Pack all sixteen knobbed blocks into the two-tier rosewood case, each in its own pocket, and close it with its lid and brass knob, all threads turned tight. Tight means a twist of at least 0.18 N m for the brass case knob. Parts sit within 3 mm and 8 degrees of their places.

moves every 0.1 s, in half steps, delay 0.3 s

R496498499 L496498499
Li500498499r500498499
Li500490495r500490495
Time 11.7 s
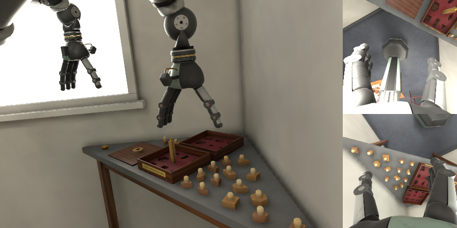C514 R506544404500600500413500549126t500425645i523574647m500574647r477574647e481447338 L419520470499600500587500451126t500576645i523426647m500426647r477426647e343427467

Li500486493r500486493
Li500481489r500481489
Li500485491r500485491
Li500488492r500488492
Li500491493r500491493
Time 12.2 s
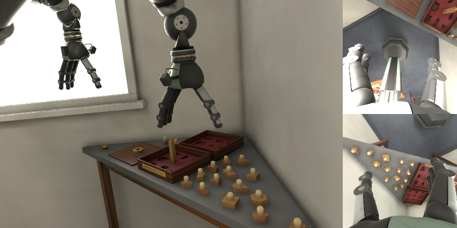C514 R506544404500600500413500549126t500425645i523574647m500574647r477574647e481447338 L419520470499600500587501451126t500576645i523415641m500426647r477415641e343427467

Li500494495r500494495
hold
Ri500503499r500503499
Ri500511495r500511495
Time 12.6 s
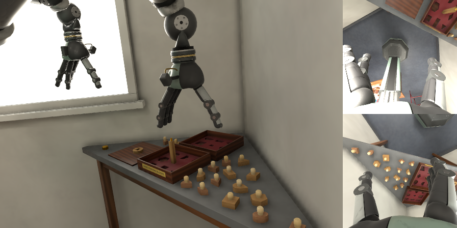C514 R506544404500600500413500549126t500425645i523574647m500574647r477574647e481447338 L419520470499600500587501451126t500576645i523399630m500426647r477399631e343427467

Ri500520489r500520489
Ri500519489r500519489
Ri500516489r500516489
Ri500511491r500511491
Ri500507494r500507494
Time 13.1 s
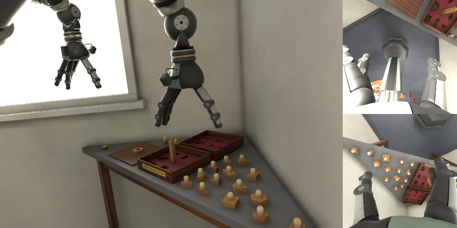C514 R506544404500600500413500549126t500425645i523584642m500574647r477584642e481447338 L419520470499600500587501451126t500576645i523398629m500426647r477398629e343427467

hold
hold
R498492499 L496494499
R498478499e500480504 L496480499e504484500
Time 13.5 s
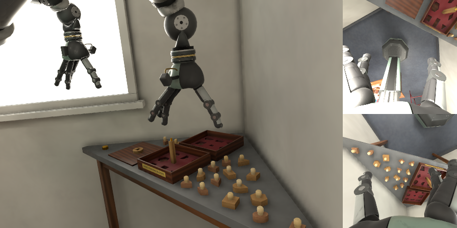C514 R506544404500600500413500549126t500424645i523602630m500574647r477602630e481447338 L419520470499600500587501451126t500576645i523398629m500426647r477398629e343427467

R496460499e500464504 L496462499e504466500
R496450499e500456504 L496450499e503458497
R496450499e499456504 L496450499e504458495
R496454499e500458504 L498454499e505460498
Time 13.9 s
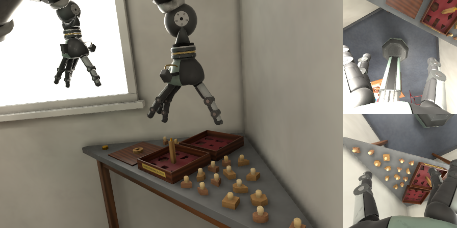C514 R506539404500600500413500549126t500424645i523602629m500574647r477602629e481443338 L419515470499600500587501451126t500576645i523398629m500426647r477398629e343423467

R496464499e504462506 L498466499e507464503
Re504476506 Le507480505
L496498500
hold
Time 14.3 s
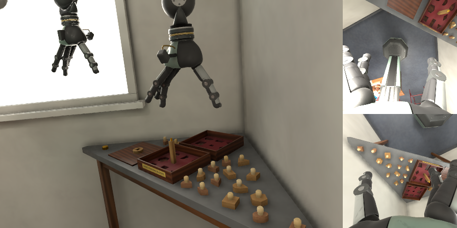C514 R506530404500600500413500549126t500424645i523602629m500574647r477602629e481433338 L419506470499600500587500451126t500576645i523398629m500426647r477398629e343414467

hold
R496494499
Rt500501500m500499500 Lt500499500m500502500
Rt500505500m500495500 L494502500500492500500t500495500m500505500
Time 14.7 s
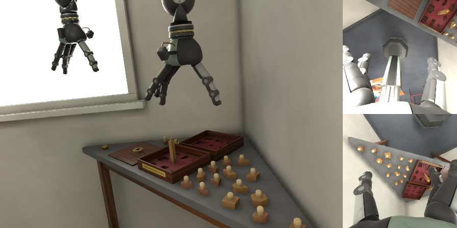C514 R506530404500600500413500549126t500424645i523602629m500574647r477602629e481433338 L419506470499600500587501451126t500576645i523398629m500426647r477398629e343413467

Rt500508500m500492500 L491508501500482500500t500492500m500508500
Rt500510500m500491500 L483522506500460500500t500490500m500509500
Rt500510500m500490500 L473538509501438498500t500490500m500510500
Rt500509500m500490500 L465546512501422498500t500491500m500510500
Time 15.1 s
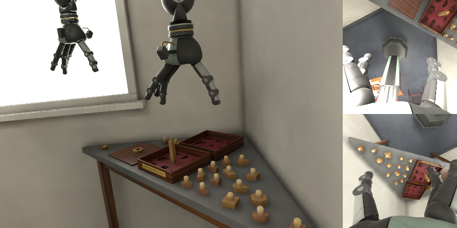C514 R506529404500600500413500549121t500429645i523602629m500568647r477602629e481432338 L419506470499600500590501457122t500571645i523398629m500432647r477398629e343413468

Rt500507499m500489499 L463550513500414500500t500493500m500511500
Rt500506499m500489499 L463550512500412500500t500494500m500511500
Rt500506500m500489500 L463552512500410500500t500494499m500511500e483542543
Rt500507500m500490500 L465550512500410500500t500493499m500511500e483542538
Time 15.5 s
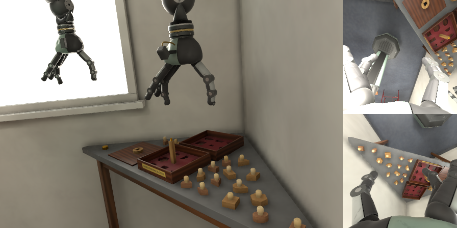C514 R506529404500600500413500549098t500440646i523602629m500556647r477602629e481432338 L412516473500600500599500510098t500560646i523398629m500444647r477398629e339421478

Rt500508500m500489500 L463552512500410500500t500492499m500511500e484546537
Rt500509500m500489500 L463552512500410500500t500492500m500512500e482548536
Rt500509499m500488500 L465550512501410498500t500491500m500512500e481546531
Rt500509499m500488500 L465550514501410498500t500491500m500512500e482546530
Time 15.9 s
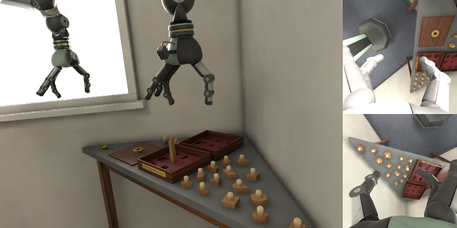C514 R506530404500600500413500549081t500446645i523602629m500544646r477602629e481432338 L406526475500600500576500565080t500554645i523398629m500456647r477398629e336428485

Rt500509500m500488500 L463550513500412500500t500491500m500512500e481546527
Rt500509500m500489500 L463552512500410500500t500491500m500511500e482548525
Rt500510500m500495500 L464552510500412500500t500490500m500506500e482548523
Rt500511500m500496500 L468542511500422500500t500489500m500504500e485538518
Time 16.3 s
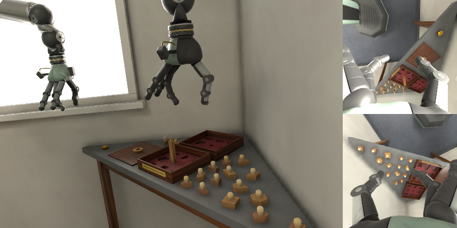C514 R506529404500600500413500549054t500457645i523602629m500529647r477602629e481433338 L398539479500600500511500599054t500543645i523398629m500472647r477398629e330441494

Rt500512500 L473536509500436500500t500488500e491514507
Rt500512500 L483522504500460500500t500488500e498496499
Rt500502500m500495499 L493508502500482500500t500496499i500501501m500508498r500501501
Rt500508498i500497503m500485495r500497503 Lt500499500i500500499m500500499r500500499
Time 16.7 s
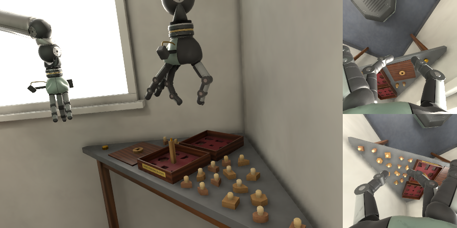C514 R506529404500600500413500549036t500468645i523602629m500522647r477602629e481433338 L392549481499600500454500589036t500532645i523398629m500479647r477398629e326448498

Rt500502500i500501500m500501500r500501500 L496498499t500497500m500498500
Rt500503499m500500501 Lt500495499i500500499m500503499r500500499
Rt500502501m500508503 Lt500489497i500502502m500515495r500502502
Rm500504501 Lt500498500i500499500m500498501r500499500
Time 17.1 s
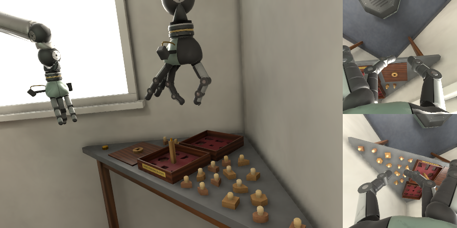C514 R506530404500600500413500549020t500476644i523602630m500513644r477602630e481433338 L391550481499600500447500585028t500527645i523399630m500481646r477399630e326447498

Li500500501r500500501
L496498499i500499499r500499499
R495496496
hold
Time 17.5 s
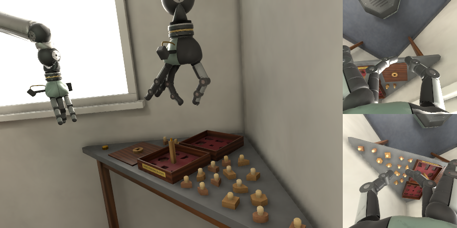C514 R506529404500600500413500549025t500477645i523601630m500520647r477601630e481433338 L391550481499600500447500585018t500521644i523398629m500486645r477398629e326447498

L496498499i500496497
Li500496496r500498498
L496498499
Li500499499r500498498
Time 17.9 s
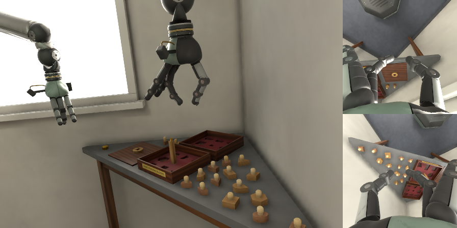C514 R505529404500600500413500549026t500478645i523601630m500521647r477601630e481433338 L391550481499600500447500585026t500522645i523400632m500479647r477401633e326447498

hold
R498498495502504501500
R499502491504508501500 Lr500498498
R500504489503510503500 Lr500497498
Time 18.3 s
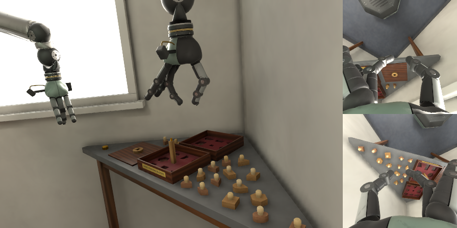C514 R505529404500600500413500549026t500478645i523601630m500521647r477601630e481433338 L391550481499600500447500585026t500522645i523397629m500479647r477403634e326447498

R499506487505512504500
R499508487507514505500
R497512486506516507500e502520479 Lr500496497
R495516485505518508500e502522477 Lr500496496
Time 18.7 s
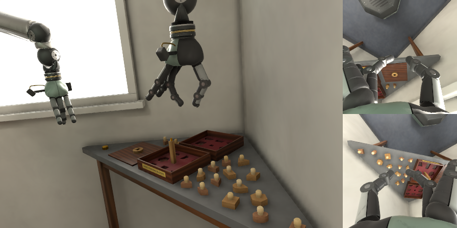C514 R506530402498600503417496555026t500478645i523601630m500521647r477601630e481436334 L391550481499600500447500585026t500522645i523397629m500479647r477403634e326447498

R492520486507520509500e504532474 Lr500496496
R489524489508520512500
R485528494509522514500
R480532501509522514500 Lr500499499
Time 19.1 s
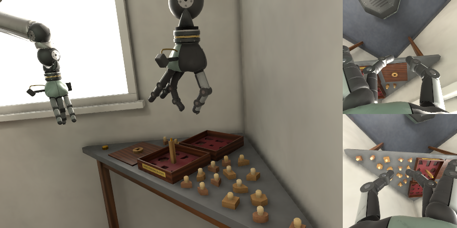C514 R505534400493599508424489564026t500478645i523601630m500521647r477601630e482440329 L391550481499600500447500585026t500522645i523397629m500479647r477400632e325447498

R476536508511522517500e508562479
R469538514510520519500e509570482
R464540520507518520500e511568494
R459542529507518522500e513574501
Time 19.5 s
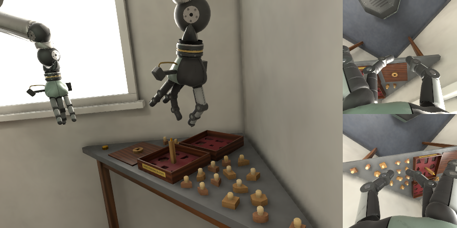C514 R502541400484597517437477574026t500478645i523601630m500521647r477601630e482449323 L391550481499600500447500585026t500522645i523397629m500479647r477398629e325447498

R453544540507516522500e513578511
R445542549505512521500i500502498r500502498
R440540556503510520500e517576532
R434536565503508520500e516570543
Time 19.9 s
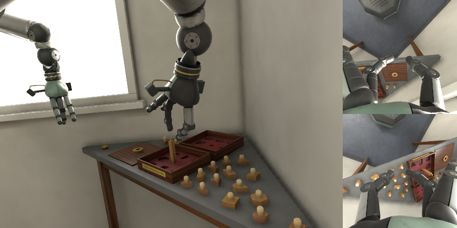C514 R493551408470592527455462581026t500478645i523601630m500521647r477601630e485468322 L391550481499600500447500585026t500522645i523397629m500479647r477398629e325447498

R431530572502504518500e517562556
R426526574498500516500e515556566
R426518576497498514500e514548574
R424512574496496511500e513534578
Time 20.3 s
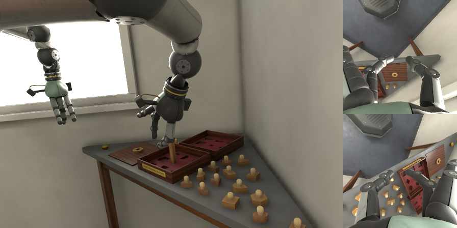C514 R479560422458586530466455583026t500478645i523601631m500521647r477601631e488483330 L391550481499600500447500585026t500522645i523397629m500479647r477398629e325447498

R425506572495494509500e511524583
R428500571493492506500e508518591
R430498565493492502500e507502593
R436496559491492496500e503492591
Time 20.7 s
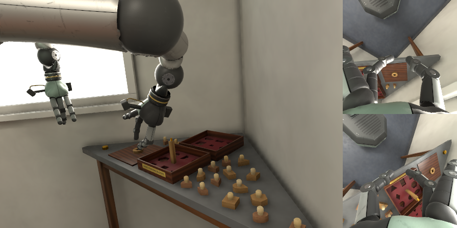C514 R463563438450583525468455583026t500478645i523601631m500521647r477601631e491490347 L391550481499600500447500585026t500522645i523397629m500479647r477398629e325447498

R443490553490490492500e500482594
R450490547492490488500e497472591
R460488542491492486500e493462585
R469488535491494484500e490462582
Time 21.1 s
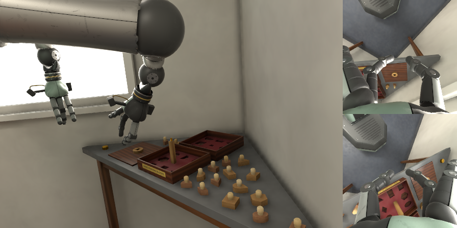C514 R451563450449584517462460584026t500478645i523601631m500521647r477601631e492490362 L391550481499600500447500585026t500522645i523397629m500479647r477398629e326447498

R479486533493494480500e487454579
R487486527493494478500e485450573
R495482524493496478500e482448564
R501482520493498478500e478448556
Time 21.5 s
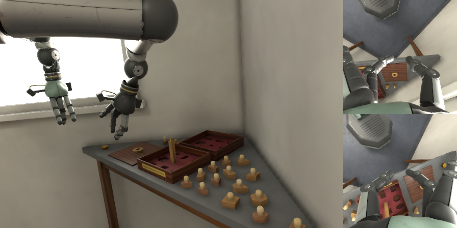C514 R444561459458590508453471584026t500478645i523601631m500521647r477601631e491483380 L391550481499600500447500585026t500522645i523397629m500479647r477398629e326447498

R508482518494500476500e478448552
R512482518496500477500e476448544
R516482515497500480500e477456538
R519480512497500480500e476456534
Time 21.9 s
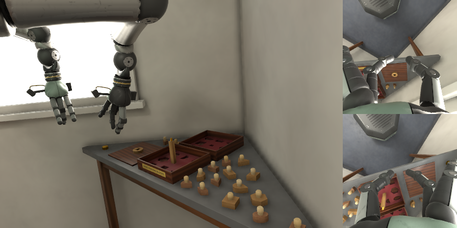C514 R445557465476597502447485584026t500478645i523601631m500521647r477601631e486468396 L391550481499600500447500585026t500522645i523397629m500479647r477398629e326447498

R517480511498502482500e478460528
R516482508499502485500e481468523
R512484507499502487500e485474518
R511488504500500489500e485480516
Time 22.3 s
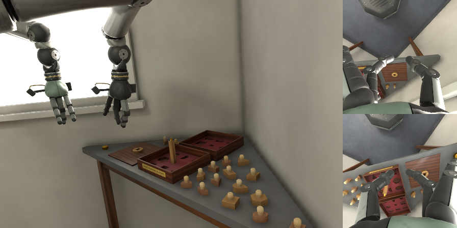C514 R450553468491600500446495584026t500478645i523601631m500521647r477601631e481458402 L391550481499600500447500585026t500522645i523397629m500479647r477398629e326447498

R507490503501500492500e489486513
R504494501e493492508
R501496498e495498507
R499498497
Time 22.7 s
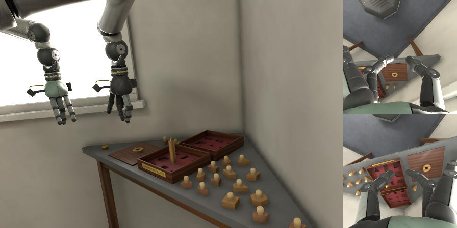C514 R453551469498600500447499585026t500478645i523601631m500521647r477601631e479454404 L391550481499600500447500585026t500522645i523397629m500479647r477398629e326447498

L498498499
hold
hold
B504498496
B511493489
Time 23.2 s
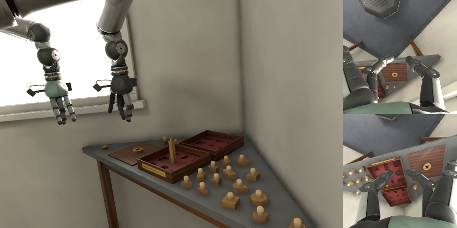C514 R453551469499600500447499585026t500478645i523601631m500521647r477601631e479453405 L391550481499600500447500585026t500522645i523397629m500479647r477398629e326447498

B521486480
B529480472
B536475465
R507502498500500500500 B541471459
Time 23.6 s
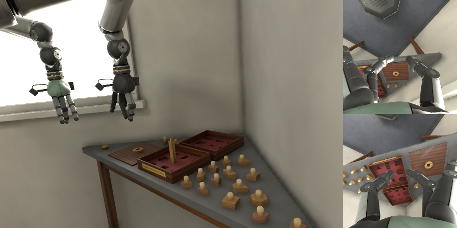C514 R459550468500600500449500586026t500478645i523601631m500521647r477601631e484453403 L397550482500600500450500587026t500522645i523397629m500479647r477398629e334447501

B545469455
B547468453
B546468454
B544469456
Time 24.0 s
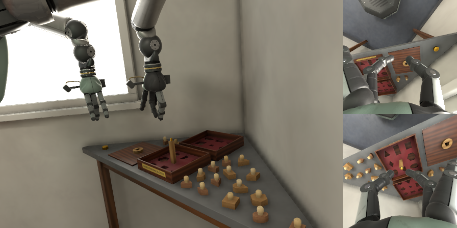C514 R491551463500600500460500592026t500478645i523601631m500521647r477601631e506453395 L431550484499600500461500592026t500522645i523397629m500479647r477398629e369447510

B540472459
B535476464
B527481473
B520487481
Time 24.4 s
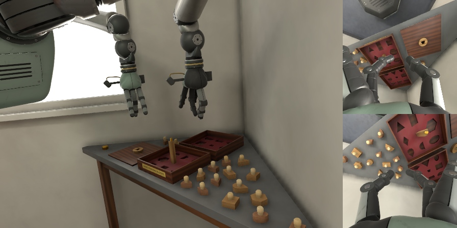C514 R524551453500600500473500596026t500478645i523601631m500521647r477601631e529453383 L467550482499600500474500596026t500522645i523397629m500479647r477398629e409447516

B510493490
hold
hold
hold
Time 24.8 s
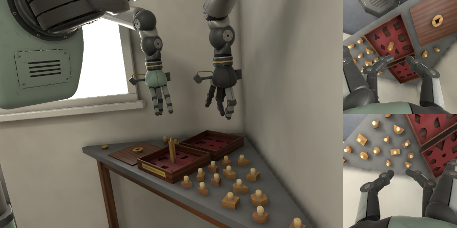C514 R539551446499600500479499598026t500478645i523601631m500521647r477601631e539453376 L484550478499600500480499598026t500522645i523397629m500479647r477398629e427447517

hold
hold
hold
hold
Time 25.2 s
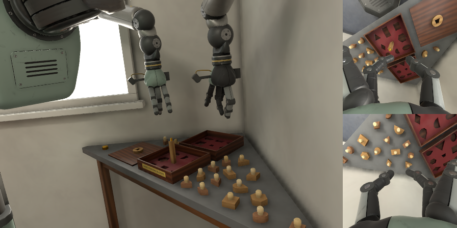C514 R537550446500600500479500598026t500478645i523601631m500521647r477601631e539453376 L482550478500600500480500598026t500522645i523397629m500479647r477398629e427447516

hold
hold
R499506487502504501500 L485502505
R506520468502510501500 L471508514498500499500
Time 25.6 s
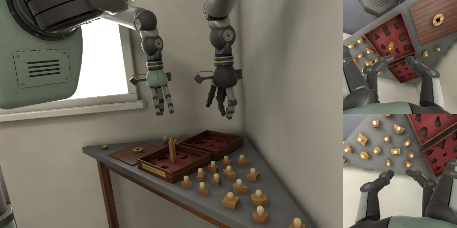C514 R538551446500600500479500598026t500478645i523601631m500521647r477601631e539453376 L483550478499600500480500598026t500522645i523397629m500479647r477398629e428447516

R513540432506522500500 L441516531496500499500
R517556401511532500500 L411522547494500498500
R519564385511536500500 L396524554492500499500e388520557
R518566381511538500500 L391526554492500499500e381520548
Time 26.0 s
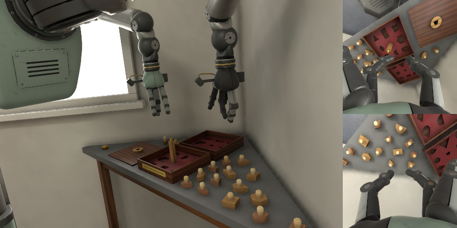C514 R539554441500600502484498599026t500478645i523601631m500521647r477601631e540454373 L479552481500600499480501598026t500522645i523397629m500479647r477398629e425448518

R522572378511540498500 L387528559492500499500e368528541
R520570386511538498500 L390528558492500499500e367528528
R516570410510530497500 L390530558492500499500
R510566440505520498500 L390528558493500497500e357550503
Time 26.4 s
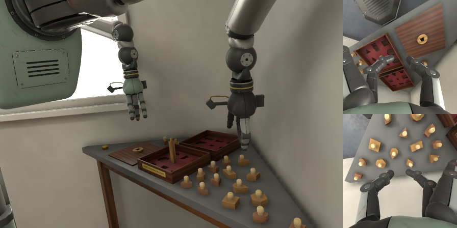C514 R544570413502599511516488598026t500478645i523601631m500521647r477601631e541467338 L453558494501600493480507598026t500522645i523397629m500479647r477398629e394453532

R504552472 L390528558493500497500e356554490
R501534492501502498500 L397530557494500500500
R498516499e499516502 L421530543496500500500
R498504499 L452526524
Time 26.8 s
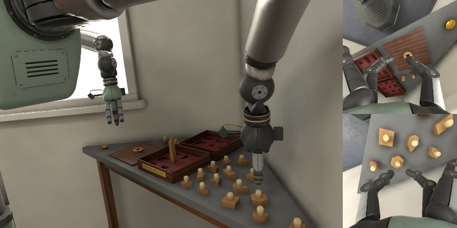C514 R547583399505599515532484594026t500478645i523601631m500521647r477601631e537473325 L433563505503599487480513597026t500522645i523397629m500479647r477398629e370460534

L479518509500500500500e481520495
L493510502e494520498
L498504499e502508501
hold
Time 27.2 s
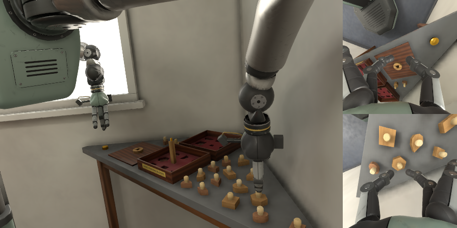C514 R547587399506599516532483593026t500478645i523601631m500521647r477601631e536476325 L418570513504599484480517597026t500522645i523397629m500479647r477398629e348469529

L501498498
hold
hold
hold
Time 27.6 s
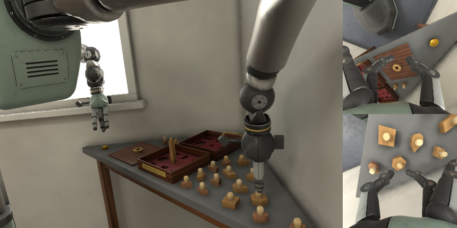C514 R547587399505599516531483593026t500478645i523601631m500521647r477601631e536476325 L418571513504599484480516597026t500522645i523397629m500479647r477398629e348470529

hold
hold
R501500498
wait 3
R499504504
R500512506 L499500497
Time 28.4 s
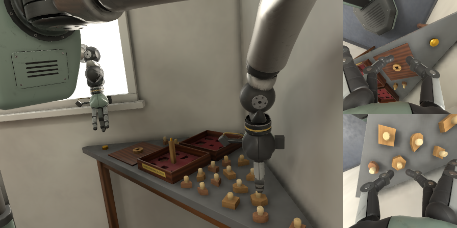C514 R547587399505599516531483593026t500478645i523601631m500521647r477601631e536476325 L418571513504599484480516597026t500522645i523397629m500479647r477398629e348470529

R498524506
R499534502t500502500i500502498m500498500r500502498
R500528500t500505500m500495500
R499516497t500505500
R498506499t500505500i500502498m500495500r500502498
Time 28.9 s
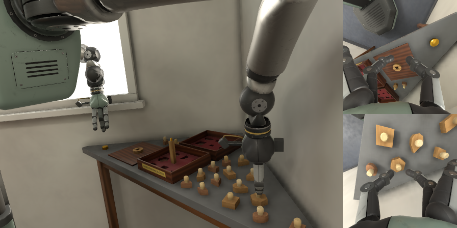C514 R547591400505599516531484593025t500478645i523601631m500521647r477601631e537478328 L418571513504599484480516597026t500522645i523397629m500479647r477398629e348470530

Rt500505500m500495500
Rt500505500m500495500
Rt500505500m500495500 L500498500
Rt500503499i500502498m500495498r500502498
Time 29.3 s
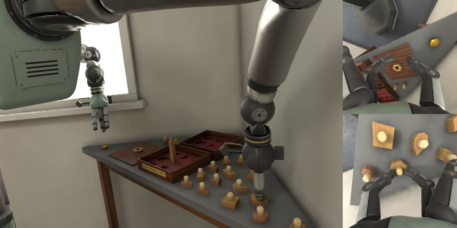C514 R547595401505599516532483593016t500482645i523600631m500516647r477600631e538479328 L418571513504599484480516597026t500522645i523397629m500479647r477398629e348470530

R499500497t500503498i500499501m500494497r500499501
Ri500498502r500498502
R498498499i500497502r500497502
R495482502500496500500i500497502r500497502
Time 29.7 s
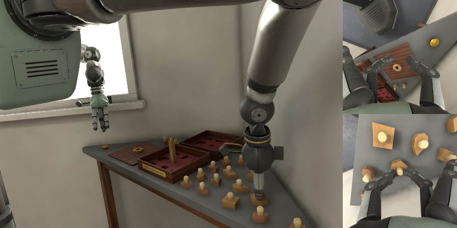C514 R547595401505599516531483593011t500485646i523600632m500514647r477600632e538479328 L418571513504599484480516597026t500522645i523397629m500479647r477398629e349470530

R487458512500490500500
R468424539500474500500i500495503r500495503e508468518
R446394567500458500500e515456538
R433386586500446500500i500495504r500495504e518452558
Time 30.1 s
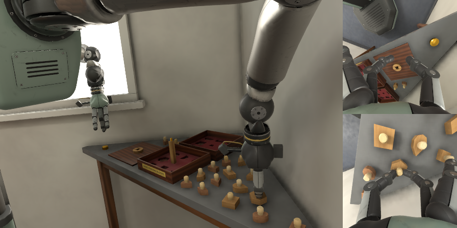C514 R546592401505599516529484594011t500485645i523596635m500513646r477596635e538479328 L418571513504599484480516597026t500522645i523397629m500479647r477398629e349470530

R424392593500438500500e520450576
R423426595500436500500e518460597
R422460596500436500500i500500499r500500499e515470617
R420484596499434502500i500502498r500502498
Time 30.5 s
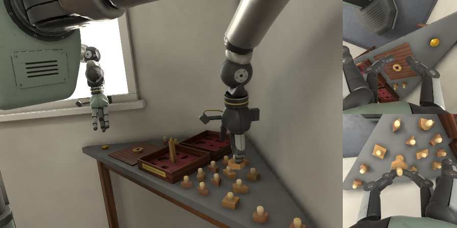C514 R532568418499599517491483598011t500485645i523591639m500513646r477591639e541468339 L418571513504599484480516597026t500522645i523397629m500479647r477398629e349470530

R420494596499434502500i500501499r500501499
R420500596500436500500i500499501r500499501
R423498595502438501500e477494626
R420498596502436501500e466488628
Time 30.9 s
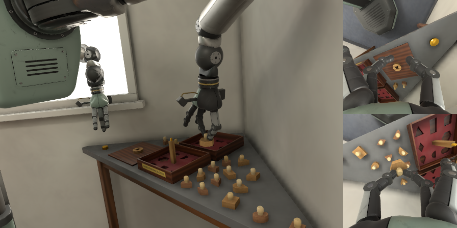C514 R515563440491599513445484582011t500485645i523591638m500513646r477591638e543464365 L418571513504599484480516597026t500522645i523397629m500479647r477398629e349469530

R424498593502436501500
R424498593502436501500
R424500593502438501500
R432512581502446501500
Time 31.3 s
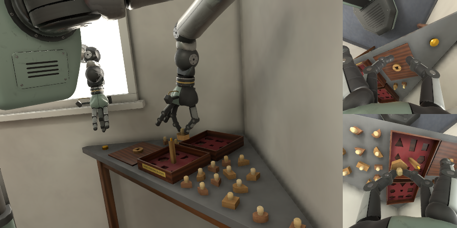C514 R500563458486599508416484552011t500485645i523589639m500513646r477589639e538462386 L418571513504599484480516597026t500522645i523397629m500479647r477398629e348470530

R445528565502454501500e435508586
R466550538502472501500e451522560
R485566516503488499500e474544533
R498574499e489550517
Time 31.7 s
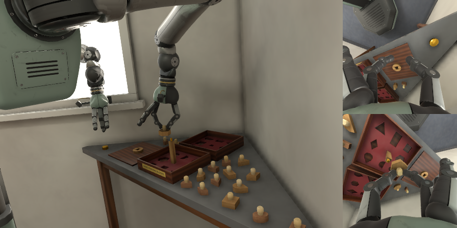C514 R484566479483599500402483507011t500485645i523589640m500513646r477589640e521463416 L418571514504599484480516597026t500522645i523397629m500479647r477398629e348470530

R501574496
R501562496
R497550497
R501526498
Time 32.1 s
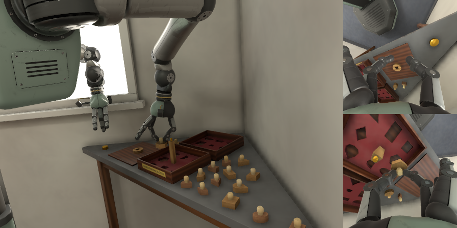C514 R482582482483599500401483501011t500485645i523589640m500513646r477589640e517472421 L418571513504599484480516597026t500522645i523397629m500479647r477398629e349469530

R500506496
R501498496
hold
hold
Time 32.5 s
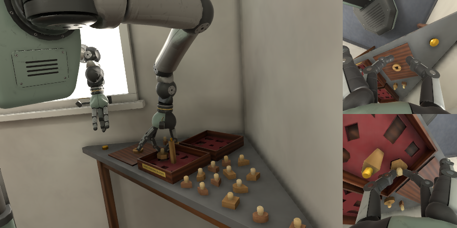C514 R482589482484599500401484501011t500485645i523589640m500513646r477589640e516477422 L418571514504599484480516597026t500522645i523397629m500479647r477398629e349469530

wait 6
R500498496
hold
hold
hold
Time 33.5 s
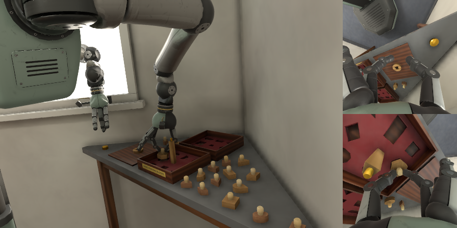C514 R482589482484599501401484501011t500485645i523589640m500513646r477589640e516477422 L418571513504599484480516597026t500522645i523397629m500479647r477398629e349469530

R500500500
R501504503
R501508503
R500510500
R498510499
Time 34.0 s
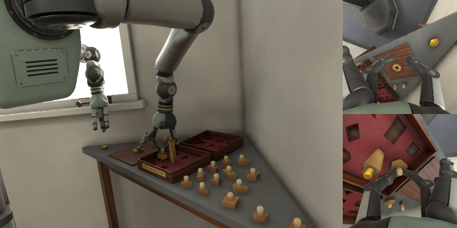C514 R482589482484599501401484501011t500485645i523589640m500513646r477589640e516477422 L418571513504599484480516597026t500522645i523397629m500479647r477398629e349469530

R499510497
R500512496
R500512496
R501508498
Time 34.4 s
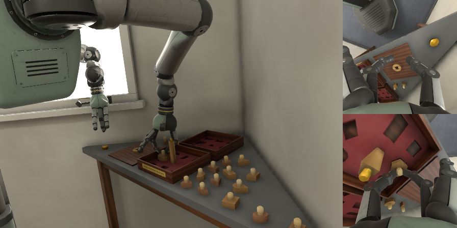C514 R482592483484599501401484501011t500485645i523589640m500513646r477589640e515479423 L418571513504599484480516597026t500522645i523397629m500479647r477398629e349469530

hold
hold
hold
hold
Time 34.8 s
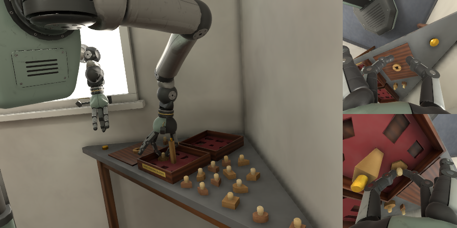C514 R482594483484599501401484501011t500485645i523589640m500513646r477589640e515481423 L418571513504599484480516597026t500522645i523397629m500479647r477398629e349469530

Rt500502499m500497499
R500498496t500499500m500499500
Rm500501500
Rt500499500
Rt500499500m500501500
Rt500498500m500501500
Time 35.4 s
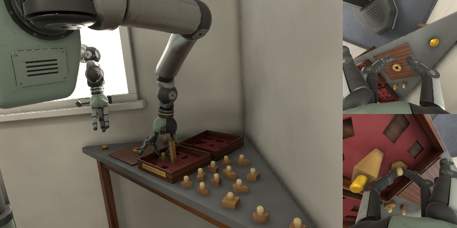C514 R482594482484599501401484501013t500484645i523589640m500514647r477589640e515481423 L418571513504599484480516597026t500522645i523397629m500479647r477398629e349469530

Rt500495500m500504500
R499494497t500495500
R499480497t500495500
R501458498t500498500i500504497r500504497
R501424496i500509494r500509494
R504398491500498500500t500499500i500510492m500502500r500510492
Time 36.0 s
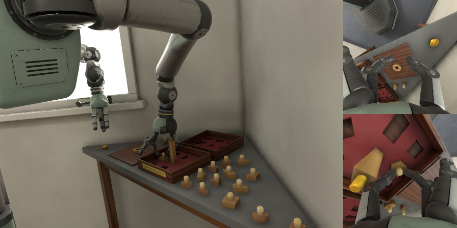C514 R482593482484599501401484501021t500480645i523589640m500518647r477589640e515480422 L418571513504599484480516597026t500522645i523397629m500479647r477398629e349469530

R522406470500494500500i500508493r500508493e529430468
R544430448499490502500i500506495r500506495
R562468428499486502500
R577496412500484500500
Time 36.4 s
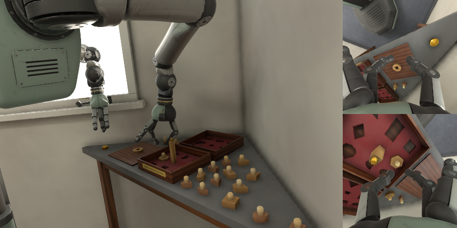C514 R482579482484599501401484501023t500478645i523596635m500519647r477596635e518471420 L418571514504599484480516597026t500522645i523397629m500479647r477398629e349469530

R582516405500484500500
R582522405500482500500e541494426
R580524404498482499500e533492431
R581522407498482499500
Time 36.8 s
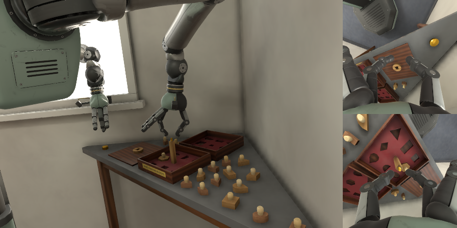C514 R497571465484599499402484490025t500478645i523602629m500521647r477602629e532462401 L418571513504599484480516597026t500522645i523397629m500479647r477398629e349470530

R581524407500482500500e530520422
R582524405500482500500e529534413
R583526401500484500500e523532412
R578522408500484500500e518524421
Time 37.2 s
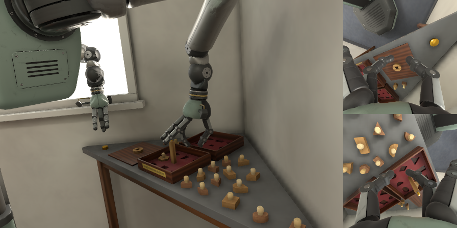C514 R515576445484599496404483476025t500478645i523602629m500521647r477602629e539462384 L418571513504599484480516597026t500522645i523397629m500479647r477398629e348470530

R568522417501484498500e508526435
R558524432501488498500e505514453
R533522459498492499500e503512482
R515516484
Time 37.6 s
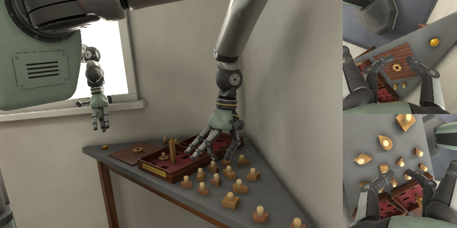C514 R533581425484599494408483464025t500478645i523602629m500521647r477602629e543468365 L418570513504599484480516597026t500522645i523397629m500479647r477398629e349469530

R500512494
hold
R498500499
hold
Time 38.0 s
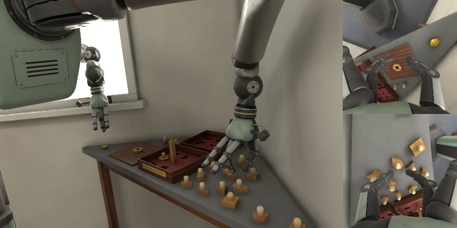C514 R539586417484599493410483460025t500478645i523602629m500521647r477602629e543470363 L418571513504599484480516597026t500522645i523397629m500479647r477398629e348470530

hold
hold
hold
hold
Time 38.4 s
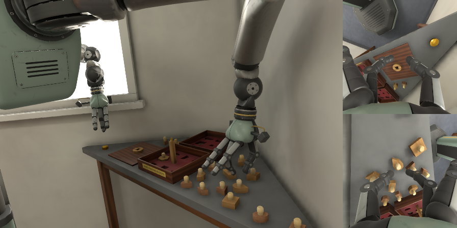C514 R539586417485599493410483460025t500478645i523602629m500521647r477602629e543470363 L418571513504599484480516597026t500522645i523397629m500479647r477398629e348470530

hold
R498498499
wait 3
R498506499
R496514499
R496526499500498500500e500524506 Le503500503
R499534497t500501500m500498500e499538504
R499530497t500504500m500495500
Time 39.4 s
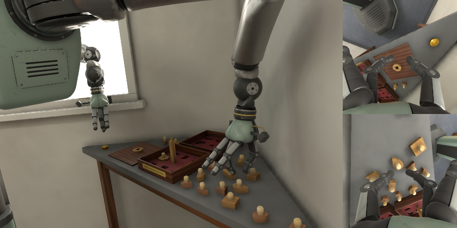C514 R539587418485599493410483460025t500478645i523602629m500521647r477602629e543471363 L418571513504599484480516597026t500522645i523397629m500479647r477398629e348470530

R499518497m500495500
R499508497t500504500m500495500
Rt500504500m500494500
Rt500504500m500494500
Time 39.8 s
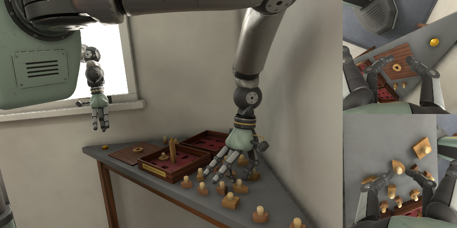C514 R539594418484599493410483459021t500480645i523602629m500518647r477602629e543477364 L418571513504599484480516597026t500522645i523397629m500479647r477398629e348470530

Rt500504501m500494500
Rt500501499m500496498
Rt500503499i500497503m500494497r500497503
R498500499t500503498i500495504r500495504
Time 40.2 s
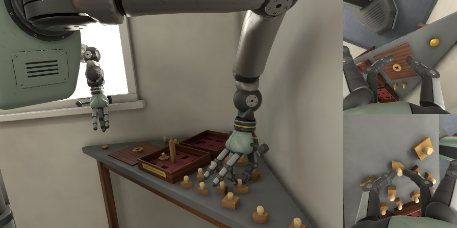C514 R539594417485599493410483459013t500483645i523602629m500513647r477602629e543477364 L418571513504599484480516597026t500522645i523397629m500479647r477398629e348470530

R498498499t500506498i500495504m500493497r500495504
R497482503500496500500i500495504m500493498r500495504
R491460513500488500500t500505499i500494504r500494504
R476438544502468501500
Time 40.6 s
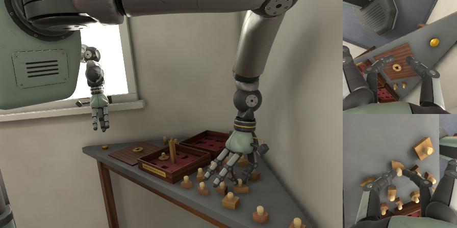C514 R539595418485599493410483459011t500483645i523599633m500512647r477599633e543477364 L418571513504599484480516597026t500522645i523397629m500479647r477398629e348470530

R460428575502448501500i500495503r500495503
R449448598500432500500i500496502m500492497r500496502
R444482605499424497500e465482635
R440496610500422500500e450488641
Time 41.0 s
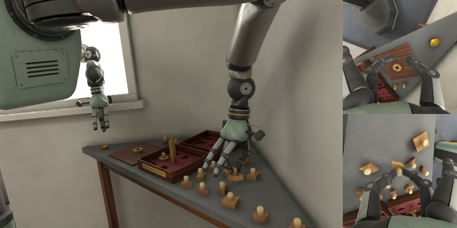C514 R534583427486599491422483439011t500484645i523592637m500512647r477592637e542471372 L418571513504599484480516597026t500522645i523397629m500479647r477398629e348470530

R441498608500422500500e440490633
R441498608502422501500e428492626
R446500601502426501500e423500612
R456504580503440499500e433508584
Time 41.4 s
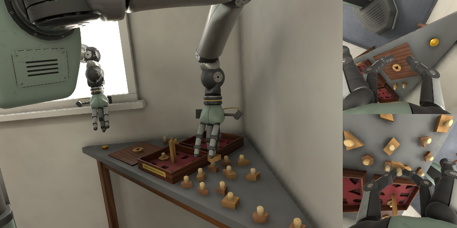C514 R522580451494599484469483407011t500484645i523589639m500512647r477589639e532467401 L418571514504599484480516597026t500522645i523397629m500479647r477398629e349469530

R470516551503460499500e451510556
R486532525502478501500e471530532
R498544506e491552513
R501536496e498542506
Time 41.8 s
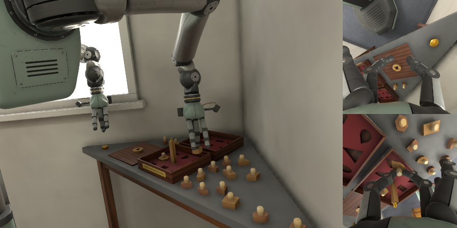C514 R513582469502599483513483402011t500484645i523589639m500512647r477588639e518468420 L418571514504599484480516597026t500522645i523397629m500479647r477398629e349469530

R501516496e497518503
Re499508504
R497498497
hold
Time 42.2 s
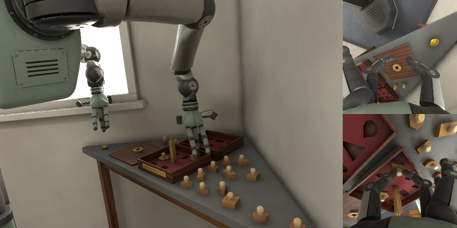C514 R513589470502599483516483403011t500484645i523589639m500512647r477588639e517475421 L418571513504599484480516597026t500522645i523397629m500479647r477398629e349469530

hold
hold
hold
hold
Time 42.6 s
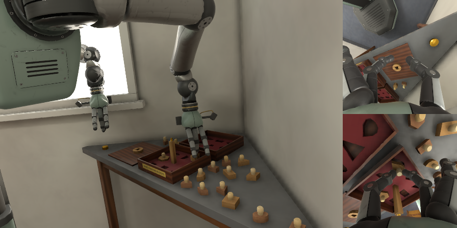C514 R512589470502599484516483403011t500484645i523589639m500512647r477588639e517475421 L418571513504599484480516597026t500522645i523397629m500479647r477398629e349469530

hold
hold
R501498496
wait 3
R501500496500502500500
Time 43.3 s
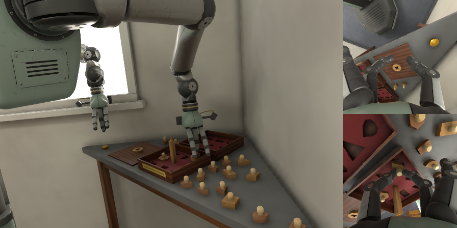C514 R512589470502599484516483403011t500484645i523589639m500512647r477588639e517475421 L418571513504599484480516597026t500522645i523397629m500479647r477398629e349469530

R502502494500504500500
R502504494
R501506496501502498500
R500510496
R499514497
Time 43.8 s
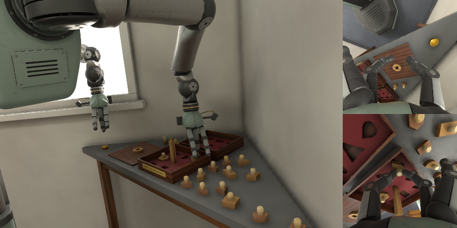C514 R513590470502599483514483402011t500484645i523589639m500512647r477588639e517476421 L418571513504599484480516597026t500522645i523397629m500479647r477398629e349469530

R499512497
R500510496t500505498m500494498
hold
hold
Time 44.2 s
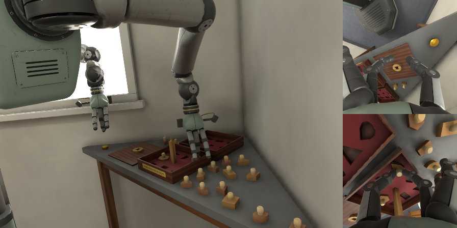C514 R513592470503599484514483402010t500484645i523589639m500512647r477588639e517477421 L418571513504599484480516597026t500522645i523397629m500479647r477398629e349469530

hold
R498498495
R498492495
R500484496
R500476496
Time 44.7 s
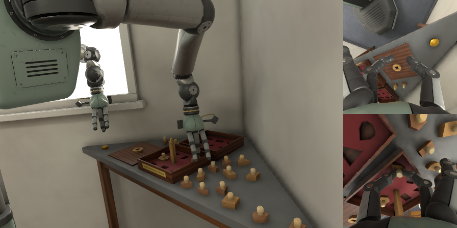C514 R513593470503599484514483402010t500484645i523589639m500511647r477588639e517478421 L418571513504599484480516597026t500522645i523397629m500479647r477398629e349469530

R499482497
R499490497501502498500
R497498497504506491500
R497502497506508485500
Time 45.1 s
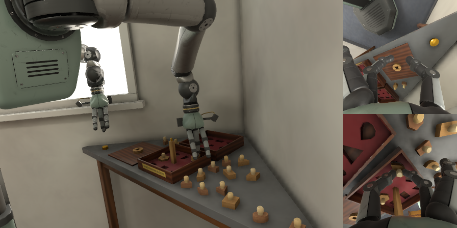C514 R513590470502599484514483402011t500484645i523589639m500512647r477588639e518476420 L418571513504599484480516597026t500522645i523397629m500479647r477398629e349469530

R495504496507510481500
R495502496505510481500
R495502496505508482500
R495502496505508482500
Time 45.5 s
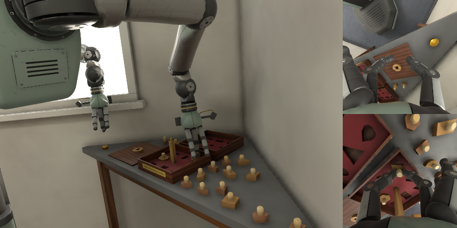C514 R513590469510599486508485401011t500484645i523589639m500512647r477589639e518475420 L418571514504599484480516597026t500522645i523397629m500479647r477398629e349469530

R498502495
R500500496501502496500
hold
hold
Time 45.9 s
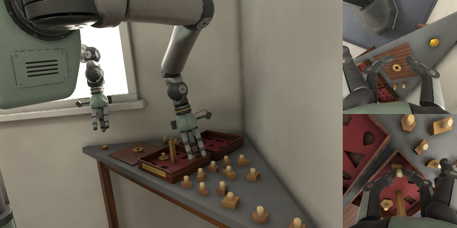C514 R512590469522597489500489401011t500484645i523589639m500512647r477589639e516475422 L418571513504599484480516597026t500522645i523397629m500479647r477398629e349469530

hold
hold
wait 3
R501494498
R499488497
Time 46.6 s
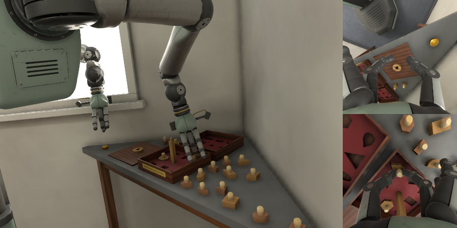C514 R512590469522597489499489401011t500484645i523589639m500512647r477589639e516475422 L418571513504599484480516597026t500522645i523397629m500479647r477398629e349469530

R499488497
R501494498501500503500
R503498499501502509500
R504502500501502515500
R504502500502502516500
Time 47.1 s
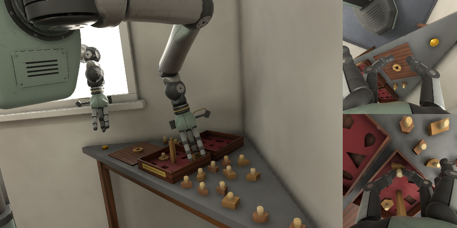C514 R512589469522597489500489401011t500484645i523589639m500512647r477589639e517474422 L418571513504599484480516597026t500522645i523397629m500479647r477398629e349469530

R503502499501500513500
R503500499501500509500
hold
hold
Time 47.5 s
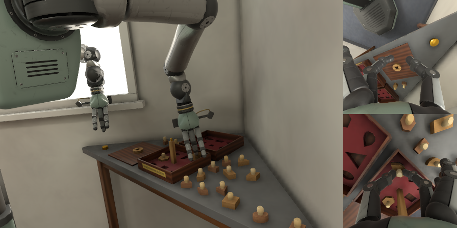C514 R513589470512599490499490401011t500484645i523589639m500512647r477589639e520475419 L418571513504599484480516597026t500522645i523397629m500479647r477398629e349469530

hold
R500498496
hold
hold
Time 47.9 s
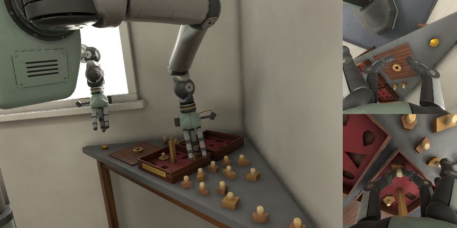C514 R513590470509599490500490401011t500484645i523589639m500512647r477589639e520475418 L418571514504599484480516597026t500522645i523397629m500479647r477398629e349469530

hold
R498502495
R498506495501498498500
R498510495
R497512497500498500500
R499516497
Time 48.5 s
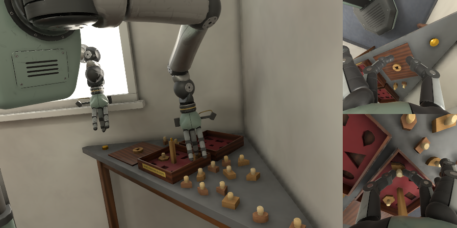C514 R513590470509599490500490401011t500484645i523589639m500512647r477589639e520475418 L418571513504599484480516597026t500522645i523397629m500479647r477398629e349469530

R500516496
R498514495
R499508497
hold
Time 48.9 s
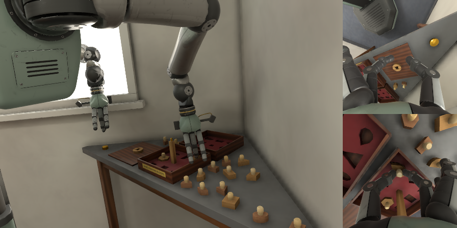C514 R513593469510599490501490401011t500484645i523589639m500512647r477589639e519478419 L418571513504599484480516597026t500522645i523397629m500479647r477398629e349469530

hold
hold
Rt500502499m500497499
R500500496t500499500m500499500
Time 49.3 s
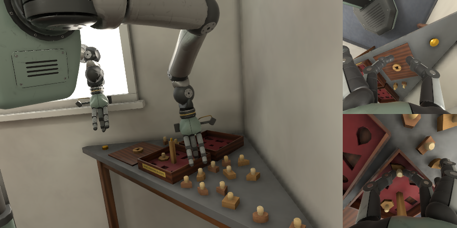C514 R512595469510599490501490401010t500484645i523589639m500512647r477589639e519479419 L418571513504599484480516597026t500522645i523397629m500479647r477398629e349469530

Rm500501500
Rt500499500
Rt500499500m500502500
Rt500498500
Rt500494500i500501500m500506500r500501500
R499496497t500493501i500507496m500508500r500507496
R501480496500502500500t500493501i500510493m500508500r500510493
R505462491500506500500t500496500i500510493m500503499r500510493
R524456471501522503500t500501500i500507494m500499500r500507494
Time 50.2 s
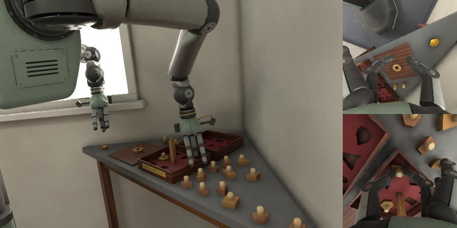C514 R512595469510599490501490401021t500479645i523591638m500518647r477591638e519478419 L418571513504599484480516597026t500522645i523397629m500479647r477398629e349469530

R544464446500540506500t500501500m500499500
R567478427499558508500i500501499m500501500r500501499
R579494412498570510500m500501500e557504415
R578500410498570512500i500503498r500503498e550510410
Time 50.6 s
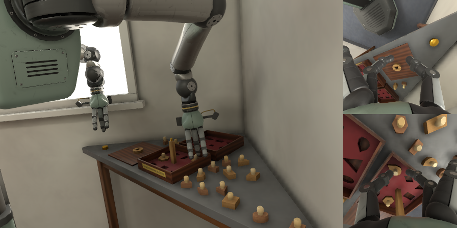C514 R517587464506599489485490402026t500477645i523599632m500520647r477599632e526474411 L418571514504599484480516597026t500522645i523397629m500479647r477398629e349469530

R570500418498564512500i500504496r500504496e539510416
R551500440497548507500i500503498r500503498
R527500468499526504500
R509498487499510502500
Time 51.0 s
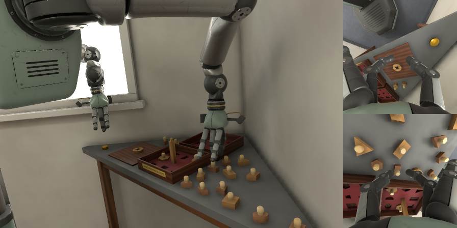C514 R532586447493599487444486419027t500477645i523600631m500521647r477600631e535474396 L418571513504599484480516597026t500522645i523397629m500479647r477398629e349469530

hold
L499498497
R499500497
hold
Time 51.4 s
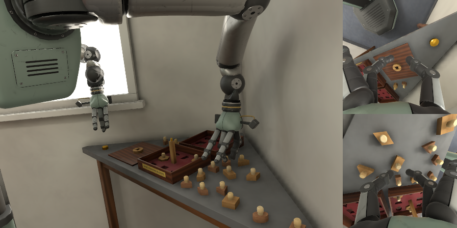C514 R537586441488599488430483430027t500477645i523602630m500521647r477602630e539476387 L418571513504599484480516597026t500522645i523397629m500479647r477398629e349469530

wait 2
R499506497
R499514497
R500528496
R500536496t500502500m500498500
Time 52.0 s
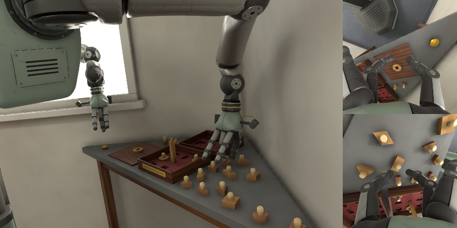C514 R537586441488599488431483430027t500477645i523602630m500521647r477602630e539476387 L418571513504599484480516597026t500522645i523397629m500479647r477398629e349469530

R499530497t500505500m500495500
R499518497t500505500m500495500
R499508497t500505500m500495500
R499502497t500505500m500495500
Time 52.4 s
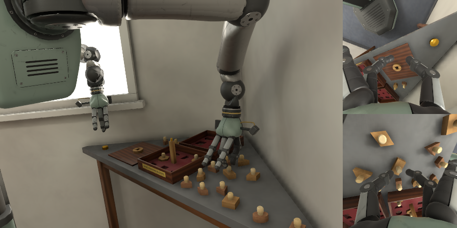C514 R537593441488599488431483430025t500478645i523602630m500520647r477602630e538480388 L418571513504599484480516597026t500522645i523397629m500479647r477398629e349469530

Rt500505500m500495500
Rt500501500m500499500
Rt500504499i500499500m500494498r500499500
Ri500497502r500497502
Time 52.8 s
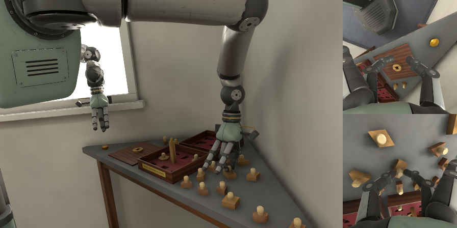C514 R537595441488599488431483430014t500483645i523602630m500515647r477602630e538481389 L418571513504599484480516597026t500522645i523397629m500479647r477398629e349469530

R499500497i500497503m500493498r500497503
R499498497i500499501m500494498r500499501
R499482497500502500500
R492460499500506500500t500504499
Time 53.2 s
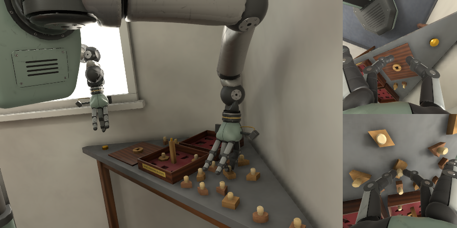C514 R537595441488599488431483430012t500484645i523597634m500514647r477597634e538481389 L418571513504599484480516597026t500522645i523397629m500479647r477398629e349469530

R466438510500518500500
R439428519500532500500
R410450527500548500500
R393480534499558502500
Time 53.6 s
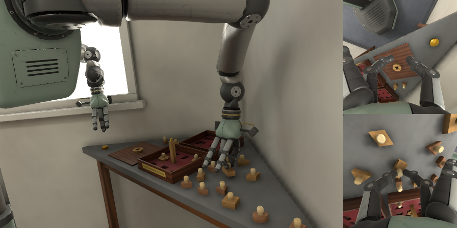C514 R535589442488599489428484433011t500484645i523597634m500513647r477597634e539477387 L418571513504599484480516597026t500522645i523397629m500479647r477398629e349469530

R383496536499564502500e491526524
R384502539500564500500e487530529
R385508537500564500500e482538536
R386516533499562502500t500504498i500499501r500499501e477540543
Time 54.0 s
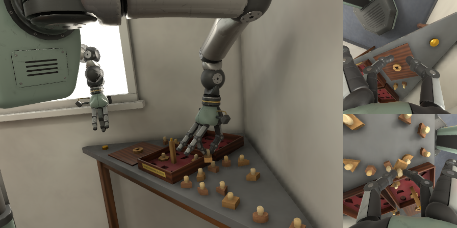C514 R515580449485599494408484464011t500484645i523597634m500513647r477597634e538479388 L418571513504599484480516597026t500522645i523397629m500479647r477398629e348469530

R400524530499556502500e473546541
R420528525500546500500i500498501r500498501e474546535
R452528514500528500500m500494498e481534523
R481524504502510501500e490520509
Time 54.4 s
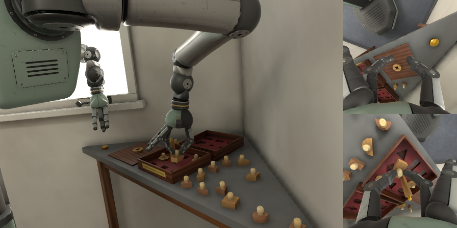C514 R493583456484599501401484505011t500485645i523597634m500513647r477597634e535485394 L418571513504599484480516597026t500522645i523397629m500479647r477398629e348470530

R496516499i500496502m500495498r500496502
hold
R501500496500500500500
hold
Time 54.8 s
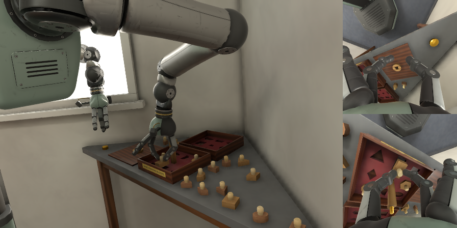C514 R481589461484599505405484526011t500485645i523594636m500513647r477594636e530493400 L418571513504599484480516597026t500522645i523397629m500479647r477398629e349469530

hold
R499498497
hold
hold
hold
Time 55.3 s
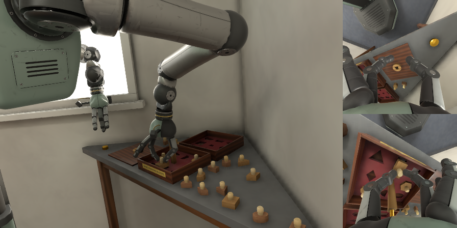C514 R481590460484599505405484526011t500485645i523590638m500514647r477590638e530493400 L418571513504599484480516597026t500522645i523397629m500479647r477398629e349469530

R498500499
R496502499500498500500
R496506499
R496508499500498500500
R499512497
R501514496
R501512496
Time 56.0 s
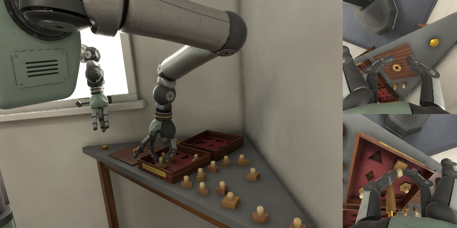C514 R481590461484599504405484526011t500485645i523590638m500514647r477590638e530493400 L418571513504599484480516597026t500522645i523397629m500479647r477398629e349469530

R497510497
hold
R499500497
hold
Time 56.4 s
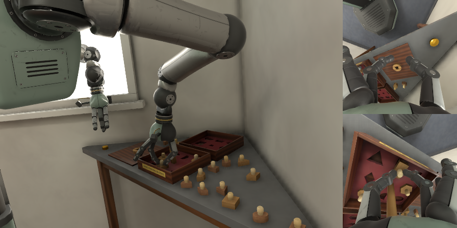C514 R481594461484599504405484525011t500485645i523590638m500513647r477590638e529495400 L418571513504599484480516597026t500522645i523397629m500479647r477398629e349469530

hold
Rt500501500m500497499
R499498497t500499500m500499500
Rm500501500
Rt500499500
Rt500499500m500501500
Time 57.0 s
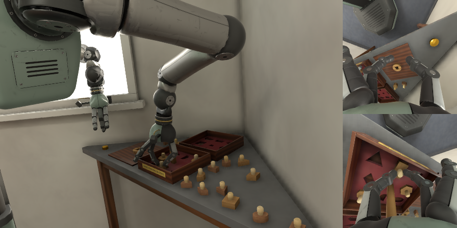C514 R481594461485599504405484525011t500485644i523590638m500514647r477590638e529495400 L418571513504599484480516597026t500522645i523397629m500479647r477398629e349469530

Rt500498500m500501500
Rt500495500m500504500
R501496498t500496500i500501500r500501500
R503480493i500506496r500506496
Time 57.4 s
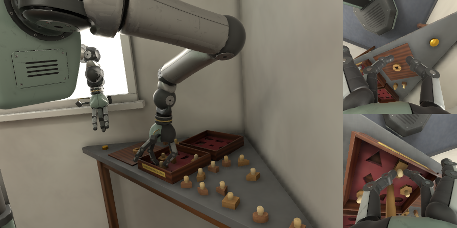C514 R480594461484599504405484525014t500484645i523590638m500515647r477590638e529495400 L418571513504599484480516597026t500522645i523397629m500479647r477398629e349469530

R510462485i500508494r500508494
R531460458i500509494r500509494
R550466431500498500500t500499500i500507495m500501499r500507495
R564482411t500498500m500502499
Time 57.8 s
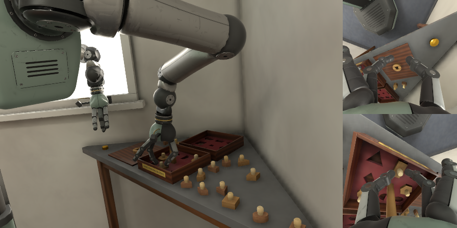C514 R481592460484599504405484525021t500480645i523592637m500519647r477592637e530494400 L418571513504599484480516597026t500522645i523397629m500479647r477398629e349469530

R572494401m500502500e537482394
R573502400500498500500i500500499r500500499e530480389
R572502401e521480390
R568500408i500501499r500501499e511486393
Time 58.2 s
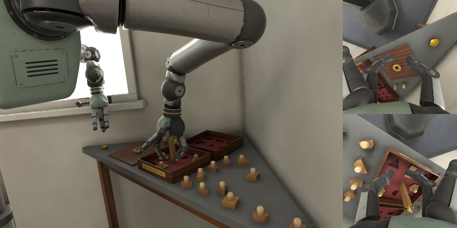C514 R493585444484599504404484524024t500479645i523602630m500520646r477602630e540489378 L418571513504599484480516597026t500522645i523397629m500479647r477398629e349469530

R563500415i500502498r500502498e504486401
R543502439500498500500e500488434
R521502467i500504496r500504496
R507500488i500503497r500503497
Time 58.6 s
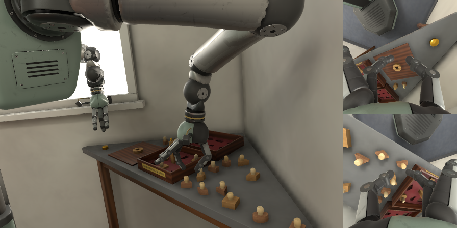C514 R506586426484599504404484523026t500478645i523599632m500521647r477599632e542486360 L418571513504599484480516597026t500522645i523397629m500479647r477398629e348470530

Ri500503498r500503498
hold
Ri500504496r500504496
Ri500502498r500502498
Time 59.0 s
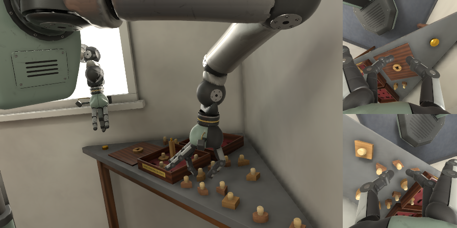C514 R513586418484599504404483522026t500478645i523599632m500521647r477599632e542484350 L418571513504599484480516597026t500522645i523397629m500479647r477398629e349469530

hold
hold
hold
hold
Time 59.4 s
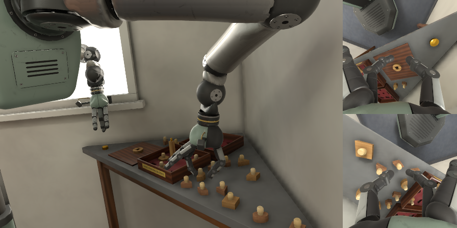C514 R513586418484599504404484523026t500478645i523602629m500521647r477602629e542484350 L418571513504599484480516597026t500522645i523397629m500479647r477398629e349469530

R498500499
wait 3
R497506501
R494514504
R495528502
R498538499t500501500m500498500
R501532498t500504500m500495500
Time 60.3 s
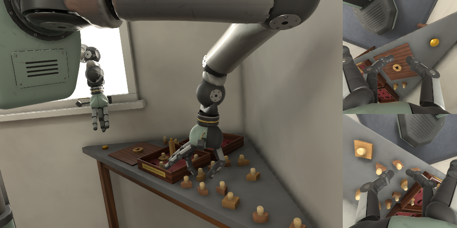C514 R512587418484599504404484523026t500478645i523602629m500521647r477602629e542484351 L418571513504599484480516597026t500522645i523397629m500479647r477398629e349469530

R500518500m500495500
R499506497t500504500m500494500
Rt500504500m500494500
Rt500504501m500494500
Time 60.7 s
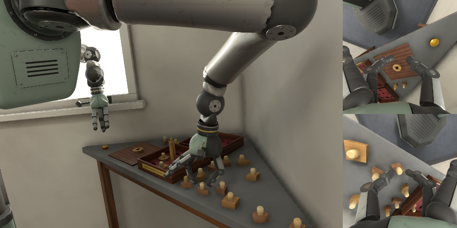C514 R512594419484599504404484523021t500479645i523602629m500518647r477602629e542489353 L418571513504599484480516597026t500522645i523397629m500479647r477398629e349469530

R498500499t500504500m500494499
Rt500501499m500496498
Rt500503498i500495504m500494497r500495504
Ri500494505r500494505
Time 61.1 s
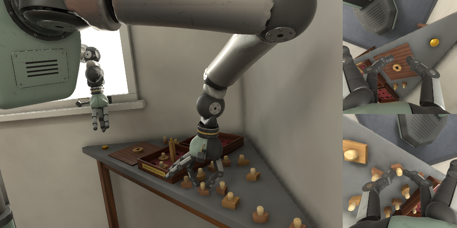C514 R512595419484599504404484523012t500483645i523602629m500513647r477602629e542489353 L418571513504599484480516597026t500522645i523397629m500479647r477398629e349469530

R499498497t500505499i500494505m500493498r500494505
R499482502500498500500i500494505m500494498r500494505
R496460509500490500500i500494505r500494505
R491438529500470500500
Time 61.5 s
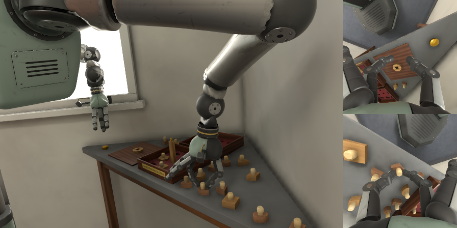C514 R512595419484599504404484523011t500483645i523598633m500512646r477598633e542489353 L418571513504599484480516597026t500522645i523397629m500479647r477398629e349469530

R486428553500446500500i500498501r500498501e507454571
R478450579500422500500i500502498r500502498
R475478598500406500500i500502498r500502498
R470496604500396500500i500498501r500498501e466478661
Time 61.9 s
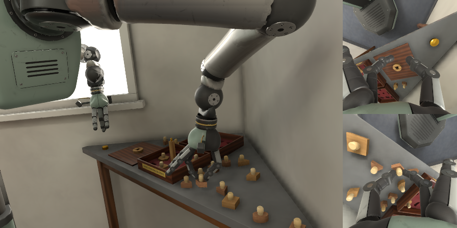C514 R511587422484599503402484512011t500483645i523593637m500512647r477593637e542485356 L418571513504599484480516597026t500522645i523397629m500479647r477398629e349469530

R471498602500396500500e448456662
R473500592500406500500i500496503r500496503e438462643
R476504579503418499500
R484522552503444499500
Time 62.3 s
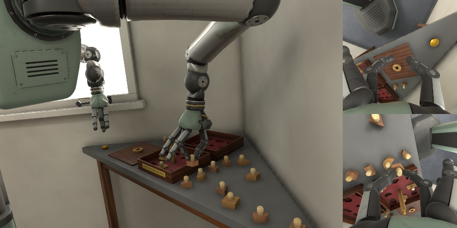C514 R505581444486599490422483440011t500483645i523592637m500512647r477592637e536476394 L418571513503599484480516597026t500522645i523397629m500479647r477398629e349469530

R492538527502468501500
R497540507502488501500
R500528500
R500514496
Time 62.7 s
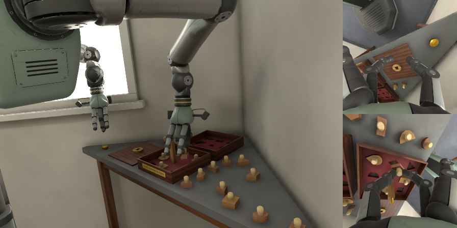C514 R501584459494599484462483409011t500483645i523589640m500512647r477589640e526475411 L418571513504599484480516597026t500522645i523397629m500479647r477398629e349469530

hold
hold
hold
hold
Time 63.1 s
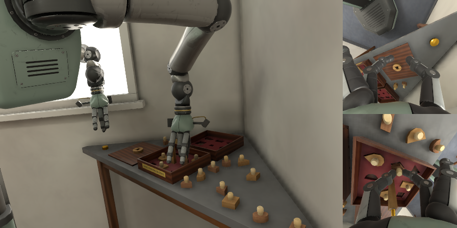C514 R501590460494599484465483408011t500483645i523589640m500512647r477589640e525478412 L418571513504599484480516597026t500522645i523397629m500479647r477398629e349469530

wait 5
R501498496
hold
hold
hold
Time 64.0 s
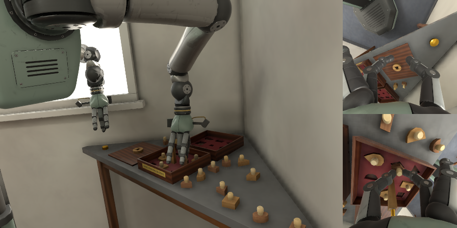C514 R501589460494599485465483408011t500483645i523589640m500512647r477589640e525478412 L418571513504599484480516597026t500522645i523397629m500479647r477398629e349469530

R499500497500502500500
R501502498500506500500
R501504498
R501504496
R500510496
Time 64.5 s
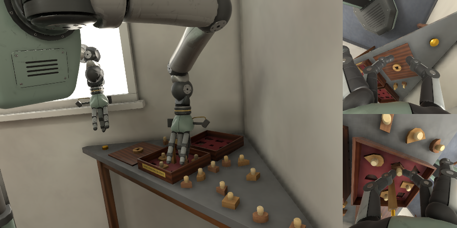C514 R502590460494599485463483409011t500483645i523589640m500512647r477589640e525478412 L418571513504599484480516597026t500522645i523397629m500479647r477398629e349469530

R499516497500502500500
R499514497
R499508497
R499504497
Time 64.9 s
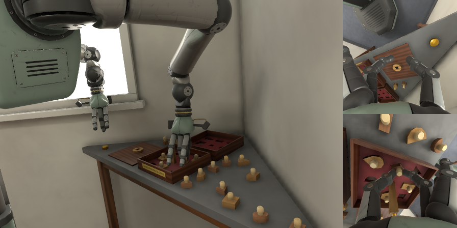C514 R502592460493599485462483409011t500483645i523589640m500512647r477589640e525480412 L418571513504599484480516597026t500522645i523397629m500479647r477398629e349469530

hold
hold
R501498498t500504499i500501499m500496499r500501499
R501496498t500501500i500500499m500499500r500500499
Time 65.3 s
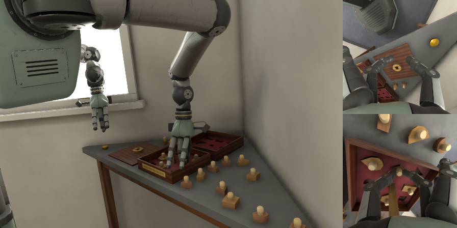C514 R501594460493599485462483409011t500484645i523589640m500512647r477589640e524481412 L418571513504599484480516597026t500522645i523397629m500479647r477398629e349469530

Rt500499500i500500501m500500499r500500501
Rm500500499
Rt500499500m500501500
Rt500499500m500501500
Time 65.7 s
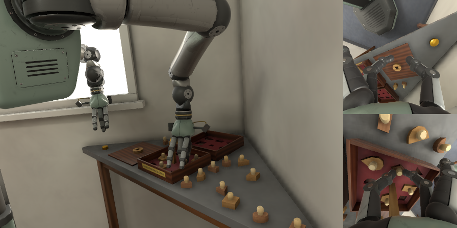C514 R502593460493599485462483409012t500483645i523589639m500513647r477589639e524481412 L418571513504599484480516597026t500522645i523397629m500479647r477398629e349469530

Rt500496500m500503500
R500496496t500495500i500504497m500506500r500504497
R504480491t500497500i500508494m500505500r500508494
R511464483i500508494r500508494
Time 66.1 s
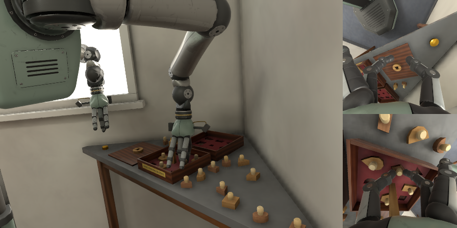C514 R502593460493599485462483409016t500481646i523589640m500514647r477589640e525481412 L418571513504599484480516597026t500522645i523397629m500479647r477398629e349469530

R529462458500502500500i500509493r500509493
R548472431500504500500t500500499i500507494m500501500r500507494
R566486412500506500500t500499499m500502500
R572496401500506500500i500503497r500503497e546482413
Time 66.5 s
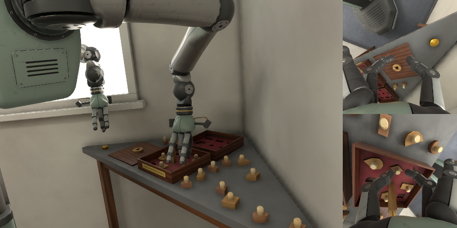C514 R505588456493599485461483409023t500478646i523597634m500519647r477597634e529477407 L418571514504599484480516597026t500522645i523397629m500479647r477398629e349469530

R568500406500506500500t500499500e539486416
R557500419500506500500e529490425
R538500446
R518500475
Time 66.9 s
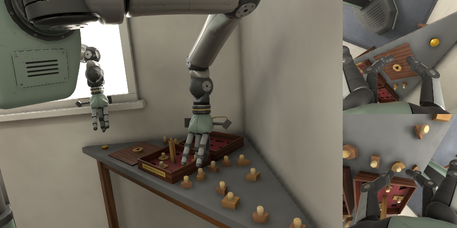C514 R519586436493599485457483411026t500478645i523602629m500521647r477602629e538473388 L418571513504599484480516597026t500522645i523397629m500479647r477398629e348469530

R505500491
hold
hold
hold
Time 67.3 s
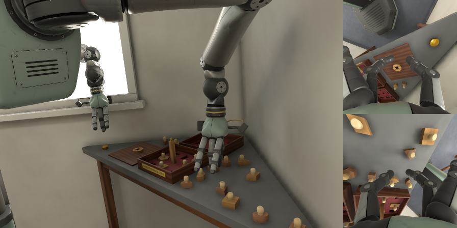C514 R525586429492599485456483412026t500477645i523603629m500521647r477603629e541472381 L418571513504599484480516597026t500522645i523397629m500479647r477398629e348469530

hold
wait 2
R500484496
R501470487
R504474463500502500500
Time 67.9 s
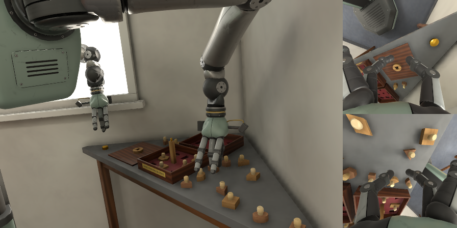C514 R525586429492599485456483412026t500477645i523603629m500521647r477603629e541472381 L418571513504599484480516597026t500522645i523397629m500479647r477398629e348469530

R509490439500504500500
R510506440
R508516456500502500500
R503518475500502500500
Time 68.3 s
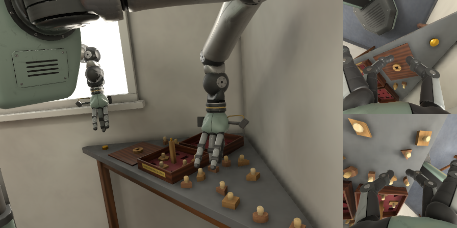C514 R525582426492599485455483412026t500477645i523603629m500521647r477603629e541469376 L418571514504599484480516597026t500522645i523397629m500479647r477398629e348469530

R499516491
R500508500
R500502500
hold
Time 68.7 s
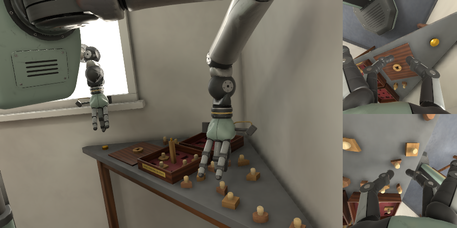C514 R527585416492599485453483413026t500477645i523603629m500521647r477603629e543470368 L418571513504599484480516597026t500522645i523397629m500479647r477398629e349469530

hold
hold
hold
R498504499
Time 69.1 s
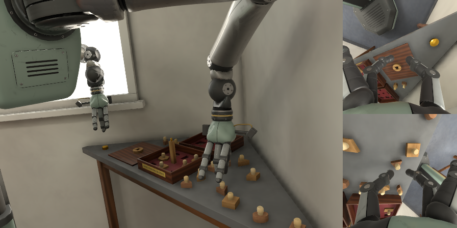C514 R527586416492599485453483413026t500477645i523603629m500521647r477603629e543471368 L418571513504599484480516597026t500522645i523397629m500479647r477398629e348469530

R497514501
R497528501
R498536499t500502500m500498500
R499530497t500505500m500495500
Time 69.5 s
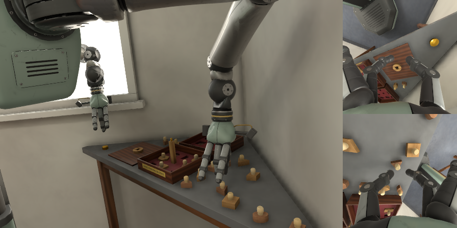C514 R527588417492599485453483413026t500477645i523603629m500521647r477603629e543472369 L418571513504599484480516597026t500522645i523397629m500479647r477398629e349469530

R499520497m500495500e499508515
Rt500505500m500494500
Rt500505500m500494500
Rt500505500m500494500
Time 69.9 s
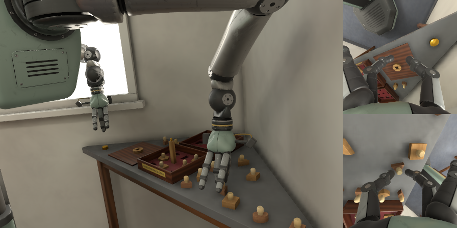C514 R526594417492599485454483413019t500481645i523603629m500517647r477603629e542476371 L418571513504599484480516597026t500522645i523397629m500479647r477398629e348469530

Rt500502500m500497500
Rt500503499i500498502m500494498r500498502
R499500497t500503498i500495504m500493496r500495504
Rt500505498i500494505m500491496r500494505
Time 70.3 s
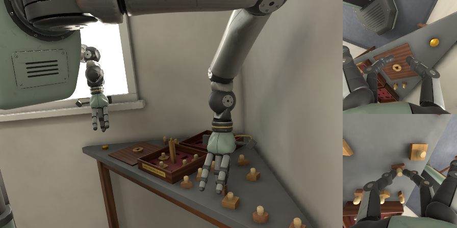C514 R526594417492599485453483413012t500484645i523603629m500514648r477603629e542475372 L418571513504599484480516597026t500522645i523397629m500479647r477398629e348470530

R498498499i500494505m500493497r500494505
R495482502500504500500i500494504m500493498r500494504
R487460510500510500500i500494505r500494505
R462440531500526500500i500494504r500494504
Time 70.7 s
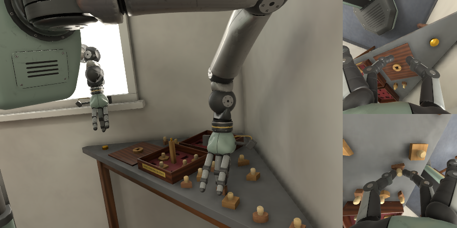C514 R526594417492599485453483413011t500484645i523598633m500513646r477598633e542475371 L418571513504599484480516597026t500522645i523397629m500479647r477398629e348470530

R437434553500544500500
R421456570500556500500
R412482578499564502500
R410496579499568502500e484528569
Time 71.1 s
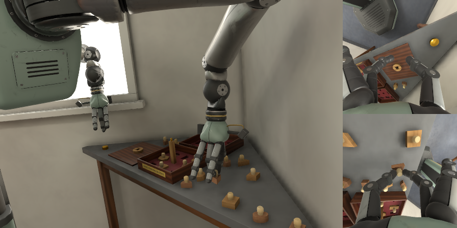C514 R519583424490599488437484424011t500484645i523590639m500513647r477590639e542472373 L418571513504599484480516597026t500522645i523397629m500479647r477398629e348470530

R412500578500566500500e479526571
R423502567500558500500
R438508549500546500500
R463526529502528501500
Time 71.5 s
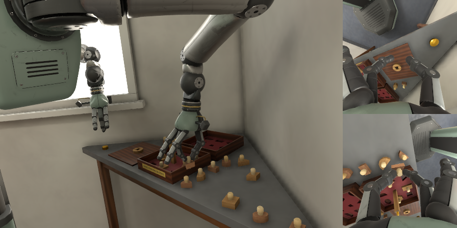C514 R499581442485599494409484462011t500484645i523589639m500513647r477589639e539476387 L418571513504599484480516597026t500522645i523397629m500479647r477398629e348470530

R486544509502512501500
R499540497
R501522498
R501508498
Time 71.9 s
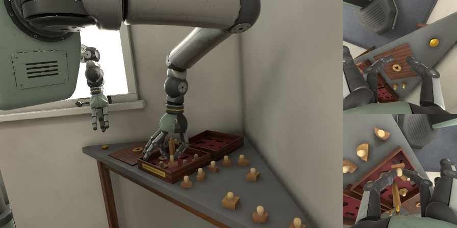C514 R490587449484599497403484484011t500484645i523589639m500513647r477589639e535483394 L418571513504599484480516597026t500522645i523397629m500479647r477398629e348470530

hold
hold
hold
hold
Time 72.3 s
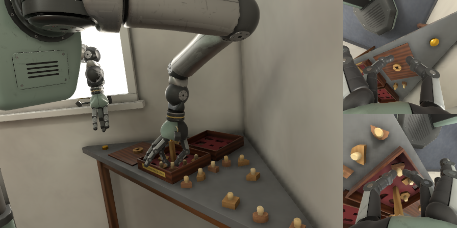C514 R491590450484599498403484484011t500484645i523589639m500513647r477589639e535485394 L418571513504599484480516597026t500522645i523397629m500479647r477398629e348470529

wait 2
R499500497500498500500
hold
R497502497
R499506497
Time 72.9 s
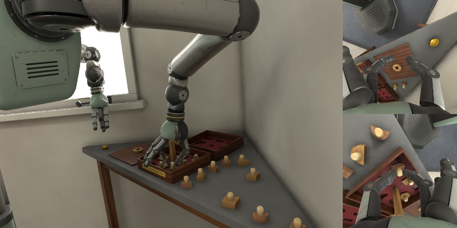C514 R491590450484599498403484484011t500484645i523589639m500513647r477589639e535485394 L418571513504599484480516597026t500522645i523397629m500479647r477398629e348470529

R499510497
R499514497
R499512497
R501508498
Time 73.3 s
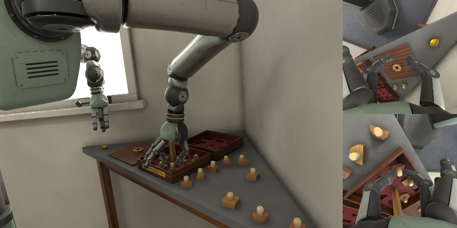C514 R490592450484599497403484483011t500484645i523589639m500513647r477589639e535486394 L418571513504599484480516597026t500522645i523397629m500479647r477398629e348470529

hold
hold
hold
Rt500502499m500496499
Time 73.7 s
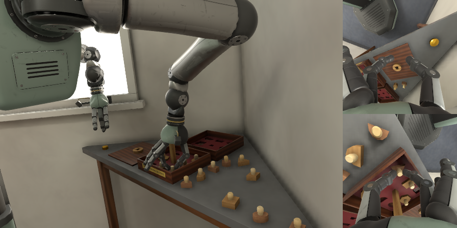C514 R490594450484599497403484483011t500484645i523589639m500513647r477589639e534488395 L418571513504599484480516597026t500522645i523397629m500479647r477398629e348470529

R499498497t500499500m500499500
Rm500501500
Rt500499500
R501498498t500499500m500501500
Rt500499500m500501500
Rt500495500i500501499m500505500r500501499
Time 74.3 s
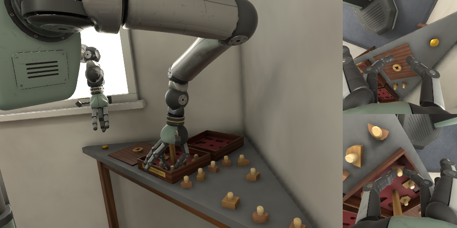C514 R490593450484599497403484483013t500483645i523589639m500514647r477589639e534488395 L418571513504599484480516597026t500522645i523397629m500479647r477398629e348470530

R499496497i500507495m500505499r500507495
R500480496500498500500t500497500i500510493r500510493
R503464493500494500500i500510493r500510493
R512462475500478500500i500507495r500507495
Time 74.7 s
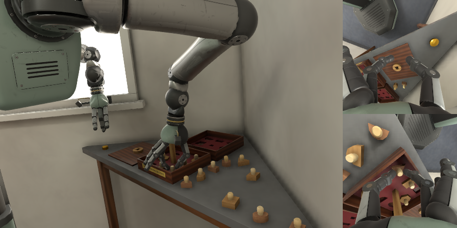C514 R490593450484599497403484483019t500481645i523590639m500517647r477590639e534487395 L418571513504599484480516597026t500522645i523397629m500479647r477398629e348470529

R524470454500458500500t500499500i500504497m500502500r500504497e513464477
R537484433500438500500i500502498r500502498e516464470
R544496420500428500500e516468463
R534502434500442500500t500499500e512476470
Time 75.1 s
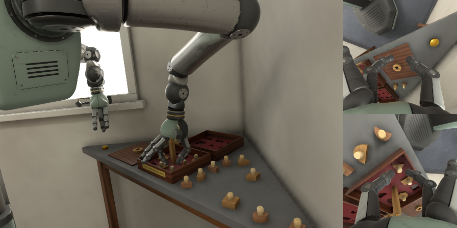C514 R492587446484599496405484472023t500479645i523601630m500520646r477601630e537481391 L418571513504599484480516597026t500522645i523397629m500479647r477398629e348469530

R523500457500460500500i500503497r500503497
R511502478500480500500
R504500491500494500500
hold
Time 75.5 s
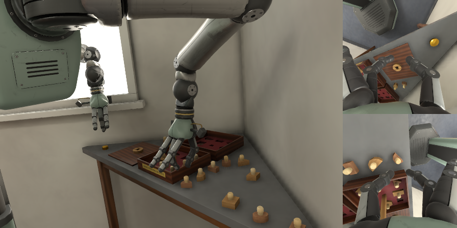C514 R500586432488599489427484433026t500478645i523600632m500521646r477600632e539476385 L418571513504599484480516597026t500522645i523397629m500479647r477398629e349469530

hold
hold
hold
hold
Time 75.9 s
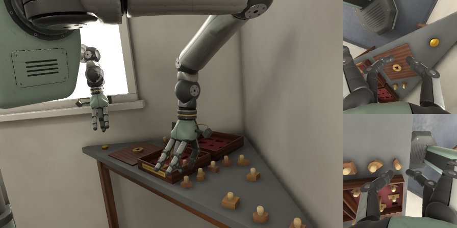C514 R501586430488599489431484429026t500477645i523600631m500521646r477600631e540475384 L418571513504599484480516597026t500522645i523397629m500479647r477398629e349469530

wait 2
R498506499
R497514501500502500500
R497528501
R500538500t500502500i500502498m500499500r500502498
R501532498t500505500m500495500
R501518498t500505500
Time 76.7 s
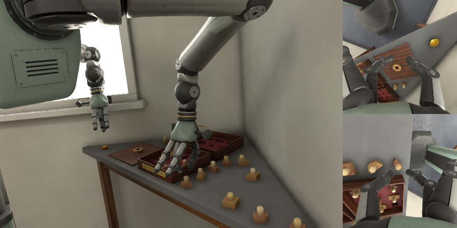C514 R501588431488599488431484430026t500477645i523600631m500521646r477600631e539477385 L418571513504599484480516597026t500522645i523397629m500479647r477398629e349469530

R499508497t500505500m500495500
Rt500505500m500495500
Rt500505500m500495500
Rt500505500m500495500
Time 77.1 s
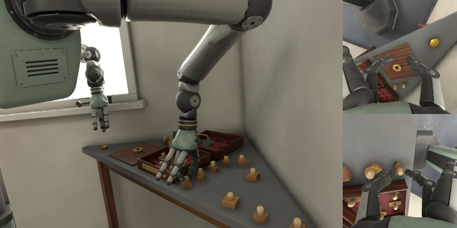C514 R501594431488599488431484430018t500481645i523600632m500517647r477600632e538481386 L418571513504599484480516597026t500522645i523397629m500479647r477398629e349469530

Rt500502499m500496499
Rt500503498i500500499m500494497r500500499
Ri500498502r500498502
R501498498500502500500t500506498i500498502m500493497r500498502
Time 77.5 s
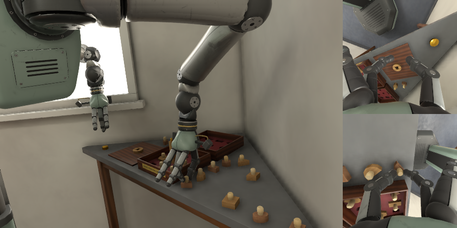C514 R501595431488599488431484430012t500485646i523600632m500515647r477600632e538481386 L418571513504599484480516597026t500522645i523397629m500479647r477398629e349469530

R501482503500508500500i500499501m500493498r500499501
R500460511500518500500
R499430530500542500500
R503414548500566500500i500498501r500499501
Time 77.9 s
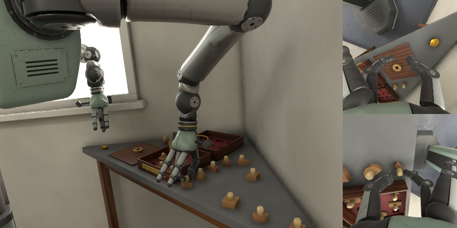C514 R501594431488599488430483431011t500485645i523597634m500513646r477597634e539481386 L418571513504599484480516597026t500522645i523397629m500479647r477398629e349469530

R503436563500586500500e500484504
R504468574499598502500e495504518
R502490578499604502500i500496503r500499501e492520521
R503498576500606500500i500495503
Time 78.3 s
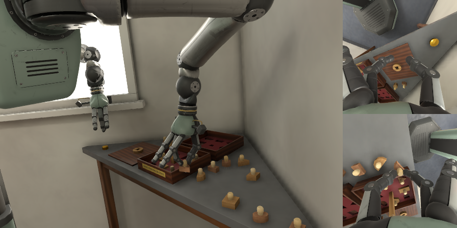C514 R501581438486599493412484455011t500485645i523596635m500514647r477596635e540476384 L418571513504599484480516597026t500522645i523397629m500479647r477398629e349469530

R503502576500606500500
R503504576500604500500
R500514577500604500500
R500526573501600498500e472534551
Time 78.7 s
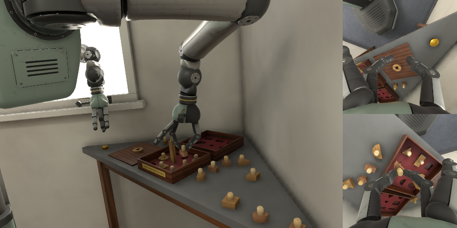C514 R502577455484599505406484529011t500485645i523592638m500514647r477595636e538479388 L418571513504599484480516597026t500522645i523397629m500479647r477398629e349469530

R500534560501584498500
R502538546500566500500
R501536524500538500500
R499532508503516499500
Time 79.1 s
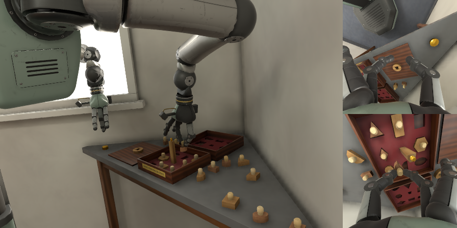C514 R502582475494599515460484590011t500485645i523589639m500514647r477595636e531489400 L418571513504599484480516597026t500522645i523397629m500479647r477398629e348470529

R500518500503504499500
R501508496
hold
R499498497
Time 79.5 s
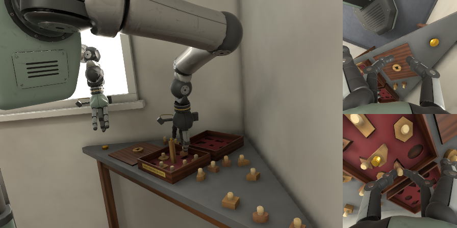C514 R503589480497599516484484597011t500485645i523589639m500514647r477595636e528494403 L418571513504599484480516597026t500522645i523397629m500479647r477398629e348470530

hold
hold
hold
hold
hold
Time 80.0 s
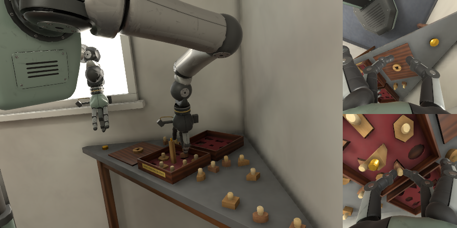C514 R503590480498599516484484597011t500485645i523589639m500514647r477595636e528494403 L418571513504599484480516597026t500522645i523397629m500479647r477398629e348470530

R499500497500504500500
R498500499500508500500
R498502499
R501504498500502500500
R501510496
R499514497
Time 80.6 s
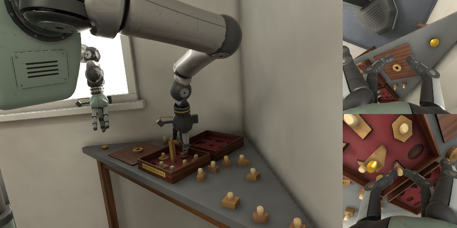C514 R503590480498599516487484598011t500485645i523589639m500514647r477595636e528494403 L418571513504599484480516597026t500522645i523397629m500479647r477398629e348470530

R499512497
R499508497
hold
hold
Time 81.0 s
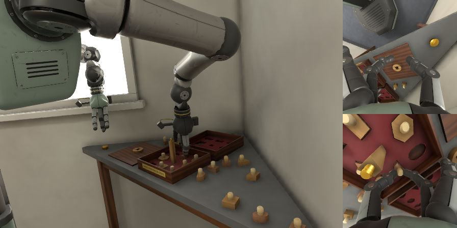C514 R503593480498599516487484598011t500485645i523589639m500514647r477595636e527496403 L418571513504599484480516597026t500522645i523397629m500479647r477398629e348470530

hold
Rt500502500m500496499
Rt500501500m500499500
R501496498t500499500m500501500
hold
Rt500499500m500501500
Rt500498500m500501500
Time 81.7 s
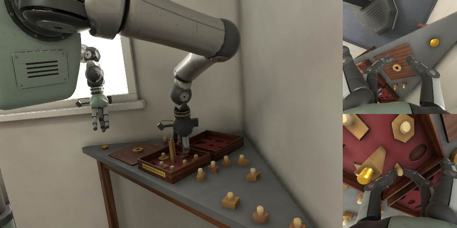C514 R503594480498599516487484598012t500485645i523589639m500515647r477595636e527496403 L418571513504599484480516597026t500522645i523397629m500479647r477398629e348470530

Rt500495500i500501499m500505500r500501500
R500496496i500507495m500504499r500504497
R502480490i500509494r500505496
R507464481501502498500i500508494
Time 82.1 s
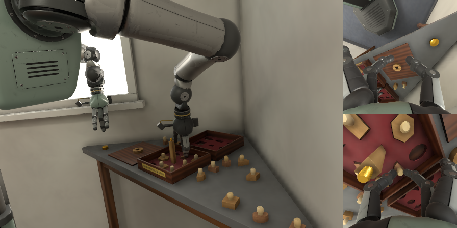C514 R503593481498599516487484598016t500483645i523589639m500516647r477595636e527496403 L418571513504599484480516597026t500522645i523397629m500479647r477398629e348470530

R520462454500504496500i500507495r500504496
R535474421500502494500t500498499i500505496m500501500r500504497e536478441
R547486400501502492500e543478416
R551496391500504489500
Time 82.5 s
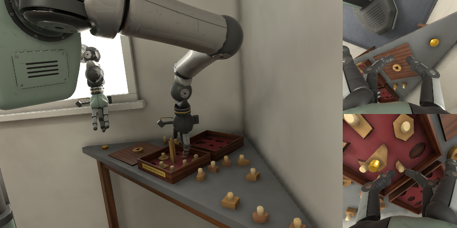C514 R504588478499599516488484598023t500479645i523598633m500520646r477599632e531493399 L418571513504599484480516597026t500522645i523397629m500479647r477398629e348470530

R550500386500506489500t500499500i500503497
R551498389500504489500
R551500389498504489500i500504496
R552500387498504489500e512484395
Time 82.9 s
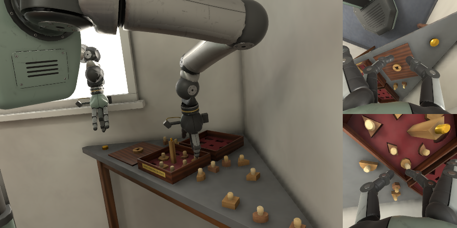C514 R513586459506598517489484598025t500478645i523600632m500520646r477602630e538490384 L418571513504599484480516597026t500522645i523397629m500479647r477398629e349470530

R550500386500504489500e504484390
R551498389500504489500e496484387
R552500387500504489500e487484384
R551500389500504489500e478486380
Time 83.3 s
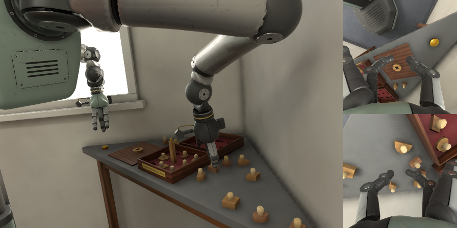C514 R526586432515597516491485599025t500477645i523600632m500520646r477602629e542487354 L418571513504599484480516597026t500522645i523397629m500479647r477398629e348469530

R550500386500504489500e466484382
R552500387502504488500
R551500389502504488500
R550500386500504489500
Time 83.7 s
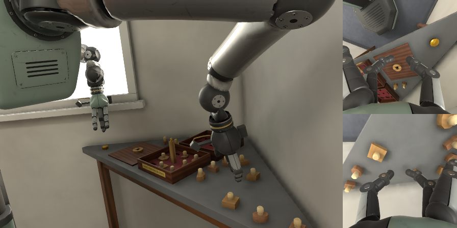C514 R538586407524596516493485599025t500477645i523600632m500520646r477602629e537484327 L418571513504599484480516597026t500522645i523397629m500479647r477398629e348470530

R551498389500504489500
R548498397502504490500
R538498418502504490500
R523498445
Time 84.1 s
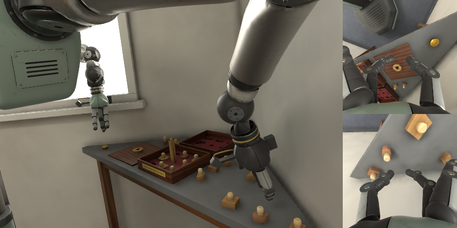C514 R548586386531594516495485599025t500477645i523600632m500520646r477602629e527481308 L418571513504599484480516597026t500522645i523397629m500479647r477398629e349470530

R513500473500500496500
hold
hold
hold
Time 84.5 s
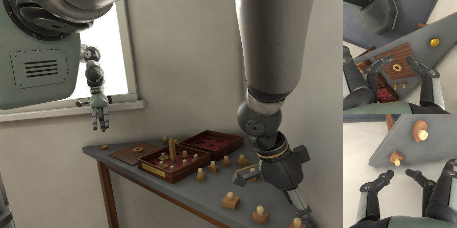C514 R557586367537592516497485599025t500477645i523600632m500520646r477602629e515476294 L418571513504599484480516597026t500522645i523397629m500479647r477398629e349469530

R496498499
hold
hold
hold
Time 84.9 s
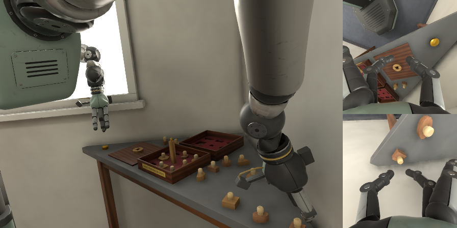C514 R557586367538591516496485599025t500477645i523600632m500520646r477602629e515476294 L418571513504599484480516597026t500522645i523397629m500479647r477398629e349469530

hold
hold
hold
R497498501
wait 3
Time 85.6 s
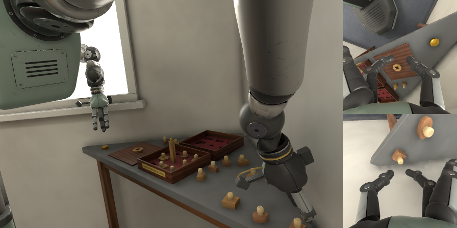C514 R557586367538591516496485599025t500477645i523600632m500520646r477602629e515476294 L418571513504599484480516597026t500522645i523397629m500479647r477398629e349469530

R496504505
R494514510500502500500
R494528510
R498536506t500501500i500503497m500499500
R497530501t500505500m500496500
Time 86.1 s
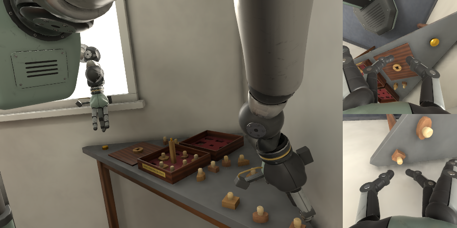C514 R556587368538591515496485599025t500477645i523600632m500520646r477602629e516477296 L418571513504599484480516597026t500522645i523397629m500479647r477398629e349469530

R498516499
R498506499t500505500m500496500
Rt500505500m500496500
Rt500505500m500496500
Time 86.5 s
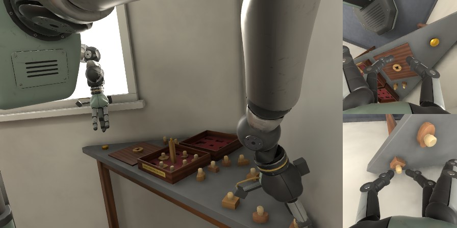C514 R556594370538591515497485599021t500480645i523599632m500519646r477602629e519479299 L418571513504599484480516597026t500522645i523397629m500479647r477398629e349469530

Rt500505500m500496500
Rt500501500m500499500
R498500499t500503499i500502498m500494498r500498502
Ri500499500r500494505
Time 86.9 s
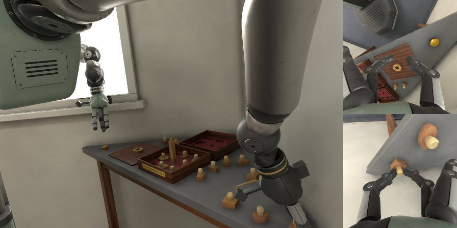C514 R556595370538591515497485599013t500485645i523599633m500515647r477602629e519479299 L418571513504599484480516597026t500522645i523397629m500479647r477398629e349469530

R498498499t500504498i500499501m500493497
R495482502500498500500i500499501m500493498r500495504
R487460512500494500500r500495504
R467440536500486500500i500499500r500495504
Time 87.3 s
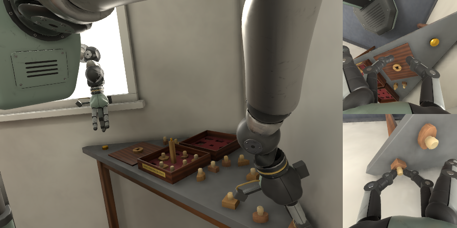C514 R556595370538591515497485599011t500485645i523597634m500514647r477600631e519479299 L418571513504599484480516597026t500522645i523397629m500479647r477398629e349469530

R446432563500476500500
R430454580500468500500
R424482591500464500500t500504499i500495503r500500499
R421498594500462500500e549520562
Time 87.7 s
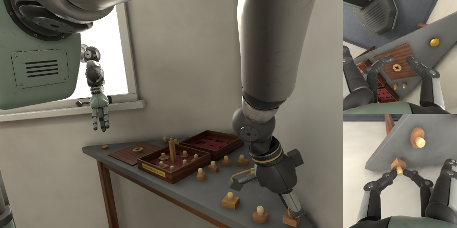C514 R551585375536591518489485598011t500485645i523594636m500514647r477593637e518477298 L418571513504599484480516597026t500522645i523397629m500479647r477398629e349469530

R422500592500462500500i500495503r500499500e555514575
R422498592500462500500r500497502e555516585
R420500591499462502500e552522593
R419500593501462503500
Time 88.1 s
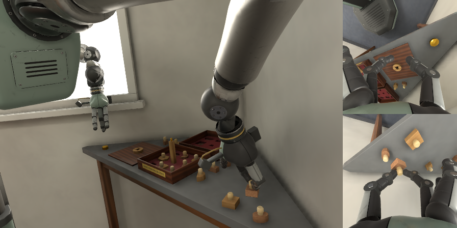C514 R535581395530591527463485592011t500485645i523590638m500514647r477592637e528481310 L418571513504599484480516597026t500522645i523397629m500479647r477398629e349469530

R419498593502462501500
R419498593500462500500
R422498592500464500500
R422498592502464501500e515514622
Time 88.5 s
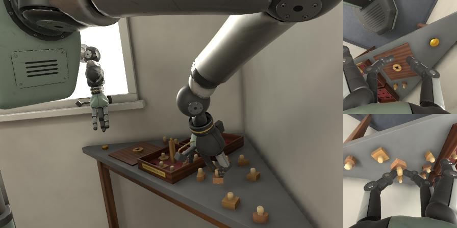C514 R517581416521591535438485577011t500485645i523588639m500514647r477589639e538486331 L418571513504599484480516597026t500522645i523397629m500479647r477398629e349469530

R422498592502462501500
R422498590500462500500
R422498592499462502500
R422498592499462502500e480508614
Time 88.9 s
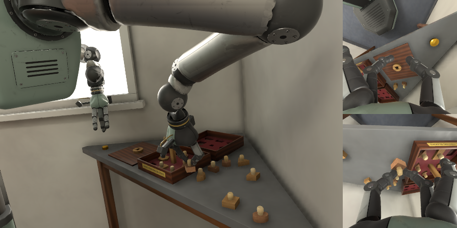C514 R500581437510591540419485557011t500485645i523588639m500514647r477589639e542490358 L418571513504599484480516597026t500522645i523397629m500479647r477398629e349469530

R422500592502464501500e473506610
R426510585502466501500e467510597
R435522574502468501500
R459532546502480501500
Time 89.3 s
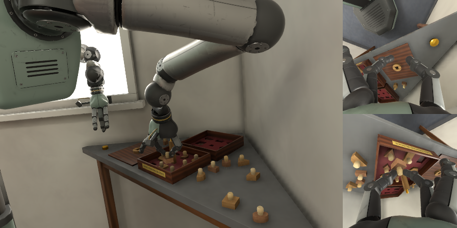C514 R483581457498592540406485531011t500485645i523588639m500514647r477589639e537493384 L418571513504599484480516597026t500522645i523397629m500479647r477398629e349470530

R479536522502490501500
R494528504
R501514498
hold
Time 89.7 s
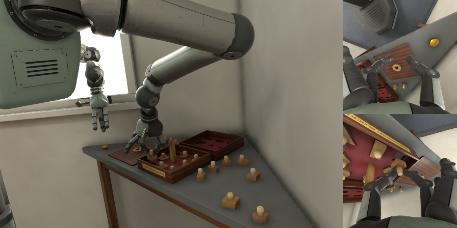C514 R471587471491591539402484513011t500485645i523588639m500514647r477589639e531498396 L418571514504599484480516597026t500522645i523397629m500479647r477398629e349469530

hold
hold
hold
hold
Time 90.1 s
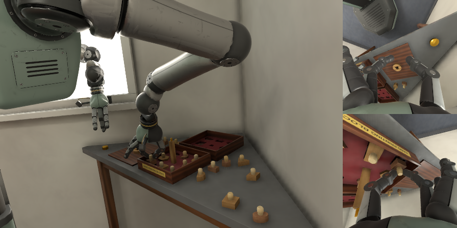C514 R470590472490591540402484512011t500485645i523588639m500514647r477589639e531499395 L418571513504599484480516597026t500522645i523397629m500479647r477398629e349469530

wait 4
R501498496
hold
hold
hold
R500500496500496500500
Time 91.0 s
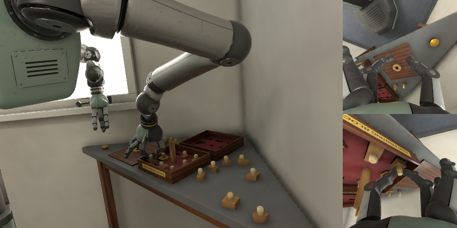C514 R470590472490591540402484512011t500485645i523588639m500514647r477589639e531499395 L418571513504599484480516597026t500522645i523397629m500479647r477398629e349469530

R500500496500494500500
R501502496500494500500
R501504496
R501508498
R499512497
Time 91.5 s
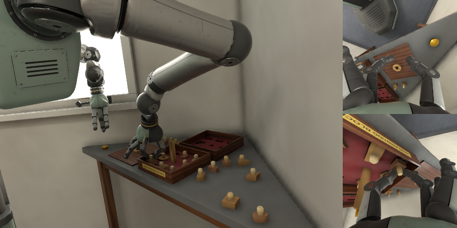C514 R470590471489591539402484510011t500485645i523588639m500514647r477589639e531499395 L418571513504599484480516597026t500522645i523397629m500479647r477398629e349469530

R499512497
R499508497
R499504497
hold
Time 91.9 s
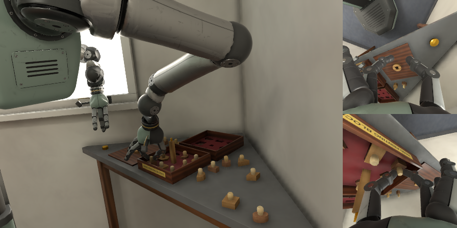C514 R471593471489591539402484508011t500485645i523588639m500514647r477589639e531500394 L418571513504599484480516597026t500522645i523397629m500479647r477398629e349469530

hold
R501498496t500503499m500495498 L514498492500504500500
Rt500501500m500498500 L531498486500510500500
Rt500499500m500501500 L564498478500524500500
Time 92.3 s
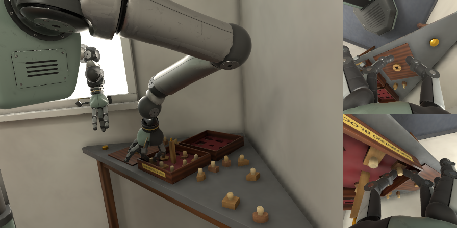C514 R470593471489591539402484508011t500485645i523588639m500514647r477589639e531501394 L418571513504599484480516597026t500522645i523397629m500479647r477398629e349469530

L597500471500536500500
R501498498t500499500m500501500 L616506472500542500500
Rt500499500 L620510478500544500500
Rt500496500m500503500 L616516489500542500500e647496492
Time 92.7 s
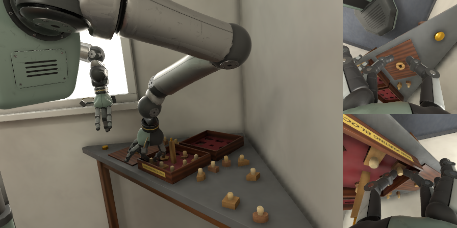C514 R470593471489591539402484508012t500485645i523588639m500515647r477589639e531501394 L425571511502599483489517598026t500522645i523397629m500479647r477398629e358468533

R497494497t500493500i500505497m500504500r500505497 L616520500501544498500e640500481
R501480492t500493500i500508495r500509494 L613520512501544498500e631504471
R510458485498500499500t500497500i500509494r500510493 L612520522503544499500e627508461
R532424461494500500500i500509494m500501499r500508494 L612522532503544499500e628510446
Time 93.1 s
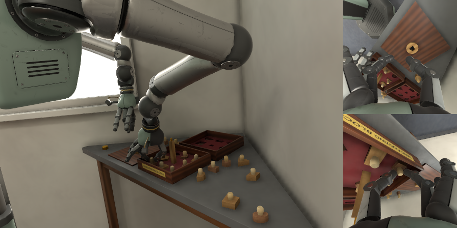C514 R471593471489591539402484508017t500483645i523589639m500517647r477589639e531500394 L454575507495598483525517595026t500522645i523397629m500479647r477398629e398466533

R553398435491500501500i500506495r500505495 L610522542500544500500
R567410414489502502500t500499500i500504497m500501500r500503497e544420420 L599520549501540498500
R575434407486502503500i500502498r500503497 L588520549503536499500
R576464403483500504500i500504496m500501500r500503498 L558518538503524499500
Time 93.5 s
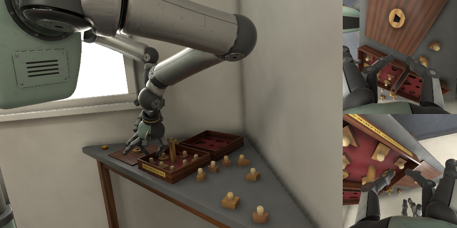C514 R474584467489592537402485509024t500478645i523599633m500520647r477599632e534494391 L476579512491599485552517584026t500522645i523397629m500479647r477398629e419468526

R577488401484500502500 L527516519503512497500e536540467
R575498405484502502500r500503497 L505512510e510534491
R575498407484502502500r500502498 L496508505501500498500
R573498406484502502500
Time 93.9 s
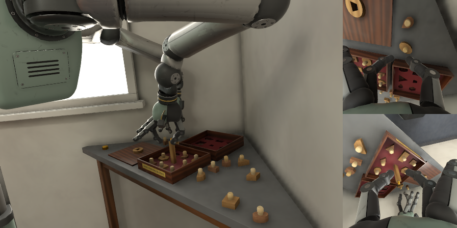C514 R492570445487595527402483511025t500477645i523600631m500520647r477601631e543479365 L495585522487598488572518567026t500522645i523397629m500479647r477398629e441476510

R576498403485502501500e491482413
R576500403485502501500e487480422 L496498499
R577500405484502502500e485484432
R571498411486500503500e486490441
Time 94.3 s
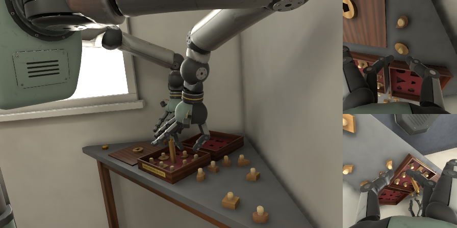C514 R507570427486597518402483514026t500477645i523600632m500521647r477603629e543477349 L496586523488599489573517566026t500522645i523397629m500479647r477398629e441478510

R563498421487500501500
R542498446
R522498472494502500500
R508498490
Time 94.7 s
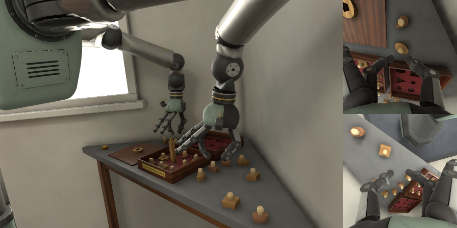C514 R525570404484598507403483517026t500477645i523600632m500521647r477603629e538473329 L496586522488599489573516566026t500522645i523397629m500479647r477398629e441478510

hold
hold
hold
R496498499
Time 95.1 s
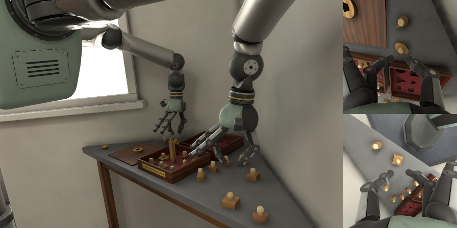C514 R530570398483599503403483519026t500477645i523600632m500521647r477603629e537473327 L496586522488599489573516566026t500522645i523397629m500479647r477398629e441478510

hold
hold
hold
hold
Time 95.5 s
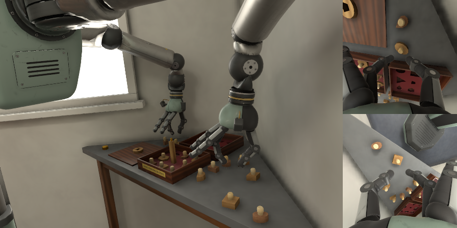C514 R530570398484599503403483519026t500477645i523600632m500521647r477603629e537473327 L496586523488599489573516566026t500522645i523397629m500479647r477398629e441478510

hold
R495498502 L494498500
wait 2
R497498501
R497498501
L496500499
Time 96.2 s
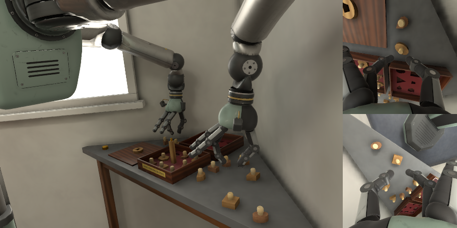C514 R530570398484599503403483519026t500477645i523600632m500521647r477603629e538473327 L495586523488599489573516566026t500522645i523397629m500479647r477398629e440478510

L492506499
L490514498
L492528499
L494538500t500499500m500503500
L494534500t500495500m500506500
L497520501
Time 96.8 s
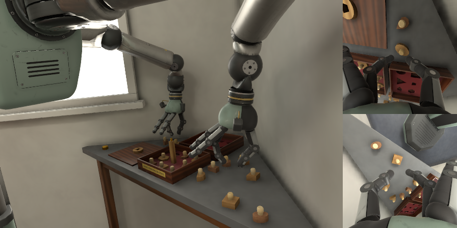C514 R530570398484599503403483519026t500477645i523600632m500521647r477603629e538473327 L495589522488599489573516566026t500522645i523397629m500479647r477398629e440480510

L496508500t500495500m500506499
L496500499t500495500m500506499
Lt500495500m500505500
Lt500499500m500501500
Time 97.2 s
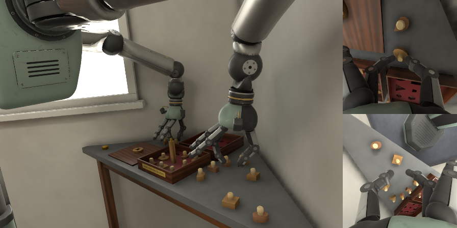C514 R530570398484599503403483519026t500477645i523600632m500521647r477603629e538473327 L494595523488599489573517566017t500519645i523397629m500484647r477398629e441484509

Lt500497499i500503502m500506498r500502502
Li500506505m500506497r500504504
L496500500t500495498i500506505m500508497r500505505
L496496499i500505504m500507498r500506505
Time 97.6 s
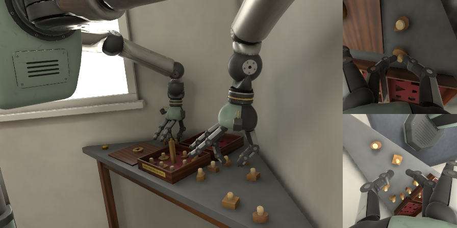C514 R530570398484599503403483519026t500477645i523600632m500521647r477603629e538473327 L494595522488599489573516566013t500516645i523397629m500486647r477398629e441484509

L495480492500508500500i500506505
L495460481500518500500i500507505
L496438455500542500500r500503502
L493430429500566500500e503436503
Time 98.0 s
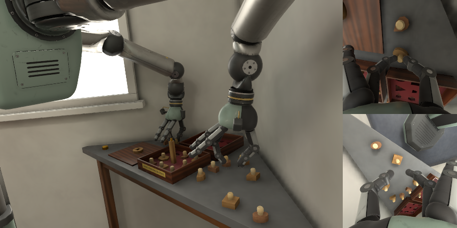C514 R530570398484599503403483519026t500477645i523600632m500521647r477603629e538473327 L494595522488599489573516566011t500516645i523404635m500487647r477404634e441483509

L493450407500586500500i500502501r500503502e513446488
L491482400501596503500r500503502e526472476
L493500407501590503500e529492470
L494508427499570502500r500503502
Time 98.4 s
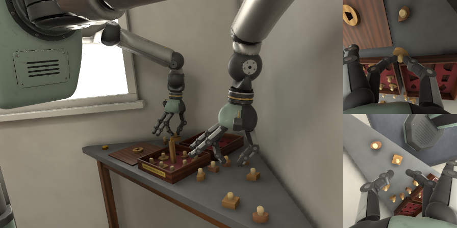C514 R530570398484599503403483519026t500477645i523600632m500521647r477603629e538473327 L494582511485599494593516534011t500516645i523410639m500488647r477407637e441469510

L495526453498544499500
L495540479498520499500
L496536494500506500500
L498520499500502500500
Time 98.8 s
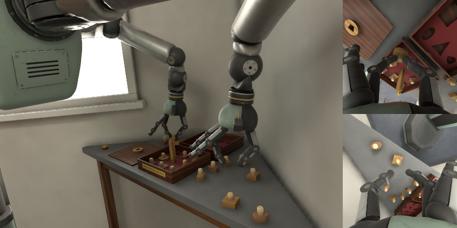C514 R530570398484599503403483519026t500477645i523600632m500521647r477603629e538473328 L493582494483599504596517478011t500516645i523411639m500488647r477409638e445468506

L497508501
hold
hold
hold
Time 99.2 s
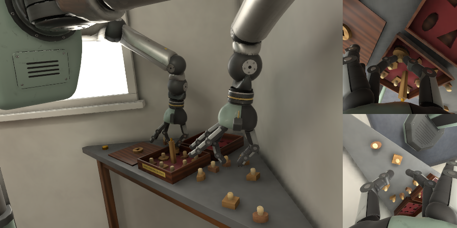C514 R530570399484599503403483519026t500477645i523600632m500521647r477603629e538473328 L493589491484599505594517469011t500516645i523411639m500488647r477411639e447472504

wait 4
L496500499
L496504500
L496508500
L497510501e503520499
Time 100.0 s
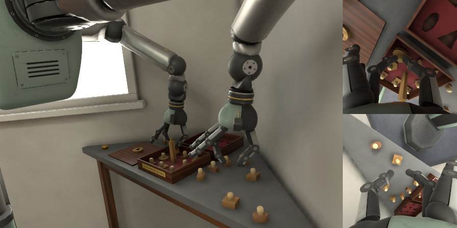C514 R530570398484599503403483519026t500477645i523600632m500521647r477603629e538473328 L493590491484599505594517469011t500516645i523411639m500488647r477411639e447472504

L497514501e498526499
L496516500e501524498
L496512499e501518496
L496508499
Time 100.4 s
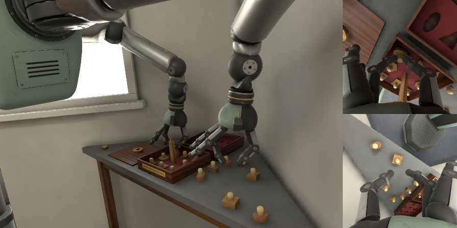C514 R530570398484599503403483519026t500477645i523600632m500521647r477603629e538473328 L493592491484599505594517469011t500516645i523411639m500488647r477411639e446476504

hold
hold
hold
R499498508501492498500t500502500i500503498m500499500 Lt500498500m500504499
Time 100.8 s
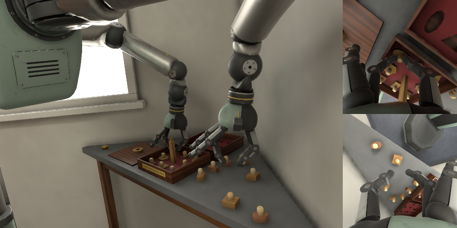C514 R530570398484599503403483519026t500477645i523600632m500521647r477603629e538473328 L492594491484599505594517469011t500515645i523411639m500487647r477411639e446478504

R502498522501482496500t500505499i500501499m500494499r500497503 L498498499t500501500m500501500
R508498552505460493500t500502500i500502498m500499500r500500501 Lm500499500
R513498582506436490500t500503499i500501499m500497499 L497498501t500501500
R517498605506416485500t500499500m500501500r500501499e526482622 Lt500501500m500499500
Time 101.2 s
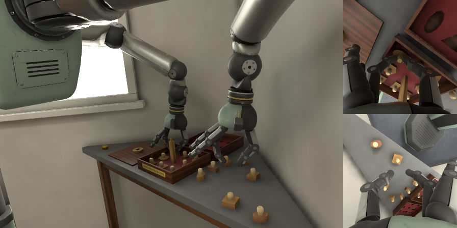C514 R530570400485599503402484512023t500479645i523601631m500519646r477602629e539473330 L492594491484599505594517469012t500516645i523411639m500487647r477411639e446478504

R520502619505406481500t500499500i500501499 Lt500502500m500499500
R521508624507402477500 Lt500505500i500499499m500495500r500499499
R520516621505400476500 L496496499i500493495m500495499r500493495
R520520621503398475500 L498478499t500503500i500490493r500490493
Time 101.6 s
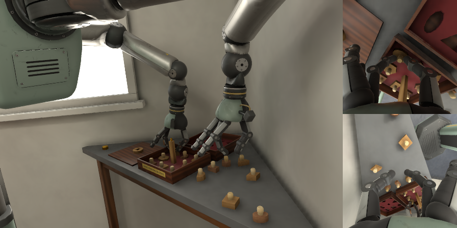C514 R535570422494600500411495455020t500480645i523602630m500518646r477601630e543470354 L493594492484599505594517469015t500517645i523411639m500485647r477411639e446477504

R520524619503400475500e477496615 L502462505501502496500t500501500i500490493r500490493
R522526622504398474500e471498609 L518462526506512490500i500493495r500494495
R522522620500400472500e463502601 L534472550511524483500i500495496m500501500r500496496
R522524622498400471500e457504599 L553484574516536476500t500499500m500501500
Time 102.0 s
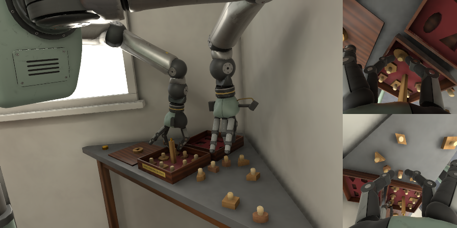C514 R541575449510599504468507405021t500480645i523603629m500518646r477601630e540469381 L493590492485599505594516469023t500521645i523402633m500481647r477401633e446475505

R522526616497406473500e455516590 L561496588518542475500e487498517
R521522602499420476500e473510548 L568494591521544474500e481516521
R515526577497438480500e485520527 L559500585522542476500e475536525
R511524545497464486500 L543500560517530483500
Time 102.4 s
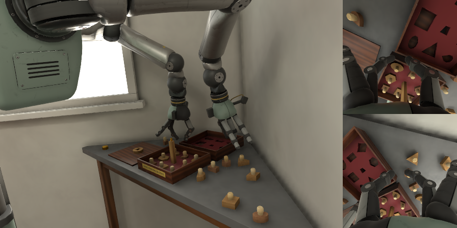C514 R546580476522596515542504409021t500479645i523603629m500518646r477601630e532470402 L505586507504598517585506448022t500521645i523398630m500481646r477401632e443470508

R504520523498484493500e484540520 L529496535511518489500e490522509
R500512504e497532503 L510496513504508495500e494518504
R502508494501500498500 L499500504
hold
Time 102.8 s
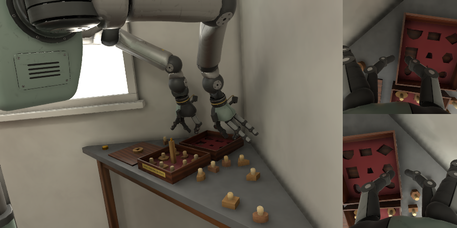C514 R548586489526594521568497427021t500479645i523603629m500518646r477601630e527477410 L516587521521594526571503430021t500520645i523398630m500481646r477401632e439475512

hold
hold
hold
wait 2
L499498497
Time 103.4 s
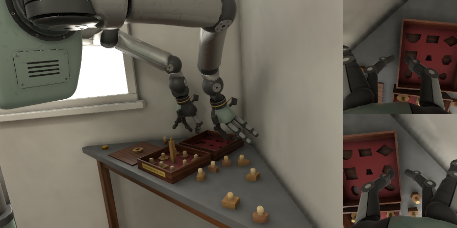C514 R549587488527594521569496427021t500479645i523603629m500518646r477601630e527478410 L516587522522594526570503429021t500520645i523398630m500481646r477401632e438476512

R498498495 L500498496
R498498493
R500496496 L499498497
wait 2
R497504501 L496506499
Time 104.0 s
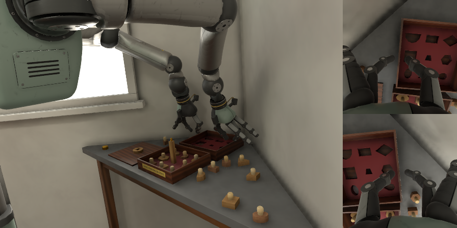C514 R549587488527594521569497427021t500479645i523603629m500518646r477601630e527478409 L516587522522594526570503429021t500520645i523398630m500481646r477401632e439476512

R496514505 L496514500
R497528503 L496530500e502532494
R497536501t500501500m500499500 L496540499t500498500m500501500e500548494
R498528499t500504500m500496500 L496534499t500495500m500505500
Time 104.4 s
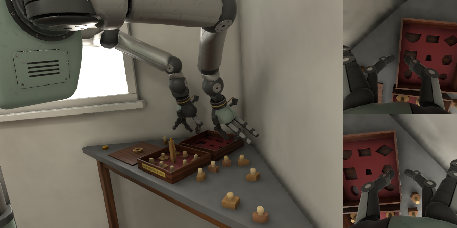C514 R549588488527594521568497427021t500479645i523603629m500518646r477601630e526479410 L516588522522594526570503429021t500520645i523398630m500481646r477401632e439477512

R498516499 L498520499
R499506497t500504500m500496500 L499508497t500495500m500505500
Rt500504500m500496500 Lt500495500m500505500
Rt500504500m500496500 L498498499t500495500m500505500
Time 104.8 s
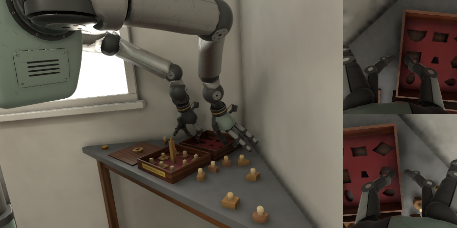C514 R549594489527594521568496427018t500481645i523603629m500516646r477601630e525483411 L515595522522594526570503429016t500518645i523398630m500484647r477401632e438483512

Rt500504500m500496500 Lt500495500m500505500
Rt500504500m500496500 Lt500495500m500505500
Rt500504500m500496500 Lt500495500m500502500
Rt500504500m500496500 Lt500498499m500505498r500497497
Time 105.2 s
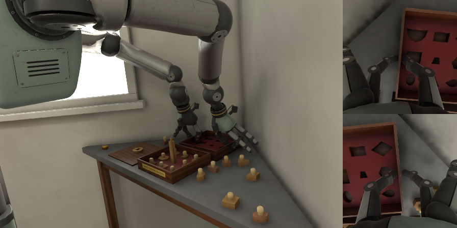C514 R549595489527594521568496427008t500486645i523603629m500511646r477601630e525484412 L515596522522594526570503429004t500512645i523398630m500490647r477401632e439484511

Rt500499500m500496500 Lt500494497i500502502m500511495r500499499
Rt500503499i500499501m500495498r500501499 Lt500491495i500506505m500517491r500502502
Rt500507497i500494505m500490495r500498502 Li500508507r500505504
Rt500511495m500485492r500494505 Lt500490495i500507506m500517492r500505504
Ri500494505m500486493r500492506 Li500506505r500505504
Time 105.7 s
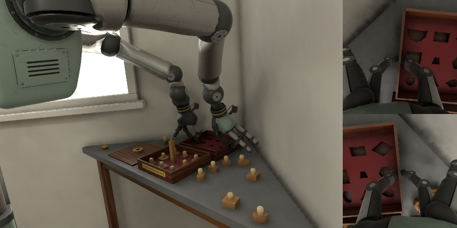C514 R549595489527594521568496427003t500488645i523603629m500508647r477601630e525484412 L515596522522594526570503429001t500510645i523399631m500492647r477402634e439484511

Rt500511495i500494505m500485493r500492506 Li500506504r500504503
R496496499t500510496i500494505r500493505
R496492499i500493505r500493504 L499492497
R498488499i500494504r500494504 L499486497i500504503r500502501
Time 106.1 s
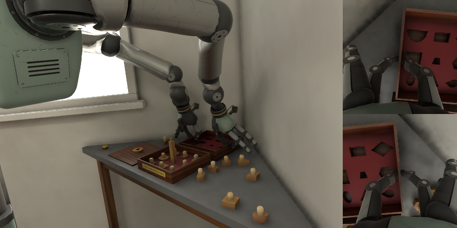C514 R549595489527594521568496427000t500490644i523596634m500507646r477594636e525484412 L515596522522594526570503429000t500509644i523407638m500492646r477408638e439484511

R498474499r500495503 L499474497
R498460499i500496502r500495503 L497460497
R499446497 L497446497i500499499r500503502
R497442497i500496502 L499444497
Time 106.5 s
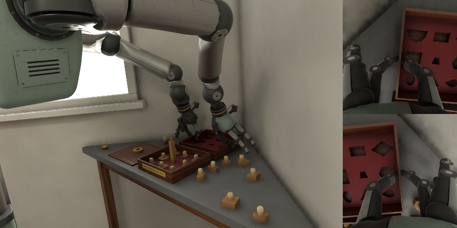C514 R549593489527594521568496427000t500490644i523589640m500507646r477586641e525482411 L515594522522594526570503429000t500509644i523413641m500492646r477412640e438483512

R496450499i500495502 L499452497
R498464499 L499464497
R498478499i500495502r500499500 L498476499
R498488499 Lr500499499
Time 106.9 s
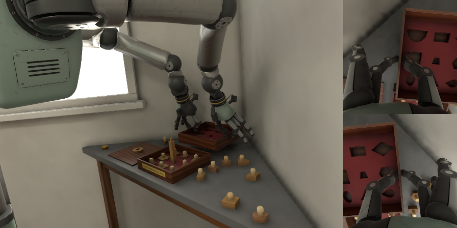C514 R549582489527594521568496427000t500490644i523583643m500507646r477583643e527475409 L515583522522594526570503429000t500509644i523416643m500492646r477414642e437476514

hold
Ri500498501r500497501 L499496497r500500499
Lr500502501
Lr500504502
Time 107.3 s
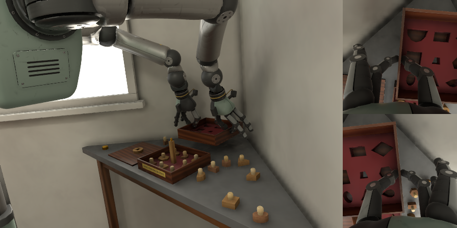C514 R549579489527594521568496427000t500490644i523579644m500507646r477581644e528473409 L515581522522594526570503429000t500509644i523416643m500492646r477414642e436474515

Lr500505503
hold
hold
R495488496 L497488497
R490474492 L492474493
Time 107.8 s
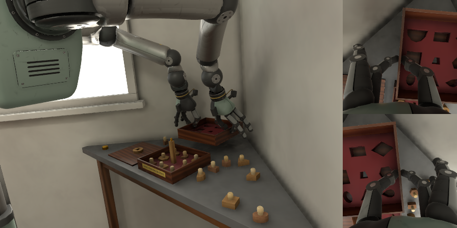C514 R549579489527594521568496427000t500490644i523578645m500507646r477579645e528473409 L515581522522594526570503429000t500509644i523416643m500492646r477419644e436474515

R477450481 L477450481
R461430468 L462432466500502500500
R443424452500502500500 L447426454
R430434443 L436434443500502500500
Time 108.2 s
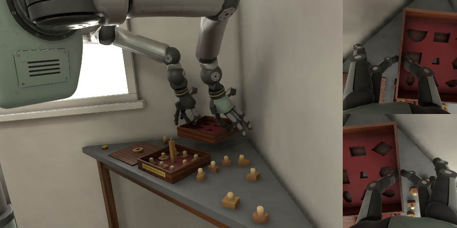C514 R547574487527594521568496427000t500490644i523578645m500507646r477579645e529470406 L513576520522594526570503429000t500509644i523416643m500492646r477420645e434470516

R427458440499502502500 L431458439500504500500
R429482440499504502500 L431482439
R427494440 L432496442499502502500
R425500439500502500500 L432500442499502502500
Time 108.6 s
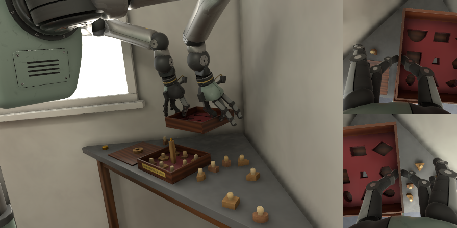C514 R533561475527594521568497426000t500490644i523578645m500508646r477579645e533460397 L501562509523594526569503428000t500509644i523416643m500492646r477420645e426461521

R425504439500502500500 L431504439e495496502
R427506440498504499500 L431508439500502500500
R435510447 L439512447500504500500
R446514458499502502500e496506511 L451514455
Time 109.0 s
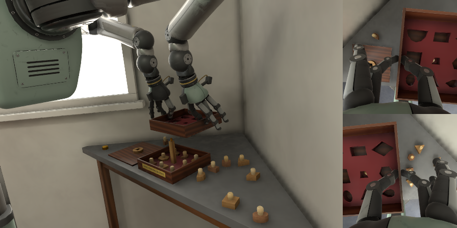C514 R520561464528594521566497425000t500490644i523578645m500508646r477579645e534459395 L488562499523594525568503427000t500509644i523416643m500492646r477420645e422460523

R464514471e496508509 L468516471
R480514484e496508509 L483516483
R491514495 L495514492
R496514499 L498514495
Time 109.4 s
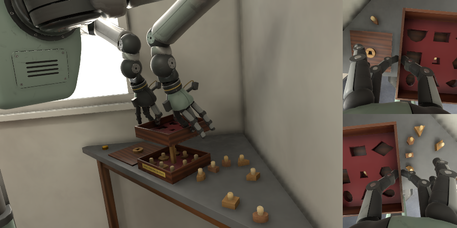C514 R507564453528594520565497424000t500490644i523578645m500508646r477579645e534460396 L475565488524594525566503425000t500509644i523416643m500492646r477420645e423461523

R498514499 L499514497
R496516499 L499516497
R496512499 L499512497
hold
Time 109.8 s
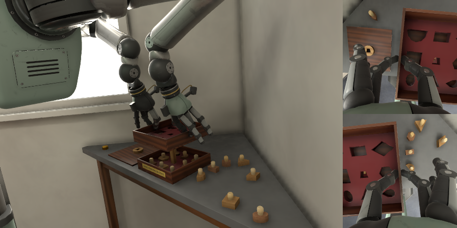C514 R506567453528594520565497424000t500490644i523578645m500508646r477579645e534462397 L475569488523594525567503425000t500509644i523416643m500492646r477420645e424464523

hold
R498498499
hold
hold
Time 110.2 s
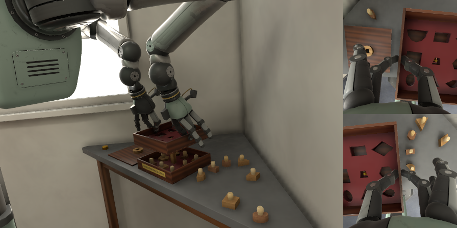C514 R506569452528594520565497424000t500490644i523578645m500508646r477579645e534463398 L475571488523594525567503425000t500509644i523416643m500492646r477420645e424465523

L499498497
hold
hold
L499498497
R500500500 L501500498
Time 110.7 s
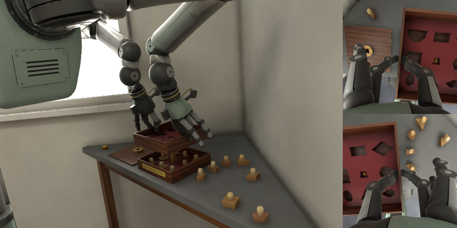C514 R506569452528594520565497424000t500490644i523578645m500508646r477579645e534463398 L475571488523594525566503425000t500509644i523416643m500492646r477420645e424465523

R500504500 L501504498
R500508500t500509496m500484491r500499501 L501508498
R498512499 L499512497
R496518499 L499516497
R496526499 L499524497
R498532499 L499532497
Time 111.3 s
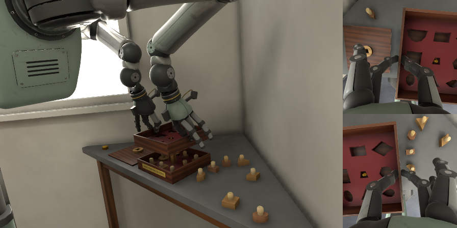C514 R507571453528594520565497424000t500490644i523578645m500508646r477579645e534464398 L475572488523594525567503425000t500509644i523416643m500492646r477420645e424466523

R498536499 L499536497
R496536499 L499538497
R498530499 L499532497
R496524499 L499522497
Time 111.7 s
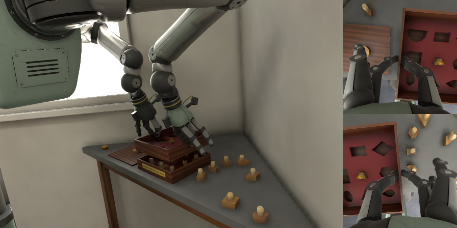C514 R507577453528594520565497424000t500490644i523578645m500508646r477578645e534470399 L475579488523594525567503425000t500509644i523416643m500492646r477420645e425472522

R496512499 L499512497
R498502499
R498498499 L497500497
hold
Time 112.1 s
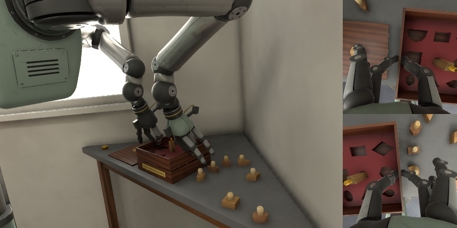C514 R507584453528594520565497424000t500490644i523578645m500508646r477578645e533474399 L475585488523594525567503425000t500509644i523416643m500492646r477420645e426476522

hold
L499500497
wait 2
Rt500504498m500492496 Lt500496498i500498499m500509496
R498496499t500499500m500499500 Lt500501500i500499500m500501500
Rm500501500 L499498497m500499500
Rt500499500
Rt500499500m500500499 Lt500501500i500501500m500500499
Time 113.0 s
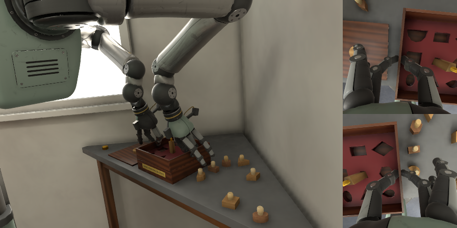C514 R506585453528594520565497424000t500490644i523578645m500508646r477578645e533475400 L475586488523594525567503425000t500509644i523416643m500492647r477420645e426476522

Rt500498500m500500499 Lt500502500i500499500m500499499r500499499
Rt500495500i500502499m500504500r500502499 Lt500506500i500497498m500495499r500495497
R499494497t500492500i500512494m500509500r500513493 L496496499t500509500i500489493m500491499r500487492
R499478497i500514492m500507500r500514492 L496480500500498500500i500488492m500493500r500486492
R500462494t500495500i500514492r500514492 L490460503498492499500i500490493r500487491e493470506
R509460478497502501500i500513491r500511492 L475434510492474499500i500494495m500499501r500490492e475456516
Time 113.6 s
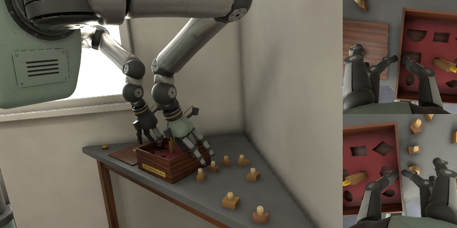C514 R506584453527594520565497424011t500485645i523581643m500514646r477582644e533474399 L475585488523594525567503425012t500515644i523412641m500485646r477415642e425476522

R519466456495502502500t500497500i500511492m500502500r500510492 L454420519484452498500t500503501i500495496m500498501r500493494e449448526
R536478428492504505500t500497500i500507494m500503500r500508494 L435440529477430498500t500503500m500498500r500495496
R547492405486506508500t500497500e532484412 L421476534475414499500i500496497
R556496395486506509500i500501499r500502498e530482396 L417492539472404500500t500502500i500496496r500499499
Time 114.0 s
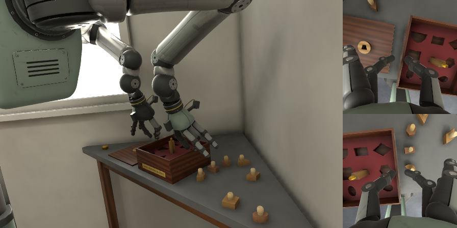C514 R508577450527594518564496424020t500481645i523597634m500518646r477596635e534470397 L471575489521595524576499435021t500520644i523403634m500481647r477402633e423470524

R555500390486506509500r500501499e524488389 L414500540471400502500
R553506390486506509500i500504496e515496388 L415500538474400505500i500496497
R553508392486506509500r500503497e508510390 L415498538476400506500i500497498r500499499
R555516390484506509500e502526389 L414500540478400507500i500497497
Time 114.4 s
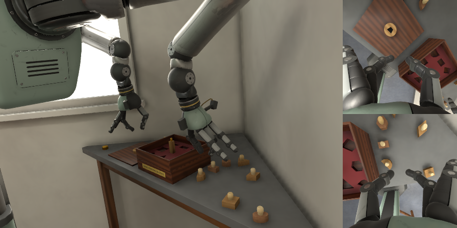C514 R519576429522597509561493421026t500478645i523600632m500521646r477600631e541465378 L454570497508599514600492497025t500522645i523400632m500479646r477398630e404466532

R556522389484506509500i500504496 L413500542477400508500
R554524392486506508500i500504496r500503497 L415500538479404509500i500498498
R552522400487504506500 L420500536481410510500
R539524421487504506500e489524446 L435500529486428508500
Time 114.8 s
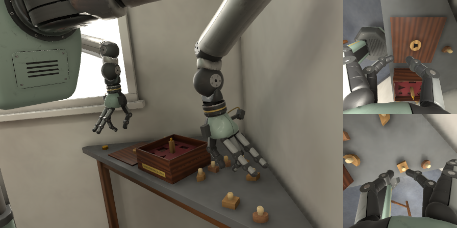C514 R531578405515599497559488420026t500477645i523600632m500521646r477600631e543467352 L435570506499600498573502568026t500522645i523399631m500479646r477398629e379468535

R524524449 L458498520492452505500
R513518477496502500500 L479500509496476505500
R505512493 L492500503499492502500
hold
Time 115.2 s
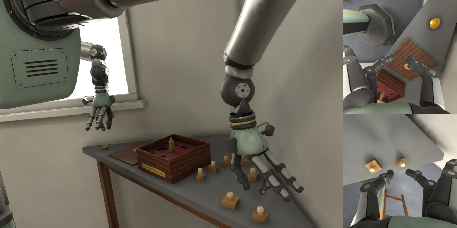C514 R541584385509599487557484419026t500477645i523600632m500521646r477600631e540473333 L419570513498599484518516597026t500522645i523399631m500479646r477398629e353471531

hold
hold
hold
hold
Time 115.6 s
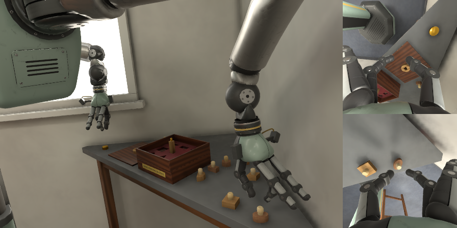C514 R541586384509599486556483419026t500477645i523600632m500521646r477600631e540473334 L419570514498599483514517598026t500522645i523399631m500479646r477398629e352472531

hold
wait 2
R499506497500498500500
R501514496
R501526496
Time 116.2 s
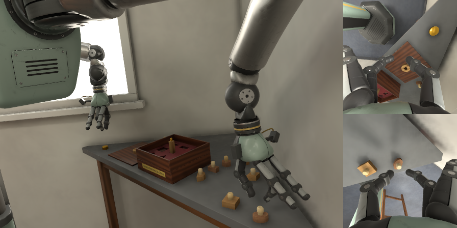C514 R541586384509599486556483419026t500477645i523600632m500521646r477600631e540473334 L419570514498599483514517598026t500522645i523399631m500479646r477398629e352472531

R501536498t500501500i500503497m500499500r500502498e501528503
R499530497t500504500m500496500e499530497
R499518497e500516504
Rt500504500i500503497m500496500r500503497
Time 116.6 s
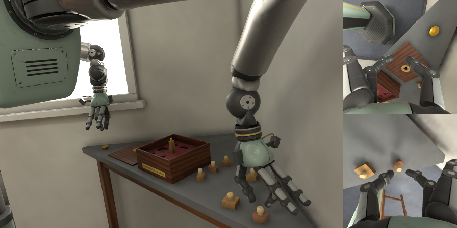C514 R542591384509599486557483420026t500477645i523600632m500521646r477600631e540475335 L419570514498599483514517598026t500522645i523399631m500479646r477398629e352471531

R498500499t500504500m500496500
Rt500504500m500496500
Rt500504500m500496500
Rt500504500m500496500
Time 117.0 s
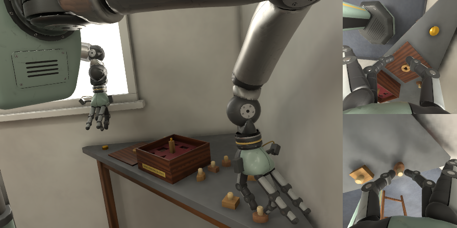C514 R542594384509599486557483420017t500482645i523599632m500516646r477599632e540479335 L419570514498599483514517598026t500522645i523399631m500479646r477398629e352472531

R499500497t500501500m500498500
Rt500503499i500501499m500495498r500501499
R498498499i500499501r500499501
R496482505500502500500t500504499i500498501m500493498r500498502
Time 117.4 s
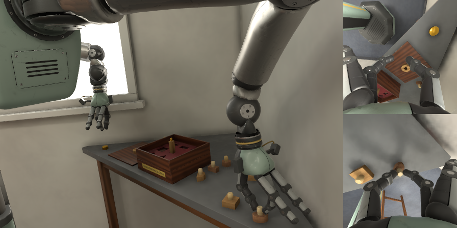C514 R542594384509599486557483420012t500484645i523599633m500514647r477599632e540479335 L419570514498599483514517598026t500522645i523399631m500479646r477398629e352472531

R488458515500510500500i500499501m500494498r500498501
R468426539500530500500i500499501r500498501
R447400565500550500500i500496503r500498501e514454557 Le502500501
R432406583500562500500i500498501r500495503e517438590
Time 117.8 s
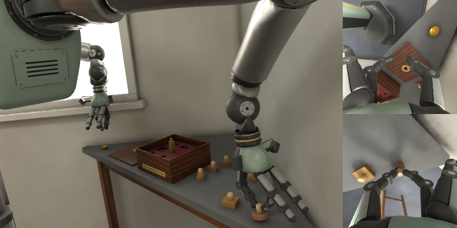C514 R541590385509599486554483418011t500485645i523596634m500513646r477596635e540477335 L419570514498599483514517598026t500522645i523399631m500479646r477398629e352472531

R423424595499572502500r500494504e512438614
R422460596497574501500i500498501e505456620
R422486596499574502500i500495503e495478618
R424498591499574502500 Le501498503
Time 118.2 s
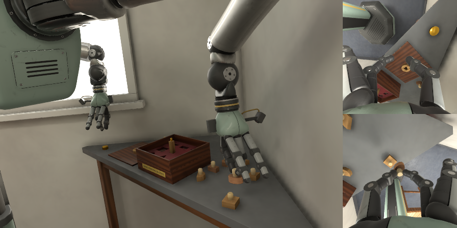C514 R529573399504599484520484403011t500485645i523594636m500513646r477592637e542469346 L419570514498599483514517598026t500522645i523399631m500479646r477398629e352472531

R424498593500576500500
R422500592500576500500
R424500593502574501500e478510584
R424500593502574501500e476508579
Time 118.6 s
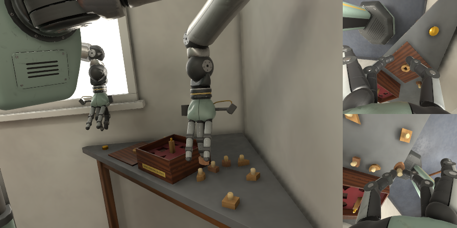C514 R510570423493599485459483410011t500485645i523589639m500513646r477589639e541464375 L419570514498599483514517598026t500522645i523399631m500479646r477398629e352471531

R425504593500574500500e475522576
R424512591499574502500e472538573
R424516591502576501500e467540569
R424518591502576501500
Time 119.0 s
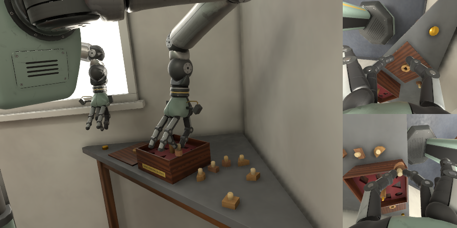C514 R493571444487599490417484446011t500485645i523589639m500513646r477589639e536468393 L418570514498599483514517598026t500522645i523399631m500479646r477398629e352471531

R428518586500572500500
R439520569500558500500
R455520549502542501500
R477516526502524501500
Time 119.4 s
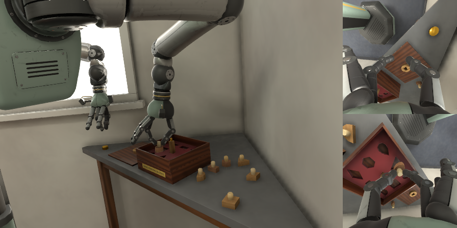C514 R477575465483599499401483499011t500485645i523589639m500513646r477589639e528477409 L418570514498599483514517598026t500522645i523399631m500479646r477398629e352472531

R496512505
R501506496
hold
hold
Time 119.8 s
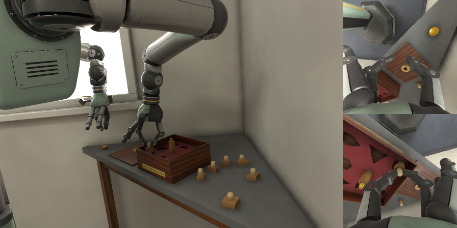C514 R471579472483599503403483519011t500485645i523589639m500513646r477589639e523483414 L418570514498599483514517598026t500522645i523399631m500479646r477398629e352472531

hold
hold
hold
hold
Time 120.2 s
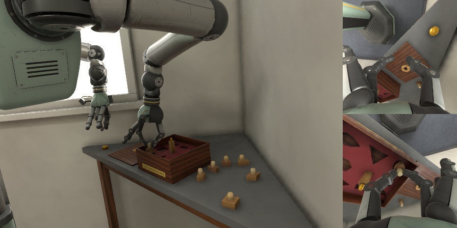C514 R471579472483599503403483518011t500485645i523589639m500513646r477589639e523483414 L418570514498599483514517598026t500522645i523399631m500479646r477398629e352472531

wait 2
R501500498501494498500
R503502499501490498500
R501504498500492500500
R499508497
R499512497500498500500
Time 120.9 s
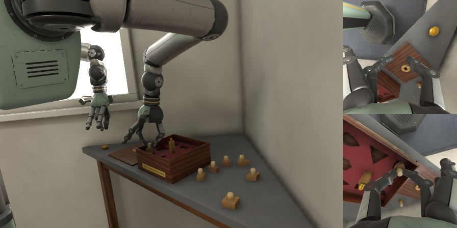C514 R471579472484599503403484515011t500485645i523589639m500513646r477589639e523483414 L418570514498599483514517598026t500522645i523399631m500479646r477398629e352472531

R501514498
R501512498
R500508496
R500504496
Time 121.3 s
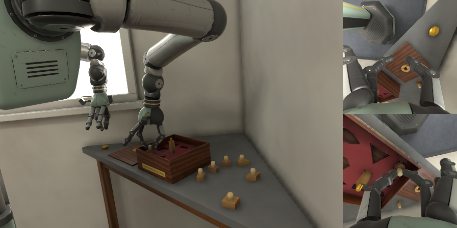C514 R471581472484599502402484513011t500485645i523589639m500513646r477589639e522484414 L418570514498599483514517598026t500522645i523399631m500479646r477398629e352472531

hold
hold
hold
hold
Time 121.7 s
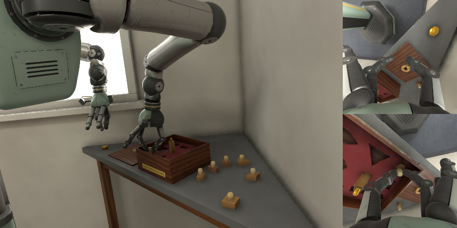C514 R471583472484599502402484512011t500485645i523589639m500513646r477589639e522485415 L418570514498599483514517598026t500522645i523399631m500479646r477398629e352472531

Rt500503499m500496499
R501496498t500501500m500499500
Rt500499500m500501500
hold
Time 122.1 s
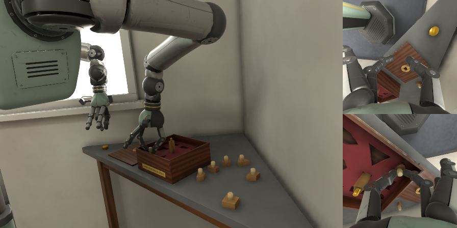C514 R471583472484599502402484512011t500485645i523589639m500513646r477589639e522485415 L418570514498599483514517598026t500522645i523399631m500479646r477398629e352472531

R499498497t500499500
Rt500499500m500501500
Rt500497500m500503500
R500496496t500495500i500504497m500504500r500504497
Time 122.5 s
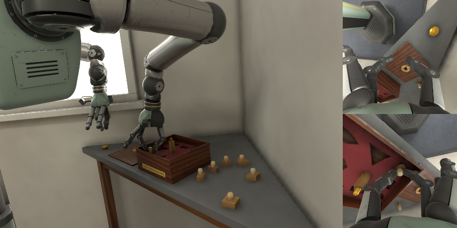C514 R471583472484599502402484512014t500484645i523589639m500515647r477589639e522485415 L418570514498599483514517598026t500522645i523399631m500479646r477398629e352472531

R501480496i500509494r500509494
R510458497500496500500i500509493r500510493
R535436492500486500500i500508494m500501500r500508494
R564424488502478501500i500506496m500501500r500505496e529436475
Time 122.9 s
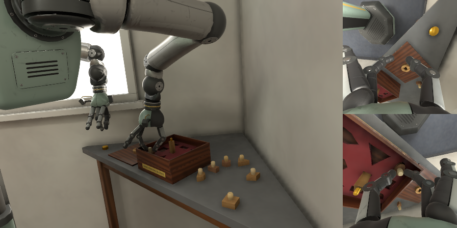C514 R471583472484599502402484512018t500481645i523590639m500517647r477590639e522485415 L418570514498599483514517598026t500522645i523399631m500479646r477398629e352472531

R593444482502468501500t500499500i500504497m500502500r500503497
R613478479500462500500r500502498
R621504480500458500500r500501499
R623516481500458500500i500502498
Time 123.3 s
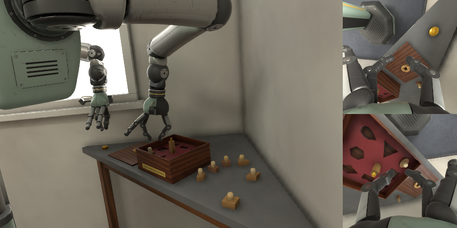C514 R481569471484599501401484500023t500479645i523602630m500519647r477601630e528472408 L418570514498599483514517598026t500522645i523399631m500479646r477398629e352471531

R617528479500458500500r500504496
R617536479501458498500i500503497r500503497
R620542478501456498500
R616542478501458498500r500503497
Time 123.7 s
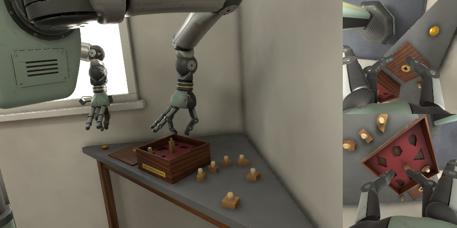C514 R508570467484599495406483470025t500478645i523600631m500521647r477601631e531469403 L419570514498599483514517598026t500522645i523399631m500479646r477398629e352471531

R593542482503466499500
R565538487503476499500
R533530493501488498500
R510522495
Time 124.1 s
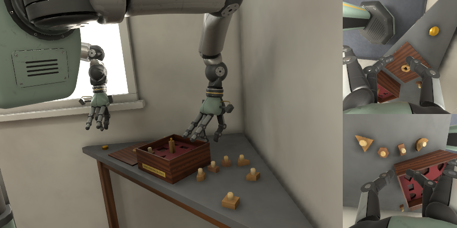C514 R530578463486599490418483445025t500478645i523600631m500521647r477600631e530471405 L418570514498599483514517598026t500522645i523399631m500479646r477398629e352471531

R500512496
R499504497
R499500497
hold
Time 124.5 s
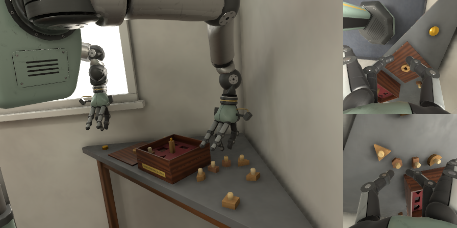C514 R540585462487599489425483436025t500478645i523600631m500521647r477600631e529476407 L418570514498599483514517598026t500522645i523399631m500479646r477398629e352471531

hold
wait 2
R497504497500498500500
R496512499
R496526499
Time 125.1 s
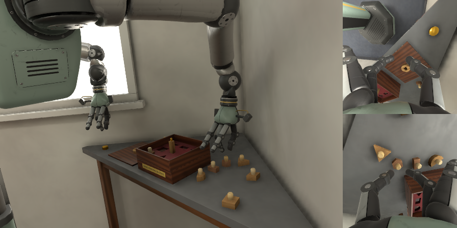C514 R539586462487599489425484436025t500478645i523600631m500521647r477600631e528476407 L418570514498599483514517598026t500522645i523399631m500479646r477398629e352471531

R499536497t500503500i500502498m500498500r500502498
R500532496t500506500m500494500
R500518496t500506500
R499506497t500506500m500494500
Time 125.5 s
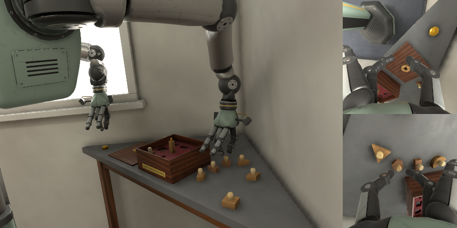C514 R539590462487599489425483436025t500478645i523600631m500521647r477600631e527478409 L418570514498599483514517598026t500522645i523399631m500479646r477398629e352471531

Rt500506500i500503497m500494500r500503497
Rt500506500m500494500
Rt500503498m500495498
R500500496t500504497i500500499m500493496r500500499
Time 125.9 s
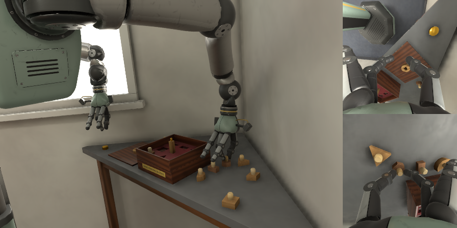C514 R539594462487599489425483436013t500484646i523599632m500515647r477599632e526482410 L418570514498599483514517598026t500522645i523399631m500479646r477398629e352471531

Ri500499501r500499501
Rt500504498i500498501r500498501
R499496497i500499501m500494498r500499501
R499482497
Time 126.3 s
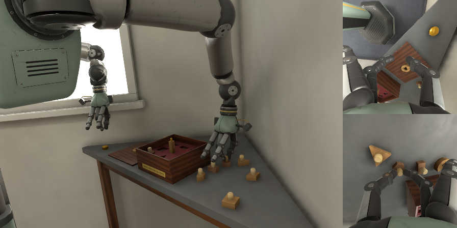C514 R539594462487599489425483436011t500485645i523597634m500514646r477597634e526482409 L418570514498599483514517598026t500522645i523399631m500479646r477398629e352471531

R499458497i500496502r500497502
R499424497i500499501r500499501
R491400496i500499501r500499500
R464404495500502500500i500497502r500499501
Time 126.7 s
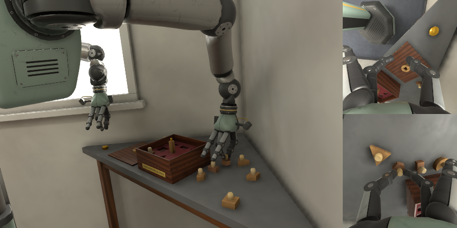C514 R539590462487599489425484436011t500485645i523595636m500514646r477595636e528479408 L419570514498599483514517598026t500522645i523399631m500479646r477398629e352471531

R433428491499506502500i500499500
R405460491499508502500r500497502
R388486491500510500500i500498501r500501499
R386498490500510500500
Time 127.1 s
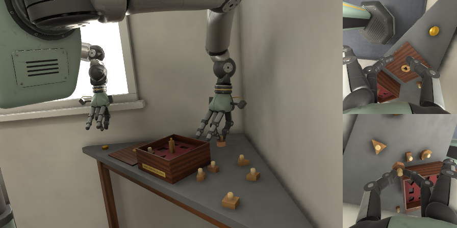C514 R531571461487599490424484437011t500485645i523592638m500514646r477594636e532466402 L418570514498599483514517598026t500522645i523399631m500479646r477398629e352471531

R394502491499510502500i500496503r500499500
R422518491
R458534492499502502500r500496502
R484540496r500497502
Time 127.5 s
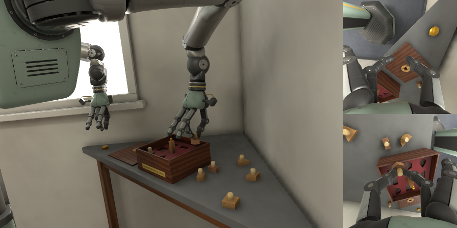C514 R507570460487599491419484443011t500485645i523590639m500514646r477594636e532467401 L418570514498599483514517598026t500522645i523399631m500479646r477398629e352471531

R497536497
R499520497
R499506497
hold
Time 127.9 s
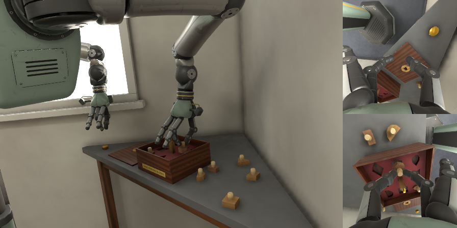C514 R502577460486599491419483444011t500485645i523589640m500514646r477590639e531472403 L418570514498599483514517598026t500522645i523399631m500479646r477398629e352471531

hold
hold
R501498496500502500500
hold
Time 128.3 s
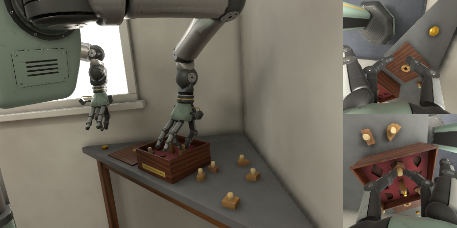C514 R502579460486599491419483444011t500485645i523589640m500514646r477589639e531474403 L418570514498599483514517598026t500522645i523399631m500479646r477398629e352471531

hold
hold
R499500497500506500500
R501502498500510500500
R503506499500510500500
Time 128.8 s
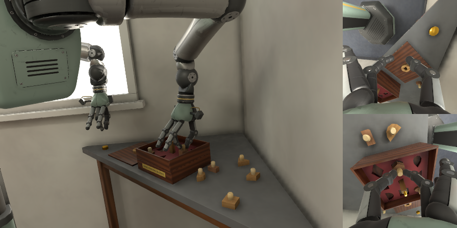C514 R502579460486599491418483445011t500485645i523589640m500514646r477589639e531474403 L419570514498599483514517598026t500522645i523399631m500479646r477398629e352471531

R501508498
R499512497
R499514497
R499512497
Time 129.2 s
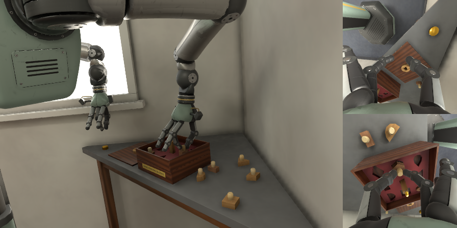C514 R502580460485599491415483449011t500485645i523589640m500514646r477589639e531475403 L418570514498599483514517598026t500522645i523399631m500479646r477398629e352471531

R501508498
hold
R499500497
hold
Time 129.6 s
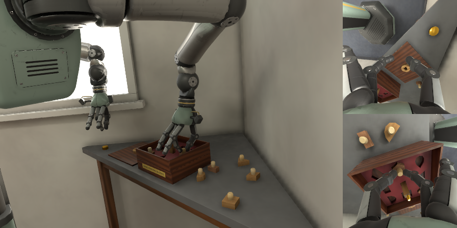C514 R502583460485599491415483450011t500485645i523589640m500514646r477589639e531477403 L418570514498599483514517598026t500522645i523399631m500479646r477398629e352471531

hold
hold
hold
R501500496
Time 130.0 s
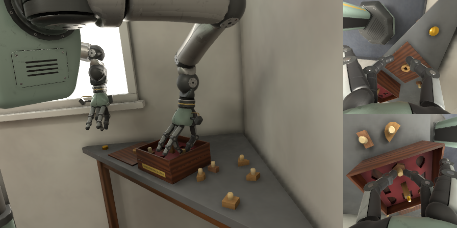C514 R502583460485599491415483450011t500485645i523589640m500514646r477589639e531477403 L418570514498599483514517598026t500522645i523399631m500479646r477398629e352471531

hold
hold
Rt500502499m500495498
R501498498t500501500m500498500
Rt500499500m500501500
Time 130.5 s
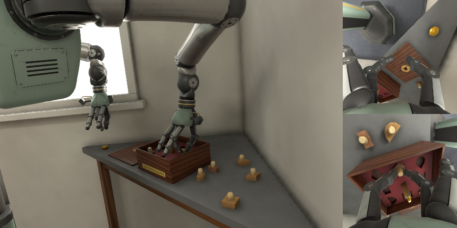C514 R502583460485599491415483450011t500486645i523589640m500514647r477589639e531477403 L418570514498599483514517598026t500522645i523399631m500479646r477398629e352471531

hold
Rt500499500
Rt500498500m500501500
Rt500497500m500503500
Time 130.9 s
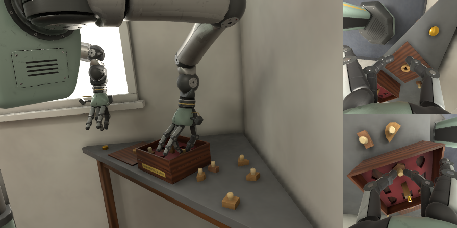C514 R502583460485599491415483450013t500485645i523589640m500516647r477589639e531477403 L418570514498599483514517598026t500522645i523399631m500479646r477398629e352471531

R500496496t500496500m500504500
R504480495500498500500t500496500i500505497r500504497
R513462494500490500500i500509494r500509494
R541460488502468501500i500510493r500510493
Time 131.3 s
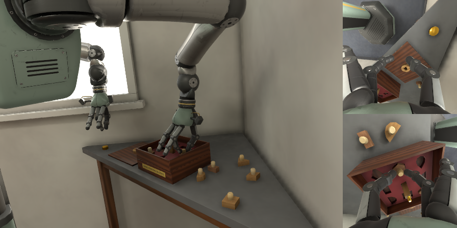C514 R502583460485599491415483450018t500482645i523589640m500518647r477589639e531477403 L418570514498599483514517598026t500522645i523399631m500479646r477398629e352471531

R569472477502446501500t500498500r500509493
R587492474501434498500t500498500i500504496m500501500
R592512473501430498500t500498500i500504496
R565534480500448500500r500502498
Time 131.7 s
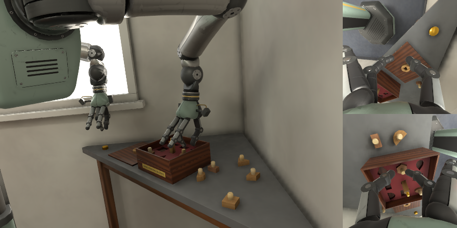C514 R511576457487599489429483432023t500479645i523598634m500520647r477599633e532470401 L418570514498599483514517598026t500522645i523399631m500479646r477398629e352471531

R537548487500468500500
R514542492i500504496e492522514
R504526495501496498500e496514511
Re497506507
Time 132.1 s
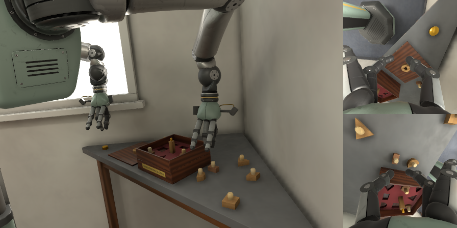C514 R526583453493599484461483410025t500478645i523597634m500521647r477602629e532470402 L419570514498599483514517598026t500522645i523399631m500479646r477398629e352471531

R499502497
Ri500504497
hold
hold
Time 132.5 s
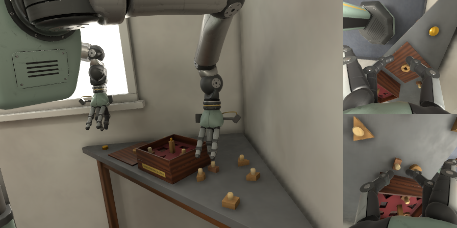C514 R526586453494599484462483409026t500477645i523597634m500521647r477602629e531472403 L418570514498599483514517598026t500522645i523399631m500479646r477398629e352472531

R498506499i500504496
R496514499
R496526499i500504497
R499536497t500502500i500503497m500497500
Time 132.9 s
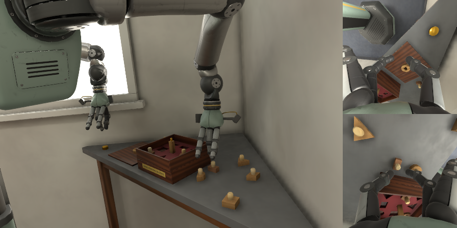C514 R526587453494599485462483409026t500477645i523600632m500521647r477602629e531472404 L418570514498599483514517598026t500522645i523399631m500479646r477398629e352472531

R501530496t500505500i500503497m500494500
R501518498
R498506499t500505500m500494500
Rt500505500m500494500
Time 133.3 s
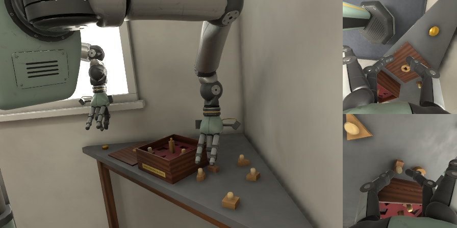C514 R526593453493599484462483409022t500479645i523602630m500518647r477602629e530477405 L418570514498599483514517598026t500522645i523399631m500479646r477398629e352472531

Rt500505500m500494500
Rt500501500m500497499
R501500496t500503498i500497503m500493496r500497503
Ri500494505r500495504
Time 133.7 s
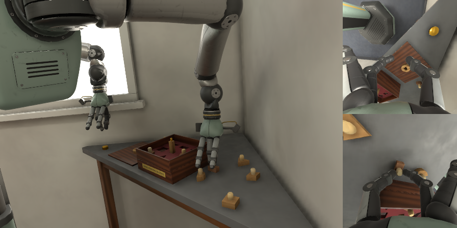C514 R526594454494599484462483409012t500484645i523602629m500513648r477602629e530477405 L418570514498599483514517598026t500522645i523399631m500479646r477398629e352472531

Rt500505498i500494505m500492497r500494505
R499496497i500494505m500493498r500494505
R499482497i500494505r500494505
R499458497500502500500r500494505
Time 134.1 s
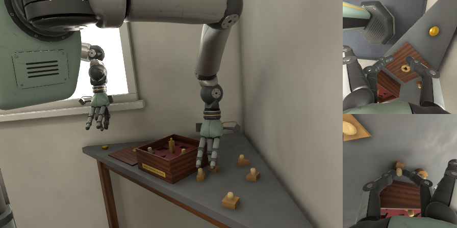C514 R526595454494599485462483409011t500483645i523598633m500512646r477598633e530477405 L418570514498599483514517598026t500522645i523399631m500479646r477398629e352472531

R498424499500508500500i500499501r500496502
R497398503500518500500i500501499r500499500
R490406509500542500500r500502498
R483430515499566502500
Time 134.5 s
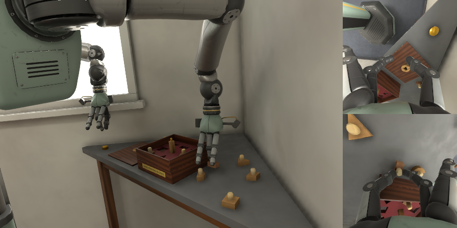C514 R526588454493599485461483410011t500484645i523593637m500512647r477593637e531475404 L419570514498599483514517598026t500522645i523399631m500479646r477398629e352472531

R479464522499586502500e507506488
R477488526499600502500e510524485
R475500527499606502500e508532484
R474502524498606499500
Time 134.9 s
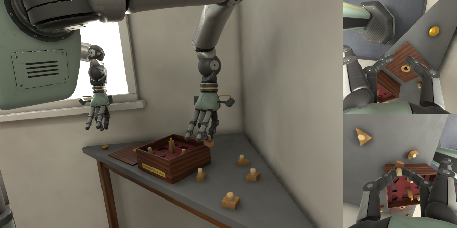C514 R523571457488599489430484430011t500484645i523591638m500512647r477589640e533466399 L418570514498599483514517598026t500522645i523399631m500479646r477398629e352472531

R474502524500604500500
R474508522500604500500
R474510524500606500500
R473512526500606500500
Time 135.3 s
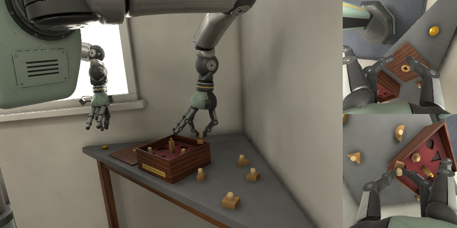C514 R517571464484599502402484511011t500484645i523591639m500512647r477589640e536474394 L419570514498599483514517598026t500522645i523399631m500479646r477398629e352471531

R472512528500606500500e493532506
R472512528500604500500e488526519
R473510526500604500500
R471512525500606500500
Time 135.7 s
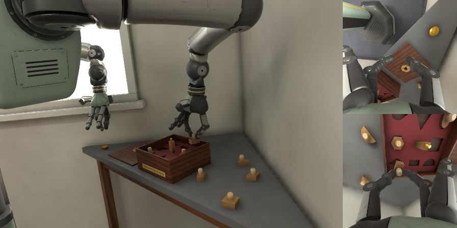C514 R511574471490599513440484578011t500484645i523591639m500512647r477589640e536482393 L419570514498599483514517598026t500522645i523399631m500479646r477398629e352471531

R474512524500598500500e473508548
R474512522500588500500e473480554
R483510515500564500500e477486543
R491510507500538500500e485504522
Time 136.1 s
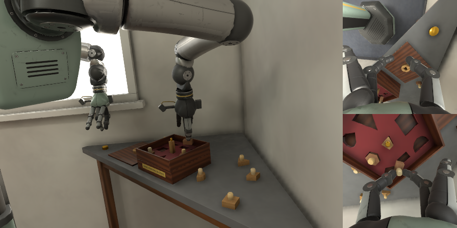C514 R505577477502599516511484598011t500484645i523591639m500512647r477589640e531487400 L418570514498599483514517598026t500522645i523399631m500479646r477398629e352471531

R497508501502518501500e491508512
R499506497
hold
hold
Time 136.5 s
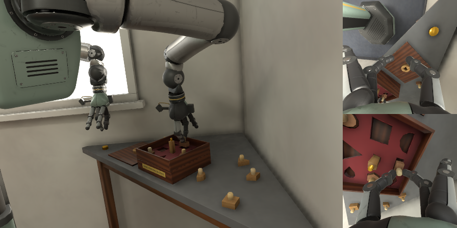C514 R503579480507599515543484589011t500484645i523591639m500512647r477589640e528486406 L418570514498599483514517598026t500522645i523399631m500479646r477398629e352471531

hold
hold
hold
hold
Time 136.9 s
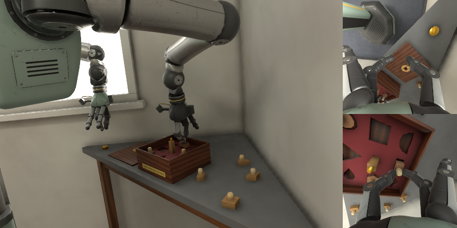C514 R503579480507599515543483589011t500484645i523591639m500512647r477589640e528486406 L418570514498599483514517598026t500522645i523399631m500479646r477398629e352471531

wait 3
R500500500500502500500
R499500502500504500500
R498502499500504500500
R499504497
R499510497
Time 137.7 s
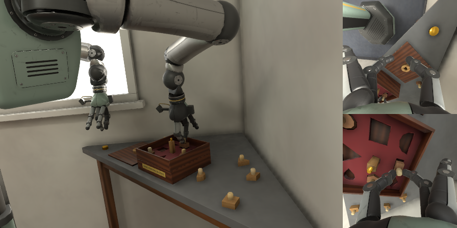C514 R503580480507599515543483589011t500484645i523591639m500512647r477589640e528486406 L418570514498599483514517598026t500522645i523399631m500479646r477398629e352471531

R501514498
R501512498
R499508497
hold
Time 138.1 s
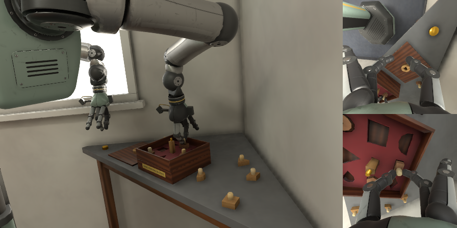C514 R503581481508599515545483588011t500484645i523591639m500512647r477589640e527487407 L418570514498599483514517598026t500522645i523399631m500479646r477398629e352471531

hold
hold
R501498496t500504499i500503498m500495498r500504497
Rt500501500i500501499m500498500r500502499
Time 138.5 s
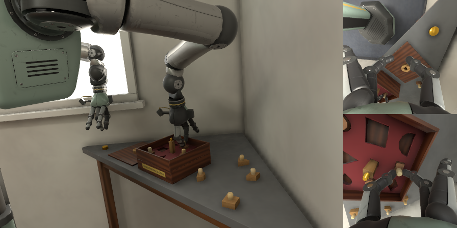C514 R503583481508599515545483588011t500484645i523591639m500512647r477589640e527489407 L418570514498599483514517598026t500522645i523399631m500479646r477398629e352471531

R499496497t500499500i500499500m500501500r500501500
Ri500499501
Rt500499500
Rt500499500m500501500
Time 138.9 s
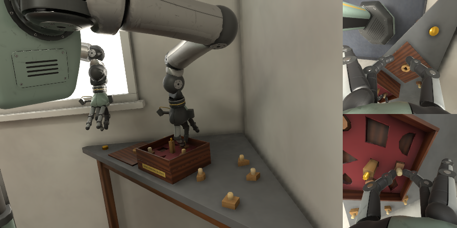C514 R503583481508599515545483588012t500484645i523592638m500513647r477590640e527489407 L418570514498599483514517598026t500522645i523399631m500479646r477398629e352471531

Rt500497500m500503500
R501496496t500495500i500504497m500506500r500505496
R509480488501494498500t500496500i500507494r500510493
R522462476501486498500t500498500i500507494r500507495
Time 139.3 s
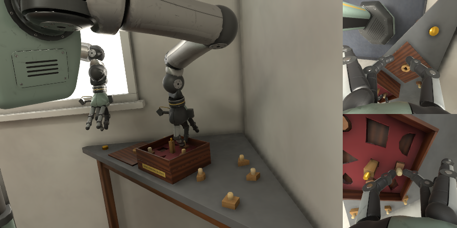C514 R503583481508599515545483588015t500482645i523591638m500514647r477588640e527489407 L418570514498599483514517598026t500522645i523399631m500479646r477398629e352471531

R548462452503468497500i500507494r500512491
R572470429505452493500i500506495r500508493e553468407
R586484415505442491500t500499500m500501500r500507494e551470391
R588496410505438491500r500504496e543474382
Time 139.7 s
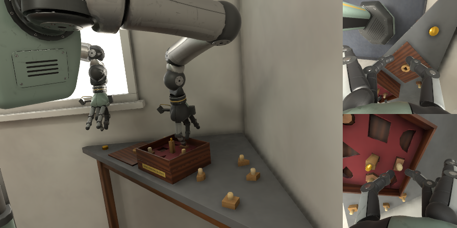C514 R505579479508599515540483590023t500478645i523596634m500519647r477593637e529486404 L418570514498599483514517598026t500522645i523399631m500479646r477398629e352471531

R588506410504438491500
R590512412502438490500r500503497
R589518414502438488500r500502498
R589524414501438487500e504494412
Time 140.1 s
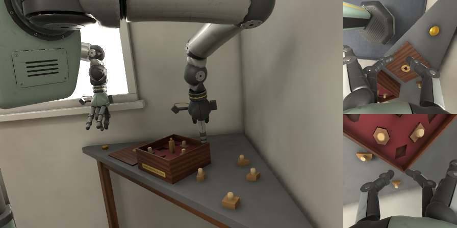C514 R525576459505597522494478597025t500478645i523602630m500520647r477600632e542479374 L419570514498599483514517598026t500522645i523399631m500479646r477398629e352472531

R586526417501442487500e499492429
R576524426501448487500r500502498e497494445
R553526445500462489500e498500467
R529522470500480494500
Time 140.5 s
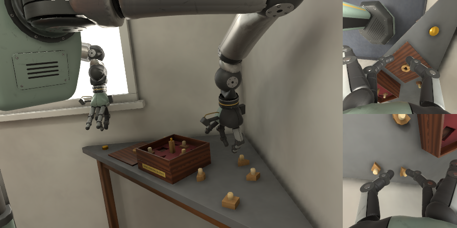C514 R544580441503597525450480584025t500477645i523602630m500520647r477598633e543477354 L419570514498599483514517598026t500522645i523399631m500479646r477398629e352471531

R511514489499492497500r500503497
R500508496
hold
hold
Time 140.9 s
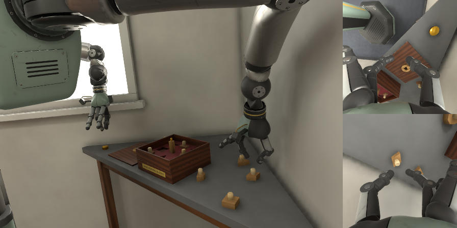C514 R554585432502597526431483570025t500477645i523602630m500520647r477596635e543477349 L419570514498599483514517598026t500522645i523399631m500479646r477398629e352472531

hold
Rr500505496
hold
hold
Rr500504496
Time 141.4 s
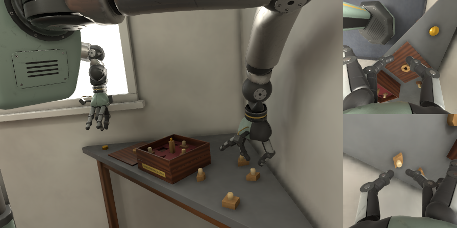C514 R554586431502597525430484570025t500477645i523602630m500520647r477595635e543478349 L419570514498599483514517598026t500522645i523399631m500479646r477398629e352471531

Rr500504497
R498498499
hold
hold
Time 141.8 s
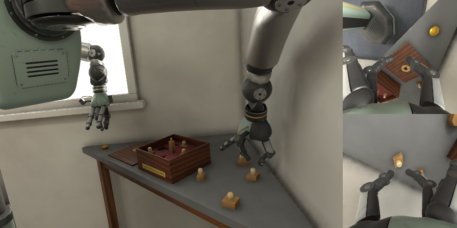C514 R554586431502597525430484570025t500477645i523602630m500520647r477600632e543478349 L419570514498599483514517598026t500522645i523399631m500479646r477398629e352471531

hold
R497504501
R496514505
R497528503500502500500
R497536501t500502500m500497500
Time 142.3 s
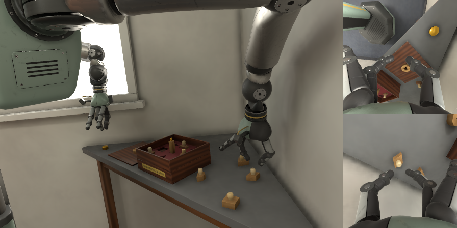C514 R554586432502597525430484570025t500477645i523602630m500520647r477603629e543478350 L419570514498599483514517598026t500522645i523399631m500479646r477398629e352471531

R498530499t500505500m500494500
R499518497t500505500m500494500
R499508497t500505500m500493499
Rt500505500m500493499
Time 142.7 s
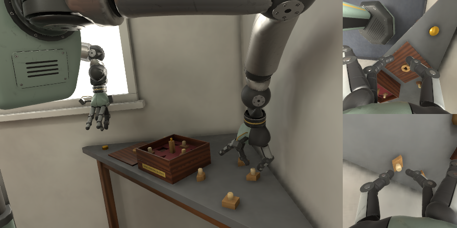C514 R553593433502597525431484570023t500478645i523602630m500519647r477603629e543482352 L419570514498599483514517598026t500522645i523399631m500479646r477398629e352471531

Rt500505500m500494500
Rt500502499m500496499r500499501
Rt500503498i500496504m500494497r500495504
Ri500494505r500494505
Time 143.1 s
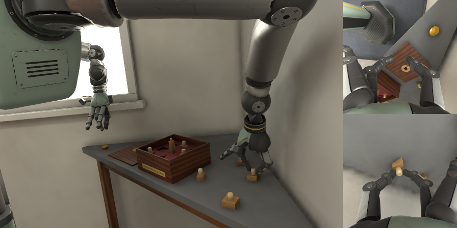C514 R553594432502597525431484570012t500483645i523602630m500513647r477603629e543483352 L419570514498599483514517598026t500522645i523399631m500479646r477398629e352471531

R498500499t500506498i500494505m500492497r500494505
R498496499i500495504r500494505
R495480502500504500500i500495503r500494505
R486458509500510500500
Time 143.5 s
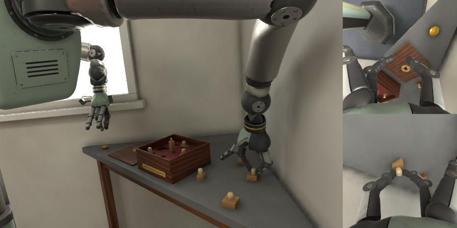C514 R553594432502597525431484570011t500483645i523598633m500512647r477598633e543483352 L419570514498599483514517598026t500522645i523399631m500479646r477398629e352471531

R460424532500528500500i500496502r500499500
R433400556500548500500i500497502r500502498e505464538
R414404572500562500500e503464576
R408432578498568499500e498476611
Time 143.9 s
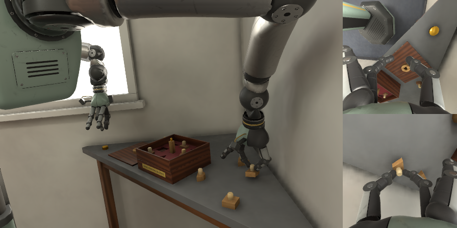C514 R551588434504597525435484574011t500484645i523592637m500512647r477592638e543480352 L419570514498599483514517598026t500522645i523399631m500479646r477398629e352471531

R404464583497572501500e488494637
R404488583499572502500e470506651
R408498578500570500500e452488657
R412500571500564500500e437470652
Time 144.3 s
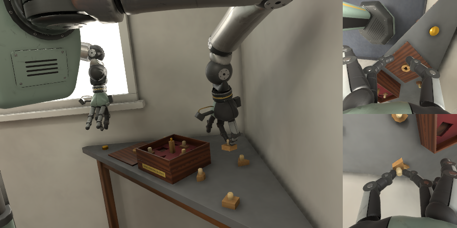C514 R533571450515597520476484596011t500484645i523590639m500512647r477590639e542474374 L418570514498599483514517598026t500522645i523399631m500479646r477398629e352471531

R438508549500546500500e445474610 Le504498501
R464522527500528500500e459488568
R488536508502514501500e481512533
R498542499e493526512
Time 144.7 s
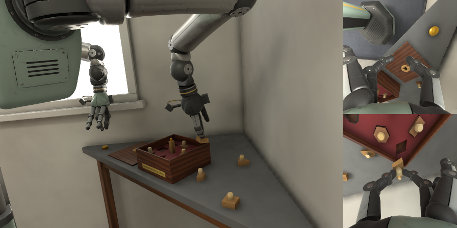C514 R515571467523597511523484596011t500484645i523589639m500512647r477590639e531470404 L419570514498599483514517598026t500522645i523399631m500479646r477398629e352471531

R501530496
R499512497
hold
hold
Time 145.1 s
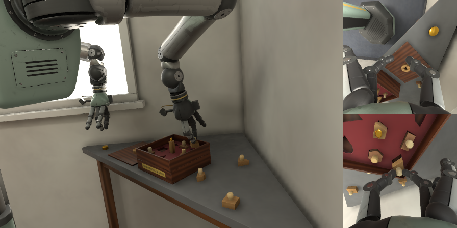C514 R512579469524597509532484593011t500484645i523589639m500512647r477590639e528473408 L419570514498599483514517598026t500522645i523399631m500479646r477398629e352471531

hold
hold
hold
hold
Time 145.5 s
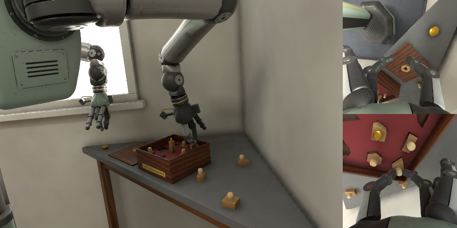C514 R512579469524597509532484593011t500484645i523589639m500512647r477590639e528473408 L418570514498599483514517598026t500522645i523399631m500479646r477398629e352471531

hold
R501500498
R503500497500502500500
R503504497
R503506497
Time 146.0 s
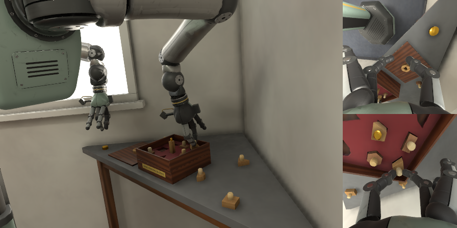C514 R512579469524597509532484593011t500484645i523589639m500512647r477590639e528473408 L419570514498599483514517598026t500522645i523399631m500479646r477398629e352471531

R501510496
R501512498
R501512498
R499508497t500505499
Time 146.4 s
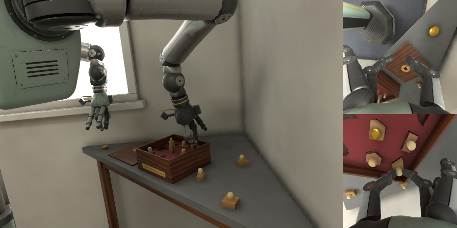C514 R512580469524597509533484593011t500484645i523589639m500512647r477590639e528474408 L418570514498599483514517598026t500522645i523399631m500479646r477398629e352471531

R500504496r500505496
Ri500501500
Rr500506496
hold
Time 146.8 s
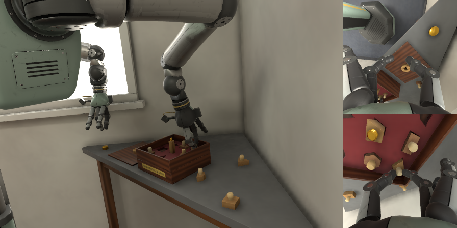C514 R512583469524597509533484593011t500484645i523589639m500512647r477590639e528476408 L418570514498599483514517598026t500522645i523399631m500479646r477398629e352471531

Ri500501499
hold
Rt500503499m500494498
R499498497t500501500i500501500m500498500r500499500
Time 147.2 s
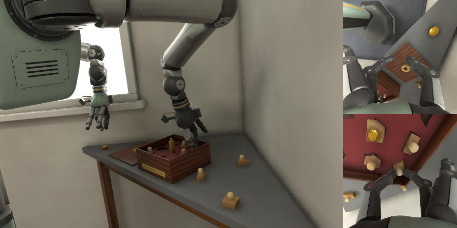C514 R512583469524597509533484593011t500484645i523591639m500512647r477593637e528476408 L418570514498599483514517598026t500522645i523399631m500479646r477398629e352471531

Rt500499500i500499501m500501500
hold
R501498498t500499500
Rt500499500m500501500
Rt500496500m500503500
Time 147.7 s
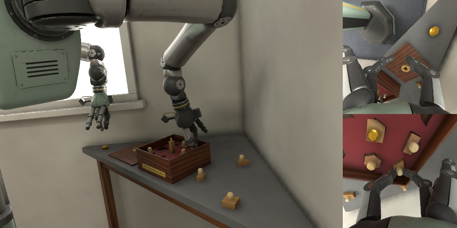C514 R512583469524597509533484593012t500484645i523592638m500514648r477591639e528476408 L418570514498599483514517598026t500522645i523399631m500479646r477398629e352471531

Rt500494499i500504497m500506499r500506496
R499494497t500496499i500508494r500507495
R499478497t500499500i500509493r500512491
R504462495i500508494m500501500r500508493
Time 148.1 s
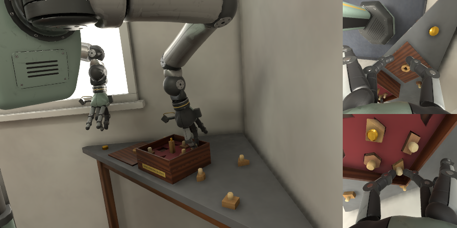C514 R513583469524597509533484593017t500481645i523590639m500516647r477589640e528476408 L418570514498599483514517598026t500522645i523399631m500479646r477398629e352471531

R523462492501502503500i500505495r500507494
R546470486502502505500t500499500i500503497m500501500
R580490477505504510500i500502498r500503498e533486442
R608506471508504514500r500504496
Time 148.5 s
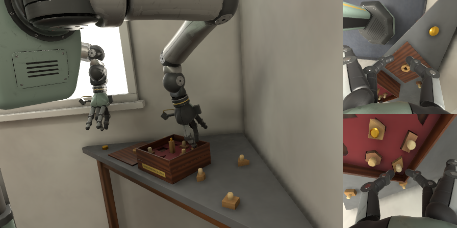C514 R513578469524597509533483593023t500479645i523600632m500520647r477597634e530472406 L418570514498599483514517598026t500522645i523399631m500479646r477398629e352471531

R617520468507504516500
R617526468507504516500r500503497
R601530472506504513500
R579528479505504508500e507520477
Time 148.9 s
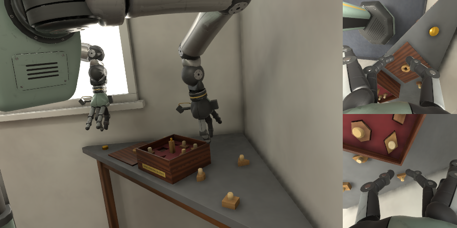C514 R532577465516598512537483591025t500478645i523602629m500521647r477600631e537472391 L419570514498599483514517598026t500522645i523399631m500479646r477398629e352472531

R544526487e501512498
R516520493502502501500e499512508
R499512497e498512506
R500502500
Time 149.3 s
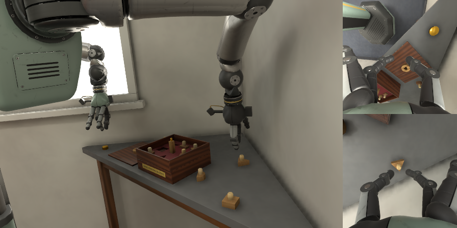C514 R552583460507599515541484590025t500478645i523602629m500521647r477602629e539476384 L419570514498599483514517598026t500522645i523399631m500479646r477398629e352471531

hold
hold
hold
hold
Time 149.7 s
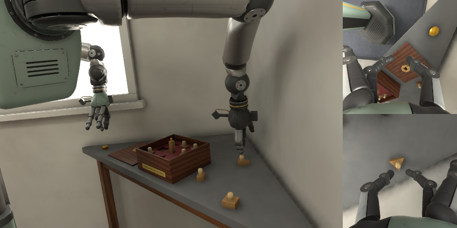C514 R553586460507599515542483589025t500478645i523602629m500521647r477602629e539477384 L418570514498599483514517598026t500522645i523399631m500479646r477398629e352471531

hold
R496504499
R496512500
R496526499
R499538497t500502500m500498500
R499534497t500505500m500495500
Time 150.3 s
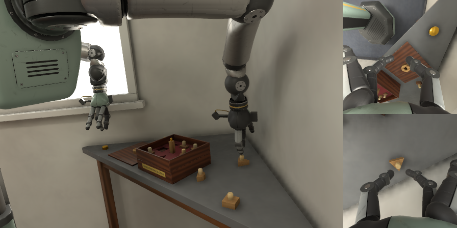C514 R552587460507599515542483589025t500478645i523602629m500521647r477602629e539478385 L418570514498599483514517598026t500522645i523399631m500479646r477398629e352471531

R498518499t500505500
Rt500505500m500495500
Rt500505500m500495500
Rt500505500m500495500
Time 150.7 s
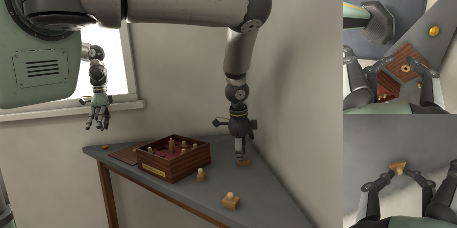C514 R552594460507599515542484589018t500481645i523602629m500517647r477602629e538482387 L419570514498599483514517598026t500522645i523399631m500479646r477398629e352471531

Rt500503500m500498500
R501500498t500503499i500499501m500495498r500499501
Rt500503498i500496504m500493497r500495504
Rt500505498i500494505m500492497r500494505
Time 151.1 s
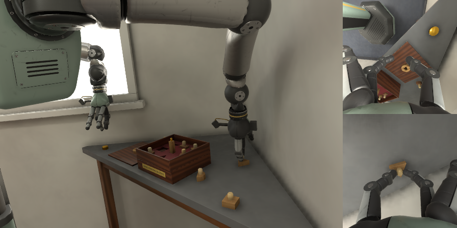C514 R552594460507599515542483589012t500485646i523602629m500514647r477602629e538483387 L418570514498599483514517598026t500522645i523399631m500479646r477398629e352471531

R499496497i500494505r500494505
R497482497500498500500i500495504r500494504
R491458496500496500500i500494504r500494504
R464424499500486500500r500494504e506450483
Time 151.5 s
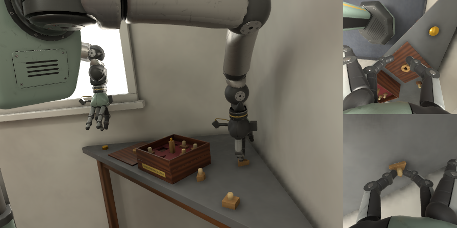C514 R552594460507599515542483589011t500485645i523597634m500513647r477597634e538483387 L419570514498599483514517598026t500522645i523399631m500479646r477398629e352471531

R434400498500474500500e508434484
R404404499500460500500i500497502e505436487
R385428498500452500500e498454499
R379462498499450502500e495476513
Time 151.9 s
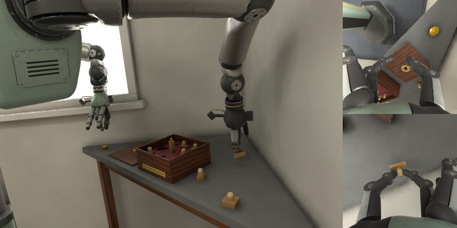C514 R545580460506599516532483593011t500485645i523591638m500513647r477590638e540473383 L419570514498599483514517598026t500522645i523399631m500479646r477398629e352471531

R376486499499448502500e491486529
R377498502499448502500
R376504499500448500500
R374510499500450500500
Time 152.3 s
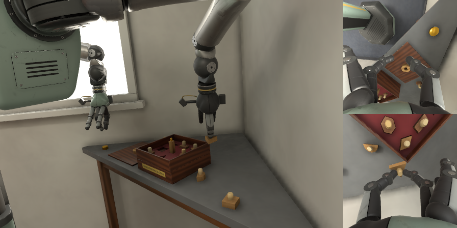C514 R519570460500599517495483598011t500485645i523589639m500513647r477589639e539465385 L418570514498599483514517598026t500522645i523399631m500479646r477398629e352471531

R378518500500450500500
R396526498499456502500e474518556
R417528498499466502500e474514550
R454526497502482501500
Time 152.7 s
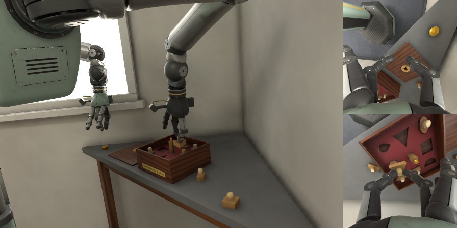C514 R492572461494599515458484590011t500485645i523589639m500513647r477589639e535467396 L418570514498599483514517598026t500522645i523399631m500479646r477398629e352470531

R484522498502494501500
R497514497
hold
R501500498500500500500
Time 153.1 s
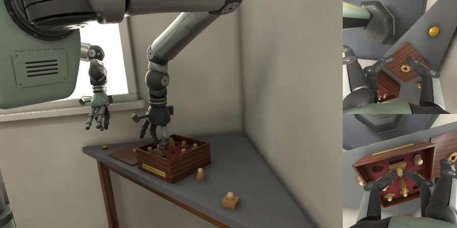C514 R480578461491599514445483582011t500485645i523589639m500513647r477589639e531471403 L418570514498599483514517598026t500522645i523399631m500479646r477398629e352471531

R501498498
hold
hold
hold
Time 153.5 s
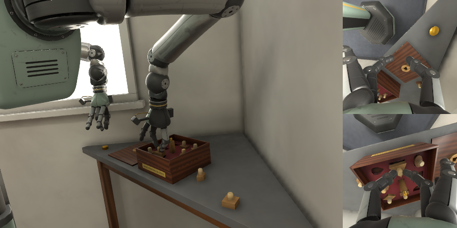C514 R480579461491599514444483581011t500485645i523589639m500513647r477589639e531471403 L419570514498599483514517598026t500522645i523399631m500479646r477398629e352471531

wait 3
R499500497500504500500
R500502496500506500500
R500506496500506500500
R499508497
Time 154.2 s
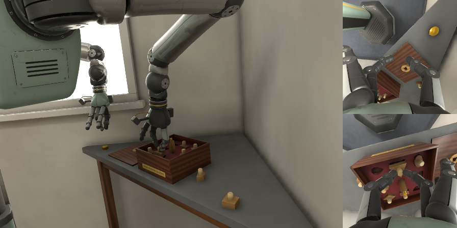C514 R480579461491599514445483582011t500485645i523589639m500513647r477589639e531471403 L418570514498599483514517598026t500522645i523399631m500479646r477398629e352471531

R501512498
R501514498
R500512496
R500508496
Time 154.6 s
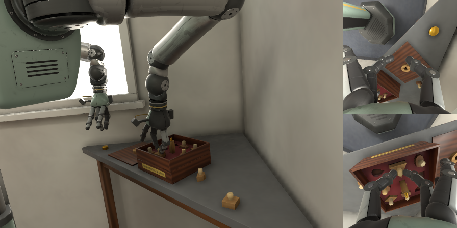C514 R480581461491599514448484584011t500485645i523589639m500513647r477589639e531472404 L418570514498599483514517598026t500522645i523399631m500479646r477398629e352471531

R499504497
hold
hold
R501498498t500503499m500495498
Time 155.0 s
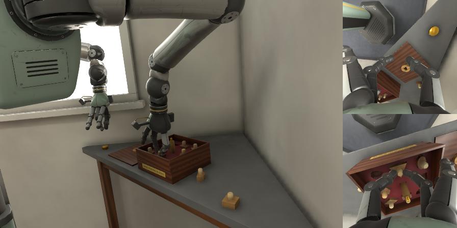C514 R480583461491599514448484584011t500485645i523589639m500513647r477589639e531474404 L418570514498599483514517598026t500522645i523399631m500479646r477398629e352471531

Rt500501500m500498500
Rt500499500m500501500
hold
Rt500499500
Rt500499500m500501500
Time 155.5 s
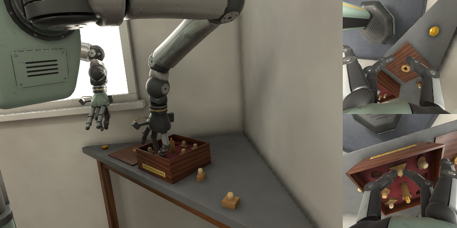C514 R480583461491599514448484584012t500485645i523589639m500514647r477589639e531474404 L418570514498599483514517598026t500522645i523399631m500479646r477398629e352471531

Rt500496500m500503500
R500494494t500495500i500504497m500505500r500504497
R508478486500496500500i500509494m500504500r500509494
R518464475500488500500i500510492m500502500r500509493
R542464447500474500500i500508493r500508494e528460444
R564470424502460501500i500505495r500506496e538458414
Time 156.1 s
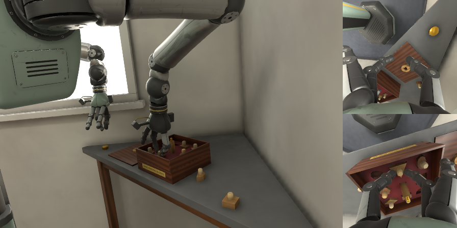C514 R481582460491599514447484583020t500480645i523591638m500518647r477591638e532473402 L418570514498599483514517598026t500522645i523399631m500479646r477398629e352471531

R575482407502454501500t500498500i500504497m500501500r500504497e538468397
R579494402500450500500i500502499e532476394
R577502405500450500500i500501499e522494399
R578508404500450500500r500502498e519508389
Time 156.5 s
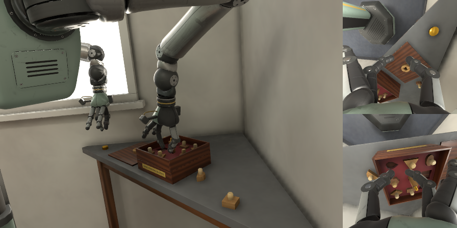C514 R491575448488599512430483569023t500479645i523601630m500520647r477602630e539465385 L418570514498599483514517598026t500522645i523399631m500479646r477398629e352471531

R578516404500450500500e511520395
R581520402501448498500e503520405
R576524403499448497500e498530411
R574524408498452499500e495526423
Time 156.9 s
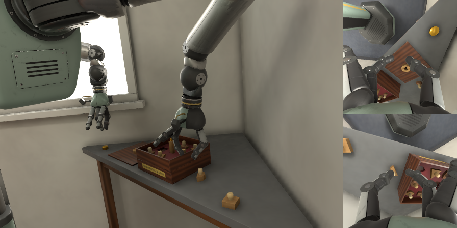C514 R508576427484598507409483539026t500477645i523602629m500520647r477601631e543465361 L419570514498599483514517598026t500522645i523399631m500479646r477398629e352471531

R560526422500460500500e492520443
R544524442501470498500e492522458
R522520470499484497500e497520486
R508514490
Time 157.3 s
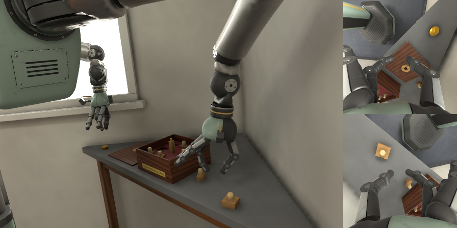C514 R525582407483599501402483503026t500477645i523602629m500520647r477601631e542471343 L419570514498599483514517598026t500522645i523399631m500479646r477398629e352471531

hold
R497502501500500500500
hold
hold
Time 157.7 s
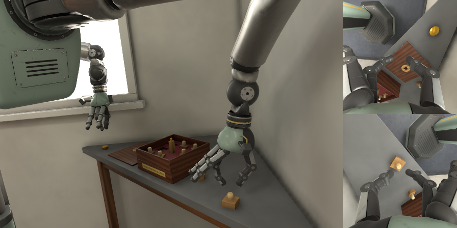C514 R529586401483599499402483493026t500477645i523602629m500520647r477601631e541473340 L419570514498599483514517598026t500522645i523399631m500479646r477398629e352471531

hold
hold
hold
R496504499
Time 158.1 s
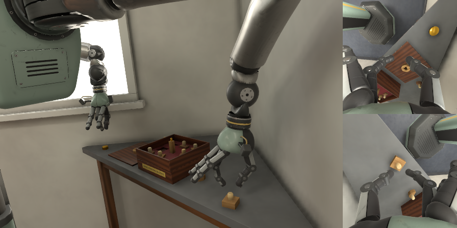C514 R529586401483599499402483493026t500477645i523602629m500520647r477601631e541473340 L419570514498599483514517598026t500522645i523399631m500479646r477398629e352471531

R496514499
R496528499
R498538499t500503500m500497500r500502498
R497532497t500506500m500494500
R499518497
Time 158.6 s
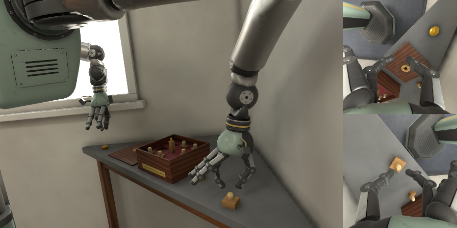C514 R529589401483599499402483493026t500477645i523602629m500520647r477601631e542475342 L419570514498599483514517598026t500522645i523399631m500479646r477398629e352471531

R498508499t500506500m500494500
Rt500506500m500494500
Rt500506500m500494500
Rt500503499m500496498r500502498
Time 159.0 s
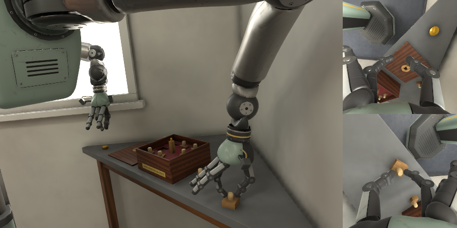C514 R529594401483599499402483493015t500483645i523602629m500515647r477600631e542478343 L419570514498599483514517598026t500522645i523399631m500479646r477398629e352471531

Rt500504498i500498502m500492496r500499500
R499500497i500497503r500498502
Ri500496504m500493497r500498502e499512497
R498496499i500495504r500499501
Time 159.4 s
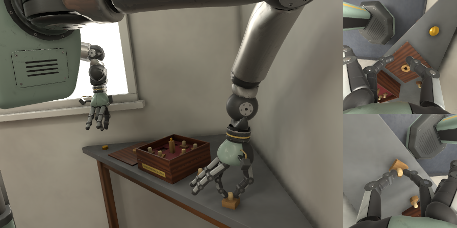C514 R529594401483599499402483493011t500485646i523602629m500514648r477600632e542478343 L419570514498599483514517598026t500522645i523399631m500479646r477398629e352471531

R497482503i500494505r500499501
R491458513i500494505
R473424543500504500500i500494505r500499501
R457396573500508500500
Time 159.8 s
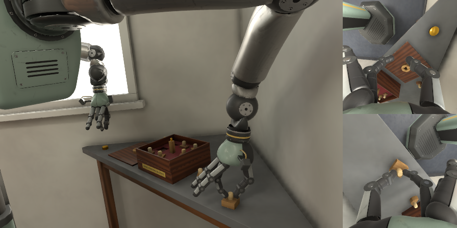C514 R528593402483599499402483493011t500484645i523597634m500513647r477596635e542479342 L419570514498599483514517598026t500522645i523399631m500479646r477398629e352471531

R444386594500508500500i500499500e509450570
R439394603500508500500i500502498e505444592
R436428606499510502500i500501499
R436462606499510502500i500497502m500494498
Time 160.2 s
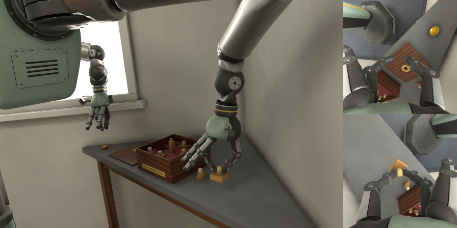C514 R520573416484599500401484497011t500484645i523591638m500513647r477595636e543470350 L419570514498599483514517598026t500522645i523399631m500479646r477398629e352471531

R436486604500510500500
R438496605500510500500
R439500603500510500500e471504613
R436498604502510501500
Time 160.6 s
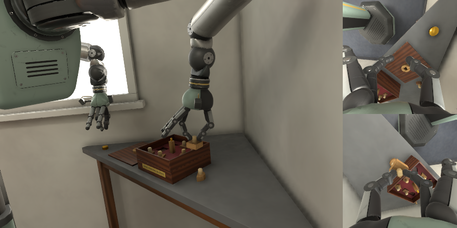C514 R507563439484599501401484505011t500484645i523590639m500513647r477595636e542466374 L419570514498599483514517598026t500522645i523399631m500479646r477398629e352471531

R436498604502510501500
R438500600502510501500
R442506595502508501500
R451518584502508501500
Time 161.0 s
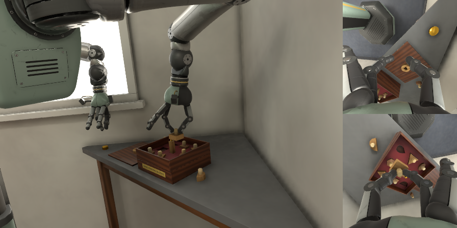C514 R493563463484599502402484513011t500484645i523589640m500513647r477595636e534468398 L418570514498599483514517598026t500522645i523399631m500479646r477398629e352471531

R466540555
R484558524501502498500e471534532
R496562505e482532519
R501554498e489530511
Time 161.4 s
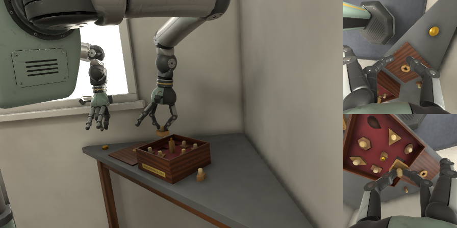C514 R482568481483599503403483518011t500484645i523589640m500513647r477595636e523473415 L418570514498599483514517598026t500522645i523399631m500479646r477398629e352471531

R501530496502500501500e496520505
R501508498
hold
R500500496
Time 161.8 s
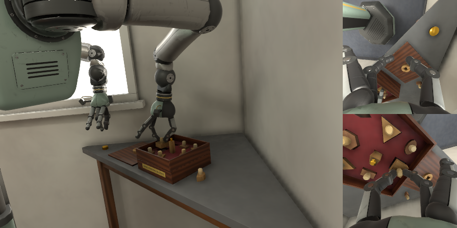C514 R482579482484599502403484518011t500484645i523589640m500513647r477595636e521478417 L419570514498599483514517598026t500522645i523399631m500479646r477398629e352472531

hold
hold
hold
hold
hold
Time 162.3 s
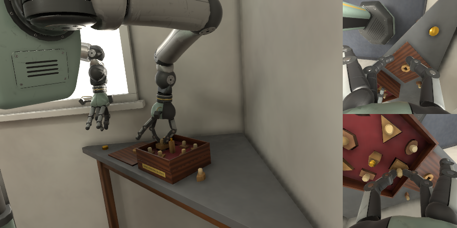C514 R482579482484599503403483518011t500484645i523589640m500513647r477595636e521479417 L418570514498599483514517598026t500522645i523399631m500479646r477398629e352471531

hold
hold
R500498496
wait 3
R501498498500496500500
R501500498500494500500
R501504496500494500500
R501506496
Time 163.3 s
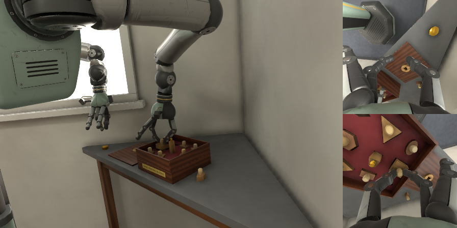C514 R482579482484599503403483517011t500484645i523589640m500513647r477595636e521479417 L418570514498599483514517598026t500522645i523399631m500479646r477398629e352471531

R499510497
R499514497
R500514496
R501508496
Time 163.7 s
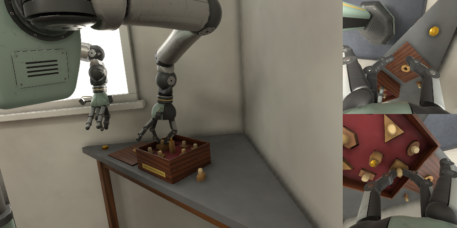C514 R482581482483599502402483514011t500484645i523589640m500513647r477595636e520479418 L418570514498599483514517598026t500522645i523399631m500479646r477398629e352471531

hold
R499500497
hold
hold
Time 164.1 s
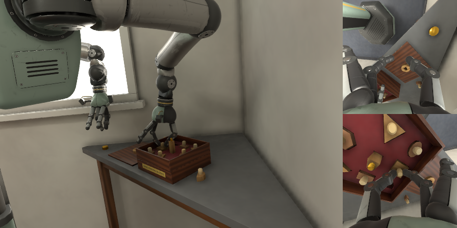C514 R482583482483599502402483514011t500485645i523589640m500513647r477595636e520481418 L418570514498599483514517598026t500522645i523399631m500479646r477398629e352471531

hold
R501498496t500502499m500497499
Rt500499500m500499500
Rm500501500
R499498497t500499500
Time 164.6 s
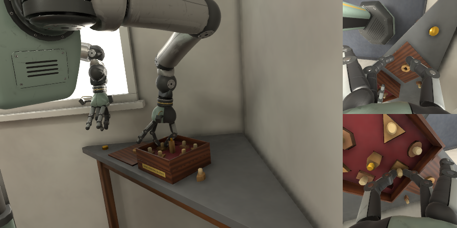C514 R482583482483599502402483514011t500485645i523589640m500513647r477595636e520481418 L418570514498599483514517598026t500522645i523399631m500479646r477398629e352471531

Rt500499500m500501500
Rt500498500
Rt500494500i500501499m500505500
R499494497i500507495m500505499r500504497
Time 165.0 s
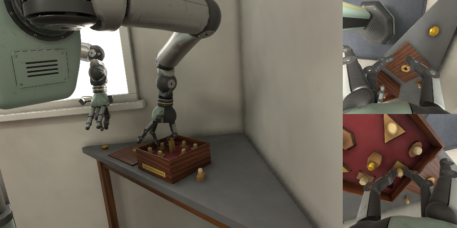C514 R482583482483599502402483514014t500484645i523589640m500515647r477595636e520481418 L418570514498599483514517598026t500522645i523399631m500479646r477398629e352471531

R501478498t500496500i500510493r500505495
R502460494500498500500t500499500i500510492m500501500
R514440480500488500500i500507494r500504497
R530428460502478501500t500499500m500501500
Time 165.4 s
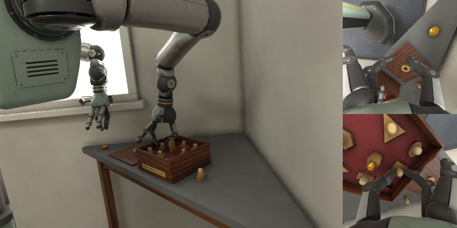C514 R482582482483599502402483514022t500479645i523593637m500519647r477597635e520480418 L418570514498599483514517598026t500522645i523399631m500479646r477398629e352471531

R551448434502462501500i500503498
R566480412500450500500r500504496e542458441
R573508404500444500500r500504496
R576524403500442500500
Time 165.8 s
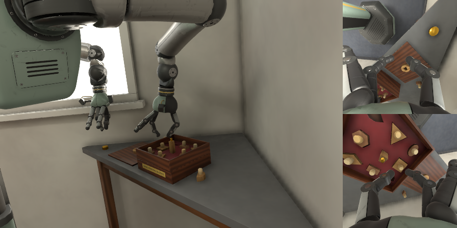C514 R487570476483599501401483502024t500478645i523601630m500520647r477598633e527470410 L418570514498599483514517598026t500522645i523399631m500479646r477398629e352471531

R572538403500442500500r500502498
R569546409500446500500
R556552427500456500500
R537550450501470498500r500505495
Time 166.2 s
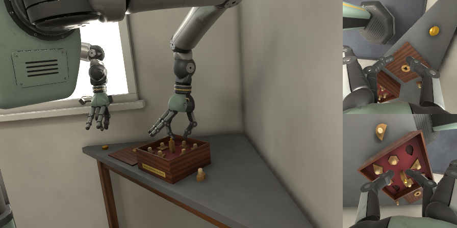C514 R501571458484599495407483466025t500478645i523603629m500521647r477599633e533466399 L419570514498599483514517598026t500522645i523399631m500479646r477398629e352471531

R519540473499486497500
R505528491
hold
R499502497
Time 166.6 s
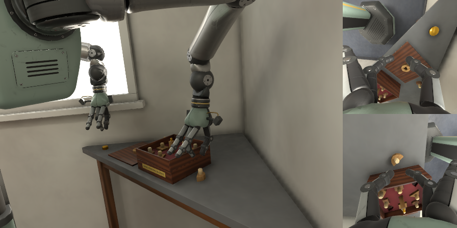C514 R514583442487599490424483437025t500478645i523602629m500521647r477597634e537470390 L419570514498599483514517598026t500522645i523399631m500479646r477398629e352471531

hold
hold
hold
hold
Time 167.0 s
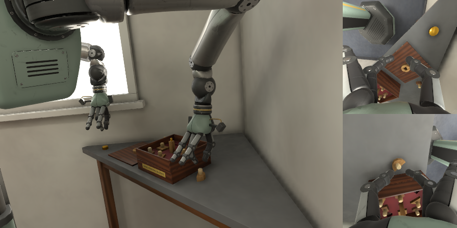C514 R514586442487599489424483437025t500478645i523602629m500521647r477598633e537471391 L418570514498599483514517598026t500522645i523399631m500479646r477398629e352471531

hold
R498506499502498501500
R496514500e496506509
R496528499500500500500e495514518
R499538497t500503500m500498500
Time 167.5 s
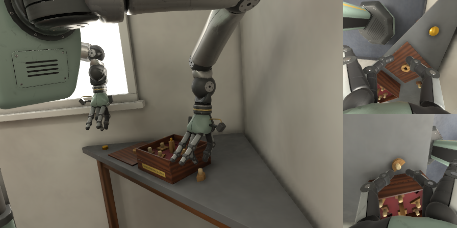C514 R514586442487599489424483437025t500478645i523602629m500521647r477598633e537471391 L418570514498599483514517598026t500522645i523399631m500479646r477398629e352471531

R499532497t500506500m500495500
R499518497m500495500
Rt500506500m500495500
R501500498t500506500m500495500
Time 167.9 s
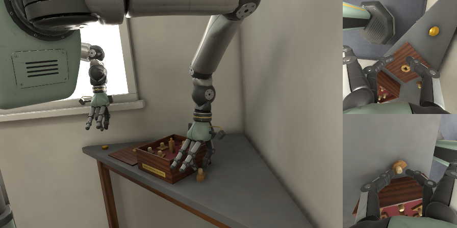C514 R513593442487599489424483437022t500480645i523602629m500519647r477598633e536475393 L418570514498599483514517598026t500522645i523399631m500479646r477398629e352471531

R501500498t500506500m500495500
Rt500502499m500497499
Rt500503498i500498502m500493497r500502498
Ri500496504r500501500
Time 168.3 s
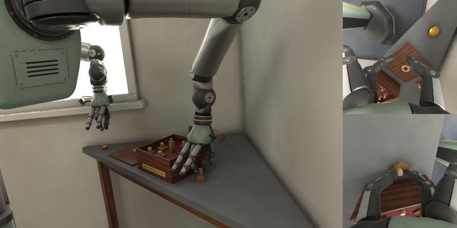C514 R513594442487599489424483437012t500485646i523602629m500515647r477598633e536476393 L418570514498599483514517598026t500522645i523399631m500479646r477398629e352471531

Rt500505498i500495504m500492497r500499501
R499496497i500495504r500499501
R499482497i500496503r500498502
R499460497i500495503
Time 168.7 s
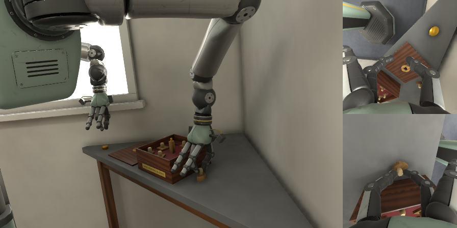C514 R514595442487599489424483437011t500485645i523599633m500514647r477597634e536476393 L418570514498599483514517598026t500522645i523399631m500479646r477398629e352471531

R500424500500502500500
R496396505500510500500i500495503
R489394522500530500500
R483408538499554502500e496462499
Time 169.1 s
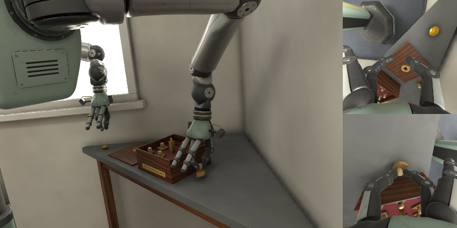C514 R513586442487599489424483437011t500485645i523592637m500514647r477595635e537470391 L419570514498599483514517598026t500522645i523399631m500479646r477398629e352471531

R475442559499578502500e492490514
R469478569500594500500e493518523
R466496577500604500500
R467500580500606500500
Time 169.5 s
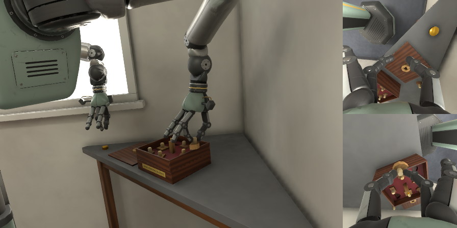C514 R510567451484599495406484470011t500485645i523590639m500514647r477595636e537462390 L418570514498599483514517598026t500522645i523399631m500479646r477398629e352471531

R464506576499606502500
R464508576500606500500
R464518576500606500500e468536554
R467526575500602500500
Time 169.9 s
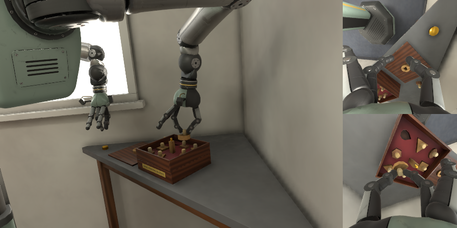C514 R503567467485599506408484537011t500485645i523590639m500514647r477595636e535468395 L419570514498599483514517598026t500522645i523399631m500479646r477398629e352471531

R470530568500592500500
R473532554500578500500
R483530534502552501500
R492528514503526499500
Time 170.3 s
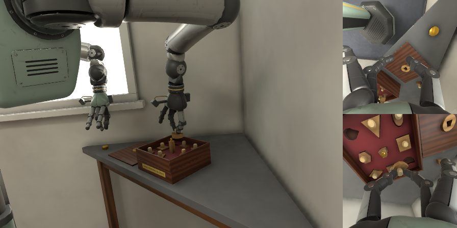C514 R495572486495599515468484593011t500485645i523590639m500514647r477595636e526479410 L418570514498599483514517598026t500522645i523399631m500479646r477398629e352471531

R499520504
R499510497500502500500
R499502497500500500500
R499500497
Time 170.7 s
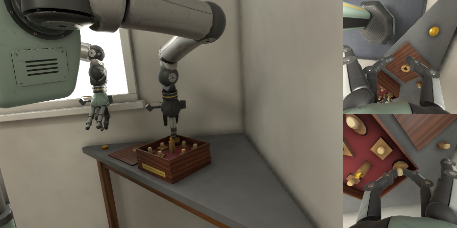C514 R493578492499599517493483598011t500485645i523590639m500514647r477595636e522485415 L418570514498599483514517598026t500522645i523399631m500479646r477398629e352471531

hold
hold
hold
hold
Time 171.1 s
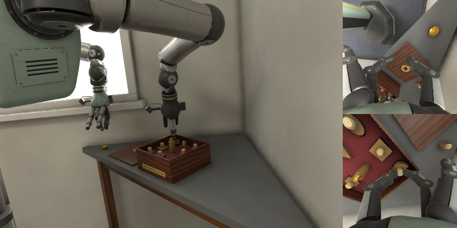C514 R493579492499599516493484598011t500485645i523590639m500514647r477595636e521486415 L418570514498599483514517598026t500522645i523399631m500479646r477398629e352471531

hold
R501500498500504500500
R501502498500508500500
R499504497500506500500
R500506496500504500500
R500510496
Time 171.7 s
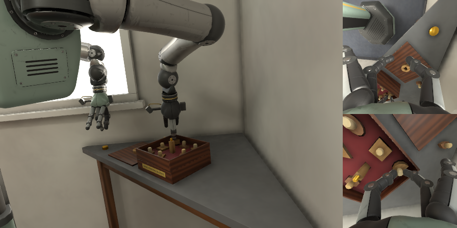C514 R493579492499599516495484599011t500485645i523590639m500514647r477595636e521486415 L418570514498599483514517598026t500522645i523399631m500479646r477398629e352471531

R501514496
R501512498
R499508497
hold
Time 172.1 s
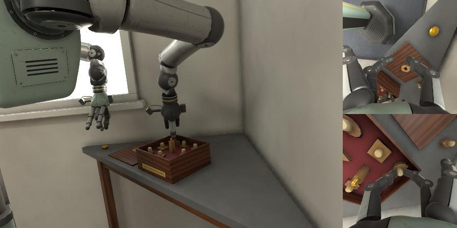C514 R493582491500599516497484599011t500486645i523590639m500514647r477595636e521488415 L418570514498599483514517598026t500522645i523399631m500479646r477398629e352471531

hold
hold
Rt500502500m500496499
Rt500500499m500499500
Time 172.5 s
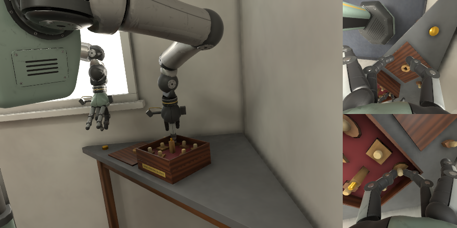C514 R493583492500599516497484599011t500486645i523590639m500514647r477595636e520488415 L418570514498599483514517598026t500522645i523399631m500479646r477398629e352471531

Rt500499500m500501500
R501498496 L501498496500498500500
Rt500499500m500501499 L509500493500492500500
Rt500498500 L523504485500482500500
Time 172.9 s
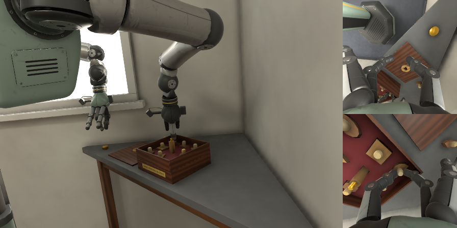C514 R493583492500599516497484599012t500485645i523590639m500515647r477595636e520488415 L418570514498599483514517598026t500522645i523399631m500479646r477398629e352471531

Rt500494500i500501499m500505500 L553512473500458500500
R501494498i500507496m500504500r500504497 L585516464500434500500
R503478493i500509494r500505495 L608518464500414500500
R509460482i500509493r500506495e518472486 L617520474500400500500
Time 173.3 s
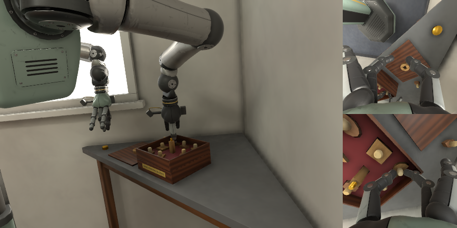C514 R493583491500599516497484599017t500483645i523590639m500517647r477595636e521488415 L424571511501599483498517599026t500522645i523399631m500479646r477398629e357472532

R526444454 L617520491501394498500e591520507
R543438427t500498500i500503498m500501500 L612518511501394498500e587518502
R557458408500502500500r500501499 L606518532501394498500e581522497
R563484398i500504496 L600520552501392498500e580522492
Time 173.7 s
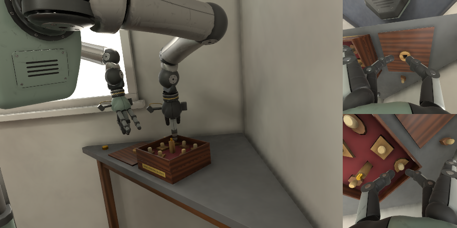C514 R496576487500599516497484599023t500479645i523597634m500520647r477602630e525483411 L449576506511599488434516573026t500522645i523399631m500479646r477398629e377476535

R566498395i500504497 L592518572501396498500e573522489
R566500395500502500500r500502498 L583518586501402498500
R564500396 L560520577500422500500
R564498394 L538520562501444498500
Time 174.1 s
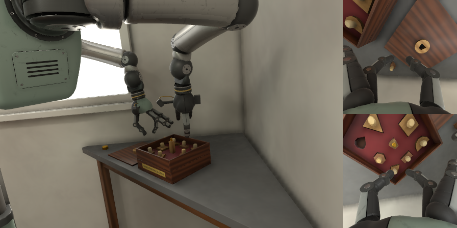C514 R508570469500599517498483599026t500477645i523600631m500521647r477601631e535480396 L469581515516599498402516513026t500522645i523399631m500479646r477398629e390479534

R564498396 L519516535503470499500
R564498396500502500500e505492393 L505512515
R564498394e498486390 L499506504503498499500
R564498396
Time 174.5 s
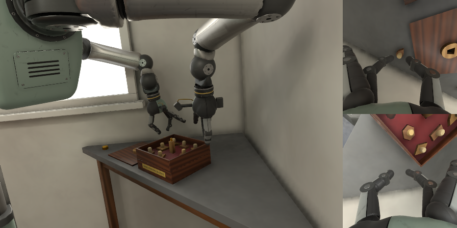C514 R524570443500599517499483599026t500477645i523602629m500521647r477601631e543479363 L482586531515599506409516461026t500522645i523399631m500479646r477398629e403485531

R563500398498502499500 L496500499500500500500
R557500408
R542498437
R523498464
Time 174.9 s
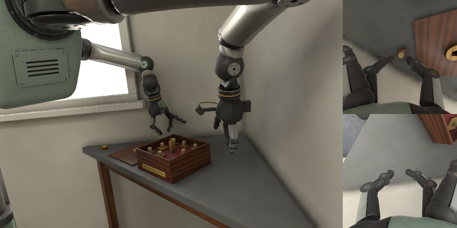C514 R539570421500599517500483599026t500477645i523602629m500521647r477601631e541477338 L482587531515599507410517460026t500522645i523399631m500479646r477398629e404485531

R508498484
hold
hold
hold
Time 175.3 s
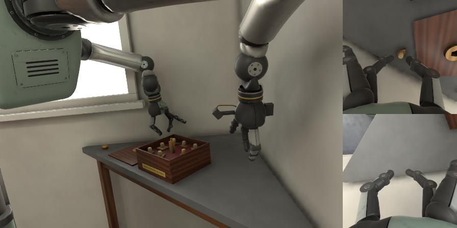C514 R545570411500599517501483599026t500477645i523602629m500521647r477601631e538476329 L482587531515599507410516460026t500522645i523399631m500479646r477398629e404485531

L498498499
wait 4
R496498500 L497498501
hold
R497500501
hold
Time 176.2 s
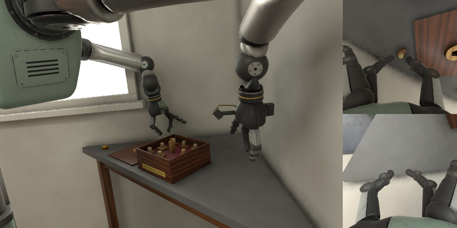C514 R545570411501599516501484599026t500477645i523602629m500521647r477601631e538476329 L482587531515599507410516460026t500522645i523399631m500479646r477398629e404485531

hold
L498506499
L499514502
L497526507
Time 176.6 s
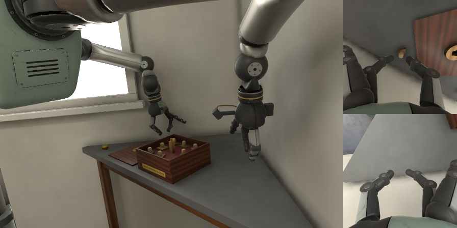C514 R545571411501599516501484599026t500477645i523602629m500521647r477601631e538477329 L482587531515599507410516460026t500522645i523399631m500479646r477398629e404485531

L493534512t500499500i500498498m500501500
L494530510t500496500m500504500
L493518506
L497506501t500496500i500498498m500504500
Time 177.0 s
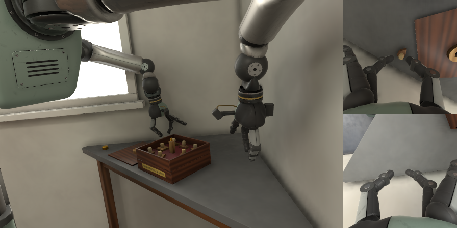C514 R545571411501599516501484599026t500477645i523602629m500521647r477601631e538477329 L482591533515599507410516460026t500522645i523399631m500479646r477398629e404488530

Lt500496500m500504500
Lt500496500m500504500
Lt500496500m500504500
Lt500496500m500505500
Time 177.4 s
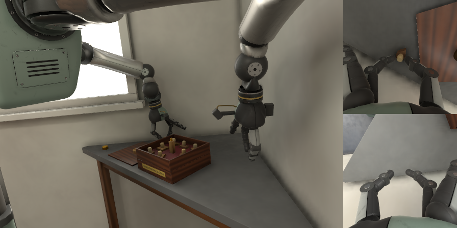C514 R545571411501599516501484599026t500477645i523602629m500521647r477601631e538477329 L482595534515599507410516460019t500519645i523399631m500483646r477398629e404490530

Lt500498499i500498498m500504498r500501501
L497500501t500497499i500501501m500505498r500505505
L498498499t500496498i500502502m500507497r500506505
L500490496i500503502r500506505
L501476492i500503502r500505504
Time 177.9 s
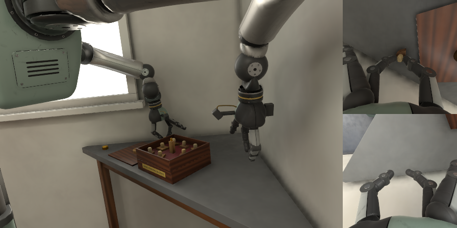C514 R545571411501599516501484599026t500477645i523602629m500521647r477601631e538477329 L482595534515599507410516460012t500516645i523400632m500486647r477398629e405490530

L502458488t500496499i500502502r500505504
L504442484i500505503e502466505
L502422484500504500500
L501404481500512500500
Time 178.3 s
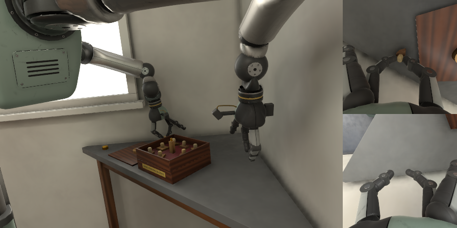C514 R545571411501599516501484599026t500477645i523602629m500521647r477601631e538477329 L482593533515599507410516460011t500515645i523404635m500487646r477404635e404489530

L503398458500534500500i500503502m500506498r500500499
L502408428499558502500
L507442400499580502500r500501500e519466496
Re502494505 L509476381499596502500r500503502e536478490
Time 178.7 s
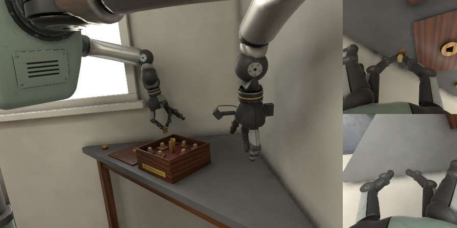C514 R545571411500599516501484599026t500477645i523602629m500521647r477601631e538477329 L483577530516599507408517464012t500515645i523409638m500487646r477408638e403480532

R498498499 L511494371499604502500e547488488
L512496374500604500500e557492481
L508500372500604500500e566492474
L509500371500606500500e578490466
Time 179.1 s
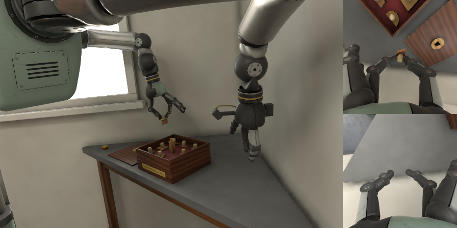C514 R545570411501599516501484599026t500477645i523602629m500521647r477601631e538476330 L485563506516599496406516530012t500515645i523411639m500487646r477410638e408471531

L510502373499604502500e588490455
L510508373499602502500e596490440
L509526381500596500500
L508542396498586499500
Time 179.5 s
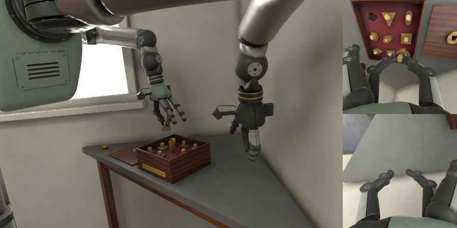C514 R545570411501599516501484599026t500477645i523602629m500521647r477601631e538476330 L487564477508599486456516588011t500515645i523411639m500487646r477411639e424469523

L503554431498560499500
L502556462500532500500
L498546484500514500500
L497528497
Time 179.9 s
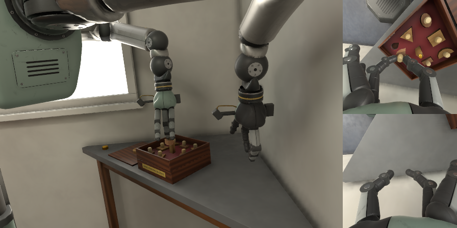C514 R545571411500599516501484599026t500477645i523602629m500521647r477601631e538476330 L489571453496599484521517596011t500515645i523411639m500487646r477411639e442472509

L496514500
hold
hold
hold
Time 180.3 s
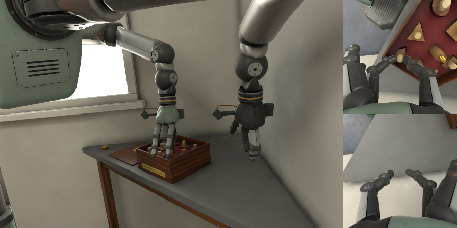C514 R545571411501599516501484599026t500477645i523602629m500521647r477601631e538476330 L489579450494599484531517594011t500515645i523411639m500487646r477411639e444476507

hold
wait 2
L497500501
L499502502500502500500
L497504501
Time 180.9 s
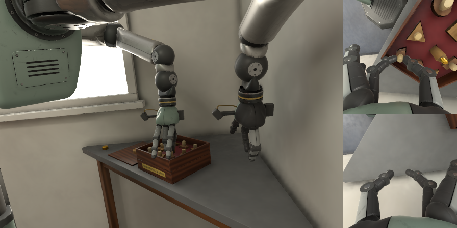C514 R545571411500599516501484599026t500477645i523602629m500521647r477601631e538476330 L489580450495599484530517594011t500515645i523411639m500487646r477411639e444476507

L498506499
L498512499
L496516500
L496514500
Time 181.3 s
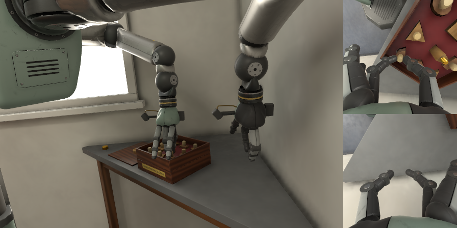C514 R545571411500599516501484599026t500477645i523602629m500521647r477601631e538476330 L490581450494599484531517594011t500515645i523411639m500487646r477411639e444477506

L497508501
hold
hold
Lm500505499r500499500
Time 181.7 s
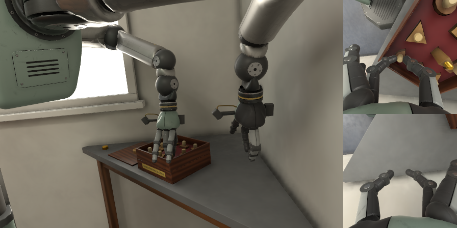C514 R545571411500599516501484599026t500477645i523602629m500521647r477601631e538476330 L490584450494599484531517594011t500515645i523411639m500487646r477411639e444479506

Li500499499r500499499
Lr500499499
hold
Lt500498499m500504498
Lt500499500m500501500
L498498499t500501500i500501501m500499500r500501501
hold
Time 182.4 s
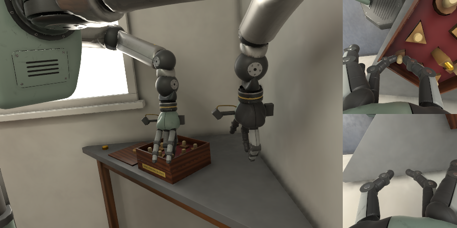C514 R545571411500599516501484599026t500477645i523602629m500521647r477601631e538476330 L490584450494599484531517594011t500515645i523410638m500487647r477410638e445479506

Lt500501500m500499500
Lt500502500m500499500
Lt500504500m500497500
Lt500505500i500495497m500495500r500496497
L496494500i500491494m500496500r500491494
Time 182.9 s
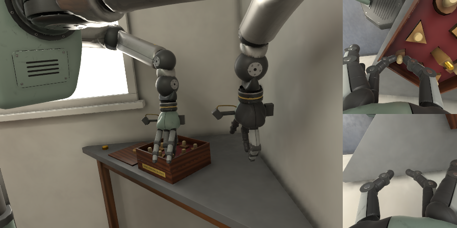C514 R545571411500599516501484599026t500477645i523602629m500521647r477601631e538476330 L490584450494599484531517594014t500516645i523411639m500485647r477411639e445479506

L496478500i500490493r500490492
L494460504i500492494r500492494e495472507
L486440518501500498500i500495496r500496496e484454520
L474430539503500499500t500501500i500497497m500499500
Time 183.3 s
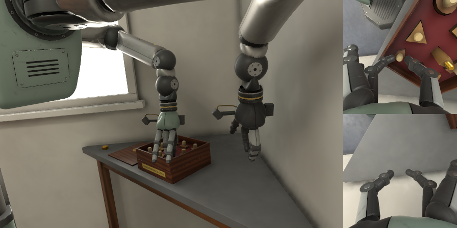C514 R545571411500599516501484599026t500477645i523602629m500521647r477601631e538476330 L489583450494599484531517594022t500520645i523405635m500481647r477404635e444478506

L456452569505500498500t500505500m500496500r500496496
L442484594507500498500t500508500m500492500r500496496
L436508606507500498500t500511500m500490500r500496496
L436522604507500498500t500512500m500489500
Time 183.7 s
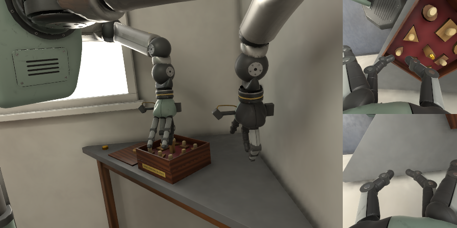C514 R545571411500599517501483599026t500477645i523602629m500521647r477601631e538475330 L486570456496599486531515594024t500521645i523399630m500480647r477402633e437468514

L436530604507500498500t500511500m500490500e423504545
L436534604508500497500e424504537
L436536604508500497500r500496496e423506533
L436536604507498498500
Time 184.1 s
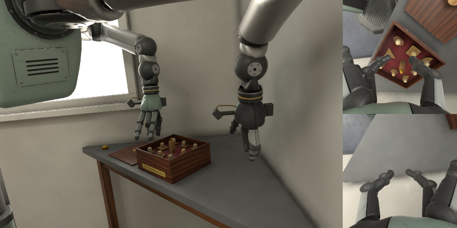C514 R545571411500599516501484599026t500477645i523602629m500521647r477601631e538476330 L473573479497600491532509594047t500533645i523398629m500469647r477402633e419468526

L440536601507498498500
L443536592508500497500r500493494
L458534563505500498500
L477532536504500500500r500496496
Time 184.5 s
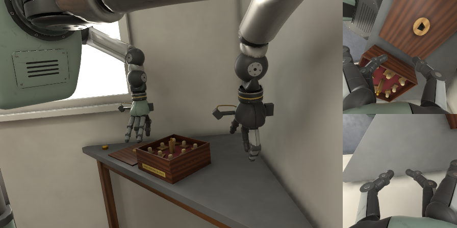C514 R545571411500599517501483599026t500477645i523602629m500521647r477601631e538476330 L460581502499600496531504595057t500538645i523398629m500464647r477402633e401470533

L493522512r500499499
L497512501
Lr500497497
Lr500497498
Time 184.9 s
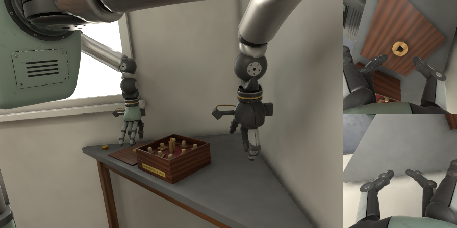C514 R544570411501599516501484599026t500477645i523602629m500521647r477601631e538476330 L452588514500600499531501595057t500538645i523398629m500464647r477397629e395473534

hold
Lr500499499
hold
hold
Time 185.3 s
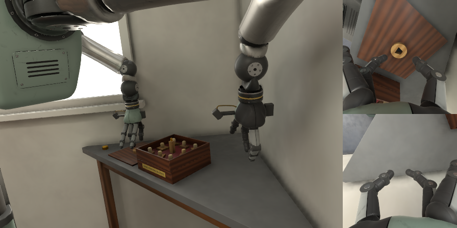C514 R545571411501599516501484599026t500477645i523602629m500521647r477601631e538476330 L452590514500600500531500595057t500538645i523398629m500464647r477398630e395473534

L496506499
L493516495
L493532495e498532499
L494542498t500498500m500502500
L496534500t500495500m500506500
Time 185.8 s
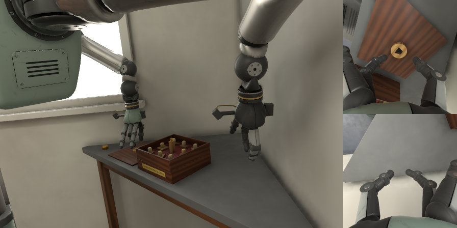C514 R545571411501599516501484599026t500477645i523602629m500521647r477601631e538476330 L452591514500600500531500595057t500538645i523398629m500464647r477397629e395475534

R498498499 L498520499
L498508499t500495500m500506500
Lt500495500m500506500
Lt500495500m500506500
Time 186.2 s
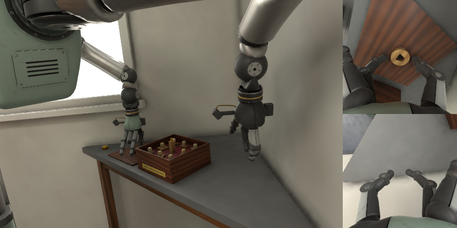C514 R545571411501599516501484599026t500477645i523602629m500521647r477601631e538476330 L451598514500600500531500595054t500537645i523398629m500466647r477397629e396480534

Lt500500499m500506500
Lt500498499m500503499
Lt500494499i500502502m500509498r500502502
Lt500489498i500506505m500513496r500506505
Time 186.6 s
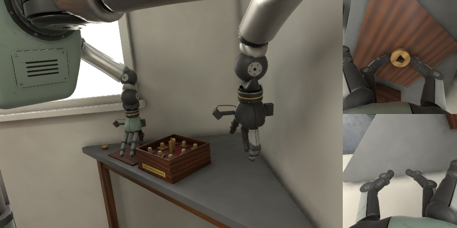C514 R545570411501599516501484599026t500477645i523602629m500521647r477601631e538476330 L451599514500600500531500595044t500533645i523398629m500472647r477397629e396480533

L498500499t500488498i500506505m500515496r500506505
Li500506505r500506505
Li500506505m500515496r500506505
Li500507505r500506505
Li500507505r500507505
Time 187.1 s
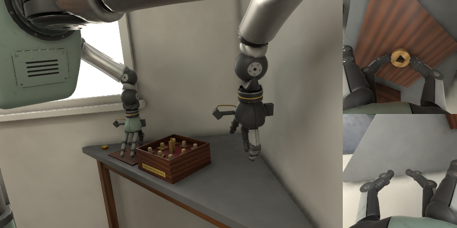C514 R545571411501599516501484599026t500477645i523602629m500521647r477601631e538476330 L451599514500600500531500595041t500532645i523402633m500473646r477402633e396481533

L498496499i500506504r500504503
L498490499i500506503
L500476500
L498462499i500504502
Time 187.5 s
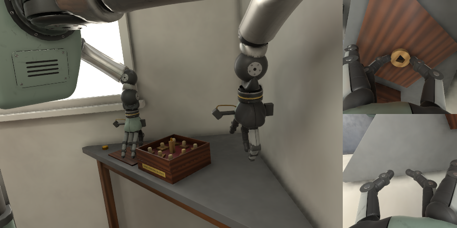C514 R545570411501599516501484599026t500477645i523602629m500521647r477601631e538476330 L451599514500600500531500595041t500531645i523409639m500473646r477409638e396481533

L498448499i500505503
L498442499
L498452499
L498466499
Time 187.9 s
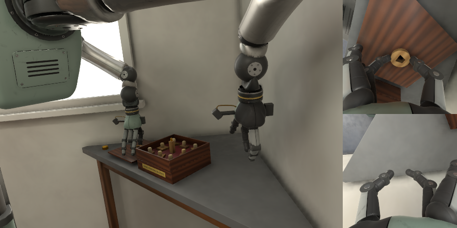C514 R545570411500599516501484599026t500477645i523602629m500521647r477601631e538476330 L451595514500600500531500595041t500531645i523416642m500473646r477410640e394478534

L500478500
hold
L498496499
hold
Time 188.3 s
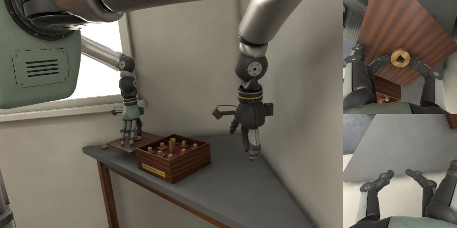C514 R545570411501599516501484599026t500477645i523602629m500521647r477601631e538476330 L451584514500600500531500595041t500531645i523420645m500473646r477411640e392473535

hold
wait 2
L501488496
L505474491
L515452478
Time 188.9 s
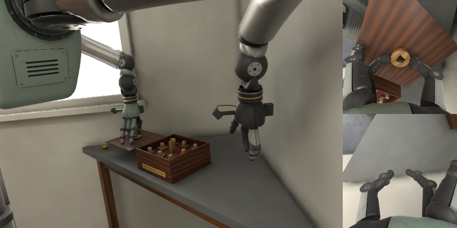C514 R545570411501599516501484599026t500477645i523602629m500521647r477601631e538476330 L451584514500600500531500595041t500531645i523420645m500473646r477411640e391473535

L527434463e530462494
L544426448
L555434435
L559458431
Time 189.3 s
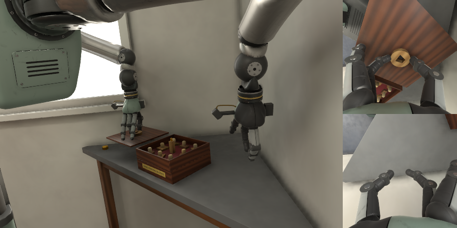C514 R545570411501599516501484599026t500477645i523602629m500521647r477601631e538476330 L454576511500600500531500595041t500531645i523420645m500473647r477411640e392470534

L560480433
L558492432e581496469
L559496431e583496461
L558500432
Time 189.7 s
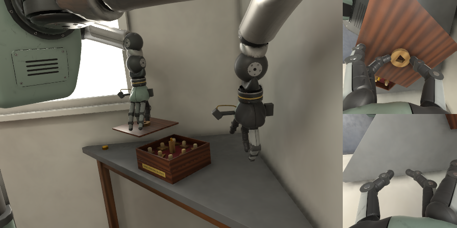C514 R545571411500599516501484599026t500477645i523602629m500521647r477601631e538476330 L468565495500600500531500595041t500531645i523420645m500473647r477411640e410463530

L558502432e577500455
L555506435e573490451
L550510442e567498449
L536512456e546508464
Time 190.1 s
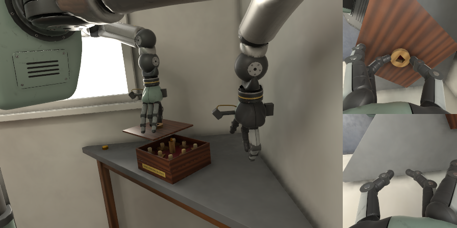C514 R545570411501599516501484599026t500477645i523602629m500521647r477601631e538476330 L480565482500600500531500595041t500531645i523420645m500473647r477411640e423463523

L522512472e528508477
L509510488e516510487
L501510496
L498512499
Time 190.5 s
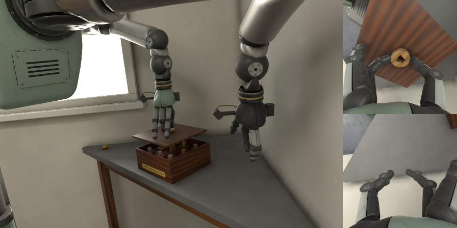C514 R545571411500599517501483599026t500477645i523602629m500521647r477601631e538476330 L490568471500600500531500595041t500531645i523420645m500473647r477411640e437463513

L496516500
L497514501
L497510501
hold
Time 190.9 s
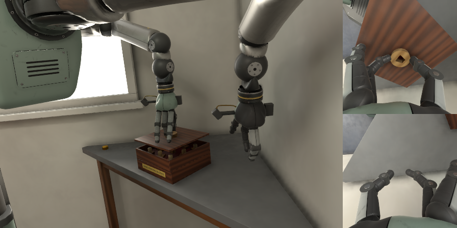C514 R545571411501599516501484599026t500477645i523602629m500521647r477601631e538476330 L491571470500600500531500595041t500531645i523420645m500473647r477411640e439466511

hold
hold
hold
hold
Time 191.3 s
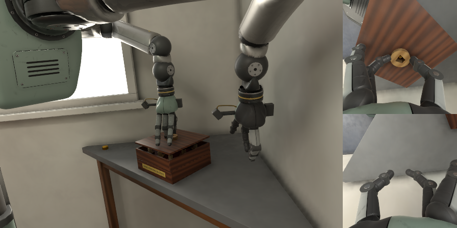C514 R545571411500599516501484599026t500477645i523602629m500521647r477601631e538476330 L491573470500600500531500595041t500531645i523420645m500473647r477411640e440467511

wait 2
L496498500
L496500500
L496504500
L496508499
L496514499
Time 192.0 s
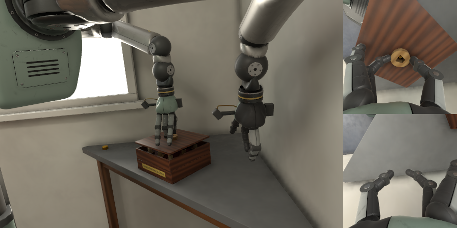C514 R545571411500599516501484599026t500477645i523602629m500521647r477601631e538476330 L491573470500600500531500595041t500531645i523420645m500473647r477411640e440467511

L497516501
L497514501
L498506499
L496502499
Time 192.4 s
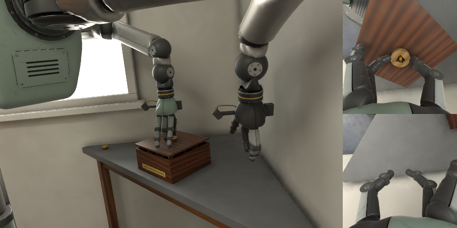C514 R545571411500599516501484599026t500477645i523602629m500521647r477601631e538476330 L490576470500600500531500595041t500531645i523420645m500473647r477411640e440469511

hold
hold
L497496501
hold
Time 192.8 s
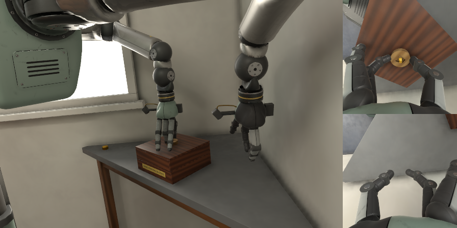C514 R545571411500599516501484599026t500477645i523602629m500521647r477601631e538476330 L491578470500600500531500595041t500531645i523420645m500473647r477411640e440470511

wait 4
L500498500
L501502498
L500508500
L500514500
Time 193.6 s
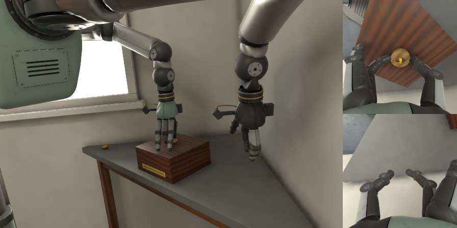C514 R545571411500599516501484599026t500477645i523602629m500521647r477601631e538476330 L491578470500600500531500595041t500531645i523420645m500473647r477411640e440470511

L498520499
L498526499
L497528501
hold
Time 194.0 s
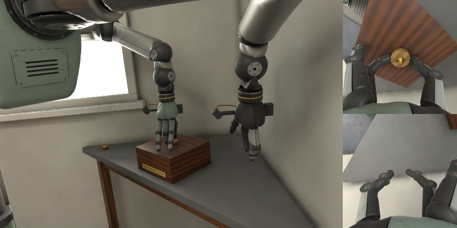C514 R544570411501599517501483599026t500477645i523602629m500521647r477601631e538476330 L491578470500600500531500595041t500531645i523420645m500473646r477411640e441471510

hold
hold
hold
L498526499
hold
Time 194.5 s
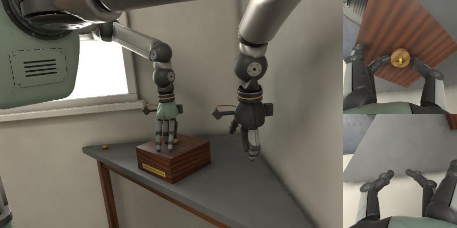C514 R544570411501599517501483599026t500477645i523602629m500521647r477601631e538476330 L491578470500600501531499595041t500531644i523420645m500473645r477411640e441471510

hold
R499492502t500502500m500498500r500502498 L498512499t500493499m500512498
R498484506499498502500t500505500m500495500 L498500499t500498500m500504500
R494486517500492504500t500505500 L498496499t500501500m500499500
R488494525500486504500t500502499m500498499r500502498
R484498535502478505500t500504499i500496503m500494498r500499500 Lt500501500
R483498543504470506500t500501500i500500499m500499500r500502498 Lt500501500m500499500
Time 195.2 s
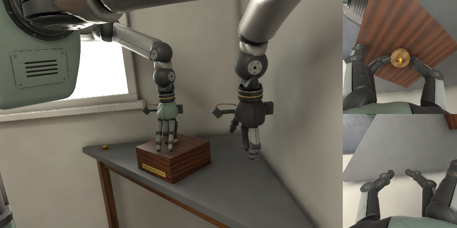C514 R545569412499599517500483599021t500480645i523602629m500518647r477601631e539475331 L491578470500600500531500595042t500532645i523420645m500472646r477411640e441471510

R483498549506462507500t500503499i500499501m500496499r500502498 Lt500503500m500497500
R483498549509458505500t500503499i500497503m500497499r500501499 L495496502t500506500i500493496m500494500r500496497
R483498549510454502500t500500501i500502499m500501501r500504496 L486484508501496498500i500487492m500494501r500494496
R481498549511450500500t500501500i500501499m500499500r500504496 L474472518503488499500t500503500i500487492
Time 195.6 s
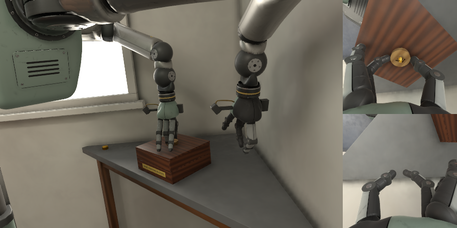C514 R542569420492598518482481596014t500483644i523600630m500514646r477598633e541476339 L491578470500600500531500595045t500533645i523420645m500471645r477411640e440470511

R481498549513444499500t500502500i500498502m500497500r500502498e507494548 L446476539506474496500i500487491r500491493e456480537
R481498549514442497500t500500501i500501499m500502501r500507494 L419490561509462493500t500498500i500488490m500501500r500491492e436488548
R481498550516436493500 L404496572512454492500t500495500i500491493m500505500e421494555
R482498551517432494500r500504496 L401500573512450492500e413500554
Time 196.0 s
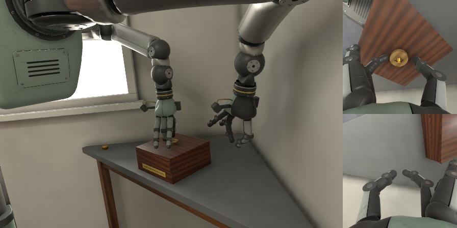C514 R538569431483596520449474582011t500484644i523601630m500513646r477598634e543476348 L488574472501600501525498597056t500538645i523408637m500465646r477406636e435467515

R484498547518426492500t500499500i500503497r500501499 L401502573510450491500t500495500m500505500e408504548
R484498547521422491500i500503497 L401506573511450489500t500496500m500504500e404504542
R484498547523418490500r500501499 L401514573509452488500i500501501m500505499r500496497e398512538
R482500547524414488500i500503497 L401522573509452487500t500499500i500501500m500501500r500496496e389520532
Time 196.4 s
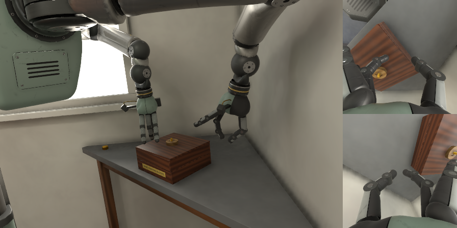C514 R535569442476595521415469543013t500484645i523600631m500515647r477602630e543474359 L467574489505599511489490599048t500534645i523397629m500468646r477402633e415467528

R481498549528410489500 L398526574508450484500t500499500m500501500e378520526
R481500549527410491500 L402530571508452484500t500495499i500502501m500506499r500500499e371528512
R483498549531408491500 L404528572508452484500t500499500i500499499m500501500r500499499e351546503
R484500547533406491500 L400530575507452481500i500499500m500498501e337540484
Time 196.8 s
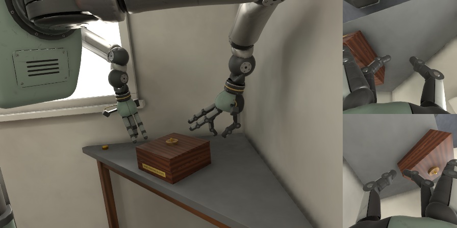C514 R531569453470593519406474478014t500483645i523600631m500515647r477602629e542471371 L446577505509597521452486587042t500532645i523399630m500472646r477399631e390470535

R487506540530414494500 L398530574508454479500e332528468
R490510532525430497500 L402528571508456479500i500499500e342524450
R493514519515456499500 L414526561506464483500m500499500
R495516507509478499500 L432526549506472485500
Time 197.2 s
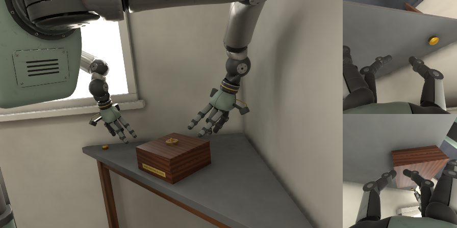C514 R528569464462591516442491419014t500483645i523600631m500515647r477603629e539469386 L425584522513595530423491563040t500530644i523397629m500473646r477398629e355477532

R501512498 L463522529504484491500
R503508497 L486518509501494496500
R503502497500500500500 L498512499501498498500
R499500497 L501504498
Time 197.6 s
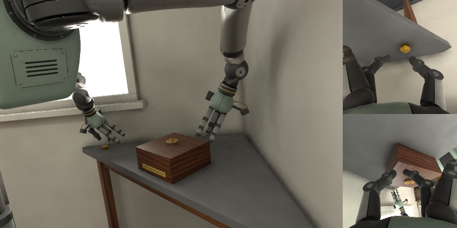C514 R526572468458590514468500405014t500483645i523600631m500515647r477603629e537470392 L408590535515592537409499540041t500530645i523399630m500472647r477398629e334479522

hold
hold
hold
hold
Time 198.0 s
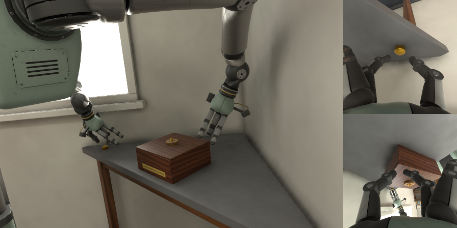C514 R527573468458590514469500405014t500483645i523600631m500515647r477603629e537470392 L407592536516591538408500539041t500530645i523399630m500471647r477398629e334479522

hold
hold
hold
R500498494 L501498496
hold
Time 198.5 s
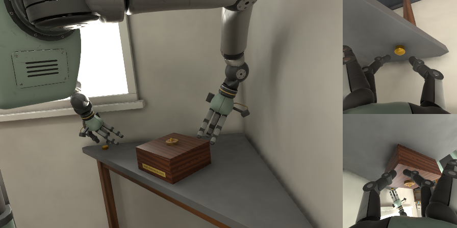C514 R527573468458590514468500405014t500483645i523600631m500515647r477603629e537470392 L407592536516591538408500539041t500530645i523399630m500471647r477398629e334479522

hold
hold
L501504498
L502512501
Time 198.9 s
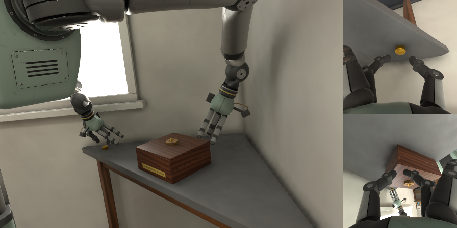C514 R527573467458590514468500405014t500483645i523600631m500515647r477603629e537470392 L408592536516591538408500539041t500530645i523399630m500471647r477398629e334479522

L502526505
L505536510t500499500m500502500
L505530508t500496500m500505500
L503518503m500505500
L500506500t500496500m500505500
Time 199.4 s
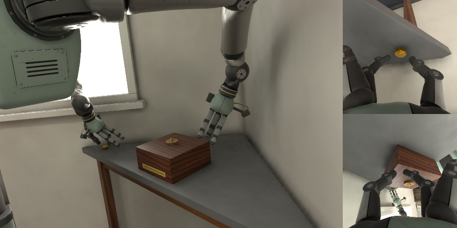C514 R527573467458590514468500405014t500483645i523600631m500515647r477603629e537470392 L408597537516591538408500539041t500530645i523399630m500471647r477398629e338481524

Lt500496500m500505500
Lt500496500m500505500
Lt500496500m500505500
Lt500496500m500505500
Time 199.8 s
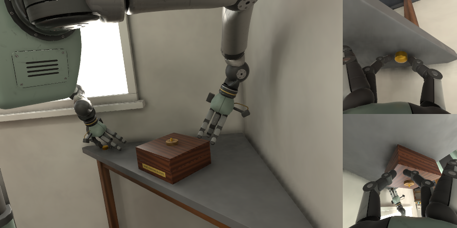C514 R527573467458590514468500405014t500483645i523600631m500515647r477603629e537470392 L409600538516591538408500539034t500527645i523399630m500476647r477398629e340482525

Lt500495500m500505500
Lt500499500m500503499
Lt500496498i500501500m500507497r500502502
Lt500492497i500504503m500512495r500505504
L499500497t500491497i500506505m500513495r500506505
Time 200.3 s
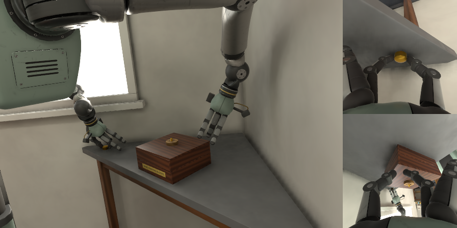C514 R527573467458590514468500405014t500483645i523600631m500515647r477603629e537470392 L409600538516591538408500539027t500525645i523399630m500480647r477398629e340482525

L498490493t500492498i500505504m500512496r500506505
L496478488i500504503r500506505
L493458484t500495499i500504502m500507498r500507505
L494440483t500497499i500501501m500504499r500507504
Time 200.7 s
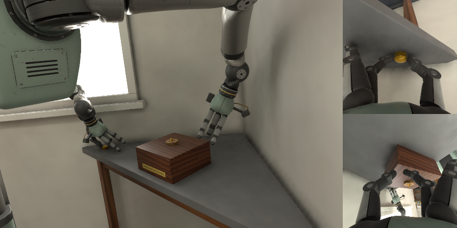C514 R527573467458590514468500405014t500483645i523600631m500515647r477603629e537470392 L409600538516591538408500539025t500524644i523407637m500482646r477403634e339482525

L502418484i500499499m500505499r500506504
L514406480500502500500t500495499i500501501m500507498r500506503
R501500498 L542402463500508500500i500502501m500508498r500506503
L569412443499512502500t500494499i500503502m500510497r500506503
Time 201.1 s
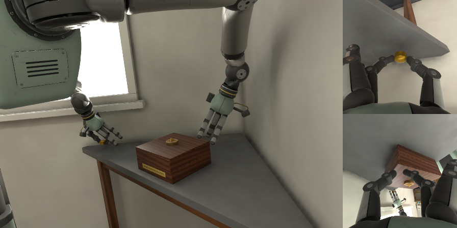C514 R527573467458590514468500405014t500483645i523600631m500515647r477603629e537470392 L408590535516591538408500539026t500524644i523409639m500481646r477411639e334480522

L589442431499516502500t500493498i500501500m500511496r500505503
L596476428502516501500t500492498m500512496r500504502
L599494420502518501500i500497498r500503502e670504553
L598498418500518500500t500491498m500512496r500502501e683480536
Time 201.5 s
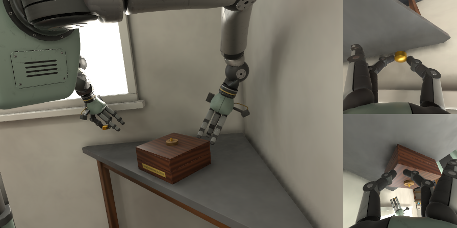C514 R527573467458590514468500405014t500483645i523600631m500515647r477603629e537470392 L421570524520591536412501547025t500524645i523414642m500481646r477418643e344477528

L598496418500518500500r500502501e694458513
L594496423500516500500e685452492
L595496421499516502500e667468472
L596496419500518500500e650472457
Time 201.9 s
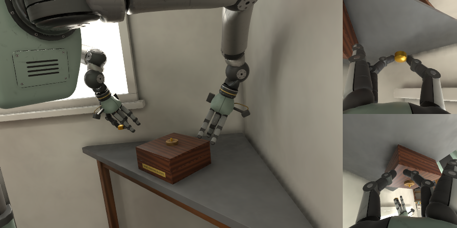C514 R527573468458590514469500405014t500483645i523600631m500515647r477603629e537470392 L443570508524591533419500559025t500524645i523415642m500481646r477421645e383473535

L596498419500518500500e634474447
L595498421500518500500e614486443
L595498421498518499500e594500444
L592500422498518499500e578510447
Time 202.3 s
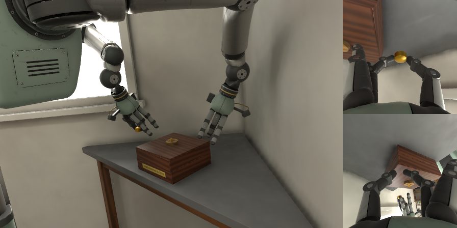C514 R527573467458590514469500405014t500483645i523600631m500515647r477603629e537470392 L464570491528591530427500568025t500523645i523414642m500481646r477422645e418466526

L585502430500516500500e570510446
L569504443500514500500
L545504462499510497500
L517506483
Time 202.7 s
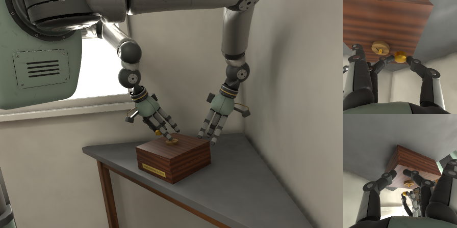C514 R527573467458590514468500405014t500483645i523600631m500515647r477603629e537470391 L484570475531591526436499577025t500523645i523414642m500481646r477422645e437467513

hold
hold
hold
L498498499
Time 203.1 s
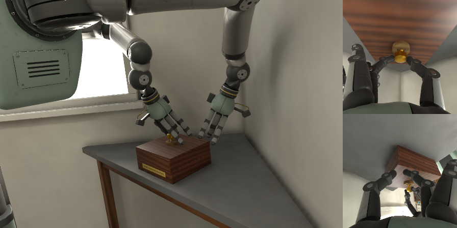C514 R527573467458590514468500405014t500483645i523600631m500515647r477603629e537470391 L491572469533591524440500580025t500523645i523414642m500481646r477422645e442469509

hold
hold
hold
hold
hold
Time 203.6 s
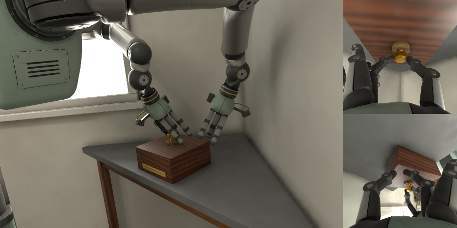C514 R527573467458590514468500405014t500483645i523600631m500515647r477603629e537470391 L491572469533591524440500580025t500523645i523414642m500481646r477422645e441469509

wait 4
L496498500
hold
L496498500
hold
hold
L500498500
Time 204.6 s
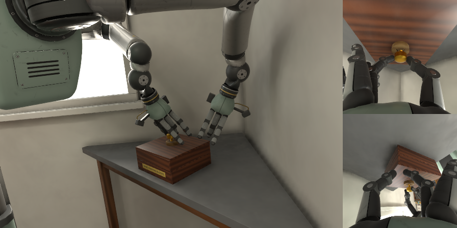C514 R527573467458590514468500405014t500483645i523600631m500515647r477603629e537470391 L490572469533591524440501580025t500523645i523414642m500481646r477422645e441469510

L500500500
L500502500
L500506500
L498508499
L496508499
L496504499
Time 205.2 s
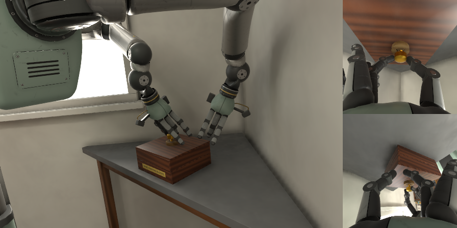C514 R527573467458590514468500405014t500483645i523600631m500515647r477603629e537470391 L491572470533591524440500580025t500523645i523414642m500481646r477422645e441469510

hold
L498500499
hold
hold
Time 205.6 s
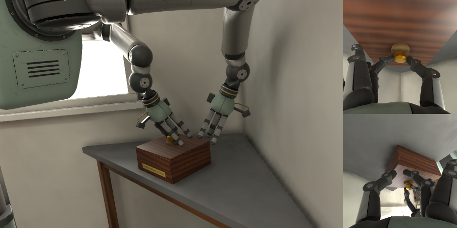C514 R527573467458590514468500405014t500483645i523600631m500515647r477603629e537470391 L491574470533591524440500580025t500523645i523414642m500481646r477422645e441470510

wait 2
L498500499500508500500
L496500499500520500500
L496500500500544500500
L497500503500566500500e441490552
L496500505500578500500
L496500505500582500500
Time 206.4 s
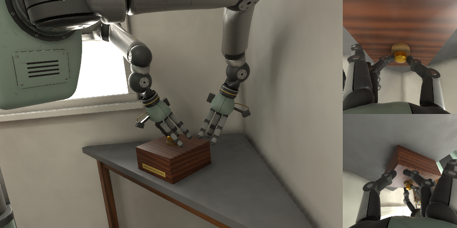C514 R527573467458590514469500405014t500483645i523600631m500515647r477603629e537470392 L491574470535591521449500586025t500523645i523413642m500481646r477422645e437470514

L498500506500582500500e435492539
L499500504500576500500
L499500504500556500500
L499500502500532500500
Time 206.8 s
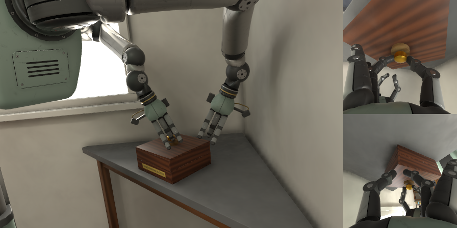C514 R527573467458590514468500405014t500483645i523600631m500515647r477603629e537470391 L491574470540591498504500600025t500523645i523413642m500481646r477422645e423467524

L499500502500514500500
hold
hold
hold
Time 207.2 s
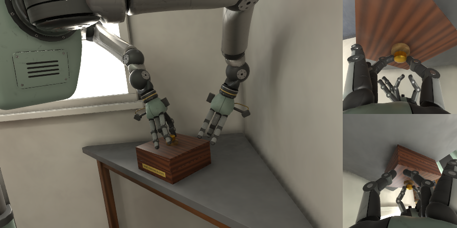C514 R527573467458590514468500405014t500483645i523600631m500515647r477603629e537470391 L491574470537591484538500592025t500523645i523413642m500481646r477422645e418466526

hold
Lt500496499i500499499m500507499
L497498501t500501500i500499500m500501500
Lm500499500
Lt500501500i500499499
Lt500501500m500500499
L499498497t500502500m500500499r500498499
L499498497500494500500t500505500m500496499r500497499
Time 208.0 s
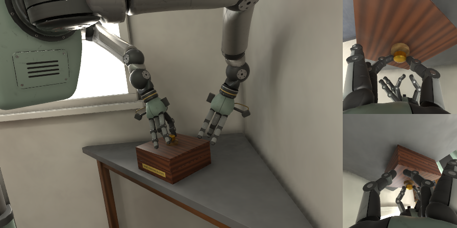C514 R527573467458590514469500405014t500483645i523600631m500515647r477603629e537470392 L491574470537591484539500592028t500524645i523414642m500478647r477422645e418466526

L499498497501484503500t500505500i500491494m500494500r500487493
L500498496502462507500i500488491r500486492
L498498495502440511500i500489492m500498500r500487491
L500498494502422516500i500491493r500488491
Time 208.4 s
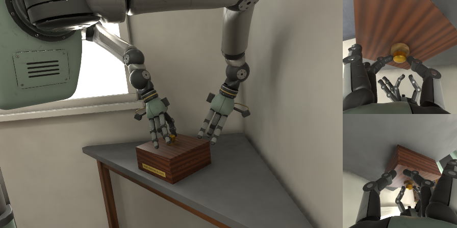C514 R527573467458590514468500405014t500483645i523600631m500515647r477603629e537470391 L491574470537592485535501594033t500526645i523413641m500476646r477419644e418466526

L500498494499410519500r500490492
L502498494495402519500i500497497
L501498496491396518500
L499498497487394517500e542516463
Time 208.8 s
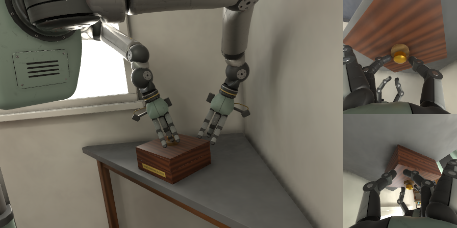C514 R527573467458590514469500405014t500483645i523600631m500515647r477603629e537470391 L491574470528596505479501598039t500529645i523399631m500473646r477401632e432468518

L498500499485394516500i500496497r500499499e530504473
Re497500507 L499500502483396511500i500497498e517492483
Re498502506 L499500502481404505500i500497497e500500500
L497498501484420502500i500499499
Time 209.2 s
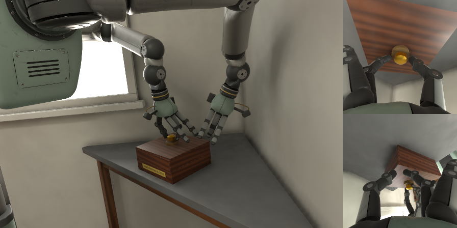C514 R527573467458590514468500405014t500483645i523600631m500515647r477603629e537470392 L491574469507599511416500554039t500529645i523400632m500473646r477398630e441470510

L495498502489442502500
L497498501494468500500
L498500499496486499500
Li500498498
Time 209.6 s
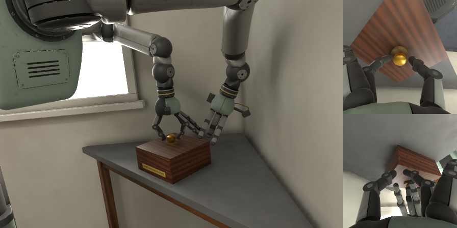C514 R527573467458590514469500405014t500483645i523600631m500515647r477603629e537469392 L491574469500600502400500501039t500529645i523399631m500473646r477398629e440471511

hold
hold
hold
hold
L498496499t500497500i500498498m500502500
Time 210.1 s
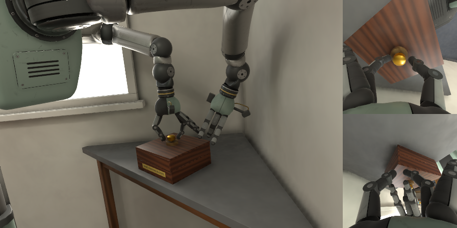C514 R527573467458590514468500405014t500483645i523600631m500515647r477603629e537469392 L491574470500600500400500491039t500529645i523399631m500473646r477398629e439473512

Lt500495500m500504500
L497496501t500495500m500504500
L499498504t500495500m500504500
Lt500495500m500504500
Lt500495500m500504500
Lt500501500m500504500
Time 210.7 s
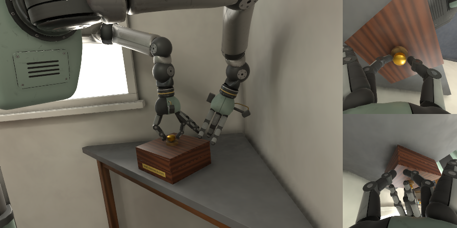C514 R527573467458590514468500405014t500483645i523600631m500515647r477603629e537469392 L491574470500600500400500491031t500525645i523400631m500476646r477398629e439473512

Lt500498499m500503499
L498500499500506500500t500494498i500500499m500508497r500503502
L498500499500518500500t500490497i500503503m500512496r500505504
L498498499500542500500i500506505r500506505
L498498499500566500500i500506505r500506505e507478494
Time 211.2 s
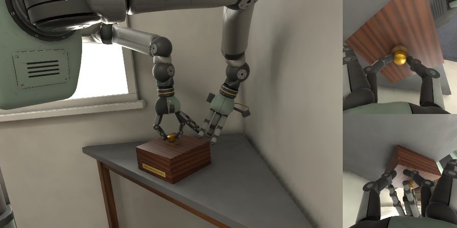C514 R527573467458590514468500405014t500483645i523600631m500515647r477603629e537469392 L491574470500600500400500491027t500523645i523400632m500479646r477398629e439473512

L498498499500590500500i500506504r500506505
L498498499500604500500t500491497i500505503m500512496r500507504
L498498499500612500500i500504503r500507504
L498498499500614500500i500506504r500507504e509470488
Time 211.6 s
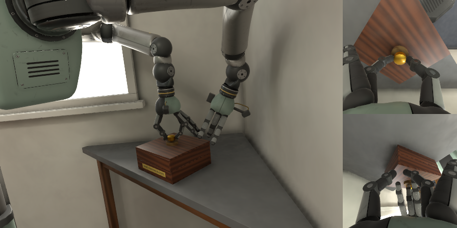C514 R527573467458590514468500405014t500483645i523600631m500515647r477603629e537469392 L491574470500600500402500521025t500522645i523406636m500480646r477404634e439470512

L496498499500614500500i500505503r500505503
L496498499503614499500i500501500r500505503e510468485
L496498499501614498500i500501500r500505503
L496498499500616500500i500502501r500505503
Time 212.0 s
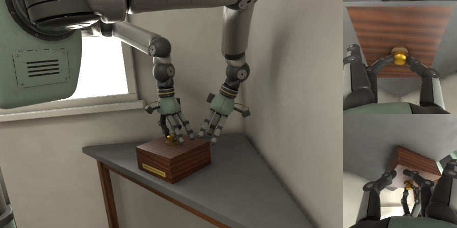C514 R527573467458590514468500405014t500483645i523600631m500515647r477603629e537469392 L491574470500600500449500586025t500522645i523412640m500480646r477412639e441464510

L496498499502614501500i500505502r500505503e513468477
L496498499502614501500
L496496499500614500500i500504502r500503502
L498498499500612500500i500504502r500502501e512472475
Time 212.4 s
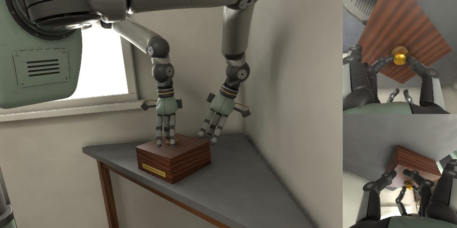C514 R527573467458590514468500405014t500483645i523600631m500515647r477603629e537469392 L491574470500600500542500591025t500522645i523416642m500480646r477419643e443455506

L497498501500614500500e508484484
L497496501502616501500e500500500
L497498501500614500500e499502502
L497498501500614500500e500502500
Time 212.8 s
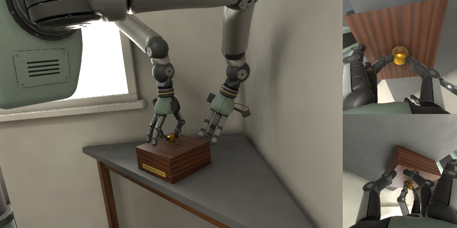C514 R527573467458590514468500405014t500483645i523600631m500515647r477603629e537469392 L491574470500600500592500539025t500522645i523420644m500480646r477422645e445450502

L497496501502612501500e502506501
L497496501502610501500e501508503
L497498501500602500500e497510507
L497498501500592500500
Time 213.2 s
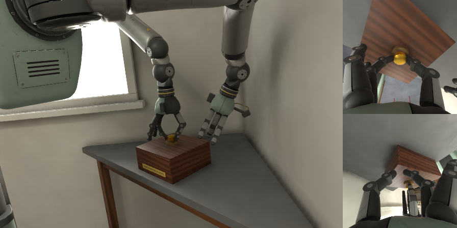C514 R527573467458590514468500405014t500483645i523600631m500515647r477603629e537469392 L491574470500600500583500445025t500522645i523422645m500480646r477423645e445450501

L497496501500564500500e499502502
L497496501500538500500e496512509
L497498501501518498500
L497498501501506498500
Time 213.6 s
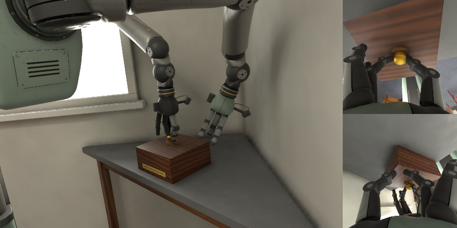C514 R527573467458590514468500405014t500483645i523600631m500515647r477603629e537469392 L491574470499600500526500403025t500522645i523422645m500480646r477423645e445451502

hold
hold
hold
hold
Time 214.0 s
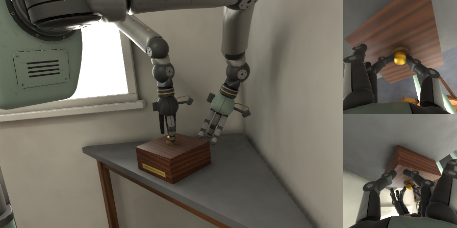C514 R527573467458590514468500405014t500483645i523600631m500515647r477603629e537469392 L491574470500600500514500401025t500522645i523422645m500480646r477423645e444452503

hold
L497496501t500495499m500506499
L497494501t500499500m500501500
Lt500501500m500499500
hold
Lt500500499m500499499
L498498499500498500500t500500499m500498500
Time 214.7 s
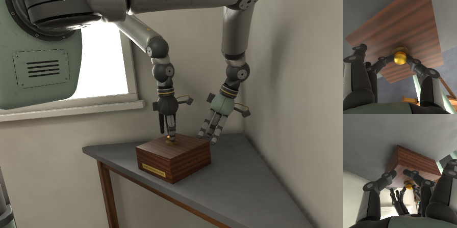C514 R527573467458590514468500405014t500483645i523600631m500515647r477603629e537469392 L491574470500600500515500401027t500524645i523422645m500479647r477423645e444452503

L498498499500494500500t500504499i500498499m500495500r500498499
L496498499500484500500t500505500i500487493r500487493
L496498499498458499500i500481489m500496500r500486492
L496500499498432499500t500502500i500482488r500484490
L496500500500412500500i500488491r500487491
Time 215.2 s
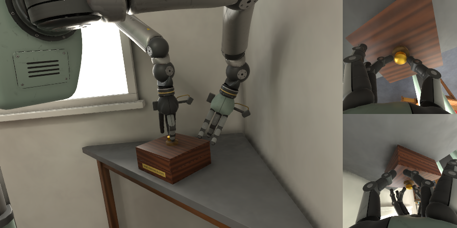C514 R527573467458590514469500405014t500483645i523600631m500515647r477603629e537469392 L491574471500600500518500402033t500527645i523421645m500476646r477421645e444452503

L498500499500396500500i500493494r500490493
L496500499500388500500i500495496r500494495
L496500499500386500500r500497497
L499498497500386500500
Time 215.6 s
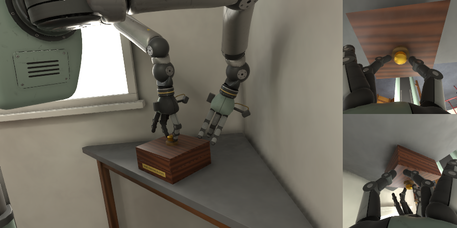C514 R527573467458590514468500405014t500483645i523600631m500515647r477603629e537469392 L491574470500600500560500420039t500529645i523402633m500473646r477404635e442456506

L498498499501388498500e494530510
L496500499501386498500r500498498
L497500497500386500500
Re497502507 L498500499500386500500e496528505
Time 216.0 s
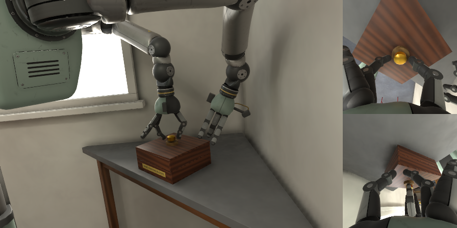C514 R527573467458590514468500405014t500483645i523600631m500515647r477603629e537469392 L491574470500600500600500492039t500529645i523397629m500473646r477401632e441464510

L500498500500388500500r500495496
L498498499500386500500e497524503
Re497502507 L499498497501386498500e500506500
Re497502507 L499500497501384498500r500497497e501502498
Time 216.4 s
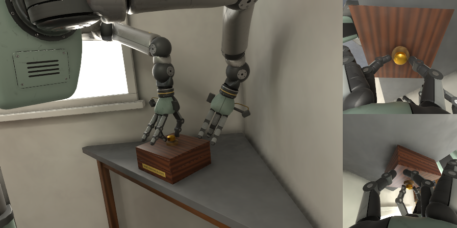C514 R527573467458590514468500405014t500483645i523600631m500515647r477603629e537469392 L491574470500600500563500577039t500529645i523397629m500473646r477402634e439471512

Re495502507 L498500499498386499500e503496497
Re499512504 L498500499498388499500r500498498
L500498500500388500500r500497497e503500497
L497500501500386500500e503504499
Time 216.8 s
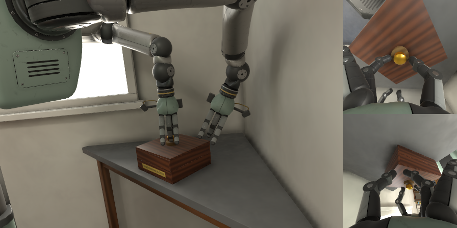C514 R527573467458590514468500405014t500483645i523600631m500515647r477603629e537469392 L491574470500600500482500598039t500529645i523397629m500473646r477399631e439472512

L498498499501388498500t500499500m500501500r500498498e500504500
L496498499500396500500t500495500m500504500e503502499
Re495504507 L498498499500410500500e503492497
L497498501501436498500m500504500r500497497
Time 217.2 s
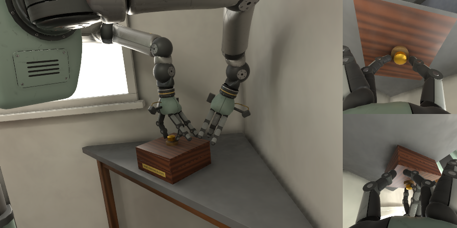C514 R527573467458590514468500405014t500483645i523600631m500515647r477603629e537470391 L491574470500600500420500560039t500529645i523397629m500473646r477400631e439472512

L498498499501462498500t500496500m500504500
L498500499500484500500t500496500m500504500
Lt500501500m500504500
L498498499t500499500m500500501
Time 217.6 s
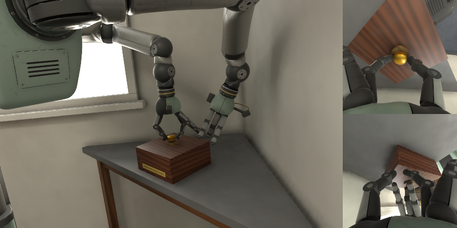C514 R527573467458590514469500405014t500483645i523600631m500515647r477603629e537470391 L491574470500600501400500498031t500525645i523397629m500477646r477401632e439472512

Lt500496499i500501501m500505499r500497498
Lt500492498i500504503m500509497r500501500
L498498499500504500500t500491497i500507506m500512495r500504503
L498498499500520500500i500506505r500506505
L498498499500542500500t500490497i500506505m500512496r500506505e504486500
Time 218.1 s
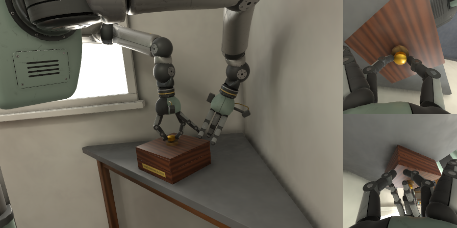C514 R527573467458590514468500405014t500483645i523600631m500515647r477603629e537470391 L491574470500600501400500491028t500524645i523398629m500479647r477401632e439473512

L498498499500570500500t500492498i500506505m500510497r500507505
L499498497500592500500t500495499i500506504m500506499
L499496497500606500500i500502501e508474490
L496498499500612500500t500494499i500501500m500507498r500503501
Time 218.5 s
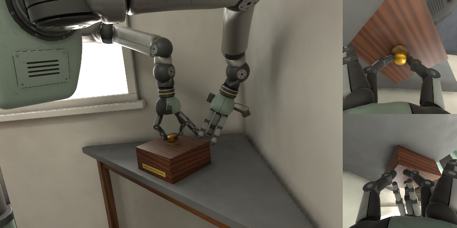C514 R527573467458590514468500405014t500483645i523600631m500515647r477603629e537470391 L491574470500600500401500514025t500523645i523405636m500480646r477406637e439470511

L496498499500614500500t500493498i500503502m500508497r500503502
L496498499500614500500t500492498i500506504m500510497r500505503
L496498499500616500500i500507504m500512496r500506503
L496498499502614501500t500491497i500504502m500513495r500504502
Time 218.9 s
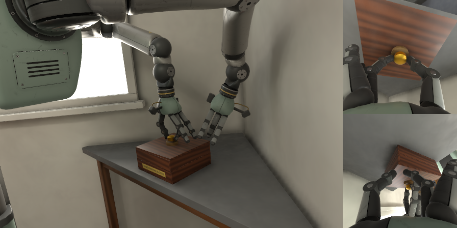C514 R527573467458590514469500405014t500483645i523600631m500515647r477603629e537470391 L491574470500600500441500580026t500523645i523410639m500480647r477412640e441465510

L498498499502612501500i500503501r500504502e511470483
L498498499500614500500i500503502m500512496r500504502
L497496501500614500500i500504502
L497496501500616500500e511466476
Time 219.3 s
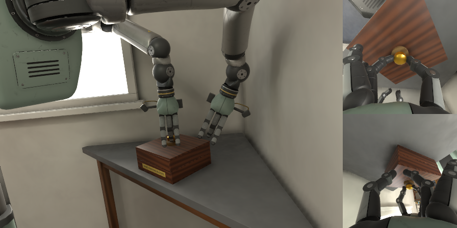C514 R527573467458590514468500405014t500483645i523600631m500515647r477603629e537470391 L491574470500600500522500597025t500523645i523416643m500480646r477417643e442459507

L497498501500614500500
L497496501502614501500
L497496501502612501500i500502500m500513496r500501500e507488488
L497498501500614500500e500498500
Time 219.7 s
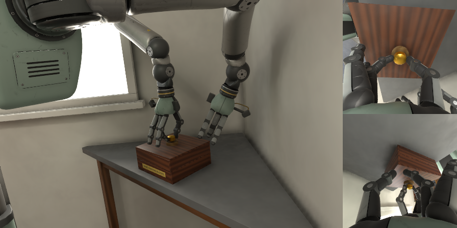C514 R527573467458590514468500405014t500483645i523600631m500515647r477603629e537470391 L491574470500600500583500555025t500523645i523420645m500480646r477421645e444453504

L499498502500614500500e498506506
L499496502500614500500e499502502
L499496502500612500500e496512509
L499496502501606498500e496512509
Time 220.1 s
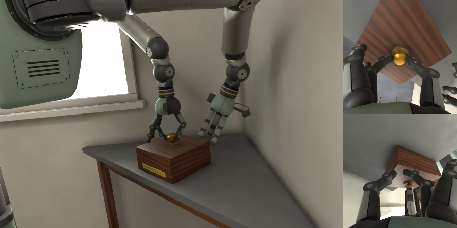C514 R527573467458590514468500405014t500483645i523600631m500515647r477603629e537470391 L491574470499600500596501473026t500523645i523423645m500480647r477422645e445450501

L500496500501586498500
L498496499500562500500e502508501
L498496499500536500500
L500498500500516500500
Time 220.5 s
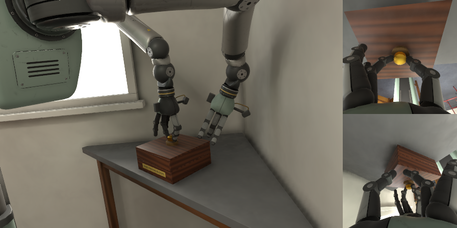C514 R527573467458590514468500405014t500483645i523600631m500515647r477603629e537470391 L491574470500600500538500407025t500523645i523423645m500480647r477422645e445451502

hold
L498496499
hold
hold
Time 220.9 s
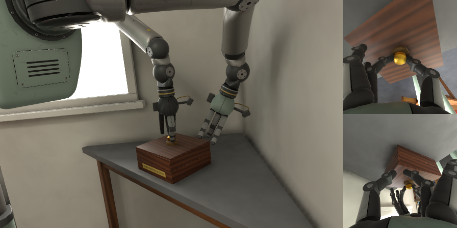C514 R527573467458590514468500405014t500483645i523600631m500515647r477603629e537470391 L491574470499600500514500401025t500523645i523423645m500480647r477422645e445452502

hold
Lt500496499m500507498
L498494499t500499500m500501500
Lt500501500m500499500
hold
Lt500501500m500499500
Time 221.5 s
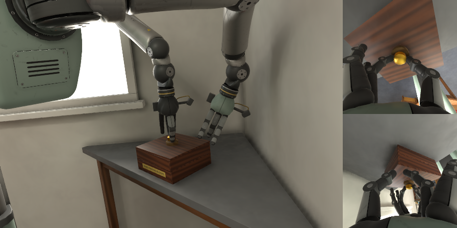C514 R527573467458590514468500405014t500483645i523600631m500515647r477603629e537470391 L491574470499600500515500401027t500523645i523423645m500479647r477422645e445451502

Lt500501500i500498499r500498499
L497498501500494500500t500505500i500495498m500495500r500496498
L497498501500482500500t500505500i500486493r500487493
L496500499500458500500i500485492r500486492
L496500499499434497500i500487491r500487492
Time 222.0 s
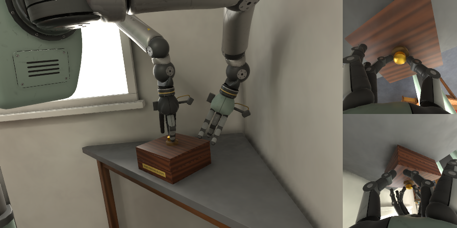C514 R527573467458590514468500405014t500483645i523600631m500515647r477603629e537470391 L491574470499600500515500401030t500525645i523422644m500477647r477421644e444451502

L496500499499410497500i500488491r500489492
L496498499500396500500i500491493r500491493
L496500499500390500500r500493495
L498500499500386500500i500497498
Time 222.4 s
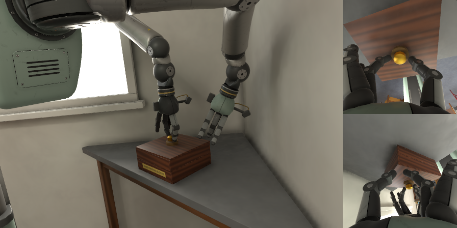C514 R527573467458590514468500405014t500483645i523600631m500515647r477603629e537470391 L491574470500600500552500414039t500529645i523406636m500473647r477406636e443456506

L498498499500386500500
L496498499500384500500
L496500499500386500500e495532509
L498500499501388498500
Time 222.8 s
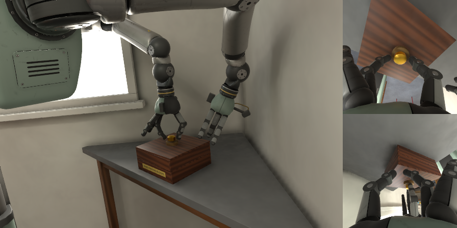C514 R527573467458590514468500405014t500483645i523600631m500515647r477603629e537470391 L491574470500600500595500470039t500529645i523398630m500473647r477398630e441461509

L498498499501388498500
Re497502507 L498498499500386500500e496526505
L498500499498388499500
L498500499500386500500e503506499
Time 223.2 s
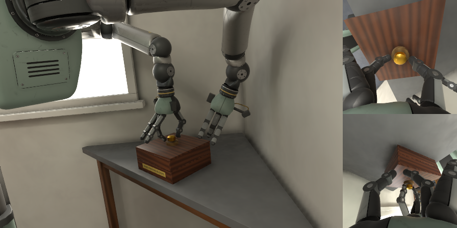C514 R527573467458590514468500405014t500483645i523600631m500515647r477603629e537470391 L491574470500600500578500562039t500529645i523398629m500473647r477398630e439470512

L498500499500386500500e505500498
L501496498501386498500e503496497
L498498499500388500500e503506499
Re497500507 L498498499498386499500e503496499
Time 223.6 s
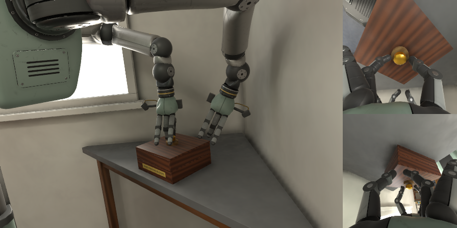C514 R527573467458590514468500405014t500483645i523600631m500515647r477603629e537470391 L491574470500600500515500599039t500529645i523398629m500473647r477398630e439473512

Re497500507 L496500499499384497500e500502500
L498498499501388498500t500498500m500503500e500506500
L497500501500396500500t500495500m500506500e503504499
L497498501500412500500t500494500m500506500e505490498
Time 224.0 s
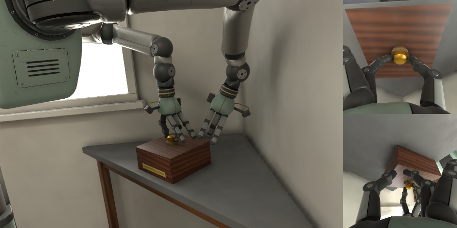C514 R527573467458590514468500405014t500483645i523600631m500515647r477603629e537470391 L491574470500600500434500575039t500529645i523398629m500473647r477398630e439472512

L498498499500436500500t500494500m500506500
L498498499500462500500t500494500m500506500
L496500499500482500500t500499500m500506500
Lt500497499m500506498
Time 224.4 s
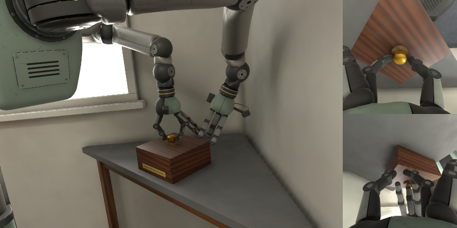C514 R527573467458590514469500405014t500483645i523600631m500515647r477603629e537469392 L491574470500600500400500508031t500526645i523398629m500477647r477398630e439472512

Lt500494498i500502502m500511496r500502502
Lt500490497i500506505m500515494r500506505
L498498499500502500500i500508506r500506505
L498498499500506500500i500507505r500506505
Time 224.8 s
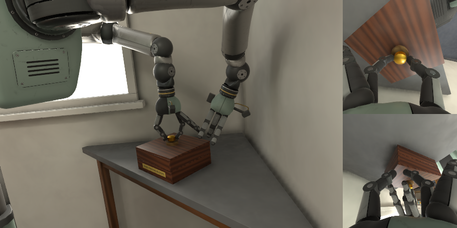C514 R527573467458590514469500405014t500483645i523600631m500515647r477603629e537469392 L491574470500600500400500490027t500524645i523398629m500480648r477398630e439473512

L498498499500520500500i500506505r500506505
L498498499500540500500i500507504r500506505
L496498499500568500500e505480498
L496498499500592500500i500507504m500513495r500504503
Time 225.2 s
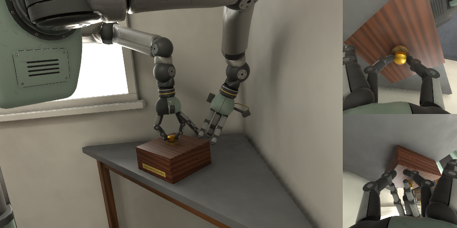C514 R527573467458590514468500405014t500483645i523600631m500515647r477603629e537469392 L491574470499600500400500495025t500523645i523406636m500481647r477404635e439472512

L496498499500606500500i500507504
L496498499500612500500
L496498499500614500500i500507503
L496496499500612500500
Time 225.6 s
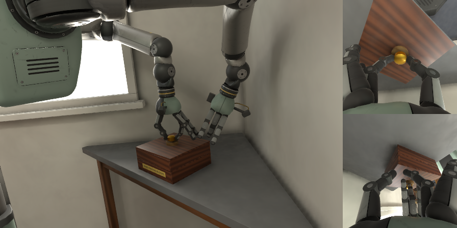C514 R527573467458590514468500405014t500483645i523600631m500515647r477603629e537469392 L491574470500600500413500549025t500523645i523414641m500481647r477411640e440468511

L498496499500614500500
L498498499500612500500e508468486
L496496499500616500500
L497496501502614501500
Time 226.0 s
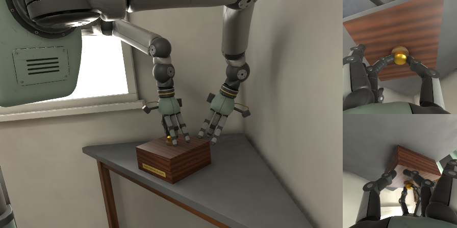C514 R527573467458590514468500405014t500483645i523600631m500515647r477603629e537469392 L491574470500600500480500598025t500523645i523421644m500481647r477411640e441463509

L497498501502612501500e513468477
L497496501500614500500
L498496499500614500500
L497496501500614500500
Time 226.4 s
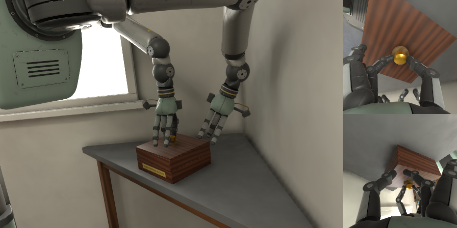C514 R527573467458590514468500405014t500483645i523600631m500515647r477603629e537469392 L491574470500600500552500585025t500523645i523422645m500480647r477411640e443457506

L497496501500612500500e504488491
L499496502500614500500e501498498
L499496502500614500500e499504504
L500496500501612498500e500498500
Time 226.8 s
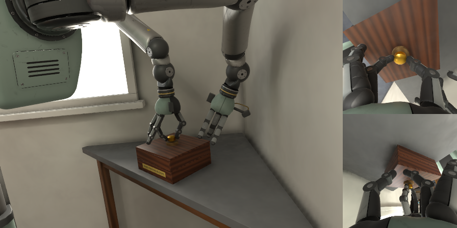C514 R527573467458590514469500405014t500483645i523600631m500515647r477603629e537469392 L491574470499600500600501505025t500523645i523422645m500480647r477411640e445450501

L500498500501612498500e496512509
L500496500500608500500e496512509
L500496500500586500500
L498496499500562500500e502508501
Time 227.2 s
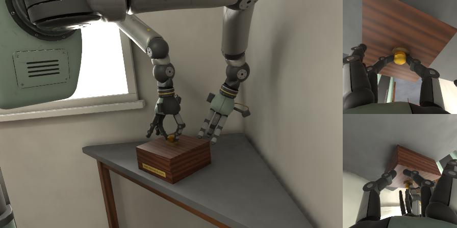C514 R527573467458590514468500405014t500483645i523600631m500515647r477603629e537469392 L491574470500600500569500428025t500523645i523422645m500480647r477411640e445451502

L498496499500536500500
L498496499501514498500
L498496499
L498496499500502500500
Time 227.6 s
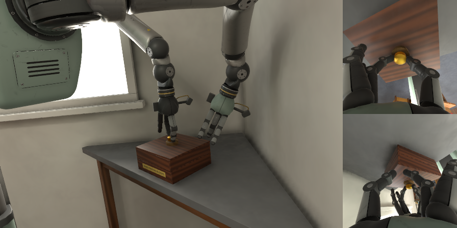C514 R527573467458590514468500405014t500483645i523600631m500515647r477603629e537469392 L491574470499600500521500402025t500523645i523422645m500480647r477411640e444451502

hold
hold
hold
Lt500496499m500507498
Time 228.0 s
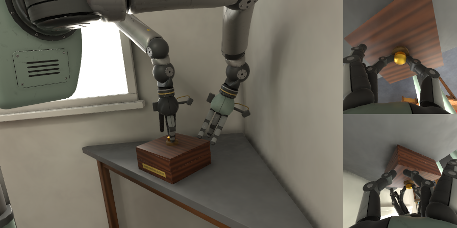C514 R527573467458590514468500405014t500483645i523600631m500515647r477603629e537469392 L491574470500600500515500401025t500523645i523422645m500480647r477411640e444452503

L498494499t500499500m500501500
Lt500501500m500499500
hold
Lt500501500m500500499
L497498501500498500500t500501500i500498499m500499500r500499499
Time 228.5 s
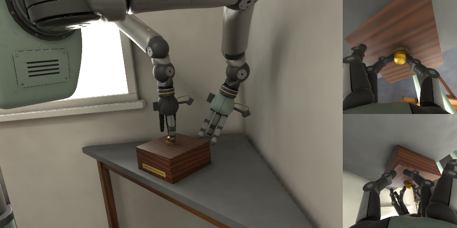C514 R527573467458590514468500405014t500483645i523600631m500515647r477603629e537469392 L491574470500600500515500401027t500524646i523422645m500479647r477411640e444451503

L497498501500494500500t500505499i500497499m500495499r500498499
L496500499500484500500t500507499i500487493m500493499r500494496
L496500499500458500500t500505500i500483490m500495500r500492495
L496500499500432500500t500502500i500484490
L496500499500410500500i500488492r500494495
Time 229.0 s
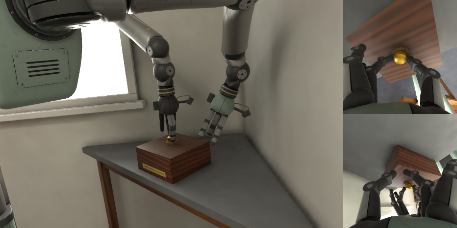C514 R527573467458590514468500405014t500483645i523600631m500515647r477603629e537469392 L491574471500600500518500402033t500527645i523419644m500476647r477411640e444452503

L498498499501396498500t500499500i500493494r500492493
L496498499501388498500r500493494
L496500500498388499500i500497497
L496500499498386499500i500498498
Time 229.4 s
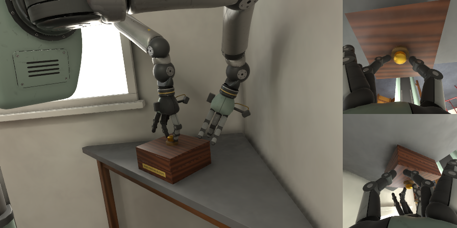C514 R527573467458590514468500405014t500483645i523600631m500515647r477603629e537469392 L491574470499600500568500426041t500530645i523400632m500472647r477403634e442457507

L498498499500386500500
L499498497500386500500e499528504
L498500499500386500500
L496500499500386500500i500497498
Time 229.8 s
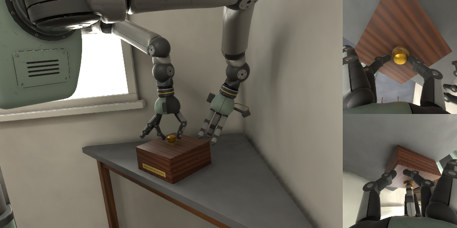C514 R527573467458590514468500405014t500483645i523600631m500515647r477603629e537469392 L491574470500600499600500502040t500529645i523402633m500472647r477398629e440465511

L496500499500386500500
L498498499500386500500i500496496e499526504
L498498499500386500500i500496497e503502499
Re495504507 L499498497501384498500e503498497
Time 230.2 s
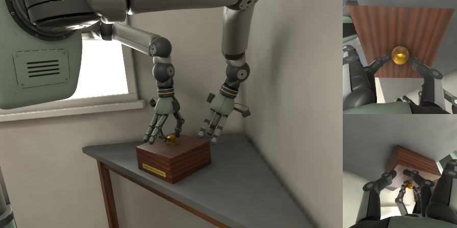C514 R527573467458590514468500405014t500483645i523600631m500515647r477603629e537469392 L491574470500600500572500570040t500529645i523402634m500472647r477398629e439470512

L499498497501386498500e503494497
L498500499498388499500
Re498504506 L499498502498388499500e503500499
L497498501500386500500e501502498
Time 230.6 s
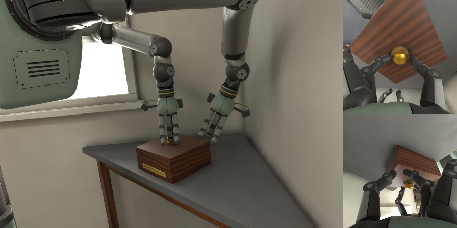C514 R527573467458590514468500405014t500483645i523600631m500515647r477603629e537470392 L491574470500600500482500598040t500529645i523398630m500472647r477398629e439472512

L498498499500388500500t500498500m500502500e503506499
L496500499500396500500t500495500m500506500e501502498
L498498499500412500500t500495500e506488496
L498498499500436500500t500495500m500506500
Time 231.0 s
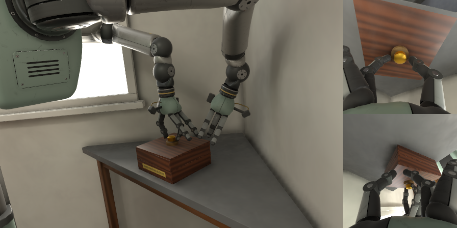C514 R527573467458590514469500405014t500483645i523600631m500515647r477603629e537470391 L491574470500600500420500560040t500529645i523398629m500472647r477398629e439472512

L497498501501462498500t500495500m500506500
L496500500501482498500t500499500m500506500
L498498499t500498499m500503499
Lt500495498i500502502m500507497r500502502
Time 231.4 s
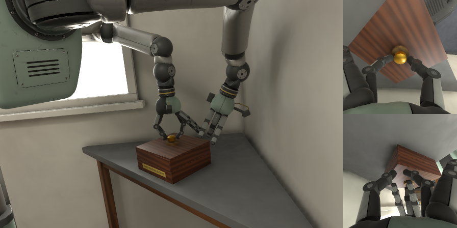C514 R527573467458590514468500405014t500483645i523600631m500515647r477603629e537469392 L491574470500600500400500499030t500525645i523398629m500478647r477398629e439472512

Lt500492497i500506505m500512495r500506505
L498498499500502500500t500491497m500513495
L498498499500506500500i500506505r500506505
L498496499500522500500i500506505r500506505
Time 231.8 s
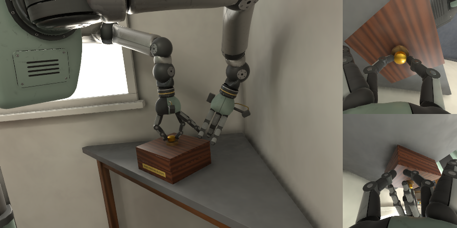C514 R527573467458590514468500405014t500483645i523600631m500515647r477603629e537470392 L491574470500600501400500491026t500523645i523398630m500480647r477399630e439473512

L498496499500540500500i500507505r500507505
L498498499500568500500i500506504r500507505e506478496
L498498499500592500500i500504503r500506504
L497496497500606500500i500505503r500506503
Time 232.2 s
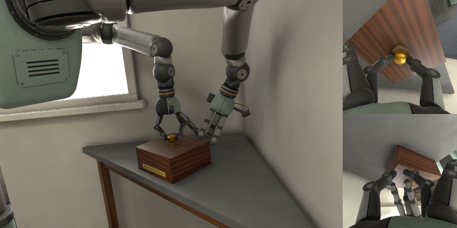C514 R527573467458590514468500405014t500483645i523600631m500515647r477603629e537470392 L491574470500600500400500502025t500523645i523406636m500481646r477406636e439472512

L497496497500612500500
L498496499500612500500i500502501r500504502
L496496499500614500500i500502501r500505503
L496496499502614501500
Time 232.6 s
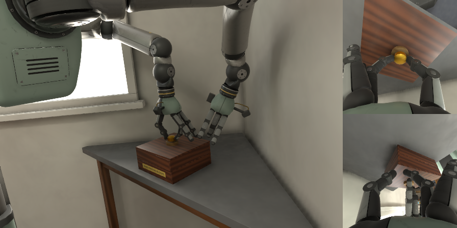C514 R527573467458590514468500405014t500483645i523600631m500515647r477603629e537469392 L491574470500600500425500567025t500523645i523413641m500481646r477414642e440466510

L496496499502616501500i500503501
L498496499500616500500e509468482
L498496499500612500500i500503501
L498496499500614500500i500504502
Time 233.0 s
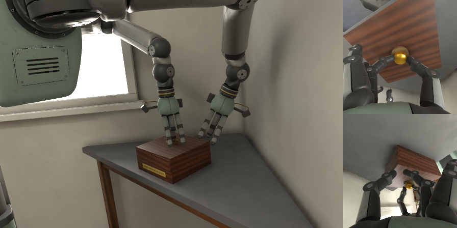C514 R527573467458590514468500405014t500483645i523600631m500515647r477603629e537469392 L491574470500600500502500600025t500523645i523415642m500481646r477419644e442461508

L498496499500614500500e511468478
L497496501500614500500
L497496501500614500500
L497496501500614500500e507488488
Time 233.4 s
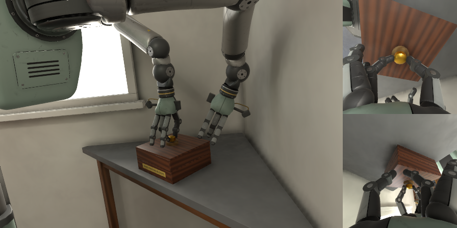C514 R527573467458590514468500405014t500483645i523600631m500515647r477603629e537470391 L491574470500600499577500564025t500523645i523420644m500481646r477420645e444453504

L497496501501614498500e504500495
L497496501501614498500e499504504
L500496500500612500500e500500500
L500496500502612501500e500514506
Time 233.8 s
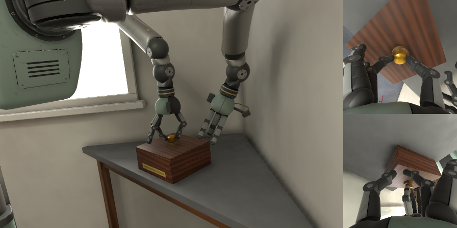C514 R527573467458590514468500405014t500483645i523600631m500515647r477603629e537470392 L491574470499600500600501494025t500523645i523421645m500480646r477420645e445450501

L500496500502606501500e500514506
L498496499500588500500
L498496499500562500500e499506504
L498496499500536500500
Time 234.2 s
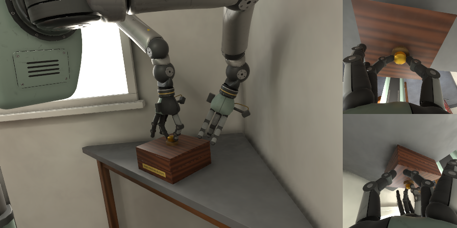C514 R527573467458590514469500405014t500483645i523600631m500515647r477603629e537470392 L491574470499600500553500415025t500523645i523421645m500480646r477420645e445451502

L498496499500516500500
hold
hold
hold
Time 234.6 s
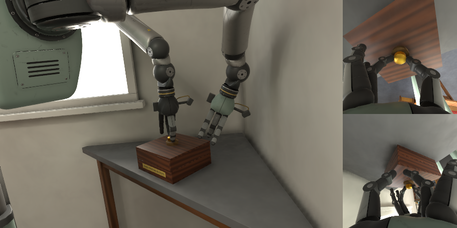C514 R527573467458590514468500405014t500483645i523600631m500515647r477603629e537470392 L491574470499600500516500401025t500523644i523421645m500480646r477420645e445452502

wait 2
L498494499t500496499i500501500m500507498
Lt500499500i500499500m500501500
Lt500501500i500499500m500499500
hold
Lt500501500i500501500m500500499
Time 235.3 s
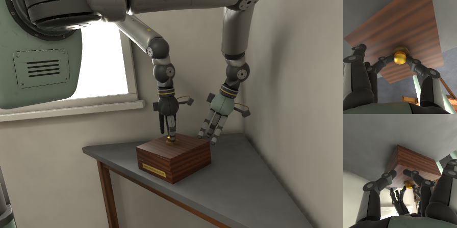C514 R527573467458590514468500405014t500483645i523600631m500515647r477603629e537470392 L491574470499600500515500401026t500523645i523422645m500480647r477420645e445451502

Lt500502500m500499500
L497498501500494500500t500505500i500499499m500495500r500499499
L497498501500482500500t500505500i500487493m500494500r500488493
L496500499501458498500t500503500i500484491m500496500r500486492
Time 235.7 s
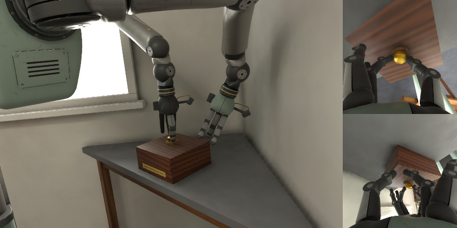C514 R527573467458590514468500405014t500483645i523600631m500515647r477603629e537470392 L491574470499600500515500401029t500524645i523421645m500478647r477420645e444451502

L496500499501434498500i500485490r500487491
L496498499498410499500i500489492r500491493
L498498499498394499500i500491493r500492493
L496500499500388500500r500490492
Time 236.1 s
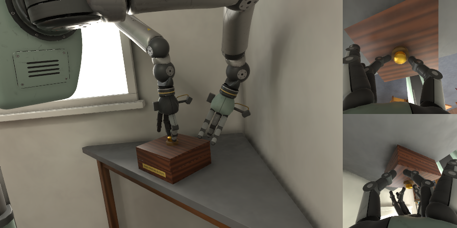C514 R527573467458590514468500405014t500483645i523600631m500515647r477603629e537470392 L491574470500600500537500407038t500528645i523409638m500473647r477408638e444453503

L496500499500386500500
L496498499500388500500i500499499r500495495
L496498499500386500500r500497497
L498500499501388498500r500497497e495530509
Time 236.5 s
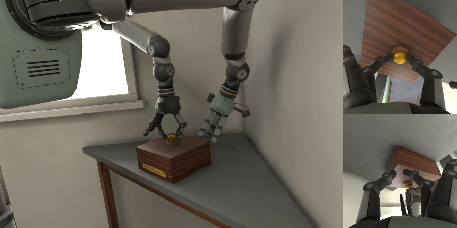C514 R527573467458590514468500405014t500483645i523600631m500515647r477603629e537470392 L491574470500600500596500471038t500529645i523398630m500473647r477400632e441461509

L498500499501388498500i500498498r500497498
L498498499500386500500
L498500499500386500500r500498498
L498500499500384500500e499522502
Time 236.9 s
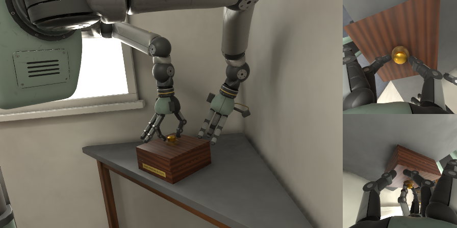C514 R527573467458590514468500405014t500483645i523600631m500515647r477603629e537470392 L491574470500600500590500544038t500529645i523399631m500473647r477400632e440467511

L498498499500386500500r500499499e501502498
L499498497499388497500e502498501
L499498497501388498500e503496497
Re500504506 L498498499500386500500e503504499
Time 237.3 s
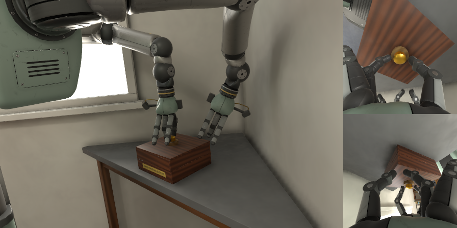C514 R527573467458590514468500405014t500483645i523600631m500515647r477603629e537470392 L491574470500600500514500599038t500529645i523399631m500473647r477398629e439472512

Re498504506 L497498501498384499500e503500499
Re500502506 L497500501498384499500e500502500
Re497504507 L500498500500390500500t500498500i500498498m500502500e503496497
L498500499500396500500t500495500m500506500e503500497
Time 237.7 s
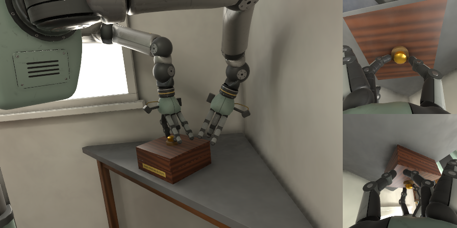C514 R527573467458590514468500405014t500483645i523600631m500515647r477603629e537470392 L491574470500600500443500582038t500529645i523399631m500473647r477397629e439472512

L498498499501410498500
L496500500500436500500t500495500i500498498m500506500
L498498499500462500500t500495500m500506500
L498498499500484500500t500501500m500506500
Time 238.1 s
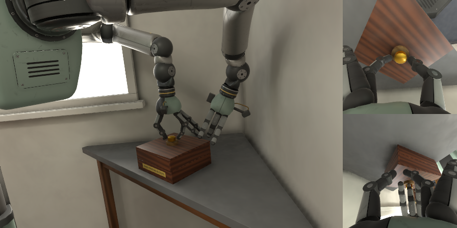C514 R527573467458590514468500405014t500483645i523600631m500515647r477603629e537470391 L491574470500600500400500508031t500525645i523399631m500477647r477397629e439473512

Lt500498499i500498498m500504498
Lt500494498i500500499m500508496r500504503
Lt500490497i500503503m500512495r500506505
Li500506505m500512496r500506505
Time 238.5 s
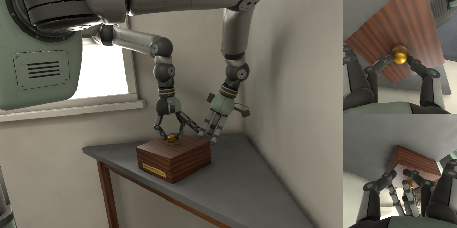C514 R527573467458590514468500405014t500483645i523600631m500515647r477603629e537470391 L491574470500600500400500491027t500525645i523400631m500480647r477397629e439474512

L496498499501504498500i500506504m500512496r500506505
L498498499500520500500i500506504r500506505
L498496499500542500500i500505503r500507505
L498496499500570500500i500507504r500507504e506478496
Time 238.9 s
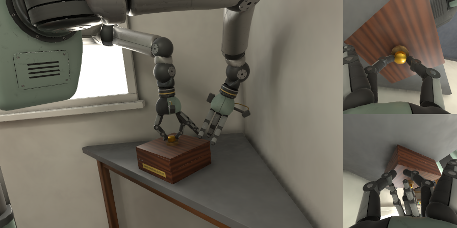C514 R527573467458590514469500405014t500483645i523600631m500515647r477603629e537470391 L491574470500600500400500492025t500523645i523405635m500481646r477403634e439474512

L498498499500592500500i500507504r500506504
L499498497500606500500i500507504m500513496r500507504
L497496497500612500500i500506503r500507504e508474490
L496496499500614500500i500505502r500504502
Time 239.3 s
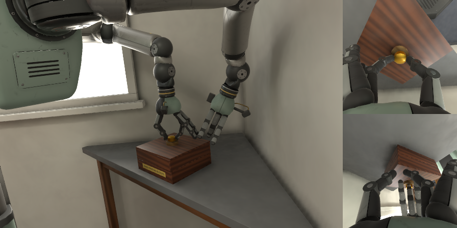C514 R527573467458590514468500405014t500483645i523600631m500515647r477603629e537470391 L491574470500600500405500531025t500523645i523413640m500481646r477412640e439472512

L498496499500614500500i500504502r500503501e509466487
L498498499500614500500
L496498499500614500500i500502501r500503501
L496496499500612500500
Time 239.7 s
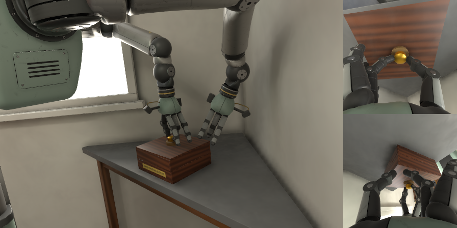C514 R527573467458590514468500405014t500483645i523600631m500515647r477603629e537470391 L491574470500600500470500595025t500523645i523420644m500481647r477418644e441464509

L497496501500614500500e509464482
L497498501500614500500
L497496501501614498500
L498496499501614498500
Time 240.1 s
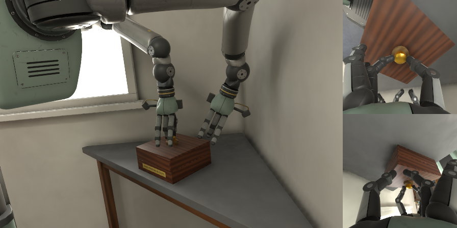C514 R527573467458590514468500405014t500483645i523600631m500515647r477603629e537470391 L491574470500600500543501590025t500523645i523422645m500481647r477421644e442459507

L497496501502614501500e513468473
L499496502502614501500e509482482
L500496500500614500500e500500500
L499498502500614500500e499502502
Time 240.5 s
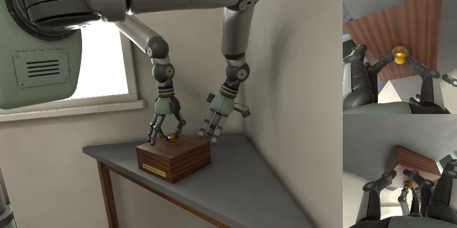C514 R527573467458590514468500405014t500483645i523600631m500515647r477603629e537470391 L491574470500600500596500526025t500523645i523422645m500480647r477421644e444452503

L499498502500612500500e498506506
L500496500500612500500e496512511
L500498500500606500500e496514511
L500498500500586500500e501510503
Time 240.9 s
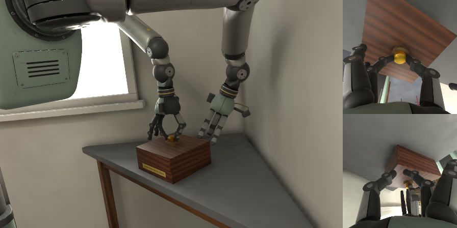C514 R527573467458590514468500405014t500483645i523600631m500515647r477603629e537470391 L491574470500600500576500436025t500523645i523422645m500480647r477421644e445450501

L500496500501562498500
L500496500501536498500
L500496500500516500500
hold
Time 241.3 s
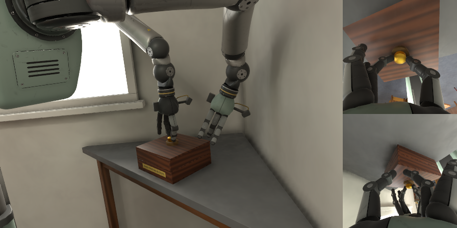C514 R527573467458590514468500405014t500483645i523600631m500515647r477603629e537470392 L491574470499600499526500403025t500523645i523422645m500480647r477421644e444452503

hold
hold
hold
hold
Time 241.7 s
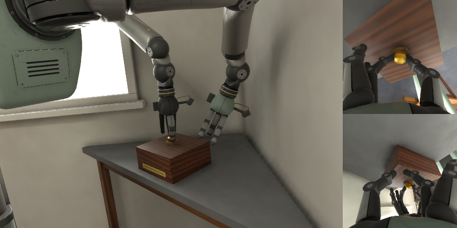C514 R527573467458590514468500405014t500483645i523600631m500515647r477603629e537470392 L491574470499600499514500401025t500523645i523422645m500480647r477421644e445451502

Lt500496499m500507498
L500494500t500501500m500501500
Lm500499500
L498496499
Lt500501500m500499500
L496500499500498500500m500499500
L496500499500492500500t500505500i500498499m500495500r500498499
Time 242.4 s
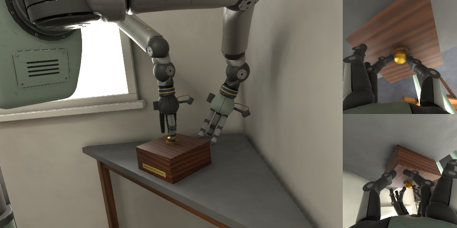C514 R527573467458590514468500405014t500483645i523600631m500515647r477603629e537470392 L491574471500600500514500401028t500524645i523422645m500478647r477421644e445450502

L496498499500482500500t500506500i500487493m500494499r500488494
L497498501501460498500t500504500i500486492r500483490
L497500501501434498500i500484490r500485490
L496500499500410500500i500487491m500499500r500489491
L496500499500396500500i500490492r500492494
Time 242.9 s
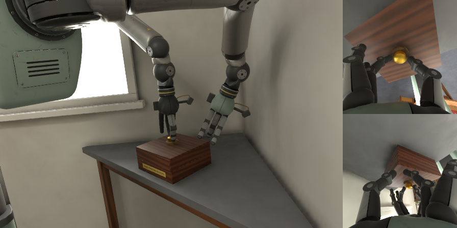C514 R527573467458590514468500405014t500483645i523600631m500515647r477603629e537470391 L491574470500600500525500403037t500528645i523415642m500474647r477414641e444452503

L496498499500390500500i500494495
L496498499500388500500r500497498
L498500499500386500500e492528514
L496500499500384500500i500499499
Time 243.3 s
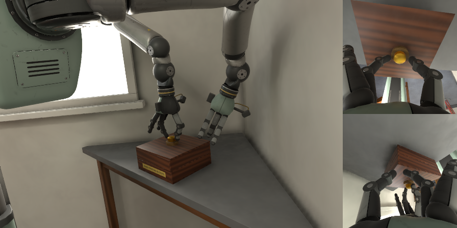C514 R527573467458590514468500405014t500483645i523600631m500515647r477603629e537470391 L491574470500600500575500434040t500529645i523401632m500472647r477400632e443457506

L498498499500386500500
L498500499501388498500
L496500499501386498500
Re497502507 L497500497498388499500e495528507
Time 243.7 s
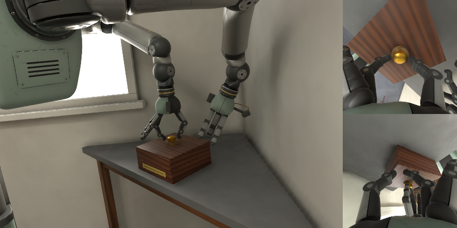C514 R527573467458590514468500405014t500483645i523600631m500515647r477603629e537470391 L491574470500600500599500514040t500529645i523398630m500472647r477398629e441463510

L499498497498392499500
L498498499500402500500
L498500499500428500500e503506499
L498500499500454500500e506486496
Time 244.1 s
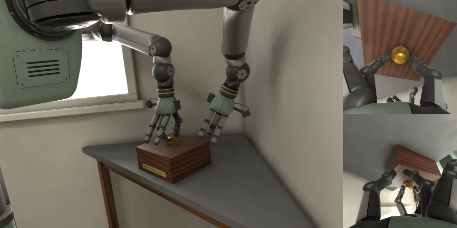C514 R527573467458590514468500405014t500483645i523600631m500515647r477603629e537470392 L491574470500600500546500589040t500529645i523398629m500472647r477397629e439472512

L498498499500476500500
hold
hold
hold
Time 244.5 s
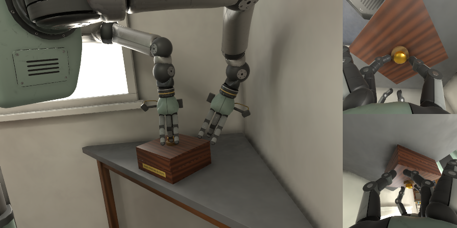C514 R527573467458590514469500405014t500483645i523600631m500515647r477603629e537470392 L491574470500600500502500600040t500529645i523398629m500472647r477397629e439472512

hold
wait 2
R494498500 Lt500496500m500504500
R491498501 L498496499t500495500m500505500
R481498504 L498500499t500495500m500505500
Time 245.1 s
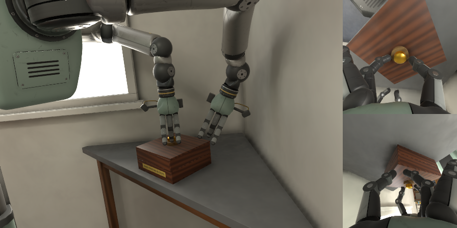C514 R527573467458590514468500405014t500483645i523600631m500515647r477603629e537470391 L491574470500600500498500600040t500529645i523398629m500472647r477397629e439471512

R474498507 L498504499t500495500m500505500
R471498508 Lt500495500m500505500
R472502506 L496502499t500499500m500505500
R481508504 Lt500496499m500507498
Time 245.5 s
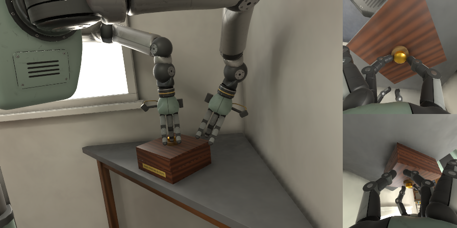C514 R524573468458590514468500405014t500483645i523600631m500515647r477603629e537470392 L491574470500600500499500600029t500524645i523398629m500478647r477397629e439472512

R491516501 Lt500487495i500505504m500519492r500503502
R496518499 L498500499500508500500t500478491i500506505m500530485r500506505
R496518499 L497498501500520500500t500476490i500506505m500532484r500506505
R498512499 L498498499500542500500i500506505m500532484r500506505
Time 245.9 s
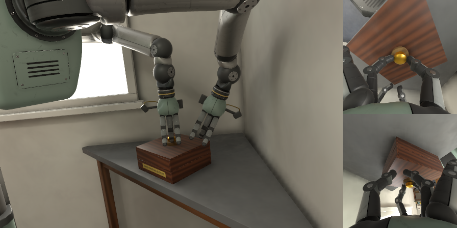C514 R520575469458590514468500405014t500483645i523600631m500515647r477603629e537472393 L491575470500600500499500600025t500523645i523399630m500480646r477399630e439472512

R498508499 L498498499501564498500i500506505r500506505
R497506497 L496496499501578498500i500507505r500507505e505476493
L498498499500582500500i500507504r500506504
L498498499502584501500i500507504
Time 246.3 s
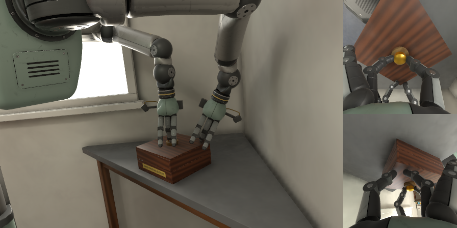C514 R520577470458590514469501405013t500484644i523600631m500515647r477603629e536473393 L491575470500600500529500596024t500522644i523406636m500481646r477406636e439470512

L497496501502584501500i500507504r500504502
Rt500498501 L497496501500584500500i500507504r500504502
L497498501500578500500i500506503r500504502e509474488
L497496501500562500500r500505503
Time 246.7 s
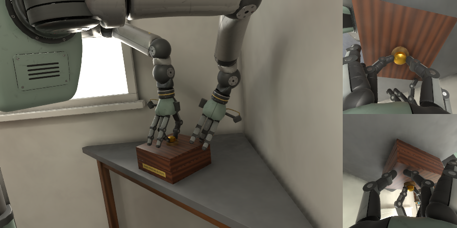C514 R520577470458590514469501405013t500484644i523600631m500515647r477603629e536474393 L491575470500600500580500560024t500522644i523414641m500481646r477412641e441465510

L497496501500544500500i500503501r500505502
L498496499500524500500
hold
Rt500497501 Li500501500r500503501
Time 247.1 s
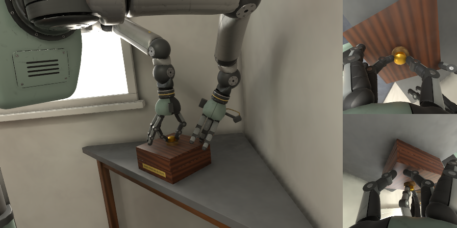C514 R520577470458590514469501405013t500484644i523600631m500515647r477603629e536473393 L491575470500600500599500517024t500522644i523421644m500481646r477418644e442461508

hold
Rt500497502
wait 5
Rt500496502
hold
Rt500495501
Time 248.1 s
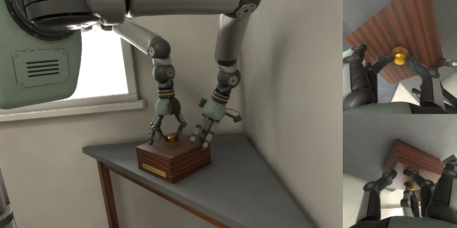C514 R520577470458590515469501405013t500484645i523600631m500515647r477603629e536473393 L491575470500600500599500514024t500522644i523423645m500481646r477422645e442460508

hold
L498494499500502500500
L497494501500510500500
L497496501501520498500
L497496501501538498500
L499494502500552500500
Rt500495502 L499494502500548500500
L499496502500532500500
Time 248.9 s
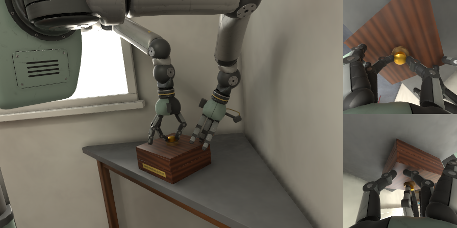C514 R520577469458590514469501405014t500484645i523600631m500515647r477603629e536473393 L491575470500600500600500507024t500522644i523423645m500481646r477422645e442460508

L497496501500516500500
hold
hold
L498496499501510498500
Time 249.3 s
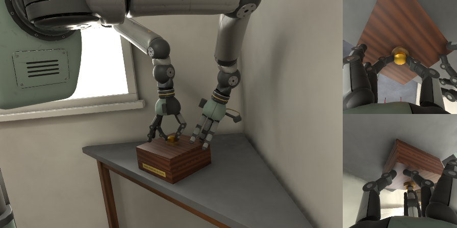C514 R520577469458590514469501405014t500483645i523600631m500515647r477603629e536473393 L491575470500600500597500475023t500522644i523423645m500481646r477422645e443458506

L498496499501522498500
L498494499500540500500
L500494500500554500500
L499496502500550500500
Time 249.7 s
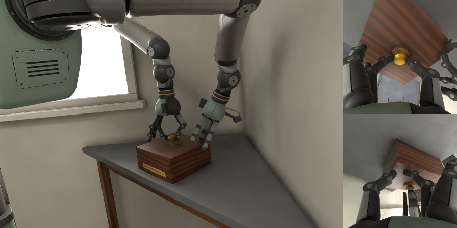C514 R520577469458590514469501405014t500483645i523600631m500515647r477603629e536473393 L491575470500600500595500468023t500522644i523423645m500481646r477422645e443457506

L497496501500538500500
L498496499500522500500
hold
hold
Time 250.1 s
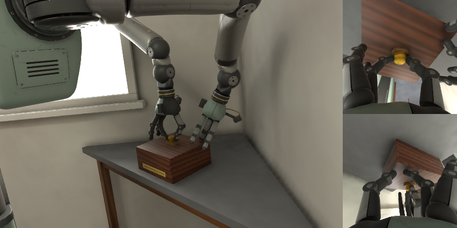C514 R520577469458590514469501405014t500483645i523600631m500515647r477603629e536473393 L491575471500600500581500441023t500521644i523423645m500481646r477422645e444455505

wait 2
Rt500491502m500505500 Lt500488496m500517494
R497502497t500487502m500509500 L498494499t500501500m500501500
R497496497t500481502m500514500 Lm500499500
R498484499t500480501
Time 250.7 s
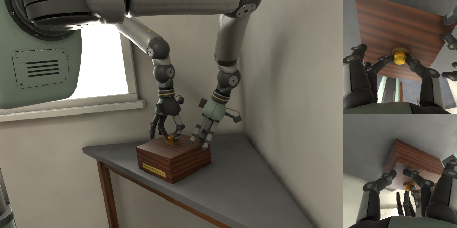C514 R520577469458590514469501405014t500483645i523600631m500515647r477603629e536473393 L491575471499600500575500434024t500521644i523423645m500481646r477422645e444454504

R497458501t500489499m500511500 Lt500500499
R496438499t500493499m500510500 Lt500501500i500498499m500500499r500498499
R496428494t500494499m500510500 Lt500505500i500497499m500496499r500497499
R496424488499500497500t500492499m500511500 L498496499t500510500i500488494m500491500r500486493
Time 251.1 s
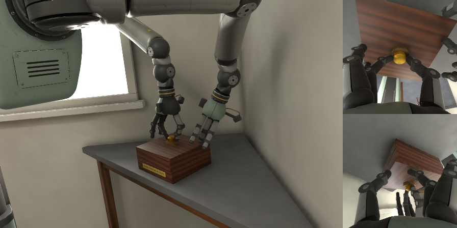C514 R520575469458590514468500405044t500466646i523600631m500528647r477603629e537471392 L491574471499600500575500434028t500523645i523423645m500478647r477422645e444454504

R494424470497500492500 L497490501t500512500i500486492m500488500r500483490e502492494
R490428449494500487500 L497480501t500512500i500486492m500488500r500485490
R487434428494500483500e505438444 L496460499t500512500i500488492m500488500r500488491
R486448415493500480500 L494442498t500510500i500490493m500490500r500492494
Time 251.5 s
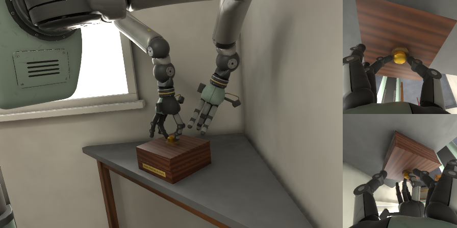C514 R520560467460591514468500405064t500458645i523600631m500540647r477603629e538461386 L491574471500600500575500433040t500529645i523415641m500472646r477414641e444452504

R484468408492500477500 L494442500500498500500r500495496
R484486408490500477500 L490452503500492500500i500496497
R485498411490498477500 L473472515502478501500i500498498r500499499
R486500415492498477500 L451490526501466503500
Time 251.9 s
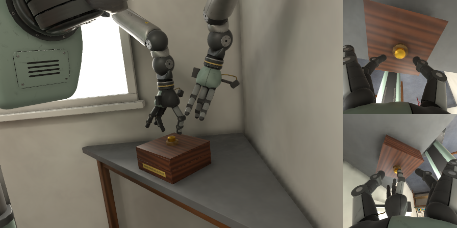C514 R518547451473596510468501405070t500456645i523600631m500543647r477603629e539449372 L491564471500600500575500434065t500542645i523400631m500459646r477399631e440445504

R485498417492500477500 L434500537500452504500
R486498424493500480500 L421500543502442505500
R489498446494500487500e497486486 L416500545502440505500e444502540
R493498469495500492500 L417500543500440504500
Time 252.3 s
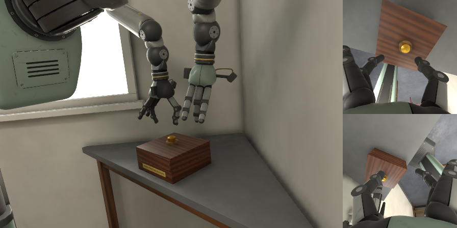C514 R516547431490599504468501405070t500456645i523600631m500543647r477603629e539446361 L484560475498600501586502450069t500544645i523398630m500457646r477398630e433444511

R496500488 L421500544500438506500
L420500546500438506500
L419500544500440506500
R496498499 L417498543500440506500e408528544
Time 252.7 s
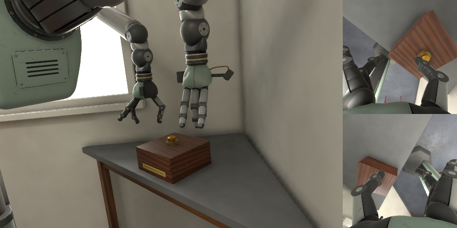C514 R515547421500600500468500405070t500456645i523600631m500543647r477603629e538443358 L466560484495600500600505493070t500544645i523397629m500457646r477398629e418444521

L420498542498440506500e401534539
L419500544496438505500e399526528
L416500545496438505500
L420498542496442505500
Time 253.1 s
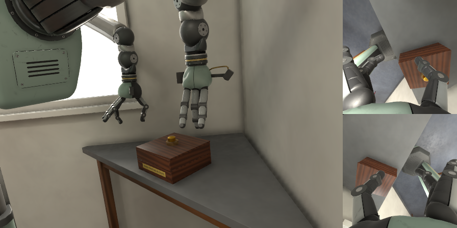C514 R515547421500600500468500405070t500456645i523600631m500543647r477603629e538443358 L449560494491600496592510539070t500544645i523397629m500457646r477398629e398449530

L425500538496444505500
L438500534497452503500
L457500522499468504500
L477498510499484502500
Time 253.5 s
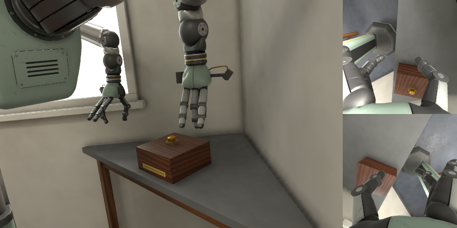C514 R514547421500600500468500405070t500456645i523600631m500543647r477603629e538443359 L433560503491599489568514572070t500544645i523397629m500457646r477398629e379453533

hold
hold
L501498498
hold
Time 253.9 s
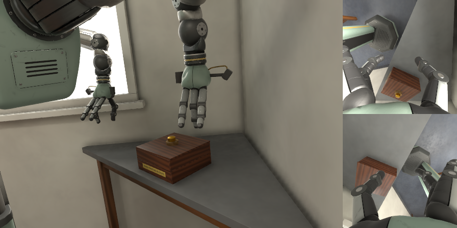C514 R514547421500600500468500405070t500456645i523600631m500543647r477603629e538443359 L423560508493599485547517587070t500544645i523397629m500457646r477398629e364457533

hold
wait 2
L500500496
hold
hold
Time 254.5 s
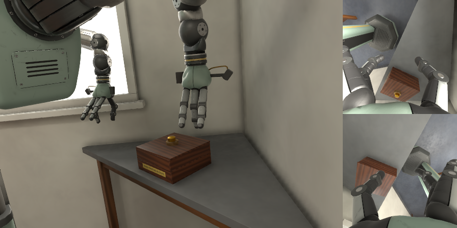C514 R514547421500600500468500405070t500456645i523600631m500543647r477603629e538443359 L423560508493599485547517587070t500544645i523397629m500457646r477398629e363457532

hold
hold
hold
hold
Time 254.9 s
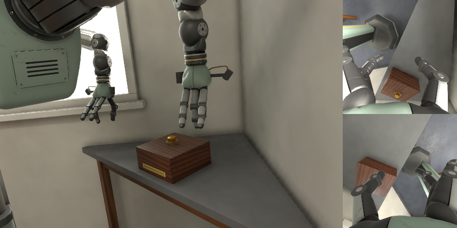C514 R514547421500600500468500405070t500456645i523600631m500543647r477603629e538443359 L424560508493599485547517587070t500544645i523397629m500457646r477398629e364457532

hold
hold
hold
hold
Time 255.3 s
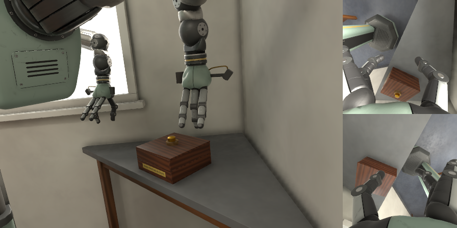C514 R514547421500600500468500405070t500456645i523600631m500543647r477603629e538443359 L424560508493599485547517587070t500544645i523397629m500457646r477398629e364457532

hold
hold
hold
hold
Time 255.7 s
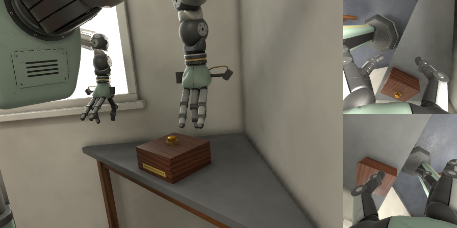C514 R514547421500600500468500405070t500456645i523600631m500543647r477603629e538443359 L424560508493599485547517587070t500544645i523397629m500457646r477398629e364457532

done
